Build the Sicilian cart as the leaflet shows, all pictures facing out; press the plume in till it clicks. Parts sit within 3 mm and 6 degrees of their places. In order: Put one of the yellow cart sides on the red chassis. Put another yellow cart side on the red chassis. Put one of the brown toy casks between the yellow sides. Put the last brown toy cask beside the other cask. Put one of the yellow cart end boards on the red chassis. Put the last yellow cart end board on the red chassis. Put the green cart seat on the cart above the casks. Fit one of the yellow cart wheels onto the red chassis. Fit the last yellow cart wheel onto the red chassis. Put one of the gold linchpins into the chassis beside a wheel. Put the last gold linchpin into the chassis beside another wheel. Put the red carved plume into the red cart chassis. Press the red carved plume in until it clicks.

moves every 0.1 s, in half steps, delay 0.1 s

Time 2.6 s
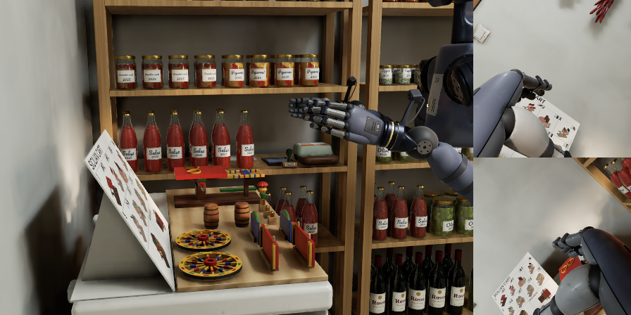C511 R557538660456495411411492545096t515488623i521606624m504606625r487607622l472604602e670579712 L546533532420500560555542572096t515512623i521394624m504394625r487393622l472396602e663591523

hold
B500500504
B501500514
B503500528
L499500497 B504500542
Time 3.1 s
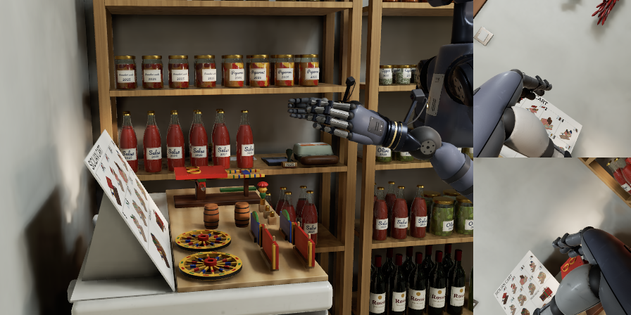C511 R555538656459495409409492541096t515488623i521606624m504606625r487607622l472604602e665579712 L549533528418500557552542574096t515512623i521394624m504394625r487393622l472396602e665591523

R498500496 B505500553
R498500496 B506500562
L502500497 B507500569
B508500574
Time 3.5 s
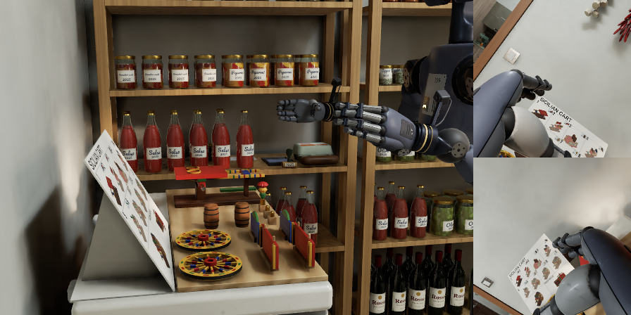C511 R544538635476495403403492524096t515488623i521606624m504606625r487607622l472604602e642579710 L562533508409500542538542582096t515512623i521394624m504394625r487393622l472396602e677591524

B508500576
B507500575
B507500571
L502500501 B506500564
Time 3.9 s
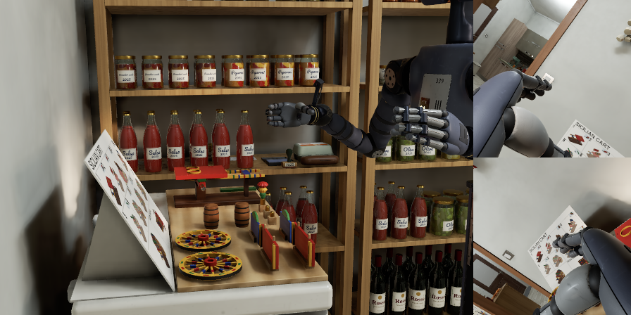C511 R537538607498495400400492502096t515488623i521606624m504606625r487607622l472604602e616579702 L582533487402500521519542589096t515512623i521394624m504394625r487393622l472396602e691591528

B505500555
B505500544
B504500532
L499500502 B502500518
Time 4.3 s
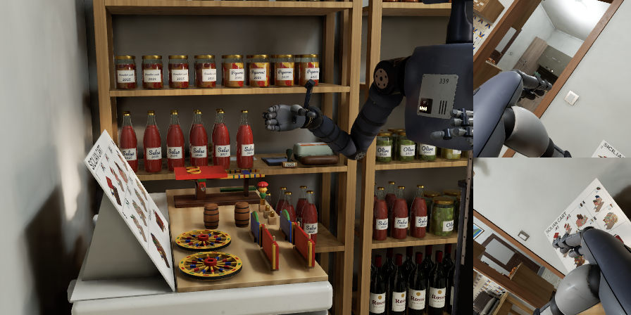C511 R535538589512495401401492488096t515488623i521606624m504606625r487607622l472604602e600579694 L597533476400500507506542591096t515512623i521394624m504394625r487393622l472396602e699591532

R499500504 L498500503 B501500502
B504500484
R501500503 B510500467
R497500501 L494500501 B515499452
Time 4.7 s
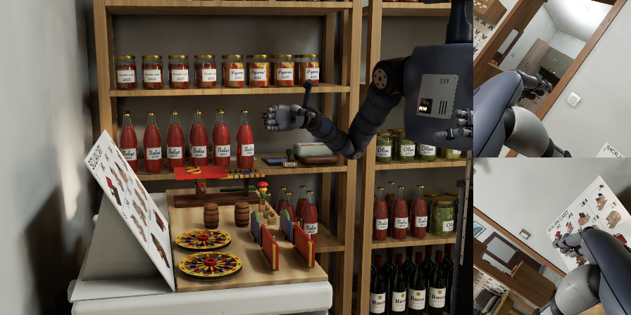C511 R534538593509495401401491492096t515488623i521606624m504606625r487607622l472604602e602579696 L591533478401500510509542590096t515512623i521394624m504394625r487393622l472396602e694591531

R494502501 L491502499 B518499441
L493500500 B520499435
B520499435
B519499439
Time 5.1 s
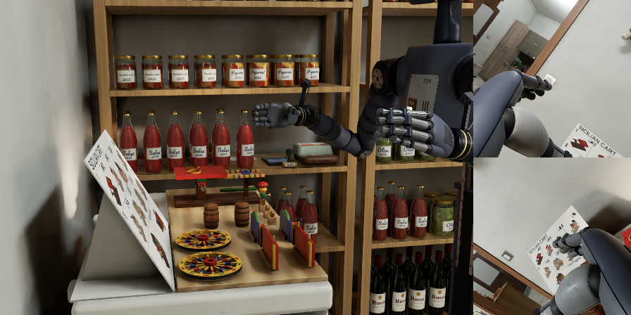C511 R526538614490495401401492511096t515488623i521606624m504606625r487607622l472604602e613579702 L560533490404500529526542587096t515512623i521394624m504394625r487393622l472396602e672592522

L502500501 B516499448
B512500462
B506500479
R504498498 L507498497
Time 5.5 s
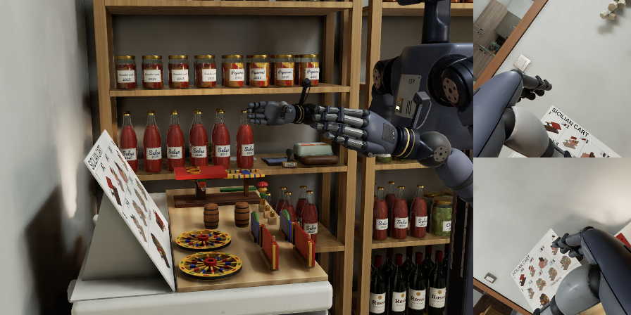C511 R523538628478495403403492522096t515488623i521606624m504606625r487607622l472604602e620579705 L542533501408500540536542583096t515512623i521394624m504394625r487393622l472396602e658592520

R503498495 L508498496
R502498497
hold
hold
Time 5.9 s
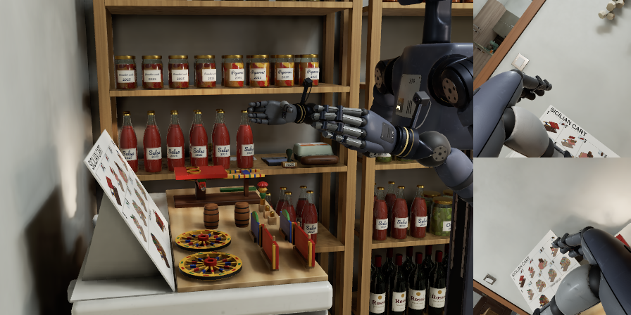C511 R524538627478495403403492522096t515488623i521606624m504606625r487607622l472604602e620579705 L543533500408500540536542583096t515512623i521394624m504394625r487393622l472396602e658591519

hold
hold
hold
hold
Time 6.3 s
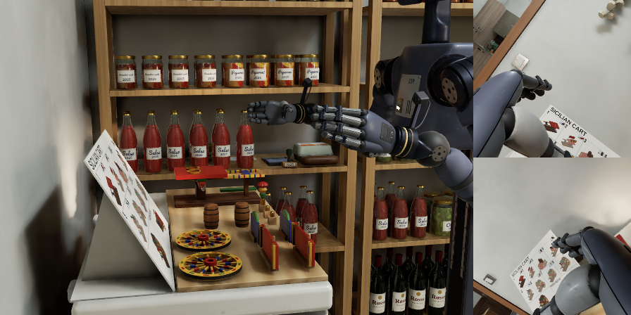C511 R524538627478495403403492522096t515488623i521606624m504606625r487607622l472604602e620579705 L543533501408500540536542583096t515512623i521394624m504394625r487393622l472396602e658591519

hold
hold
Li501500500r500508501l500501501
Li502500500m501500500r500538496l502520507
Lm502500500r502562471l505552498
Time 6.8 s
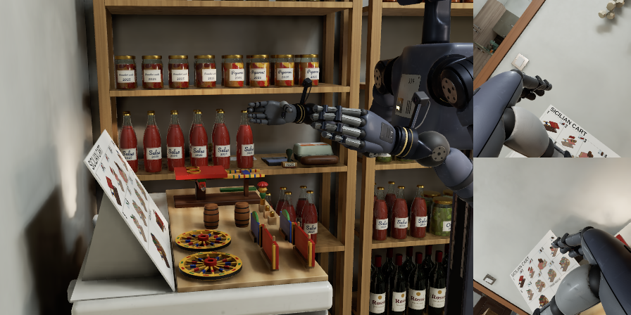C511 R524538627478495403403492522096t515488623i521606624m504606625r487607622l472604602e620579705 L543533501408500540536542583096t515512623i522395624m504394625r487400622l472397603e658591519

Li502500500r503551451l507561471
Lr503523453l505538452
Ll502511465
Ll500499484
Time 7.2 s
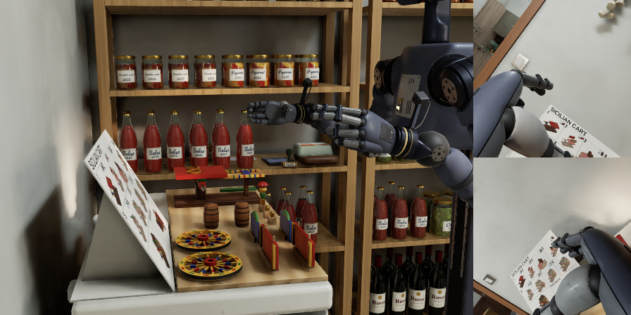C511 R524538627478495403403492522096t515488623i521606624m504606625r487607622l472604602e620579705 L543533501408500540536542583096t515512623i524395624m506394625r490460571l479462568e658591519

Lr500500498
L497496498497500498500t500492501i500511501m500508500r500500499l500500497
L493488493491502492500t500488501i500515501m500512500
L483478486483504482500t500487501i500513500m500512500
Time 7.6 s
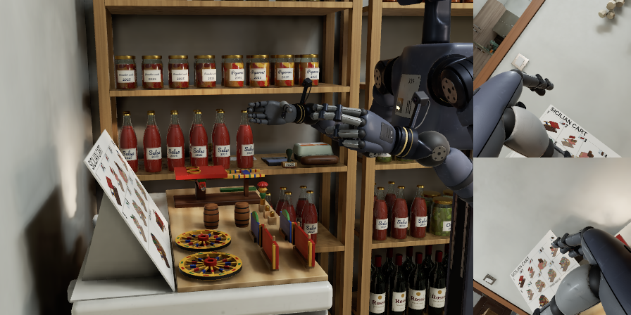C511 R524538627478495403403492522096t515488623i521606624m504606625r487607622l472604602e620579705 L543532500408502540537543582092t515507624i524402626m506399625r490460567l478461560e657591516

L470470480473504472500t500488500i500511500m500512500
L461476476467504466500t500487500i500512500m500512500
L455492477463504461500t500488500i500512500m500512500
L459514485462504460500t500488500i500512500m500512500
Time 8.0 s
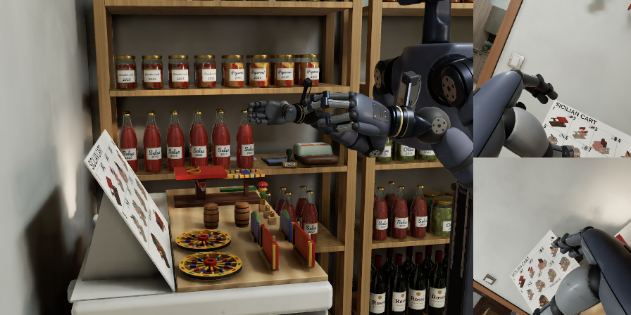C511 R524538627478495403403492522096t515488623i521606624m504606625r487607622l472604602e620579705 L536529496413529540550549571059t515491624i524419625m506415625r490460566l478461559e648580491

L467534495462506460500t500490500i500512500m500512500
L475546505462506460500t500491500i500505500m500512500
L482554509462506460500t500492500i500504500m500505500
L487558513460506462500t500497500m500504500
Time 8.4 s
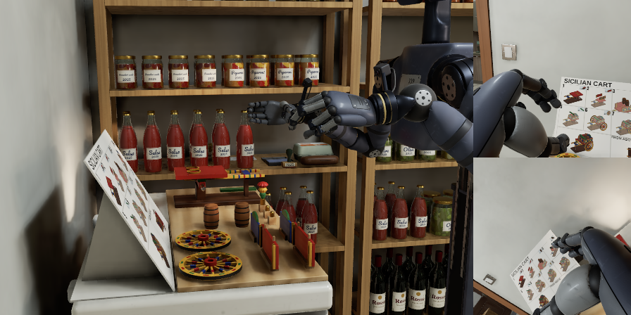C511 R524538627478495403403492522096t515488623i521606624m504606625r487607622l472604602e620579705 L530538495429564530568550554033t515478624i524430626m506430625r490460566l478461559e644565474

L490558515460506462500t500497500
L492558519462506460500t500495499i499504499m500504499r500500499
L496558521462506460500t500498500i500501500m501501500e452402449
L500558522462506460500e441424466
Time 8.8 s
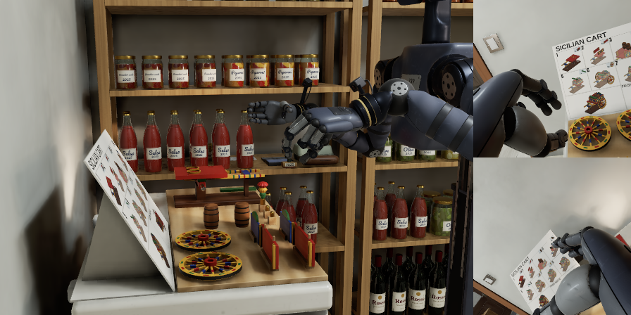C511 R524538627478495403403492522096t515488623i521606624m504606625r487607622l472604602e620579704 L529552498453588510583540538024t515473624i524434625m506434625r490460566l478461559e636547463

L506560521462504460500m500499500e429474491
L507560522462504460500i500499500
L508560527462506460500
L512558529463508461500
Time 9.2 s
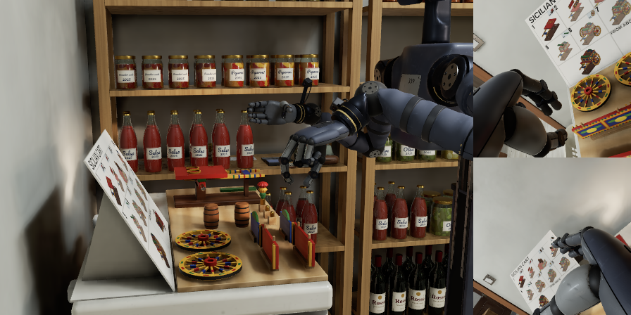C511 R524538627478495403403492522096t515488623i521606624m504606625r487607622l472604602e620579704 L531565501481597484594523526026t515474625i524433625m506433625r490460566l478461559e620548464

L513554530465508462500
L514544526469506467500
L511530519477504477500
L508518510487502487500
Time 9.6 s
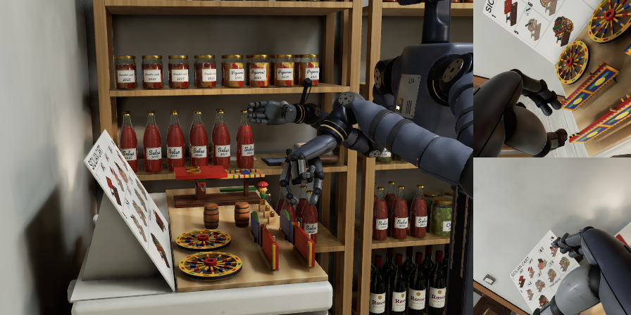C511 R524538627478495403403492522096t515488623i521606624m504606625r487607622l472604602e620579704 L534575506504592461598503518026t515474625i524433625m506433625r490460566l478461559e607555471

Lr500500501
hold
hold
hold
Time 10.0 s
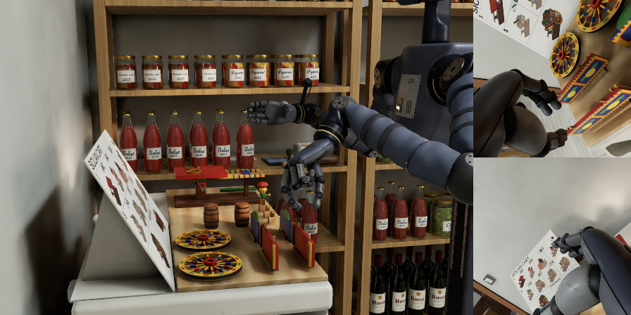C511 R524538627478495403403492522096t515488623i521606624m504606625r487607622l472604602e620579705 L535577506507591458599500517026t515474625i524433625m506433625r490460566l478461559e606556472

L499508502
L498518503
L497532505
L495542504
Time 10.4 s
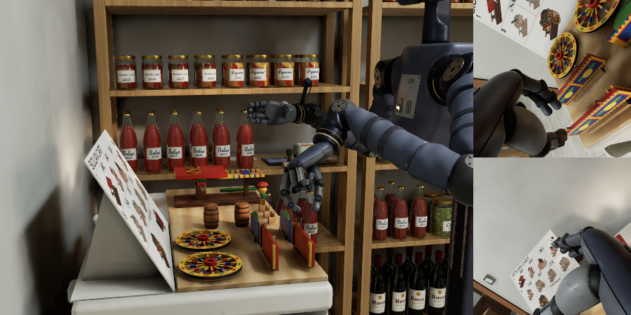C511 R524538627478495403403492522096t515488623i521606624m504606625r487607622l472604602e620579705 L535581507507591458599500517026t515474625i524433625m506433625r490460566l478461559e606557473

L496546502
L498542503
L501538503
L500534500
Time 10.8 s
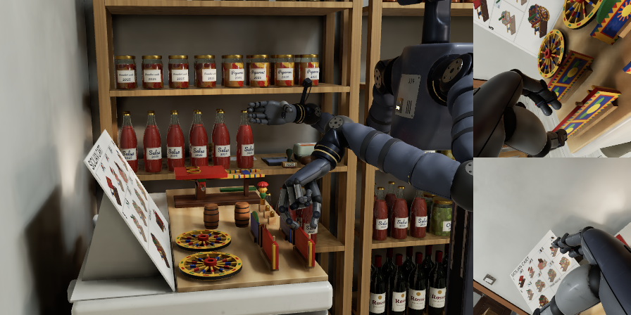C511 R524538627478495403403492522096t515488623i521606624m504606625r487607622l472604602e620579705 L534590508507591458598500517026t515474625i524433625m506433625r490460566l478461559e609560474

L500526500
L500516500
L500508500
hold
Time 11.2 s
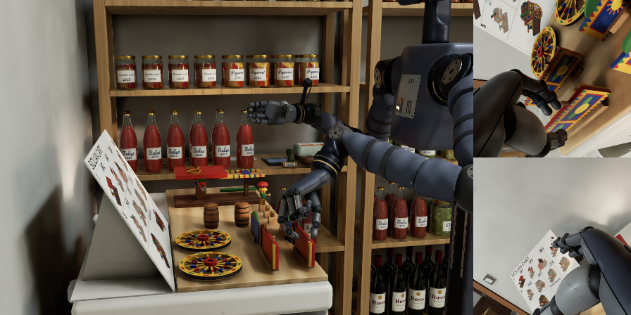C511 R524538627478495403403492522096t515488623i521606624m504606625r487607622l472604602e620579705 L534594508507591458599500517026t515474625i524433625m506433625r490460566l478461559e610561474

hold
Lt500495500i500504500m500504500
Li500505500
Lt500495500i500505500m500504500
Lt500495500i500505500m500504500
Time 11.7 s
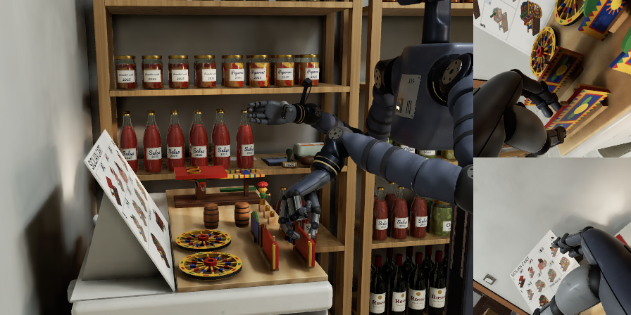C511 R524538627478495403403492522096t515488623i521606624m504606625r487607622l472604602e620579705 L534594508507591458599500517017t515469625i524437626m506437625r490460566l478461559e610561474

Lt500495500i500505500m500504500
Lt500495500i500506500m500505500
Lt500495500i500506500m500505500
Lt500495500i500506500m500505500
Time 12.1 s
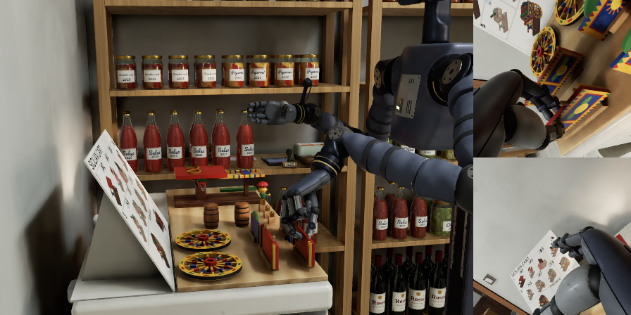C511 R524538627478495403403492522096t515488623i521606624m504606625r487607622l472604602e620579705 L534594508507591458599500517005t515463625i524444626m506443625r490460566l478461559e610561474

Lt500498500i500502500m500505500
Lt500497499i499503499m500501500
Lt500492497i499504498m500501498r500500499
Lt501488496i498506498m500503498r500500497l501500497
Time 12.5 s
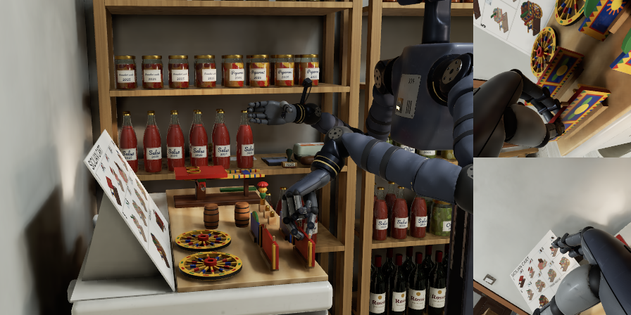C511 R524538627478495403403492522096t515488623i521606624m504606625r487607622l472604602e620579705 L534594508507591458599500517003t515463625i524445626m506444625r490460566l478461559e610561474

Lt501488496m500504498
L500494500i498507497r500500497
L500486500r500500497l501499497
L500474500
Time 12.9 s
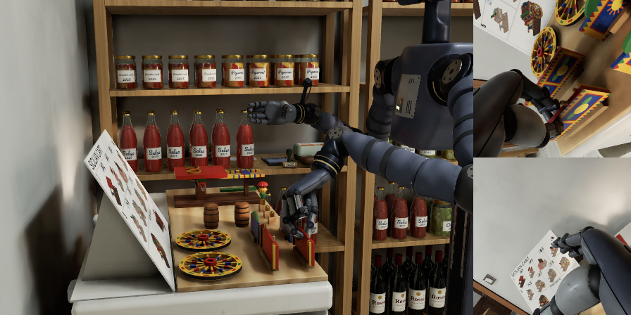C511 R524538627478495403403492522096t515488623i521606624m504606625r487607622l472604602e620579705 L534593508507591458599500517002t515462624i524445626m506444625r491460562l479461556e610561474

L502466501r500500497l500500498
L502468501i499506498r500500497l500500498
L500476500
L500488500m499505498r499499497l500499498
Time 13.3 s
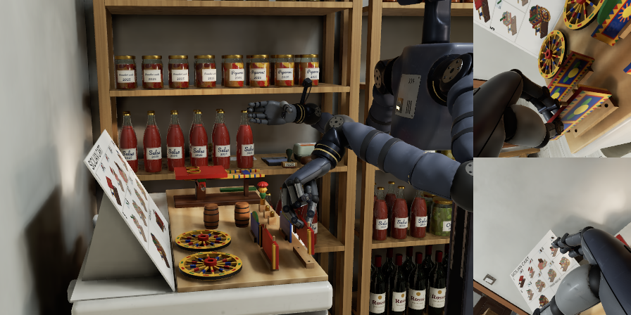C511 R524538627478495403403492522096t515488623i521606624m504606625r487607622l472604602e620579705 L534586508507591458599500517002t515462624i524445626m507444625r491460559l479460553e608560474

hold
hold
L497486505500504500500
L492470516500512500500r500498499l500499499
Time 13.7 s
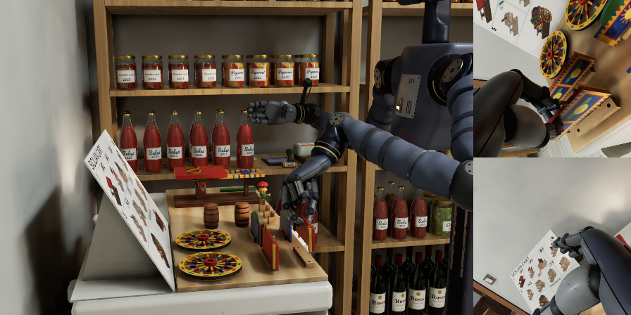C511 R524538627478495403403492522096t515488623i521606624m504606625r487607622l472604602e620579705 L534585508507591458599500516002t515462624i524445626m506444625r490459557l479460552e607559474

L482450534501522503500e469484503
L472440553501530503500
L462440568500536500500
L455446578500538500500
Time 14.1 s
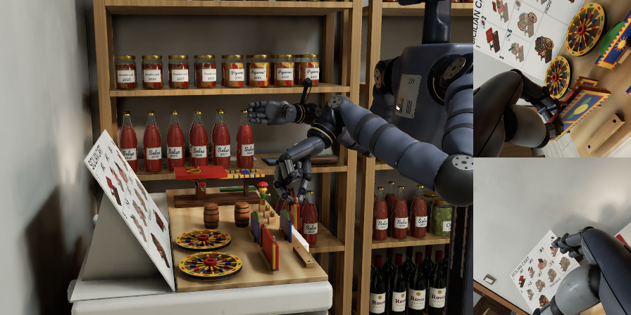C511 R524538627478495403403492522096t515488623i521606624m504606625r487607622l472604602e620579704 L528573518497591458600501495002t515462624i524445626m506445625r490457556l478459551e598557477

L451452585502538501500
L450458587502538501500
L449462588502538501500
L449468588501538503500
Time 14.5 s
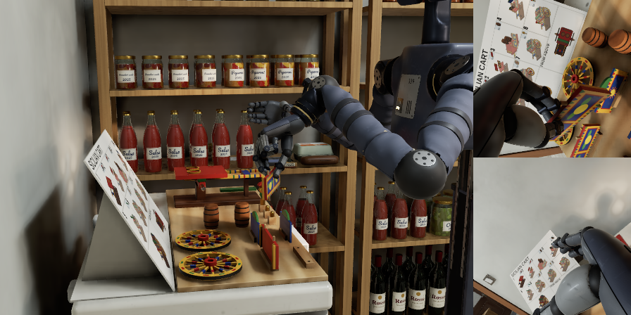C511 R524538627478495403403492522096t515488623i521606624m504606625r487607622l472604602e620579704 L516564537485591461594501467002t515462624i524445626m506445625r490457556l478459551e582556487

L448472590501538503500
L448474590502538501500
L446476592502538501500
L446478592501538503500
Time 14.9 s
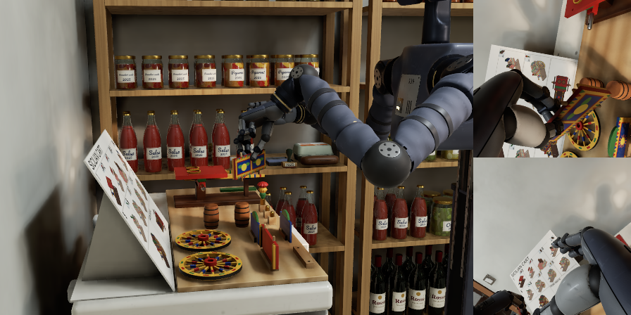C511 R524538627478495403403492522096t515488623i521606624m504606625r487607622l472604602e620579704 L504558557474591467582502442002t515462624i524445626m506445625r490457556l478459551e570553498

L446482592502538504500
L446486592503538502500
L446490592502538501500
L445492591502538501500
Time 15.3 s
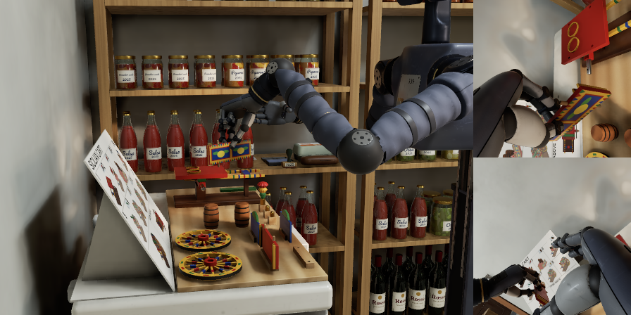C511 R524538627478495403403492522096t515488623i521606624m504606625r487607622l472604602e620579704 L492555577465591476562503421002t515462624i524445626m506445625r490457556l478459551e561548512

L445498591502538504500
L445506591502538504500
L447520587502538501500
L450532579502536501500
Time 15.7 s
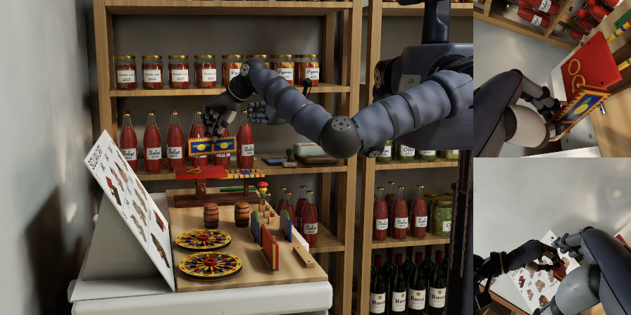C511 R524538627478495403403492522096t515488623i521606624m504606625r487607622l472604602e620579704 L480556597459590487537503407002t515462624i524445626m506445625r490457556l478459551e555543527

L460546560503530502500
L474554540503524502500
L488544518502514501500
L497528505
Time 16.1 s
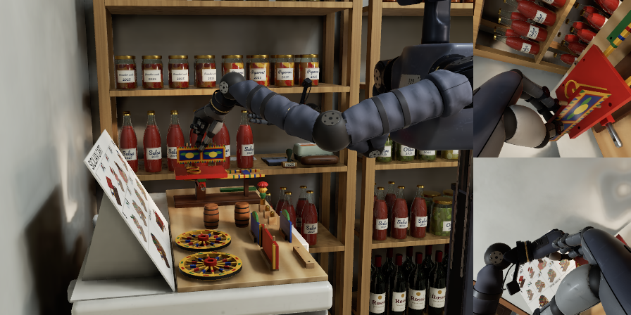C511 R524538628478495403403492522096t515488623i521606624m504606625r487607622l472604602e620579704 L473565608457590495520504402002t515462624i524445626m506445625r490457556l478459551e554543537

L500514500
hold
hold
hold
L501502498500502500500
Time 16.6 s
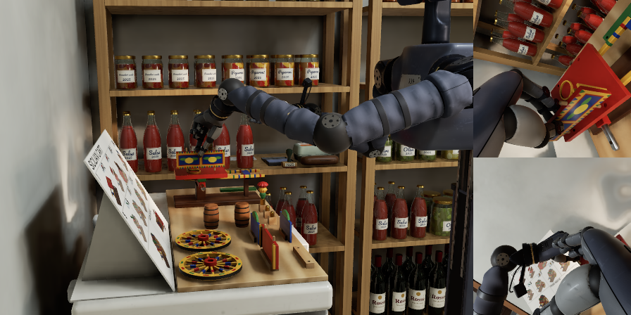C511 R524538627478495403403492522096t515488623i521606624m504606625r487607622l472604602e620579705 L473567608457590495520505402002t515462624i524445626m506445625r490457556l478459551e554544537

L503502499
L502504501
L503504502502502501500
hold
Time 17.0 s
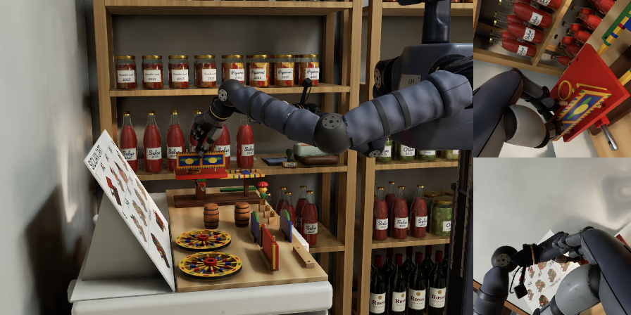C511 R524538627478495403403492522096t515488623i521606624m504606625r487607622l472604602e620579705 L473568608457590496518505402002t515462624i524445626m506445625r490457556l478459551e554545536

L500500500500500500500
L500498500
hold
hold
hold
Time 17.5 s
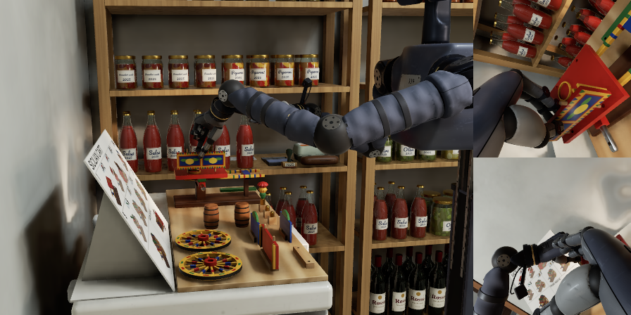C511 R524538627478495403403492522096t515488623i521606624m504606625r487607622l472604602e620579705 L473568608457590496518505402002t515462624i524445626m506445625r490457556l478459551e554545536

L502502501
L502504501
L502506501
L500506500
L500510500
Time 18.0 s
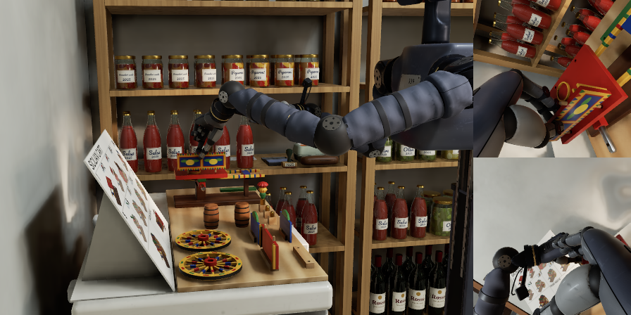C511 R524538627478495403403492522096t515488623i521606624m504606625r487607622l472604602e620579705 L474569608457590496518505402002t515462624i524445626m506445625r490457556l478459551e555545537

L500514500
L500514500
L500508500
L501504498
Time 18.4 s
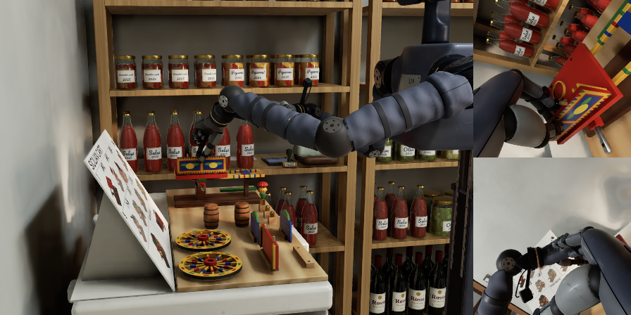C511 R524538627478495403403492522096t515488623i521606624m504606625r487607622l472604602e620579705 L474572608457590496518505402002t515462624i524445626m506445625r490457556l478459551e555547537

Lm500506497
hold
hold
Lt501495498i499503499m500503498
Lt500499500i500499500m499500500
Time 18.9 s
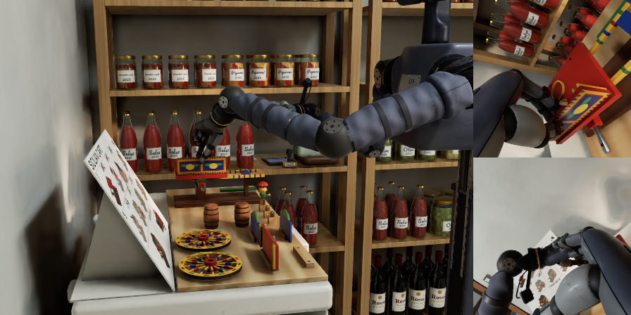C511 R524538627478495403403492522096t515488623i521606624m504606625r487607622l472604602e620579705 L474572608457590496518505402002t515462624i524445626m506445625r490457556l478459551e555547536

Lt500501500i500498500m500498500
Lt500502500i500497500m500497500
Lt500504500i500496500m500496500
Lt500507500i500492500m500493500r500501502l500501501
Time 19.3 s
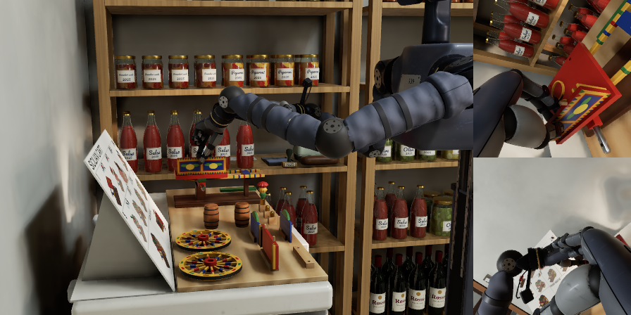C511 R524538627478495403403492522096t515488623i521606624m504606625r487607622l472604602e620579705 L474572608457590496518505402007t515464625i524443626m506442625r490457556l478459551e555547536

Lr500503503l500502505
Lr500502506
Li500499500r500501504
Ll501500502
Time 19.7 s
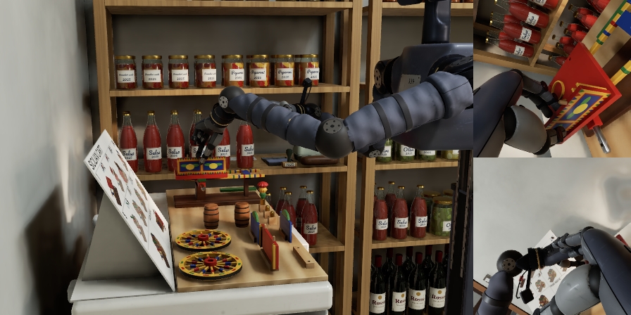C511 R524538627478495403403492522096t515488623i521606624m504606625r487607622l472604602e620579705 L474572608457590496518505402020t514470625i524435626m506436625r490460561l478461555e555547536

L500496500r500500502
L500488500r500500502l501500502
L500472500r500500502l500500502
L501456498501498498500r500500502
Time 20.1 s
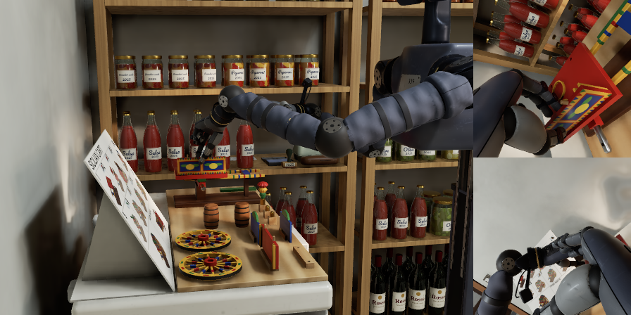C511 R524538627478495403403492522096t515488623i521606624m504606625r487607622l472604602e620579705 L474570608457590496518505402020t515470625i524435626m506436625r490460564l479461557e555546536

L503442488504492498500r500500502l500500502
L509434472508486498500
L513436448512478496500
L518444426515472496500e509500429
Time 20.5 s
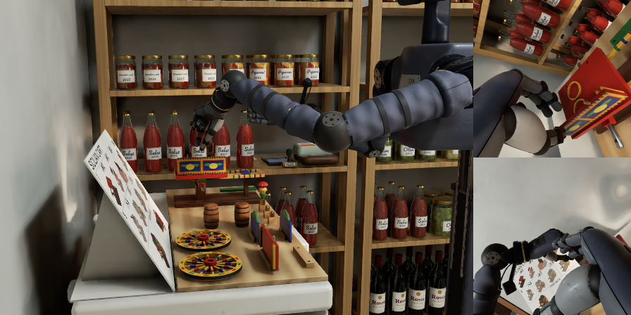C511 R524538628478495403403492522096t515488623i521606624m504606625r487607622l472604602e620579705 L475558604458591497526509404020t515470625i524435626m506436625r490460566l479461560e554543531

L522456412516470494500e516508422
L525466404517468492500
L525476401517468492500
L526482400516468494500
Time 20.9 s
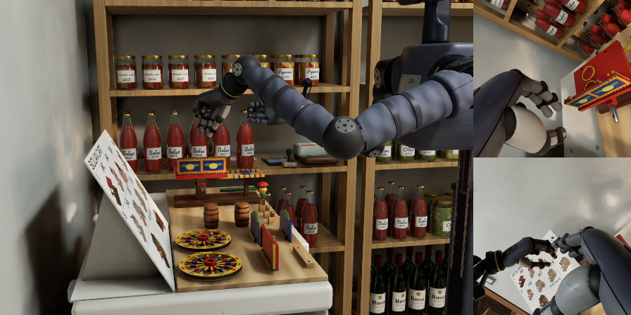C511 R524538627478495403403492522096t515488623i521606624m504606625r487607622l472604602e620579705 L480549585462593499548519414020t515470625i524435626m506436625r490460566l479461560e559546514

L526486400516468494500
L527492398516470494500
L527496398516470494500
L527500398516468494500
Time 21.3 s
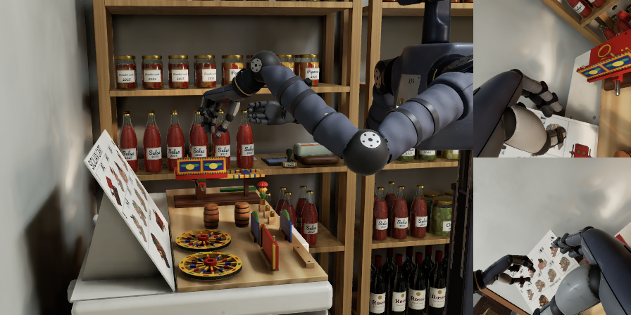C511 R524538627478495403403492522096t515488623i521606624m504606625r487607622l472604602e620579705 L486546563465594503567527431020t515470625i524435626m506436625r490460566l479461560e569551499

L527502398516468494500
L527506398516470494500
L526510400517470492500
L526514400517468492500
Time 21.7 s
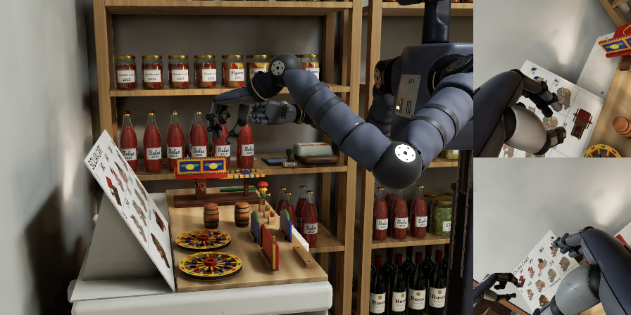C511 R524538627478495403403492522096t515488623i521606624m504606625r487607622l472604602e620579705 L492547541468595507582531452020t515470625i524435626m506436625r490460566l479461560e582555486

L527520401516468494500
L526528402516468494500
L524538410516470494500
L520550422515470496500
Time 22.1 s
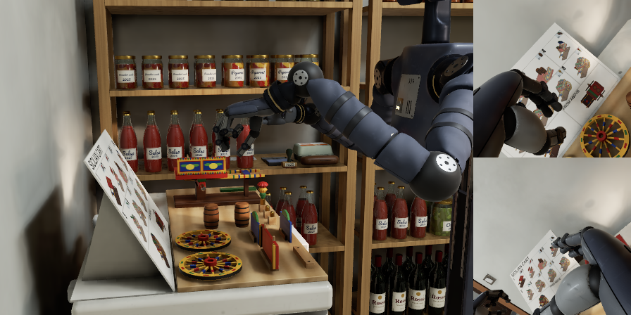C511 R524538627478495403403492522096t515488623i521606624m504606625r487607622l472604602e620579705 L498552520470595512592532477020t515470625i524435626m506436625r490460566l479461560e597558477

L514550442512476496500
L509540465509484497500
L504526483504490498500
hold
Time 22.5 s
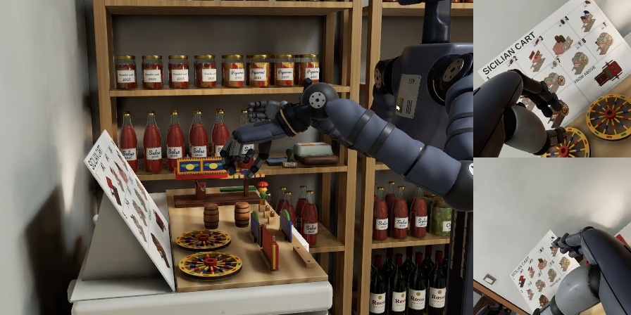C511 R524538627478495403403492522096t515488623i521606624m504606625r487607622l472604602e620579705 L501561509470594516595531495020t515470625i524435626m506436625r490460566l479461560e606561475

L500502500500498500500
hold
hold
B500500503
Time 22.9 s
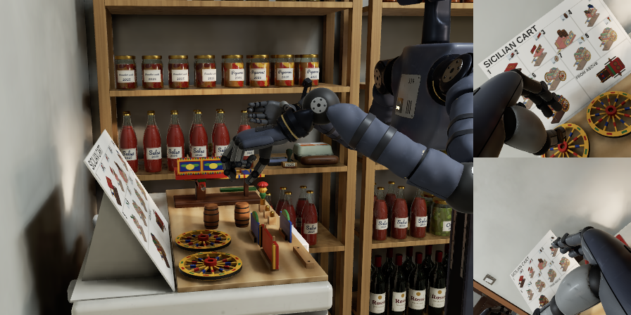C511 R524538627478495403403492522096t515488623i521606624m504606625r487607622l472604602e620579705 L501562509470594516595531496020t515470625i524435626m506436625r490460566l479461560e606561475

B500500514
B500500529
B500500543
R501498496 L502500497 B500500554
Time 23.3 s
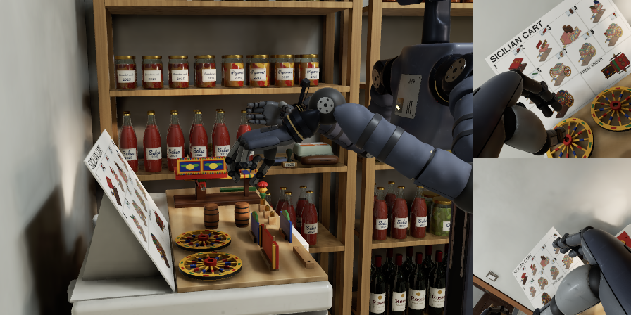C511 R522538621484495402402492517096t515488623i521606624m504606625r487607622l472604602e612579702 L507562501470594514595531502020t515470625i524435626m506436625r490460566l479461560e615561473

R501500496 L502500497 B500500564
B500500570
R501500498 L501500498 B500500573
L503500499 B500500572
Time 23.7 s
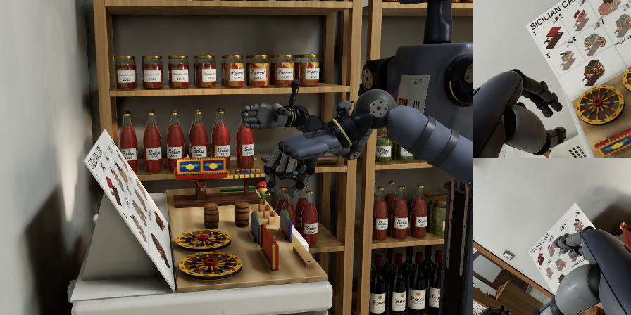C511 R520538596503495400400492497096t515488623i521606624m504606625r487607622l472604602e592579693 L528562476467594508593531520020t515470625i524435626m506436625r490460566l479461560e641561469

B500500569
B500500562
L499498502 B499500552
B499500540
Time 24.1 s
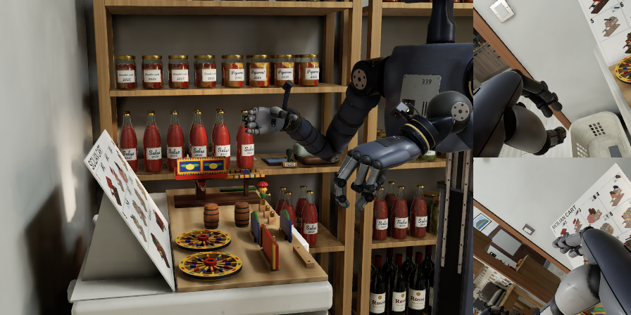C511 R523538571523495403403492478096t515488623i521606624m504606625r487607622l472604602e574580682 L554562455466594501587531538020t515470625i524435626m506436625r490460566l479461560e665561471

R499500504 B500500526
L498500503 B500500512
R498500503 L494500501
R498500503 L496500502
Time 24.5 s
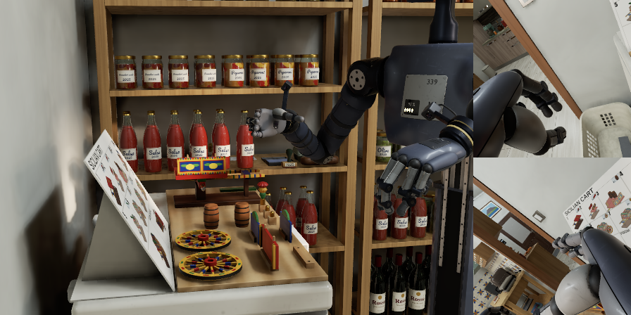C511 R525538563529495405405492471096t515488623i521606624m504606625r487607622l472604602e570579679 L564562450466594499585531544020t515470625i524435626m506436625r490460566l479461560e671561472

hold
hold
hold
hold
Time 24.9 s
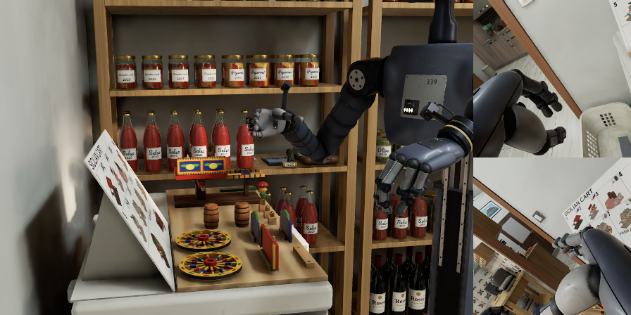C511 R525538564529495404405492471096t515488623i521606624m504606625r487607622l472604602e571579679 L564562450466594499585531544020t515470625i524435626m506436625r490460566l479461560e671561472

hold
hold
Ri501500500r500494501l500499500
Ri502500500m501500500r500467498l502482507
Rm502500500r502439474l505451500
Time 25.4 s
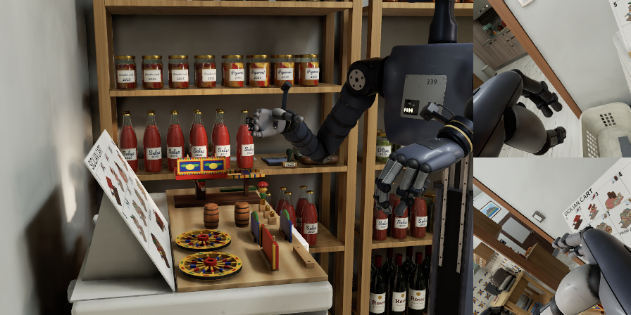C511 R525538564529495404405492471096t515488623i522605624m504606625r487594623l472599605e571579679 L563562450466594499585531544020t515470625i524435626m506436625r490460566l479461560e671561472

Rm502500500r502447453l507439474
Ri501500500r504473453l505459452
Rl503486463
Rr500499492l500500483
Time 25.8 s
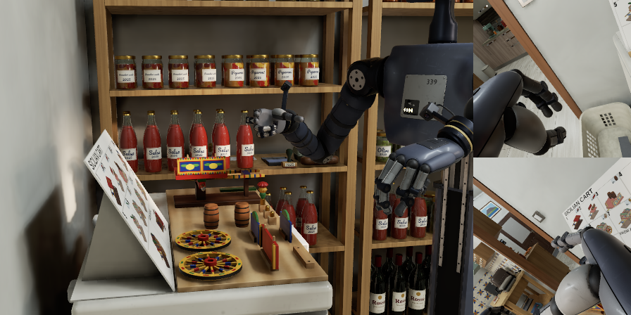C511 R525538564529495404405492471096t515488623i524605624m506606625r490540571l478538565e571579679 L563562450466594499585531544020t515470625i524435626m506436625r490460566l479461560e671561472

Rr500500498
R501500498r500500498l500501497
R509496494499496502500r500500498
R522492486495488504500r500500498
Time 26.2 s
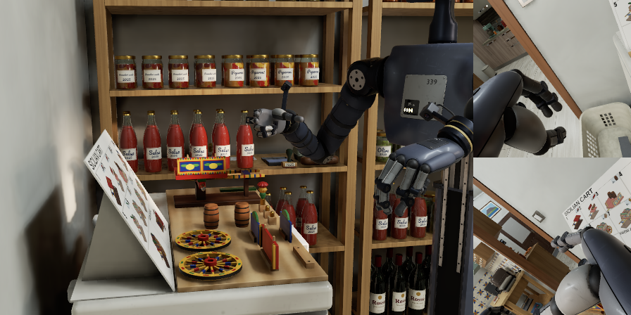C511 R525538564530495405405491470096t515488623i524605624m506606625r490540568l478539560e570579679 L563562450466594499585531544020t515470625i524435626m506436625r490460566l479461560e671561472

R532490478491482506500r500500498e458462523
R537494477491482506500l501500500e447446530
R532500480492484504500e442434533
R521512490494490501500e442422533
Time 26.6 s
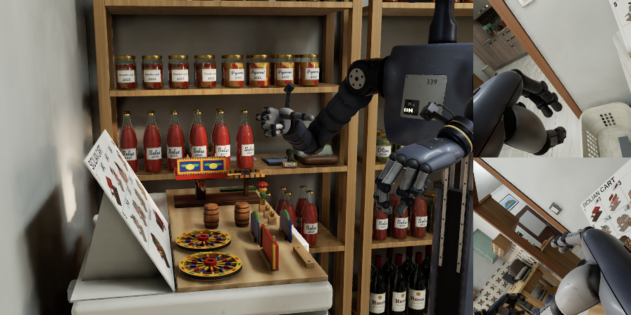C511 R533537559542490410410485459096t515488623i524605624m506606625r490540566l479539560e560569684 L563562450466594499585531544020t515470625i524435626m506436625r490460566l479461560e671561472

R500524500498500496500e445414536
R481534511504510493500e455414532
R468540520509516494500e466420526
R465540525509518497500e477432521
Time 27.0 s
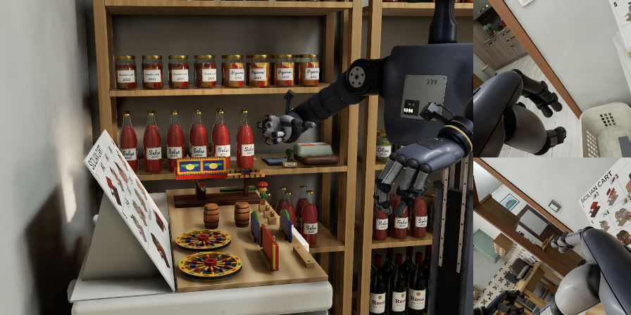C511 R530543561537491408407489464096t515488623i524605624m506606625r490540566l479539560e550551691 L563562450466594499585531544020t515470625i524435626m506436625r490460566l479461560e671561472

R467532524508516498500e485446516
R478520514507512497500
R491508506
hold
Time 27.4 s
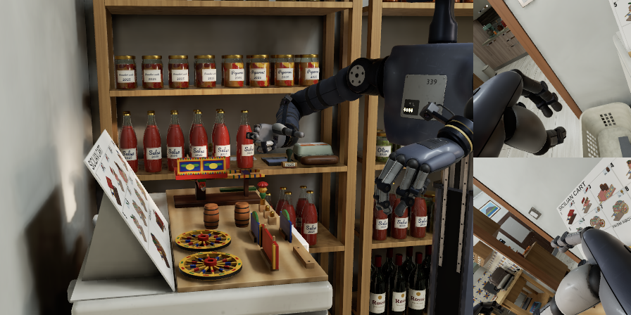C511 R525548564529495404404492472096t515488623i524605624m506606625r490540566l479539560e548543693 L563562450466594499585531544020t515470625i524435626m506436625r490460566l479461560e671561472

hold
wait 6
R498496499498500499500
R496492499496500492500
R494490498491502484500
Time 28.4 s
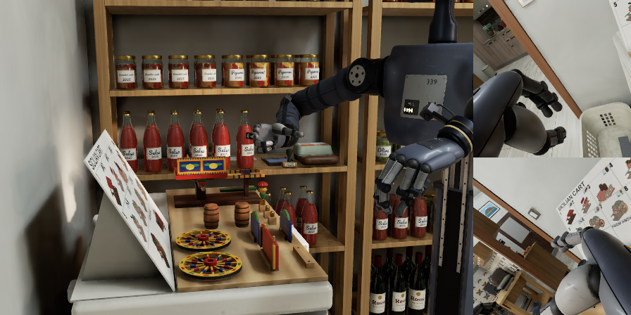C511 R524547564529493404404494472096t515488623i524605624m506606625r490540566l479539560e548544693 L563562450466594499585531544020t515470625i524435626m506436625r490460566l479461560e671561472

R491486499486502478500e497508493
R488482499480502472500e496508492
R484478499477502466500e497512491
R482476498473502461500e496516488
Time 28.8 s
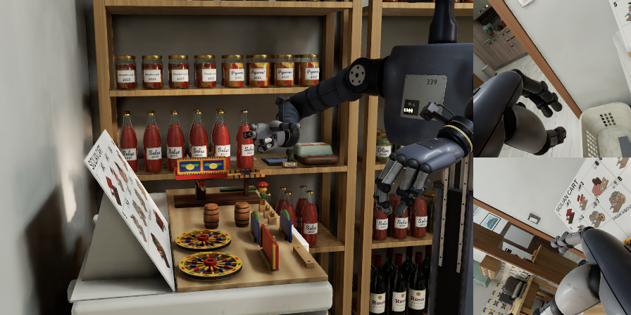C511 R521543564524474406404510473096t515488623i524605624m506606625r490540566l479539560e547546691 L563562450466594499585531544020t515470625i524435626m506436625r490460566l479461560e671561472

R479474498469502456500e494516487
R476474501467502449500e493514486
R471474500463502444500e492518483
R468476501458500441500e492522480
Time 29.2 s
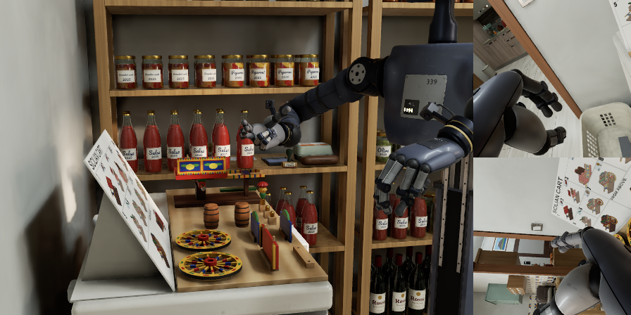C511 R516536564507446416413538468096t515488623i524605624m506606625r490540566l479539560e546549688 L563562450466594499585531544020t515470625i524435626m506436625r490460566l479461560e671561472

R467480502454498436500e491522477
R467484502450498434500e489520476
R466490501448496430500e489522473
R465496498445496428500e487522470
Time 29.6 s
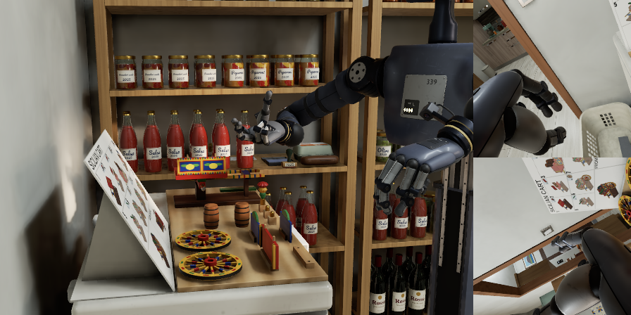C511 R507532565475424440439560448096t515488623i524605624m506606625r490540566l479539560e544554683 L563562450466594499585531544020t515470625i524435626m506436625r490460566l479461560e671561472

R468504498443496424500e486520467
R471508493441494423500e484518466
R476516489438492423500e484518463
R481522485437494422500e483518460
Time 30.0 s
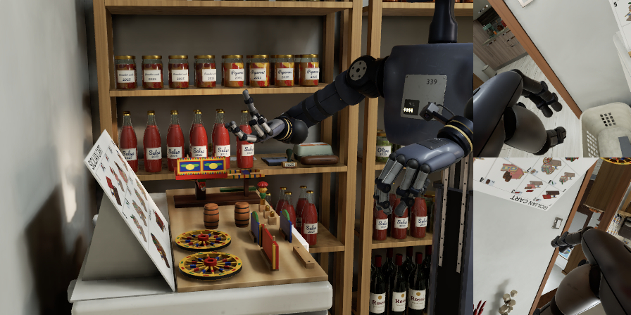C511 R499534565433431471478555420096t515488623i524605624m506606625r490540566l479539560e541558675 L564562450466594499585531544020t515470625i524435626m506436625r490460566l479461560e671561472

R490528479438494420500e483514457
R497530472438494420500e481512456
R504532469438496420500e480510453
R510534463438496420500e480508453
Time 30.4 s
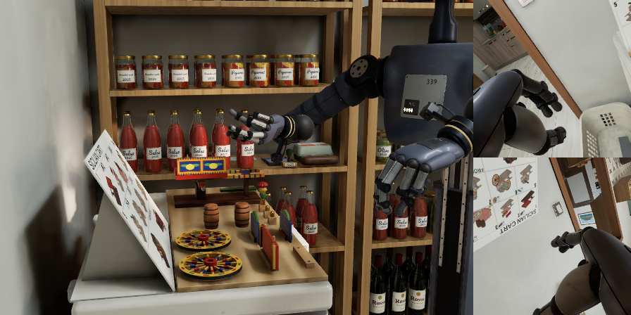C511 R497542560404474491504518402096t515488623i524605624m506606625r490540566l479539560e537561665 L564562450466594499585531544020t515470625i524435626m506436625r490460566l479461560e671561472

R515532459439498421500e482504452
R517530456442500421500e480502451
R521526454445504423500e479498448
R525524452447506424500e479494448
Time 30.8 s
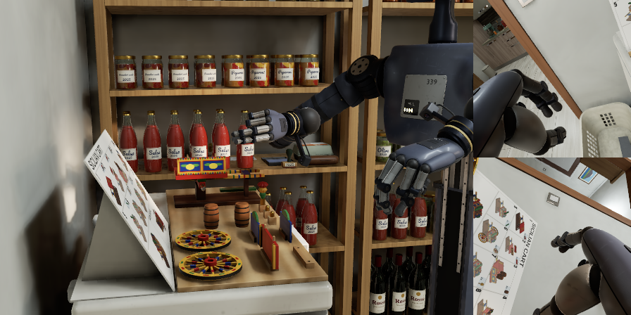C511 R500551551405529492500472404096t515488623i524605624m506606625r490540566l479539560e533562655 L563562450466594499585531544020t515470625i524435626m506436625r490460566l479461560e671561472

R526518450450508424500e479490448
R528512451453510426500e479490448
R529504452457512431500e481486449
R533500454462514434500e483484450
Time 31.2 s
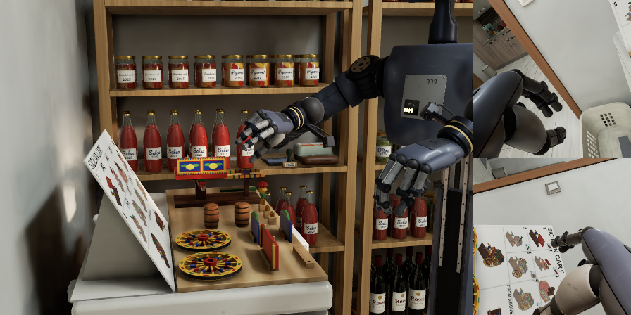C511 R507556540432570480471448420096t515488623i524605624m506606625r490540566l479539560e529560643 L563562450466594499585531544020t515470625i524435626m506436625r490460566l479461560e671561472

R536496457465514436500e483482453
R536494459470514440500e485482457
R536492464474514445500e488482461
R535490468478516450500e489480462
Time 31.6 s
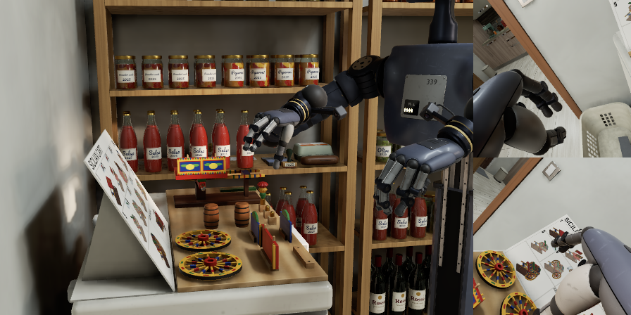C511 R517555530465588467440453436096t515488623i524605624m506606625r490540566l479539560e526556633 L563562450466594499585531544020t515470625i524435626m506436625r490460566l479461560e671561472

R533490472482516455500e490482465
R531488475483514460500e492482468
R528488480487514465500e492482473
R525488483489512469500e495484475
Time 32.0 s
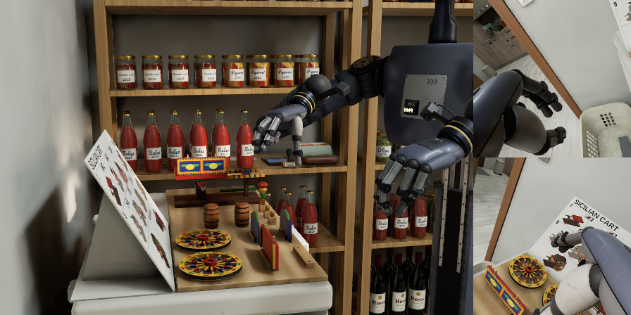C511 R524553525489591459420468449096t515488623i524605624m506606625r490540566l479539560e524552626 L564562450466594499585531544020t515470625i524435626m506436625r490460566l479461560e671561472

R523490487492510473500e497488479
R519492489494508479500e497490483
R513494492497506483500e497490486
R509494494498504489500e497492491
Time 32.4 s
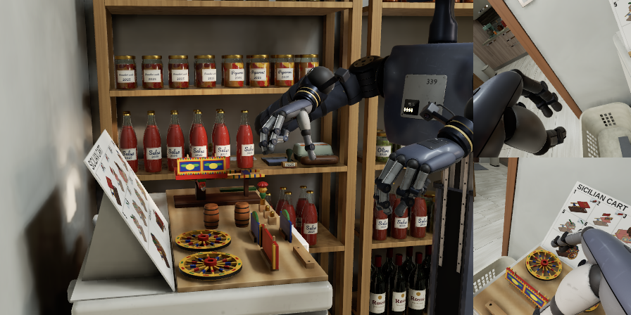C511 R529552522502590455413480456096t515488623i524605624m506606625r490540566l479539560e523550623 L564562450466594499585531544020t515470625i524435626m506436625r490460566l479461560e671561472

R507496497497502493500e499496494
R503498499499502497500
hold
hold
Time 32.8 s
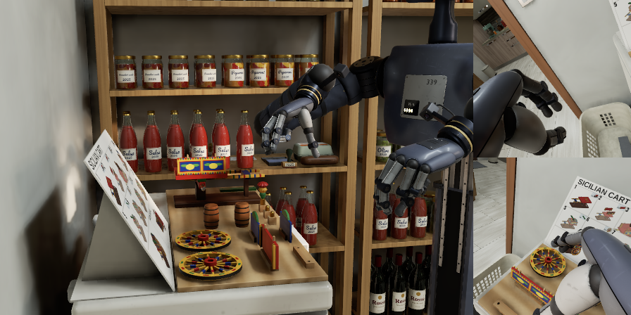C511 R530551521504589455411482457096t515488623i524605624m506606625r490540566l479539560e523549622 L563562450466594499585531544020t515470625i524435626m506436625r490460566l479461560e671561472

hold
R493502493503502499500t500506501i500490501m500493500
R486508481506506499500t500512501i500485501m500488500
R474522466509510497500t500512501i500487500m500488500
R465536455515514496500t500512500i500489500m500488500
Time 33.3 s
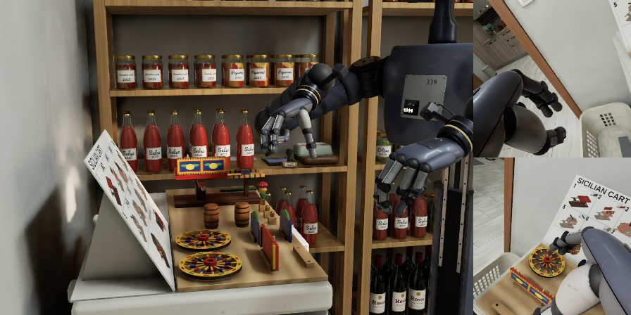C511 R528552519503590457410484459083t515497624i524593626m506597625r490540566l479539560e524548617 L563562450466594499585531544020t515470625i524435626m506436625r490460566l479461560e671561472

R463552451518516495500t500512500i500488500m500488500
R465564455518518495500t500513500i500488500m500488500
R470574461518520495500t500512500i500488500m500488500
R474578466517518497500t500511500i500488500m500488500e521504454
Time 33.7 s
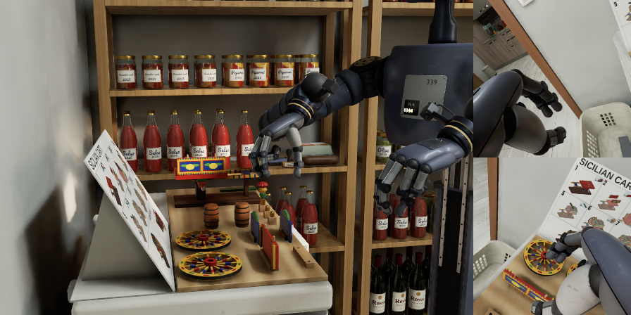C511 R520565509503595469405493469053t515512624i524578625m506582625r490540566l479539560e528549605 L563562450466594499585531544020t515470625i524435626m506436625r490460566l479461560e671561472

R481578475517518497500t500510500i500495500m500488500
R485574483515516496500t500509500i500495500m500495500
R492558490512512496500t500503500m500496500
R496538495508508498500t500503500
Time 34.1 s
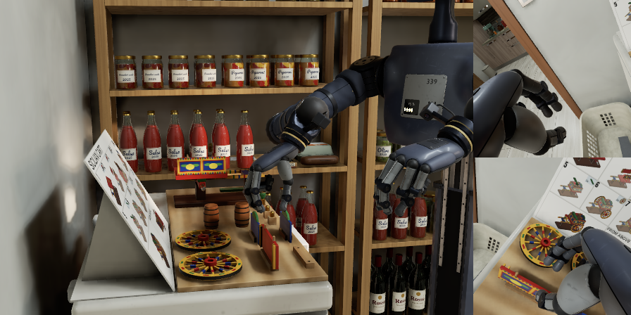C511 R516581504503598481402499480030t515524624i524569626m506570625r490540566l479539560e532551598 L564562450466594499585531544020t515470625i524435626m506436625r490460566l479461560e671561472

R500518500t500505499i500497499m500495499r500501499l500500499
R502506501500502500500t500502500i500500499m500499500r500501500l500500499
Ri500501500l500500501
Rl500500501
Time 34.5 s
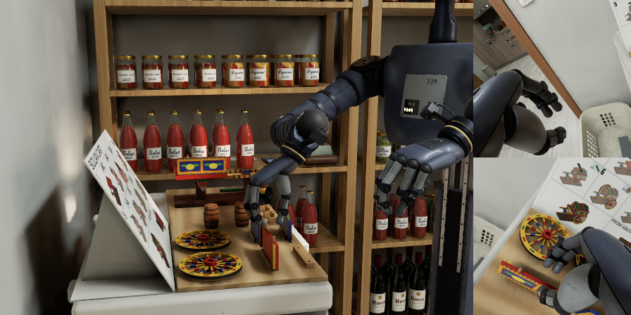C511 R516585504503598483401500483024t515527624i524566625m506567625r490540566l479539559e533552596 L564562450466594499585531544020t515470625i524435626m506436625r490460566l479461560e671561472

hold
R499504502
R498510503
R498518503
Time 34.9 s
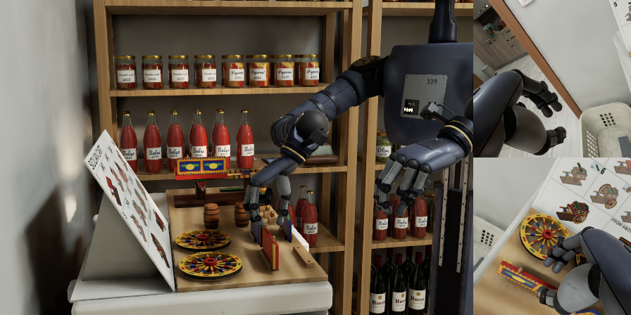C511 R516586504503598483401500483026t515526624i524568625m506567625r490541566l479539560e533552597 L564562450466594499585531544020t515470625i524435626m506436625r490460566l479461560e671561472

R498524503
R499530502
R500530500
R500522500499500502500
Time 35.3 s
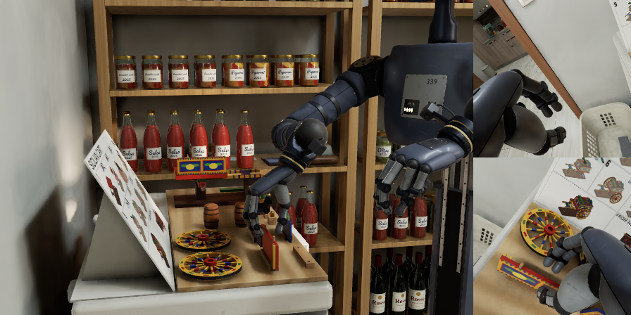C511 R516592505503598483401500483026t515526624i524568625m506567625r490541566l479539560e534555598 L563562450466594499585531544020t515470625i524435626m506436625r490460566l479461560e671561472

R500512500
hold
R502502501
Rt500505500i500496500m500496500
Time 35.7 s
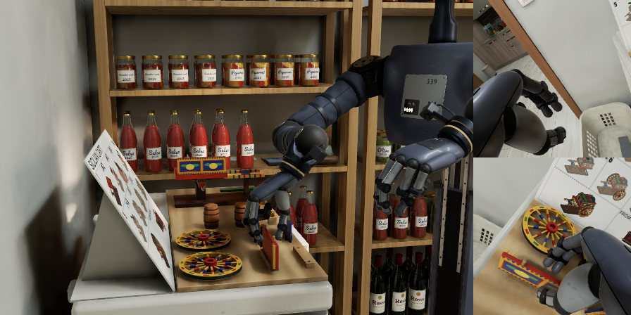C511 R516593505502598482401499483026t515526624i524568625m506567625r490541566l479539560e535556598 L563562450466594499585531544020t515470625i524435626m506436625r490460566l479461560e671561472

Rt500506500m500495500
Ri500495500m500495500
Rt500505500i500495500m500495500
Rt500504500i500495500m500495500
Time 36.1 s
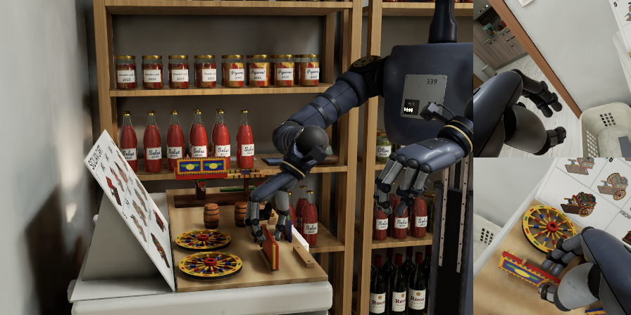C511 R516593505502598483401499483014t515533625i524562625m506561626r490541566l479539560e535556598 L563562450466594499585531544020t515470625i524435626m506436625r490460566l479461560e671561472

Rt500505500i500495500m500495500
Rt500505500i500495500m500494500
Rt500505500i500495500m500494500
Rt500500499i500495500m500499500
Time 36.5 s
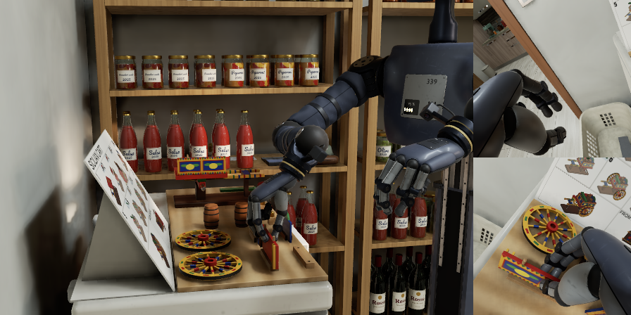C511 R516593505502598482401499483004t515537625i524556626m506555626r490541566l479539560e535556598 L564562450466594499585531544020t515470625i524435626m506436625r490460566l479461560e671561472

Rt500503499i500498500m500498499
Rt500508498i499498499m500496498r500500499l500500499
Rt501513496i499497498m500494497r500500497l501500497
Rt501513496i499496498
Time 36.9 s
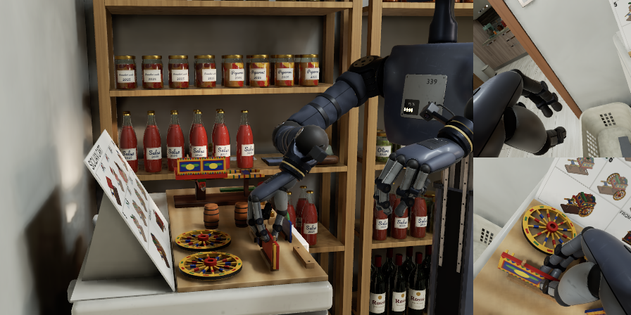C511 R516593505502598483401499483002t515538625i524555626m507555626r490541565l479539559e535556598 L563562450466594499585531544020t515470625i524435626m506436625r490460566l479461560e671561472

R500494500i499495498r500500497l501501497
R500486500t501511496m499494497r500500497l501500497e492488497
R500474500r500500497l500500498
R499466502r500500497l500500498
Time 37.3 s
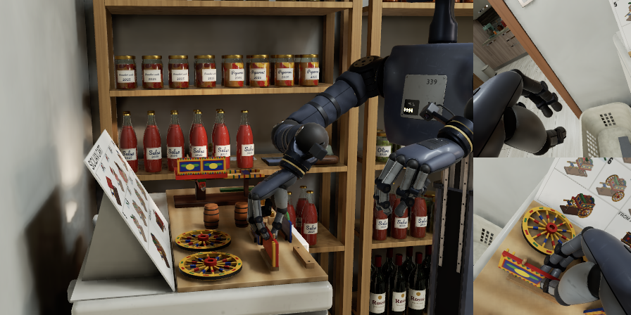C511 R516591505502598483401499483002t515538624i524555625m506555626r490540561l479539555e534554598 L563562450466594499585531544020t515470625i524435626m506436625r490460566l479461560e671561472

R500466500
R500476500t501511497r500501497l500501498
R500488500
R500496500
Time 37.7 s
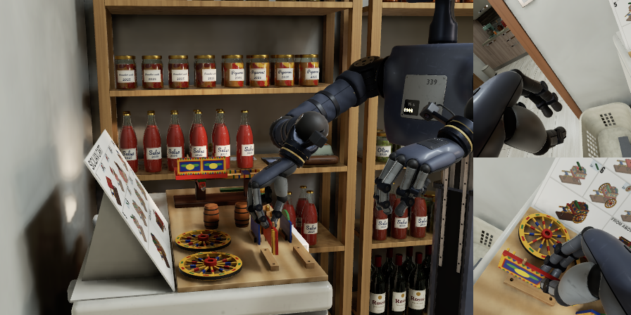C511 R516585505502598483401499483002t515538625i524555625m506555626r490541558l479540553e533552597 L564562450466594499585531544020t515470625i524435626m506436625r490460566l479461560e671561472

Rr500501498l500501498
hold
R499496502
R497486508500496500500r499501499
R493470517500490500500
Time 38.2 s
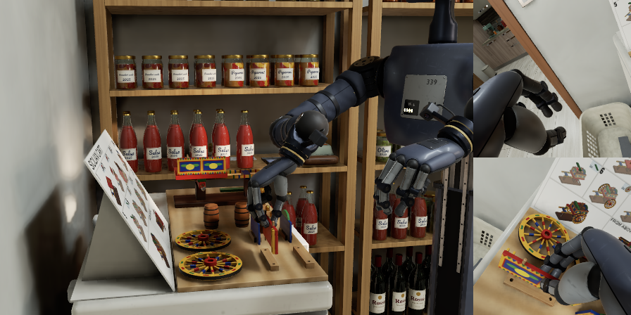C511 R515585505503598483401499483002t515538625i524555625m506555626r490542556l478541551e532552598 L564562450466594499585531544020t515470625i524435626m506436625r490460566l479461560e671561472

R487452537500480500500
R479440558500474500500
R474438576500470500500e459476588
R469442587501468498500e461472599
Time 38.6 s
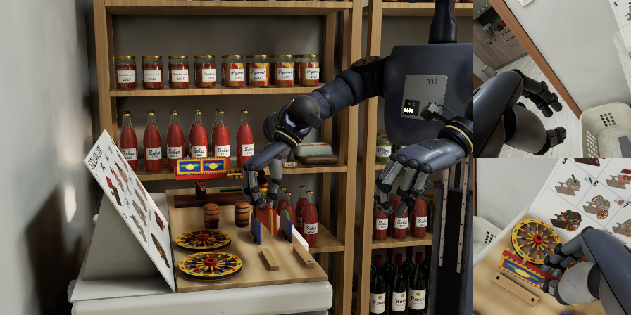C511 R512574514505598483405499468002t515538625i524555625m506555626r490543556l478541551e525548611 L564562450466594499585531544020t515470625i524435626m506436625r490460566l479461560e671561472

R467448593501466498500
R466454595500466500500
R465458597498466499500
R464462598499466497500
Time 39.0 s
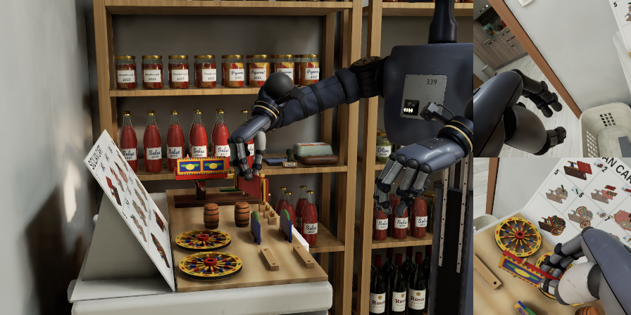C511 R505563534508598485416499445002t515538625i524555625m506555626r490543556l478541551e520543635 L563562450466594499585531544020t515470625i524435626m506436625r490460566l479461560e671561472

R463464600501468498500
R465468599500468500500
R465470599500468500500
R464472601500466500500
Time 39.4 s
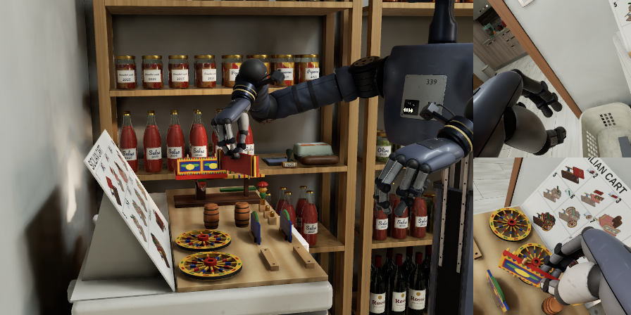C511 R497556556512598487432499427002t515538625i524555625m506555626r490543556l478541551e522538656 L563562450466594499585531544020t515470625i524435626m506436625r490460566l479461560e671561472

R461474602500466500500e522470579
R461478602500468500500
R463480603501468498500
R463484603501466498500
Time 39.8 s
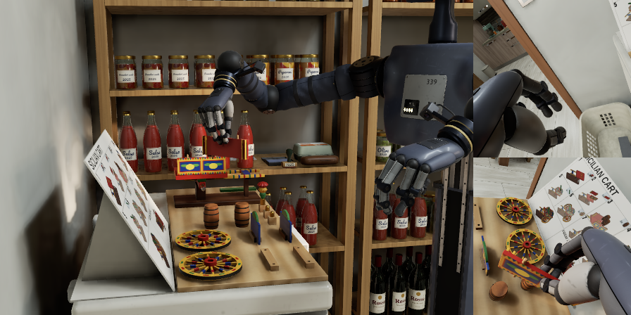C511 R489551578515598490452499412002t515538625i524555625m506555626r490543556l478541551e526533671 L563562450466594499585531544020t515470625i524435626m506436625r490460566l479461560e671561472

R463488603500466500500
R463492603500466500500
R463496603500466500500
R463500603500466500500
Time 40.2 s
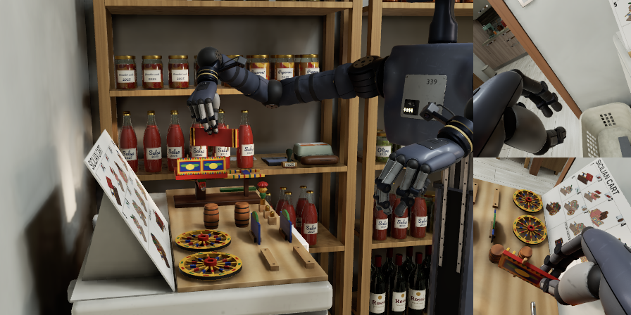C511 R481548600517598494475498403002t515538625i524555625m506555626r490543556l478541551e529530677 L564562450466594499585531544020t515470625i524435626m506436625r490460566l479461560e671561472

R463508603502468501500
R465518599502468501500
R468536592501466498500
R471552579503466499500
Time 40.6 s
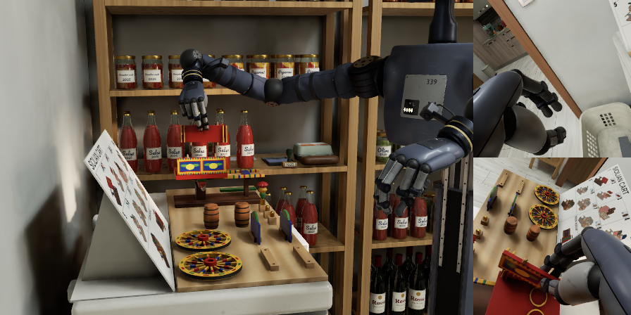C511 R473551622518598497499498400002t515538625i524555625m506555626r490543556l478541551e529529676 L564562450466594499585531544020t515470625i524435626m506436625r490460566l479461560e671561472

R480562556502472501500
R487564534502480501500
R495552518503488499500
R499530504503494499500
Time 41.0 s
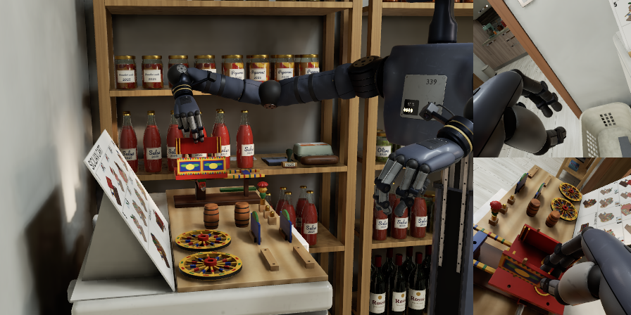C511 R469564633518598501517497401002t515538625i524555625m506555626r490543556l478541551e527532672 L563562450466594499585531544020t515470625i524435626m506436625r490460566l479461560e671561472

R500514500
hold
hold
hold
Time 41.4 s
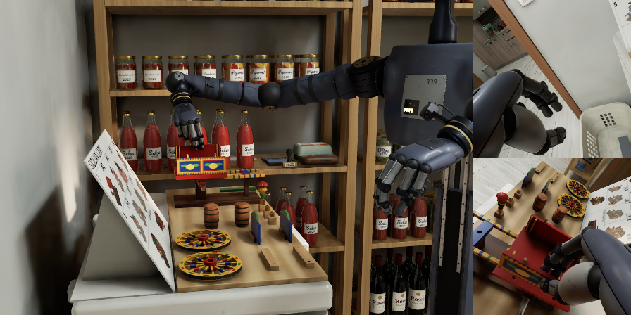C511 R469567634518598502519498402002t515538625i524555625m506555626r490543556l478541551e527532672 L563562450466594499585531544020t515470625i524435626m506436625r490460566l479461560e671561472

R500504500499500502500
R500508500
R500510500
R500510500
R500512500e501498503
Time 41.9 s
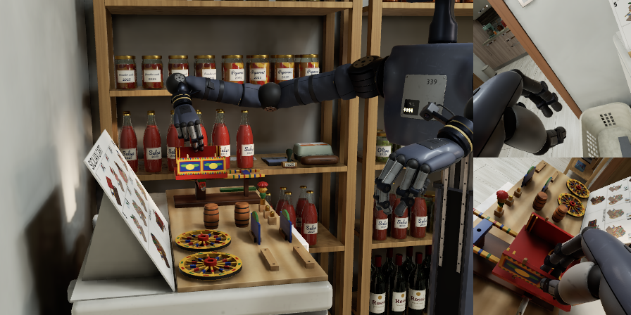C511 R468568634517598501519498402002t515538625i524555625m506555626r490543556l478541551e527533672 L563562450466594499585531544020t515470625i524435626m506436625r490460566l479461560e671561472

R500514500
R500510500
R500508500t501511496i498494498m500495498
R500504500
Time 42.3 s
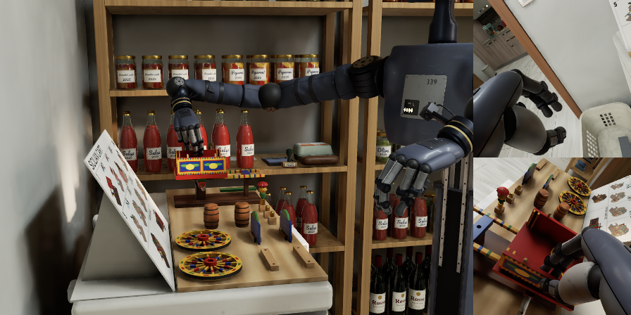C511 R468571634517598501519498402002t515538625i524555625m506555626r490543556l478541551e527533673 L563562450466594499585531544020t515470625i524435626m506436625r490460566l479461560e671561472

hold
hold
Rt500505499i500497499m500497499
Rt500500501i501500500m499500500
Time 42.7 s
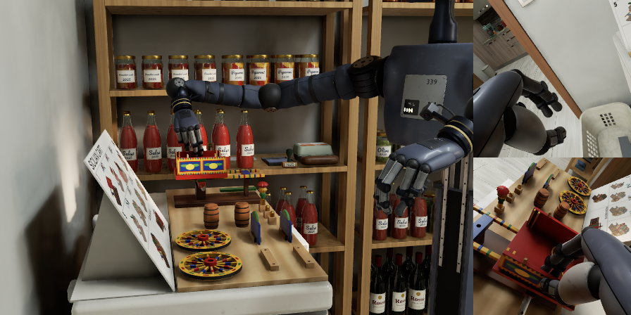C511 R468571634517598501519498402002t515538625i523555626m507555626r490543556l478541551e527533673 L563562450466594499585531544020t515470625i524435626m506436625r490460566l479461560e671561472

Rt500499500i500502500m500502500
Rt500498499i500503500m500503500
Rt500497499i500504500m500504500
Rt500493500i500507500m500508500r500499502l500499501
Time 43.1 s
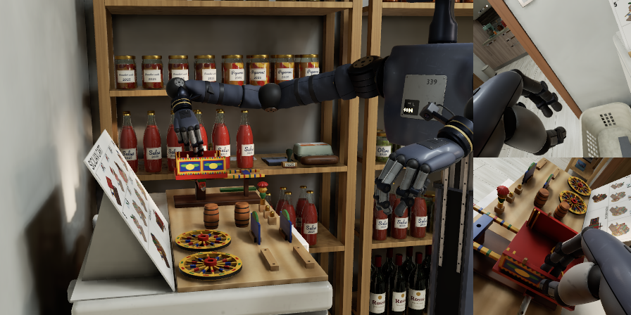C511 R468571634517598501519498402008t515535624i524558626m506558626r490543556l478541551e527533673 L563562450466594499585531544020t515470625i524435626m506436625r490460566l479461560e671561472

Rr500498506l501498505
Rt500496500m500504499l501498505
Rr500500502l501498504
Rr500499503l500500504
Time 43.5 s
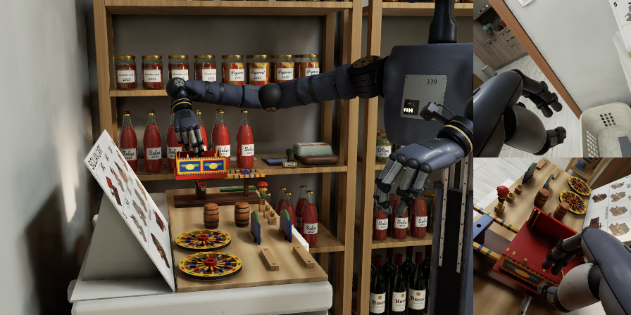C511 R468571634517598501519498402020t515530625i524564626m506564625r490541561l479539556e527533673 L563562450466594499585531544020t515470625i524435626m506436625r490460566l479461560e671561472

R500496500
R500488500r500499503
R501474498r500500502l501500501
R501456498500502500500
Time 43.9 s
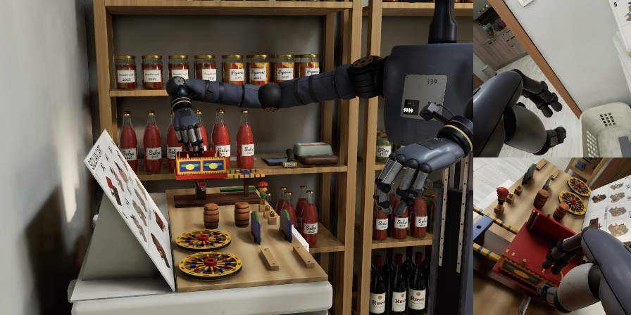C511 R468569633518598501519498402020t515530625i524564626m506564625r490540565l478539559e527532673 L563562450466594499585531544020t515470625i524435626m506436625r490460566l479461560e671561472

R506444492500508500500t500492500i500508500m500508500r500501502
R513440477498518499500t500483500i500516500m500516500
R520446458497526498500t500483500i500517500m500517500
R530460441497534498500
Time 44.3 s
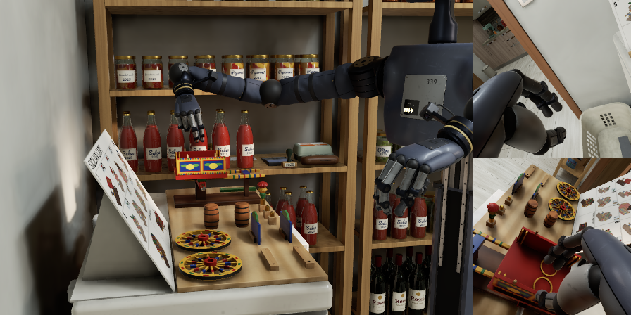C511 R471557628518598498507497400049t515515625i524579626m506579625r490540566l479539559e529530676 L563562450466594499585531544020t515470625i524435626m506436625r490460566l479461560e671561472

R537478426495536497500
R539492420495536497500e526496537
R538504417495538497500e522492532
R541514417495538497500e518494524
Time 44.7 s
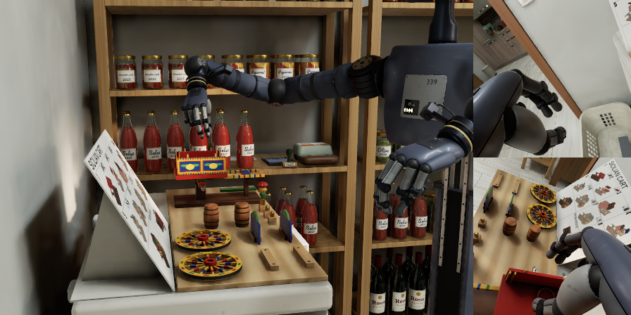C511 R479554612519598491479495402057t515511625i524583626m506583625r490540566l479539559e534529684 L563562450466594499585531544020t515470625i524435626m506436625r490460566l479461560e671561472

R541522417495538497500e516496520
R539526420495538497500
R537530422495536497500
R537534422495536497500
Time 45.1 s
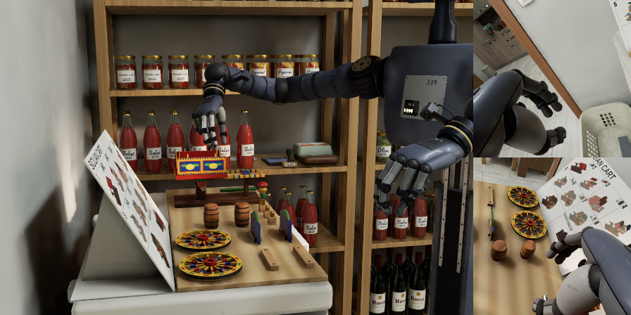C511 R488559594518597484453494412057t515511625i524583626m506583625r490540566l479539559e536530686 L564562450466594499585531544020t515470625i524435626m506436625r490460566l479461560e671561472

R537538422495538497500
R537542426495538497500
R536546428495538497500
R534552431497538498500
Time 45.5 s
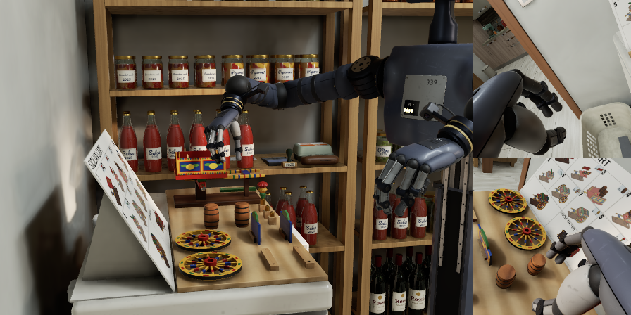C511 R496568578515596476431493428057t515511625i524583626m506583625r490540566l479539559e533535681 L564562450466594499585531544020t515470625i524435626m506436625r490460566l479461560e671561472

R530560441497536498500
R524566453497534498500
R517560468497530498500
R510544481497522498500
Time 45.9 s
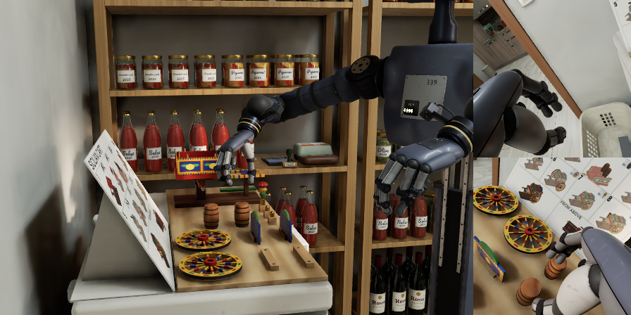C511 R501581567510595471415493448057t515511625i524583626m506583625r490540566l479539559e532546673 L563562450466594499585531544020t515470625i524435626m506436625r490460566l479461560e671561472

R504526491498512499500
hold
hold
hold
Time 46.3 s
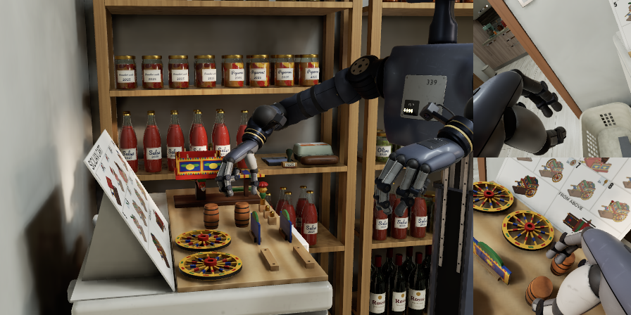C511 R501585566509595470412493452057t515511625i524583626m506583625r490540566l479539559e533549672 L563562450466594499585531544020t515470625i524435626m506436625r490460566l479461560e671561472

R501506503
R501512503500502500500
R501522503
R501530503
R502536501503500499500
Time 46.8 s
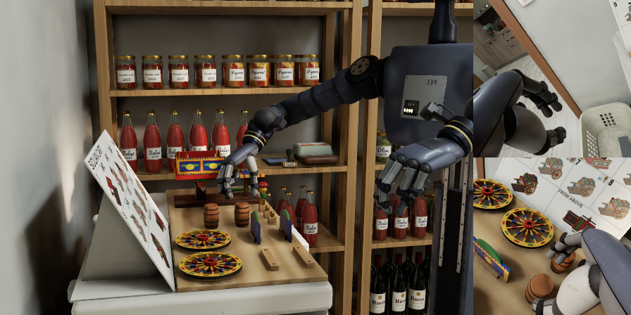C511 R501588566509595470412493453057t515511625i524583626m506583625r490540566l479539559e534551672 L564562450466594499585531544020t515470625i524435626m506436625r490460566l479461560e671561472

R500534500
R500526500500500500500
R500518500
hold
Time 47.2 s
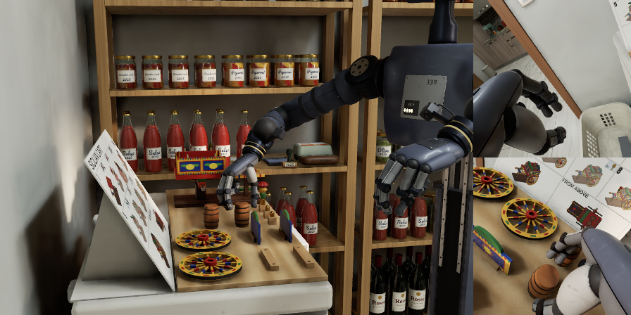C511 R501595566509595470412494453057t515511625i524583626m506583625r490540566l479539559e535553672 L563562450466594499585531544020t515470625i524435626m506436625r490460566l479461560e671561472

hold
Rt500505500i500496500m500496500
Rt500506500m500495500
Ri500495500m500495500
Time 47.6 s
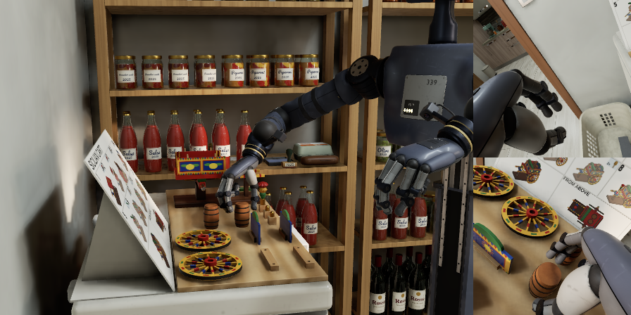C511 R501595566509595470412493453053t515513625i524581626m506581625r490540566l479539559e535553672 L563562450466594499585531544020t515470625i524435626m506436625r490460566l479461560e671561472

Rt500504500i500495500m500495500
Rt500504500i500495500m500495500
Rt500504500i500494500m500495500
Rt500504500i500494500m500495500
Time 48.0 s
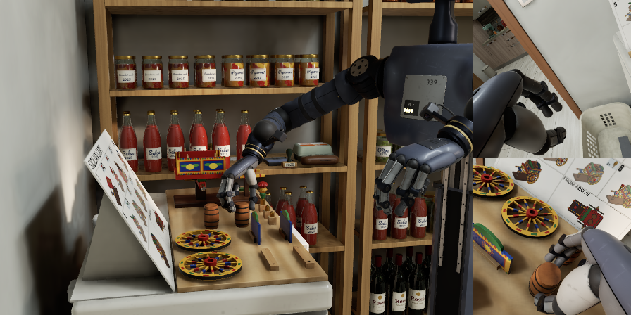C511 R501595566509595470412493453041t515519625i524575626m506575625r490540566l479539559e535553672 L563562450466594499585531544020t515470625i524435626m506436625r490460566l479461560e671561472

Rt500504500i500494500m500495500
Rt500505500i500494500m500495500
Rt500502500i500498500m500495500
Rt500500499m500498500
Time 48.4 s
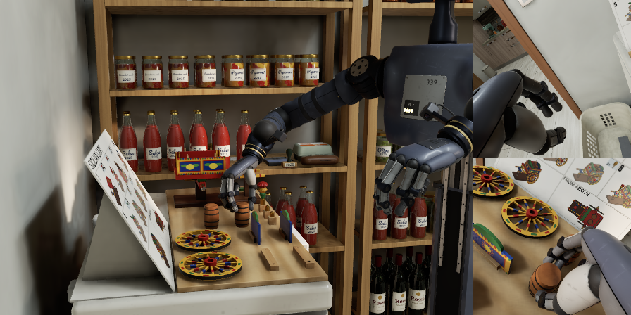C511 R501595566509595470412493453032t515522625i524569626m506569625r490540566l479539559e535553672 L563562450466594499585531544020t515470625i524435626m506436625r490460566l479461560e671561472

Rt500506499i499495499r500500499
Rt501512497i499493498m500497498r500500497l500500498
Rt501516497i499492498m500495498
Rr500500497l501500497
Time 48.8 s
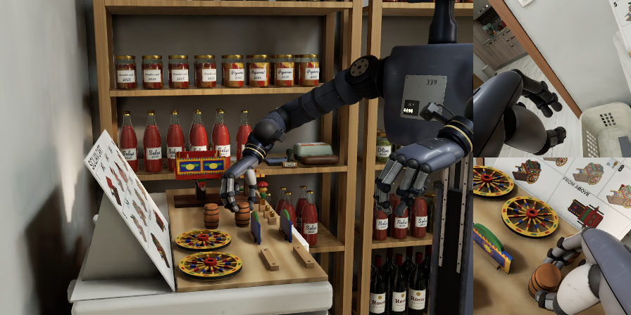C511 R501595566509595470412493453030t515522624i524568626m506568625r490540564l479539558e535553672 L563562450466594499585531544020t515470625i524435626m506436625r490460566l479461560e671561472

R500494500i499492498r500500497
R500488500r500500497l501501498
R500476500r500500497l500500498
R500468500
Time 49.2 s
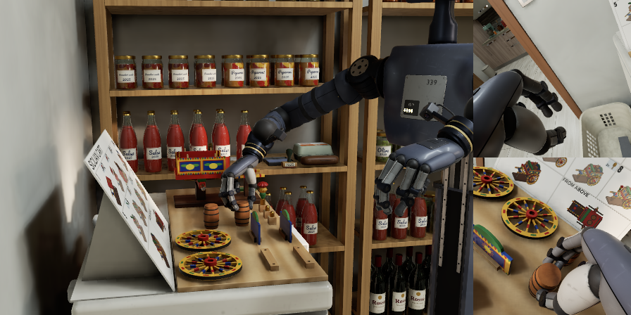C511 R501594566509595470412493453030t515523624i524568626m506568625r490540561l479540555e534552672 L563562450466594499585531544020t515470625i524435626m506436625r490460566l479461560e671561472

R500468500r500501497l500500498
R502478501
R500488500
Rt502514497r500501498l500501498
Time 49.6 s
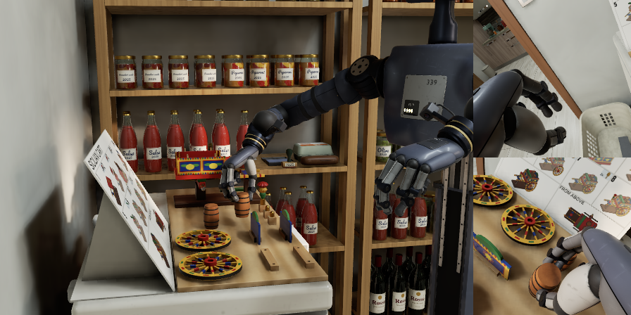C511 R502588566509595470412493453030t515523624i524568626m506568625r490541558l479540553e533550672 L563562450466594499585531544020t515470625i524435626m506436625r490460566l479461560e671561472

hold
hold
R499484504500502500500r499501499l500501499
R494466508500504500500
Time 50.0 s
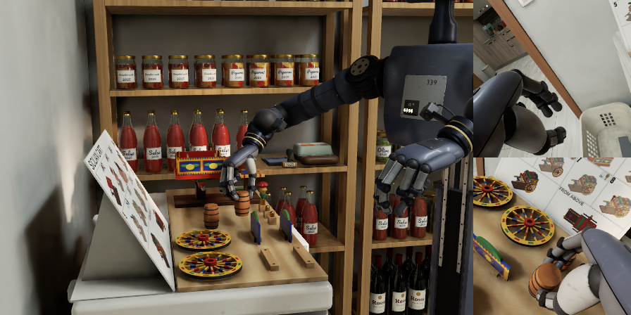C511 R501588566509595470412494453030t515523624i524568626m506568625r490542556l478541551e533550672 L563562450466594499585531544020t515470625i524435626m506436625r490460566l479461560e671561472

R487442520500508500500
R479426532500512500500
R469418547501514498500e495448526
R462418557501514498500
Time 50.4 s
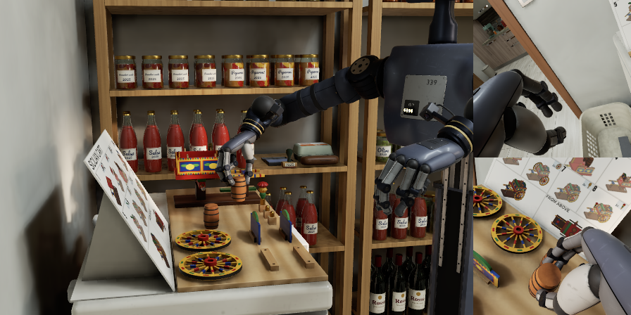C511 R498575571507595470409493459030t515523624i524568626m506568625r490542556l478541551e532542676 L563562450466594499585531544020t515470625i524435626m506436625r490460566l479461560e671561472

R456424562500514500500
R456432567500514500500
R451438571503514499500
R448442576503514499500
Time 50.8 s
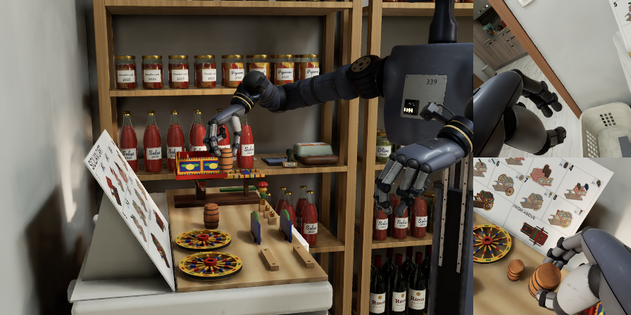C511 R488559585504595469405494470030t515523624i524568626m506568625r490542556l478541551e534532684 L563562450466594499585531544020t515470625i524435626m506436625r490460566l479461560e671561472

R445450579500514500500
R446458582500514500500
R446474582500514500500
R445492579500514500500
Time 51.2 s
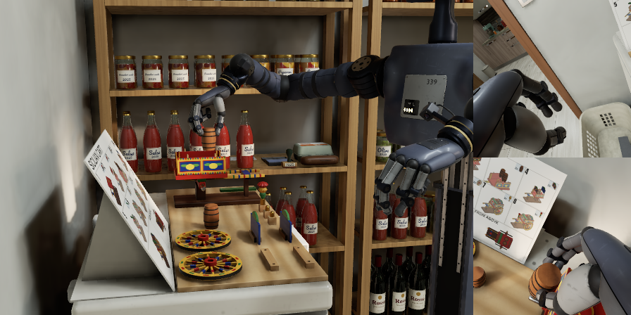C511 R476549602501595470402494480030t515523624i524568626m506568625r490542556l478541551e539524691 L563562450466594499585531544020t515470625i524435626m506436625r490460566l479461560e671561472

R454522566503514499500
R466544547503512499500
R482556527
R493558510
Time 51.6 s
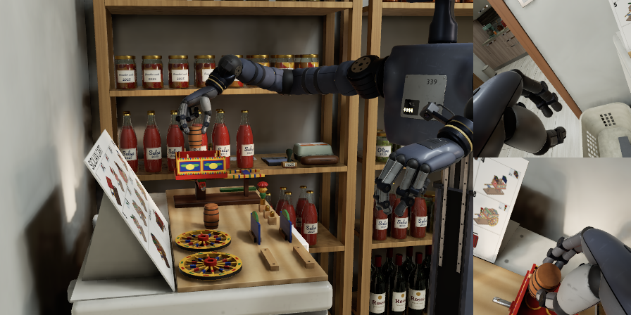C511 R467554615499596471401495488030t515523624i524568626m506568625r490542556l478541551e543521695 L563562450466594499585531544020t515470625i524435626m506436625r490460566l479461560e671561472

R501554503499502502500
R502548501
R500534500
R500522500
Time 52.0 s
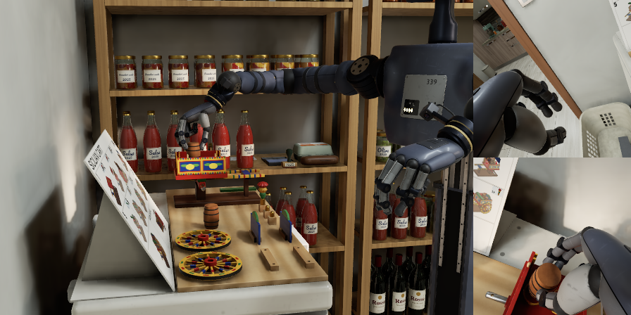C511 R467565615498596470401495489030t515523624i524568626m506568625r490542556l478541551e543522695 L563562450466594499585531544020t515470625i524435626m506436625r490460566l479461560e671561472

R501510498
hold
hold
Rt503514497r500501500
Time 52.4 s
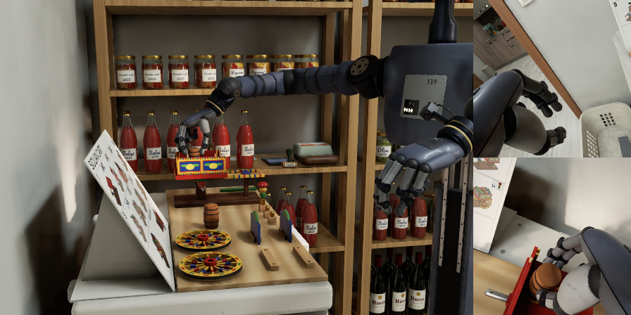C511 R467568615498595470401494489030t515523624i524568626m506568625r490542556l478541551e543522695 L563562450466594499585531544020t515470625i524435626m506436625r490460566l479461560e671561472

R500500500
R500502500
R500506500
R500508500
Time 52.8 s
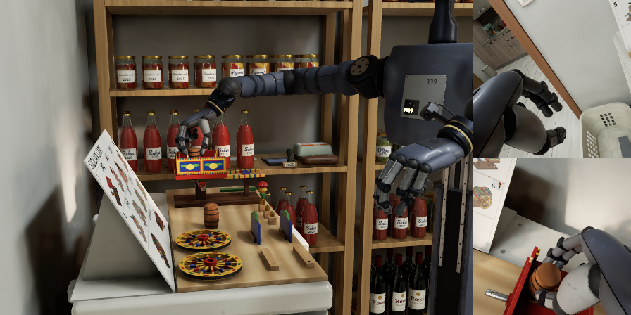C511 R467568615498595470401494489030t516523624i524568626m506568625r490543556l478541551e543522695 L563562450466594499585531544020t515470625i524435626m506436625r490460566l479461560e671561472

R500510500
R500510500
R500510500
hold
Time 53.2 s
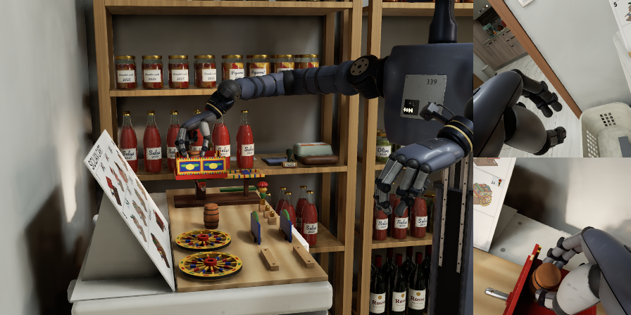C511 R467570615498595470401495489030t516523624i524568626m506568625r490543556l478541551e543522695 L563562450466594499585531544020t515470625i524435626m506436625r490460566l479461560e671561472

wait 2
Rt500507499i499496499m500498499
Rt499500500i500499500m500499500
Rt500499500i500501500m500502500
Rt500498500i500503500m500503500
Rt500497500i500504500m500504500
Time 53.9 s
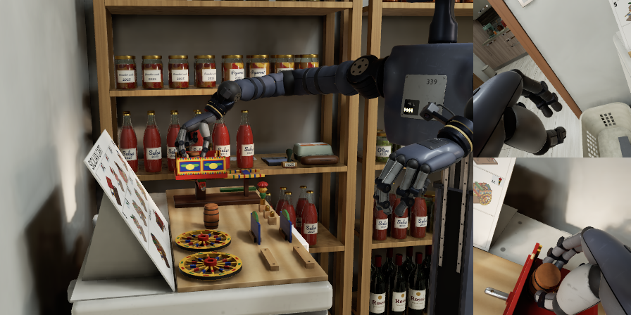C511 R467570615498595470401494489034t516521625i524570626m506570625r490543556l478541551e543522695 L564562450466594499585531544020t515470625i524435626m506436625r490460566l479461560e671561472

Rt500492500i500509500m500508500r500499502l500499501
Ri500509500m500509500r500500504l501498505
Rm500507500r500499504l501499504
Rr500497504
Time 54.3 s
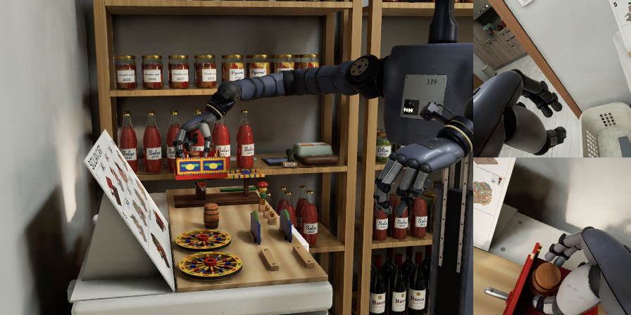C511 R467571615498595470401495489051t516513625i524580626m506579625r490543560l478540554e543523695 L563562450466594499585531544020t515470625i524435626m506436625r490460566l479461560e671561472

Rt499500500r500498504l500499504
R502496501r500499505
R502488501l501500504
R500474500l501500502
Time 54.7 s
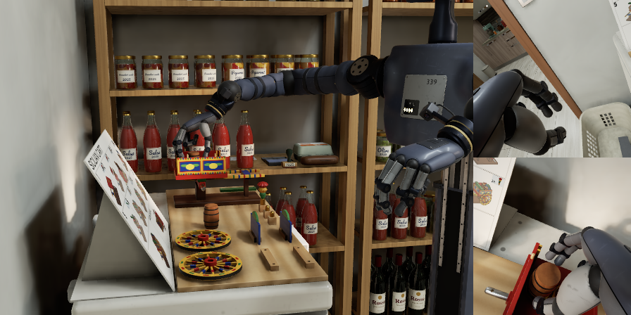C511 R467570615498596470401495489052t515513625i524580626m506580625r490540565l478539559e543522695 L563562450466594499585531544020t515470625i524435626m506436625r490460566l479461560e671561472

R499460497
R502448494501498498500t500497500i500503500m500503501
R504438483501494498500
R510442463502490501500m500502500
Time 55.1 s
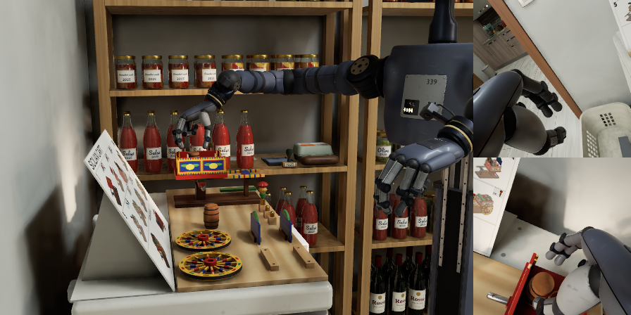C511 R467559614499596471401495487056t515511625i524582626m506582626r490540566l479539560e542522694 L564562450466594499585531544020t515470625i524435626m506436625r490460566l479461560e671561472

R516456439502488501500
R521476421502486501500e462536456
R524500410502484501500e459534446
R524520406502484501500
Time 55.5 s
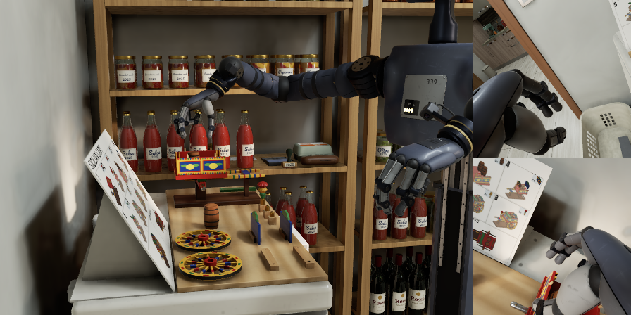C511 R472553598501596472403494477057t515511625i524583626m506583625r490540566l479539560e535529685 L563562450466594499585531544020t515470625i524435626m506436625r490460566l479461560e671561472

R525534408502486501500
R524544413502486501500
R525550416502484501500
R521558421502484501500
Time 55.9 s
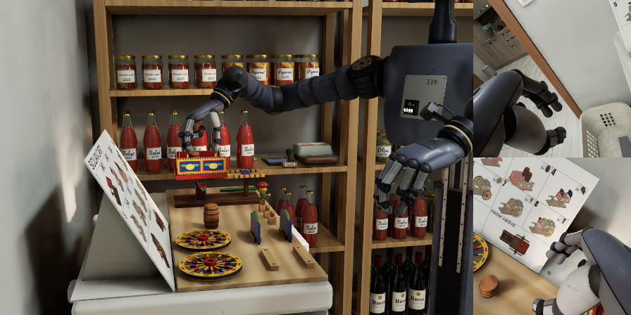C511 R477562579503596474406494466057t515511625i524583626m506583625r490540566l479539560e529539672 L563562450466594499585531544020t515470625i524435626m506436625r490460566l479461560e671561472

R520566427502486501500
R519572438502486501500
R515578452501486503500
R510570466499488502500
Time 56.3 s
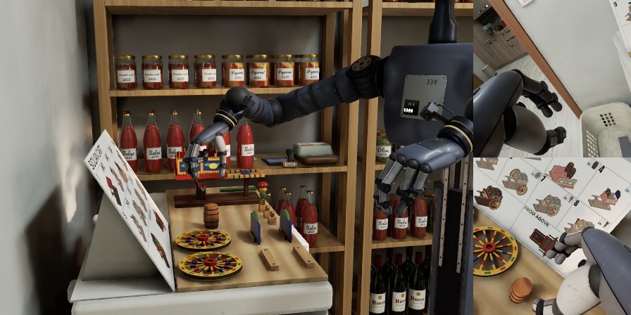C511 R481578565505597476410494456057t515511625i524583626m506583625r490540566l479539560e528547663 L563562450466594499585531544020t515470625i524435626m506436625r490460566l479461560e671561472

R505550482500492500500
R503528492
R501512498500498500500
hold
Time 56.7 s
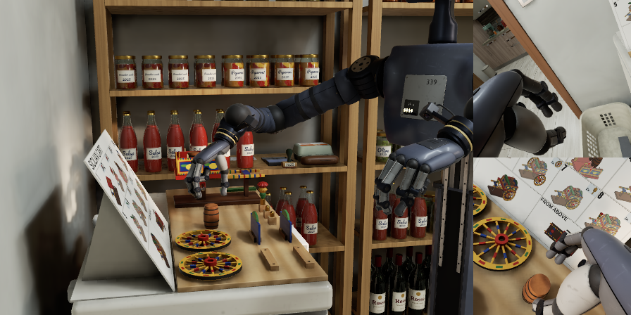C511 R482585563507597476412494452057t515511625i524583626m506583625r490540566l479539560e528551661 L563562450466594499585531544020t515470625i524435626m506436625r490460566l479461560e671561472

hold
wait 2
R500506500
R501512498499500502500
R501522498
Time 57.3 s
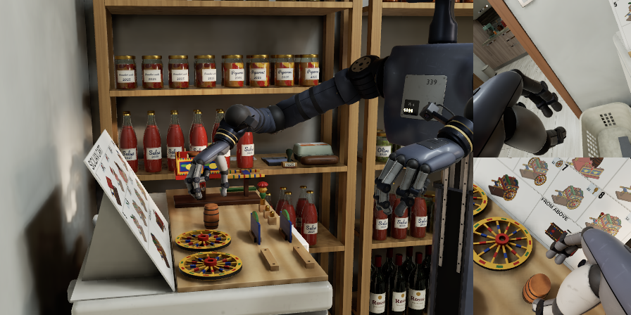C511 R482586563506597476412494452057t515511625i524583626m506583625r490540566l479539560e529551662 L564562450466594499585531544020t515470625i524435626m506436625r490460566l479461560e671561472

R500530500
R500534500
R500532500
R500526500
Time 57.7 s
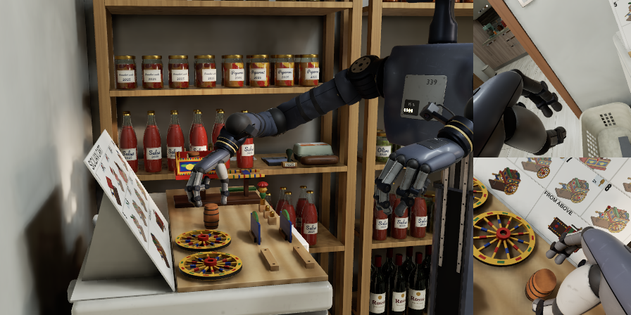C511 R482592562506597476412493452057t515511625i524583626m506583625r490540566l479539560e530554661 L563562450466594499585531544020t515470625i524435626m506436625r490460566l479461560e671561472

R500518500
hold
R500502500
Rt500504500i500496500m500496500
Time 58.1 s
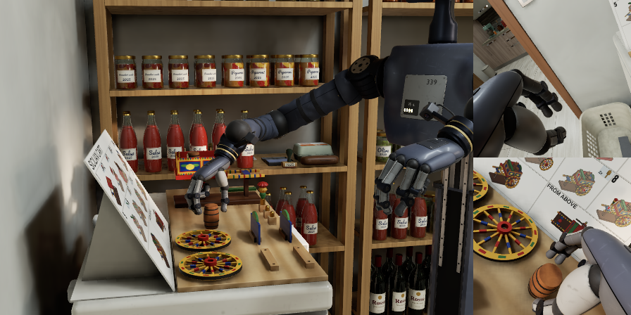C511 R482595562506597476412493452057t515511625i524583626m506583625r490540566l479539560e530555661 L563562450466594499585531544020t515470625i524435626m506436625r490460566l479461560e671561472

Rt500505500m500495500
Ri500496500m500495500
Rt500504500i500494500m500495500
Rt500504500m500495500
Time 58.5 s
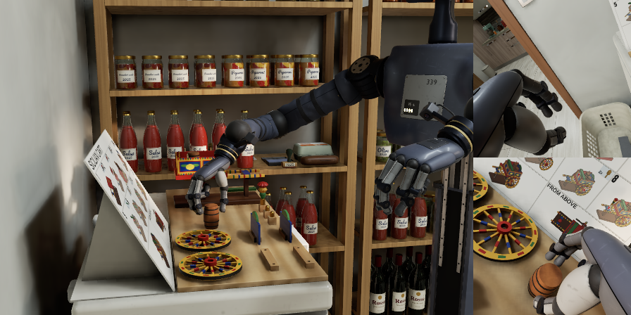C511 R482595562506597476412493452048t515515625i524579626m506578625r490540566l479539560e530555661 L563562450466594499585531544020t515470625i524435626m506436625r490460566l479461560e671561472

Rt500504500i500493500m500495500
Rt500504500i500493500m500495500
Rt500505500i500493500m500495500
Rt500505500i500493500m500495500
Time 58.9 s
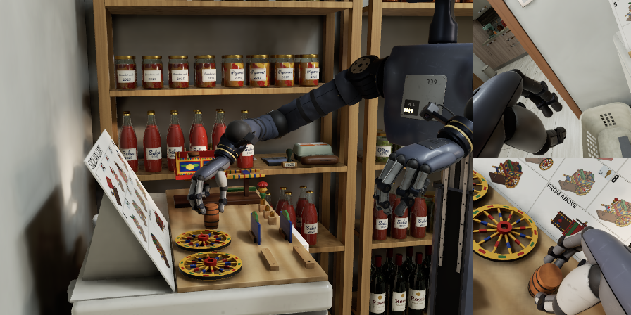C511 R482595562506597476412493452035t515520625i524570626m506571625r490540566l479539560e530555661 L563562450466594499585531544020t515470625i524435626m506436625r490460566l479461560e671561472

Rt500502500i499498500m500495500
Rt500503499i499496499m500499499
Rt501509498i499495498m500498498r500500499l500500499
Rt501514497i499493498m500496498r500500497l501500497
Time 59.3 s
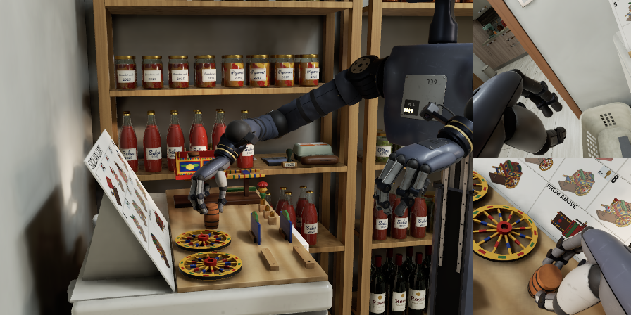C511 R482595562506597476412493452032t515521625i524567626m506568625r490540566l479539559e530555661 L563562450466594499585531544020t515470625i524435626m506436625r490460566l479461560e671561472

Rt501515497i499493498m500495499
R500498500i499492498r500500497l501501497
R500494500m500494498r500500497l501500497
R500486500l500500498
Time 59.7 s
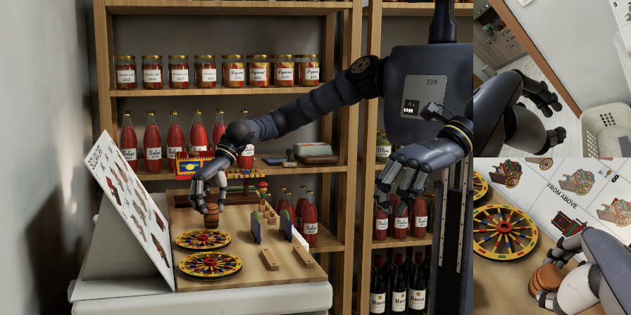C511 R482595562506597476412493452030t515522624i524567626m506568625r490540562l479539556e530554661 L563562450466594499585531544020t515470625i524435626m506436625r490460566l479461560e671561472

R500476500r500500497l500500498
R500468500e492482502
R500470500r500501497l500501498
R502478501
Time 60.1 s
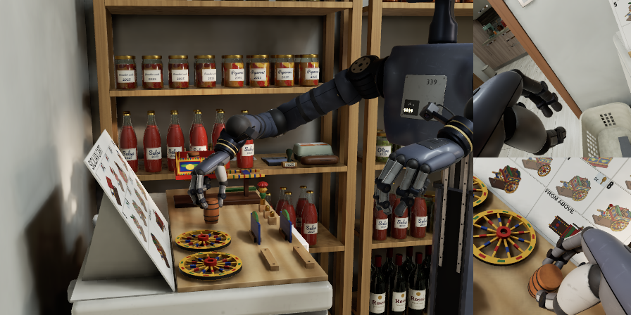C511 R482590562506597476412493452030t515522624i524567626m507568625r490540559l479539553e529552662 L563562450466594499585531544020t515470625i524435626m506436625r490460566l479461560e671561472

R502488501
Rt502514497r500501499l500501499
hold
hold
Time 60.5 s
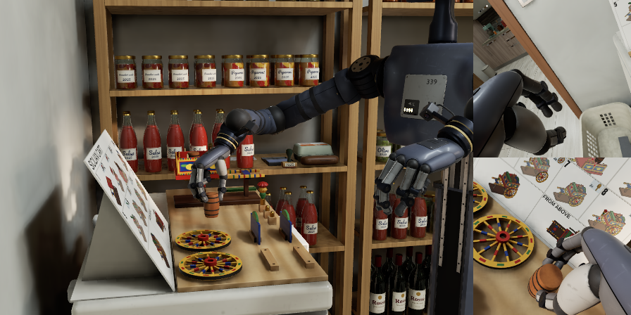C511 R482588562506597476412493452030t515522624i524567626m507568625r490541557l478541552e529551662 L563562450466594499585531544020t515470625i524435626m506436625r490460566l479461560e671561472

R499484504500502500500r499501499l500501499
R497466512500504500500
R492440526500506500500
R490422541502508501500
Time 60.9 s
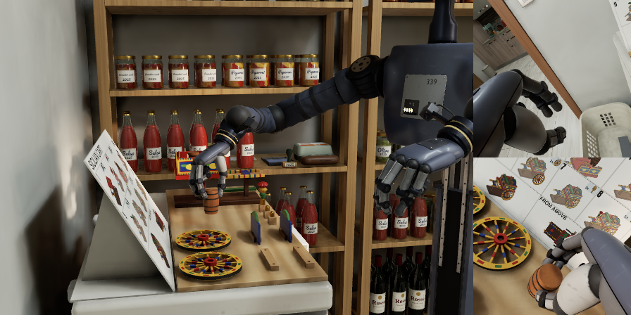C511 R481583564505597476411493454030t515522624i524567626m507568625r490542556l478542551e528548664 L563562450466594499585531544020t515470625i524435626m506436625r490460566l479461560e671561472

R486416561502510501500
R483418573501510498500
R480424580501510498500
R479432587501510498500
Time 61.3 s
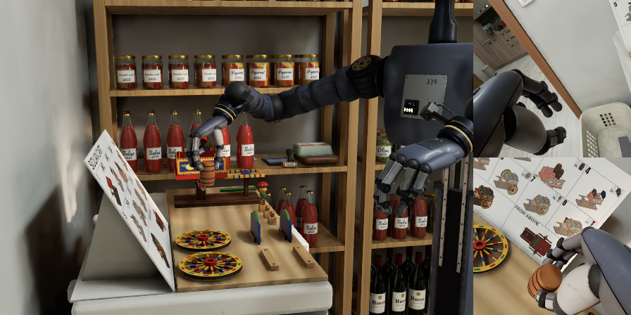C511 R478565578503597476408493461030t515522624i524567626m507568625r489542556l478542551e529539673 L563562450466594499585531544020t515470625i524435626m506436625r490460566l479461560e671561472

R478438591501510498500
R477444593501510498500
R476452597503510499500
R474460600503510499500
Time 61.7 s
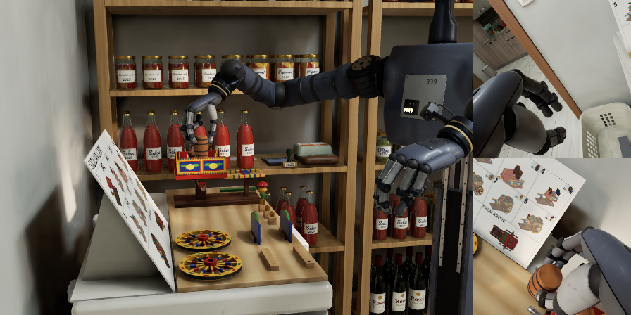C511 R473553597502597476406494468030t515522624i524567626m507568625r489542556l478542551e535529686 L563562450466594499585531544020t515470625i524435626m506436625r490460566l479461560e671561472

R474472600500510500500
R475488599500512500500
R480516585501510498500
R483540566501508498500
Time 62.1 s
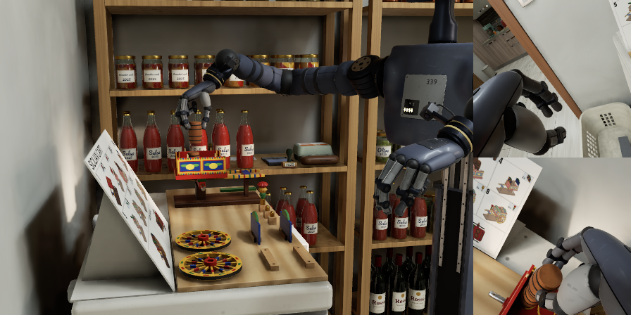C511 R467548619500597477403495476030t515522624i524567626m507568625r489542556l478542551e544518696 L563562450466594499585531544020t515470625i524435626m506436625r490460566l479461560e671561472

R491556539502506501500
R495560518
R499556504
R500550500
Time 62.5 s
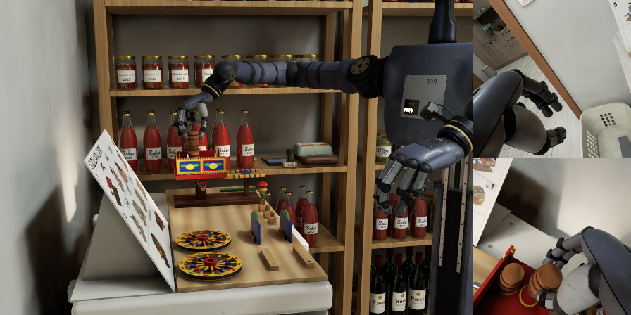C511 R465560626500597478402495479030t515522624i524567626m507568625r489542556l478542551e547515699 L563562450466594499585531544020t515470625i524435626m506436625r490460566l479461560e671561472

R500538500
R500524500
hold
hold
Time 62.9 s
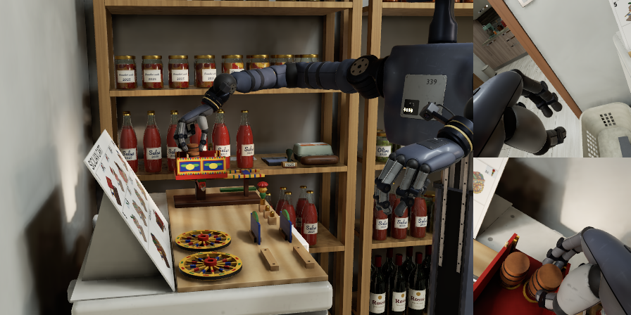C511 R465567626500597478402495479030t515522624i524567626m507568625r489542556l478542551e547516698 L563562450466594499585531544020t515470625i524435626m506436625r490460566l479461560e671561472

hold
R500500500
hold
R498506499499500497500
R498510499
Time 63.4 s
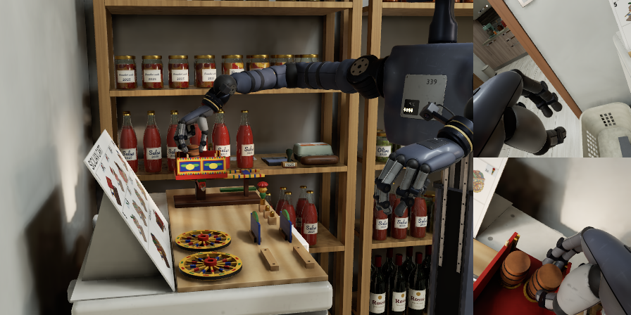C511 R465568626500597478402495479030t515522624i524567626m507568625r489542556l478542551e547516698 L563562450466594499585531544020t515470625i524435626m506436625r490460566l479461560e671561472

R498510499
R499508502
R500508500
R500508500
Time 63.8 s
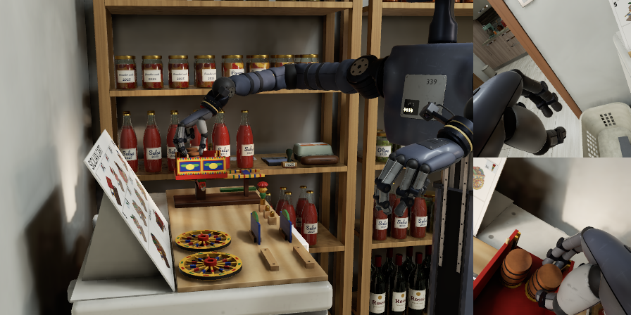C511 R465570626501597477402496479030t515522624i524567626m507568625r489542556l478542551e546517698 L563562450466594499585531544020t515470625i524435626m506436625r490460566l479461560e671561472

R500506500
Rt501514497m499495499r500501500
hold
hold
Rt500507499i500496499m500498499
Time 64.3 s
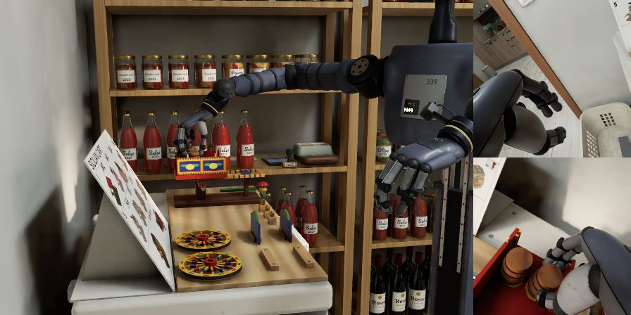C511 R465571626501597477402496479030t515522624i524567626m506568625r490543556l478542551e546517698 L564562450466594499585531544020t515470625i524435626m506436625r490460566l479461560e671561472

Rt501500500i500499500m501500500r500499500
Rt500498500i500502500m501502500
Rt500498500i500503500m500503500
Rt500497500i500504500m500504500
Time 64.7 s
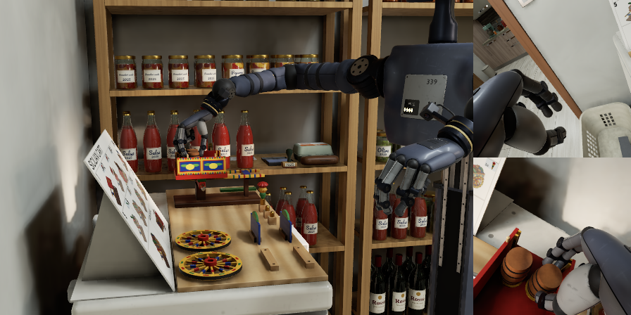C511 R465571626501597477402496479035t515520624i524569626m506570625r490542556l478542551e546517698 L563562450466594499585531544020t515470625i524435626m506436625r490460566l479461560e671561472

Rt500493500i500510500m500508500r500499502l500499501
Rt500493500i499511500m500509500r500497503l501497503
Rt500496500i499507500r500499506l500499504
Rl501499503
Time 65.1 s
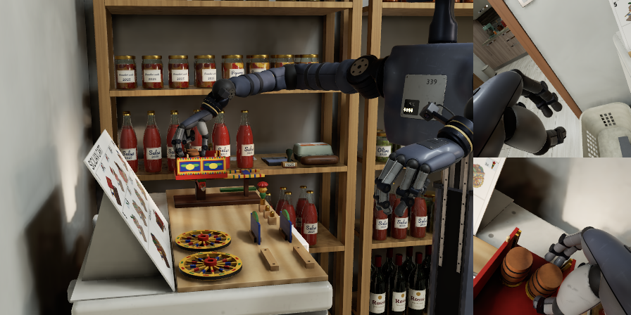C511 R465571626501597477402496479051t515513625i524580626m506579625r490540560l478540553e546517698 L563562450466594499585531544020t515470625i524435626m506436625r490460566l479461560e671561472

Rm500501500r500499503l501499505
R500496500r500500502
R500488500r500500502l500500504
R500474500r500500502l500500502
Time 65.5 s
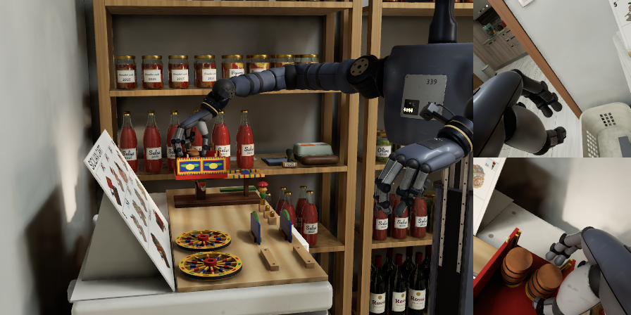C511 R464570626501597477402496479052t515513624i524580626m506580625r490540564l479539559e546517698 L563562450466594499585531544020t515470625i524435626m506436625r490460566l479461560e671561472

R500458500r500500502
R504446493t500509500i500491500m500492500
R510440481498500499500t500512500i500488500m500488500
R520444458497500498500t500512500i500489500m500488500
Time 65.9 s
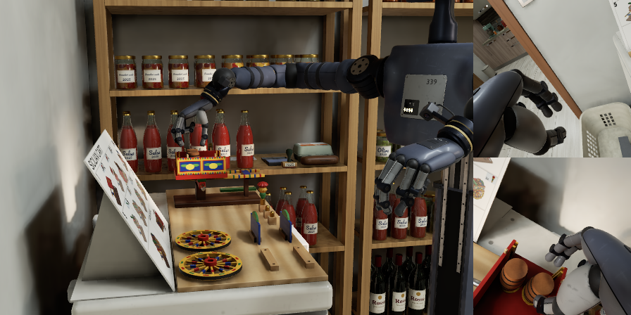C511 R465559624501597477402496479038t515520625i524572626m506573625r490540566l478539560e546516698 L563562450466594499585531544020t515470625i524435626m506436625r490460566l479461560e671561472

R532456437495502497500t500504500m500495500
R540472421495502497500t500504500m500498500
R543486413495500497500t500503499i500497499m500498499e468532469
R545498410494500498500t500502500i500499500m500499500
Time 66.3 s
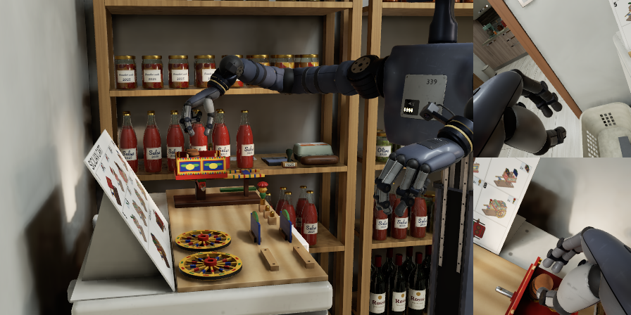C511 R474552608503596473402497480025t515527624i524566626m506567625r490540566l478539560e541523693 L564562450466594499585531544020t515470625i524435626m506436625r490460566l479461560e671561472

R546506408494502498500
R548514409495502497500i500501500
R548520409495500497500
R547524411494500498500
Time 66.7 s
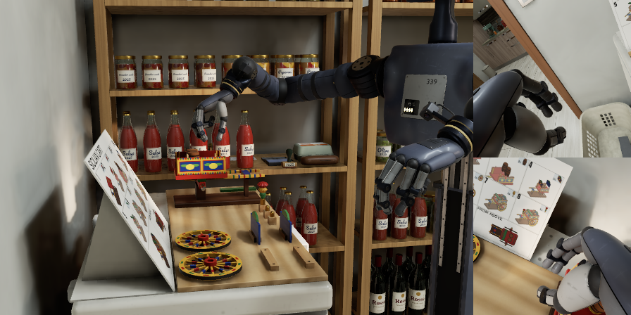C511 R484555589504595470402498481024t515527625i524566625m506566625r490540566l478539560e533532682 L563562450466594499585531544020t515470625i524435626m506436625r490460566l479461560e671561472

R546526413494502498500
R546528413495502497500
R546532413495500497500
R545538414494500498500
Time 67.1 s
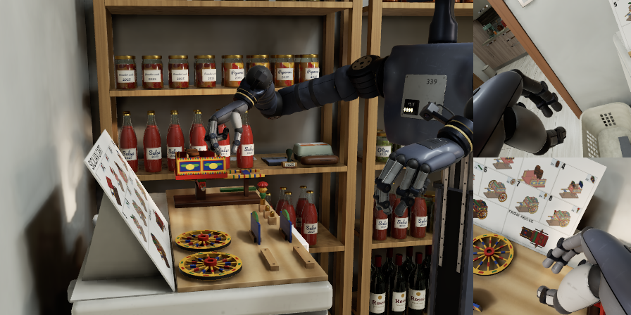C511 R494561570505594466402499482024t515527625i524566625m506566625r490540566l478539560e527542667 L563562450466594499585531544020t515470625i524435626m506436625r490460566l479461560e671561472

R544542416494502498500e486540431
R541546419494502498500
R542550422494500498500
R538560432494500498500
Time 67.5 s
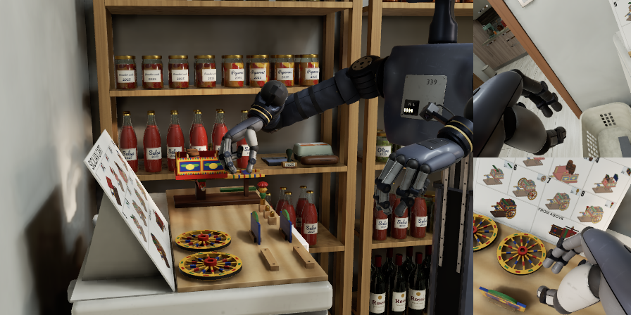C511 R504571552506592462401500483024t515527625i524566625m506566625r490540566l478539560e526551653 L563562450466594499585531544020t515470625i524435626m506436625r490460566l479461560e671561472

R531566442495502497500
R523560458497502498500
R514546476
R505528489497500501500
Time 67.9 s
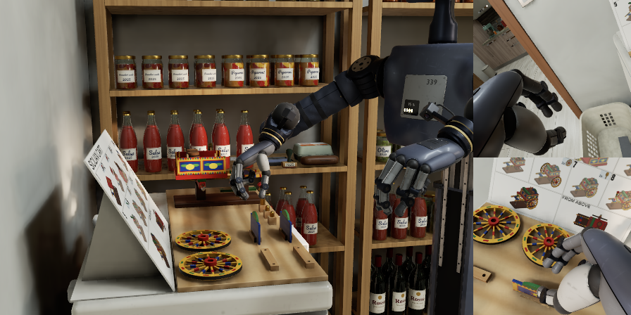C511 R509583542507591459401501484024t515527625i524566625m506566625r490540566l478539560e529559645 L563562450466594499585531544020t515470625i524435626m506436625r490460566l479461560e671561472

R502512497
hold
hold
hold
R502504501
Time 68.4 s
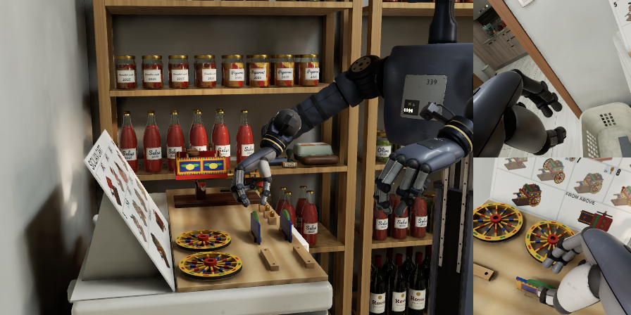C511 R509585542507591458401501484024t515527625i524566625m506566625r490540566l478539560e529560645 L563562450466594499585531544020t515470625i524435626m506436625r490460566l479461560e671561472

R502510501
R502518501
R502526501
R502528501e506504506
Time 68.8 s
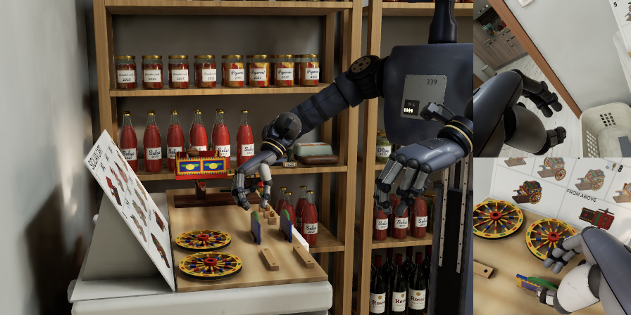C511 R509588542507591459401501484024t515527625i524566625m506566625r490540566l479539560e530562646 L564562450466594499585531544020t515470625i524435626m506436625r490460566l479461560e671561472

R502528501e504504505
R499522502
R499514502
R500504500
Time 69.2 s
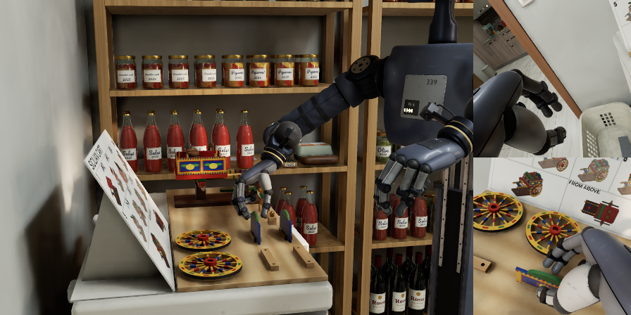C511 R509593542507591458401501484024t515527625i524566625m506566625r490540566l478539560e531563647 L563562450466594499585531544020t515470625i524435626m506436625r490460566l479461560e671561472

hold
hold
Rt500505500i500496500m500496500
R500500500t500506500i500495500m500495500
Rt500506500i500495500m500495500
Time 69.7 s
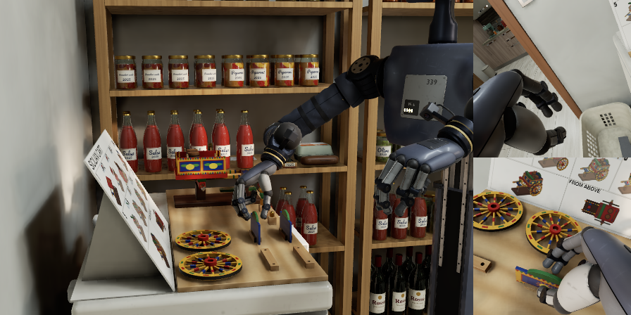C511 R510593542507591459401501484020t515530625i524564625m506564625r490540566l479539560e531563647 L563562450466594499585531544020t515470625i524435626m506436625r490460566l479461560e671561472

Rt500505500i500495500m500495500
Rt500505500i500495500m500495500
Rt500505500i500494500m500495500
Rt500505500i500494500m500495500
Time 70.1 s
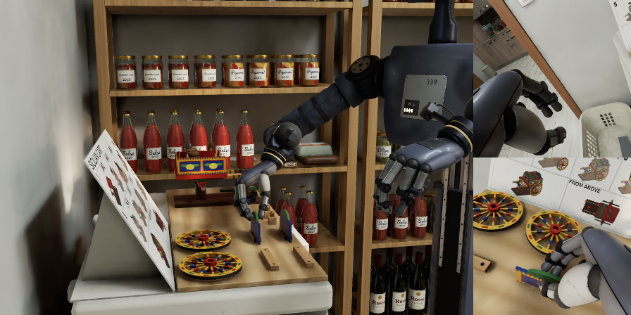C511 R509593542507591458401501484006t515536625i524558626m506558625r490540566l479539560e531563647 L563562450466594499585531544020t515470625i524435626m506436625r490460566l479461560e671561472

Rt500506500i500494500m500495500
Rt500503499i500498499m500499499
Rt500507497i499497498m500498498l500500499
Rt501512495i498495497m499496497r500500497l501500497
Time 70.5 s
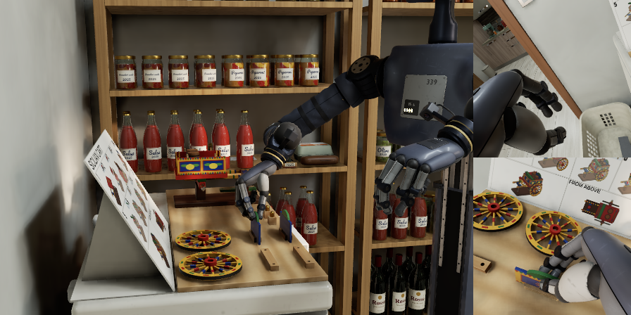C511 R510593542507591458401501484002t515538625i524554626m507555626r490540566l478539560e531563647 L564562450466594499585531544020t515470625i524435626m506436625r490460566l479461560e671561472

Rt501512496m499495498
R500498500i499494498r500500497l501501497
R500494500r500500497l501501497
R500486500
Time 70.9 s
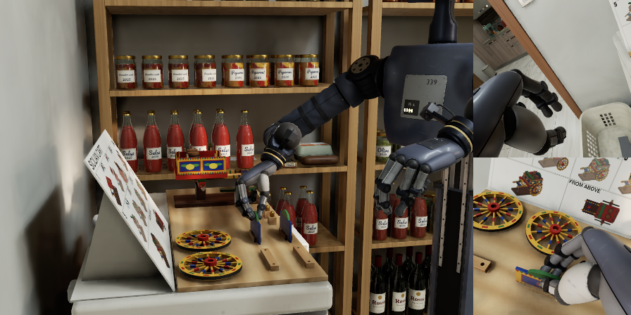C511 R509593542507591459401501484001t515539624i524555625m506555625r490540562l479539556e531563647 L564562450466594499585531544020t515470625i524435626m506436625r490460566l479461560e671561472

R500474500r500500497l500500498
R500466500
R502468501r500501497l500500498
R502476501
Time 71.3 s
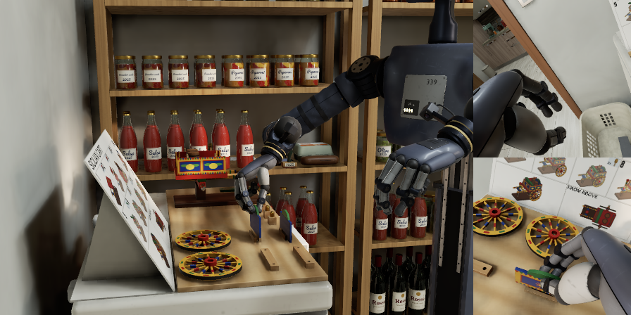C511 R509588542507591458401500484001t515539625i524554625m506555625r490540559l479540553e530561646 L563562450466594499585531544020t515470625i524435626m506436625r490460566l479461560e671561472

R500488500
Rr500501499l500501499
R500500500
hold
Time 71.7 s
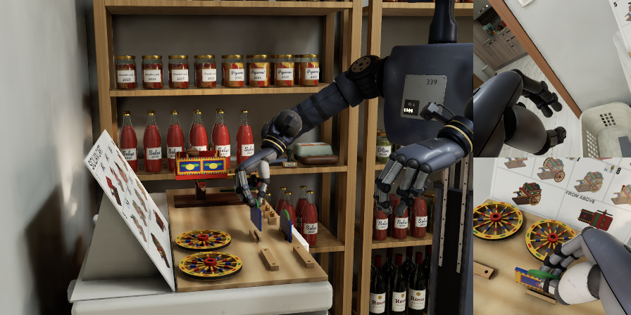C511 R510585542507591459401501484001t515539625i524554625m506555625r490541557l478541552e529560645 L563562450466594499585531544020t515470625i524435626m506436625r490460566l479461560e671561472

R499496502r499501499l500501499
R498484506
R497468512
R493448529502500501500
R489430546e483458532
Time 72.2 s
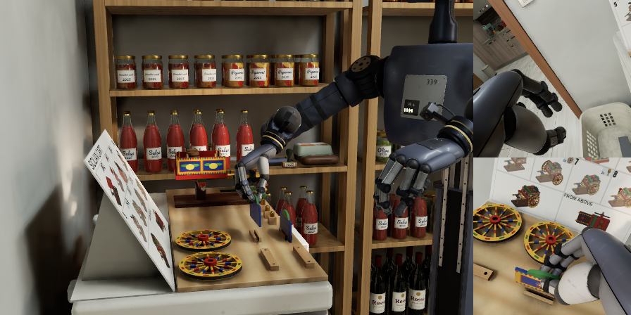C511 R509581544507591459401501484001t515539625i524554625m506555625r490542556l478541551e528558648 L563562450466594499585531544020t515470625i524435626m506436625r490460566l479461560e671561472

R482424563502502501500
R479428575502502501500
R478434584504500501500
R477438585
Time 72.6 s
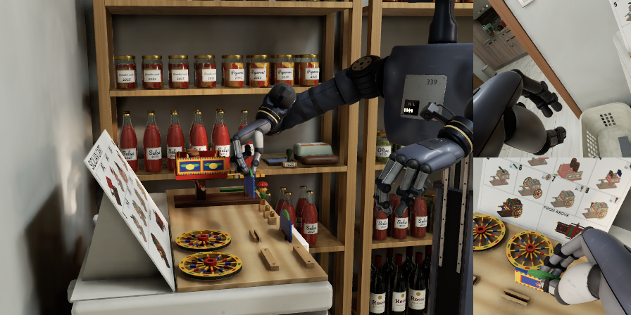C511 R505565558506591460401499485001t515539625i524554625m506555625r490542556l478541551e526547660 L563562450466594499585531544020t515470625i524435626m506436625r490460566l479461560e671561472

R476444590503500499500
R475450592503500499500
R474454593503500499500e534436587
R475456596503500499500e544430589
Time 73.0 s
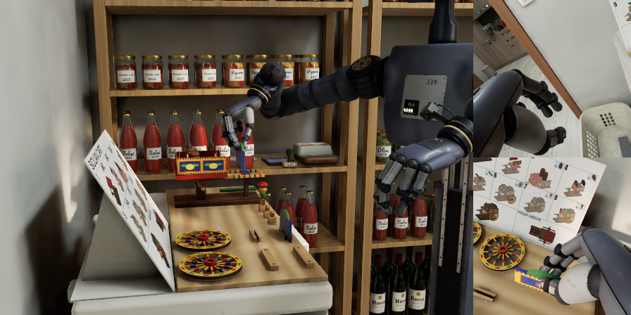C511 R499553578506592462401500485001t515539625i524554625m506555625r490542556l478541551e531535679 L563562450466594499585531544020t515470625i524435626m506436625r490460566l479461560e671561472

R474460598503502502500e554424589
R474466598
R474472600503500499500
R473478602503500499500
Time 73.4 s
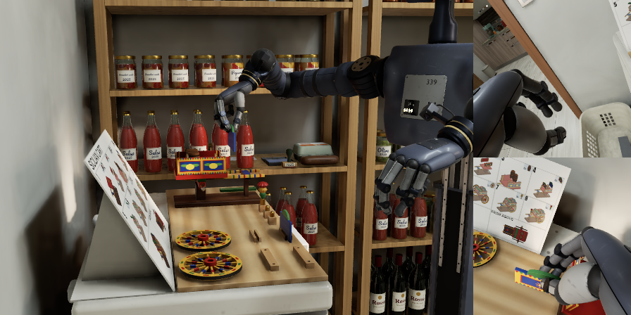C511 R494545599504593463401499485001t515539625i524554625m506555625r490542556l478541551e545517697 L563562450466594499585531544020t515470625i524435626m506436625r490460566l479461560e671561472

R473494599
R475514592502502501500
R480534571
R486546546503500499500
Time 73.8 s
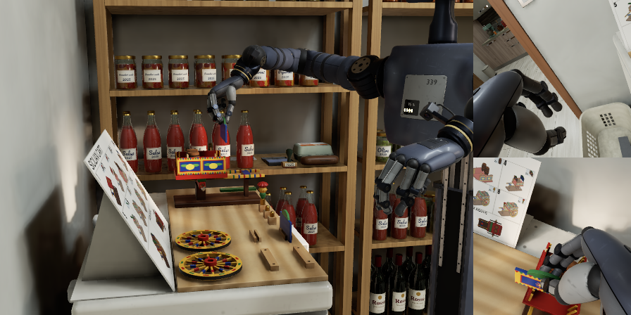C511 R488546619504594465401499486001t515539625i524554625m506555625r490542556l478541551e560500705 L564562450466594499585531544020t515470625i524435626m506436625r490460566l479461560e671561472

R492542523503500499500
R497528508
R502512501
hold
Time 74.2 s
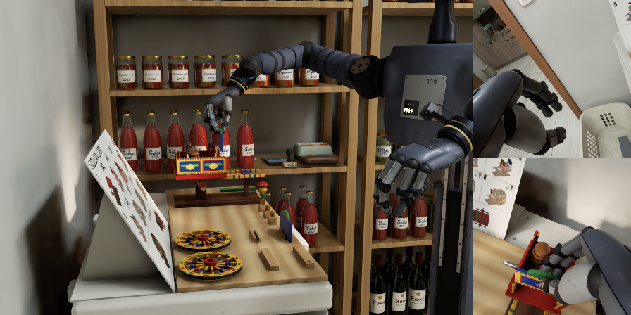C511 R486553624504594466401499486001t515539625i524554625m506555625r490542556l478541551e561499705 L563562450466594499585531544020t515470625i524435626m506436625r490460566l479461560e671561472

hold
hold
R498502499
hold
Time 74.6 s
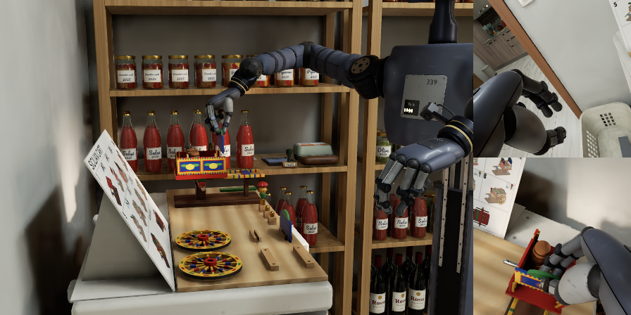C511 R486553624504594466401499486001t515539625i524554625m506555625r490542556l478541551e561499705 L563562450466594499585531544020t515470625i524435626m506436625r490460566l479461560e671561472

R498502499499500502500
R498502499
hold
hold
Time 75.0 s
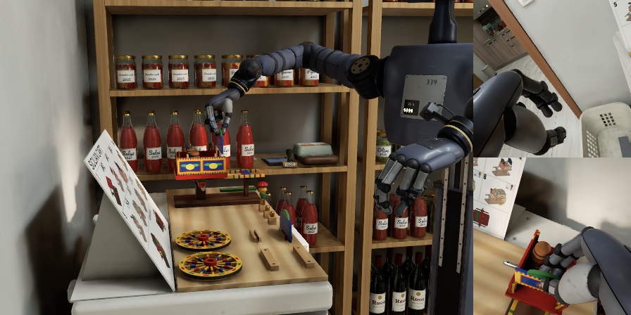C511 R486554624503594466401498486001t515539625i524554625m506555625r490542556l478541551e561499705 L563562450466594499585531544020t515470625i524435626m506436625r490460566l479461560e671561472

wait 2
R502502501
R502506501501502498500t502511496i498493497m500494497r500501500
R500508500
R500506500500500500500
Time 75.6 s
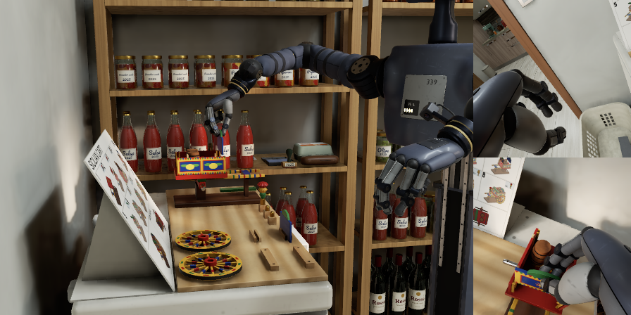C511 R486555624504594466401499487000t515539624i524554625m506555625r490543556l478541551e560499705 L564562450466594499585531544020t515470625i524435626m506436625r490460566l479461560e671561472

R500506500
R502504497
R502502494
hold
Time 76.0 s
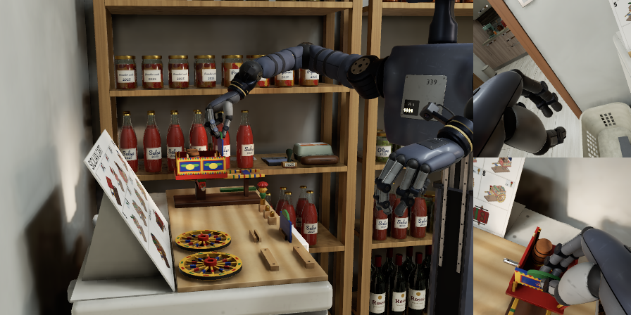C511 R486556623504594466401499487000t515539624i524554625m506555625r490543556l478541551e560500705 L564562450466594499585531544020t515470625i524435626m506436625r490460566l479461560e671561472

R499502502497500501500
R499504504496500499500
R498504506493500500500i499494499m500495498
R498506506491500499500
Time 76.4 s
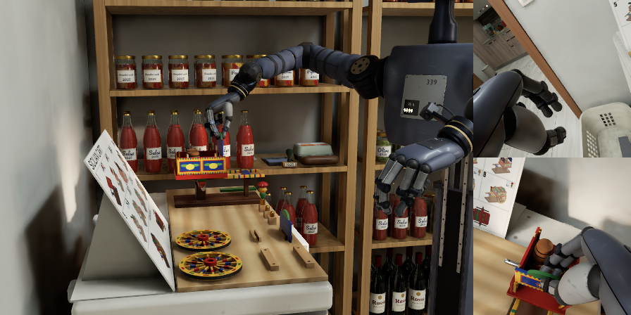C511 R486557624504593463401499487001t515539624i524554625m506555625r490543556l478541551e561499705 L563562450466594499585531544020t515470625i524435626m506436625r490460566l479461560e671561472

R499504504494500498500
R501502503
R501500503
hold
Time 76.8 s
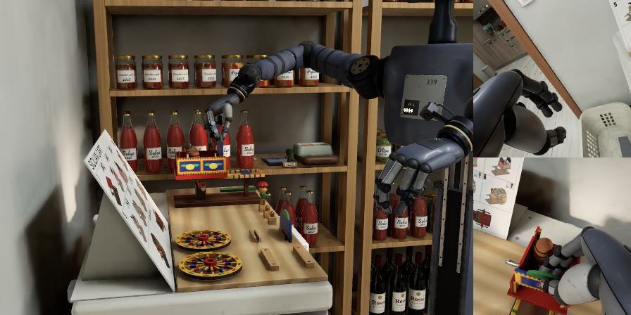C511 R486557624505592460401499487001t515539624i524554626m507555625r490543556l478541551e561498705 L563562450466594499585531544020t515470625i524435626m506436625r490460566l479461560e671561472

hold
R500506500
R501514498498500499500
R501524498
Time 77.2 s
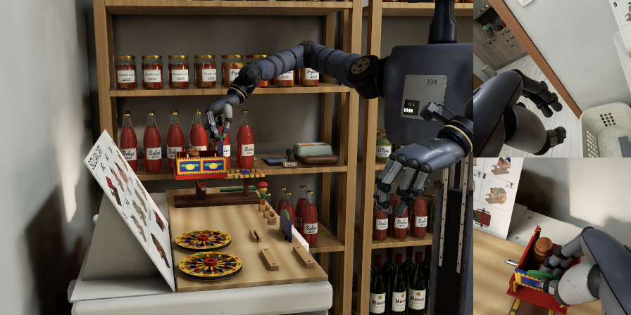C511 R486559624505591460401499487001t515539624i524554626m507555625r490543556l478541551e561498705 L564562450466594499585531544020t515470625i524435626m506436625r490460566l479461560e671561472

R500532500500500500500
R500536500t502511497i498494497
R502536501
R502526501
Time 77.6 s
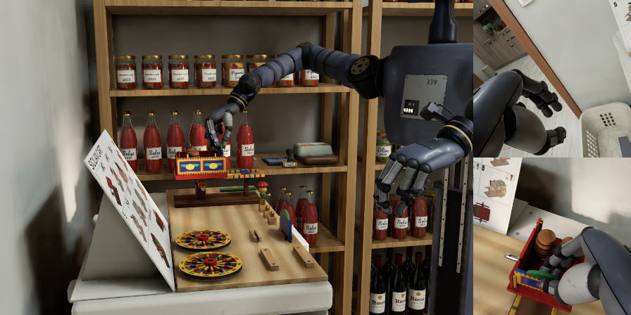C511 R486566624505591460401499487001t515538625i524554626m507555625r490543556l478541551e560500705 L563562450466594499585531544020t515470625i524435626m506436625r490460566l479461560e671561472

R500516500
R500508500
hold
hold
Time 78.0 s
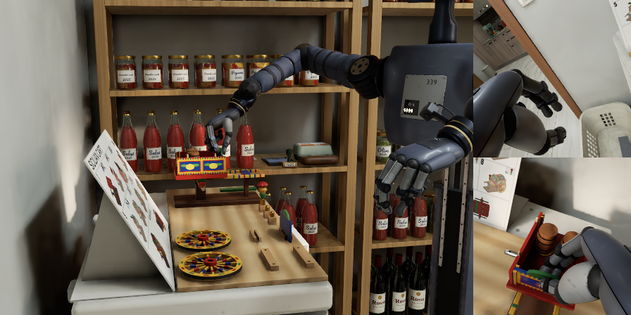C511 R486568624505591460401499487001t515538625i524554625m506555625r490543556l478541551e559500705 L563562450466594499585531544020t515470625i524435626m506436625r490460566l479461560e671561472

Rt502508497i499495498m499496498
Rt501503499i500498499m500499499
Rt500499500i500501500m500501500
Rt500498500i500502500m500502500
Rt500497500i500503500m500503500
Rt500496500i500504500m500504500
Rt500494500i500507500m500507500r500499502l500499504
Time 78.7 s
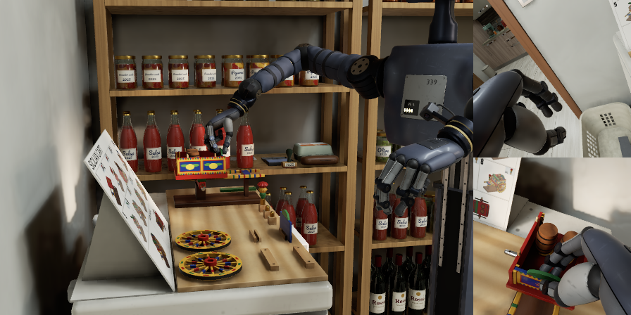C511 R486568624505591460401499487008t515535625i524558625m507558625r490543556l478541551e559500705 L563562450466594499585531544020t515470625i524435626m506436625r490460566l479461560e671561472

Rm500505500r500498506l500499503
Rr500499504l501498505
Rl500500503
R500498500r500500502l500501503
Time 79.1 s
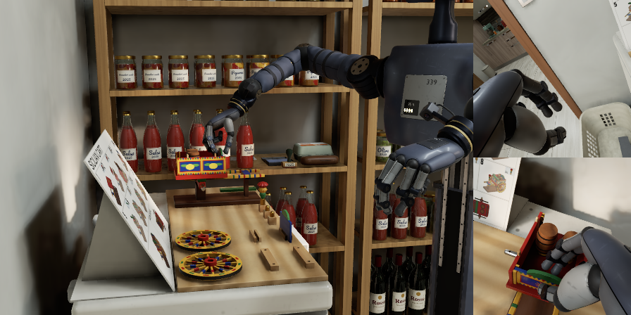C511 R486568624505591460401499487018t515530625i524563625m507563625r490541561l478540556e559500705 L563562450466594499585531544020t515470625i524435626m506436625r490460566l479461560e671561472

R500492500l500500502
R500482500t500497500i500503500m500503500r500500502l501500502
R501466498499496502500r500500502
R503454495499488504500r500500502l501500501
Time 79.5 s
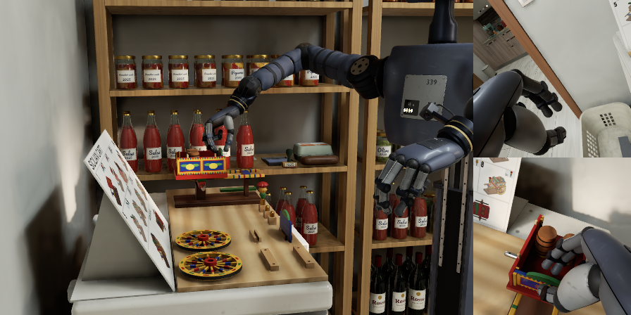C511 R486564624505591460401499486022t515528625i524565625m507566625r490541564l478540558e560499705 L563562450466594499585531544020t515470625i524435626m506436625r490460566l479461560e671561472

R506450487500474507500r500500502l500499501
R511452476499462509500
R516460465498454513500r500499501l500499501
R521472454497448515500
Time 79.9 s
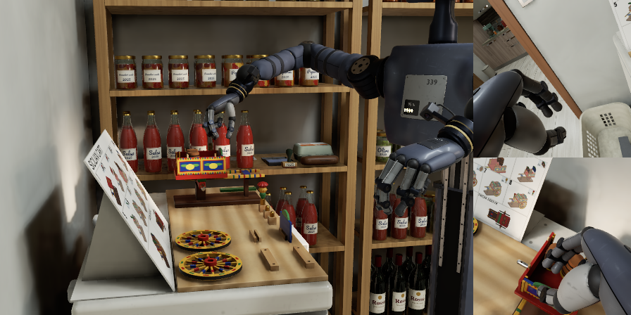C511 R489554619508592461408492461024t515527625i524566625m507566625r490541566l478539560e561499705 L564562450466594499585531544020t515470625i524435626m506436625r490460566l479461560e671561472

R525484447497446515500
R526492443497446515500
R529498442497448515500
R529500442497448515500
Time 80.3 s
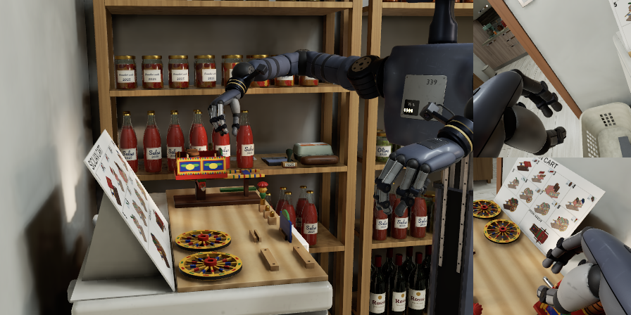C511 R495552608513592463432482429024t515527625i524566625m507566625r490540566l478539560e555507704 L563562450466594499585531544020t515470625i524435626m506436625r490460566l479461560e671561472

R528502444497446515500
R528506444497446515500
R526508443499448516500
R529510442499448516500
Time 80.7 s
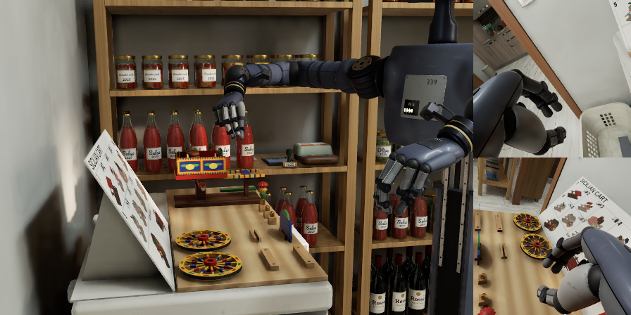C511 R501553595516593468467475409024t515527625i524566625m507566625r490540566l478539560e545517697 L563562450466594499585531544020t515470625i524435626m506436625r490460566l479461560e671561472

R529512442497446515500
R528514444497446515500
R528516444497448515500e450540438
R528516444498448513500
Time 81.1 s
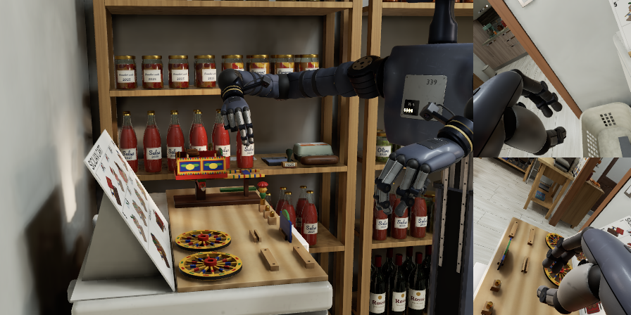C511 R507556583518595473508471404024t515527625i524566625m507566625r490540566l478539560e535527686 L563562450466594499585531544020t515470625i524435626m506436625r490460566l479461560e671561472

R526516446497448515500
R528520447499448516500
R528520447499448516500
R528522447498448513500
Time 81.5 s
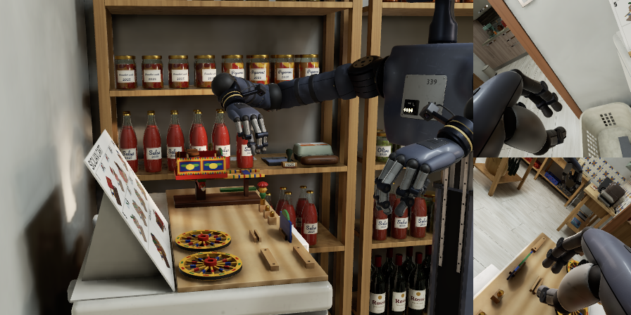C511 R513560572516596479547474416024t515527625i524566625m507566625r490540566l478539560e526535669 L563562450466594499585531544020t515470625i524435626m506436625r490460566l479461560e671561472

R528524447498446513500
R528526447497446515500
R525526447497448515500
R526530450499448516500e483506414
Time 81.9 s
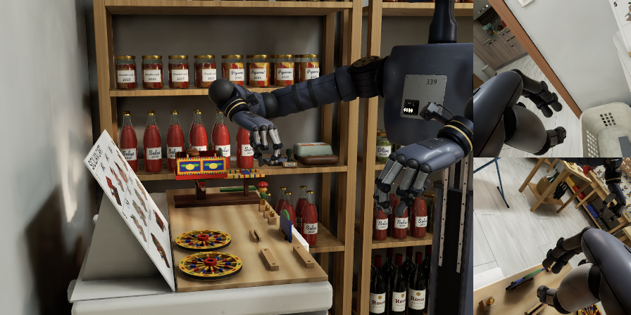C511 R519566561514598483579479442024t515527625i524566625m507566625r490540566l478539560e521540650 L563562450466594499585531544020t515470625i524435626m506436625r490460566l479461560e671561472

R526532453499448516500
R526534453497448515500
R524538456497448515500
R522542459499448516500
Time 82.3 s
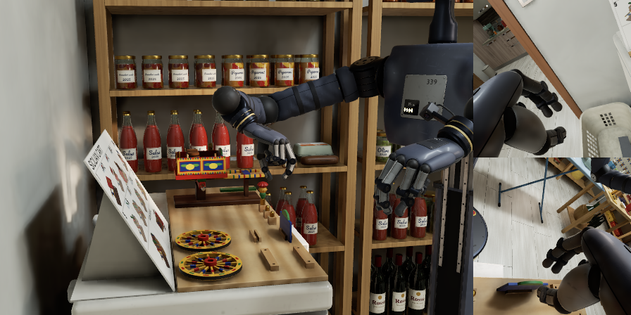C511 R525574551509599486597488478024t515527625i524566625m507566625r490540566l478539560e519542632 L563562450466594499585531544020t515470625i524435626m506436625r490460566l479461560e671561472

R518546466499450516500
R514546476498454513500
R510536485498464511500
R504524493500478507500
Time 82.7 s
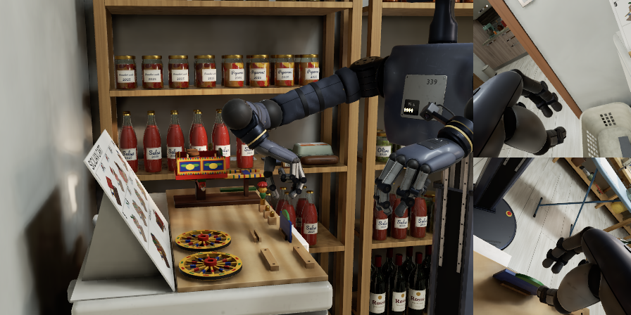C511 R528583545504599486599498512024t515527625i524566625m507566625r490540566l478539560e521543619 L564562450466594499585531544020t515470625i524435626m506436625r490460566l479461560e671561472

R501512498501490503500
hold
hold
R503504499499500502500
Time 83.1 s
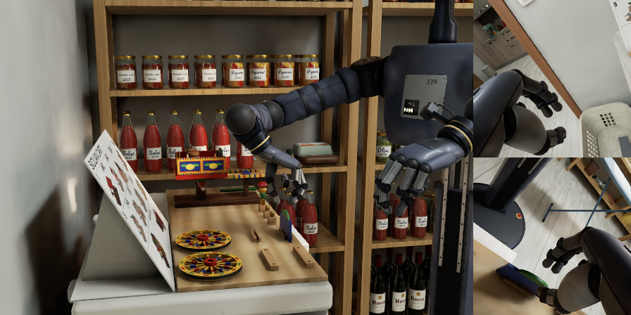C511 R528585545503599487599499516024t515527625i524566625m507566625r490540566l478539560e521543618 L563562450466594499585531544020t515470625i524435626m506436625r490460566l479461560e671561472

R503510499
R504518501e501502503
R504524501500498500500
R502528501
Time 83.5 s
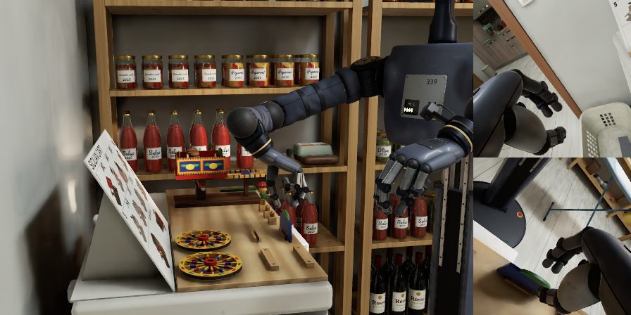C511 R528588545502599486599500517024t515527625i524566625m507566625r490540566l478539560e522544618 L564562450466594499585531544020t515470625i524435626m506436625r490460566l479461560e671561472

R500528500
R500520500
R500512500
R500506500
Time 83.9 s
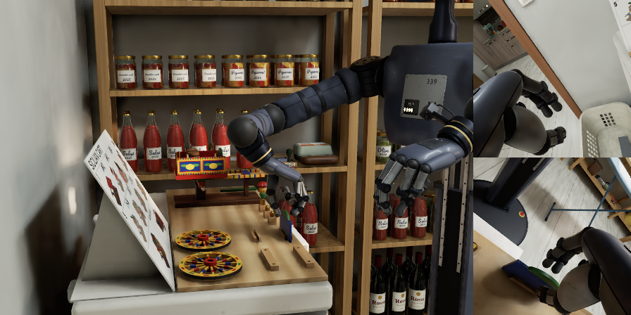C511 R528593545502599486598500517024t515527625i524566625m507566625r490540566l478539560e523546618 L563562450466594499585531544020t515470625i524435626m506436625r490460566l479461560e671561472

hold
hold
Rt500506500i500495500m500495500
hold
Rt500506500i500494500m500495500
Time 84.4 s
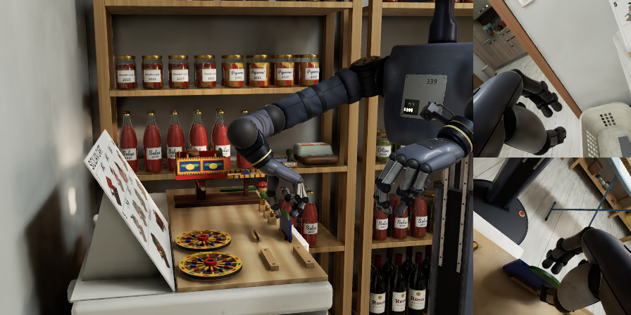C511 R528593544502599486599500517016t515532625i524562626m507562625r490540566l478539560e523546618 L563562450466594499585531544020t515470625i524435626m506436625r490460566l479461560e671561472

Rt500506500i500494500m500495500
Rt500505500i500494500m500495500
Rt500506500i500494500m500495500
Rt500506500i499494500m500494500
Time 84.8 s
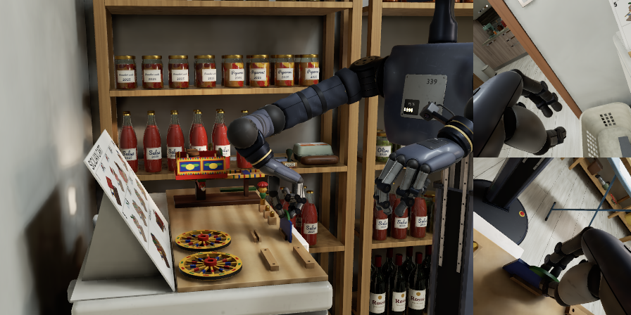C511 R528593544502599486599500517004t515538625i524556626m507556625r490540566l478539560e523546618 L563562450466594499585531544020t515470625i524435626m506436625r490460566l479461560e671561472

Rt500501500i499499500m500494500
Rt500506498i499497499m499499499
Rt501511496i499495498m499498498r500500499l501501498
Rt501515495i499494498m499497497r500500497
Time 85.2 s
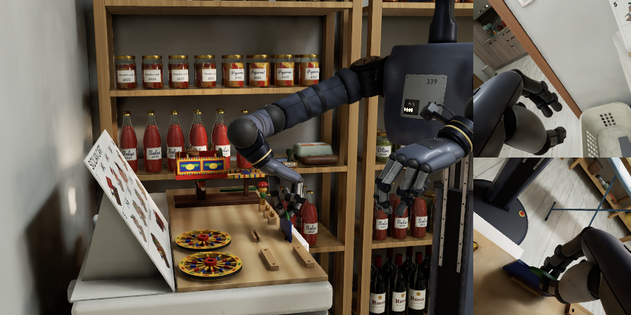C511 R528593545502599486599500517001t515539625i524554626m506555626r490540566l478539559e523546618 L563562450466594499585531544020t515470625i524435626m506436625r490460566l479461560e671561472

Rm500495497l501501497
R500498500t501512496r500500497
R500492500i498493497r500500497l501500498
R500480500r500500497l500500498
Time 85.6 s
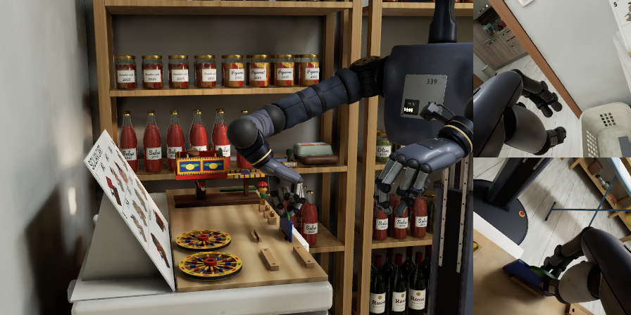C511 R528592544502599486599500517001t515539625i524554626m507555625r490540562l479540556e523546618 L563562450466594499585531544020t515470625i524435626m506436625r490460566l479461560e671561472

R499468502
R499466502r500501497l500500498
R502472501
R503482499i499494498r500501497l500501498
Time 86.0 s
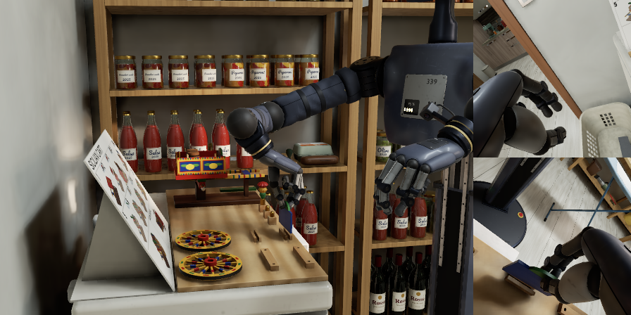C511 R528586545502599486599500517000t515539625i524554626m507555625r490541559l479540554e522544618 L564562450466594499585531544020t515470625i524435626m506436625r490460566l479461560e671561472

hold
R500498500
Rr500501499l500501498
hold
R499494502500504500500
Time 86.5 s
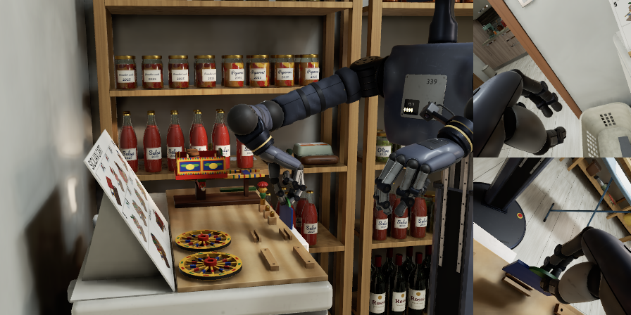C511 R528585545502599486599500517001t515539625i524554626m507555625r490542556l478542551e521543618 L563562450466594499585531544020t515470625i524435626m506436625r490460566l479461560e671561472

R497484505498512499500
R491470511498526499500
R482456519501540498500e489484550
R474448528501550498500e487480563
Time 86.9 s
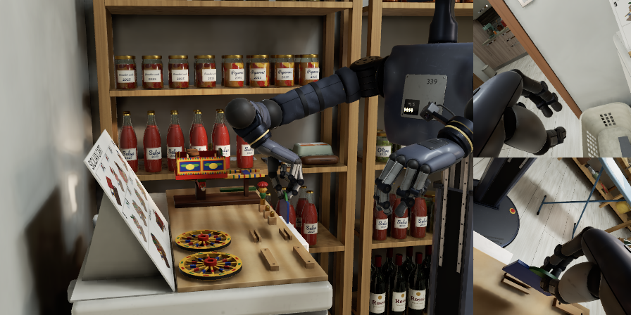C511 R526579547500599486600499499001t515539625i524554626m507555625r490542556l478542551e520541625 L563562450466594499585531544020t515470625i524435626m506436625r490460566l479461560e671561472

R468446537499554497500e491482575
R464450541498556496500
R460456543499556497500
R457460546499556497500
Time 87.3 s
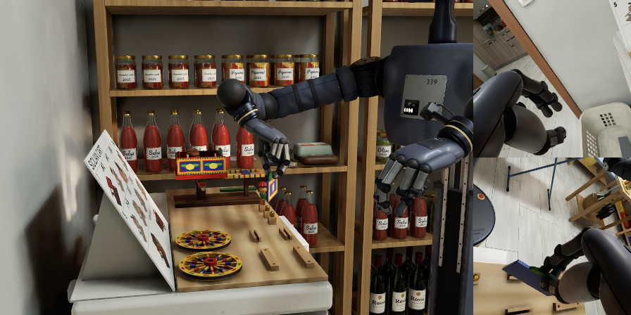C511 R518568555496599486591498459001t515539625i524554626m507555625r490542556l478542551e519538641 L563562450466594499585531544020t515470625i524435626m506436625r490460566l479461560e671561472

R457462546499556497500
R456464548499556497500
R455466547499556497500
R454466548499556497500
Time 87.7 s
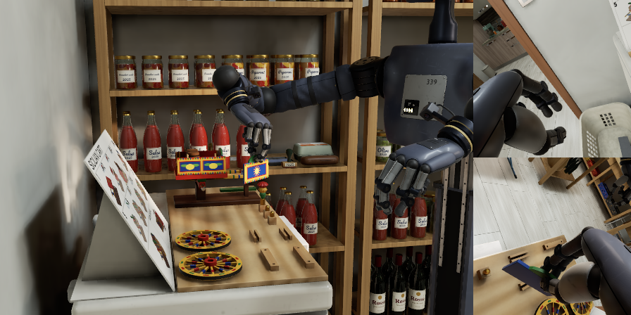C511 R508560565493599488566496425001t515539625i524554626m507555625r490542556l478542551e521534657 L563562450466594499585531544020t515470625i524435626m506436625r490460566l479461560e671561472

R454468548501556498500e517470564
R452470550501556498500
R452472550499556497500
R452474550499556497500
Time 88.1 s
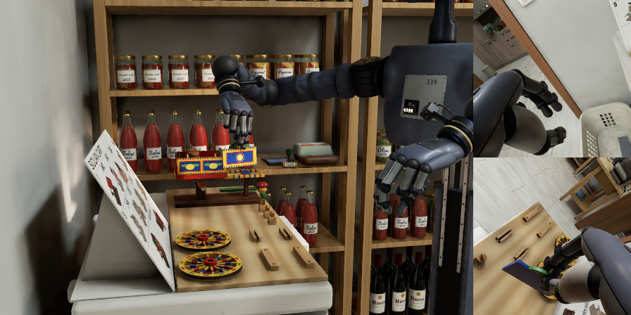C511 R498554576491599492529495404001t515539625i524554626m507555625r490542556l478542551e525529670 L564562450466594499585531544020t515470625i524435626m506436625r490460566l479461560e671561472

R452474550501556498500
R452474550501556498500
R452476550499556497500
R451480552499556497500
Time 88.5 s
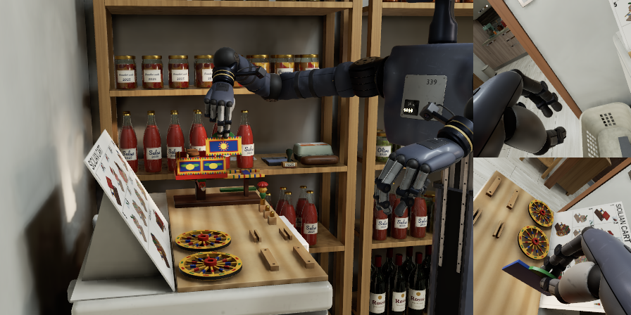C511 R487549587490599496487495401001t515539625i524554626m507555625r490542556l478542551e529524679 L563562450466594499585531544020t515470625i524435626m506436625r490460566l479461560e671561472

R449480552501556498500
R449482552501558498500
R449484552501558498500
R449486552501556498500
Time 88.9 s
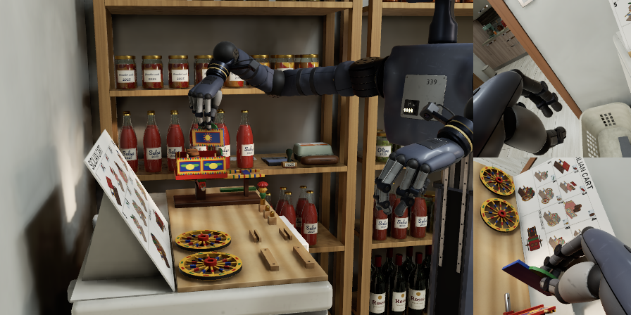C511 R476545598492600500447496416001t515539625i524554626m507555625r490542556l478542551e532522683 L563562450466594499585531544020t515470625i524435626m506436625r490460566l479461560e671561472

R449490552501556498500
R449494552501556498500
R449498552501556498500
R451506552501556498500e498494499
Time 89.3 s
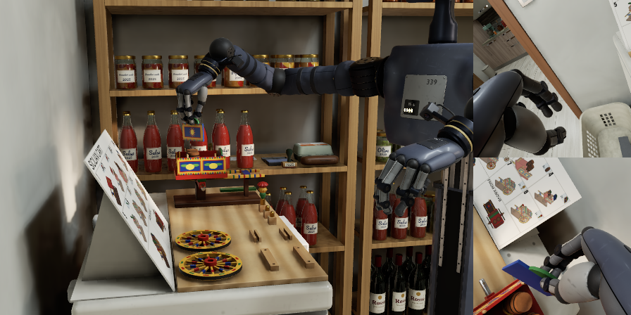C511 R465543610494600504417497445001t515539625i524554626m507555625r490542556l478542551e532521683 L563562450466594499585531544020t515470625i524435626m506436625r490460566l479461560e671561472

R454518548501556498500
R462530540500550500500
R473542526500540500500
R486542514501528498500
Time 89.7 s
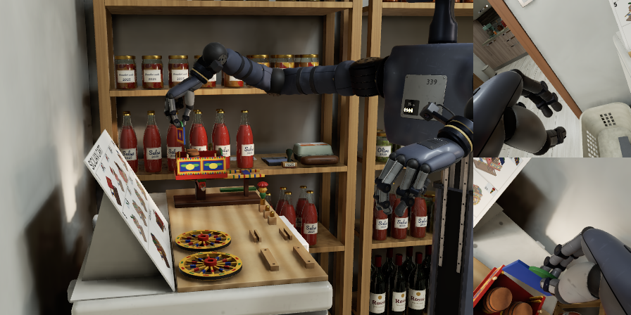C511 R456549618497600505402498479001t515539625i524554626m507555625r490542556l478542551e531521682 L563562450466594499585531544020t515470625i524435626m506436625r490460566l479461560e671561472

R494532506501514498500
R499518502
hold
hold
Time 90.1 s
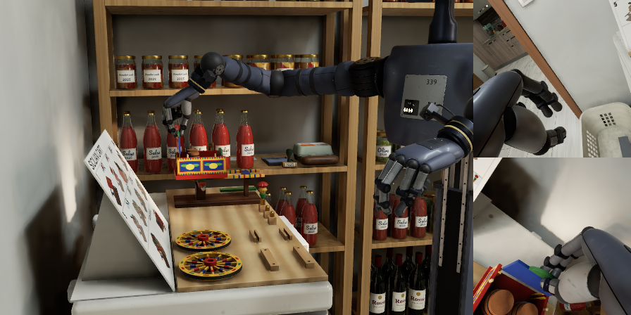C511 R456554619498600505401499485001t515539625i524554626m507555625r490542556l478542551e531523682 L563562450466594499585531544020t515470625i524435626m506436625r490460566l479461560e671561472

hold
R501500498502502501500
R499500497
R499500497
hold
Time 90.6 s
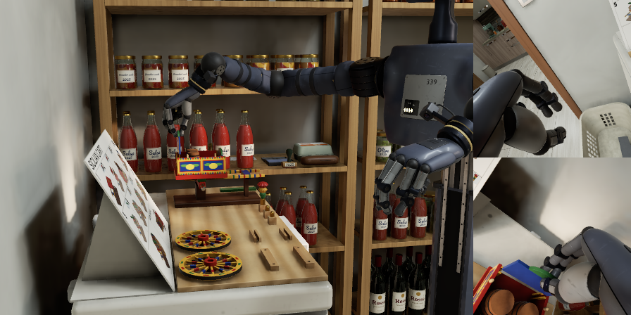C511 R455554619498600506401499486001t515539625i524554626m507555625r490542556l478542551e531523681 L563562450466594499585531544020t515470625i524435626m506436625r490460566l479461560e671561472

R501500498
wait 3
R500500500499500502500
R500502500
R501504503
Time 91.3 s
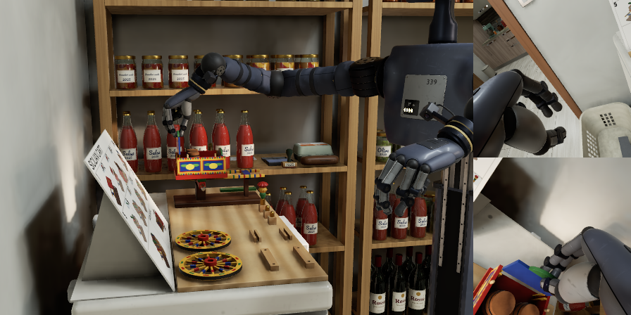C511 R455554619497600506401498486001t515539625i524554626m507555625r490542556l478542551e531523681 L563562450466594499585531544020t515470625i524435626m506436625r490460566l479461560e671561472

R502506501
R500508500
R500508500
R499504504
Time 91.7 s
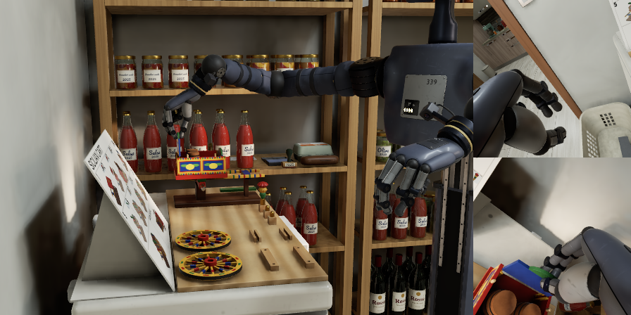C511 R456556619497600506401498486001t515539625i524554626m507555625r490542556l478542551e531523682 L563562450466594499585531544020t515470625i524435626m506436625r490460566l479461560e671561472

R498500506
R499500504502500501500
R501502498504500501500
R501504496506500502500
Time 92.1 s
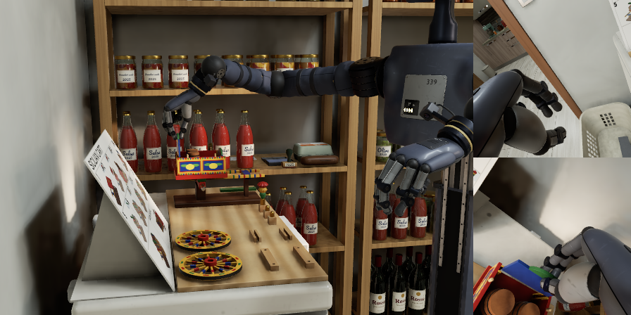C511 R455556620497600507401498486001t515539625i524554626m507555625r490542556l478542551e531523682 L564562450466594499585531544020t515470625i524435626m506436625r490460566l479461560e671561472

R502504494506500502500
R502506494506500502500
R502504494506500502500
R501502496504500501500
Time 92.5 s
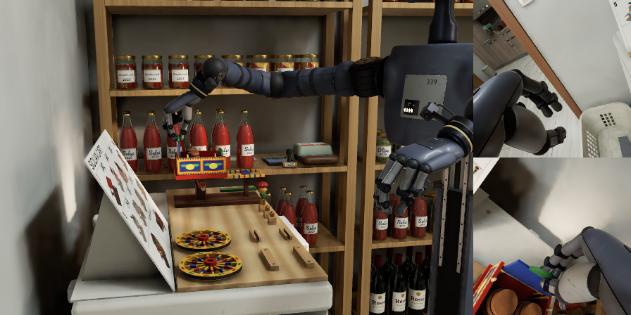C511 R456557619495599512401497486001t515539625i524554626m507555625r490542556l478542551e530524680 L563562450466594499585531544020t515470625i524435626m506436625r490460566l479461560e671561472

hold
hold
hold
R501506503
R502514501
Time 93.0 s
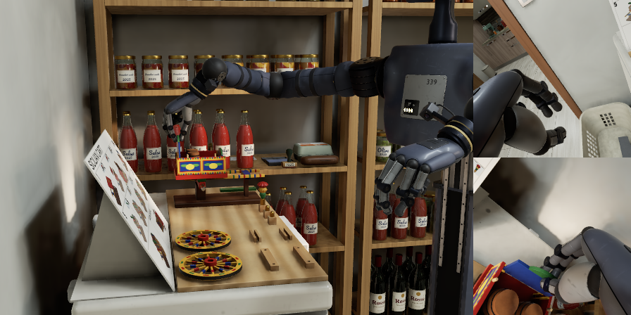C511 R456557618495599512401497486001t515539625i524554626m507555625r490542556l478542551e530524680 L563562450466594499585531544020t515470625i524435626m506436625r490460566l479461560e671561472

R500524500
R500532500
R500536500
R500534500
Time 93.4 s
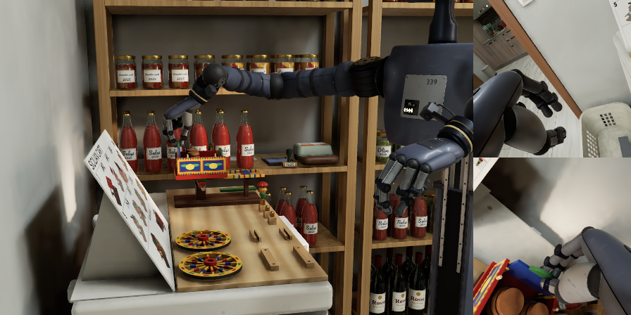C511 R456563618495599513401497486001t515539625i524554626m507555625r490542556l478542551e531525680 L563562450466594499585531544020t515470625i524435626m506436625r490460566l479461560e671561472

R500526500
R500516500
R500508500
hold
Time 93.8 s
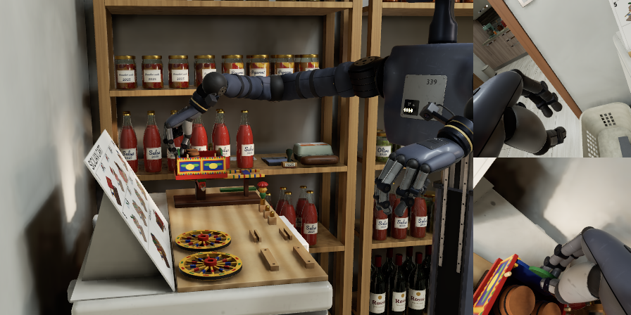C511 R456568618496599512401497486000t515539625i524554626m507555625r490542556l478542551e531526681 L563562450466594499585531544020t515470625i524435626m506436625r490460566l479461560e671561472

hold
Rt501506498i499497499m499497499
Rt500499500i500499500m500499500
Rt500499500i500502500m500502500
Rt500498500i500503500m500503500
Rt500497500i500504500m500504500
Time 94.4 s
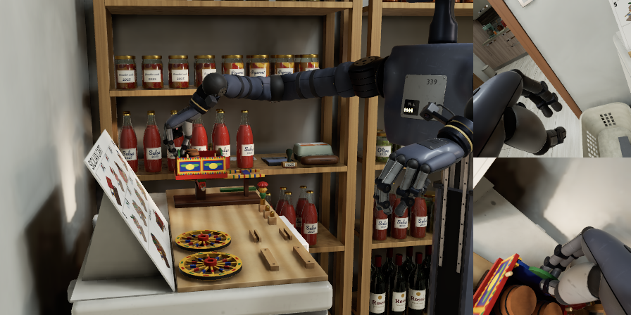C511 R456568618495599512401497486004t515537625i524556626m507556625r490542556l478542551e531526681 L564562450466594499585531544020t515470625i524435626m506436625r490460566l479461560e671561472

Rt500492500i500508500m500507500r500499502l500499501
Rm500505500r500497503l501497503
Rt500496500i500504500r500499506l501498505
Rr500500504
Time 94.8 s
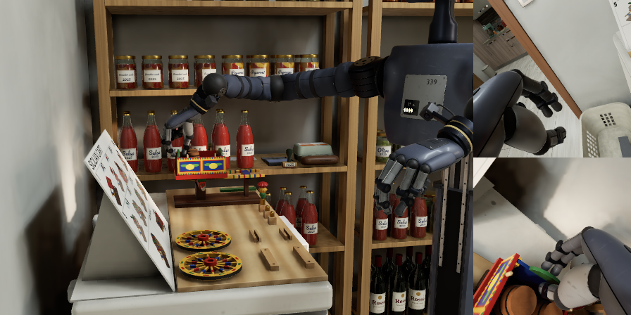C511 R456568618495599512401497486018t515530625i524563626m507563625r490540559l478539553e531526681 L563562450466594499585531544020t515470625i524435626m506436625r490460566l479461560e671561472

Rr500499503l500500502
Rr500500502l500500503
Rr500500502
R500496500r500500502
R500492500r500500502l500500502
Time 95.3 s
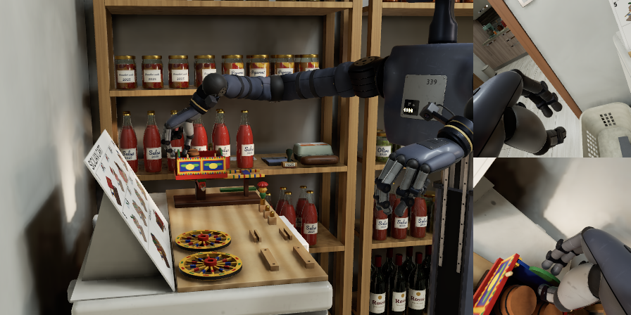C511 R456568618495599512401497486019t515530625i524564626m507563625r490540564l478539558e531526681 L563562450466594499585531544020t515470625i524435626m506436625r490460566l479461560e671561472

R500482500
R500470500
R502462501r500500501l501500500
R503462499
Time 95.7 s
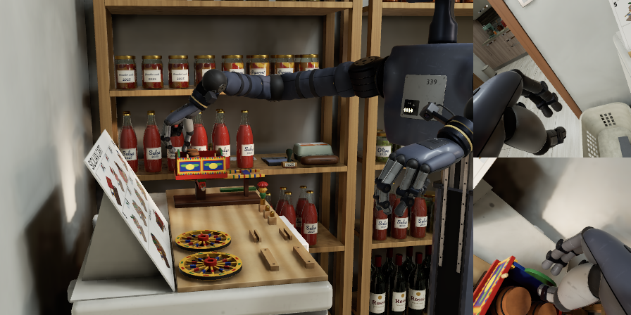C511 R455563618495599512401497486019t515530625i524564626m507563625r490540566l478539560e531525680 L563562450466594499585531544020t515470625i524435626m506436625r490460566l479461560e671561472

R500468500
R498476499
R500486500
hold
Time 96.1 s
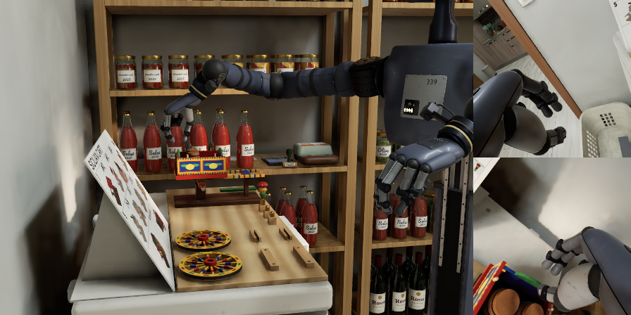C511 R455557618495599512401497486019t515530625i524564626m507563625r490540566l479539559e530524680 L563562450466594499585531544020t515470625i524435626m506436625r490460566l479461560e671561472

hold
hold
Rt500499500i500502500
Rt500491501i499512502m499493494
Rt500476502i496527502m498481476
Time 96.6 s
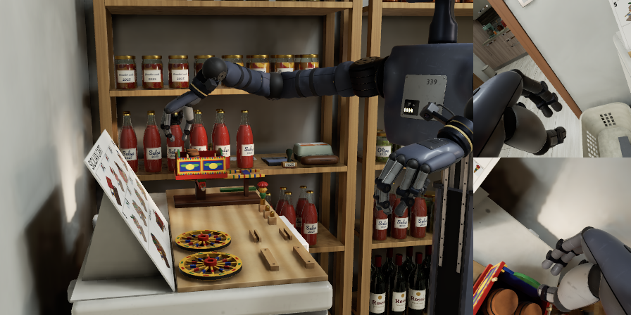C511 R456557618495599512401497486022t515527625i524568627m506561624r490540566l479539559e530524680 L563562450466594499585531544020t515470625i524435626m506436625r490460566l479461560e671561472

Rt500465499i493534498m499483462
Rt501469496i494527495m500492462
Ri498515496m501498476
Rt500492498i497506498m501498492
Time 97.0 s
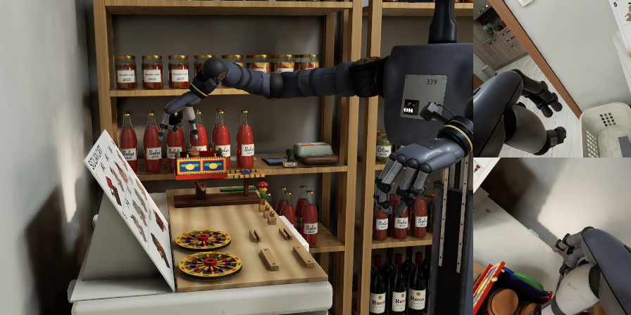C511 R456557618495599512401497486068t515491624i517604624m506544579r490540566l479539559e530524680 L563562450466594499585531544020t515470625i524435626m506436625r490460566l479461560e671561472

Rm501499496
Ri498500500
R501498503t500509502i499490502m500501498
R504490512500492500500t500511501i500483499
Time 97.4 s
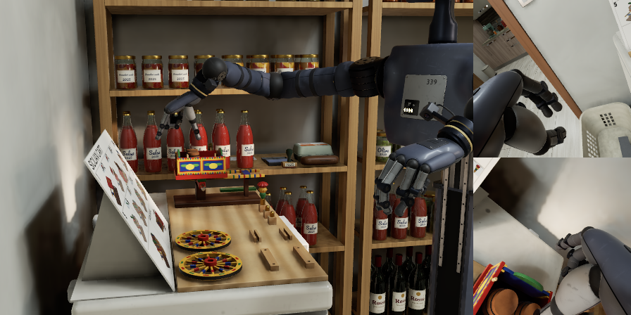C511 R456557619495599512401497486068t515490624i515603624m506543575r490540566l479539559e530524680 L563562450466594499585531544020t515470625i524435626m506436625r490460566l479461560e671561472

R511480527499482497500t500512501i500487500
R523476552498468496500t500509497i500488488
R536476572498454496500t500510492i501487484
R548490587498446496500t500512484i501489486
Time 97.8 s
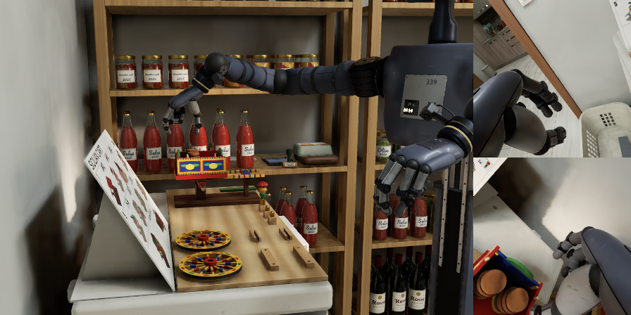C511 R460553628495599511407499464041t515506622i515580614m506543575r490540566l479539559e539519691 L563562450466594499585531544020t515470625i524435626m506436625r490460566l479461560e671561472

R555508587496444495500t501510485i502492493
R559530582497444493500t501511490i500498498
R560546576497444493500t500504497i500497500e574466547
R557560569496444495500t500504499e562476534
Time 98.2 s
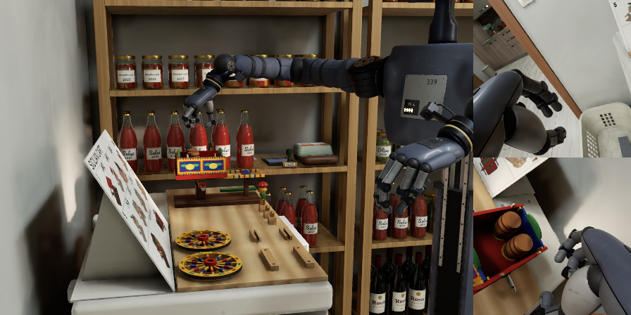C511 R472558646495600508429502429024t516519607i516574607m506543575r490540566l479539559e556510705 L564562450466594499585531544020t515470625i524435626m506436625r490460566l479461560e671561472

R555570563496444495500t500501500i500498500m500500499r500500499
R551580553496442495500t501504499i501496499m500500497r500500498l500500498
R549588542496442495500t500499500i500499500m500500499r500501500l500500501
R542594528499442494500t500501499i500498499r500501500l500500499
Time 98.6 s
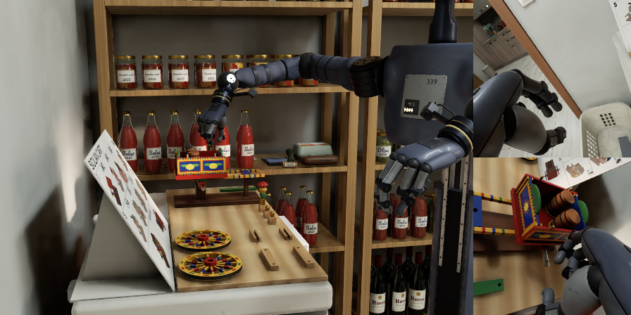C511 R483575658496600503465501406020t517522606i517570607m506544573r490540565l479539559e562509708 L564562450466594499585531544020t515470625i524435626m506436625r490460566l479461560e671561472

R534598513499444494500t500501500i499502500m500500502r500500501l500500501
R523596494499446494500t501501500
R515588481498450496500
R507566476499460497500t500499500
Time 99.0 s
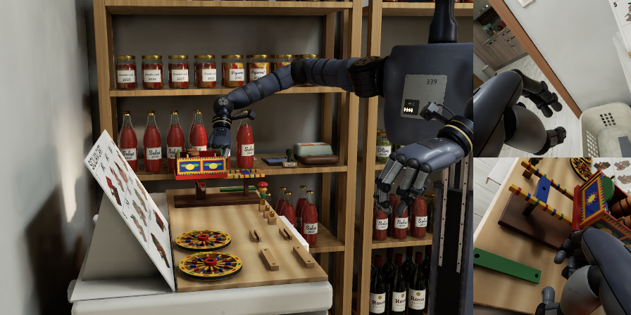C511 R489595657499600500504500400020t517522606i517572607m506543574r491540566l479539560e553514703 L563562450466594499585531544020t515470625i524435626m506436625r490460566l479461560e671561472

R500542481501474498500
R499520490500488500500
hold
R502498501500500500500
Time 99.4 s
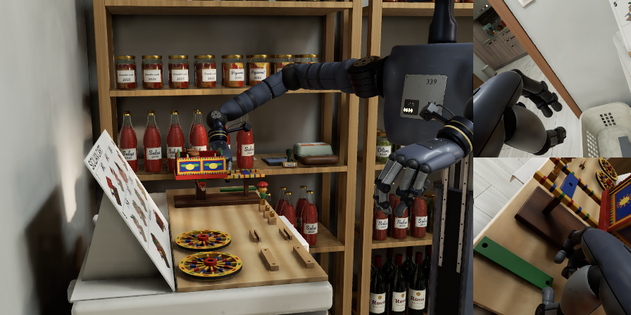C511 R489601655499600500516500401021t517521606i517572607m506543574r491540566l479539560e548517699 L563562450466594499585531544020t515470625i524435626m506436625r490460566l479461560e671561472

hold
hold
R499504497
R501510498
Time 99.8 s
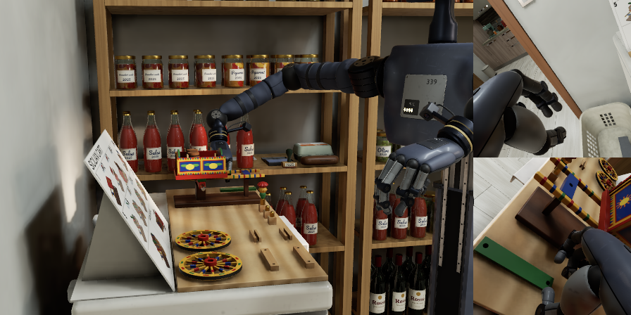C511 R489601654500600500516500401021t517521606i517572607m506543574r491540566l479539560e548517699 L563562450466594499585531544020t515470625i524435626m506436625r490460566l479461560e671561472

R501518498
R500524500
R500526500
R500526500
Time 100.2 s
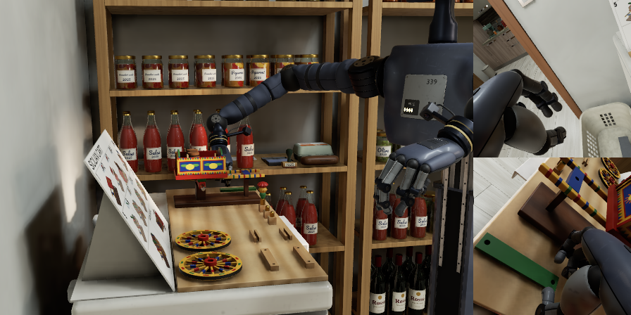C511 R489606654500600500516500401021t517521606i517572607m506543574r491540566l479539560e547519698 L563562450466594499585531544020t515470625i524435626m506436625r490460566l479461560e671561472

R500520500
R500514500
hold
hold
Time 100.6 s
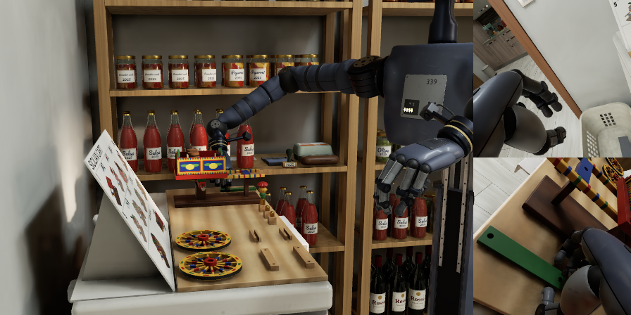C511 R489609654500600500516500401021t517521606i517572607m506543574r491540566l479539560e545520697 L563562450466594499585531544020t515470625i524435626m506436625r490460566l479461560e671561472

Rt500504500i500496500
Rt500505500
Ri500495500
Ri500496500
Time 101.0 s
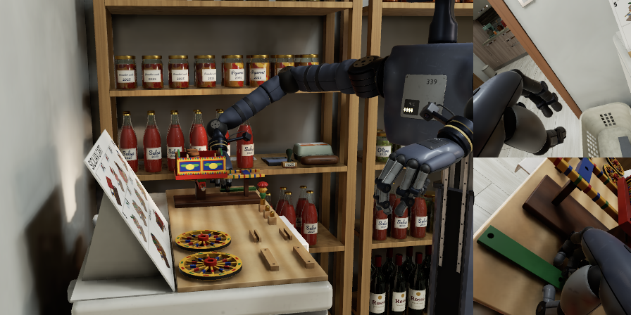C511 R489609654500600500516500401015t517526606i517568607m506543574r491540566l479539560e546520697 L563562450466594499585531544020t515470625i524435626m506436625r490460566l479461560e671561472

Rt500502500i500496500
Rt501502500i501495500
Rt501503500i501495500
Rt500501500i500500501
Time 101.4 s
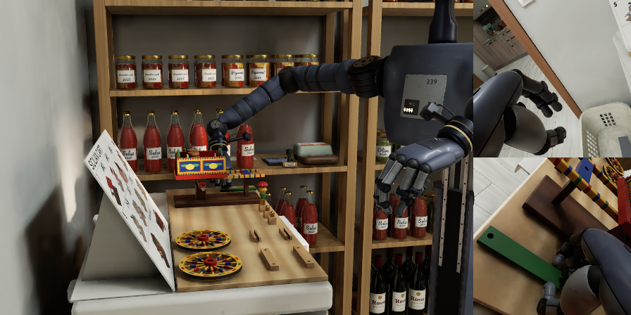C511 R489609654500600500516500401011t517528606i518563608m506543574r491540566l479539560e546520697 L563562450466594499585531544020t515470625i524435626m506436625r490460566l479461560e671561472

Rt500501499i500499499m500500499r500500499l500500499
Rt500503498i500496497m500500497r500500497l500500497
Rl501500497
R501498498t500504499i501495498m500500497r500500497
R501494498m500500497r500500497l501501498
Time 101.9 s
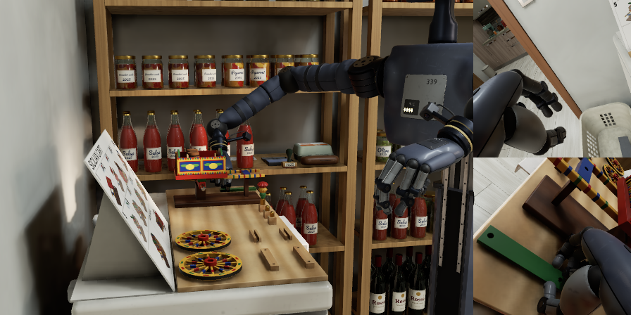C511 R489609654500600500516500401010t517529606i518564607m506544572r491540563l479539557e546520697 L563562450466594499585531544020t515470625i524435626m506436625r490460566l479461560e671561472

R500486500m500500497l500500498
R500480500m500500497r499500497l500500498
R500472500m500500497l500500498
R500468500m500500497r500501497l500501498
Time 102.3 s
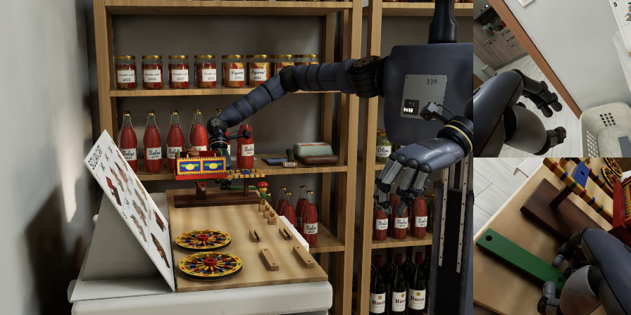C511 R489606654500600500516500401010t517529607i518564608m506544568r490540560l479540554e547518698 L563562450466594499585531544020t515470625i524435626m506436625r490460566l479461560e671561472

R500472500
R502480501m500500497r500501498l500501498
hold
R500496500
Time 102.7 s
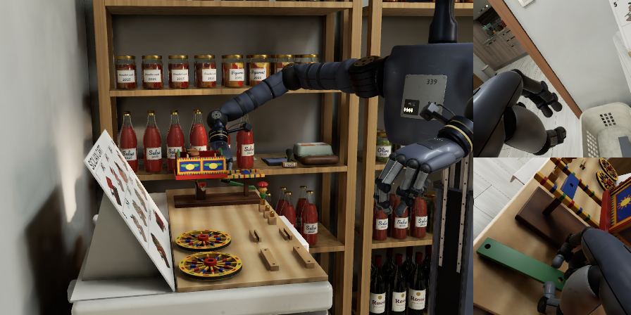C511 R489600654499600500516500401010t517529607i518563607m506544564r490541557l478541552e548517700 L564562450466594499585531544020t515470625i524435626m506436625r490460566l479461560e671561472

Rm500501499r500501499l500501499
hold
R500498500
R500488500499506497500r499502500
R498474499498516496500
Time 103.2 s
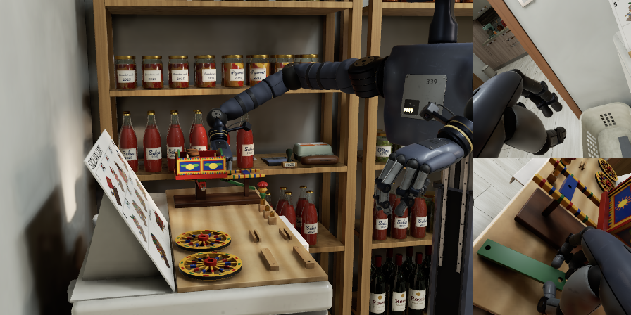C511 R489599654500600500514500401010t517529607i518563608m506545563r490542556l478542551e549517700 L563562450466594499585531544020t515470625i524435626m506436625r490460566l479461560e671561472

R498452499497530493500
R497434498497542491500
R496422495495550489500
R496420492493552488500
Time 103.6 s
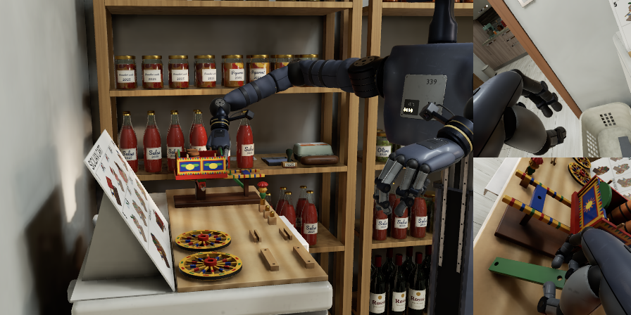C511 R489586654506600497485497401010t517529607i518563608m506545563r490543556l478542551e556512704 L563562450466594499585531544020t515470625i524435626m506436625r490460566l479461560e671561472

R493418488493552488500e539488521
R492420487495552489500e537486517
R491422482496552488500e530484513
R489424476494552487500
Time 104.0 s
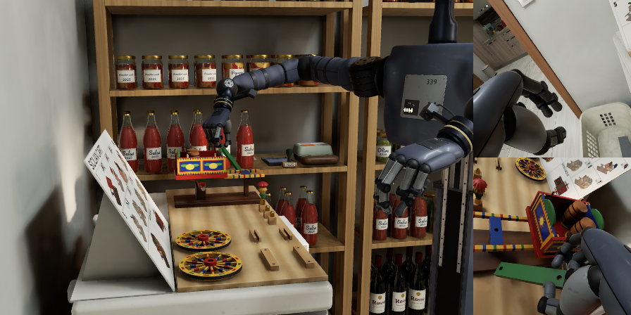C511 R487569650512599489449497414010t517529607i518563608m506545563r490543556l478542551e563509708 L563562450466594499585531544020t515470625i524435626m506436625r490460566l479461560e671561472

R483426467493554488500
R479434462493554488500
R477450456493552488500
R475470447494552487500
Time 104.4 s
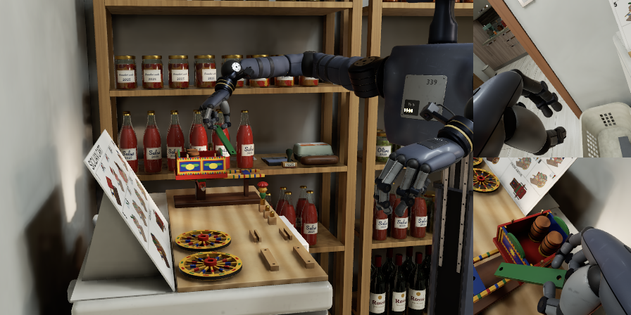C511 R483555642514597480420499441010t517529607i518563608m506545563r490543556l478542551e563506708 L564562450466594499585531544020t515470625i524435626m506436625r490460566l479461560e671561472

R475502447496552488500
R478532457495552489500
R487550472494544491500
R494556487497532493500
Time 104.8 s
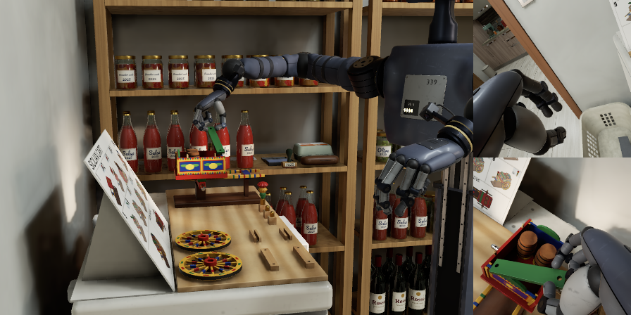C511 R479560633513595472404505473010t517529607i518563608m506545563r490543556l478542551e558508705 L563562450466594499585531544020t515470625i524435626m506436625r490460566l479461560e671561472

R499544494498518496500
R501526498498508499500
R500512500
hold
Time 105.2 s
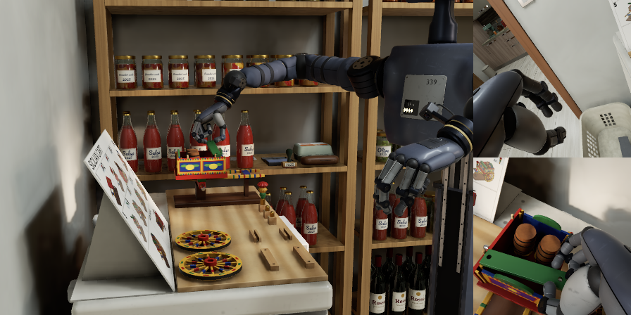C511 R479566632512594470402507481010t517529607i518564608m506545563r490543556l478542551e557508705 L563562450466594499585531544020t515470625i524435626m506436625r490460566l479461560e671561472

hold
R501500498
hold
R501500498500502500500
R501500498500506500500
R501502498498510499500
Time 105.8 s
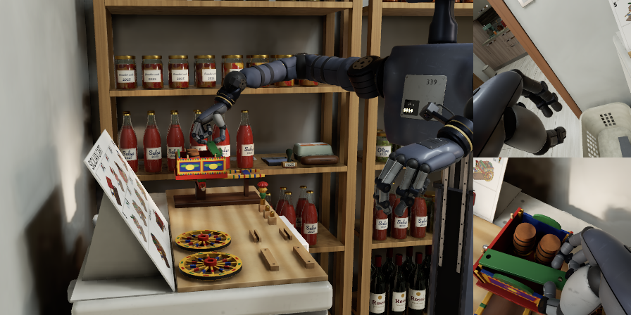C511 R479566632512594469402507482010t517529607i518564608m506545563r490543556l478542551e557508705 L563562450466594499585531544020t515470625i524435626m506436625r490460566l479461560e671561472

R501502498497512501500t501504497i500495498
R502502497497510501500
R501500498498508499500
hold
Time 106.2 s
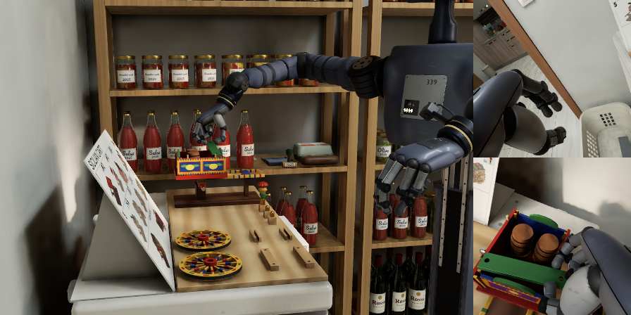C511 R479567632510594467401507490010t517530606i517564608m506545563r490543556l478542551e557508705 L564562450466594499585531544020t515470625i524435626m506436625r490460566l479461560e671561472

R499500497500502500500
hold
hold
R501500498497500501500
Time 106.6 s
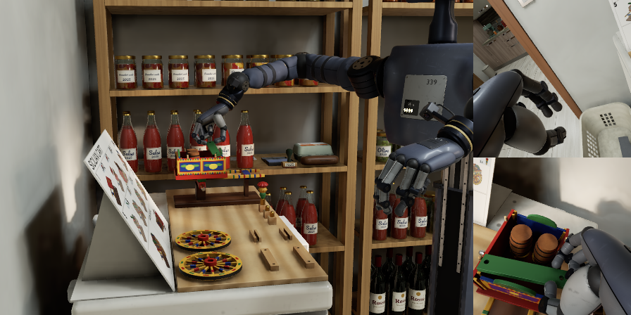C511 R479567632509594467401507491010t516530606i517565608m506545563r490543556l478542551e557508705 L563562450466594499585531544020t515470625i524435626m506436625r490460566l479461560e671561472

R501500498494502501500
R501502498490502501500
R501502498487502501500
R500500500484504502500
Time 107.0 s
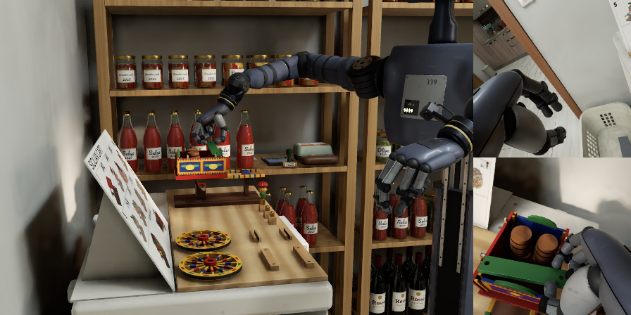C511 R479567631509592461401506492010t517530606i517565608m506545563r490543556l478542551e559507705 L564562450466594499585531544020t515470625i524435626m506436625r490460566l479461560e671561472

R500498500484504502500
R501500498488502499500
R501500498493502500500
hold
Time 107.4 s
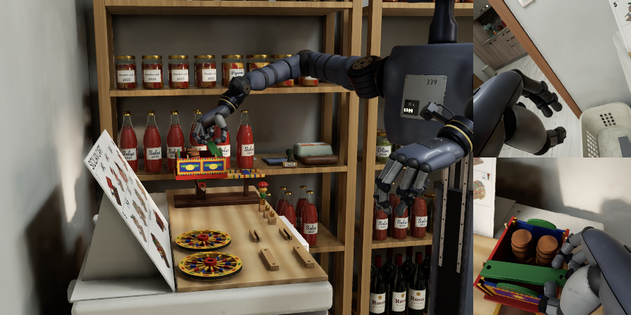C511 R479566631508588452400505493010t517530606i517565608m506545563r490543556l478542551e560506706 L564562450466594499585531544020t515470625i524435626m506436625r490460566l479461560e671561472

hold
Rt501503499i501494497
hold
R498502499499502502500
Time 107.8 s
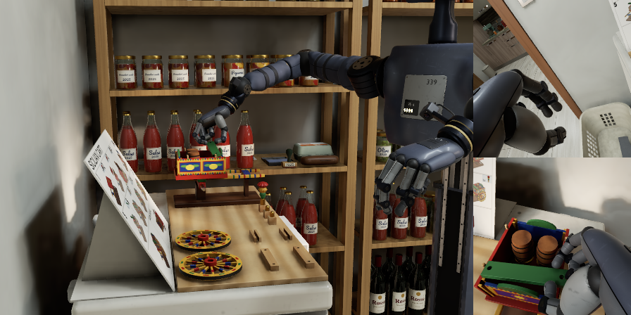C511 R479566631507587452400505494010t517530606i517565608m506545563r490543556l478542551e560505706 L564562450466594499585531544020t515470625i524435626m506436625r490460566l479461560e671561472

R499504497498508503500
R501506498495514504500
R502504497495512504500
R499506497
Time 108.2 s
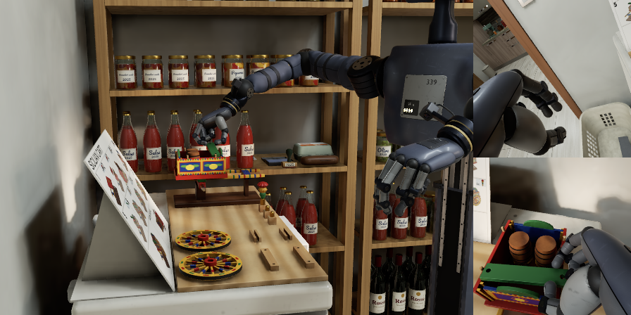C511 R479567631501586449400502501010t517529606i517565608m506545563r490543556l478542551e561505707 L564562450466594499585531544020t515470625i524435626m506436625r490460566l479461560e671561472

R499510497
R498514499
R499514497
R501514496
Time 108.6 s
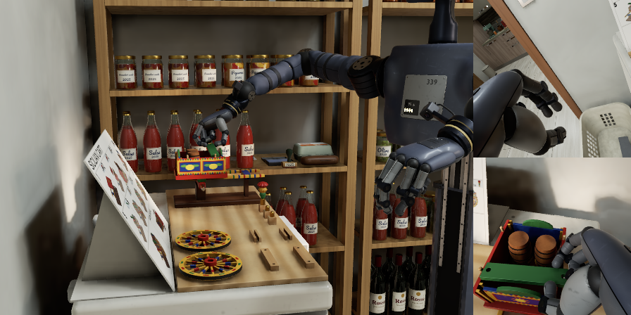C511 R479569631501586448400501501010t517529606i517565608m506545563r490543556l478542551e561505707 L564562451466594499585531544020t515470625i524435626m506436625r490460566l479461560e671561472

hold
hold
hold
hold
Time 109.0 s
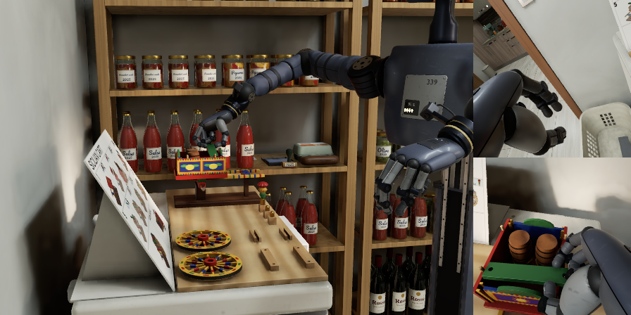C511 R479569631501586449400501501010t517529606i517565608m506545563r490543556l478542551e561505706 L564562450466594499585531544020t515470625i524435626m506436625r490460566l479461560e671561472

R499504497
R499500497
R499492497
R501486498
R501480498
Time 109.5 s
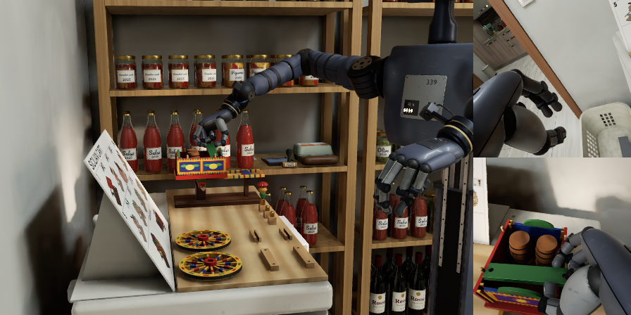C511 R479568631501586449400502501010t517529606i517565608m506545563r490543556l478542551e561505707 L563562450466594499585531544020t515470625i524435626m506436625r490460566l479461560e671561472

R501480498
R500484500
R500490500t501502499
Ri501495498m500500501r500499501l501499501
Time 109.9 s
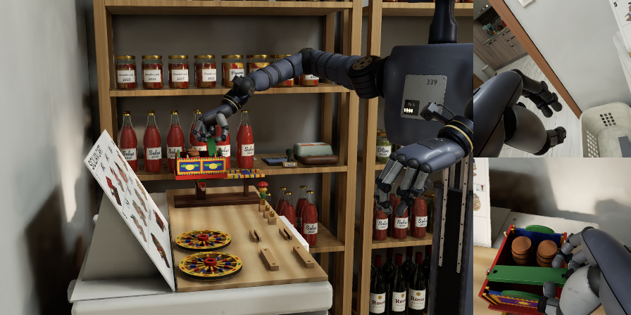C511 R479564631501586449400502501010t518529607i518564608m506545563r490543556l478542551e562504707 L564562450466594499585531544020t515470625i524435626m506436625r490460566l479461560e671561472

Rt500502499m500500502
Rm500500502r500499501l501499502
Rt499501499i500496499m500500502r500499502
Rm500499503l500500502
R499500502499500502500r500500502
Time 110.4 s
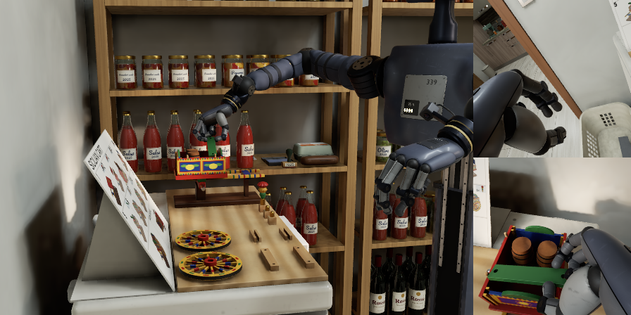C511 R479564631501586449400502501010t518529607i518564608m506544565r490542558l479541553e562504707 L564562450466594499585531544020t515470625i524435626m506436625r490460566l479461560e671561472

R499502502496500502500
R501504503492498502500
R502504501488496504500
R502504501487496506500
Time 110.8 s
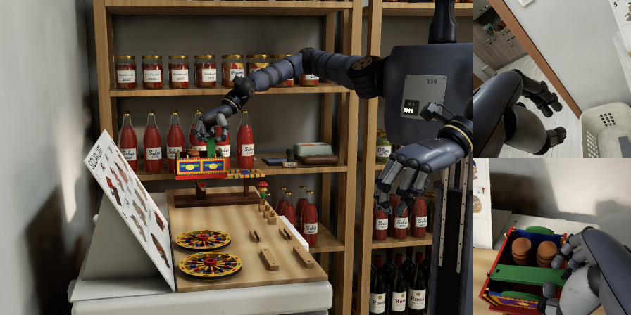C511 R479565631500584445400501500010t517529607i518563608m506544567r490542560l478541554e563504707 L563562450466594499585531544020t515470625i524435626m506436625r490460566l479461560e671561472

R501506503487496506500
R501506503484496506500
R501504503484498506500
R501504503487498506500
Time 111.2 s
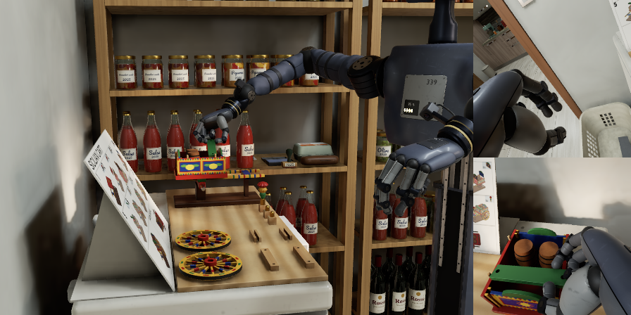C511 R479566631499577436400496498010t517529607i518563608m506544567r490542560l478541554e564504708 L563562450466594499585531544020t515470625i524435626m506436625r490460566l479461560e671561472

R501504503488498504500
R499502502491498503500
R500502500493498503500
hold
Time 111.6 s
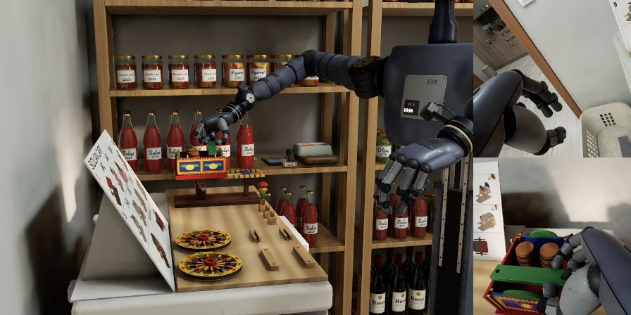C511 R479566631497572430400493497010t517529607i518563608m506544567r490542560l478541554e566507709 L563562450466594499585531544020t515470625i524435626m506436625r490460566l479461560e671561472

R500500500499500502500
hold
hold
hold
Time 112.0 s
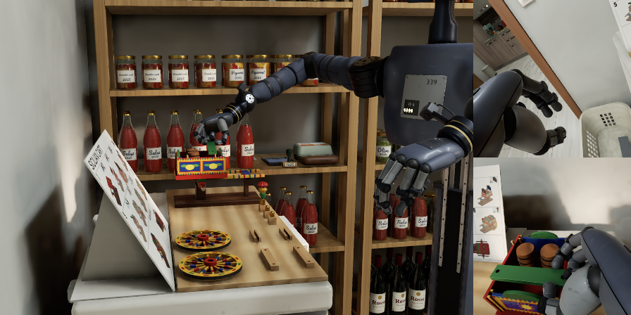C511 R479566631497571430400492497010t517529607i518563608m506544567r490542560l478541554e566508709 L563562450466594499585531544020t515470625i524435626m506436625r490460566l479461560e671561472

R502500501497498498500
R502500501495496497500
R499498497492494497500
R501500498491492496500
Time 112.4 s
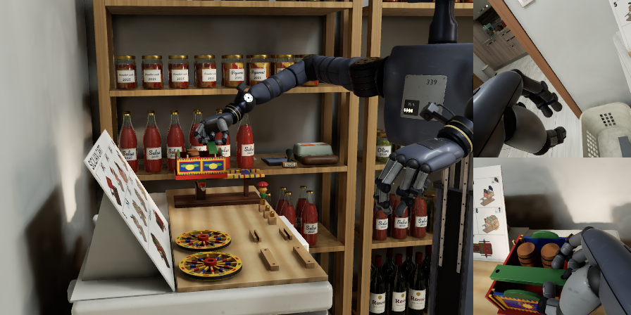C511 R479566631500568427400494494010t517529607i518563608m506544567r490542560l478541554e567511710 L564562450466594499585531544020t515470625i524435626m506436625r490460566l479461560e671561472

R502500497491492496500
R501500498494494498500
R499500497496496499500
hold
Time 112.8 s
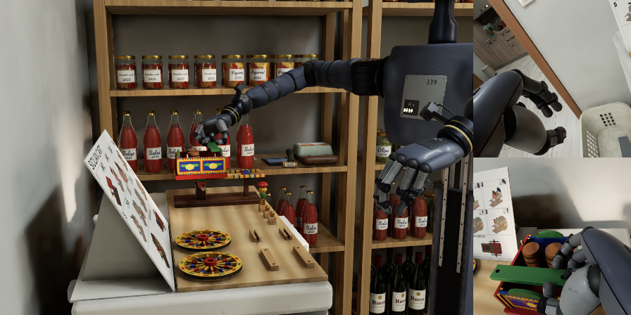C511 R479566631504564424401495490010t517529607i518563608m506544567r490542560l478541554e567515710 L563562450466594499585531544020t515470625i524435626m506436625r490460566l479461560e671561472

hold
R502500501
hold
hold
hold
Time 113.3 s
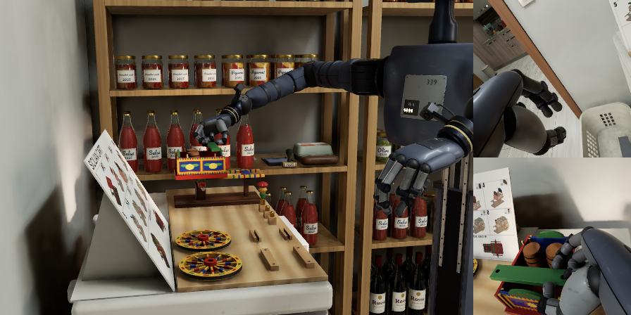C511 R479566630505564423401495490010t517529607i518563608m506544567r490542560l478541554e567515710 L563562450466594499585531544020t515470625i524435626m506436625r490460566l479461560e671561472

R500502500498500499500
R498506499
R497506501
R499506502499500502500
R500510500
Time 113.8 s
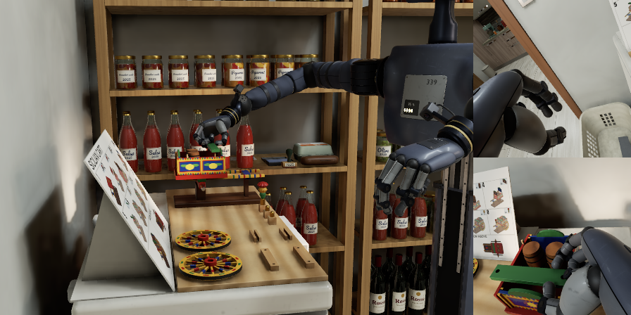C511 R479567630505564423401495490010t517529607i518563608m506544567r490542560l478541554e566516710 L563562450466594499585531544020t515470625i524435626m506436625r490460566l479461560e671561472

R500514500
R500512500
R500508500
R500504500
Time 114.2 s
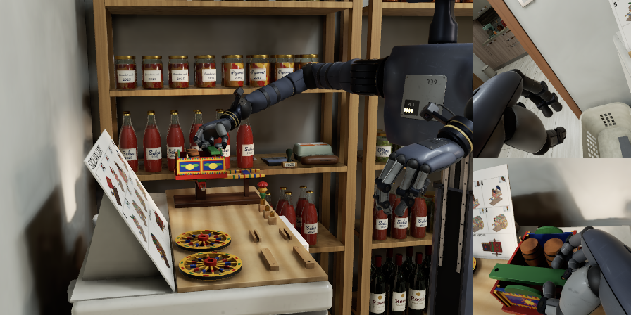C511 R479570630505563423401495490010t517529607i518563608m506544567r490542560l478541554e566517709 L563562450466594499585531544020t515470625i524435626m506436625r490460566l479461560e671561472

hold
hold
Ri501497498m500500501l500500501
Rt500501500i500499500m500500501l500500501
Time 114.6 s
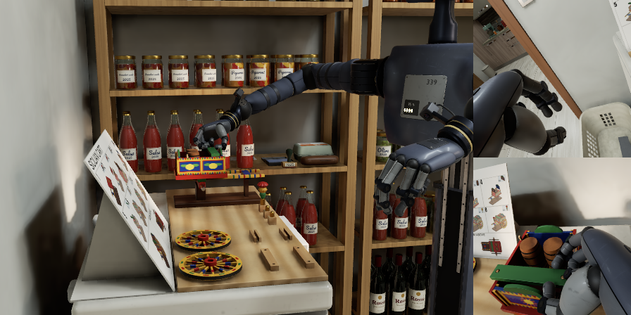C511 R479570630504563423401495490010t517529607i518563608m506544567r490542560l478541554e566517709 L563562450466594499585531544020t515470625i524435626m506436625r490460566l479461560e671561472

Rt500499500i500501500m500500499l500500499
Rt500497500i500502500m500500499l500500499
Rt500496500i500504500
Rt499496500i499506500m500500503r500500502l500500502
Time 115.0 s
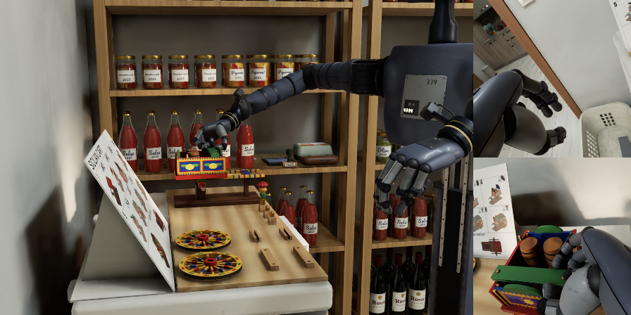C511 R479570630504563423401495490014t517526607i518566608m506544567r490542560l478541554e566517709 L563562450466594499585531544020t515470625i524435626m506436625r490460566l479461560e671561472

Rm500500505r500498503
Rm500500505r500498503
Rr500499503l501500502
R500492500i500500499m500500503
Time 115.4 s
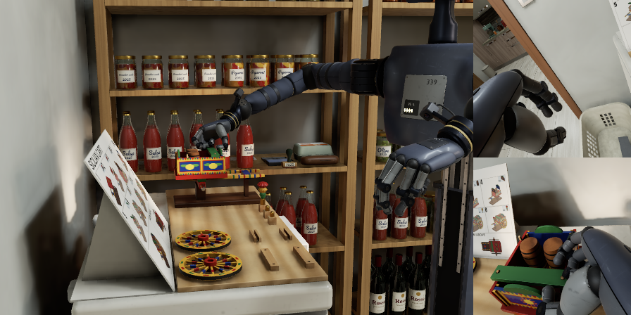C511 R479570630504563423401495490018t516523607i517570608m506543572r490540564l478541556e566517709 L564562450466594499585531544020t515470625i524435626m506436625r490460566l479461560e671561472

R500482500m500500503r500500502l500500502
R500466500
R500458500r500500501
R500462500l501499501
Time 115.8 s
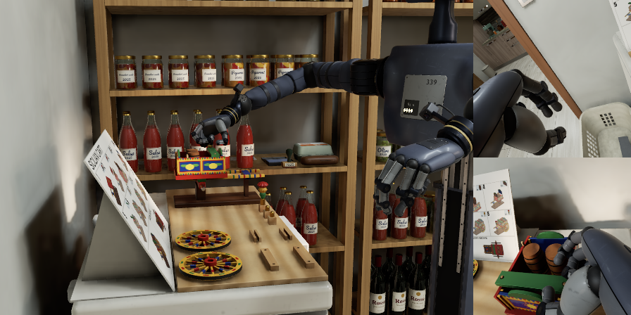C511 R479564631504563423401495490018t516523607i517570607m506543575r490540566l478541558e567515710 L563562450466594499585531544020t515470625i524435626m506436625r490460566l479461560e671561472

R501474498m500500499l501498502
R500486500
hold
R500500500
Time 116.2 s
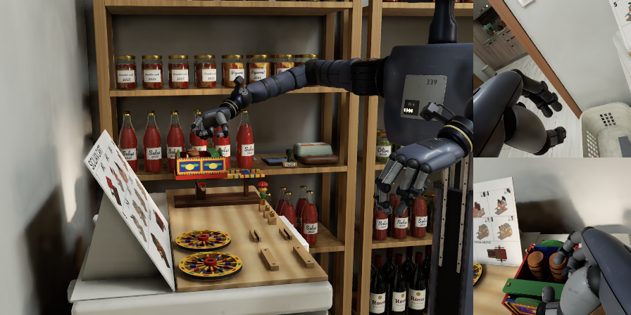C511 R479560630504563423401495490018t516523607i517570607m506543574r490540566l479539560e568514710 L563562450466594499585531544020t515470625i524435626m506436625r490460566l479461560e671561472

hold
Ri500500501
Rt501498504i499504506
Rt501489513i498514515
Rt500476516i498527515
Rt499470511i500528508
Rt500478503
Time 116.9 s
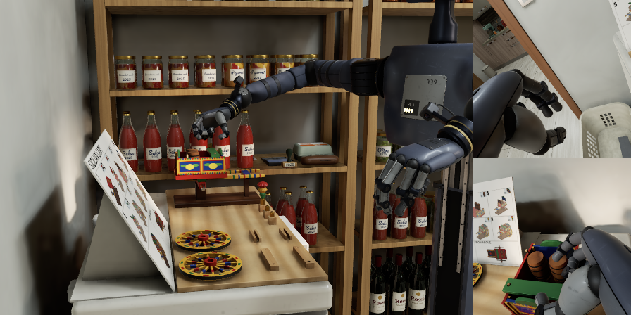C511 R479560630505563423401495490048t517505623i514594625m506543574r490540566l479539560e568514710 L563562450466594499585531544020t515470625i524435626m506436625r490460566l479461560e671561472

Rt499490499i501507499
Rt498496499
hold
Rt500501500i500499500
R499492494502498501500t500512502i499491502
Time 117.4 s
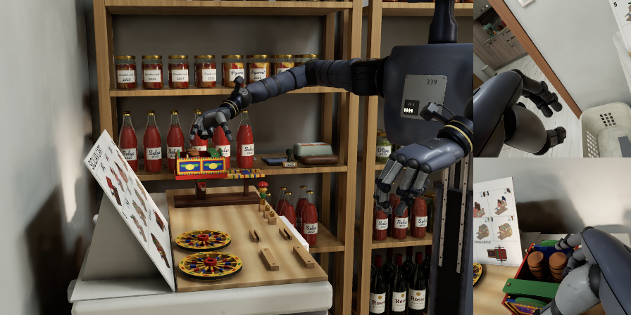C511 R479560630505563423401495490071t515488623i515606624m506543574r490540566l479539560e568514710 L563562450466594499585531544020t515470625i524435626m506436625r490460566l479461560e671561472

R500480486506496502500t500511501i499490501
R499470461511490505500t500506500i500492501
R498466431516484508500t500503500i500495500
R497474407521480509500t500502500
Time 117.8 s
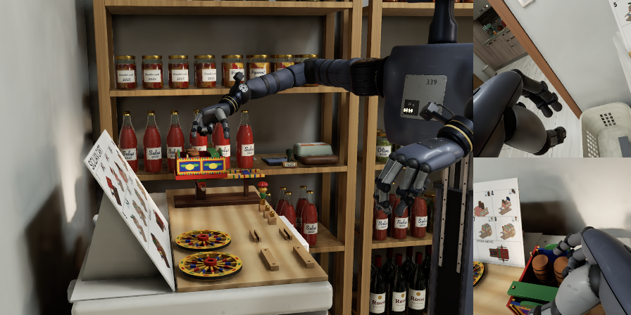C511 R479556625507568427402493484055t515499624i515595625m506543574r490540566l479539560e563512708 L564562450466594499585531544020t515470625i524435626m506436625r490460566l479461560e671561472

R497490392522480510500t500507501i500493501m500500498r500500498l500501498
R496506387521480512500t500503500i500497500m500501500r500501500l500500499
R496516387523478513500t500506500i501494500m500500499r500500499l500500499
R497522388523478513500t500501500i500499500m500500501r500500501l501500501
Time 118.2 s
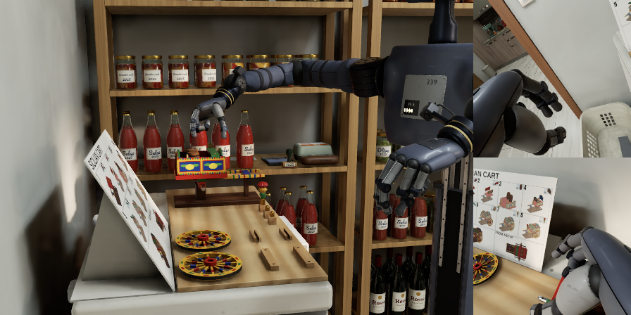C511 R479555602511579440406489467047t515504625i515589626m506544573r490540565l478539559e546516698 L563562450466594499585531544020t515470625i524435626m506436625r490460566l479461560e671561472

R497526388523480513500t500497500i500503500e418526424
R498532391524480511500m500500501l500500501
R498534391523478513500
R500542392523478513500
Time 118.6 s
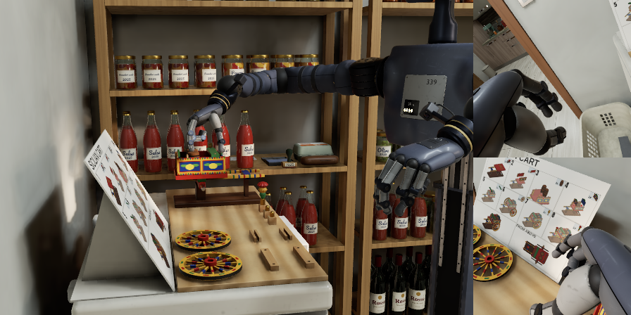C511 R478562579513589457414489451049t515503625i515591626m506544574r490540566l479539560e530522680 L563562450466594499585531544020t515470625i524435626m506436625r490460566l479461560e671561472

R499544394521480512500
R499546396521480512500
R500550399523480513500e459512391
R500556402523480513500
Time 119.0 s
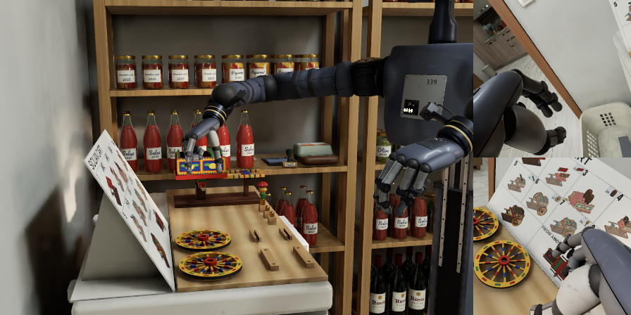C511 R478572556510596474424491436050t515502625i515591626m506544574r490540566l478539560e519526657 L563562450466594499585531544020t515470625i524435626m506436625r490460566l479461560e671561472

R501560405523480513500
R501570415522480510500
R500574428521480512500
R500568450518484509500
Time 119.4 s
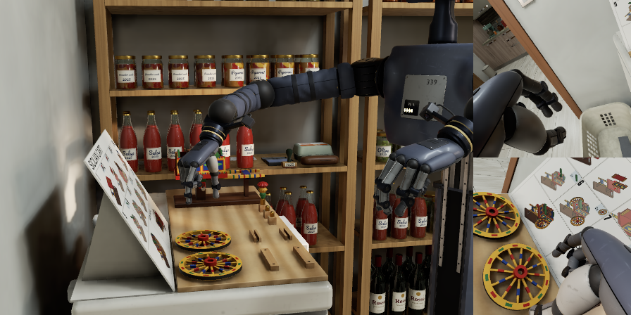C511 R478586537505600492435497424050t515502625i515591626m506544574r490540566l478539560e517531633 L563562450466594499585531544020t515470625i524435626m506436625r490460566l479461560e671561472

R501550469512488508500
R501528488
R501512498502498501500
hold
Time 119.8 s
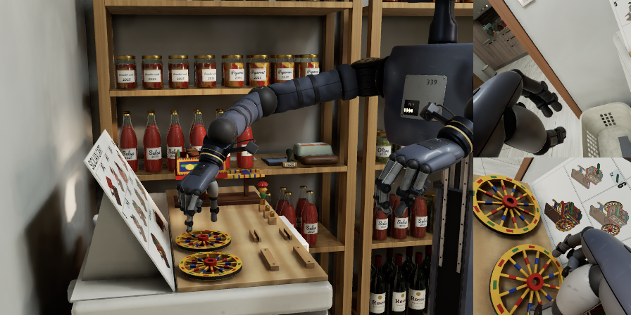C511 R478595532501600500441501419050t515502625i515591626m506544574r490540566l478539560e517534627 L563562450466594499585531544020t515470625i524435626m506436625r490460566l479461560e671561472

hold
hold
R500504500499500502500
R501508498
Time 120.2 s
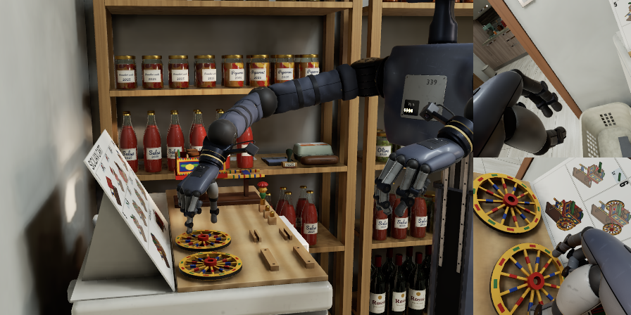C511 R478596532500600500441500419050t515502625i515591626m506544574r490540566l478539560e517534627 L563562450466594499585531544020t515470625i524435626m506436625r490460566l479461560e671561472

R501518498499500502500
R501526498e502506497
R501530498
R500526500
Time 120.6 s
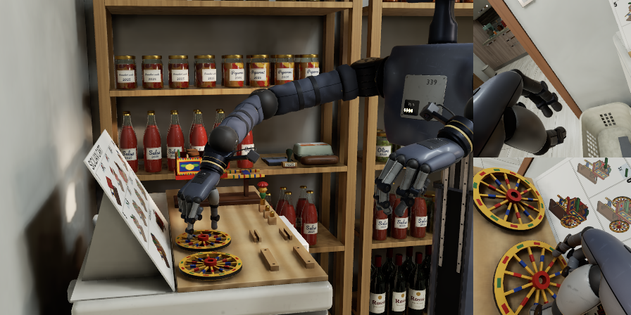C511 R478600531500600500442500419050t515502625i515591626m506544574r490540566l478539560e518535626 L563562450466594499585531544020t515470625i524435626m506436625r490460566l479461560e671561472

R502522501
R500514500
R500506500
hold
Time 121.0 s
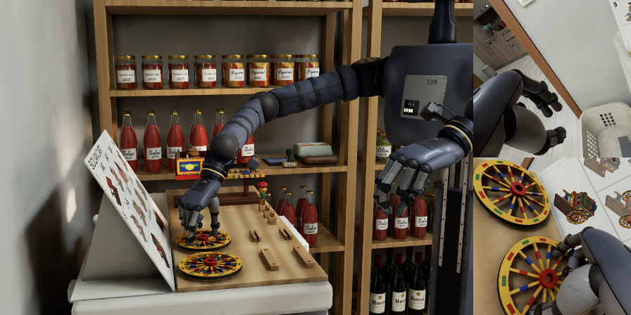C511 R478604531500600500442500419050t515502625i515591626m506544574r490540566l478539560e518537625 L563562450466594499585531544020t515470625i524435626m506436625r490460566l479461560e671561472

Rt500502500i500497500
Rt500510500i500489500
Ri500489500
Rt500509500i500489500
Rt500509500i500488500
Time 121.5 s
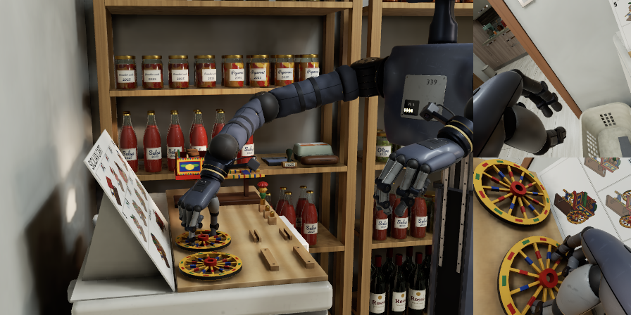C511 R478604531500600500442500419036t515511625i515580626m506544574r490540566l478539560e518537625 L563562450466594499585531544020t515470625i524435626m506436625r490460566l479461560e671561472

Rt500509500i500488500
Rt500509500i500493500
Rt500510499i500492499
R499500502t500512499
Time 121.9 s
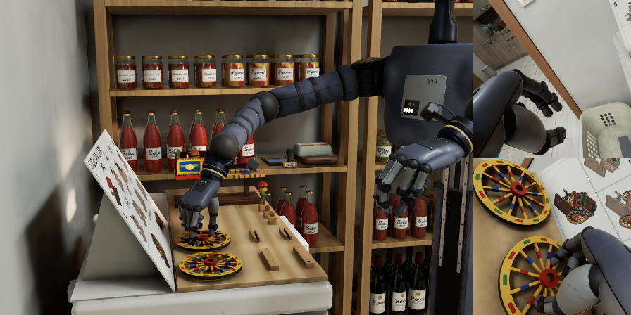C511 R478604531500600500442500419028t515515625i514574626m506544574r490540566l478539560e518537625 L564562450466594499585531544020t515470625i524435626m506436625r490460566l479461560e671561472

Rt500503499
Rt501508499i502487498m500500499r500500499l501500499
Rt501514497i503482496m500500497r500500497l501500497
Rt501516497i503482496m500500497
R500494500m500500497r500500497l501500497
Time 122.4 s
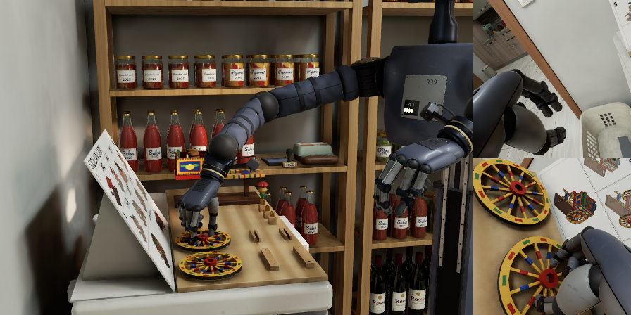C511 R478604531500600500441500419024t515517624i516569626m506544572r490540564l479539558e518537625 L563562450466594499585531544020t515470625i524435626m506436625r490460566l479461560e671561472

R500486500m500500497r500500497
R500474500m500500497r500500497l501500498
R502468501i501486496m500500497r500500497l500500498
R502470501
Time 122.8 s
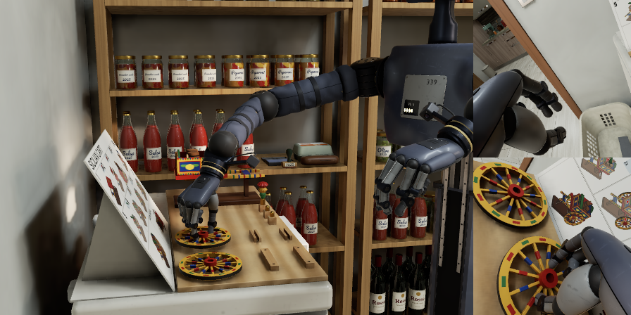C511 R478600531499600500441499419024t515517624i516569626m506544568r490540561l479539555e518535626 L563562450466594499585531544020t515470625i524435626m506436625r490460566l479461560e671561472

R502480501m500500497r500501497l500500498
R501488498
hold
Rm500501498r499501499l500501499
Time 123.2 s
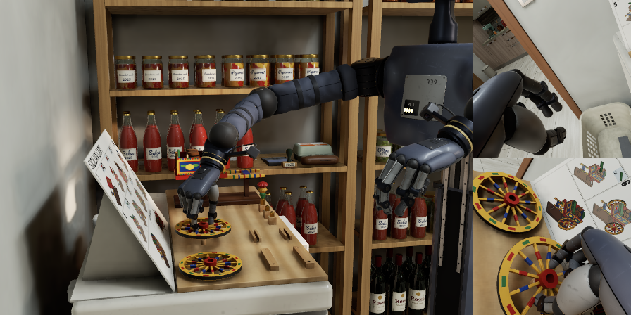C511 R478596531500600500441500419024t515517624i515568625m506544565r490541558l479539553e517534627 L563562450466594499585531544020t515470625i524435626m506436625r490460566l479461560e671561472

hold
R500498500
R502484504498500499500r500501499l500501499
R503464509498502496500
R507438522494506494500e492470533
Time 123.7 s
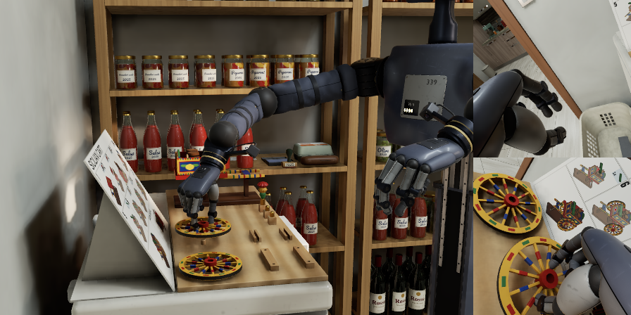C511 R479594532500600499441499419025t515517624i515568625m506545563r490542556l478541551e517533628 L563562450466594499585531544020t515470625i524435626m506436625r490460566l479461560e671561472

R511418534492508490500e493460551
R513410552492510487500
R517412564490512486500
R520418575490512486500
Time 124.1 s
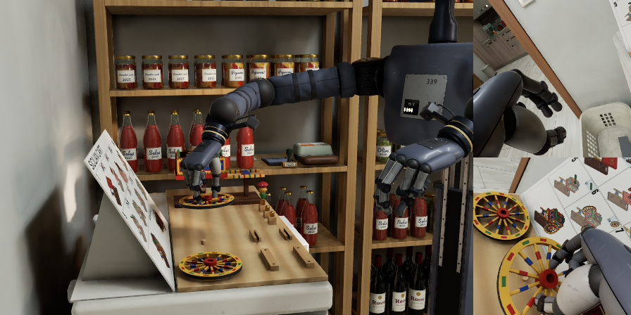C511 R481577540507600493436499423025t515517624i515568625m506545563r490542556l478541551e516525642 L564562450466594499585531544020t515470625i524435626m506436625r490460566l479461560e671561472

R517424583489512483500
R514434591489514481500
R511440596489516481500
R506446603487516480500
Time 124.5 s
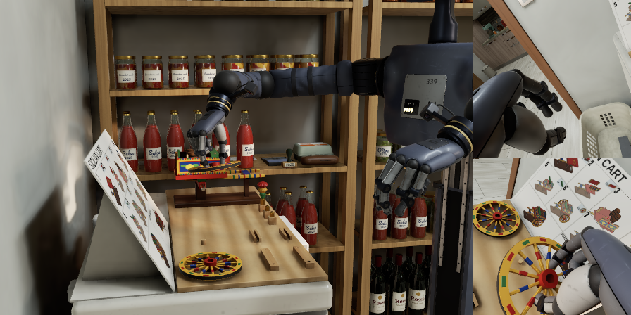C511 R485561558517597484428501430025t515517624i515568625m506545563r490542556l478541551e520521662 L563562450466594499585531544020t515470625i524435626m506436625r490460566l479461560e671561472

R501452606486516478500
R498460609486516478500
R494466611486518478500
R488474612484520477500
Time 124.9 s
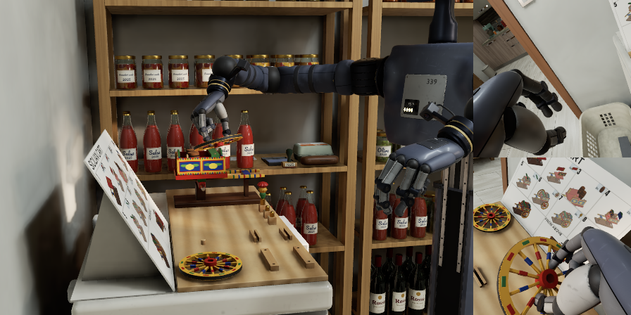C511 R485551580529591471421505439025t515517624i515568625m506545563r490542556l478541551e531518682 L563562450466594499585531544020t515470625i524435626m506436625r490460566l479461560e671561472

R485482613482520476500
R480490614482520473500
R475498613482522473500
R471506613482522473500
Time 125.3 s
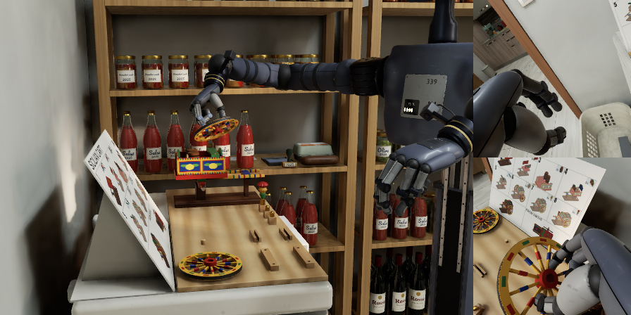C511 R482548604539580454414513451025t515517624i515568625m506545563r490542556l478541551e543516695 L564562450466594499585531544020t515470625i524435626m506436625r490460566l479461560e671561472

R469514612480522472500
R469524609480524472500
R465534607479526470500
R464544601478526468500
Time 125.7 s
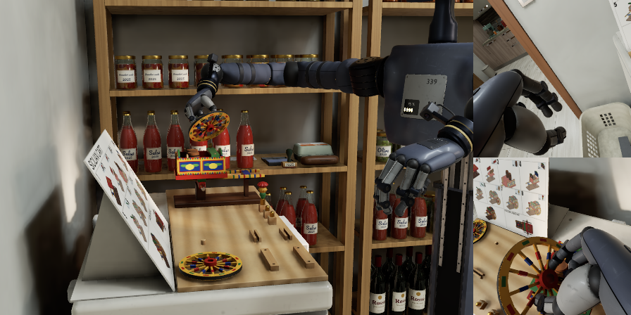C511 R475551627544563436410525464025t515517624i515568625m506545563r490542556l478541551e549515700 L564562450466594499585531544020t515470625i524435626m506436625r490460566l479461560e671561472

R465552597478526468500
R466562591478528468500
R470566581478528468500
R482550553484520480500
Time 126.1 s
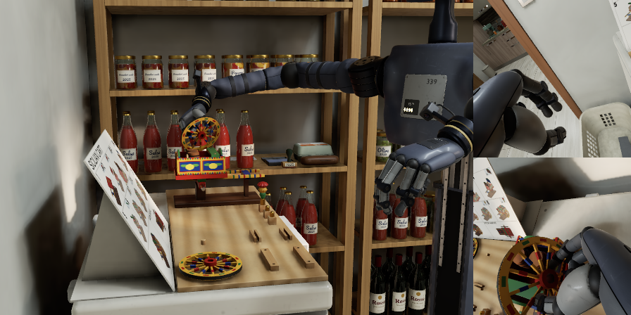C511 R467562647541540418412542477025t515517624i515568625m506545563r490542556l478541551e546518698 L563562450466594499585531544020t515470625i524435626m506436625r490460566l479461560e671561472

R492526523492510490500
R496514509497506493500
R497512505497504493500
R497514505496504495500
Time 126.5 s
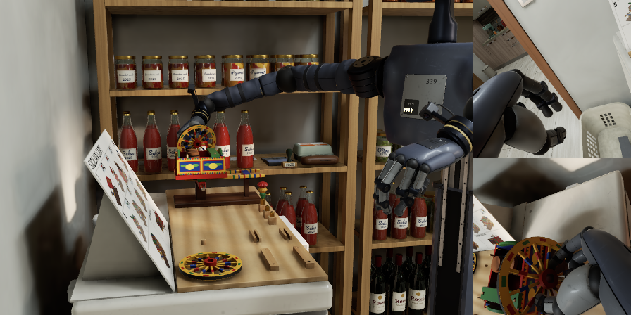C511 R465568653537531413415548481025t515517624i515568625m506545563r490542556l478541551e544520696 L564562450466594499585531544020t515470625i524435626m506436625r490460566l479461560e671561472

R496516509496504495500e499522497 Le500502500
R498516513496506495500e500526500
R500520514496506492500
R498516513494506494500
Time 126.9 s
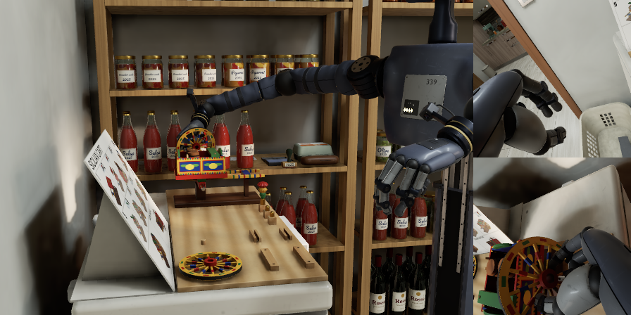C511 R464571654536527411416551482025t515517624i515568625m506545563r490542556l478541551e544524695 L563562450466594499585531544020t515470625i524435626m506436625r490460566l479461560e671561472

R496512509496506495500
R496514509496504495500
R498516511496504495500
R499530509492508490500
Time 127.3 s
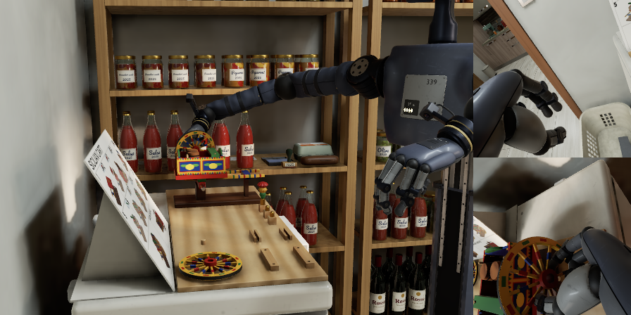C511 R463574657533523409417554483025t515517624i515568625m506545563r490542556l478541551e543527694 L563562450466594499585531544020t515470625i524435626m506436625r490460566l479461560e671561472

R501564510484520477500
R505586503478526468500
R511578483479526470500
R511548469484520480500
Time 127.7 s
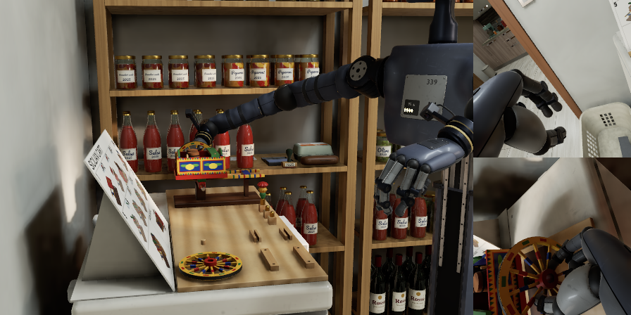C511 R463587657522506403426566488025t515517624i515568625m506545563r490542556l478541551e544539692 L563562450466594499585531544020t515470625i524435626m506436625r490460566l479461560e671561472

R511522469492510490500
R507504478496504495500
R502498489
hold
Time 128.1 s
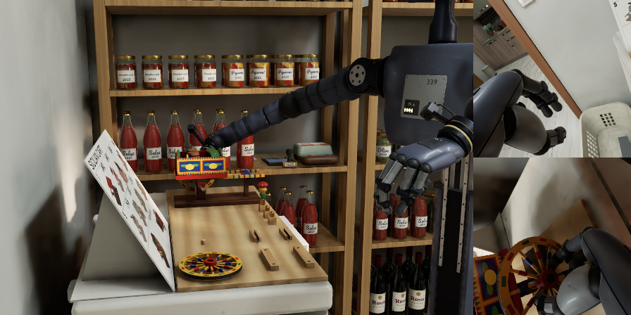C511 R465591652515499401430571489025t515517624i515568625m506545563r490542556l478541551e547541694 L564562450466594499585531544020t515470625i524435626m506436625r490460566l479461560e671561472

hold
hold
R502502497
R503506492500498500500
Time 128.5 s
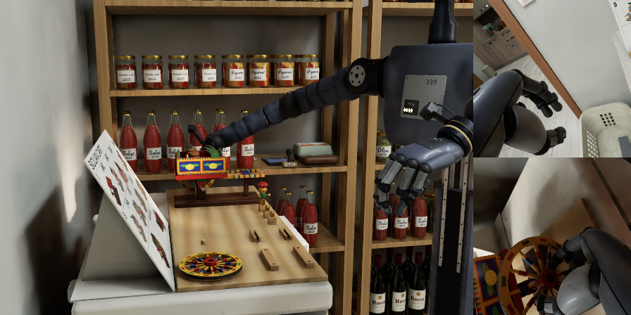C511 R465591652515499401430571489024t515517624i515568625m506545563r490542556l478541551e547541694 L563562450466594499585531544020t515470625i524435626m506436625r490460566l479461560e671561472

R503506488e504514498
R503502485e509510501
R505500477e511506505
R505500470e511506505
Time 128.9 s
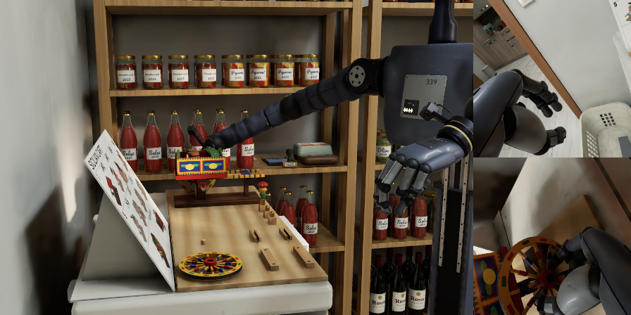C511 R466592649516499401431571488025t515517624i515568625m506545563r490542556l478541551e549543694 L563562450466594499585531544020t515470625i524435626m506436625r490460566l479461560e671561472

R505500467e511508505
R505500467e511510505
R505500474e509510504
R502500482e504506501
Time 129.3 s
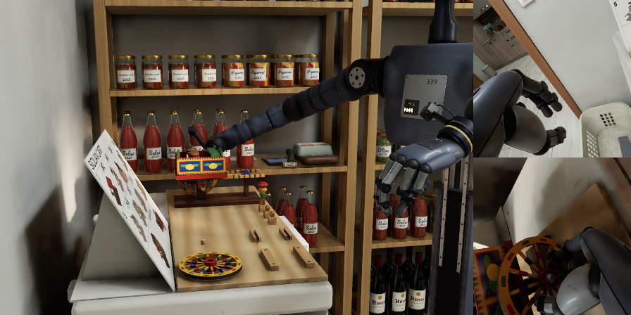C511 R467592642516499401431571488025t515517624i515568625m506545563r490542556l478541551e551545695 L563562450466594499585531544020t515470625i524435626m506436625r490460566l479461560e671561472

R501500491e503504499
hold
hold
hold
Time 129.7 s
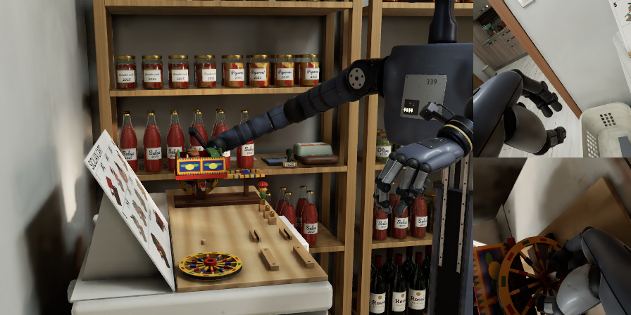C511 R467592641516499401431571488025t516517624i515568625m506545563r490542556l478541551e551546695 L563562450466594499585531544020t515470625i524435626m506436625r490460566l479461560e671561472

Rt500512499i501490498r500501500
Rt500503500i500502500m500499504r500500503l501499503
Rt500492501i500516501m500500506r500498508l501498507
Rt500488500i500520500m500498508r500499506
Rt500487499i500520499m500500507
Rt499490499i500509499m500500505r500500502l500500502
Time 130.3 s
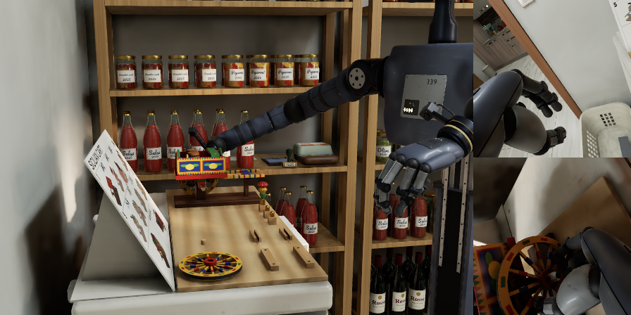C511 R467592640516499401431571488041t515508625i515585626m506543571r490541563l479539557e551546695 L563562450466594499585531544020t515470625i524435626m506436625r490460566l479461560e671561472

Ri500502500r500500502l500500502
Rt499500500
R499500504t500503500i500498500r500499501
R498500511r500499501
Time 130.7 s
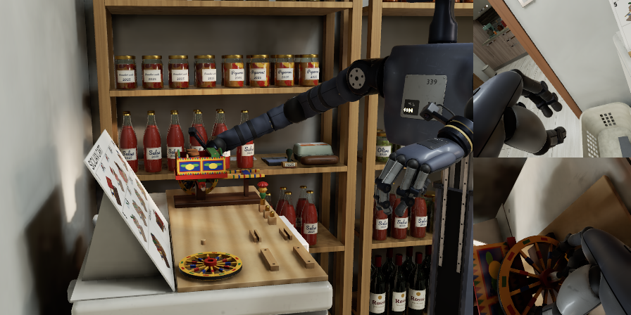C511 R467592640516499401431571488050t515502624i515590625m506543574r490541565l479539560e551546695 L564562450466594499585531544020t515470625i524435626m506436625r490460566l479461560e671561472

R496498524501500503500e501512496
R492494541499498504500e499518490
R493484551501492510500e489520483
R489468553501482520500e475518469
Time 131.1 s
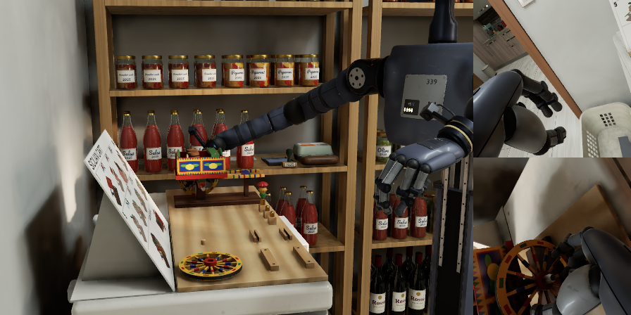C511 R466591647517500402429569487047t515504624i515589625m506543574r490540566l479539560e551549693 L564562450466594499585531544020t515470625i524435626m506436625r490460566l479461560e671561472

R494450542502474530500e464504467
R500432522502468537500
R506420502501466542500
R512418482500466543500
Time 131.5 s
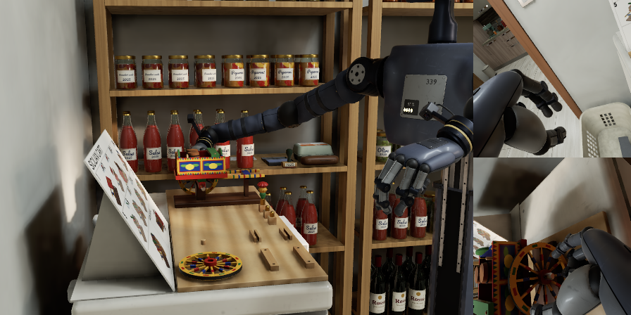C511 R466580654536507407419551473047t515504624i515589625m506543574r490540566l479539560e544547687 L563562450466594499585531544020t515470625i524435626m506436625r490460566l479461560e671561472

R516420465500464543500
R518426452502464544500
R519430443502466544500
R521436439501466542500
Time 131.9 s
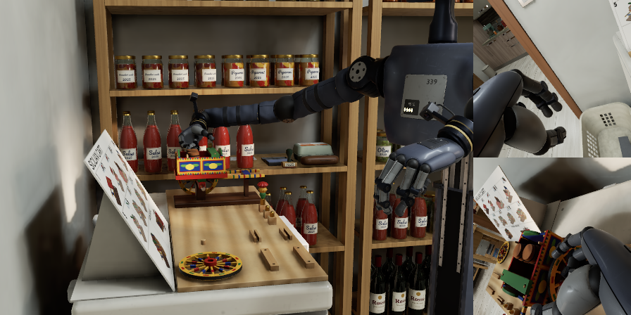C511 R470564647554523419416524451047t515504624i515589625m506543574r490540566l479539560e542543688 L563562450466594499585531544020t515470625i524435626m506436625r490460566l479461560e671561472

R523440436501466542500
R524442432500466543500
R525444430501466542500e480490487
R524446427501466542500
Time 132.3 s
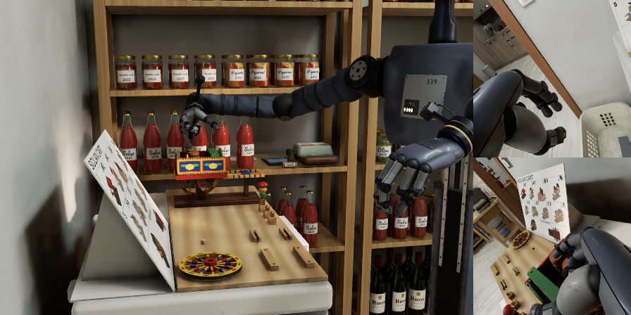C511 R475552633563542435428499430047t515504624i515589625m506543574r490540566l479539560e539542686 L563562450466594499585531544020t515470625i524435626m506436625r490460566l479461560e671561472

R524450427500466543500
R528454425500466543500e472492474
R529458423501466542500e474492471
R527460422501466542500e470496461
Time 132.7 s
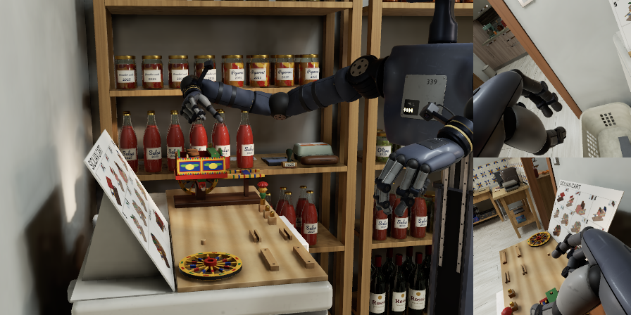C511 R481542618561563452452480414047t515504624i515589625m506543574r490540566l479539560e534540680 L563562450466594499585531544020t515470625i524435626m506436625r490460566l479461560e671561472

R529464421501466542500
R530470419501466542500
R531478417500466543500
R532486416500466543500
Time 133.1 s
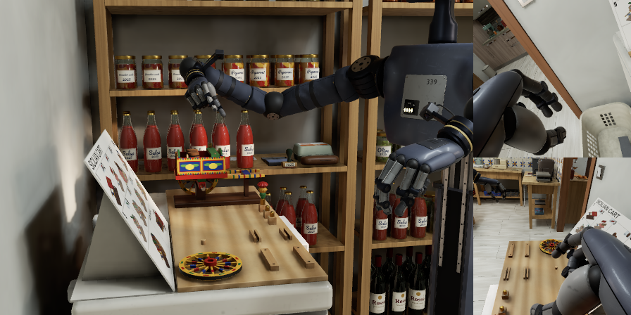C511 R487536601548581467484471406047t515504624i515589625m506543574r490540566l479539560e527540669 L563562450466594499585531544020t515470625i524435626m506436625r490460566l479461560e671561472

R532500418501466542500
R531516424501466542500
R526532436501466542500
R521548449500468540500
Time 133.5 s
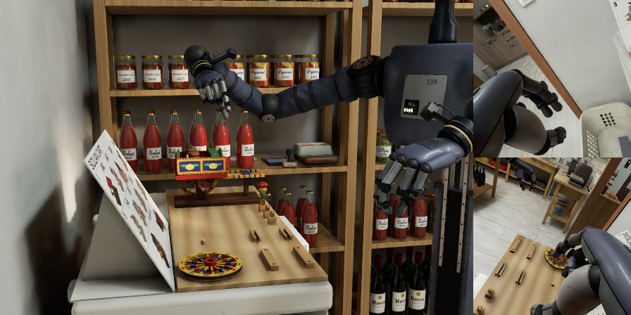C511 R493538584527594478518472406047t515504624i515589625m506543574r490540566l479539560e524542658 L564562450466594499585531544020t515470625i524435626m506436625r490460566l479461560e671561472

R515552467500474533500
R508542484500482522500
R503526495501490513500
hold
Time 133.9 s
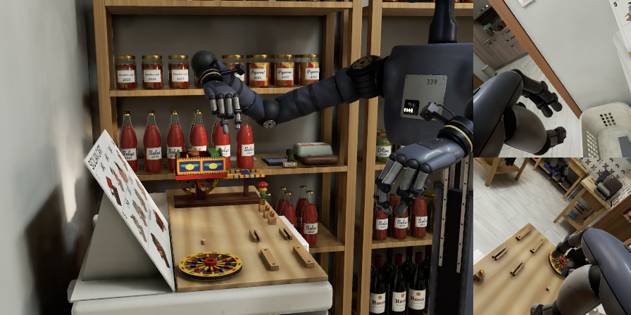C511 R495547578510598481540479411047t515504624i515589625m506543574r490540566l479539560e524545656 L563562450466594499585531544020t515470625i524435626m506436625r490460566l479461560e671561472

R500500500499498502500
hold
hold
B500500496
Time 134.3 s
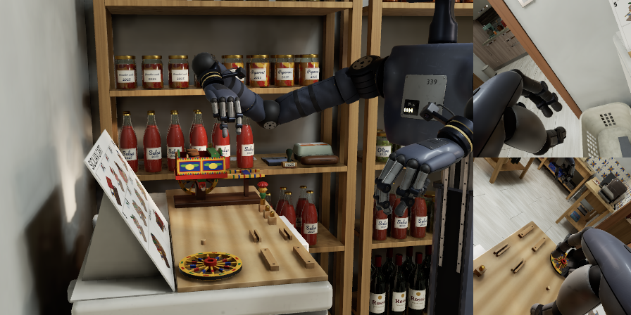C511 R495548578509598481542479412047t515504624i515589625m506543574r490540566l479539560e524546656 L563562450466594499585531544020t515470625i524435626m506436625r490460566l479461560e671561472

B500500486
B500500470
R499502504 L498498503 B500500454
L497498505 B500500442
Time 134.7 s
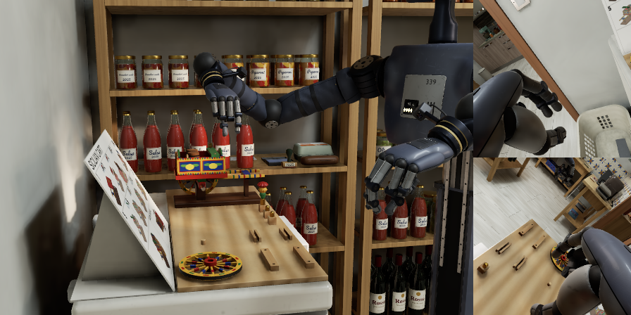C511 R495548587508598481536479409047t515504624i515589625m506543574r490540566l479539560e529546666 L555562455466594501587531539020t515470625i524435626m506436625r490460566l479461560e661561471

R498500506500502500500 L497498505 B500500434
L498500503 B500500430
B500500429
B500500433
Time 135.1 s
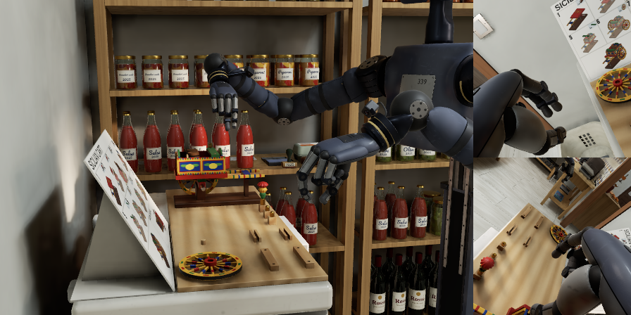C511 R495548618503598480517479404047t515504624i515589625m506543574r490540566l479539560e546545688 L528562476467594508593531520020t515470625i524435626m506436625r490460566l479461560e634561470

B500500441
B500500452
L502500497 B500500466
B500500481
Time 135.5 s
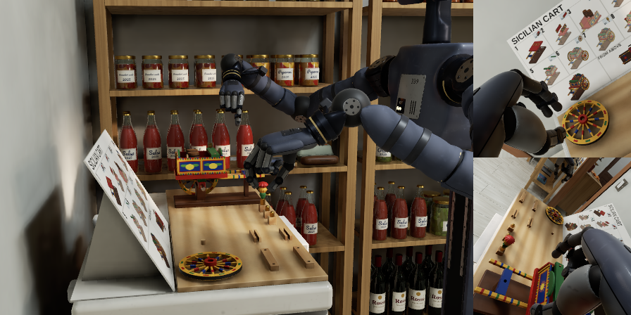C511 R501548642500598479500479402047t515504624i515589625m506543574r490540566l479539560e561546702 L510562498469594513595530505020t515470625i524435626m506436625r490460566l479461560e615561473

R501500496
R500500493500498500500 L503500495
R501500496 L502500497
hold
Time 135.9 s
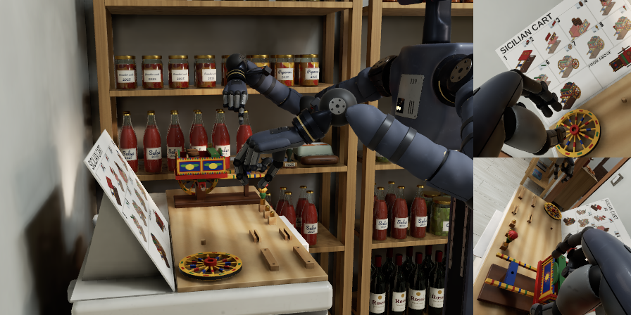C511 R502548644500598479499479402047t515504624i515589625m506543574r490540566l479539560e562546702 L508562499469594514595531503020t515470625i524435626m506436625r490460566l479461560e614561473

hold
hold
Lt500505501i499494501m500503498
Lt500517502i498481502m499515486
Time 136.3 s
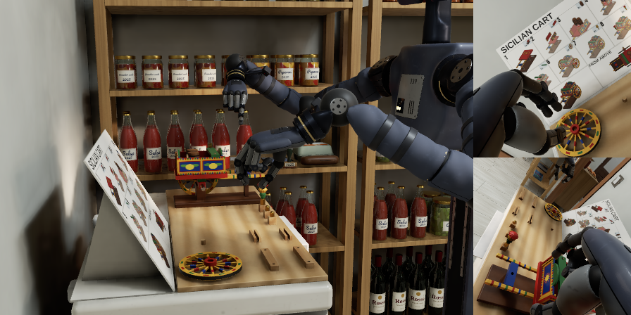C511 R502548644500598479499479402047t515504624i515589625m506543574r490540566l479539560e561546702 L508562500469594514595531503020t515471625i524435626m506436625r490460566l479461560e614561473

Lt500531501i496468501m499522467
Lt501534497i493469497m500516461
Lt501524496i494480495m501503470
Li496491497m501500485
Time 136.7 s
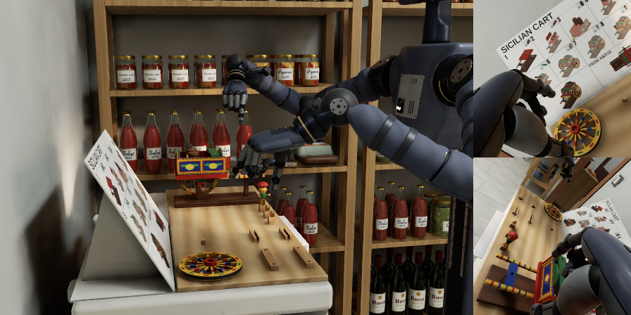C511 R502548644500598479499479402047t515504624i515589625m506543574r490540566l479539560e561546702 L508562499469594514595531503060t515505625i518402626m505458586r490460566l479461560e614561473

hold
Lm500500496
hold
Lt500492501i500503501
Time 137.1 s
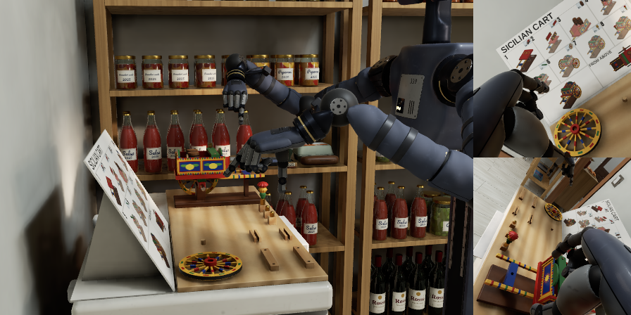C511 R502548644500598479499479402047t515504624i515589625m506543574r490540566l479539560e561546702 L508562499469594514595531503071t515512623i515395624m506457575r490460566l479461560e614561473

L489502498498504499500t500491501i500511501
L477504495496510495500t500492501i500511501
L459516492492520490500t500494500
L443532489489530488500t500497500
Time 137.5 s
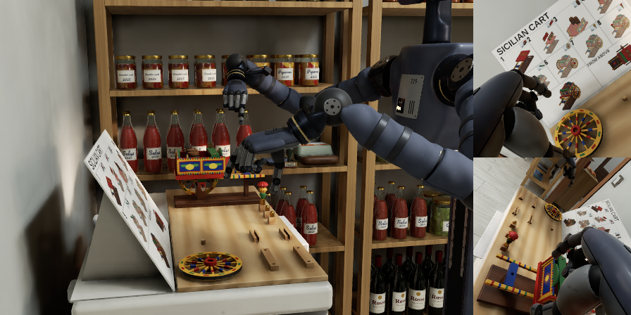C511 R502548644500598479499479402047t515504624i515589625m506543574r490540566l479539560e561546702 L504564498474596513596527494055t516502624i515406625m506456574r490460566l479461560e609559474

L436548489487534487500t500493501i500506501m500500499r500500499l500500499
L437560490487536487500t500497500i500503500m501500500r500500501l501500500
L446570491486536486500t500494500i500507500m500500499r500500499l500500499
L453576491486536486500t499501500i499499500m500500501r500500501l500500501
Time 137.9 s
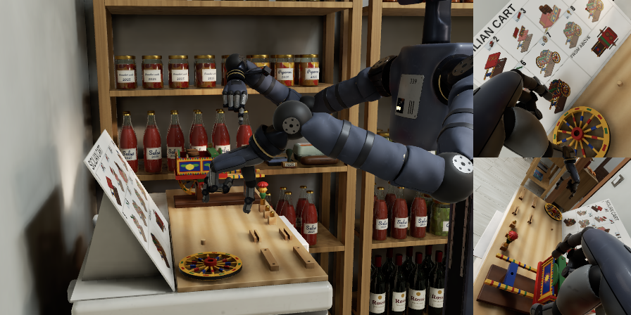C511 R502548644500598479499479402047t515504624i515589625m506543574r490540566l479539560e561546702 L491577496488599509593514467047t516496625i515411625m506456574r490460566l479461559e594556480

L464578496487534487500
L473576497486532488500i500497500
L485560497488526492500
L494538498492518494500
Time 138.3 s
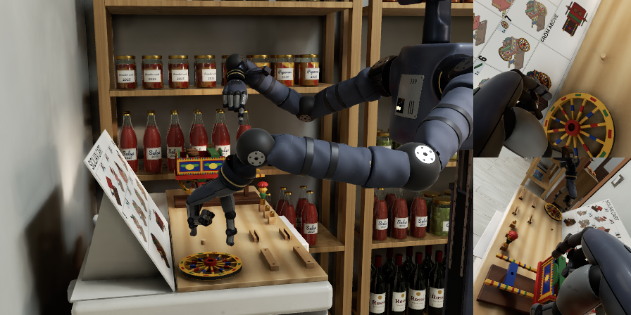C511 R502548644500598479499479402047t515504624i515589625m506543574r490540566l479539560e561546702 L485592495498600502584502445050t515498625i515409626m506456575r490460566l478461560e582553488

L498518499
L500506500498502499500
hold
hold
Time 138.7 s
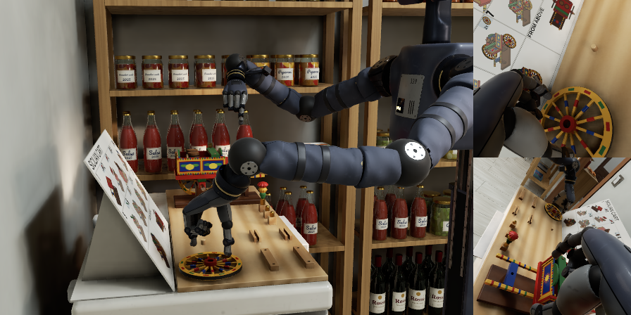C511 R502548644500598479499479402047t515504624i515589625m506543574r490540566l479539560e561546702 L485595494500600500581500442050t514498625i515409626m506456575r490460566l478461560e580552490

L500504500
L498512499
L498522499
L500528500
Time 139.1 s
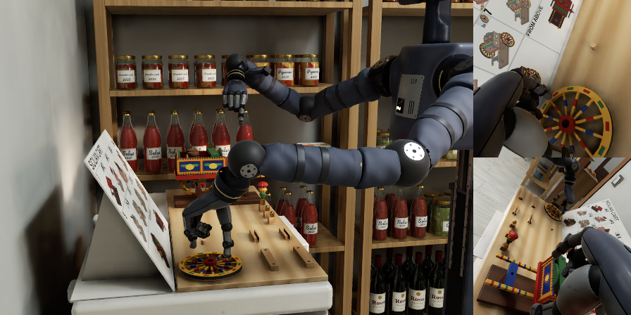C511 R502548644500598479499479402047t515504624i515589625m506543574r490540566l479539560e561546702 L485597494500600500581500442050t514498625i515409626m506456575r490460566l478461560e580553490

L500532500500498500500
L500530500
L500522500
L500514500
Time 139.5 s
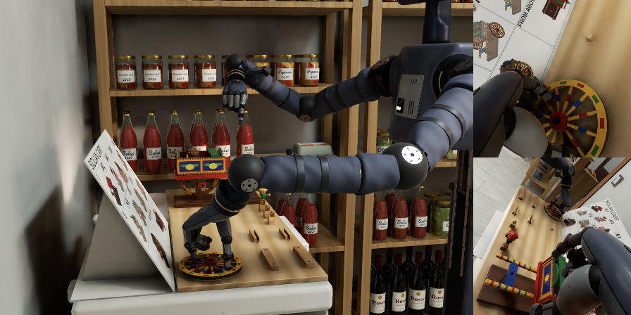C511 R502548644500598479499479402047t515504624i515589625m506543574r490540566l479539560e561546702 L485603494500600500582500443050t515498625i515409626m506456575r490460566l478461560e580555492

hold
L500502500
Lt501498500i500504500
Lt501490500i500511500
Li500511500
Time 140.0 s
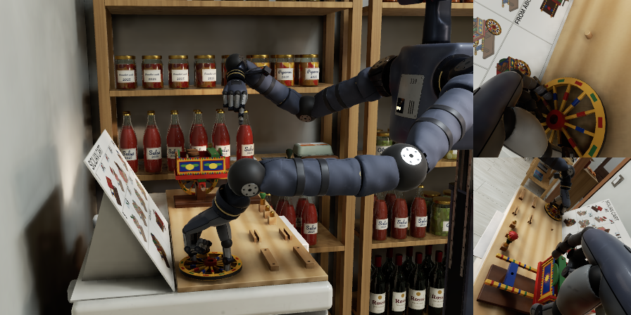C511 R502548644500598479499479402047t515504624i515589625m506543574r490540566l479539560e561546702 L485604494500600500582500443047t515496625i515412626m506456575r490460566l478461560e580555492

Lt500491500i500511500
Lt500491500i500512500
Lt500491500i500512500
Lt500491500i500506500
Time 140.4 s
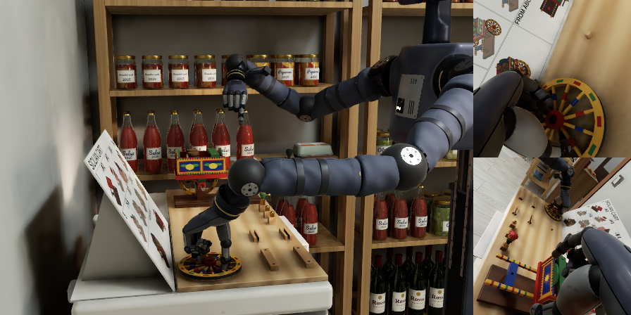C511 R502548644500598479499479402047t515504624i515589625m506543574r490540566l479539560e561546702 L485604494500600500582500443031t515486625i515425626m506456575r490460566l478461560e580555492

Lt499490499i500508499
Lt500488499
Lt500496499r500500499l500500499
Lt500491498i501513497m500500498r500500498l500500498
Lt500486497i502518496m500500497r500500497l501500497
Lt500484497i502518496m500500497r500500497
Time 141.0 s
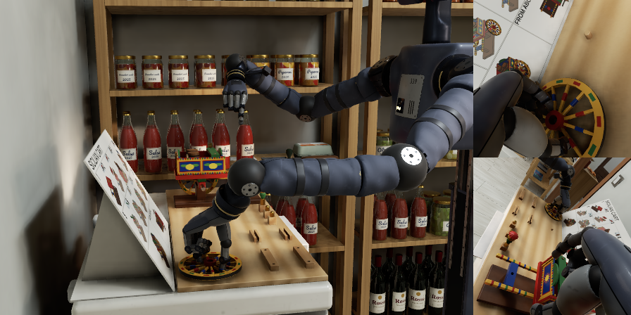C511 R502548644500598479499479402047t515504624i515589625m506543574r490540566l479539560e561546702 L485604494500600500582500443025t515483624i515430625m506456573r490460564l479461558e580555492

L500494500i502515497m500500497r500500497l501499497
L500486500m500500497r500500497
L501476498m500500497r500500497l500500498
L501468498i502514497m500500497r500500497l500500498
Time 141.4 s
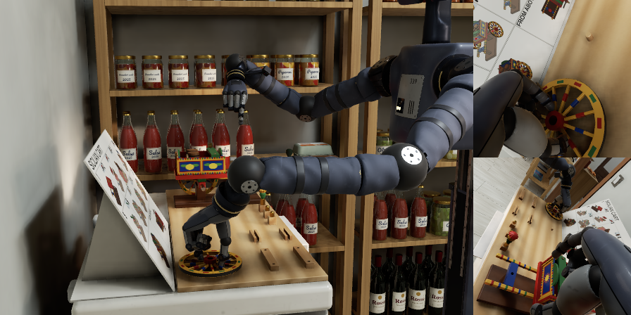C511 R502548644500598479499479402047t515504624i515589625m506543574r490540566l479539560e561546702 L485602494500600500582500443023t515482624i515431625m506456569r490460561l479460555e580554491

L500470500
L500478500t501486498m500500497r500499497l500499498
L500488500
Li501515496m500500497l500499498
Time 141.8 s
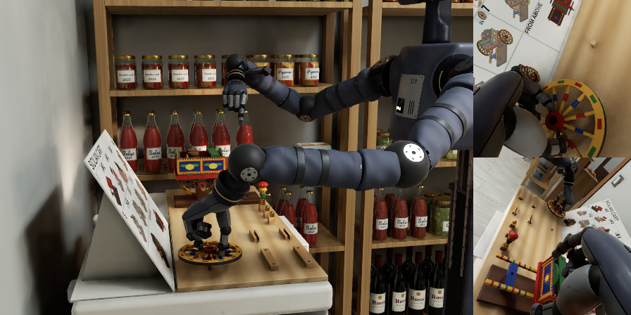C511 R502548644500598479499479402047t515504624i515589625m506543574r490540566l479539560e561546702 L485597494500600500582500443023t515482624i515431626m506456565r490459557l479459553e580553490

Lm500499498r499499499
hold
L501498503
L497488508507496497500t501485498m500499499r500498499
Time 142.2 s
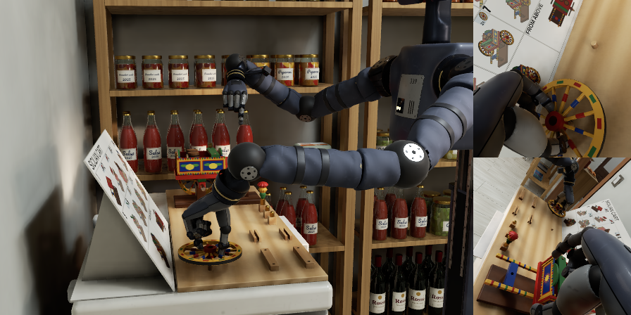C511 R502548644500598479499479402047t515504624i515589625m506543574r490540566l479539560e561546702 L485597495500600500582500443024t515482624i514432625m506455563r490459557l478459551e580553490

L495476516513490492500
L489460531522482486500
L485448548529474478500
L484448564534470474500
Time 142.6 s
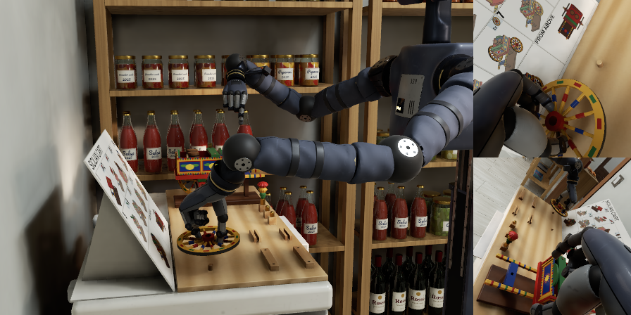C511 R502548644500598479499479402047t515504624i515589625m506543574r490540566l479539560e561546702 L483589502509598516589499454024t514482625i514432625m506455562r490457556l478459551e576549493

L484456571538468472500
L485466577539466473500
L486476582539466473500
L489486586538468472500
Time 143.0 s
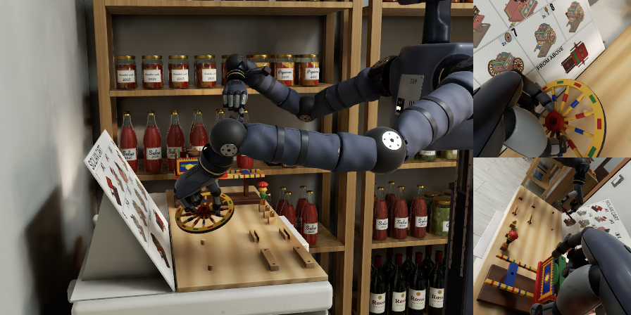C511 R502548644500598479499479402047t515504624i515589625m506543574r490540566l479539560e561546702 L480581519520586547596491475024t514482625i514432625m506455562r490457556l478459551e571548499

L490494587537468474500
L492502588537468474500
L492510588539466473500e507536526
L495514588539466473500
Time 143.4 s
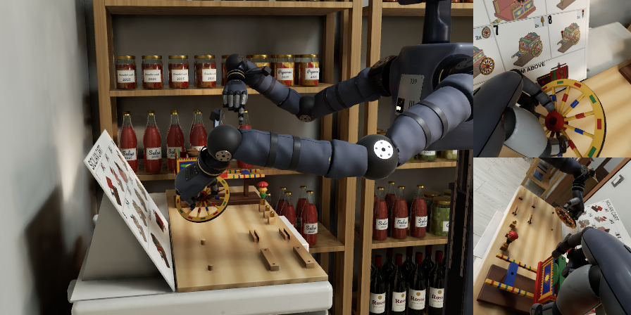C511 R502548644500598479499479402047t515504624i515589625m506543574r490540566l479539560e561546702 L477580539520565573597476494024t514482625i514432625m506455562r490457556l478459551e570554506

L498518587539468473500
L498520590539468473500
L498522590538466472500
L499526588538466472500
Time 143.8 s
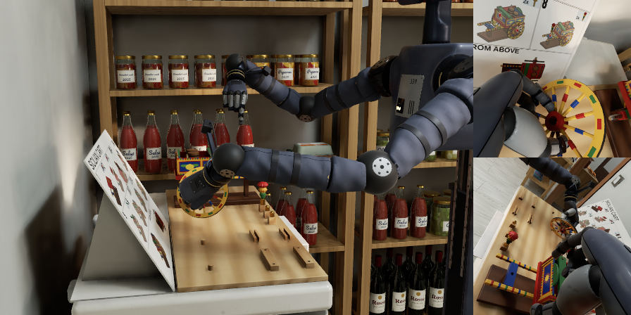C511 R502548644500598479499479402047t515504624i515589625m506543574r490540566l479539560e561546702 L476584559510537592590456508024t514482625i514432625m506455562r490457556l478459551e574564514

L501528589538468475500
L504530589538468475500
L506530588537468474500
L506526581532472478500
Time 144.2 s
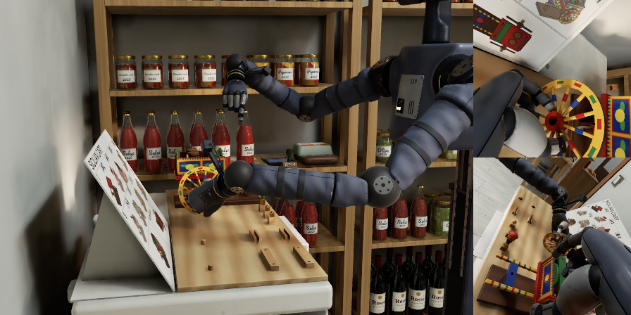C511 R502548644500598479499479402047t515504624i515589625m506543574r490540566l479539560e561546702 L476589579491510599577437513024t514482625i514432625m506455562r490457556l478459551e579575526

L506518571524480482500
L502510547514488490500
L501504527
L499502512
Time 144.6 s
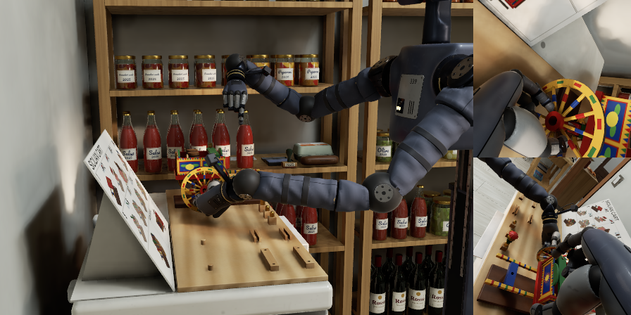C511 R502548644500598479499479402047t515504624i515589625m506543574r490540566l479539560e561546702 L476591590482499598570429512024t514482625i514432625m506455562r490457556l478459551e582578533

L501500503500500500500
hold
hold
L497502501
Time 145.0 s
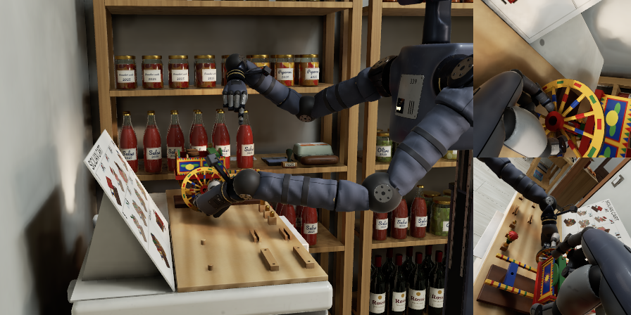C511 R502548644500598479499479402047t515504624i515589625m506543574r490540566l479539560e561546702 L476591591482499598570429512024t514482625i514432625m506455562r490457556l478459551e582578533

L496504502499502497500
L497502508
L497502515
L496500524e493492500
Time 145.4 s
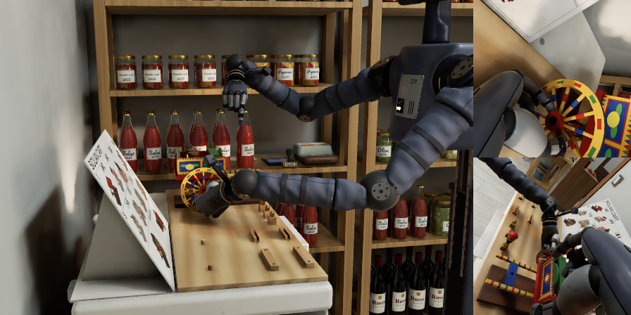C511 R502548644500598479499479402047t515504624i515589625m506543574r490540566l479539560e561546702 L475592592483499598569429512024t514482625i514432625m506455562r490457556l478459551e581577535

L496498528e489488495
L496500528e489488495
L496500531e488488497
L498500525e489490498
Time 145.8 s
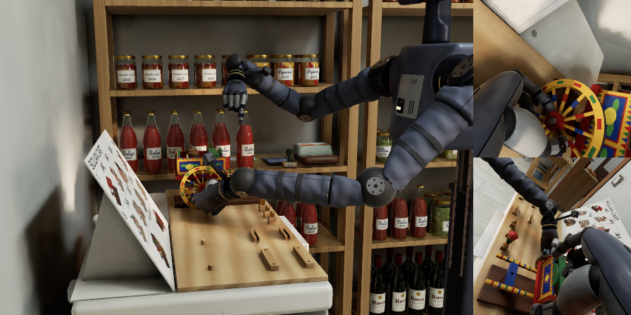C511 R502548644500598479499479402047t515504624i515589625m506543574r490540566l479539560e561546702 L474592599483499598569429512024t514482625i514432625m506455562r490457556l478459551e578575534

L496498517e493490500
L499500509e497496501
Le500498500
hold
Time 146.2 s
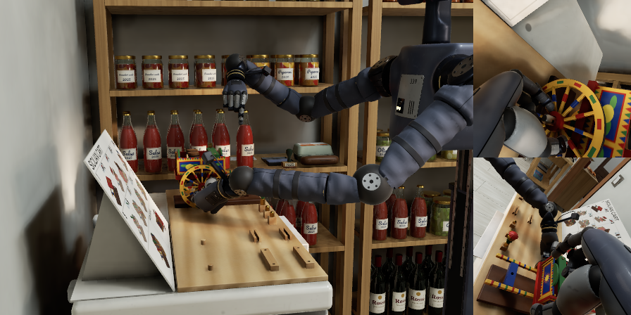C511 R502548644500598479499479402047t515504624i515589625m506543574r490540566l479539560e561546702 L474592601482499598569429512024t514482625i514432625m506455562r490457556l478459551e577574534

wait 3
Lt502487498i502512497m500501501r500500501
Lt501498500i501499500m500501505r500502503l500501501
Lt501510500i501484500m500501508r500501505l501502506
Lt500514500i500480500m500499508r500501505l501502507
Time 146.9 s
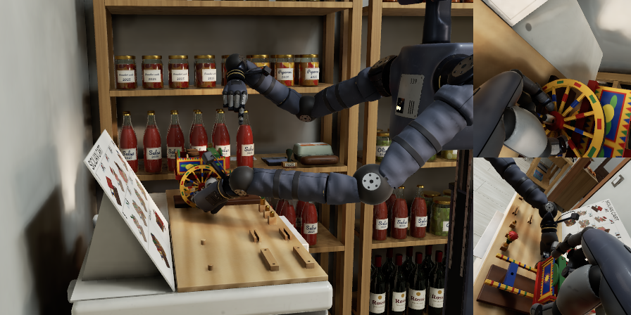C511 R502548644500598479499479402047t515504624i515589625m506543574r490540566l479539560e561546702 L474592601483499598569429512025t514482625i515430626m506456566r490458558l478459552e577574534

Lt501515499i500480499m500500506
Lt501511499i500490499m500501504r500500502l500500503
Lt500503500i500498500r500500502
Lt500499500i500502500r500500502
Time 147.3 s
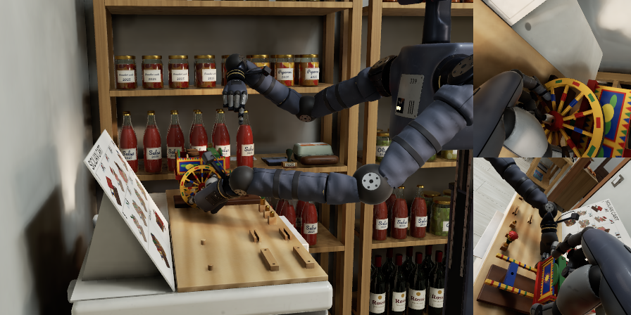C511 R502548644500598479499479402047t515504624i515589625m506543574r490540566l479539560e561546702 L474592601483499598569429512051t515498624i515408625m506456574r490459563l479461559e577573534

R501492496502502501500t500510500i500490500 L501500496r500500502
R505480489502506504500t500513500i500486500 L502500487t500498500i500501500
R510466471506512506500t500512500i500487500 L503500473499500502500r500501501
R516456446509518511500t500510500i500488500 L506498458498502503500r500501501
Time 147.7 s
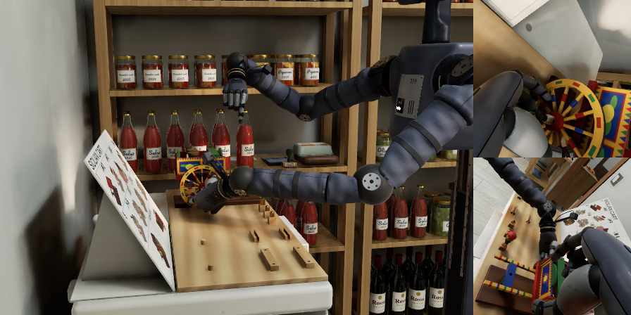C511 R502545643497598480496480402031t515514624i515578625m506543574r490540566l479539560e561544702 L474592600483500598569429512048t515496624i515410625m506457574r490459565l479461559e578574532

R523464422513522513500t500509500i500496500 L511496447493506510500
R530484404514524514500t501508500i500496500 L513494441485510519500
R531506396513526516500t501499500 L514492442477516528500
R531524396513526516500t501502499i501492499m500500498r500500499l500500499 L516486443472522534500
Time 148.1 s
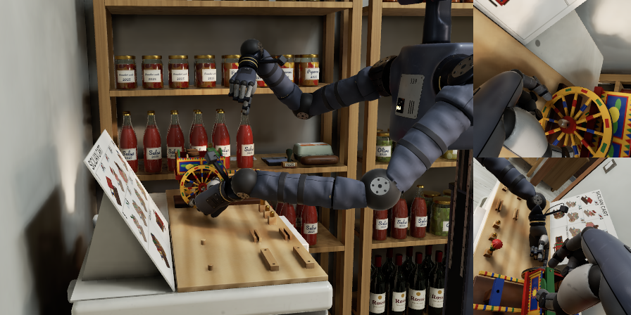C511 R507540626485599492482489402017t515524624i515570625m506543574r490540566l479539560e557543698 L476591588488506599577437514047t515496624i515410625m506457574r490460566l479461559e580575524

R530538400512526515500t499500500i500499500m499500500r500500501l501500500 L519484446470524538500
R528550403512524515500t500506499i500497499m500500499r500500499l500500499 L522482445469524539500
R525560408513524516500t500501501i499501501m500500501r500500501l500500501 L525480447467524538500
R524568413513526516500t500501500i500499500l500500501 L529478449469524539500
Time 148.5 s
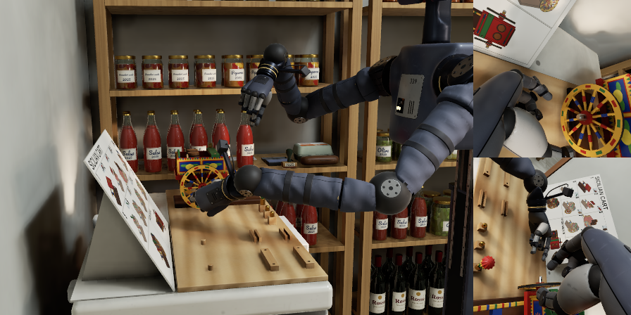C511 R513549605474596505464495407013t515526624i516566625m506543573r490540565l479539559e551548686 L481589576500528596593464510047t515496624i515410625m506457574r490460566l479461559e583574513

R523574422513526516500t500505499i500493499m500500499r500501499l500500499 L529478452469524539500
R522582431513526516500t500500501i500501500m500500501r500501500l501500500 L532480452469522539500
R518590440513526516500t500499501m500500501r500500501 L534478453469522539500
R514598449513526516500r500500501 L535480454468524537500
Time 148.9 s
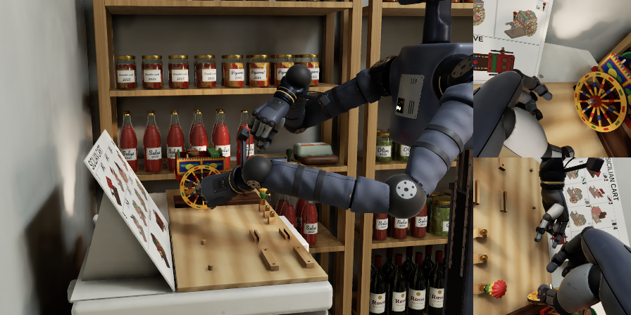C511 R518566589465591521447499415011t515528624i516565625m506543574r490541566l479539559e549556670 L488585565504551586600494499047t515496624i515410625m506457574r490460566l479461559e588573503

R509600461513526516500 L534478456468524537500
R507600471513524516500 L536480457469524539500e528486451
R505586482512520515500 L539482456469524539500
R504562491508514510500 L539484456470524538500
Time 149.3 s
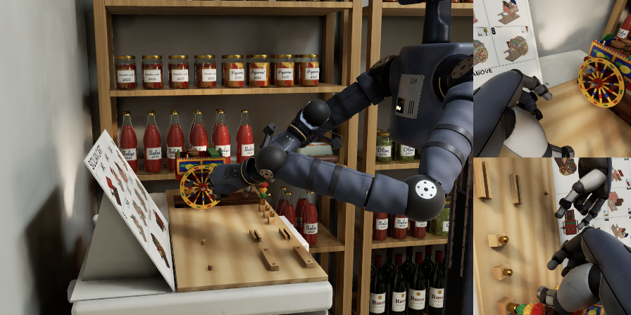C511 R519587582461584536432500426014t515527625i516567625m506543574r490541566l479539560e553565659 L496581555500571571596520480047t515496624i515410625m506457574r490460566l479461559e594571493

R502536497504508505500 L540484457468524537500
L540486457467524538500
L542492458469524539500
L545496458470524538500
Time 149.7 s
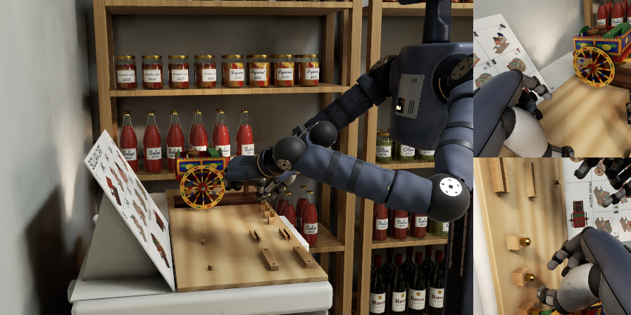C511 R520593581460582541429500430014t515527625i516567625m506543574r490541566l479539560e554567658 L504579545488584552582538457047t515496624i515410625m506457574r490460566l479461559e603569484

L543502457467524538500
L541510460467524538500
L537522467470524538500
L531534475471522536500
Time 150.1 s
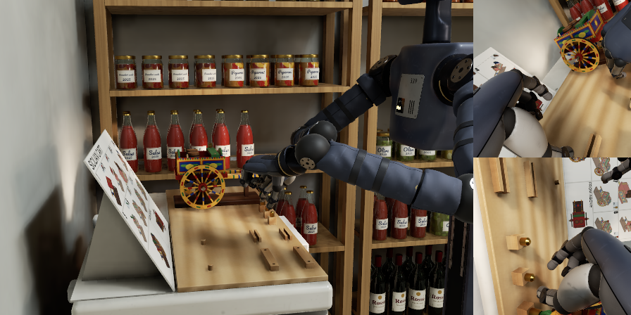C511 R520593581460582541429500430014t515527625i516567625m506543574r490541566l479539560e554567658 L513580535470589535560545434047t515496624i515410625m506457574r490460566l479461559e614567478

L521536483476518529500
L513530492482514519500
L505518496489508512500
L501508498
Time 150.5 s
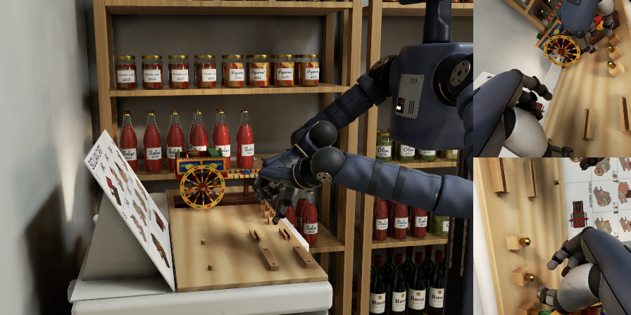C511 R520593581460582541429500430014t515527625i516567625m506543574r490541566l479539560e554567658 L516587532457587525542544420047t515496624i515410625m506457574r490460566l479461559e619569477

hold
hold
R502506501
R501514503
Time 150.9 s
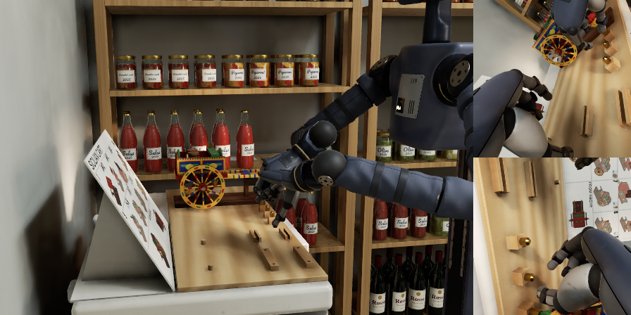C511 R520593581460582541429500430014t515527625i516567625m506543574r490541566l479539560e554567658 L516587531456586524541543420047t515496624i515410625m506457574r490460566l479461559e620569477

R501524503
R501530503502500501500
R500526500
R500518500
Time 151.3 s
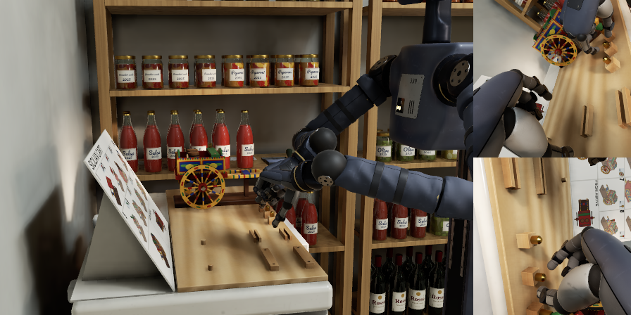C511 R520599581459582541429500430014t515527625i516567625m506543574r490541566l479539560e556569659 L516587532456587524541543420047t515496624i515410625m506457574r490460566l479461559e620569477

hold
hold
R500500500
Rt500507500i500496500
hold
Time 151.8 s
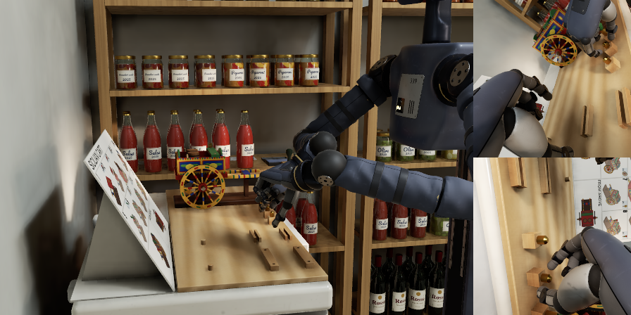C511 R520600581459582541429500430012t515528625i516567625m506543574r490541566l479539560e556570659 L516587532456587524541543420047t515496624i515410625m506457574r490460566l479461559e620569477

Rt500507500i500496500
Rt500506500i500495500
Rt500505500i500495500
Rt500501499i500495500
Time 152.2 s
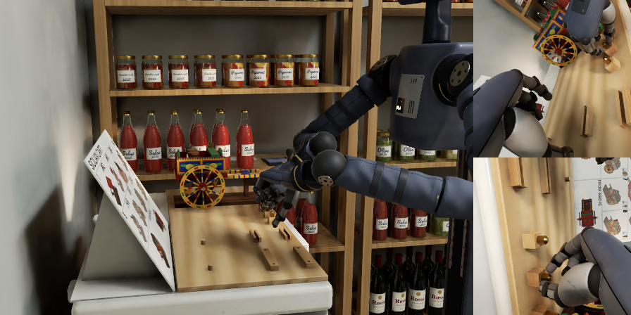C511 R520600581459582541429500430001t515535625i516561626m506543574r490541566l479539560e556570659 L516587532456587524541543420047t515496624i515410625m506457574r490460566l479461559e620569477

Ri501495500
Rt500506498i500496499m500500499r500500499l500500499
Rt501512497i501493497m500500497r500500497l500500498
Rt501512497i501493497l500500497
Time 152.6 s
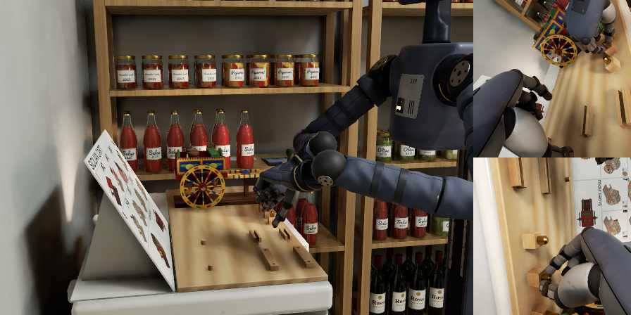C511 R520600581459582541429500430000t515536625i516558626m506543573r490541565l479539559e556570659 L516587532456587524541543420047t515496624i515410625m506457574r490460566l479461559e620569477

R500496500m500500497r500500497
R500490500m500500497r500500497l501500497
R500480500m500500497r500500497
R500470500m500500497r500500497l501501498
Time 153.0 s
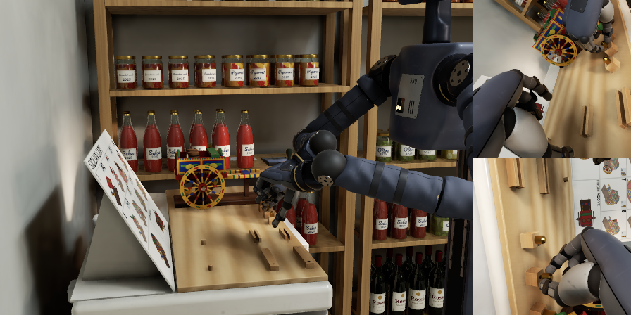C511 R520598581459582541429500430000t515537624i516559625m506544569r490540561l479539555e556569659 L516587531456587524541543420047t515496624i515410625m506457574r490460566l479461559e620569477

R500466500m500500497r500500497l500500498
R500472500e488486497
R500482500t501509497m500500497r500501497l500500498
hold
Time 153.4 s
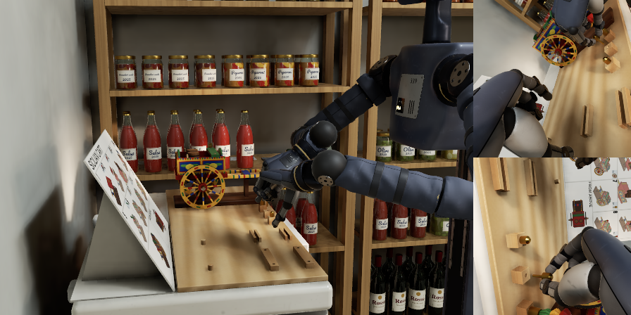C511 R520592581459582541429500430000t515537624i516559625m507544566r491541558l479539553e554567658 L516587531456587524541543420047t515496624i515410625m506457574r490460566l479461559e620569477

Rm500500497l500501499
hold
Rm500501498r499501499l500501499
R497492501500502500500
R494478501500506500500
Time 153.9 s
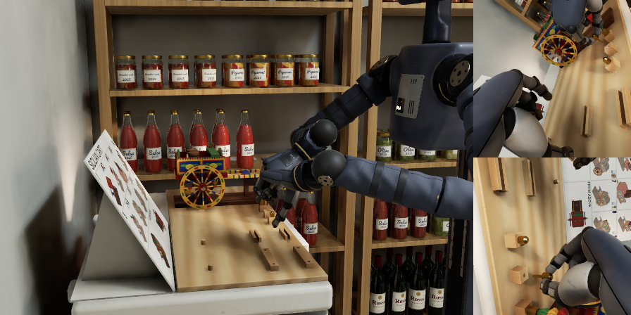C511 R520592581459582541429500430000t515537624i516559625m507545563r490542556l479541551e553567657 L516587532456587524541543420047t515496624i515410625m506457574r490460566l479461559e620569477

R484458506500514500500
R466438511499522502500
R447430518499526502500
R431434524499528502500
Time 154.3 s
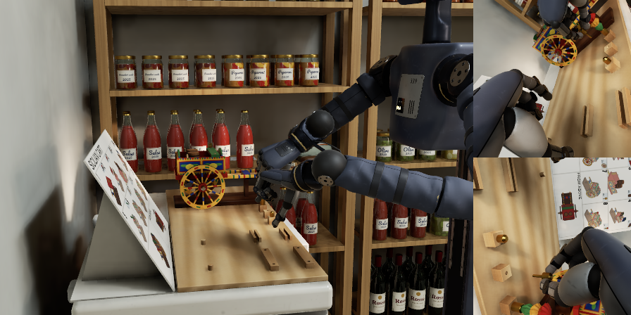C511 R515582583464582545421499439000t515537624i516559625m507545563r490542556l478541551e550562653 L516587531456587524541543420047t515496624i515410625m506457574r490460566l479461559e620569477

R418444530499530502500
R411456532499530502500e474458488
R407470535501530503500
R403482534501530503500
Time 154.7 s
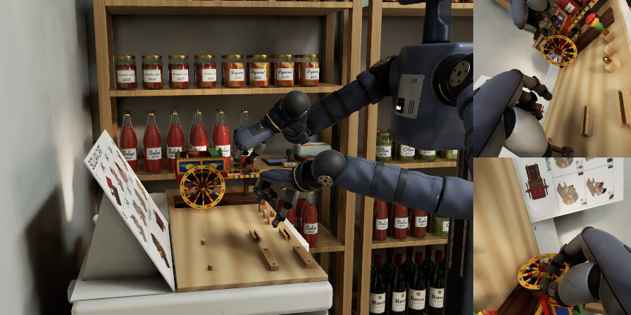C511 R497571590475582552409498458000t515537624i516559625m507545563r490542556l478541551e545554650 L516587532456587524541543420047t515496624i515410625m506457574r490460566l479461559e620569477

R407500532499530502500
R418520530498528503500i501491497r500501500l500501500
R437536523499522504500
R462548513501514503500
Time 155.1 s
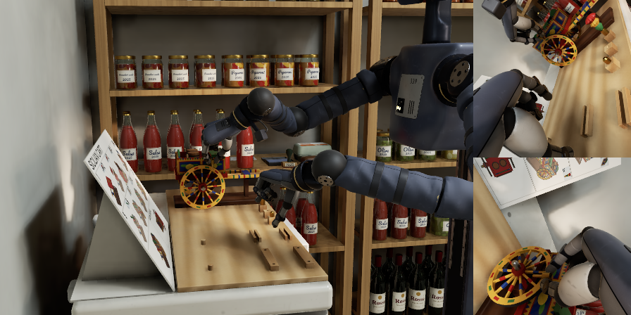C511 R479572596486582556402497479000t515537624i516559625m507545563r490542556l478541551e543550645 L516587531456587524541543420047t515496624i515410625m506457574r490460566l479461559e620569477

R484546506501506503500
R496534502
R500516500
hold
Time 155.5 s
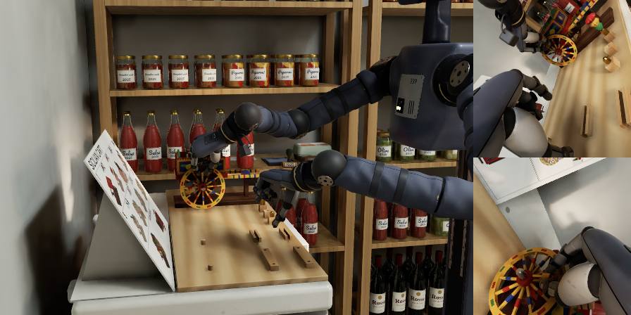C511 R475580598488581557401496484000t515537624i516559625m507545563r490543556l478542551e544553644 L516587531456587524541543420047t515496624i515410625m506457574r490460566l479461559e620569477

R501502498
hold
hold
R501502498
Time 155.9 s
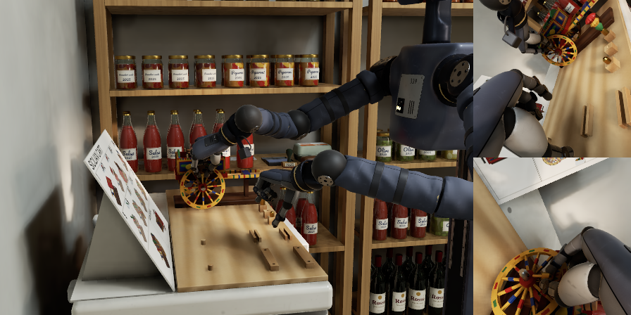C511 R475581598487581557401496484000t515537624i516559625m507545563r490543556l478542551e544553644 L516587531456587524541543420047t515496624i515410625m506457574r490460566l479461559e620569477

R501506498
R503508499
R502506501
R500506500
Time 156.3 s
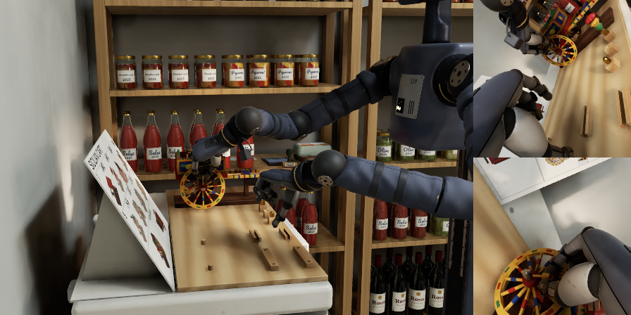C511 R475582597487581557401496484000t515537624i516559625m507545563r490543556l478542551e545554644 L516587531456587524541543420047t515496624i515410625m506457574r490460566l479461559e620569477

R500508500500502500500
R500510500
hold
R500502500
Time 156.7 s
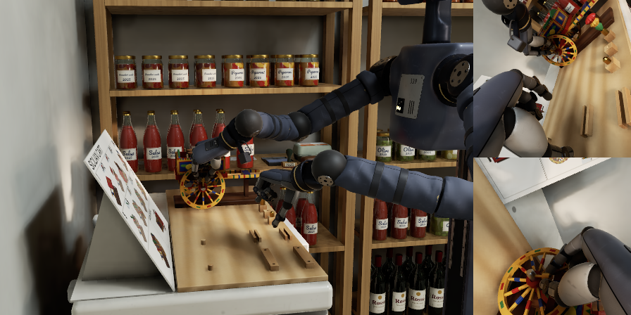C511 R475584597488581557401496484000t515537624i516559625m507545563r490543556l478542551e545554644 L516587531456587524541543420047t515496624i515410625m506457574r490460566l479461559e620569477

hold
Rt500508498
hold
hold
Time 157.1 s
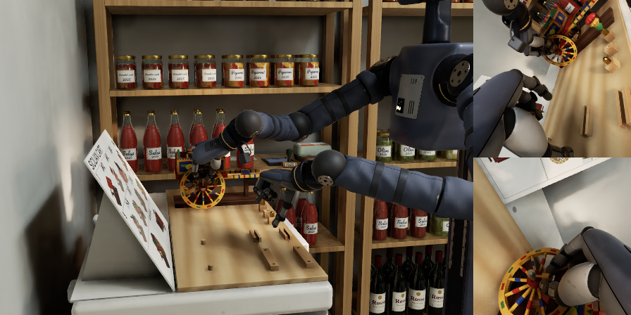C511 R475584597488581557401496484000t515537625i516559625m507545563r490543556l478542551e545554643 L516587532456587524541543420047t515496624i515410625m506457574r490460566l479461559e620569477

R499502502
R499506502
R502512501
R502514501
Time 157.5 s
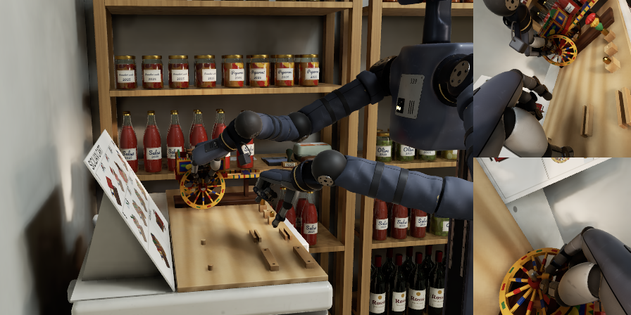C511 R475585597488581557401496484000t514537625i516559625m507545563r490543556l478542551e545555643 L516587532456587524541543420047t515496624i515410625m506457574r490460566l479461559e620569477

R500512500
R500508500
hold
hold
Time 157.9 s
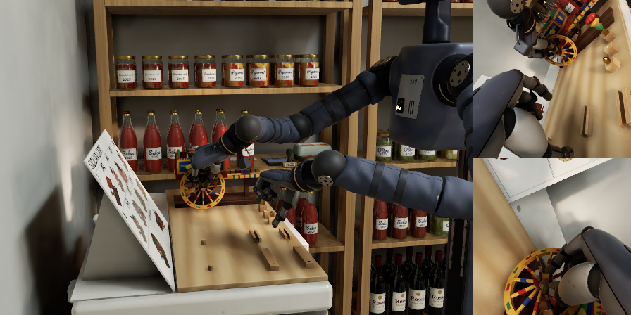C511 R475587597488581557401496484000t514537625i516559625m507545563r490543556l478542551e546555643 L516587531456587524541543420047t515496624i515410625m506457574r490460566l479461559e620569477

Rt501507498i501493498
Rt500502499i500498499
Rt500499500i500501500
Rt500498500i500502500
Rt500497500i499503500
Rt500496500i499504500
R500500500t501493500i500504500m500499505r500499502l501498502
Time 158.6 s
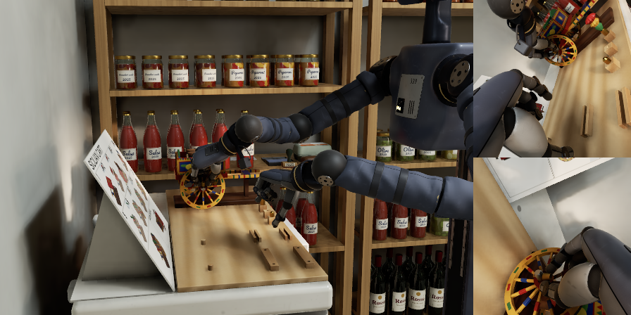C511 R475587597488581557401496484005t514534625i515562625m507545562r490543556l478542551e546555643 L516587531456587524541543420047t515496624i515410625m506457574r490460566l479461559e620569477

Rt501495500i500502500m500499504r500498506l501497503
Rm500499507r500498506l500498505
Rm500500505r500500502
Rr500500502l500500502
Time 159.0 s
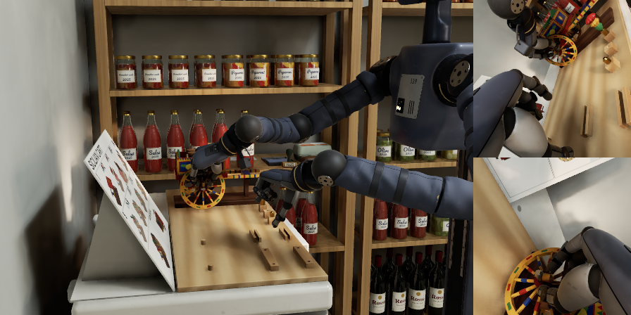C511 R475587597488581557401496484011t515528625i515565625m507543569r490540562l478539555e546555643 L516587531456587524541543420047t515496624i515410625m506457574r490460566l479461559e620569477

Rm499500502r500500502l501500502
Rm499500502
Rm500500502r500500502l501500502
Rm500500502r500500502
Rm500500502l500500501
R496496499l500500501
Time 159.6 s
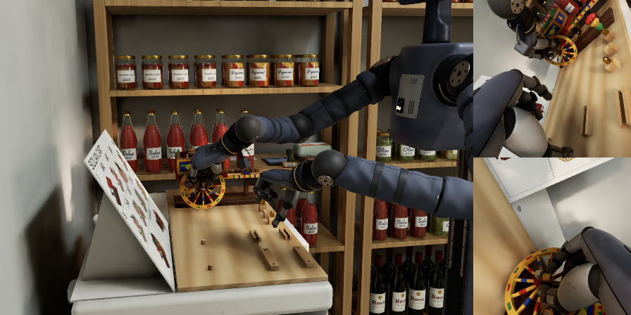C511 R475587597488581557401496484011t515528625i515565625m506543573r490541565l479539559e546555643 L516587531456587524541543420047t515496624i515410625m506457574r490460566l479461559e620569477

R489492498
R489492498
R494494501
hold
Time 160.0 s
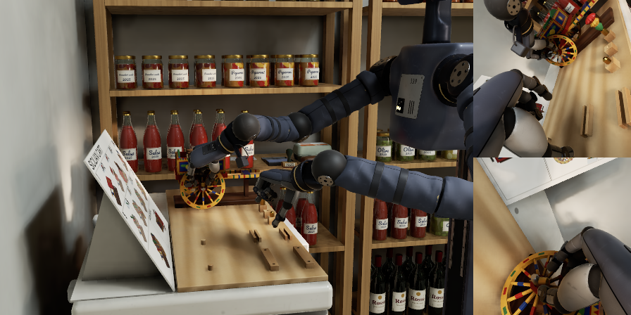C511 R473586597488581557401496484011t515528625i515565625m506543574r490541566l479539560e545554642 L516587531456587524541543420047t515496624i515410625m506457574r490460566l479461559e620569477

R499498502
hold
hold
hold
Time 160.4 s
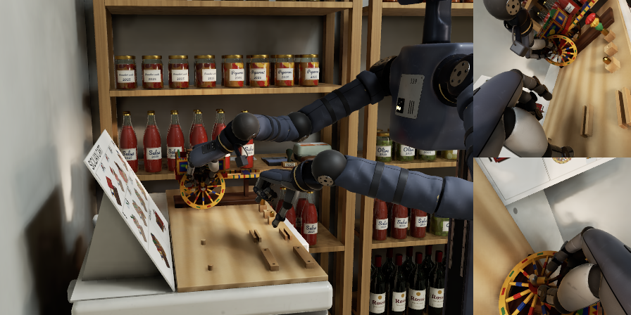C511 R473586597488581557401496484011t515528625i515565625m506543574r490541566l479539560e545554642 L516587532456587524541543420047t515496624i515410625m506457574r490460566l479461559e620569477

R504494501e496494507
R509484501498500499500t500498500i499502500
R518466502494498498500
R529452500488496497500i500502500
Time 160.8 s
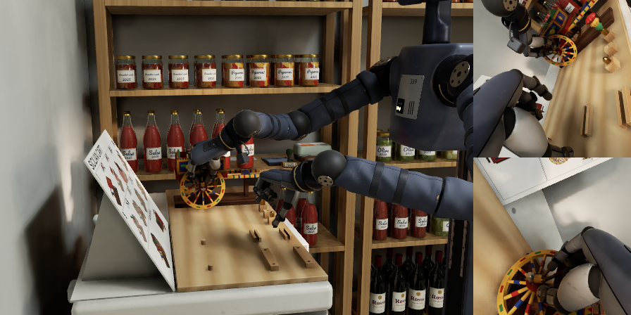C511 R475582597488583555401496484013t515527625i515567625m506543574r490541566l479539560e544553645 L516587531456587524541543420047t515496624i515410625m506457574r490460566l479461559e620569477

R543442493477492492500
R558444485467490485500
R570456474459488482500
R578472463456486483500
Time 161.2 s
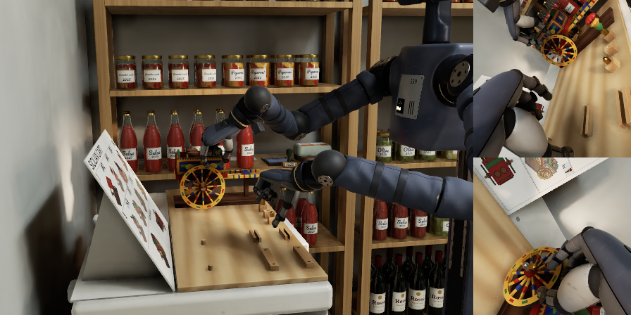C511 R487571593492594534403500477014t515526625i515567625m506543574r490541566l479539560e545555651 L516587532456587524541543420047t515496624i515410625m506457574r490460566l479461559e620569477

R580490455456486483500
R578506451456486483500e524536518
R575522449454486482500e527534528
R571534451456486480500e538548525
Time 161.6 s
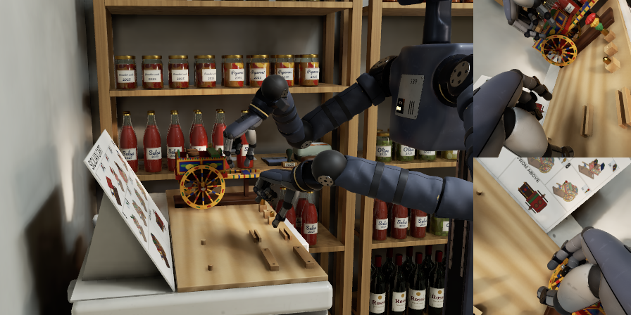C511 R504572582502600501406502466014t515526625i515567625m506543574r490541566l479539560e551563655 L516587531456586524541543420047t515496624i515410625m506457574r490460566l479461559e620569477

R567548453454486482500
R560558456454486482500
R548568464456486483500
R534574474459488485500
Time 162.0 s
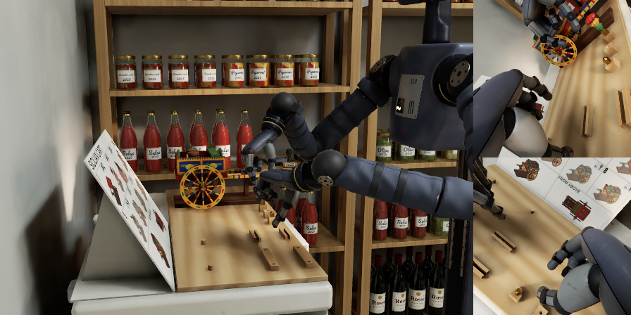C511 R518583571517594470411502455014t515526625i515567625m506543574r490541566l479539560e564577660 L516587531456587524541543420047t515496624i515410625m506457574r490460566l479461559e620569477

R520562487469492489500
R509542497479494491500
R504522498
hold
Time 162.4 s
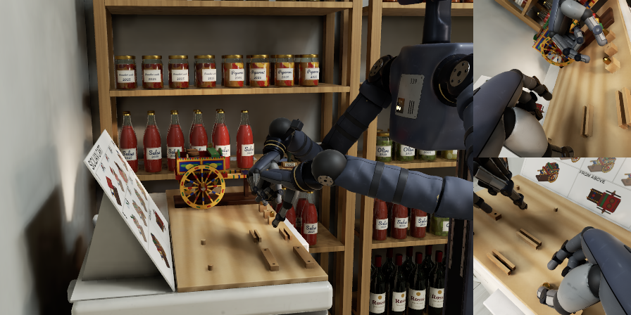C511 R521593569525587457413500451014t515526625i515567625m506543574r490541566l479539560e572583664 L516587532456587524541543420047t515496624i515410625m506457574r490460566l479461559e620569477

hold
hold
R499506502
R498514503
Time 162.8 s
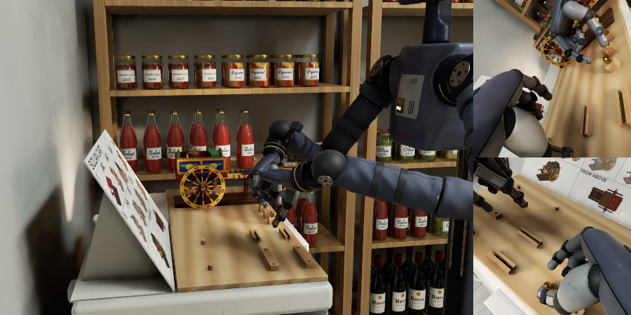C511 R521593569525587457413500451014t515526625i515567625m506543574r490541566l479539560e572583664 L516587532456587524541543420047t515496624i515410625m506457574r490460566l479461559e620569477

R498524503
R498530503
R499528502
R500520500
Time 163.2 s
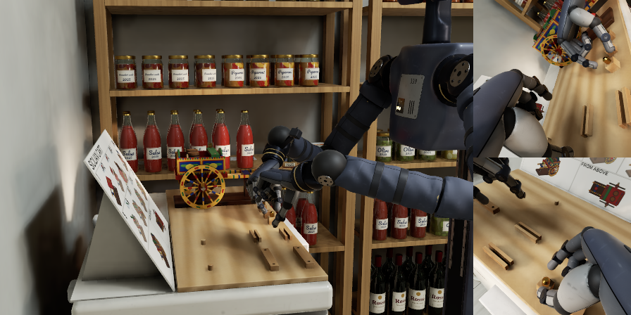C511 R521599570525587457413500451014t515526625i515567625m506543574r490541566l479539560e574584664 L516587532456587524541543420047t515496624i515410625m506457574r490460566l479461559e620569477

R500508500
hold
hold
Rt500506500i500495500
hold
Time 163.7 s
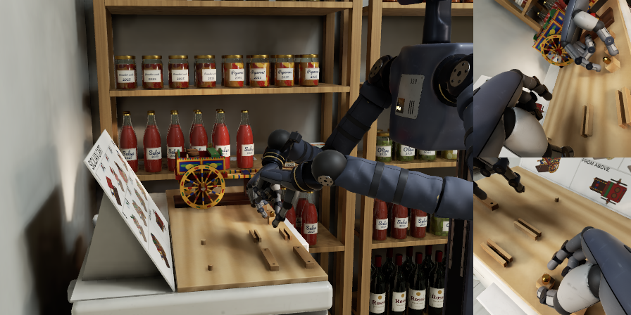C511 R521600569525587457413500451012t515528625i515566625m506543574r490541566l479539560e575585664 L516587532456587524541543420047t515496624i515410625m506457574r490460566l479461559e620569477

Rt500506500i500495500
Rt500505500i500495500
Rt500505500i500495500
Rt500505500i500494500
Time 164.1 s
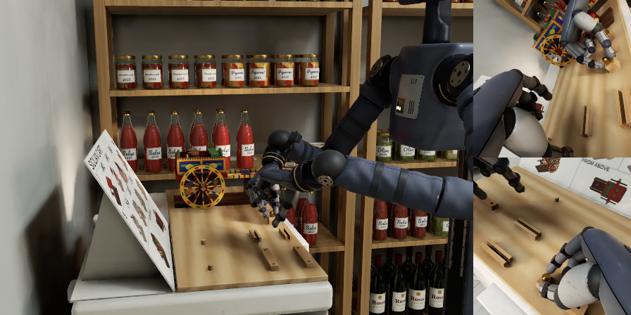C511 R521600570525587457413500451002t515534625i516560626m506543574r490541566l479539560e575585664 L516587532456587524541543420047t515496624i515410625m506457574r490460566l479461559e620569477

Rt500500499i501494500
Rt500504499i500497499
Rt501509497i501493497m500500498r500500499l500501498
Rt501512497i501493497m500500497r500500497l501500497
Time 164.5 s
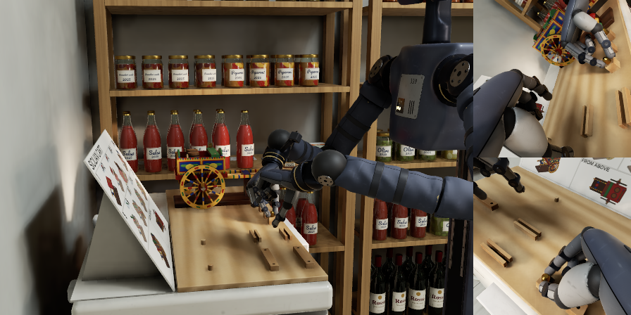C511 R520600570525587457413500451000t515535625i516557626m506543574r490541565l479539559e575585664 L516587531456587524541543420047t515496624i515410625m506457574r490460566l479461559e620569477

R500498500m500500497l501501497
R500492500i501492497m500500497r500500497l501501497
R500480500m500500497r500500497
R500468500m500500497l500500498
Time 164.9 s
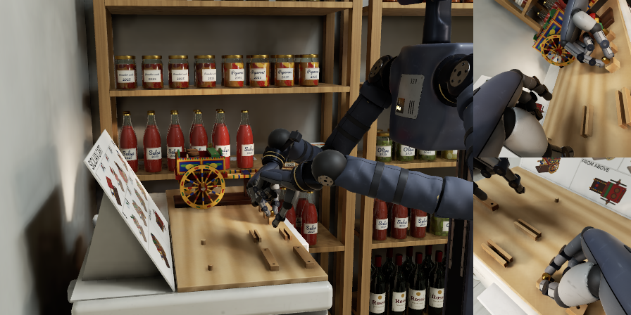C511 R521598570525587457413500451000t515536625i516558625m506544570r490541561l479540555e574584664 L516587532456587524541543420047t515496624i515410625m506457574r490460566l479461559e620569477

R500466500t501507498i501494498m500500497r500500497l500500498
R500472500t501505499i501495499m500500497r500501498
R500482500
R500492500m500500501r500501501l500500501
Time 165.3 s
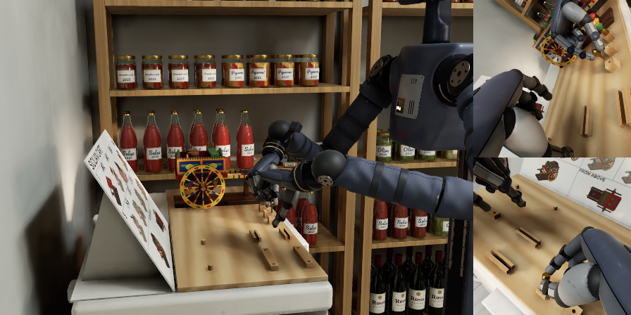C511 R521593570525587457413500451000t515536625i516558626m506544566r490541559l479540553e572583664 L516587532456587524541543420047t515496624i515410625m506457574r490460566l479461559e620569477

Rm500500501
hold
hold
R499488512499502502500
R497474527
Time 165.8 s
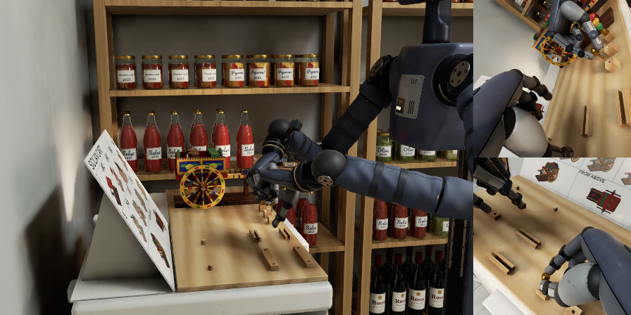C511 R521592570525587457413500451000t515536625i516558626m506544567r490542560l479540554e572583664 L516587531456587524541543420047t515496624i515410625m506457574r490460566l479461559e620569477

R491456549500506500500
R485442567498508499500
R475436577498508499500
R470436581500508500500
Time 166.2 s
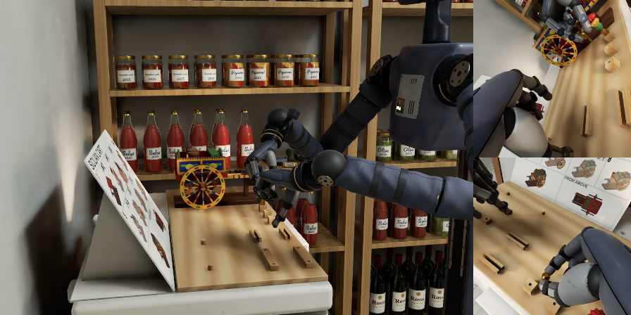C511 R518582581522586454411499455000t515536625i516558626m506544567r490542560l479540554e570579673 L516587531456586524541543420047t515496624i515410625m506457574r490460566l479461559e620569477

R464438584500508500500
R459442583500508500500
R455446586500508500500
R453448586498508499500
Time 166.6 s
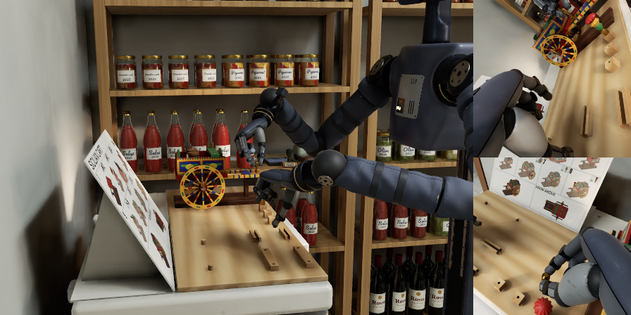C511 R509569599519586453408499461000t515536625i516558626m506544567r490542560l479540554e567572683 L516587532456586524541543420047t515496624i515410625m506457574r490460566l479461559e620569477

R450452587498508499500
R448454586500510500500
R445458586500510500500
R444464585500508500500
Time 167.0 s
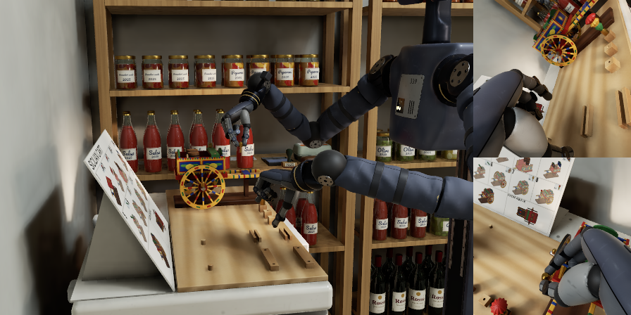C511 R498558618516586451405499467000t515536625i516558626m506544567r490542560l479540554e564564690 L516587532456587524541543420047t515496624i515410625m506457574r490460566l479461559e620569477

R439470585499508502500
R435478584499510502500
R431492582500510500500
R430508576500510500500t502506498i501494498
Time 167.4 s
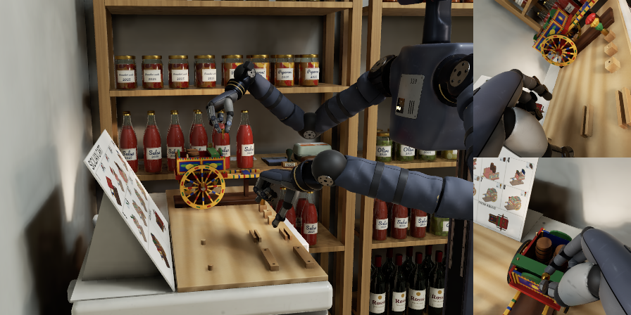C511 R484553636512585449404498474000t515536625i516558626m506544567r490542560l479540554e561557693 L516587532456586524541543420047t515496624i515410625m506457574r490460566l479461559e620569477

R434536560499510502500t502507498i501493498
R440560540501510503500t502508497i501492497m500500499r500500499l500500499
R455582513502510501500t501509497m500500498r499500498l500501498
R472592496500508500500t501510497i501491497m500500497r499501497
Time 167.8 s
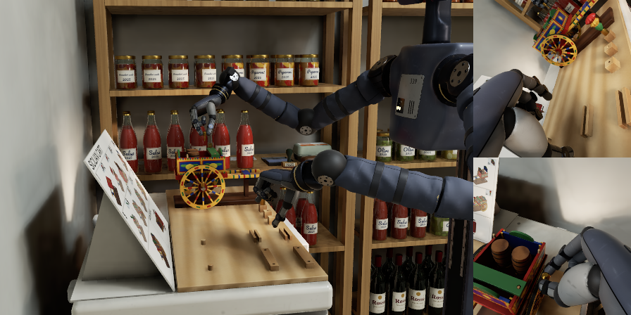C511 R470561647509585448402498480000t516536625i516558626m506544567r490542559l478540554e560558691 L516587532456587524541543420047t515496624i515410625m506457574r490460566l479461559e620569477

R487586487500506500500l500501498
R494570487m500501498r500501498
R498546492t501508498i501492498
R501526498t501505499i501494499m500500501r500500501l501500501
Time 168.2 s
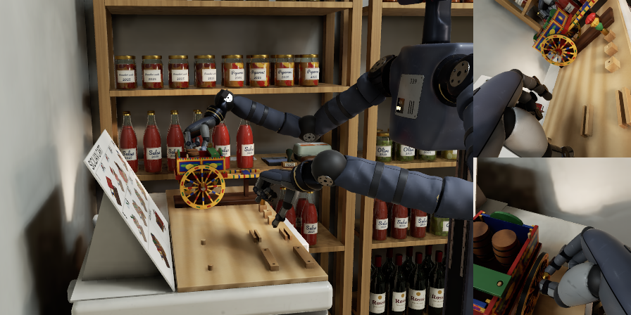C511 R467578645507585448401498483000t516536624i516558626m506545564r490543557l478542551e562563688 L516587532456587524541543420047t515496624i515410625m506457574r490460566l479461559e620569477

R502512501i501495498m500499502r500499502l501499502
Rm500499503r500499503
Rt500505498l500499502
hold
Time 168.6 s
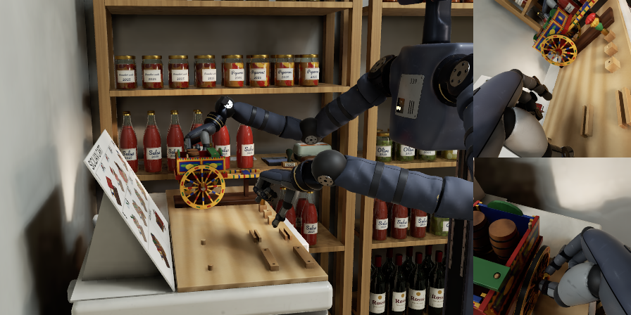C511 R467581645507585448401498484000t516536625i516558625m507544566r490542559l479541553e563564688 L516587532456587524541543420047t515496624i515410625m506457574r490460566l479461559e620569477

hold
R500500500499502502500
R497502501499502504500
R497504501
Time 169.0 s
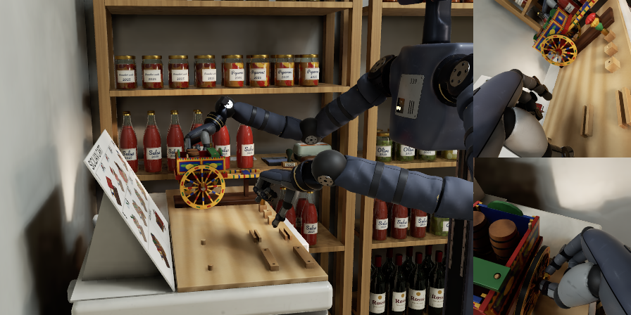C511 R467581645506585448401497485000t515536624i516558625m507544567r490542560l478540554e563564688 L516587532456587524541543420047t515496624i515410625m506457574r490460566l479461559e620569477

R500506500
R501510498
R501510498
R500508500
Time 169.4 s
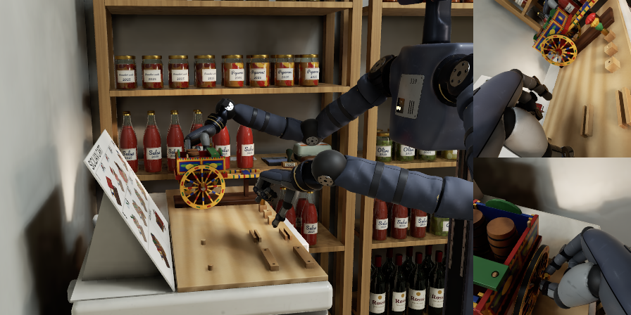C511 R467582645505585448401496485000t515536624i516558625m507544567r490542560l478540554e564565688 L516587532456587524541543420047t515496624i515410625m506457574r490460566l479461559e620569477

R502506501
R502504501
hold
hold
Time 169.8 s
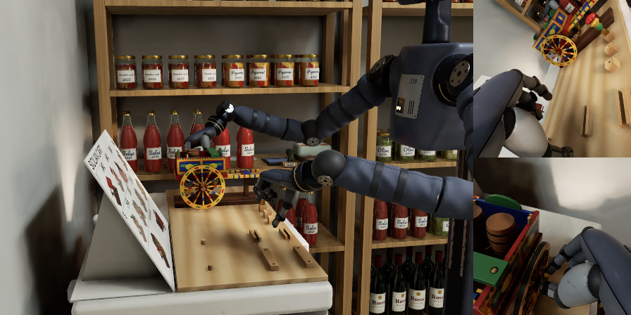C511 R467584645505585448401496485000t515536624i516558625m507544567r490542560l478540554e564565688 L516587532456587524541543420047t515496624i515410625m506457574r490460566l479461559e620569477

hold
R500502500
R500506500
R500510500
R500514500
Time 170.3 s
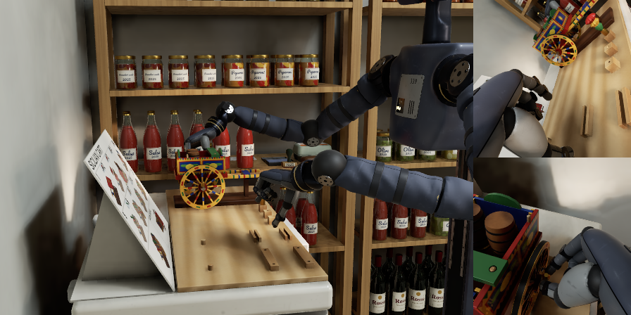C511 R467585645505585448401496485000t515536624i516558625m507544567r490542560l478540554e564566688 L516587532456587524541543420047t515496624i515410625m506457574r490460566l479461559e620569477

R500512500
R501508498
hold
hold
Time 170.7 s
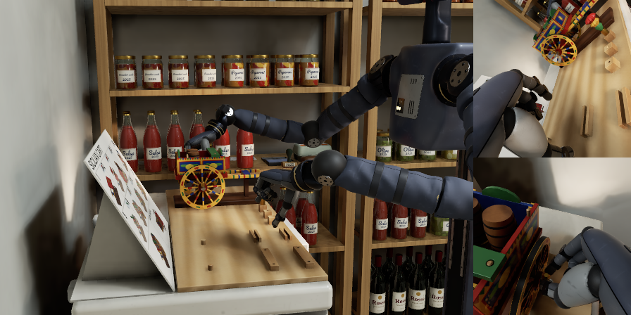C511 R467587645505585448401496485000t515536624i516558625m507544567r490542560l478540554e565566687 L516587532456587524541543420047t515496624i515410625m506457574r490460566l479461559e620569477

hold
Rt500503499i500497499m500500501
Rt500501500i500499500m500500501
Rt500498500i500502500m500500499
Rt500497500i500503500m500500499
Rt500496500i499504500
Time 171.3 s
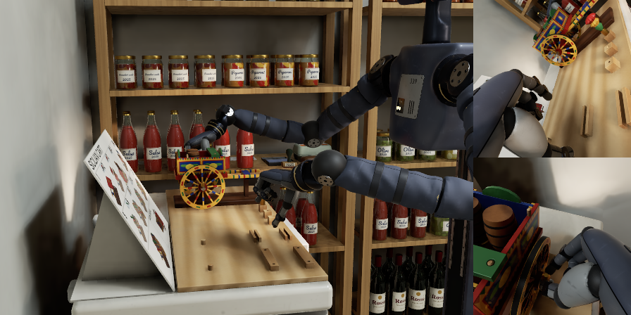C511 R467587645505585448401496485003t515534625i516559625m507544567r490542560l478540554e565566687 L516587532456587524541543420047t515496624i515410625m506457574r490460566l479461559e620569477

Rt500495500i499505500m500500502r500499502l500500501
Rm500499503r500498503l500500502
Rm500498504r500498503l500500503
Rm500499504r500499503
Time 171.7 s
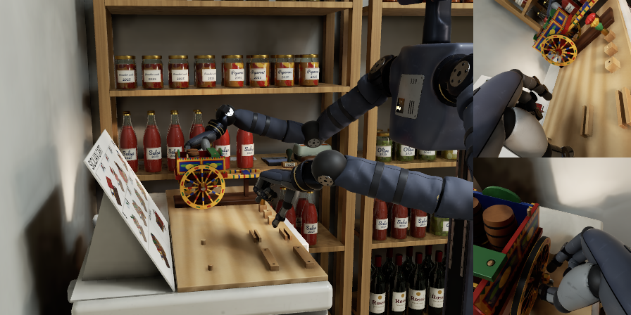C511 R467587645505585448401496485010t515529624i515564625m507543569r490540562l478540556e565566687 L516587532456587524541543420047t515496624i515410625m506457574r490460566l479461559e620569477

Ri500501500
Rr500500502l501500501
Rm500501502
Rr500501501l501500501
Rr500501501l500499501
hold
R497498501l500499501
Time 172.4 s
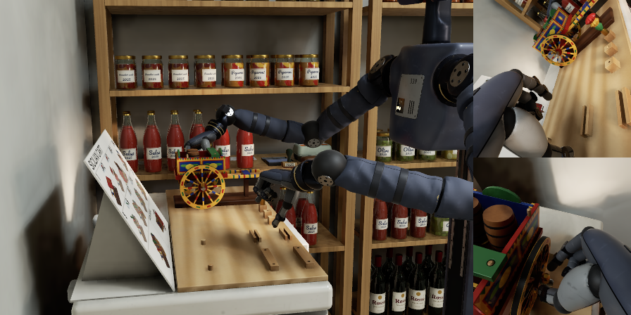C511 R467587645505585448401496485011t515529624i515565625m507543574r490540566l478539559e565566687 L516587532456587524541543420047t515496624i515410625m506457574r490460566l479461559e620569477

R493496500
R491496499
R494496498
hold
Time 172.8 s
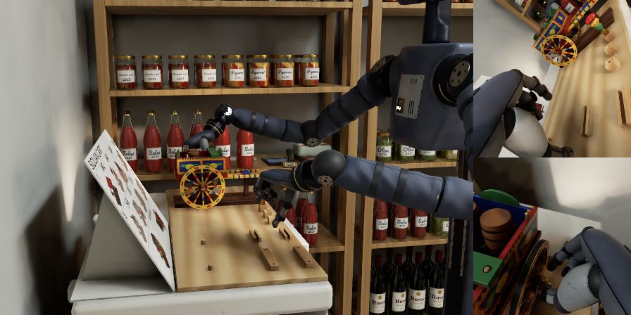C511 R465586645505585448401496484011t515529624i515565625m507543574r490540566l478539560e563566687 L516587532456587524541543420047t515496624i515410625m506457574r490460566l479461559e620569477

hold
R500500500
hold
hold
R504492501
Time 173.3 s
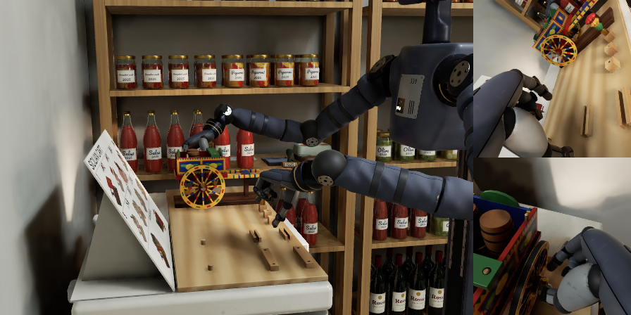C511 R465586645505585448401496485011t515529624i515565625m507543574r490540566l478539560e563565687 L516587532456587524541543420047t515496624i515410625m506457574r490460566l479461559e620569477

R508482503500498500500 L502498501499500502500t500495500i500506500
R508464506500494507500 L501486506497502505500t500487500i500513500
R508448510500488514500 L501472513493502507500i500513500
R507436514502478526500 L502454530487504513500t500490500i500505500
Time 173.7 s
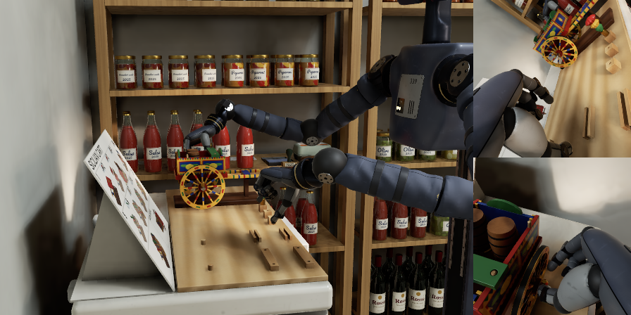C511 R467579646503585448402491480011t515529624i515565625m507543574r490540566l478539560e564564689 L516585533454586522539542418031t515486624i515422625m506457574r490460566l479461559e619568477

R508428517502470537500 L504442548483506518500t500498500i500504500
R515426517503466543500 L505442568480506520500t500499500
R528430516502464544500 L507452584478506522500t500501500i500501500
R543438512502462544500 L506464593478506522500t500495500i500505500m500500499r500500499l500500499
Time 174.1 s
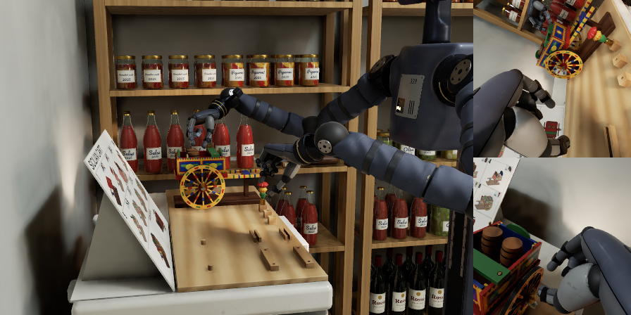C511 R470563649489585449417464457011t515529624i515565625m507543574r490540566l478539560e566563693 L517573546442581512530535411026t515482624i515425625m506457574r490460566l479461559e613567478

R557450509502464544500 L506474595480508523500t500498500i500501500m499500500r500500501l501500500
R568468502502464544500 L507482598479508524500t500496500i500504500r500500501
R576486498502462544500 L506490600477506523500t500501500i500499500m500500501l500500501
R578506494502462544500 L506498600478506522500t500501500
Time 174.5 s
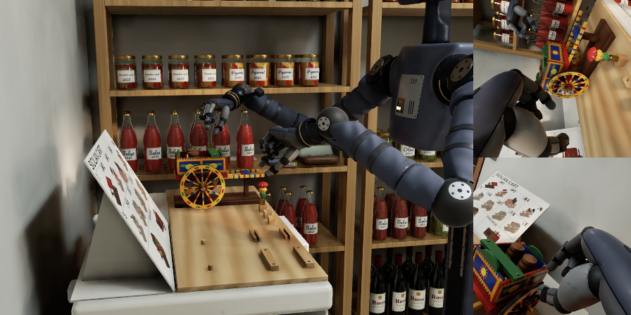C511 R483555650475580446448442438011t515529624i515565625m507543574r490540566l478539560e575568697 L517569567430571503520523405022t515479624i515428625m506457574r490460566l479461559e602573490

R576524490502462544500 L507508598478508522500t500501500i500498500e465536578
R568538488503464543500 L506520595479508524500e477536578
R558544488502466540500 L507532591479506524500
R543538490502474530500 L506548578478506522500
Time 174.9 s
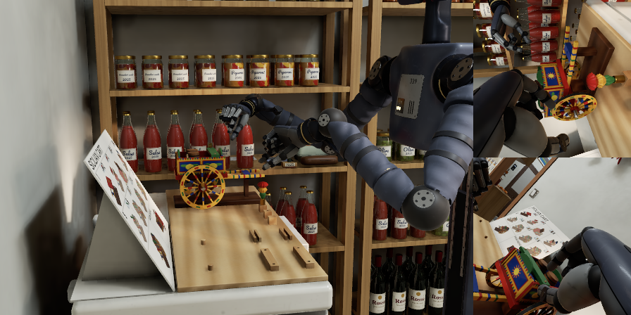C511 R498561648465571439487432428011t515529624i515565625m507543574r490540566l478539560e585576695 L518572587419558496512510401024t515480624i515426625m506457574r490460566l478461560e596580506

R524528492501482517500 L505556561481506518500
R511516495500490507500 L503550538487506516500
L502538518491504511500
L501520506
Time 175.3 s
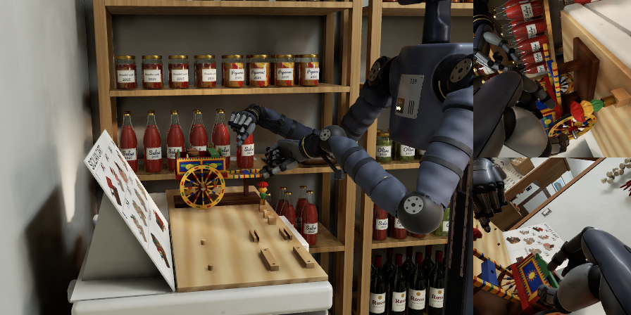C511 R501565647464568436499431427011t515529624i515565625m507543574r490540566l478539560e587578694 L518582597413548493508500400024t515480624i515426625m506457574r490460566l478461560e598584512

R501500498
hold
hold
L500504500502500501500
L500512500
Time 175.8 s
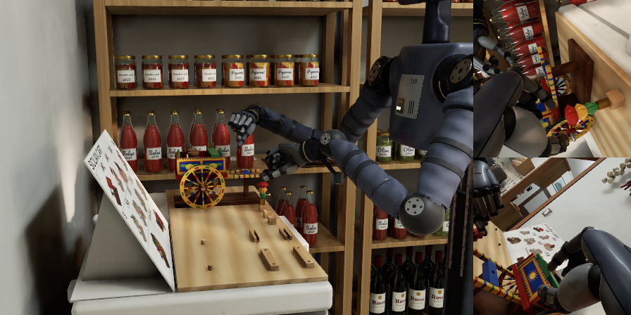C511 R501565647464568436499431427011t515529624i515565625m507543574r490540566l478539560e587578694 L518583597412547493508500400024t515480624i515426625m506457574r490460566l478461560e599585513

L500522500
L499530502501500503500
L499536502
L500538500
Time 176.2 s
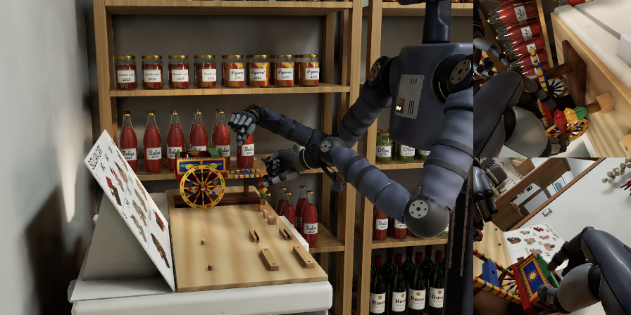C511 R501565647464568436498431427011t515529624i515565625m507543574r490540566l478539560e587578694 L518589597412546493508500400024t515480624i515426625m506457574r490460566l478461560e602587513

L501536498
L503534499
L500526500
L500516500
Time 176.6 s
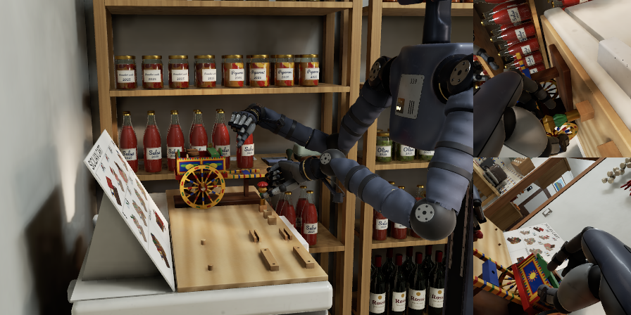C511 R501565647464568436498431427011t515529624i515565625m507543574r490540566l478539560e587578694 L518596597412546493508500400024t515480624i515426625m506457574r490460566l478461560e605588513

L500508500
hold
hold
Lt500496500i500504500
Lt500495500
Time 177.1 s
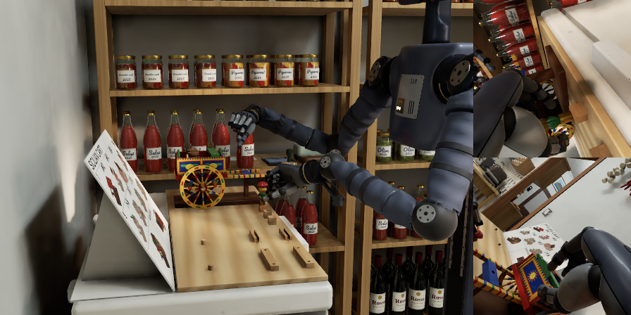C511 R501565647464568436498431427011t515529624i515565625m507543574r490540566l478539560e587578694 L518597597412546493508500400024t515480624i515426625m506457574r490460566l478461560e606588513

Lt500495500i500505500
Lt500496500i500505500
Lt500496500i500505500
Lt500496500i500505500
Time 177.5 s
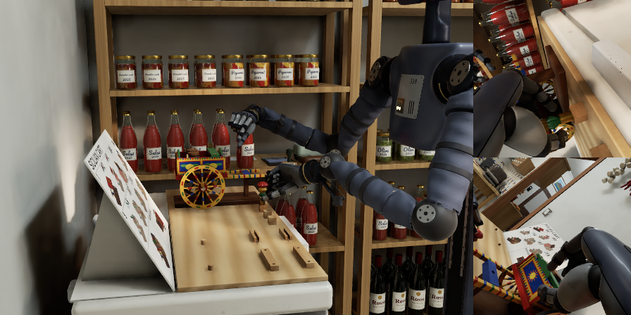C511 R501565647464568436498431427011t515529624i515565625m507543574r490540566l478539560e587578694 L518597597412546493508500400015t515474624i516432625m506457574r490460566l478461560e606588513

Lt500496500i500505500
Lt500496500i500505500
Lt500496500i500505500
Lt499496500i500505500
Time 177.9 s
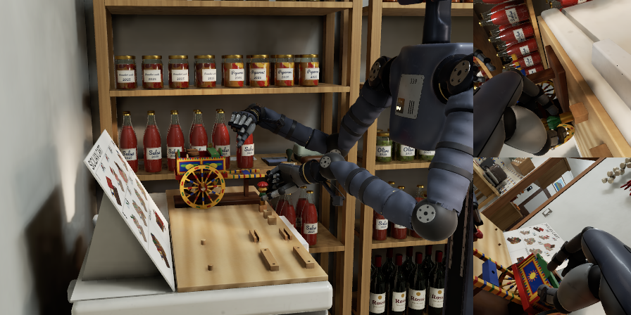C511 R501565647464568436498431427011t515529624i515565625m507543574r490540566l478539560e587578694 L518597597412546493508500400007t515469624i516439626m506457574r490460566l478461560e606588513

Lt500496500i501505500
Lt500495500i501506500
Lt500497499i500504499m500500499r500500499l500500499
Lt500496498i500505497m500500497r500500497l500500498
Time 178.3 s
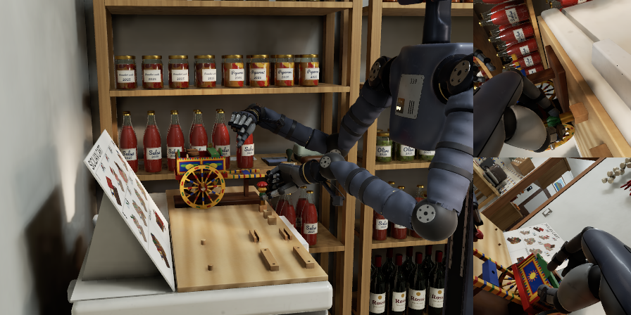C511 R501565647464568436498431427011t515529624i515565625m507543574r490540566l478539560e587578694 L518597597412546493508500400002t515466625i516442627m506457574r490460566l478461560e606588513

L500498500l501500497
L500494500t501492498i501507498m500500497r500500497
L500488500m500500497r500500497l501500498
L500478500
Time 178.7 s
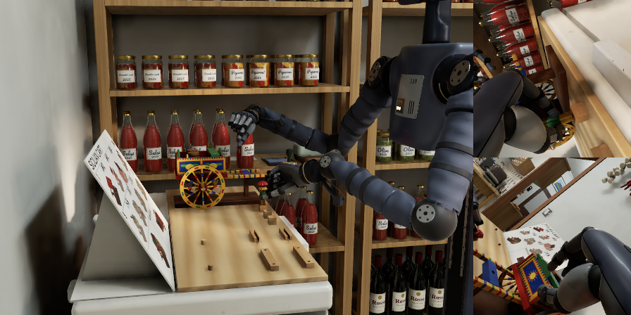C511 R501565647464568436498431427011t515529624i515565625m507543574r490540566l478539560e587578694 L518596597412546493508500400001t515466624i516443625m506457571r490460563l479461557e605588513

L500470500i501508498m500500497r500499498l500499498
L500472500
L500480500r500499498
L501490498m500500499l500500499
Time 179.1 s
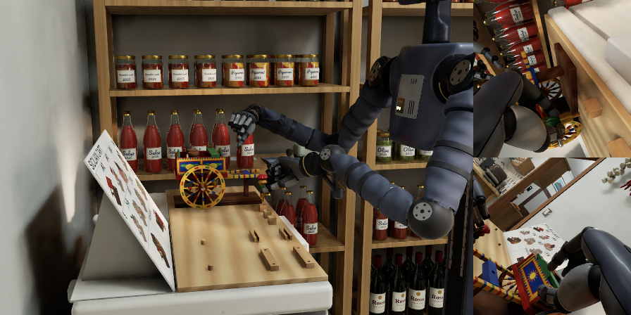C511 R501565647464568436498431427011t515529624i515565625m507543574r490540566l478539560e587578694 L518591597412546493508500400001t515466624i516443626m506456568r490459560l479460555e603587513

hold
Lm500499499
Lt500492498l500499499
L500498500t501492498i502508497m500500499r499499499
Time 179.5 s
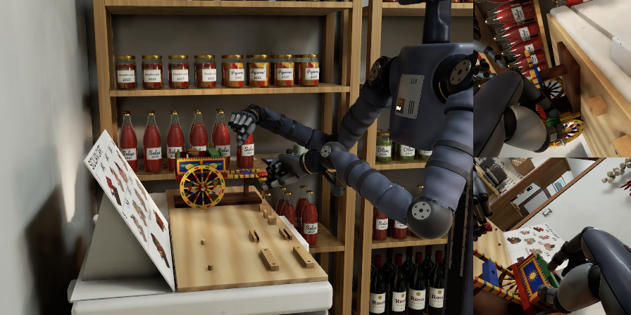C511 R501565647464568436498431427011t515529624i515565625m507543574r490540566l478539560e587578694 L518590597412546493508500400001t515466624i516443626m506456567r490459559l478460554e603587512

L501486503500502500500m500500499
L498470506501506498500t501491498i501509497
L494450513503508499500m500500499r500500499
L489434524502512501500
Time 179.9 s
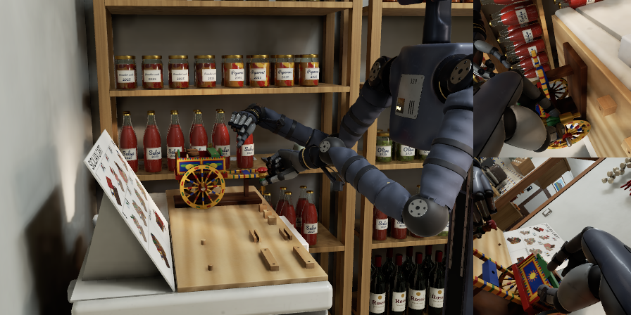C511 R501565647464568436498431427011t515529624i515565625m507543574r490540566l478539560e587578694 L518584599412547497504501400001t515466625i516443626m506456566r490458558l478459553e598584512

L483426539502514501500
L480432552503514499500
L476446566503514499500
L473460573504516501500
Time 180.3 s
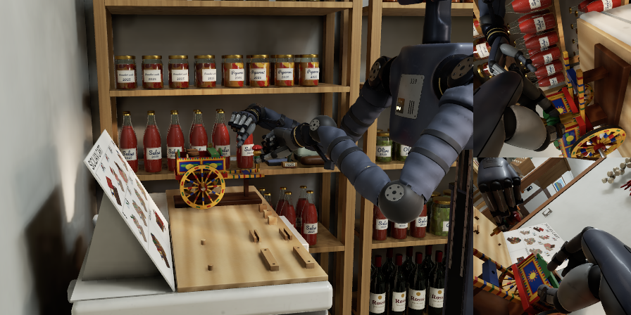C511 R501565647464568436498431427011t515529624i515565625m507543574r490540566l478539560e587578694 L513570610412546507494503400001t515465625i516443626m506456565r490458558l478459553e584577517

L472482575503516502500
L474504569502514501500t501491497m500500499l500500499
L480526552502512501500t502490497i502510497r500499499
L488540533503508499500m500499498r500499498
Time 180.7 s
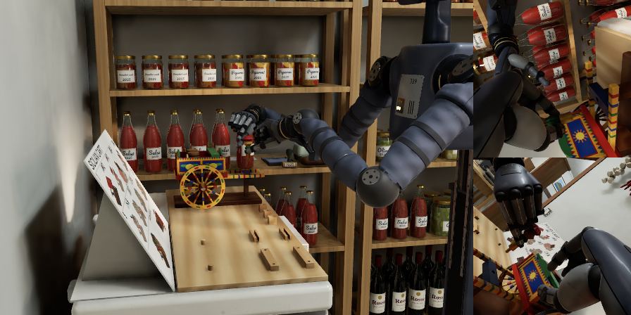C511 R501565647464568436498431427011t515529624i515565625m507543574r490540566l478539560e587578694 L507570625413546516484504401001t515465624i516443626m507456565r490458558l478459552e577572526

L496536514503504499500t501490497l500499499e511512509
L499522504502502501500i501511496e511512502
L500510500e506506499
Le501502498
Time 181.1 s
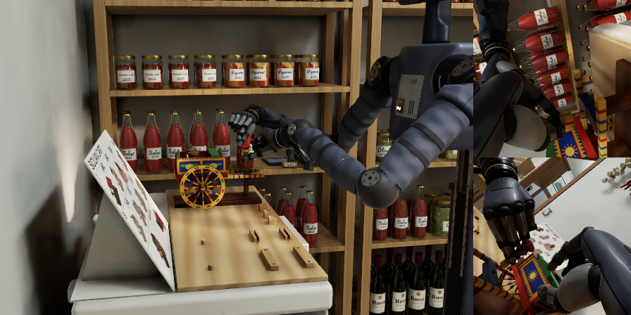C511 R501565647464568436498431427011t515529624i515565625m507543574r490540566l478539560e587578694 L507575627413545519482505402001t515465625i516444626m507455563r490457556l478458551e579574527

hold
hold
L499502497497500501500
L499504497
L501506498497500501500
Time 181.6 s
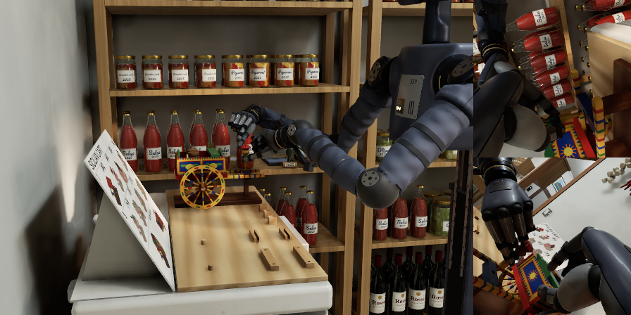C511 R501565647464568436499431427011t515529624i515565625m507543574r490540566l478539560e587579694 L506576627413545518482504402001t515465625i516444626m507455563r490457556l478458551e578574527

L501506498
L500508500
L500510500
L502508501
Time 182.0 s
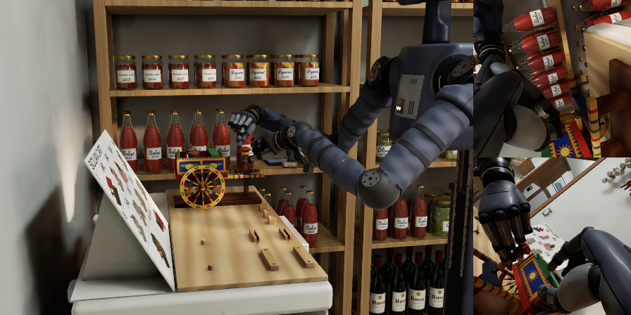C511 R501565647464568436498431427011t515529624i515565625m507543574r490540566l478539560e587579694 L507578627413545518482503402001t515465625i516444626m507455563r490457556l478458551e579575527

L501506498
hold
hold
L500500500
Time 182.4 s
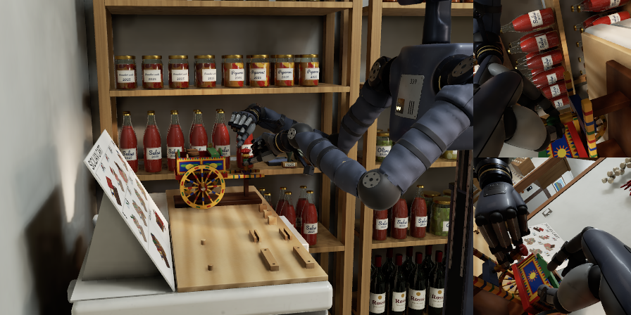C511 R501565647464568436498431427011t515529624i515565625m507543574r490540566l478539560e587579694 L507578626413545518482503402001t515465625i516443626m507455563r490457556l478458551e579575527

hold
hold
Rt515506500i499511501m499500506r500500501
Rt539523492i499536497m498510531r500500517l501499504
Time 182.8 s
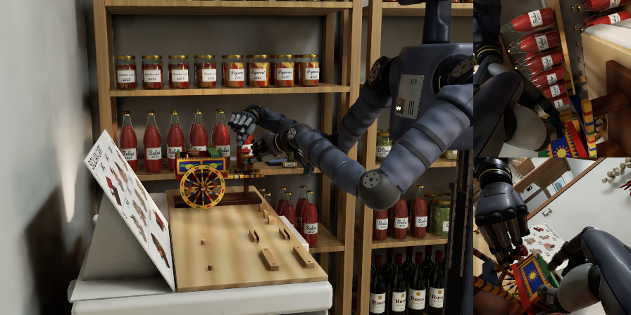C511 R501565647464568436498431427011t519530625i515568626m507543576r490540566l478539560e587579694 L507578626413545518482503402001t515465625i516443626m507455563r490457556l478458551e579575527

Rt548541476i506562484m495553550r496527548l497508529
Rt533554462i508557476m497597528r493578545l487543544
Rt502554457i509537476m500595492r493596512l477575523
Rt487535472i507516486r497572482l483568497
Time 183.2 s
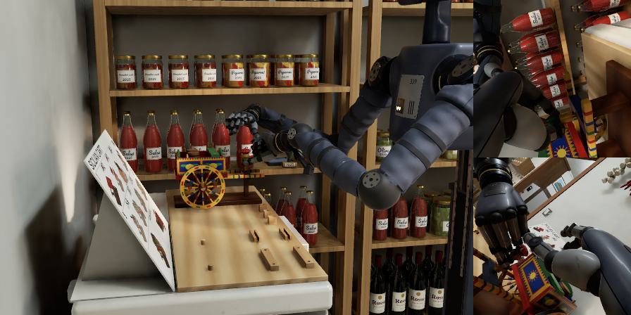C511 R501565647464568436498431427032t570588586i522636604m503635618r483613618l464581605e587579694 L507578626413545518482503402001t515465625i516443626m507455563r490457556l478458551e579575527

Rt490512491i504504496m502511492r500524487l495534487
Rt498498503i498489511m500491507r500503498l501511492
Rt498485511i491460526m499453521r501479513l502497502
Rt488472513i491428526m500412500r504429510l507462513
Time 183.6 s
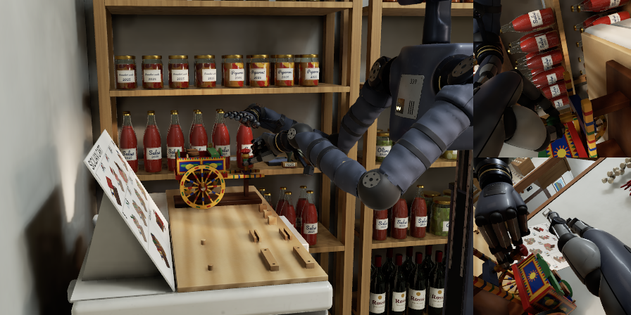C511 R501565647464568436499431427017t558596582i521626614m504631619r483632608l460616592e587579694 L507578626413545518482503402001t515465625i516444626m507455563r490457556l478458551e579575527

Rt476461506i496428513m502415466r507408474l515428494
Rt469460495i500450499m503449452r506433450l516434466
Rt479472493i501477496m502485470r503477457l504466458
Rt487484494l504493478
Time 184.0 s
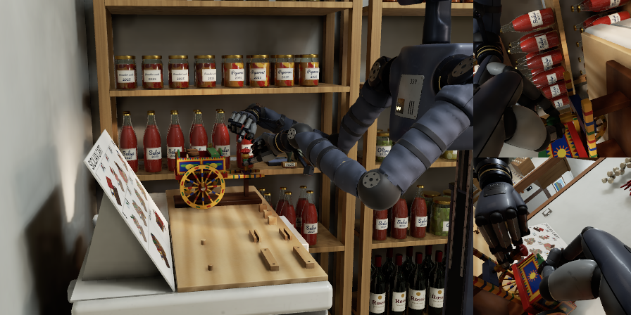C511 R501565647464568436498431427000t529551585i517549625m506544580r490540572l475538568e587579694 L507578626413545518482503402001t515465625i516444626m507455563r490457556l478458551e579575527

Rt493495497i500499500m500499494r500500494l503500494
Rt498499498l502500497
R501496496502502497500t499499498 L500502500
R502494489507502490500 L500506500
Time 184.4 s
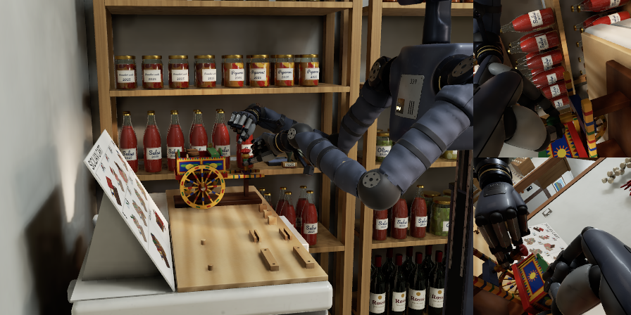C511 R501565647465569437497432427000t523545582i517548625m506543574r490540566l478538560e587578694 L507579626413545518482503402001t515465625i516444626m507455563r490457556l478458551e579575527

R503490481514504483500 L500508500
R503484473518506476500t499500500 L500506500
R503482471519506472500 L501504498
R502482468520506470500
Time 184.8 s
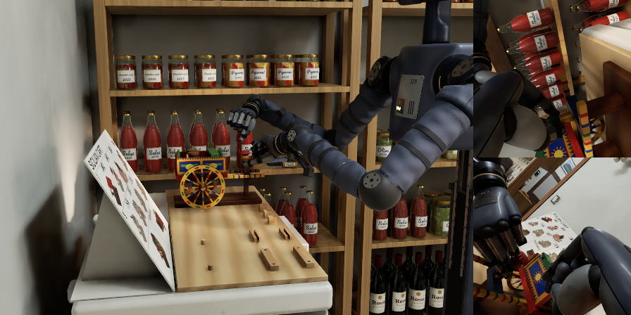C511 R502563642475581447484443420000t521544580i517548625m506543574r490540566l478538560e583573698 L507580627413545518482503402001t515465625i516443626m507455563r490457556l478458551e580575527

R503482466520508470500
R503482466520508470500 Lt501492498i501509497
R504488464518506473500 L500500500t501494498i501506498m500501501r500500501l501501501
R504494464514506478500 Lt501495499m500501502r500501502l501501502
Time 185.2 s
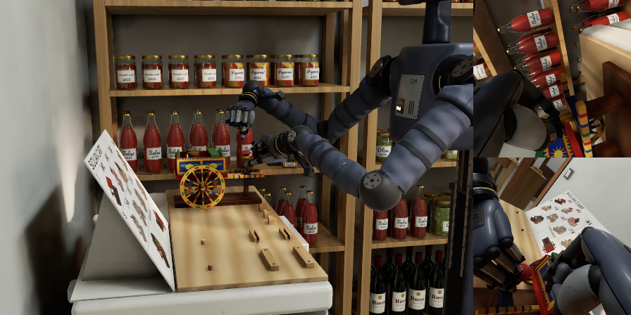C511 R503560635492592461469461413000t521544581i517548625m506543574r490540566l478538560e575566699 L507580627413545518482503402002t515466625i516443626m507455563r490457556l478458551e580575527

R504506464509504487500 Lm500501503r500501503l501501502
R506518466504500493500 Lm500501503l501501502
R505526474
R503528485
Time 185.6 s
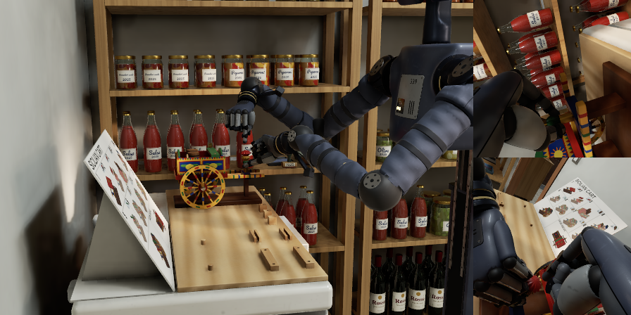C511 R505563629498594466466467412000t521544581i517548625m506543574r490540566l478538560e572566697 L507580627413545518482503402001t515466625i516443626m507456567r490458559l479460554e580575527

R500528493
R499526497
R500522500
R502524501
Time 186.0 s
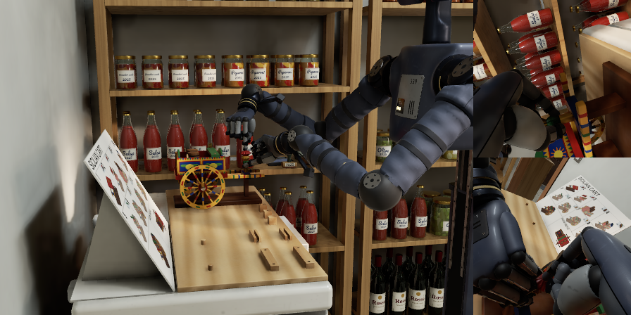C511 R505567628497594465466466412000t521544581i517549625m506543574r490540566l478538560e574568696 L507580626413545518482503402001t516466625i516443626m507456567r490458559l479460554e580575527

R500528500
R498528499
R498528499i500498499 Lt500492498i501507498
Lt500491497i501508497
R500520500i500497499 Li501509497m500499499r500500499l500499499
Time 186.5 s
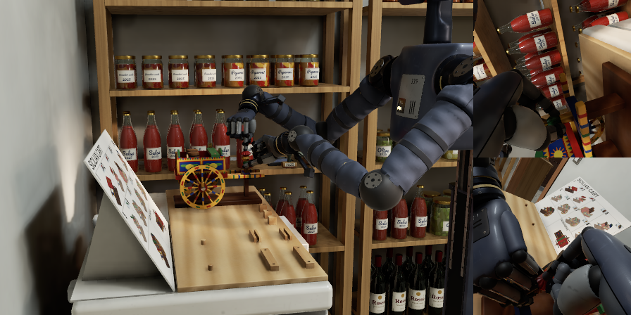C511 R505567627496593464466465413000t521544581i517549625m506543574r490540566l478538560e574568696 L507580626413545518482503402001t516466625i516443626m507456567r490458559l479460554e580575527

R499510502 Lt500490497i502510497m500499498r500499498
R499492502504500498500i501495498 Lm500500497l500499498
R499474504i500497499 Lm500500497r500499498
R497460515 Li501510497
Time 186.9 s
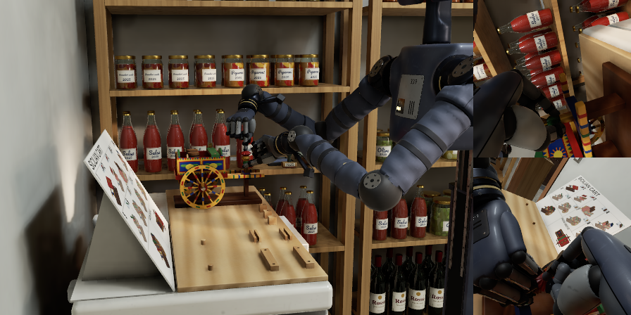C511 R505566628497594465466467412000t521544581i518545624m506543574r490540566l478538560e573567697 L507580627413545518482503402001t516465625i517443626m507456565r490457558l478459552e580575527

R496460528498500503500i500502501
R495476537493498510500
R496494543488496518500
R497508541483494525500
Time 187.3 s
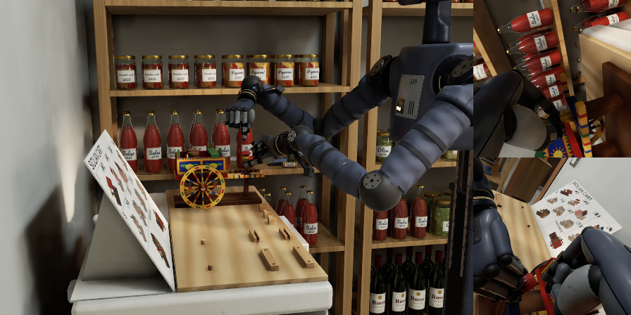C511 R504560634493592462468462413000t521544581i518547624m506543574r490540566l478538560e575566700 L507580627413545518482503402001t516465625i516443626m507456563r490457557l478458552e580575527

R498516535481494528500
R496518531478494529500
R496518531477492531500
R496518531479492532500
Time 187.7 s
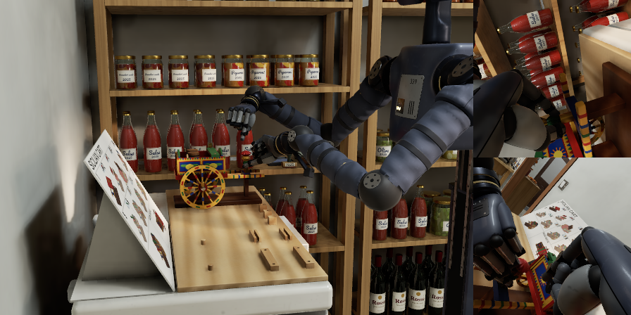C511 R502562641476582448482444419000t521544581i518547624m506543574r490540566l478538560e584573699 L507580627413545518482503402001t516465625i516443626m507456563r490457557l478458552e580575527

R498518528481494528500
R498514521487496520500
R497510512491496513500
R498504506
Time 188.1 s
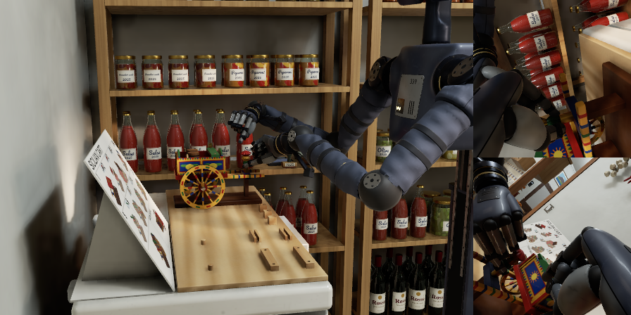C511 R501565646465569437497432427000t521544581i518547624m506543574r490540566l478538560e587578695 L507580627413545518482503402001t516465625i516443626m507456563r490457557l478458552e580575527

R500500500499500502500
R501500498
hold
hold
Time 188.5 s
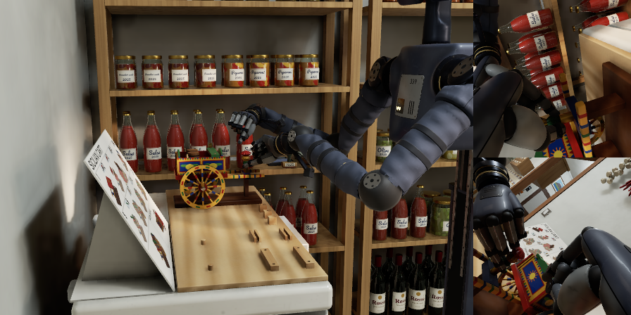C511 R501565647464568436498431427000t521544581i518547624m506543574r490540566l478538560e588578695 L507580627413545518482503402001t516465625i516443626m507456563r490457557l478458552e580575527

hold
L500496500
hold
L498494499
L500496500
hold
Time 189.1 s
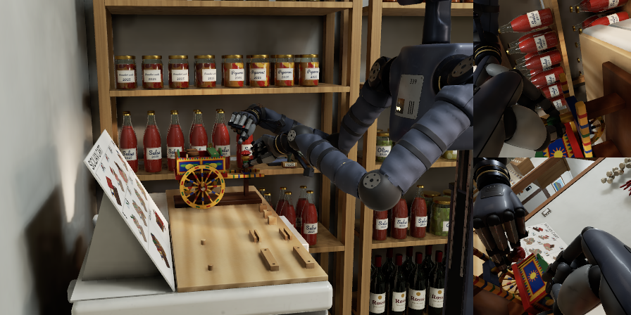C511 R501565647464568436498431427000t521544581i518547624m506543574r490540566l478538560e588578695 L507579627413545518482503402001t516465625i516443626m507456563r490457557l478458552e579575527

hold
L501500498
L501502498t499493498i501508497r500500499l500500499
L500502500t500498499i501503499l500500499
Lt500501500i500499500r500500501l500500501
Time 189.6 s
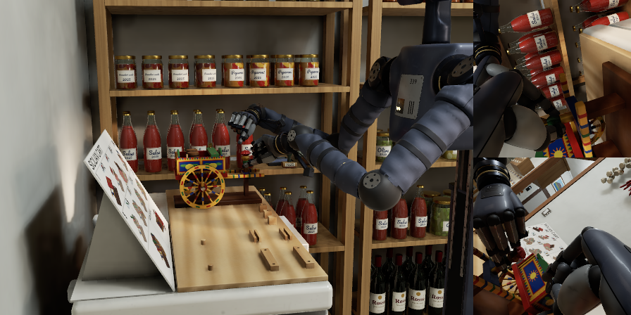C511 R501565647464568436498431427000t521544581i518547624m506543574r490540566l478538560e588578695 L507580627413545518482503402001t516466625i516443626m507456563r490457556l478458551e580575527

Lt500502500i500498500r500500501l500500501
Lt500503500i499497500
Lt500504500i499496500
Lt500507500i499490499m500500502r500502503l501502502
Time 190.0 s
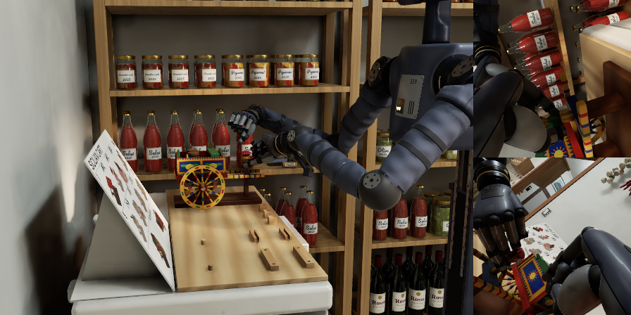C511 R501565647464568436498431427000t521544581i518547624m506543574r490540566l478538560e588578695 L506580627413545518482503402007t516469625i516440626m507456563r490457557l478458552e580575527

Lt499505500i499492500m500501507r500501504l500501503
Li500495500m500500505r500500504l501501505
Lt499500500m500500503r500500504l501501504
Lm500500502r500500502l501501504
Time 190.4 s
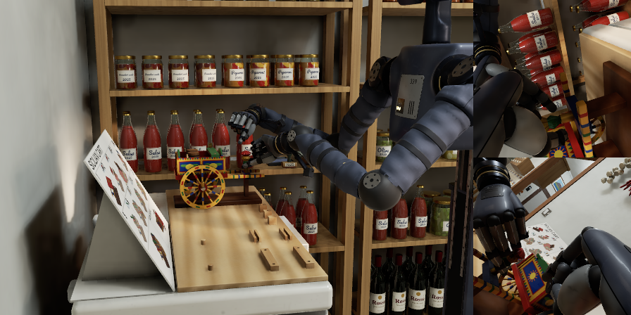C511 R501565647464568436498431427000t521544581i518547624m506543574r490540566l478538560e588578695 L507580627413545518482503402015t515474625i515432626m507456569r490458562l479460557e580575527

Lr500500502l500500502
Li500501500m500500502r500500502
Lm499500502l500500501
Lm499500502r500501501
Lm500500502r500501501
Lm500500502
R500496500 L503500499m500500502
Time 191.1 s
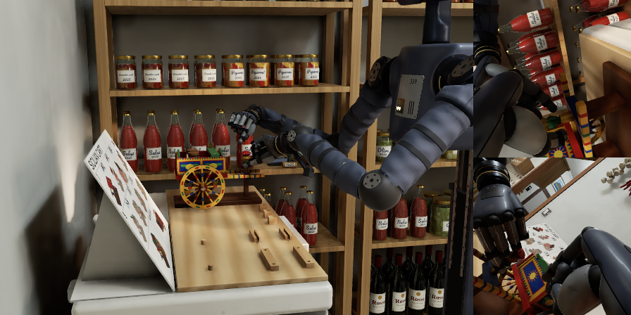C511 R501565647464568436498431427000t521544581i518547624m506543574r490540566l478538560e588578695 L507580627413545518482503402014t515474625i515432626m506457573r490459566l479461560e580575527

R497484501505500496500 L509498497
R496466502511502491500 L518496495
R488442507519506482500 L532492492
R478422512527508474500 L547488488501500498500
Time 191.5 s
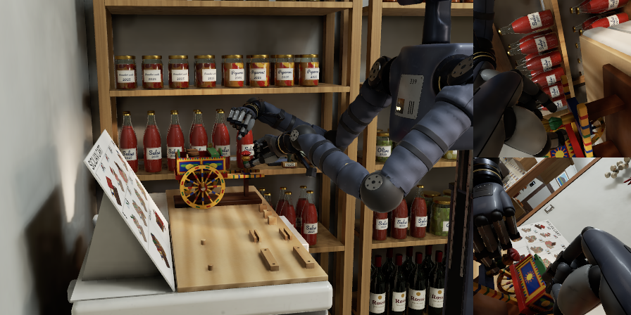C511 R500559648468575443492438422000t521544581i518547624m506543574r490540566l478538560e583572699 L510579626413545518482503402014t515474625i515432626m506457574r490460566l479461560e581577526

R461420522530508472500 L553476475504500493500
R447434532533508472500 L551466459508500488500
R441466538532510471500 L533454443512500482500
R444498537530510472500 L513446427514500478500
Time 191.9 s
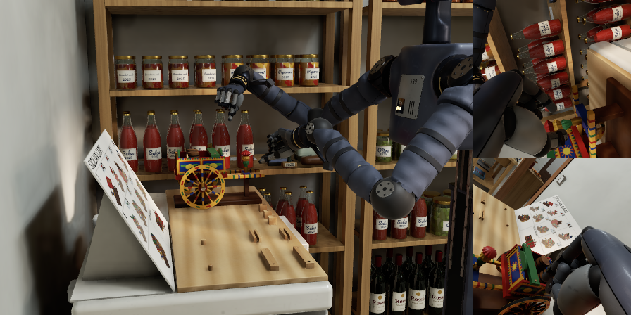C511 R490546655483592464476461411000t521544581i518547624m506543574r490540566l478538560e566553703 L521572618417551521482510402014t515474625i515432626m506457574r490460566l479461560e585578517

R461518527523506479500 L488442417517500478500e494462429
R480522513515504488500 L468444414517502478500e491454430
R492514504508502496500 L454446414515502477500
R499504502 L446454414515500477500
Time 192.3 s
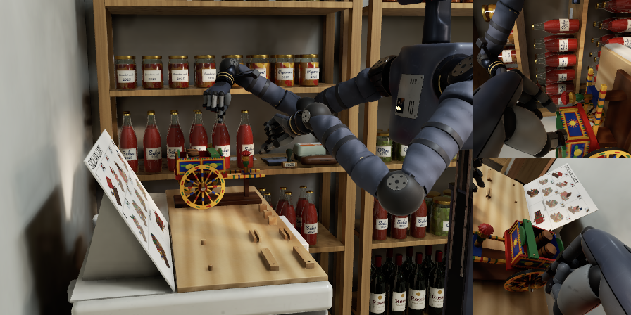C511 R485550659493597476469475408000t521544581i518547624m506543574r490540566l478538560e561547700 L516561600426561528484525404014t515474625i515433626m506457574r490460566l479461560e584568502

L439466414515500477500
L435478416516500479500
L440500427516500479500
L449522440515500481500
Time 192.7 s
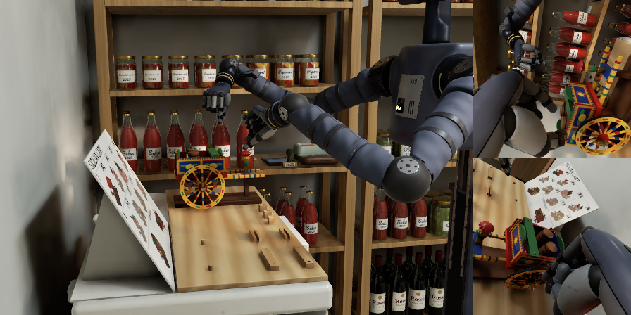C511 R485550659493597477469476408000t521544581i518547624m506543574r490540566l478538560e561547701 L504557583437569536489538408014t515474625i515433626m506457574r490460566l479461560e583561494

L466532461510500485500
L483530479507500490500
L496518492
L499506497501498498500
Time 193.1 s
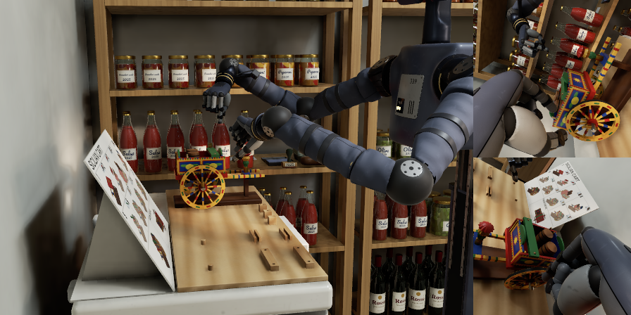C511 R485550659493597477469476408000t521544581i518547624m506543574r490540566l478538560e561547701 L499563577442571540492544411014t515474625i515433626m506457574r490460566l479461560e584563494

hold
L500500500
hold
hold
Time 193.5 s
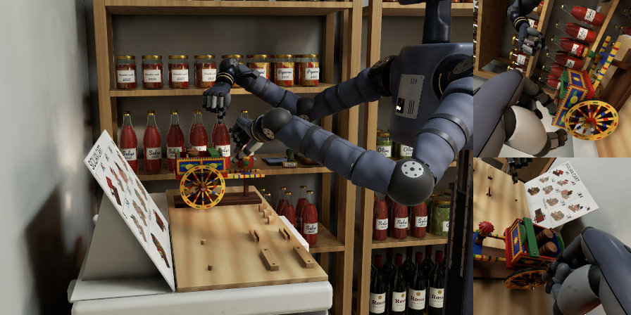C511 R485550659493597477469475408000t521544581i518547624m506543574r490540566l478538560e561547701 L499563577442571540493545411014t515474625i515433626m506457574r490460566l479461560e584563494

hold
hold
hold
hold
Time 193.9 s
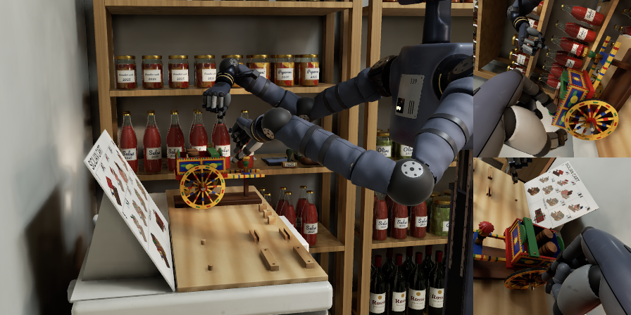C511 R485550659493597477469475408000t521544581i518547624m506543574r490540566l478538560e561547701 L499563577442571540493545411014t515474625i515433626m506457574r490460566l479461560e584563494

hold
hold
hold
hold
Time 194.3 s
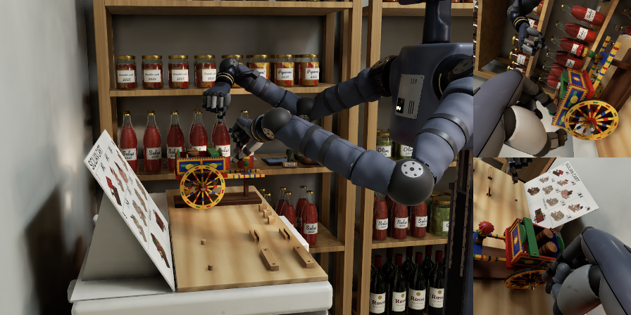C511 R485550659493597477469475408000t521544581i518547624m506543574r490540566l478538560e561547701 L499563577442571540493545411014t515474625i515433626m506457574r490460566l479461560e584563494

done
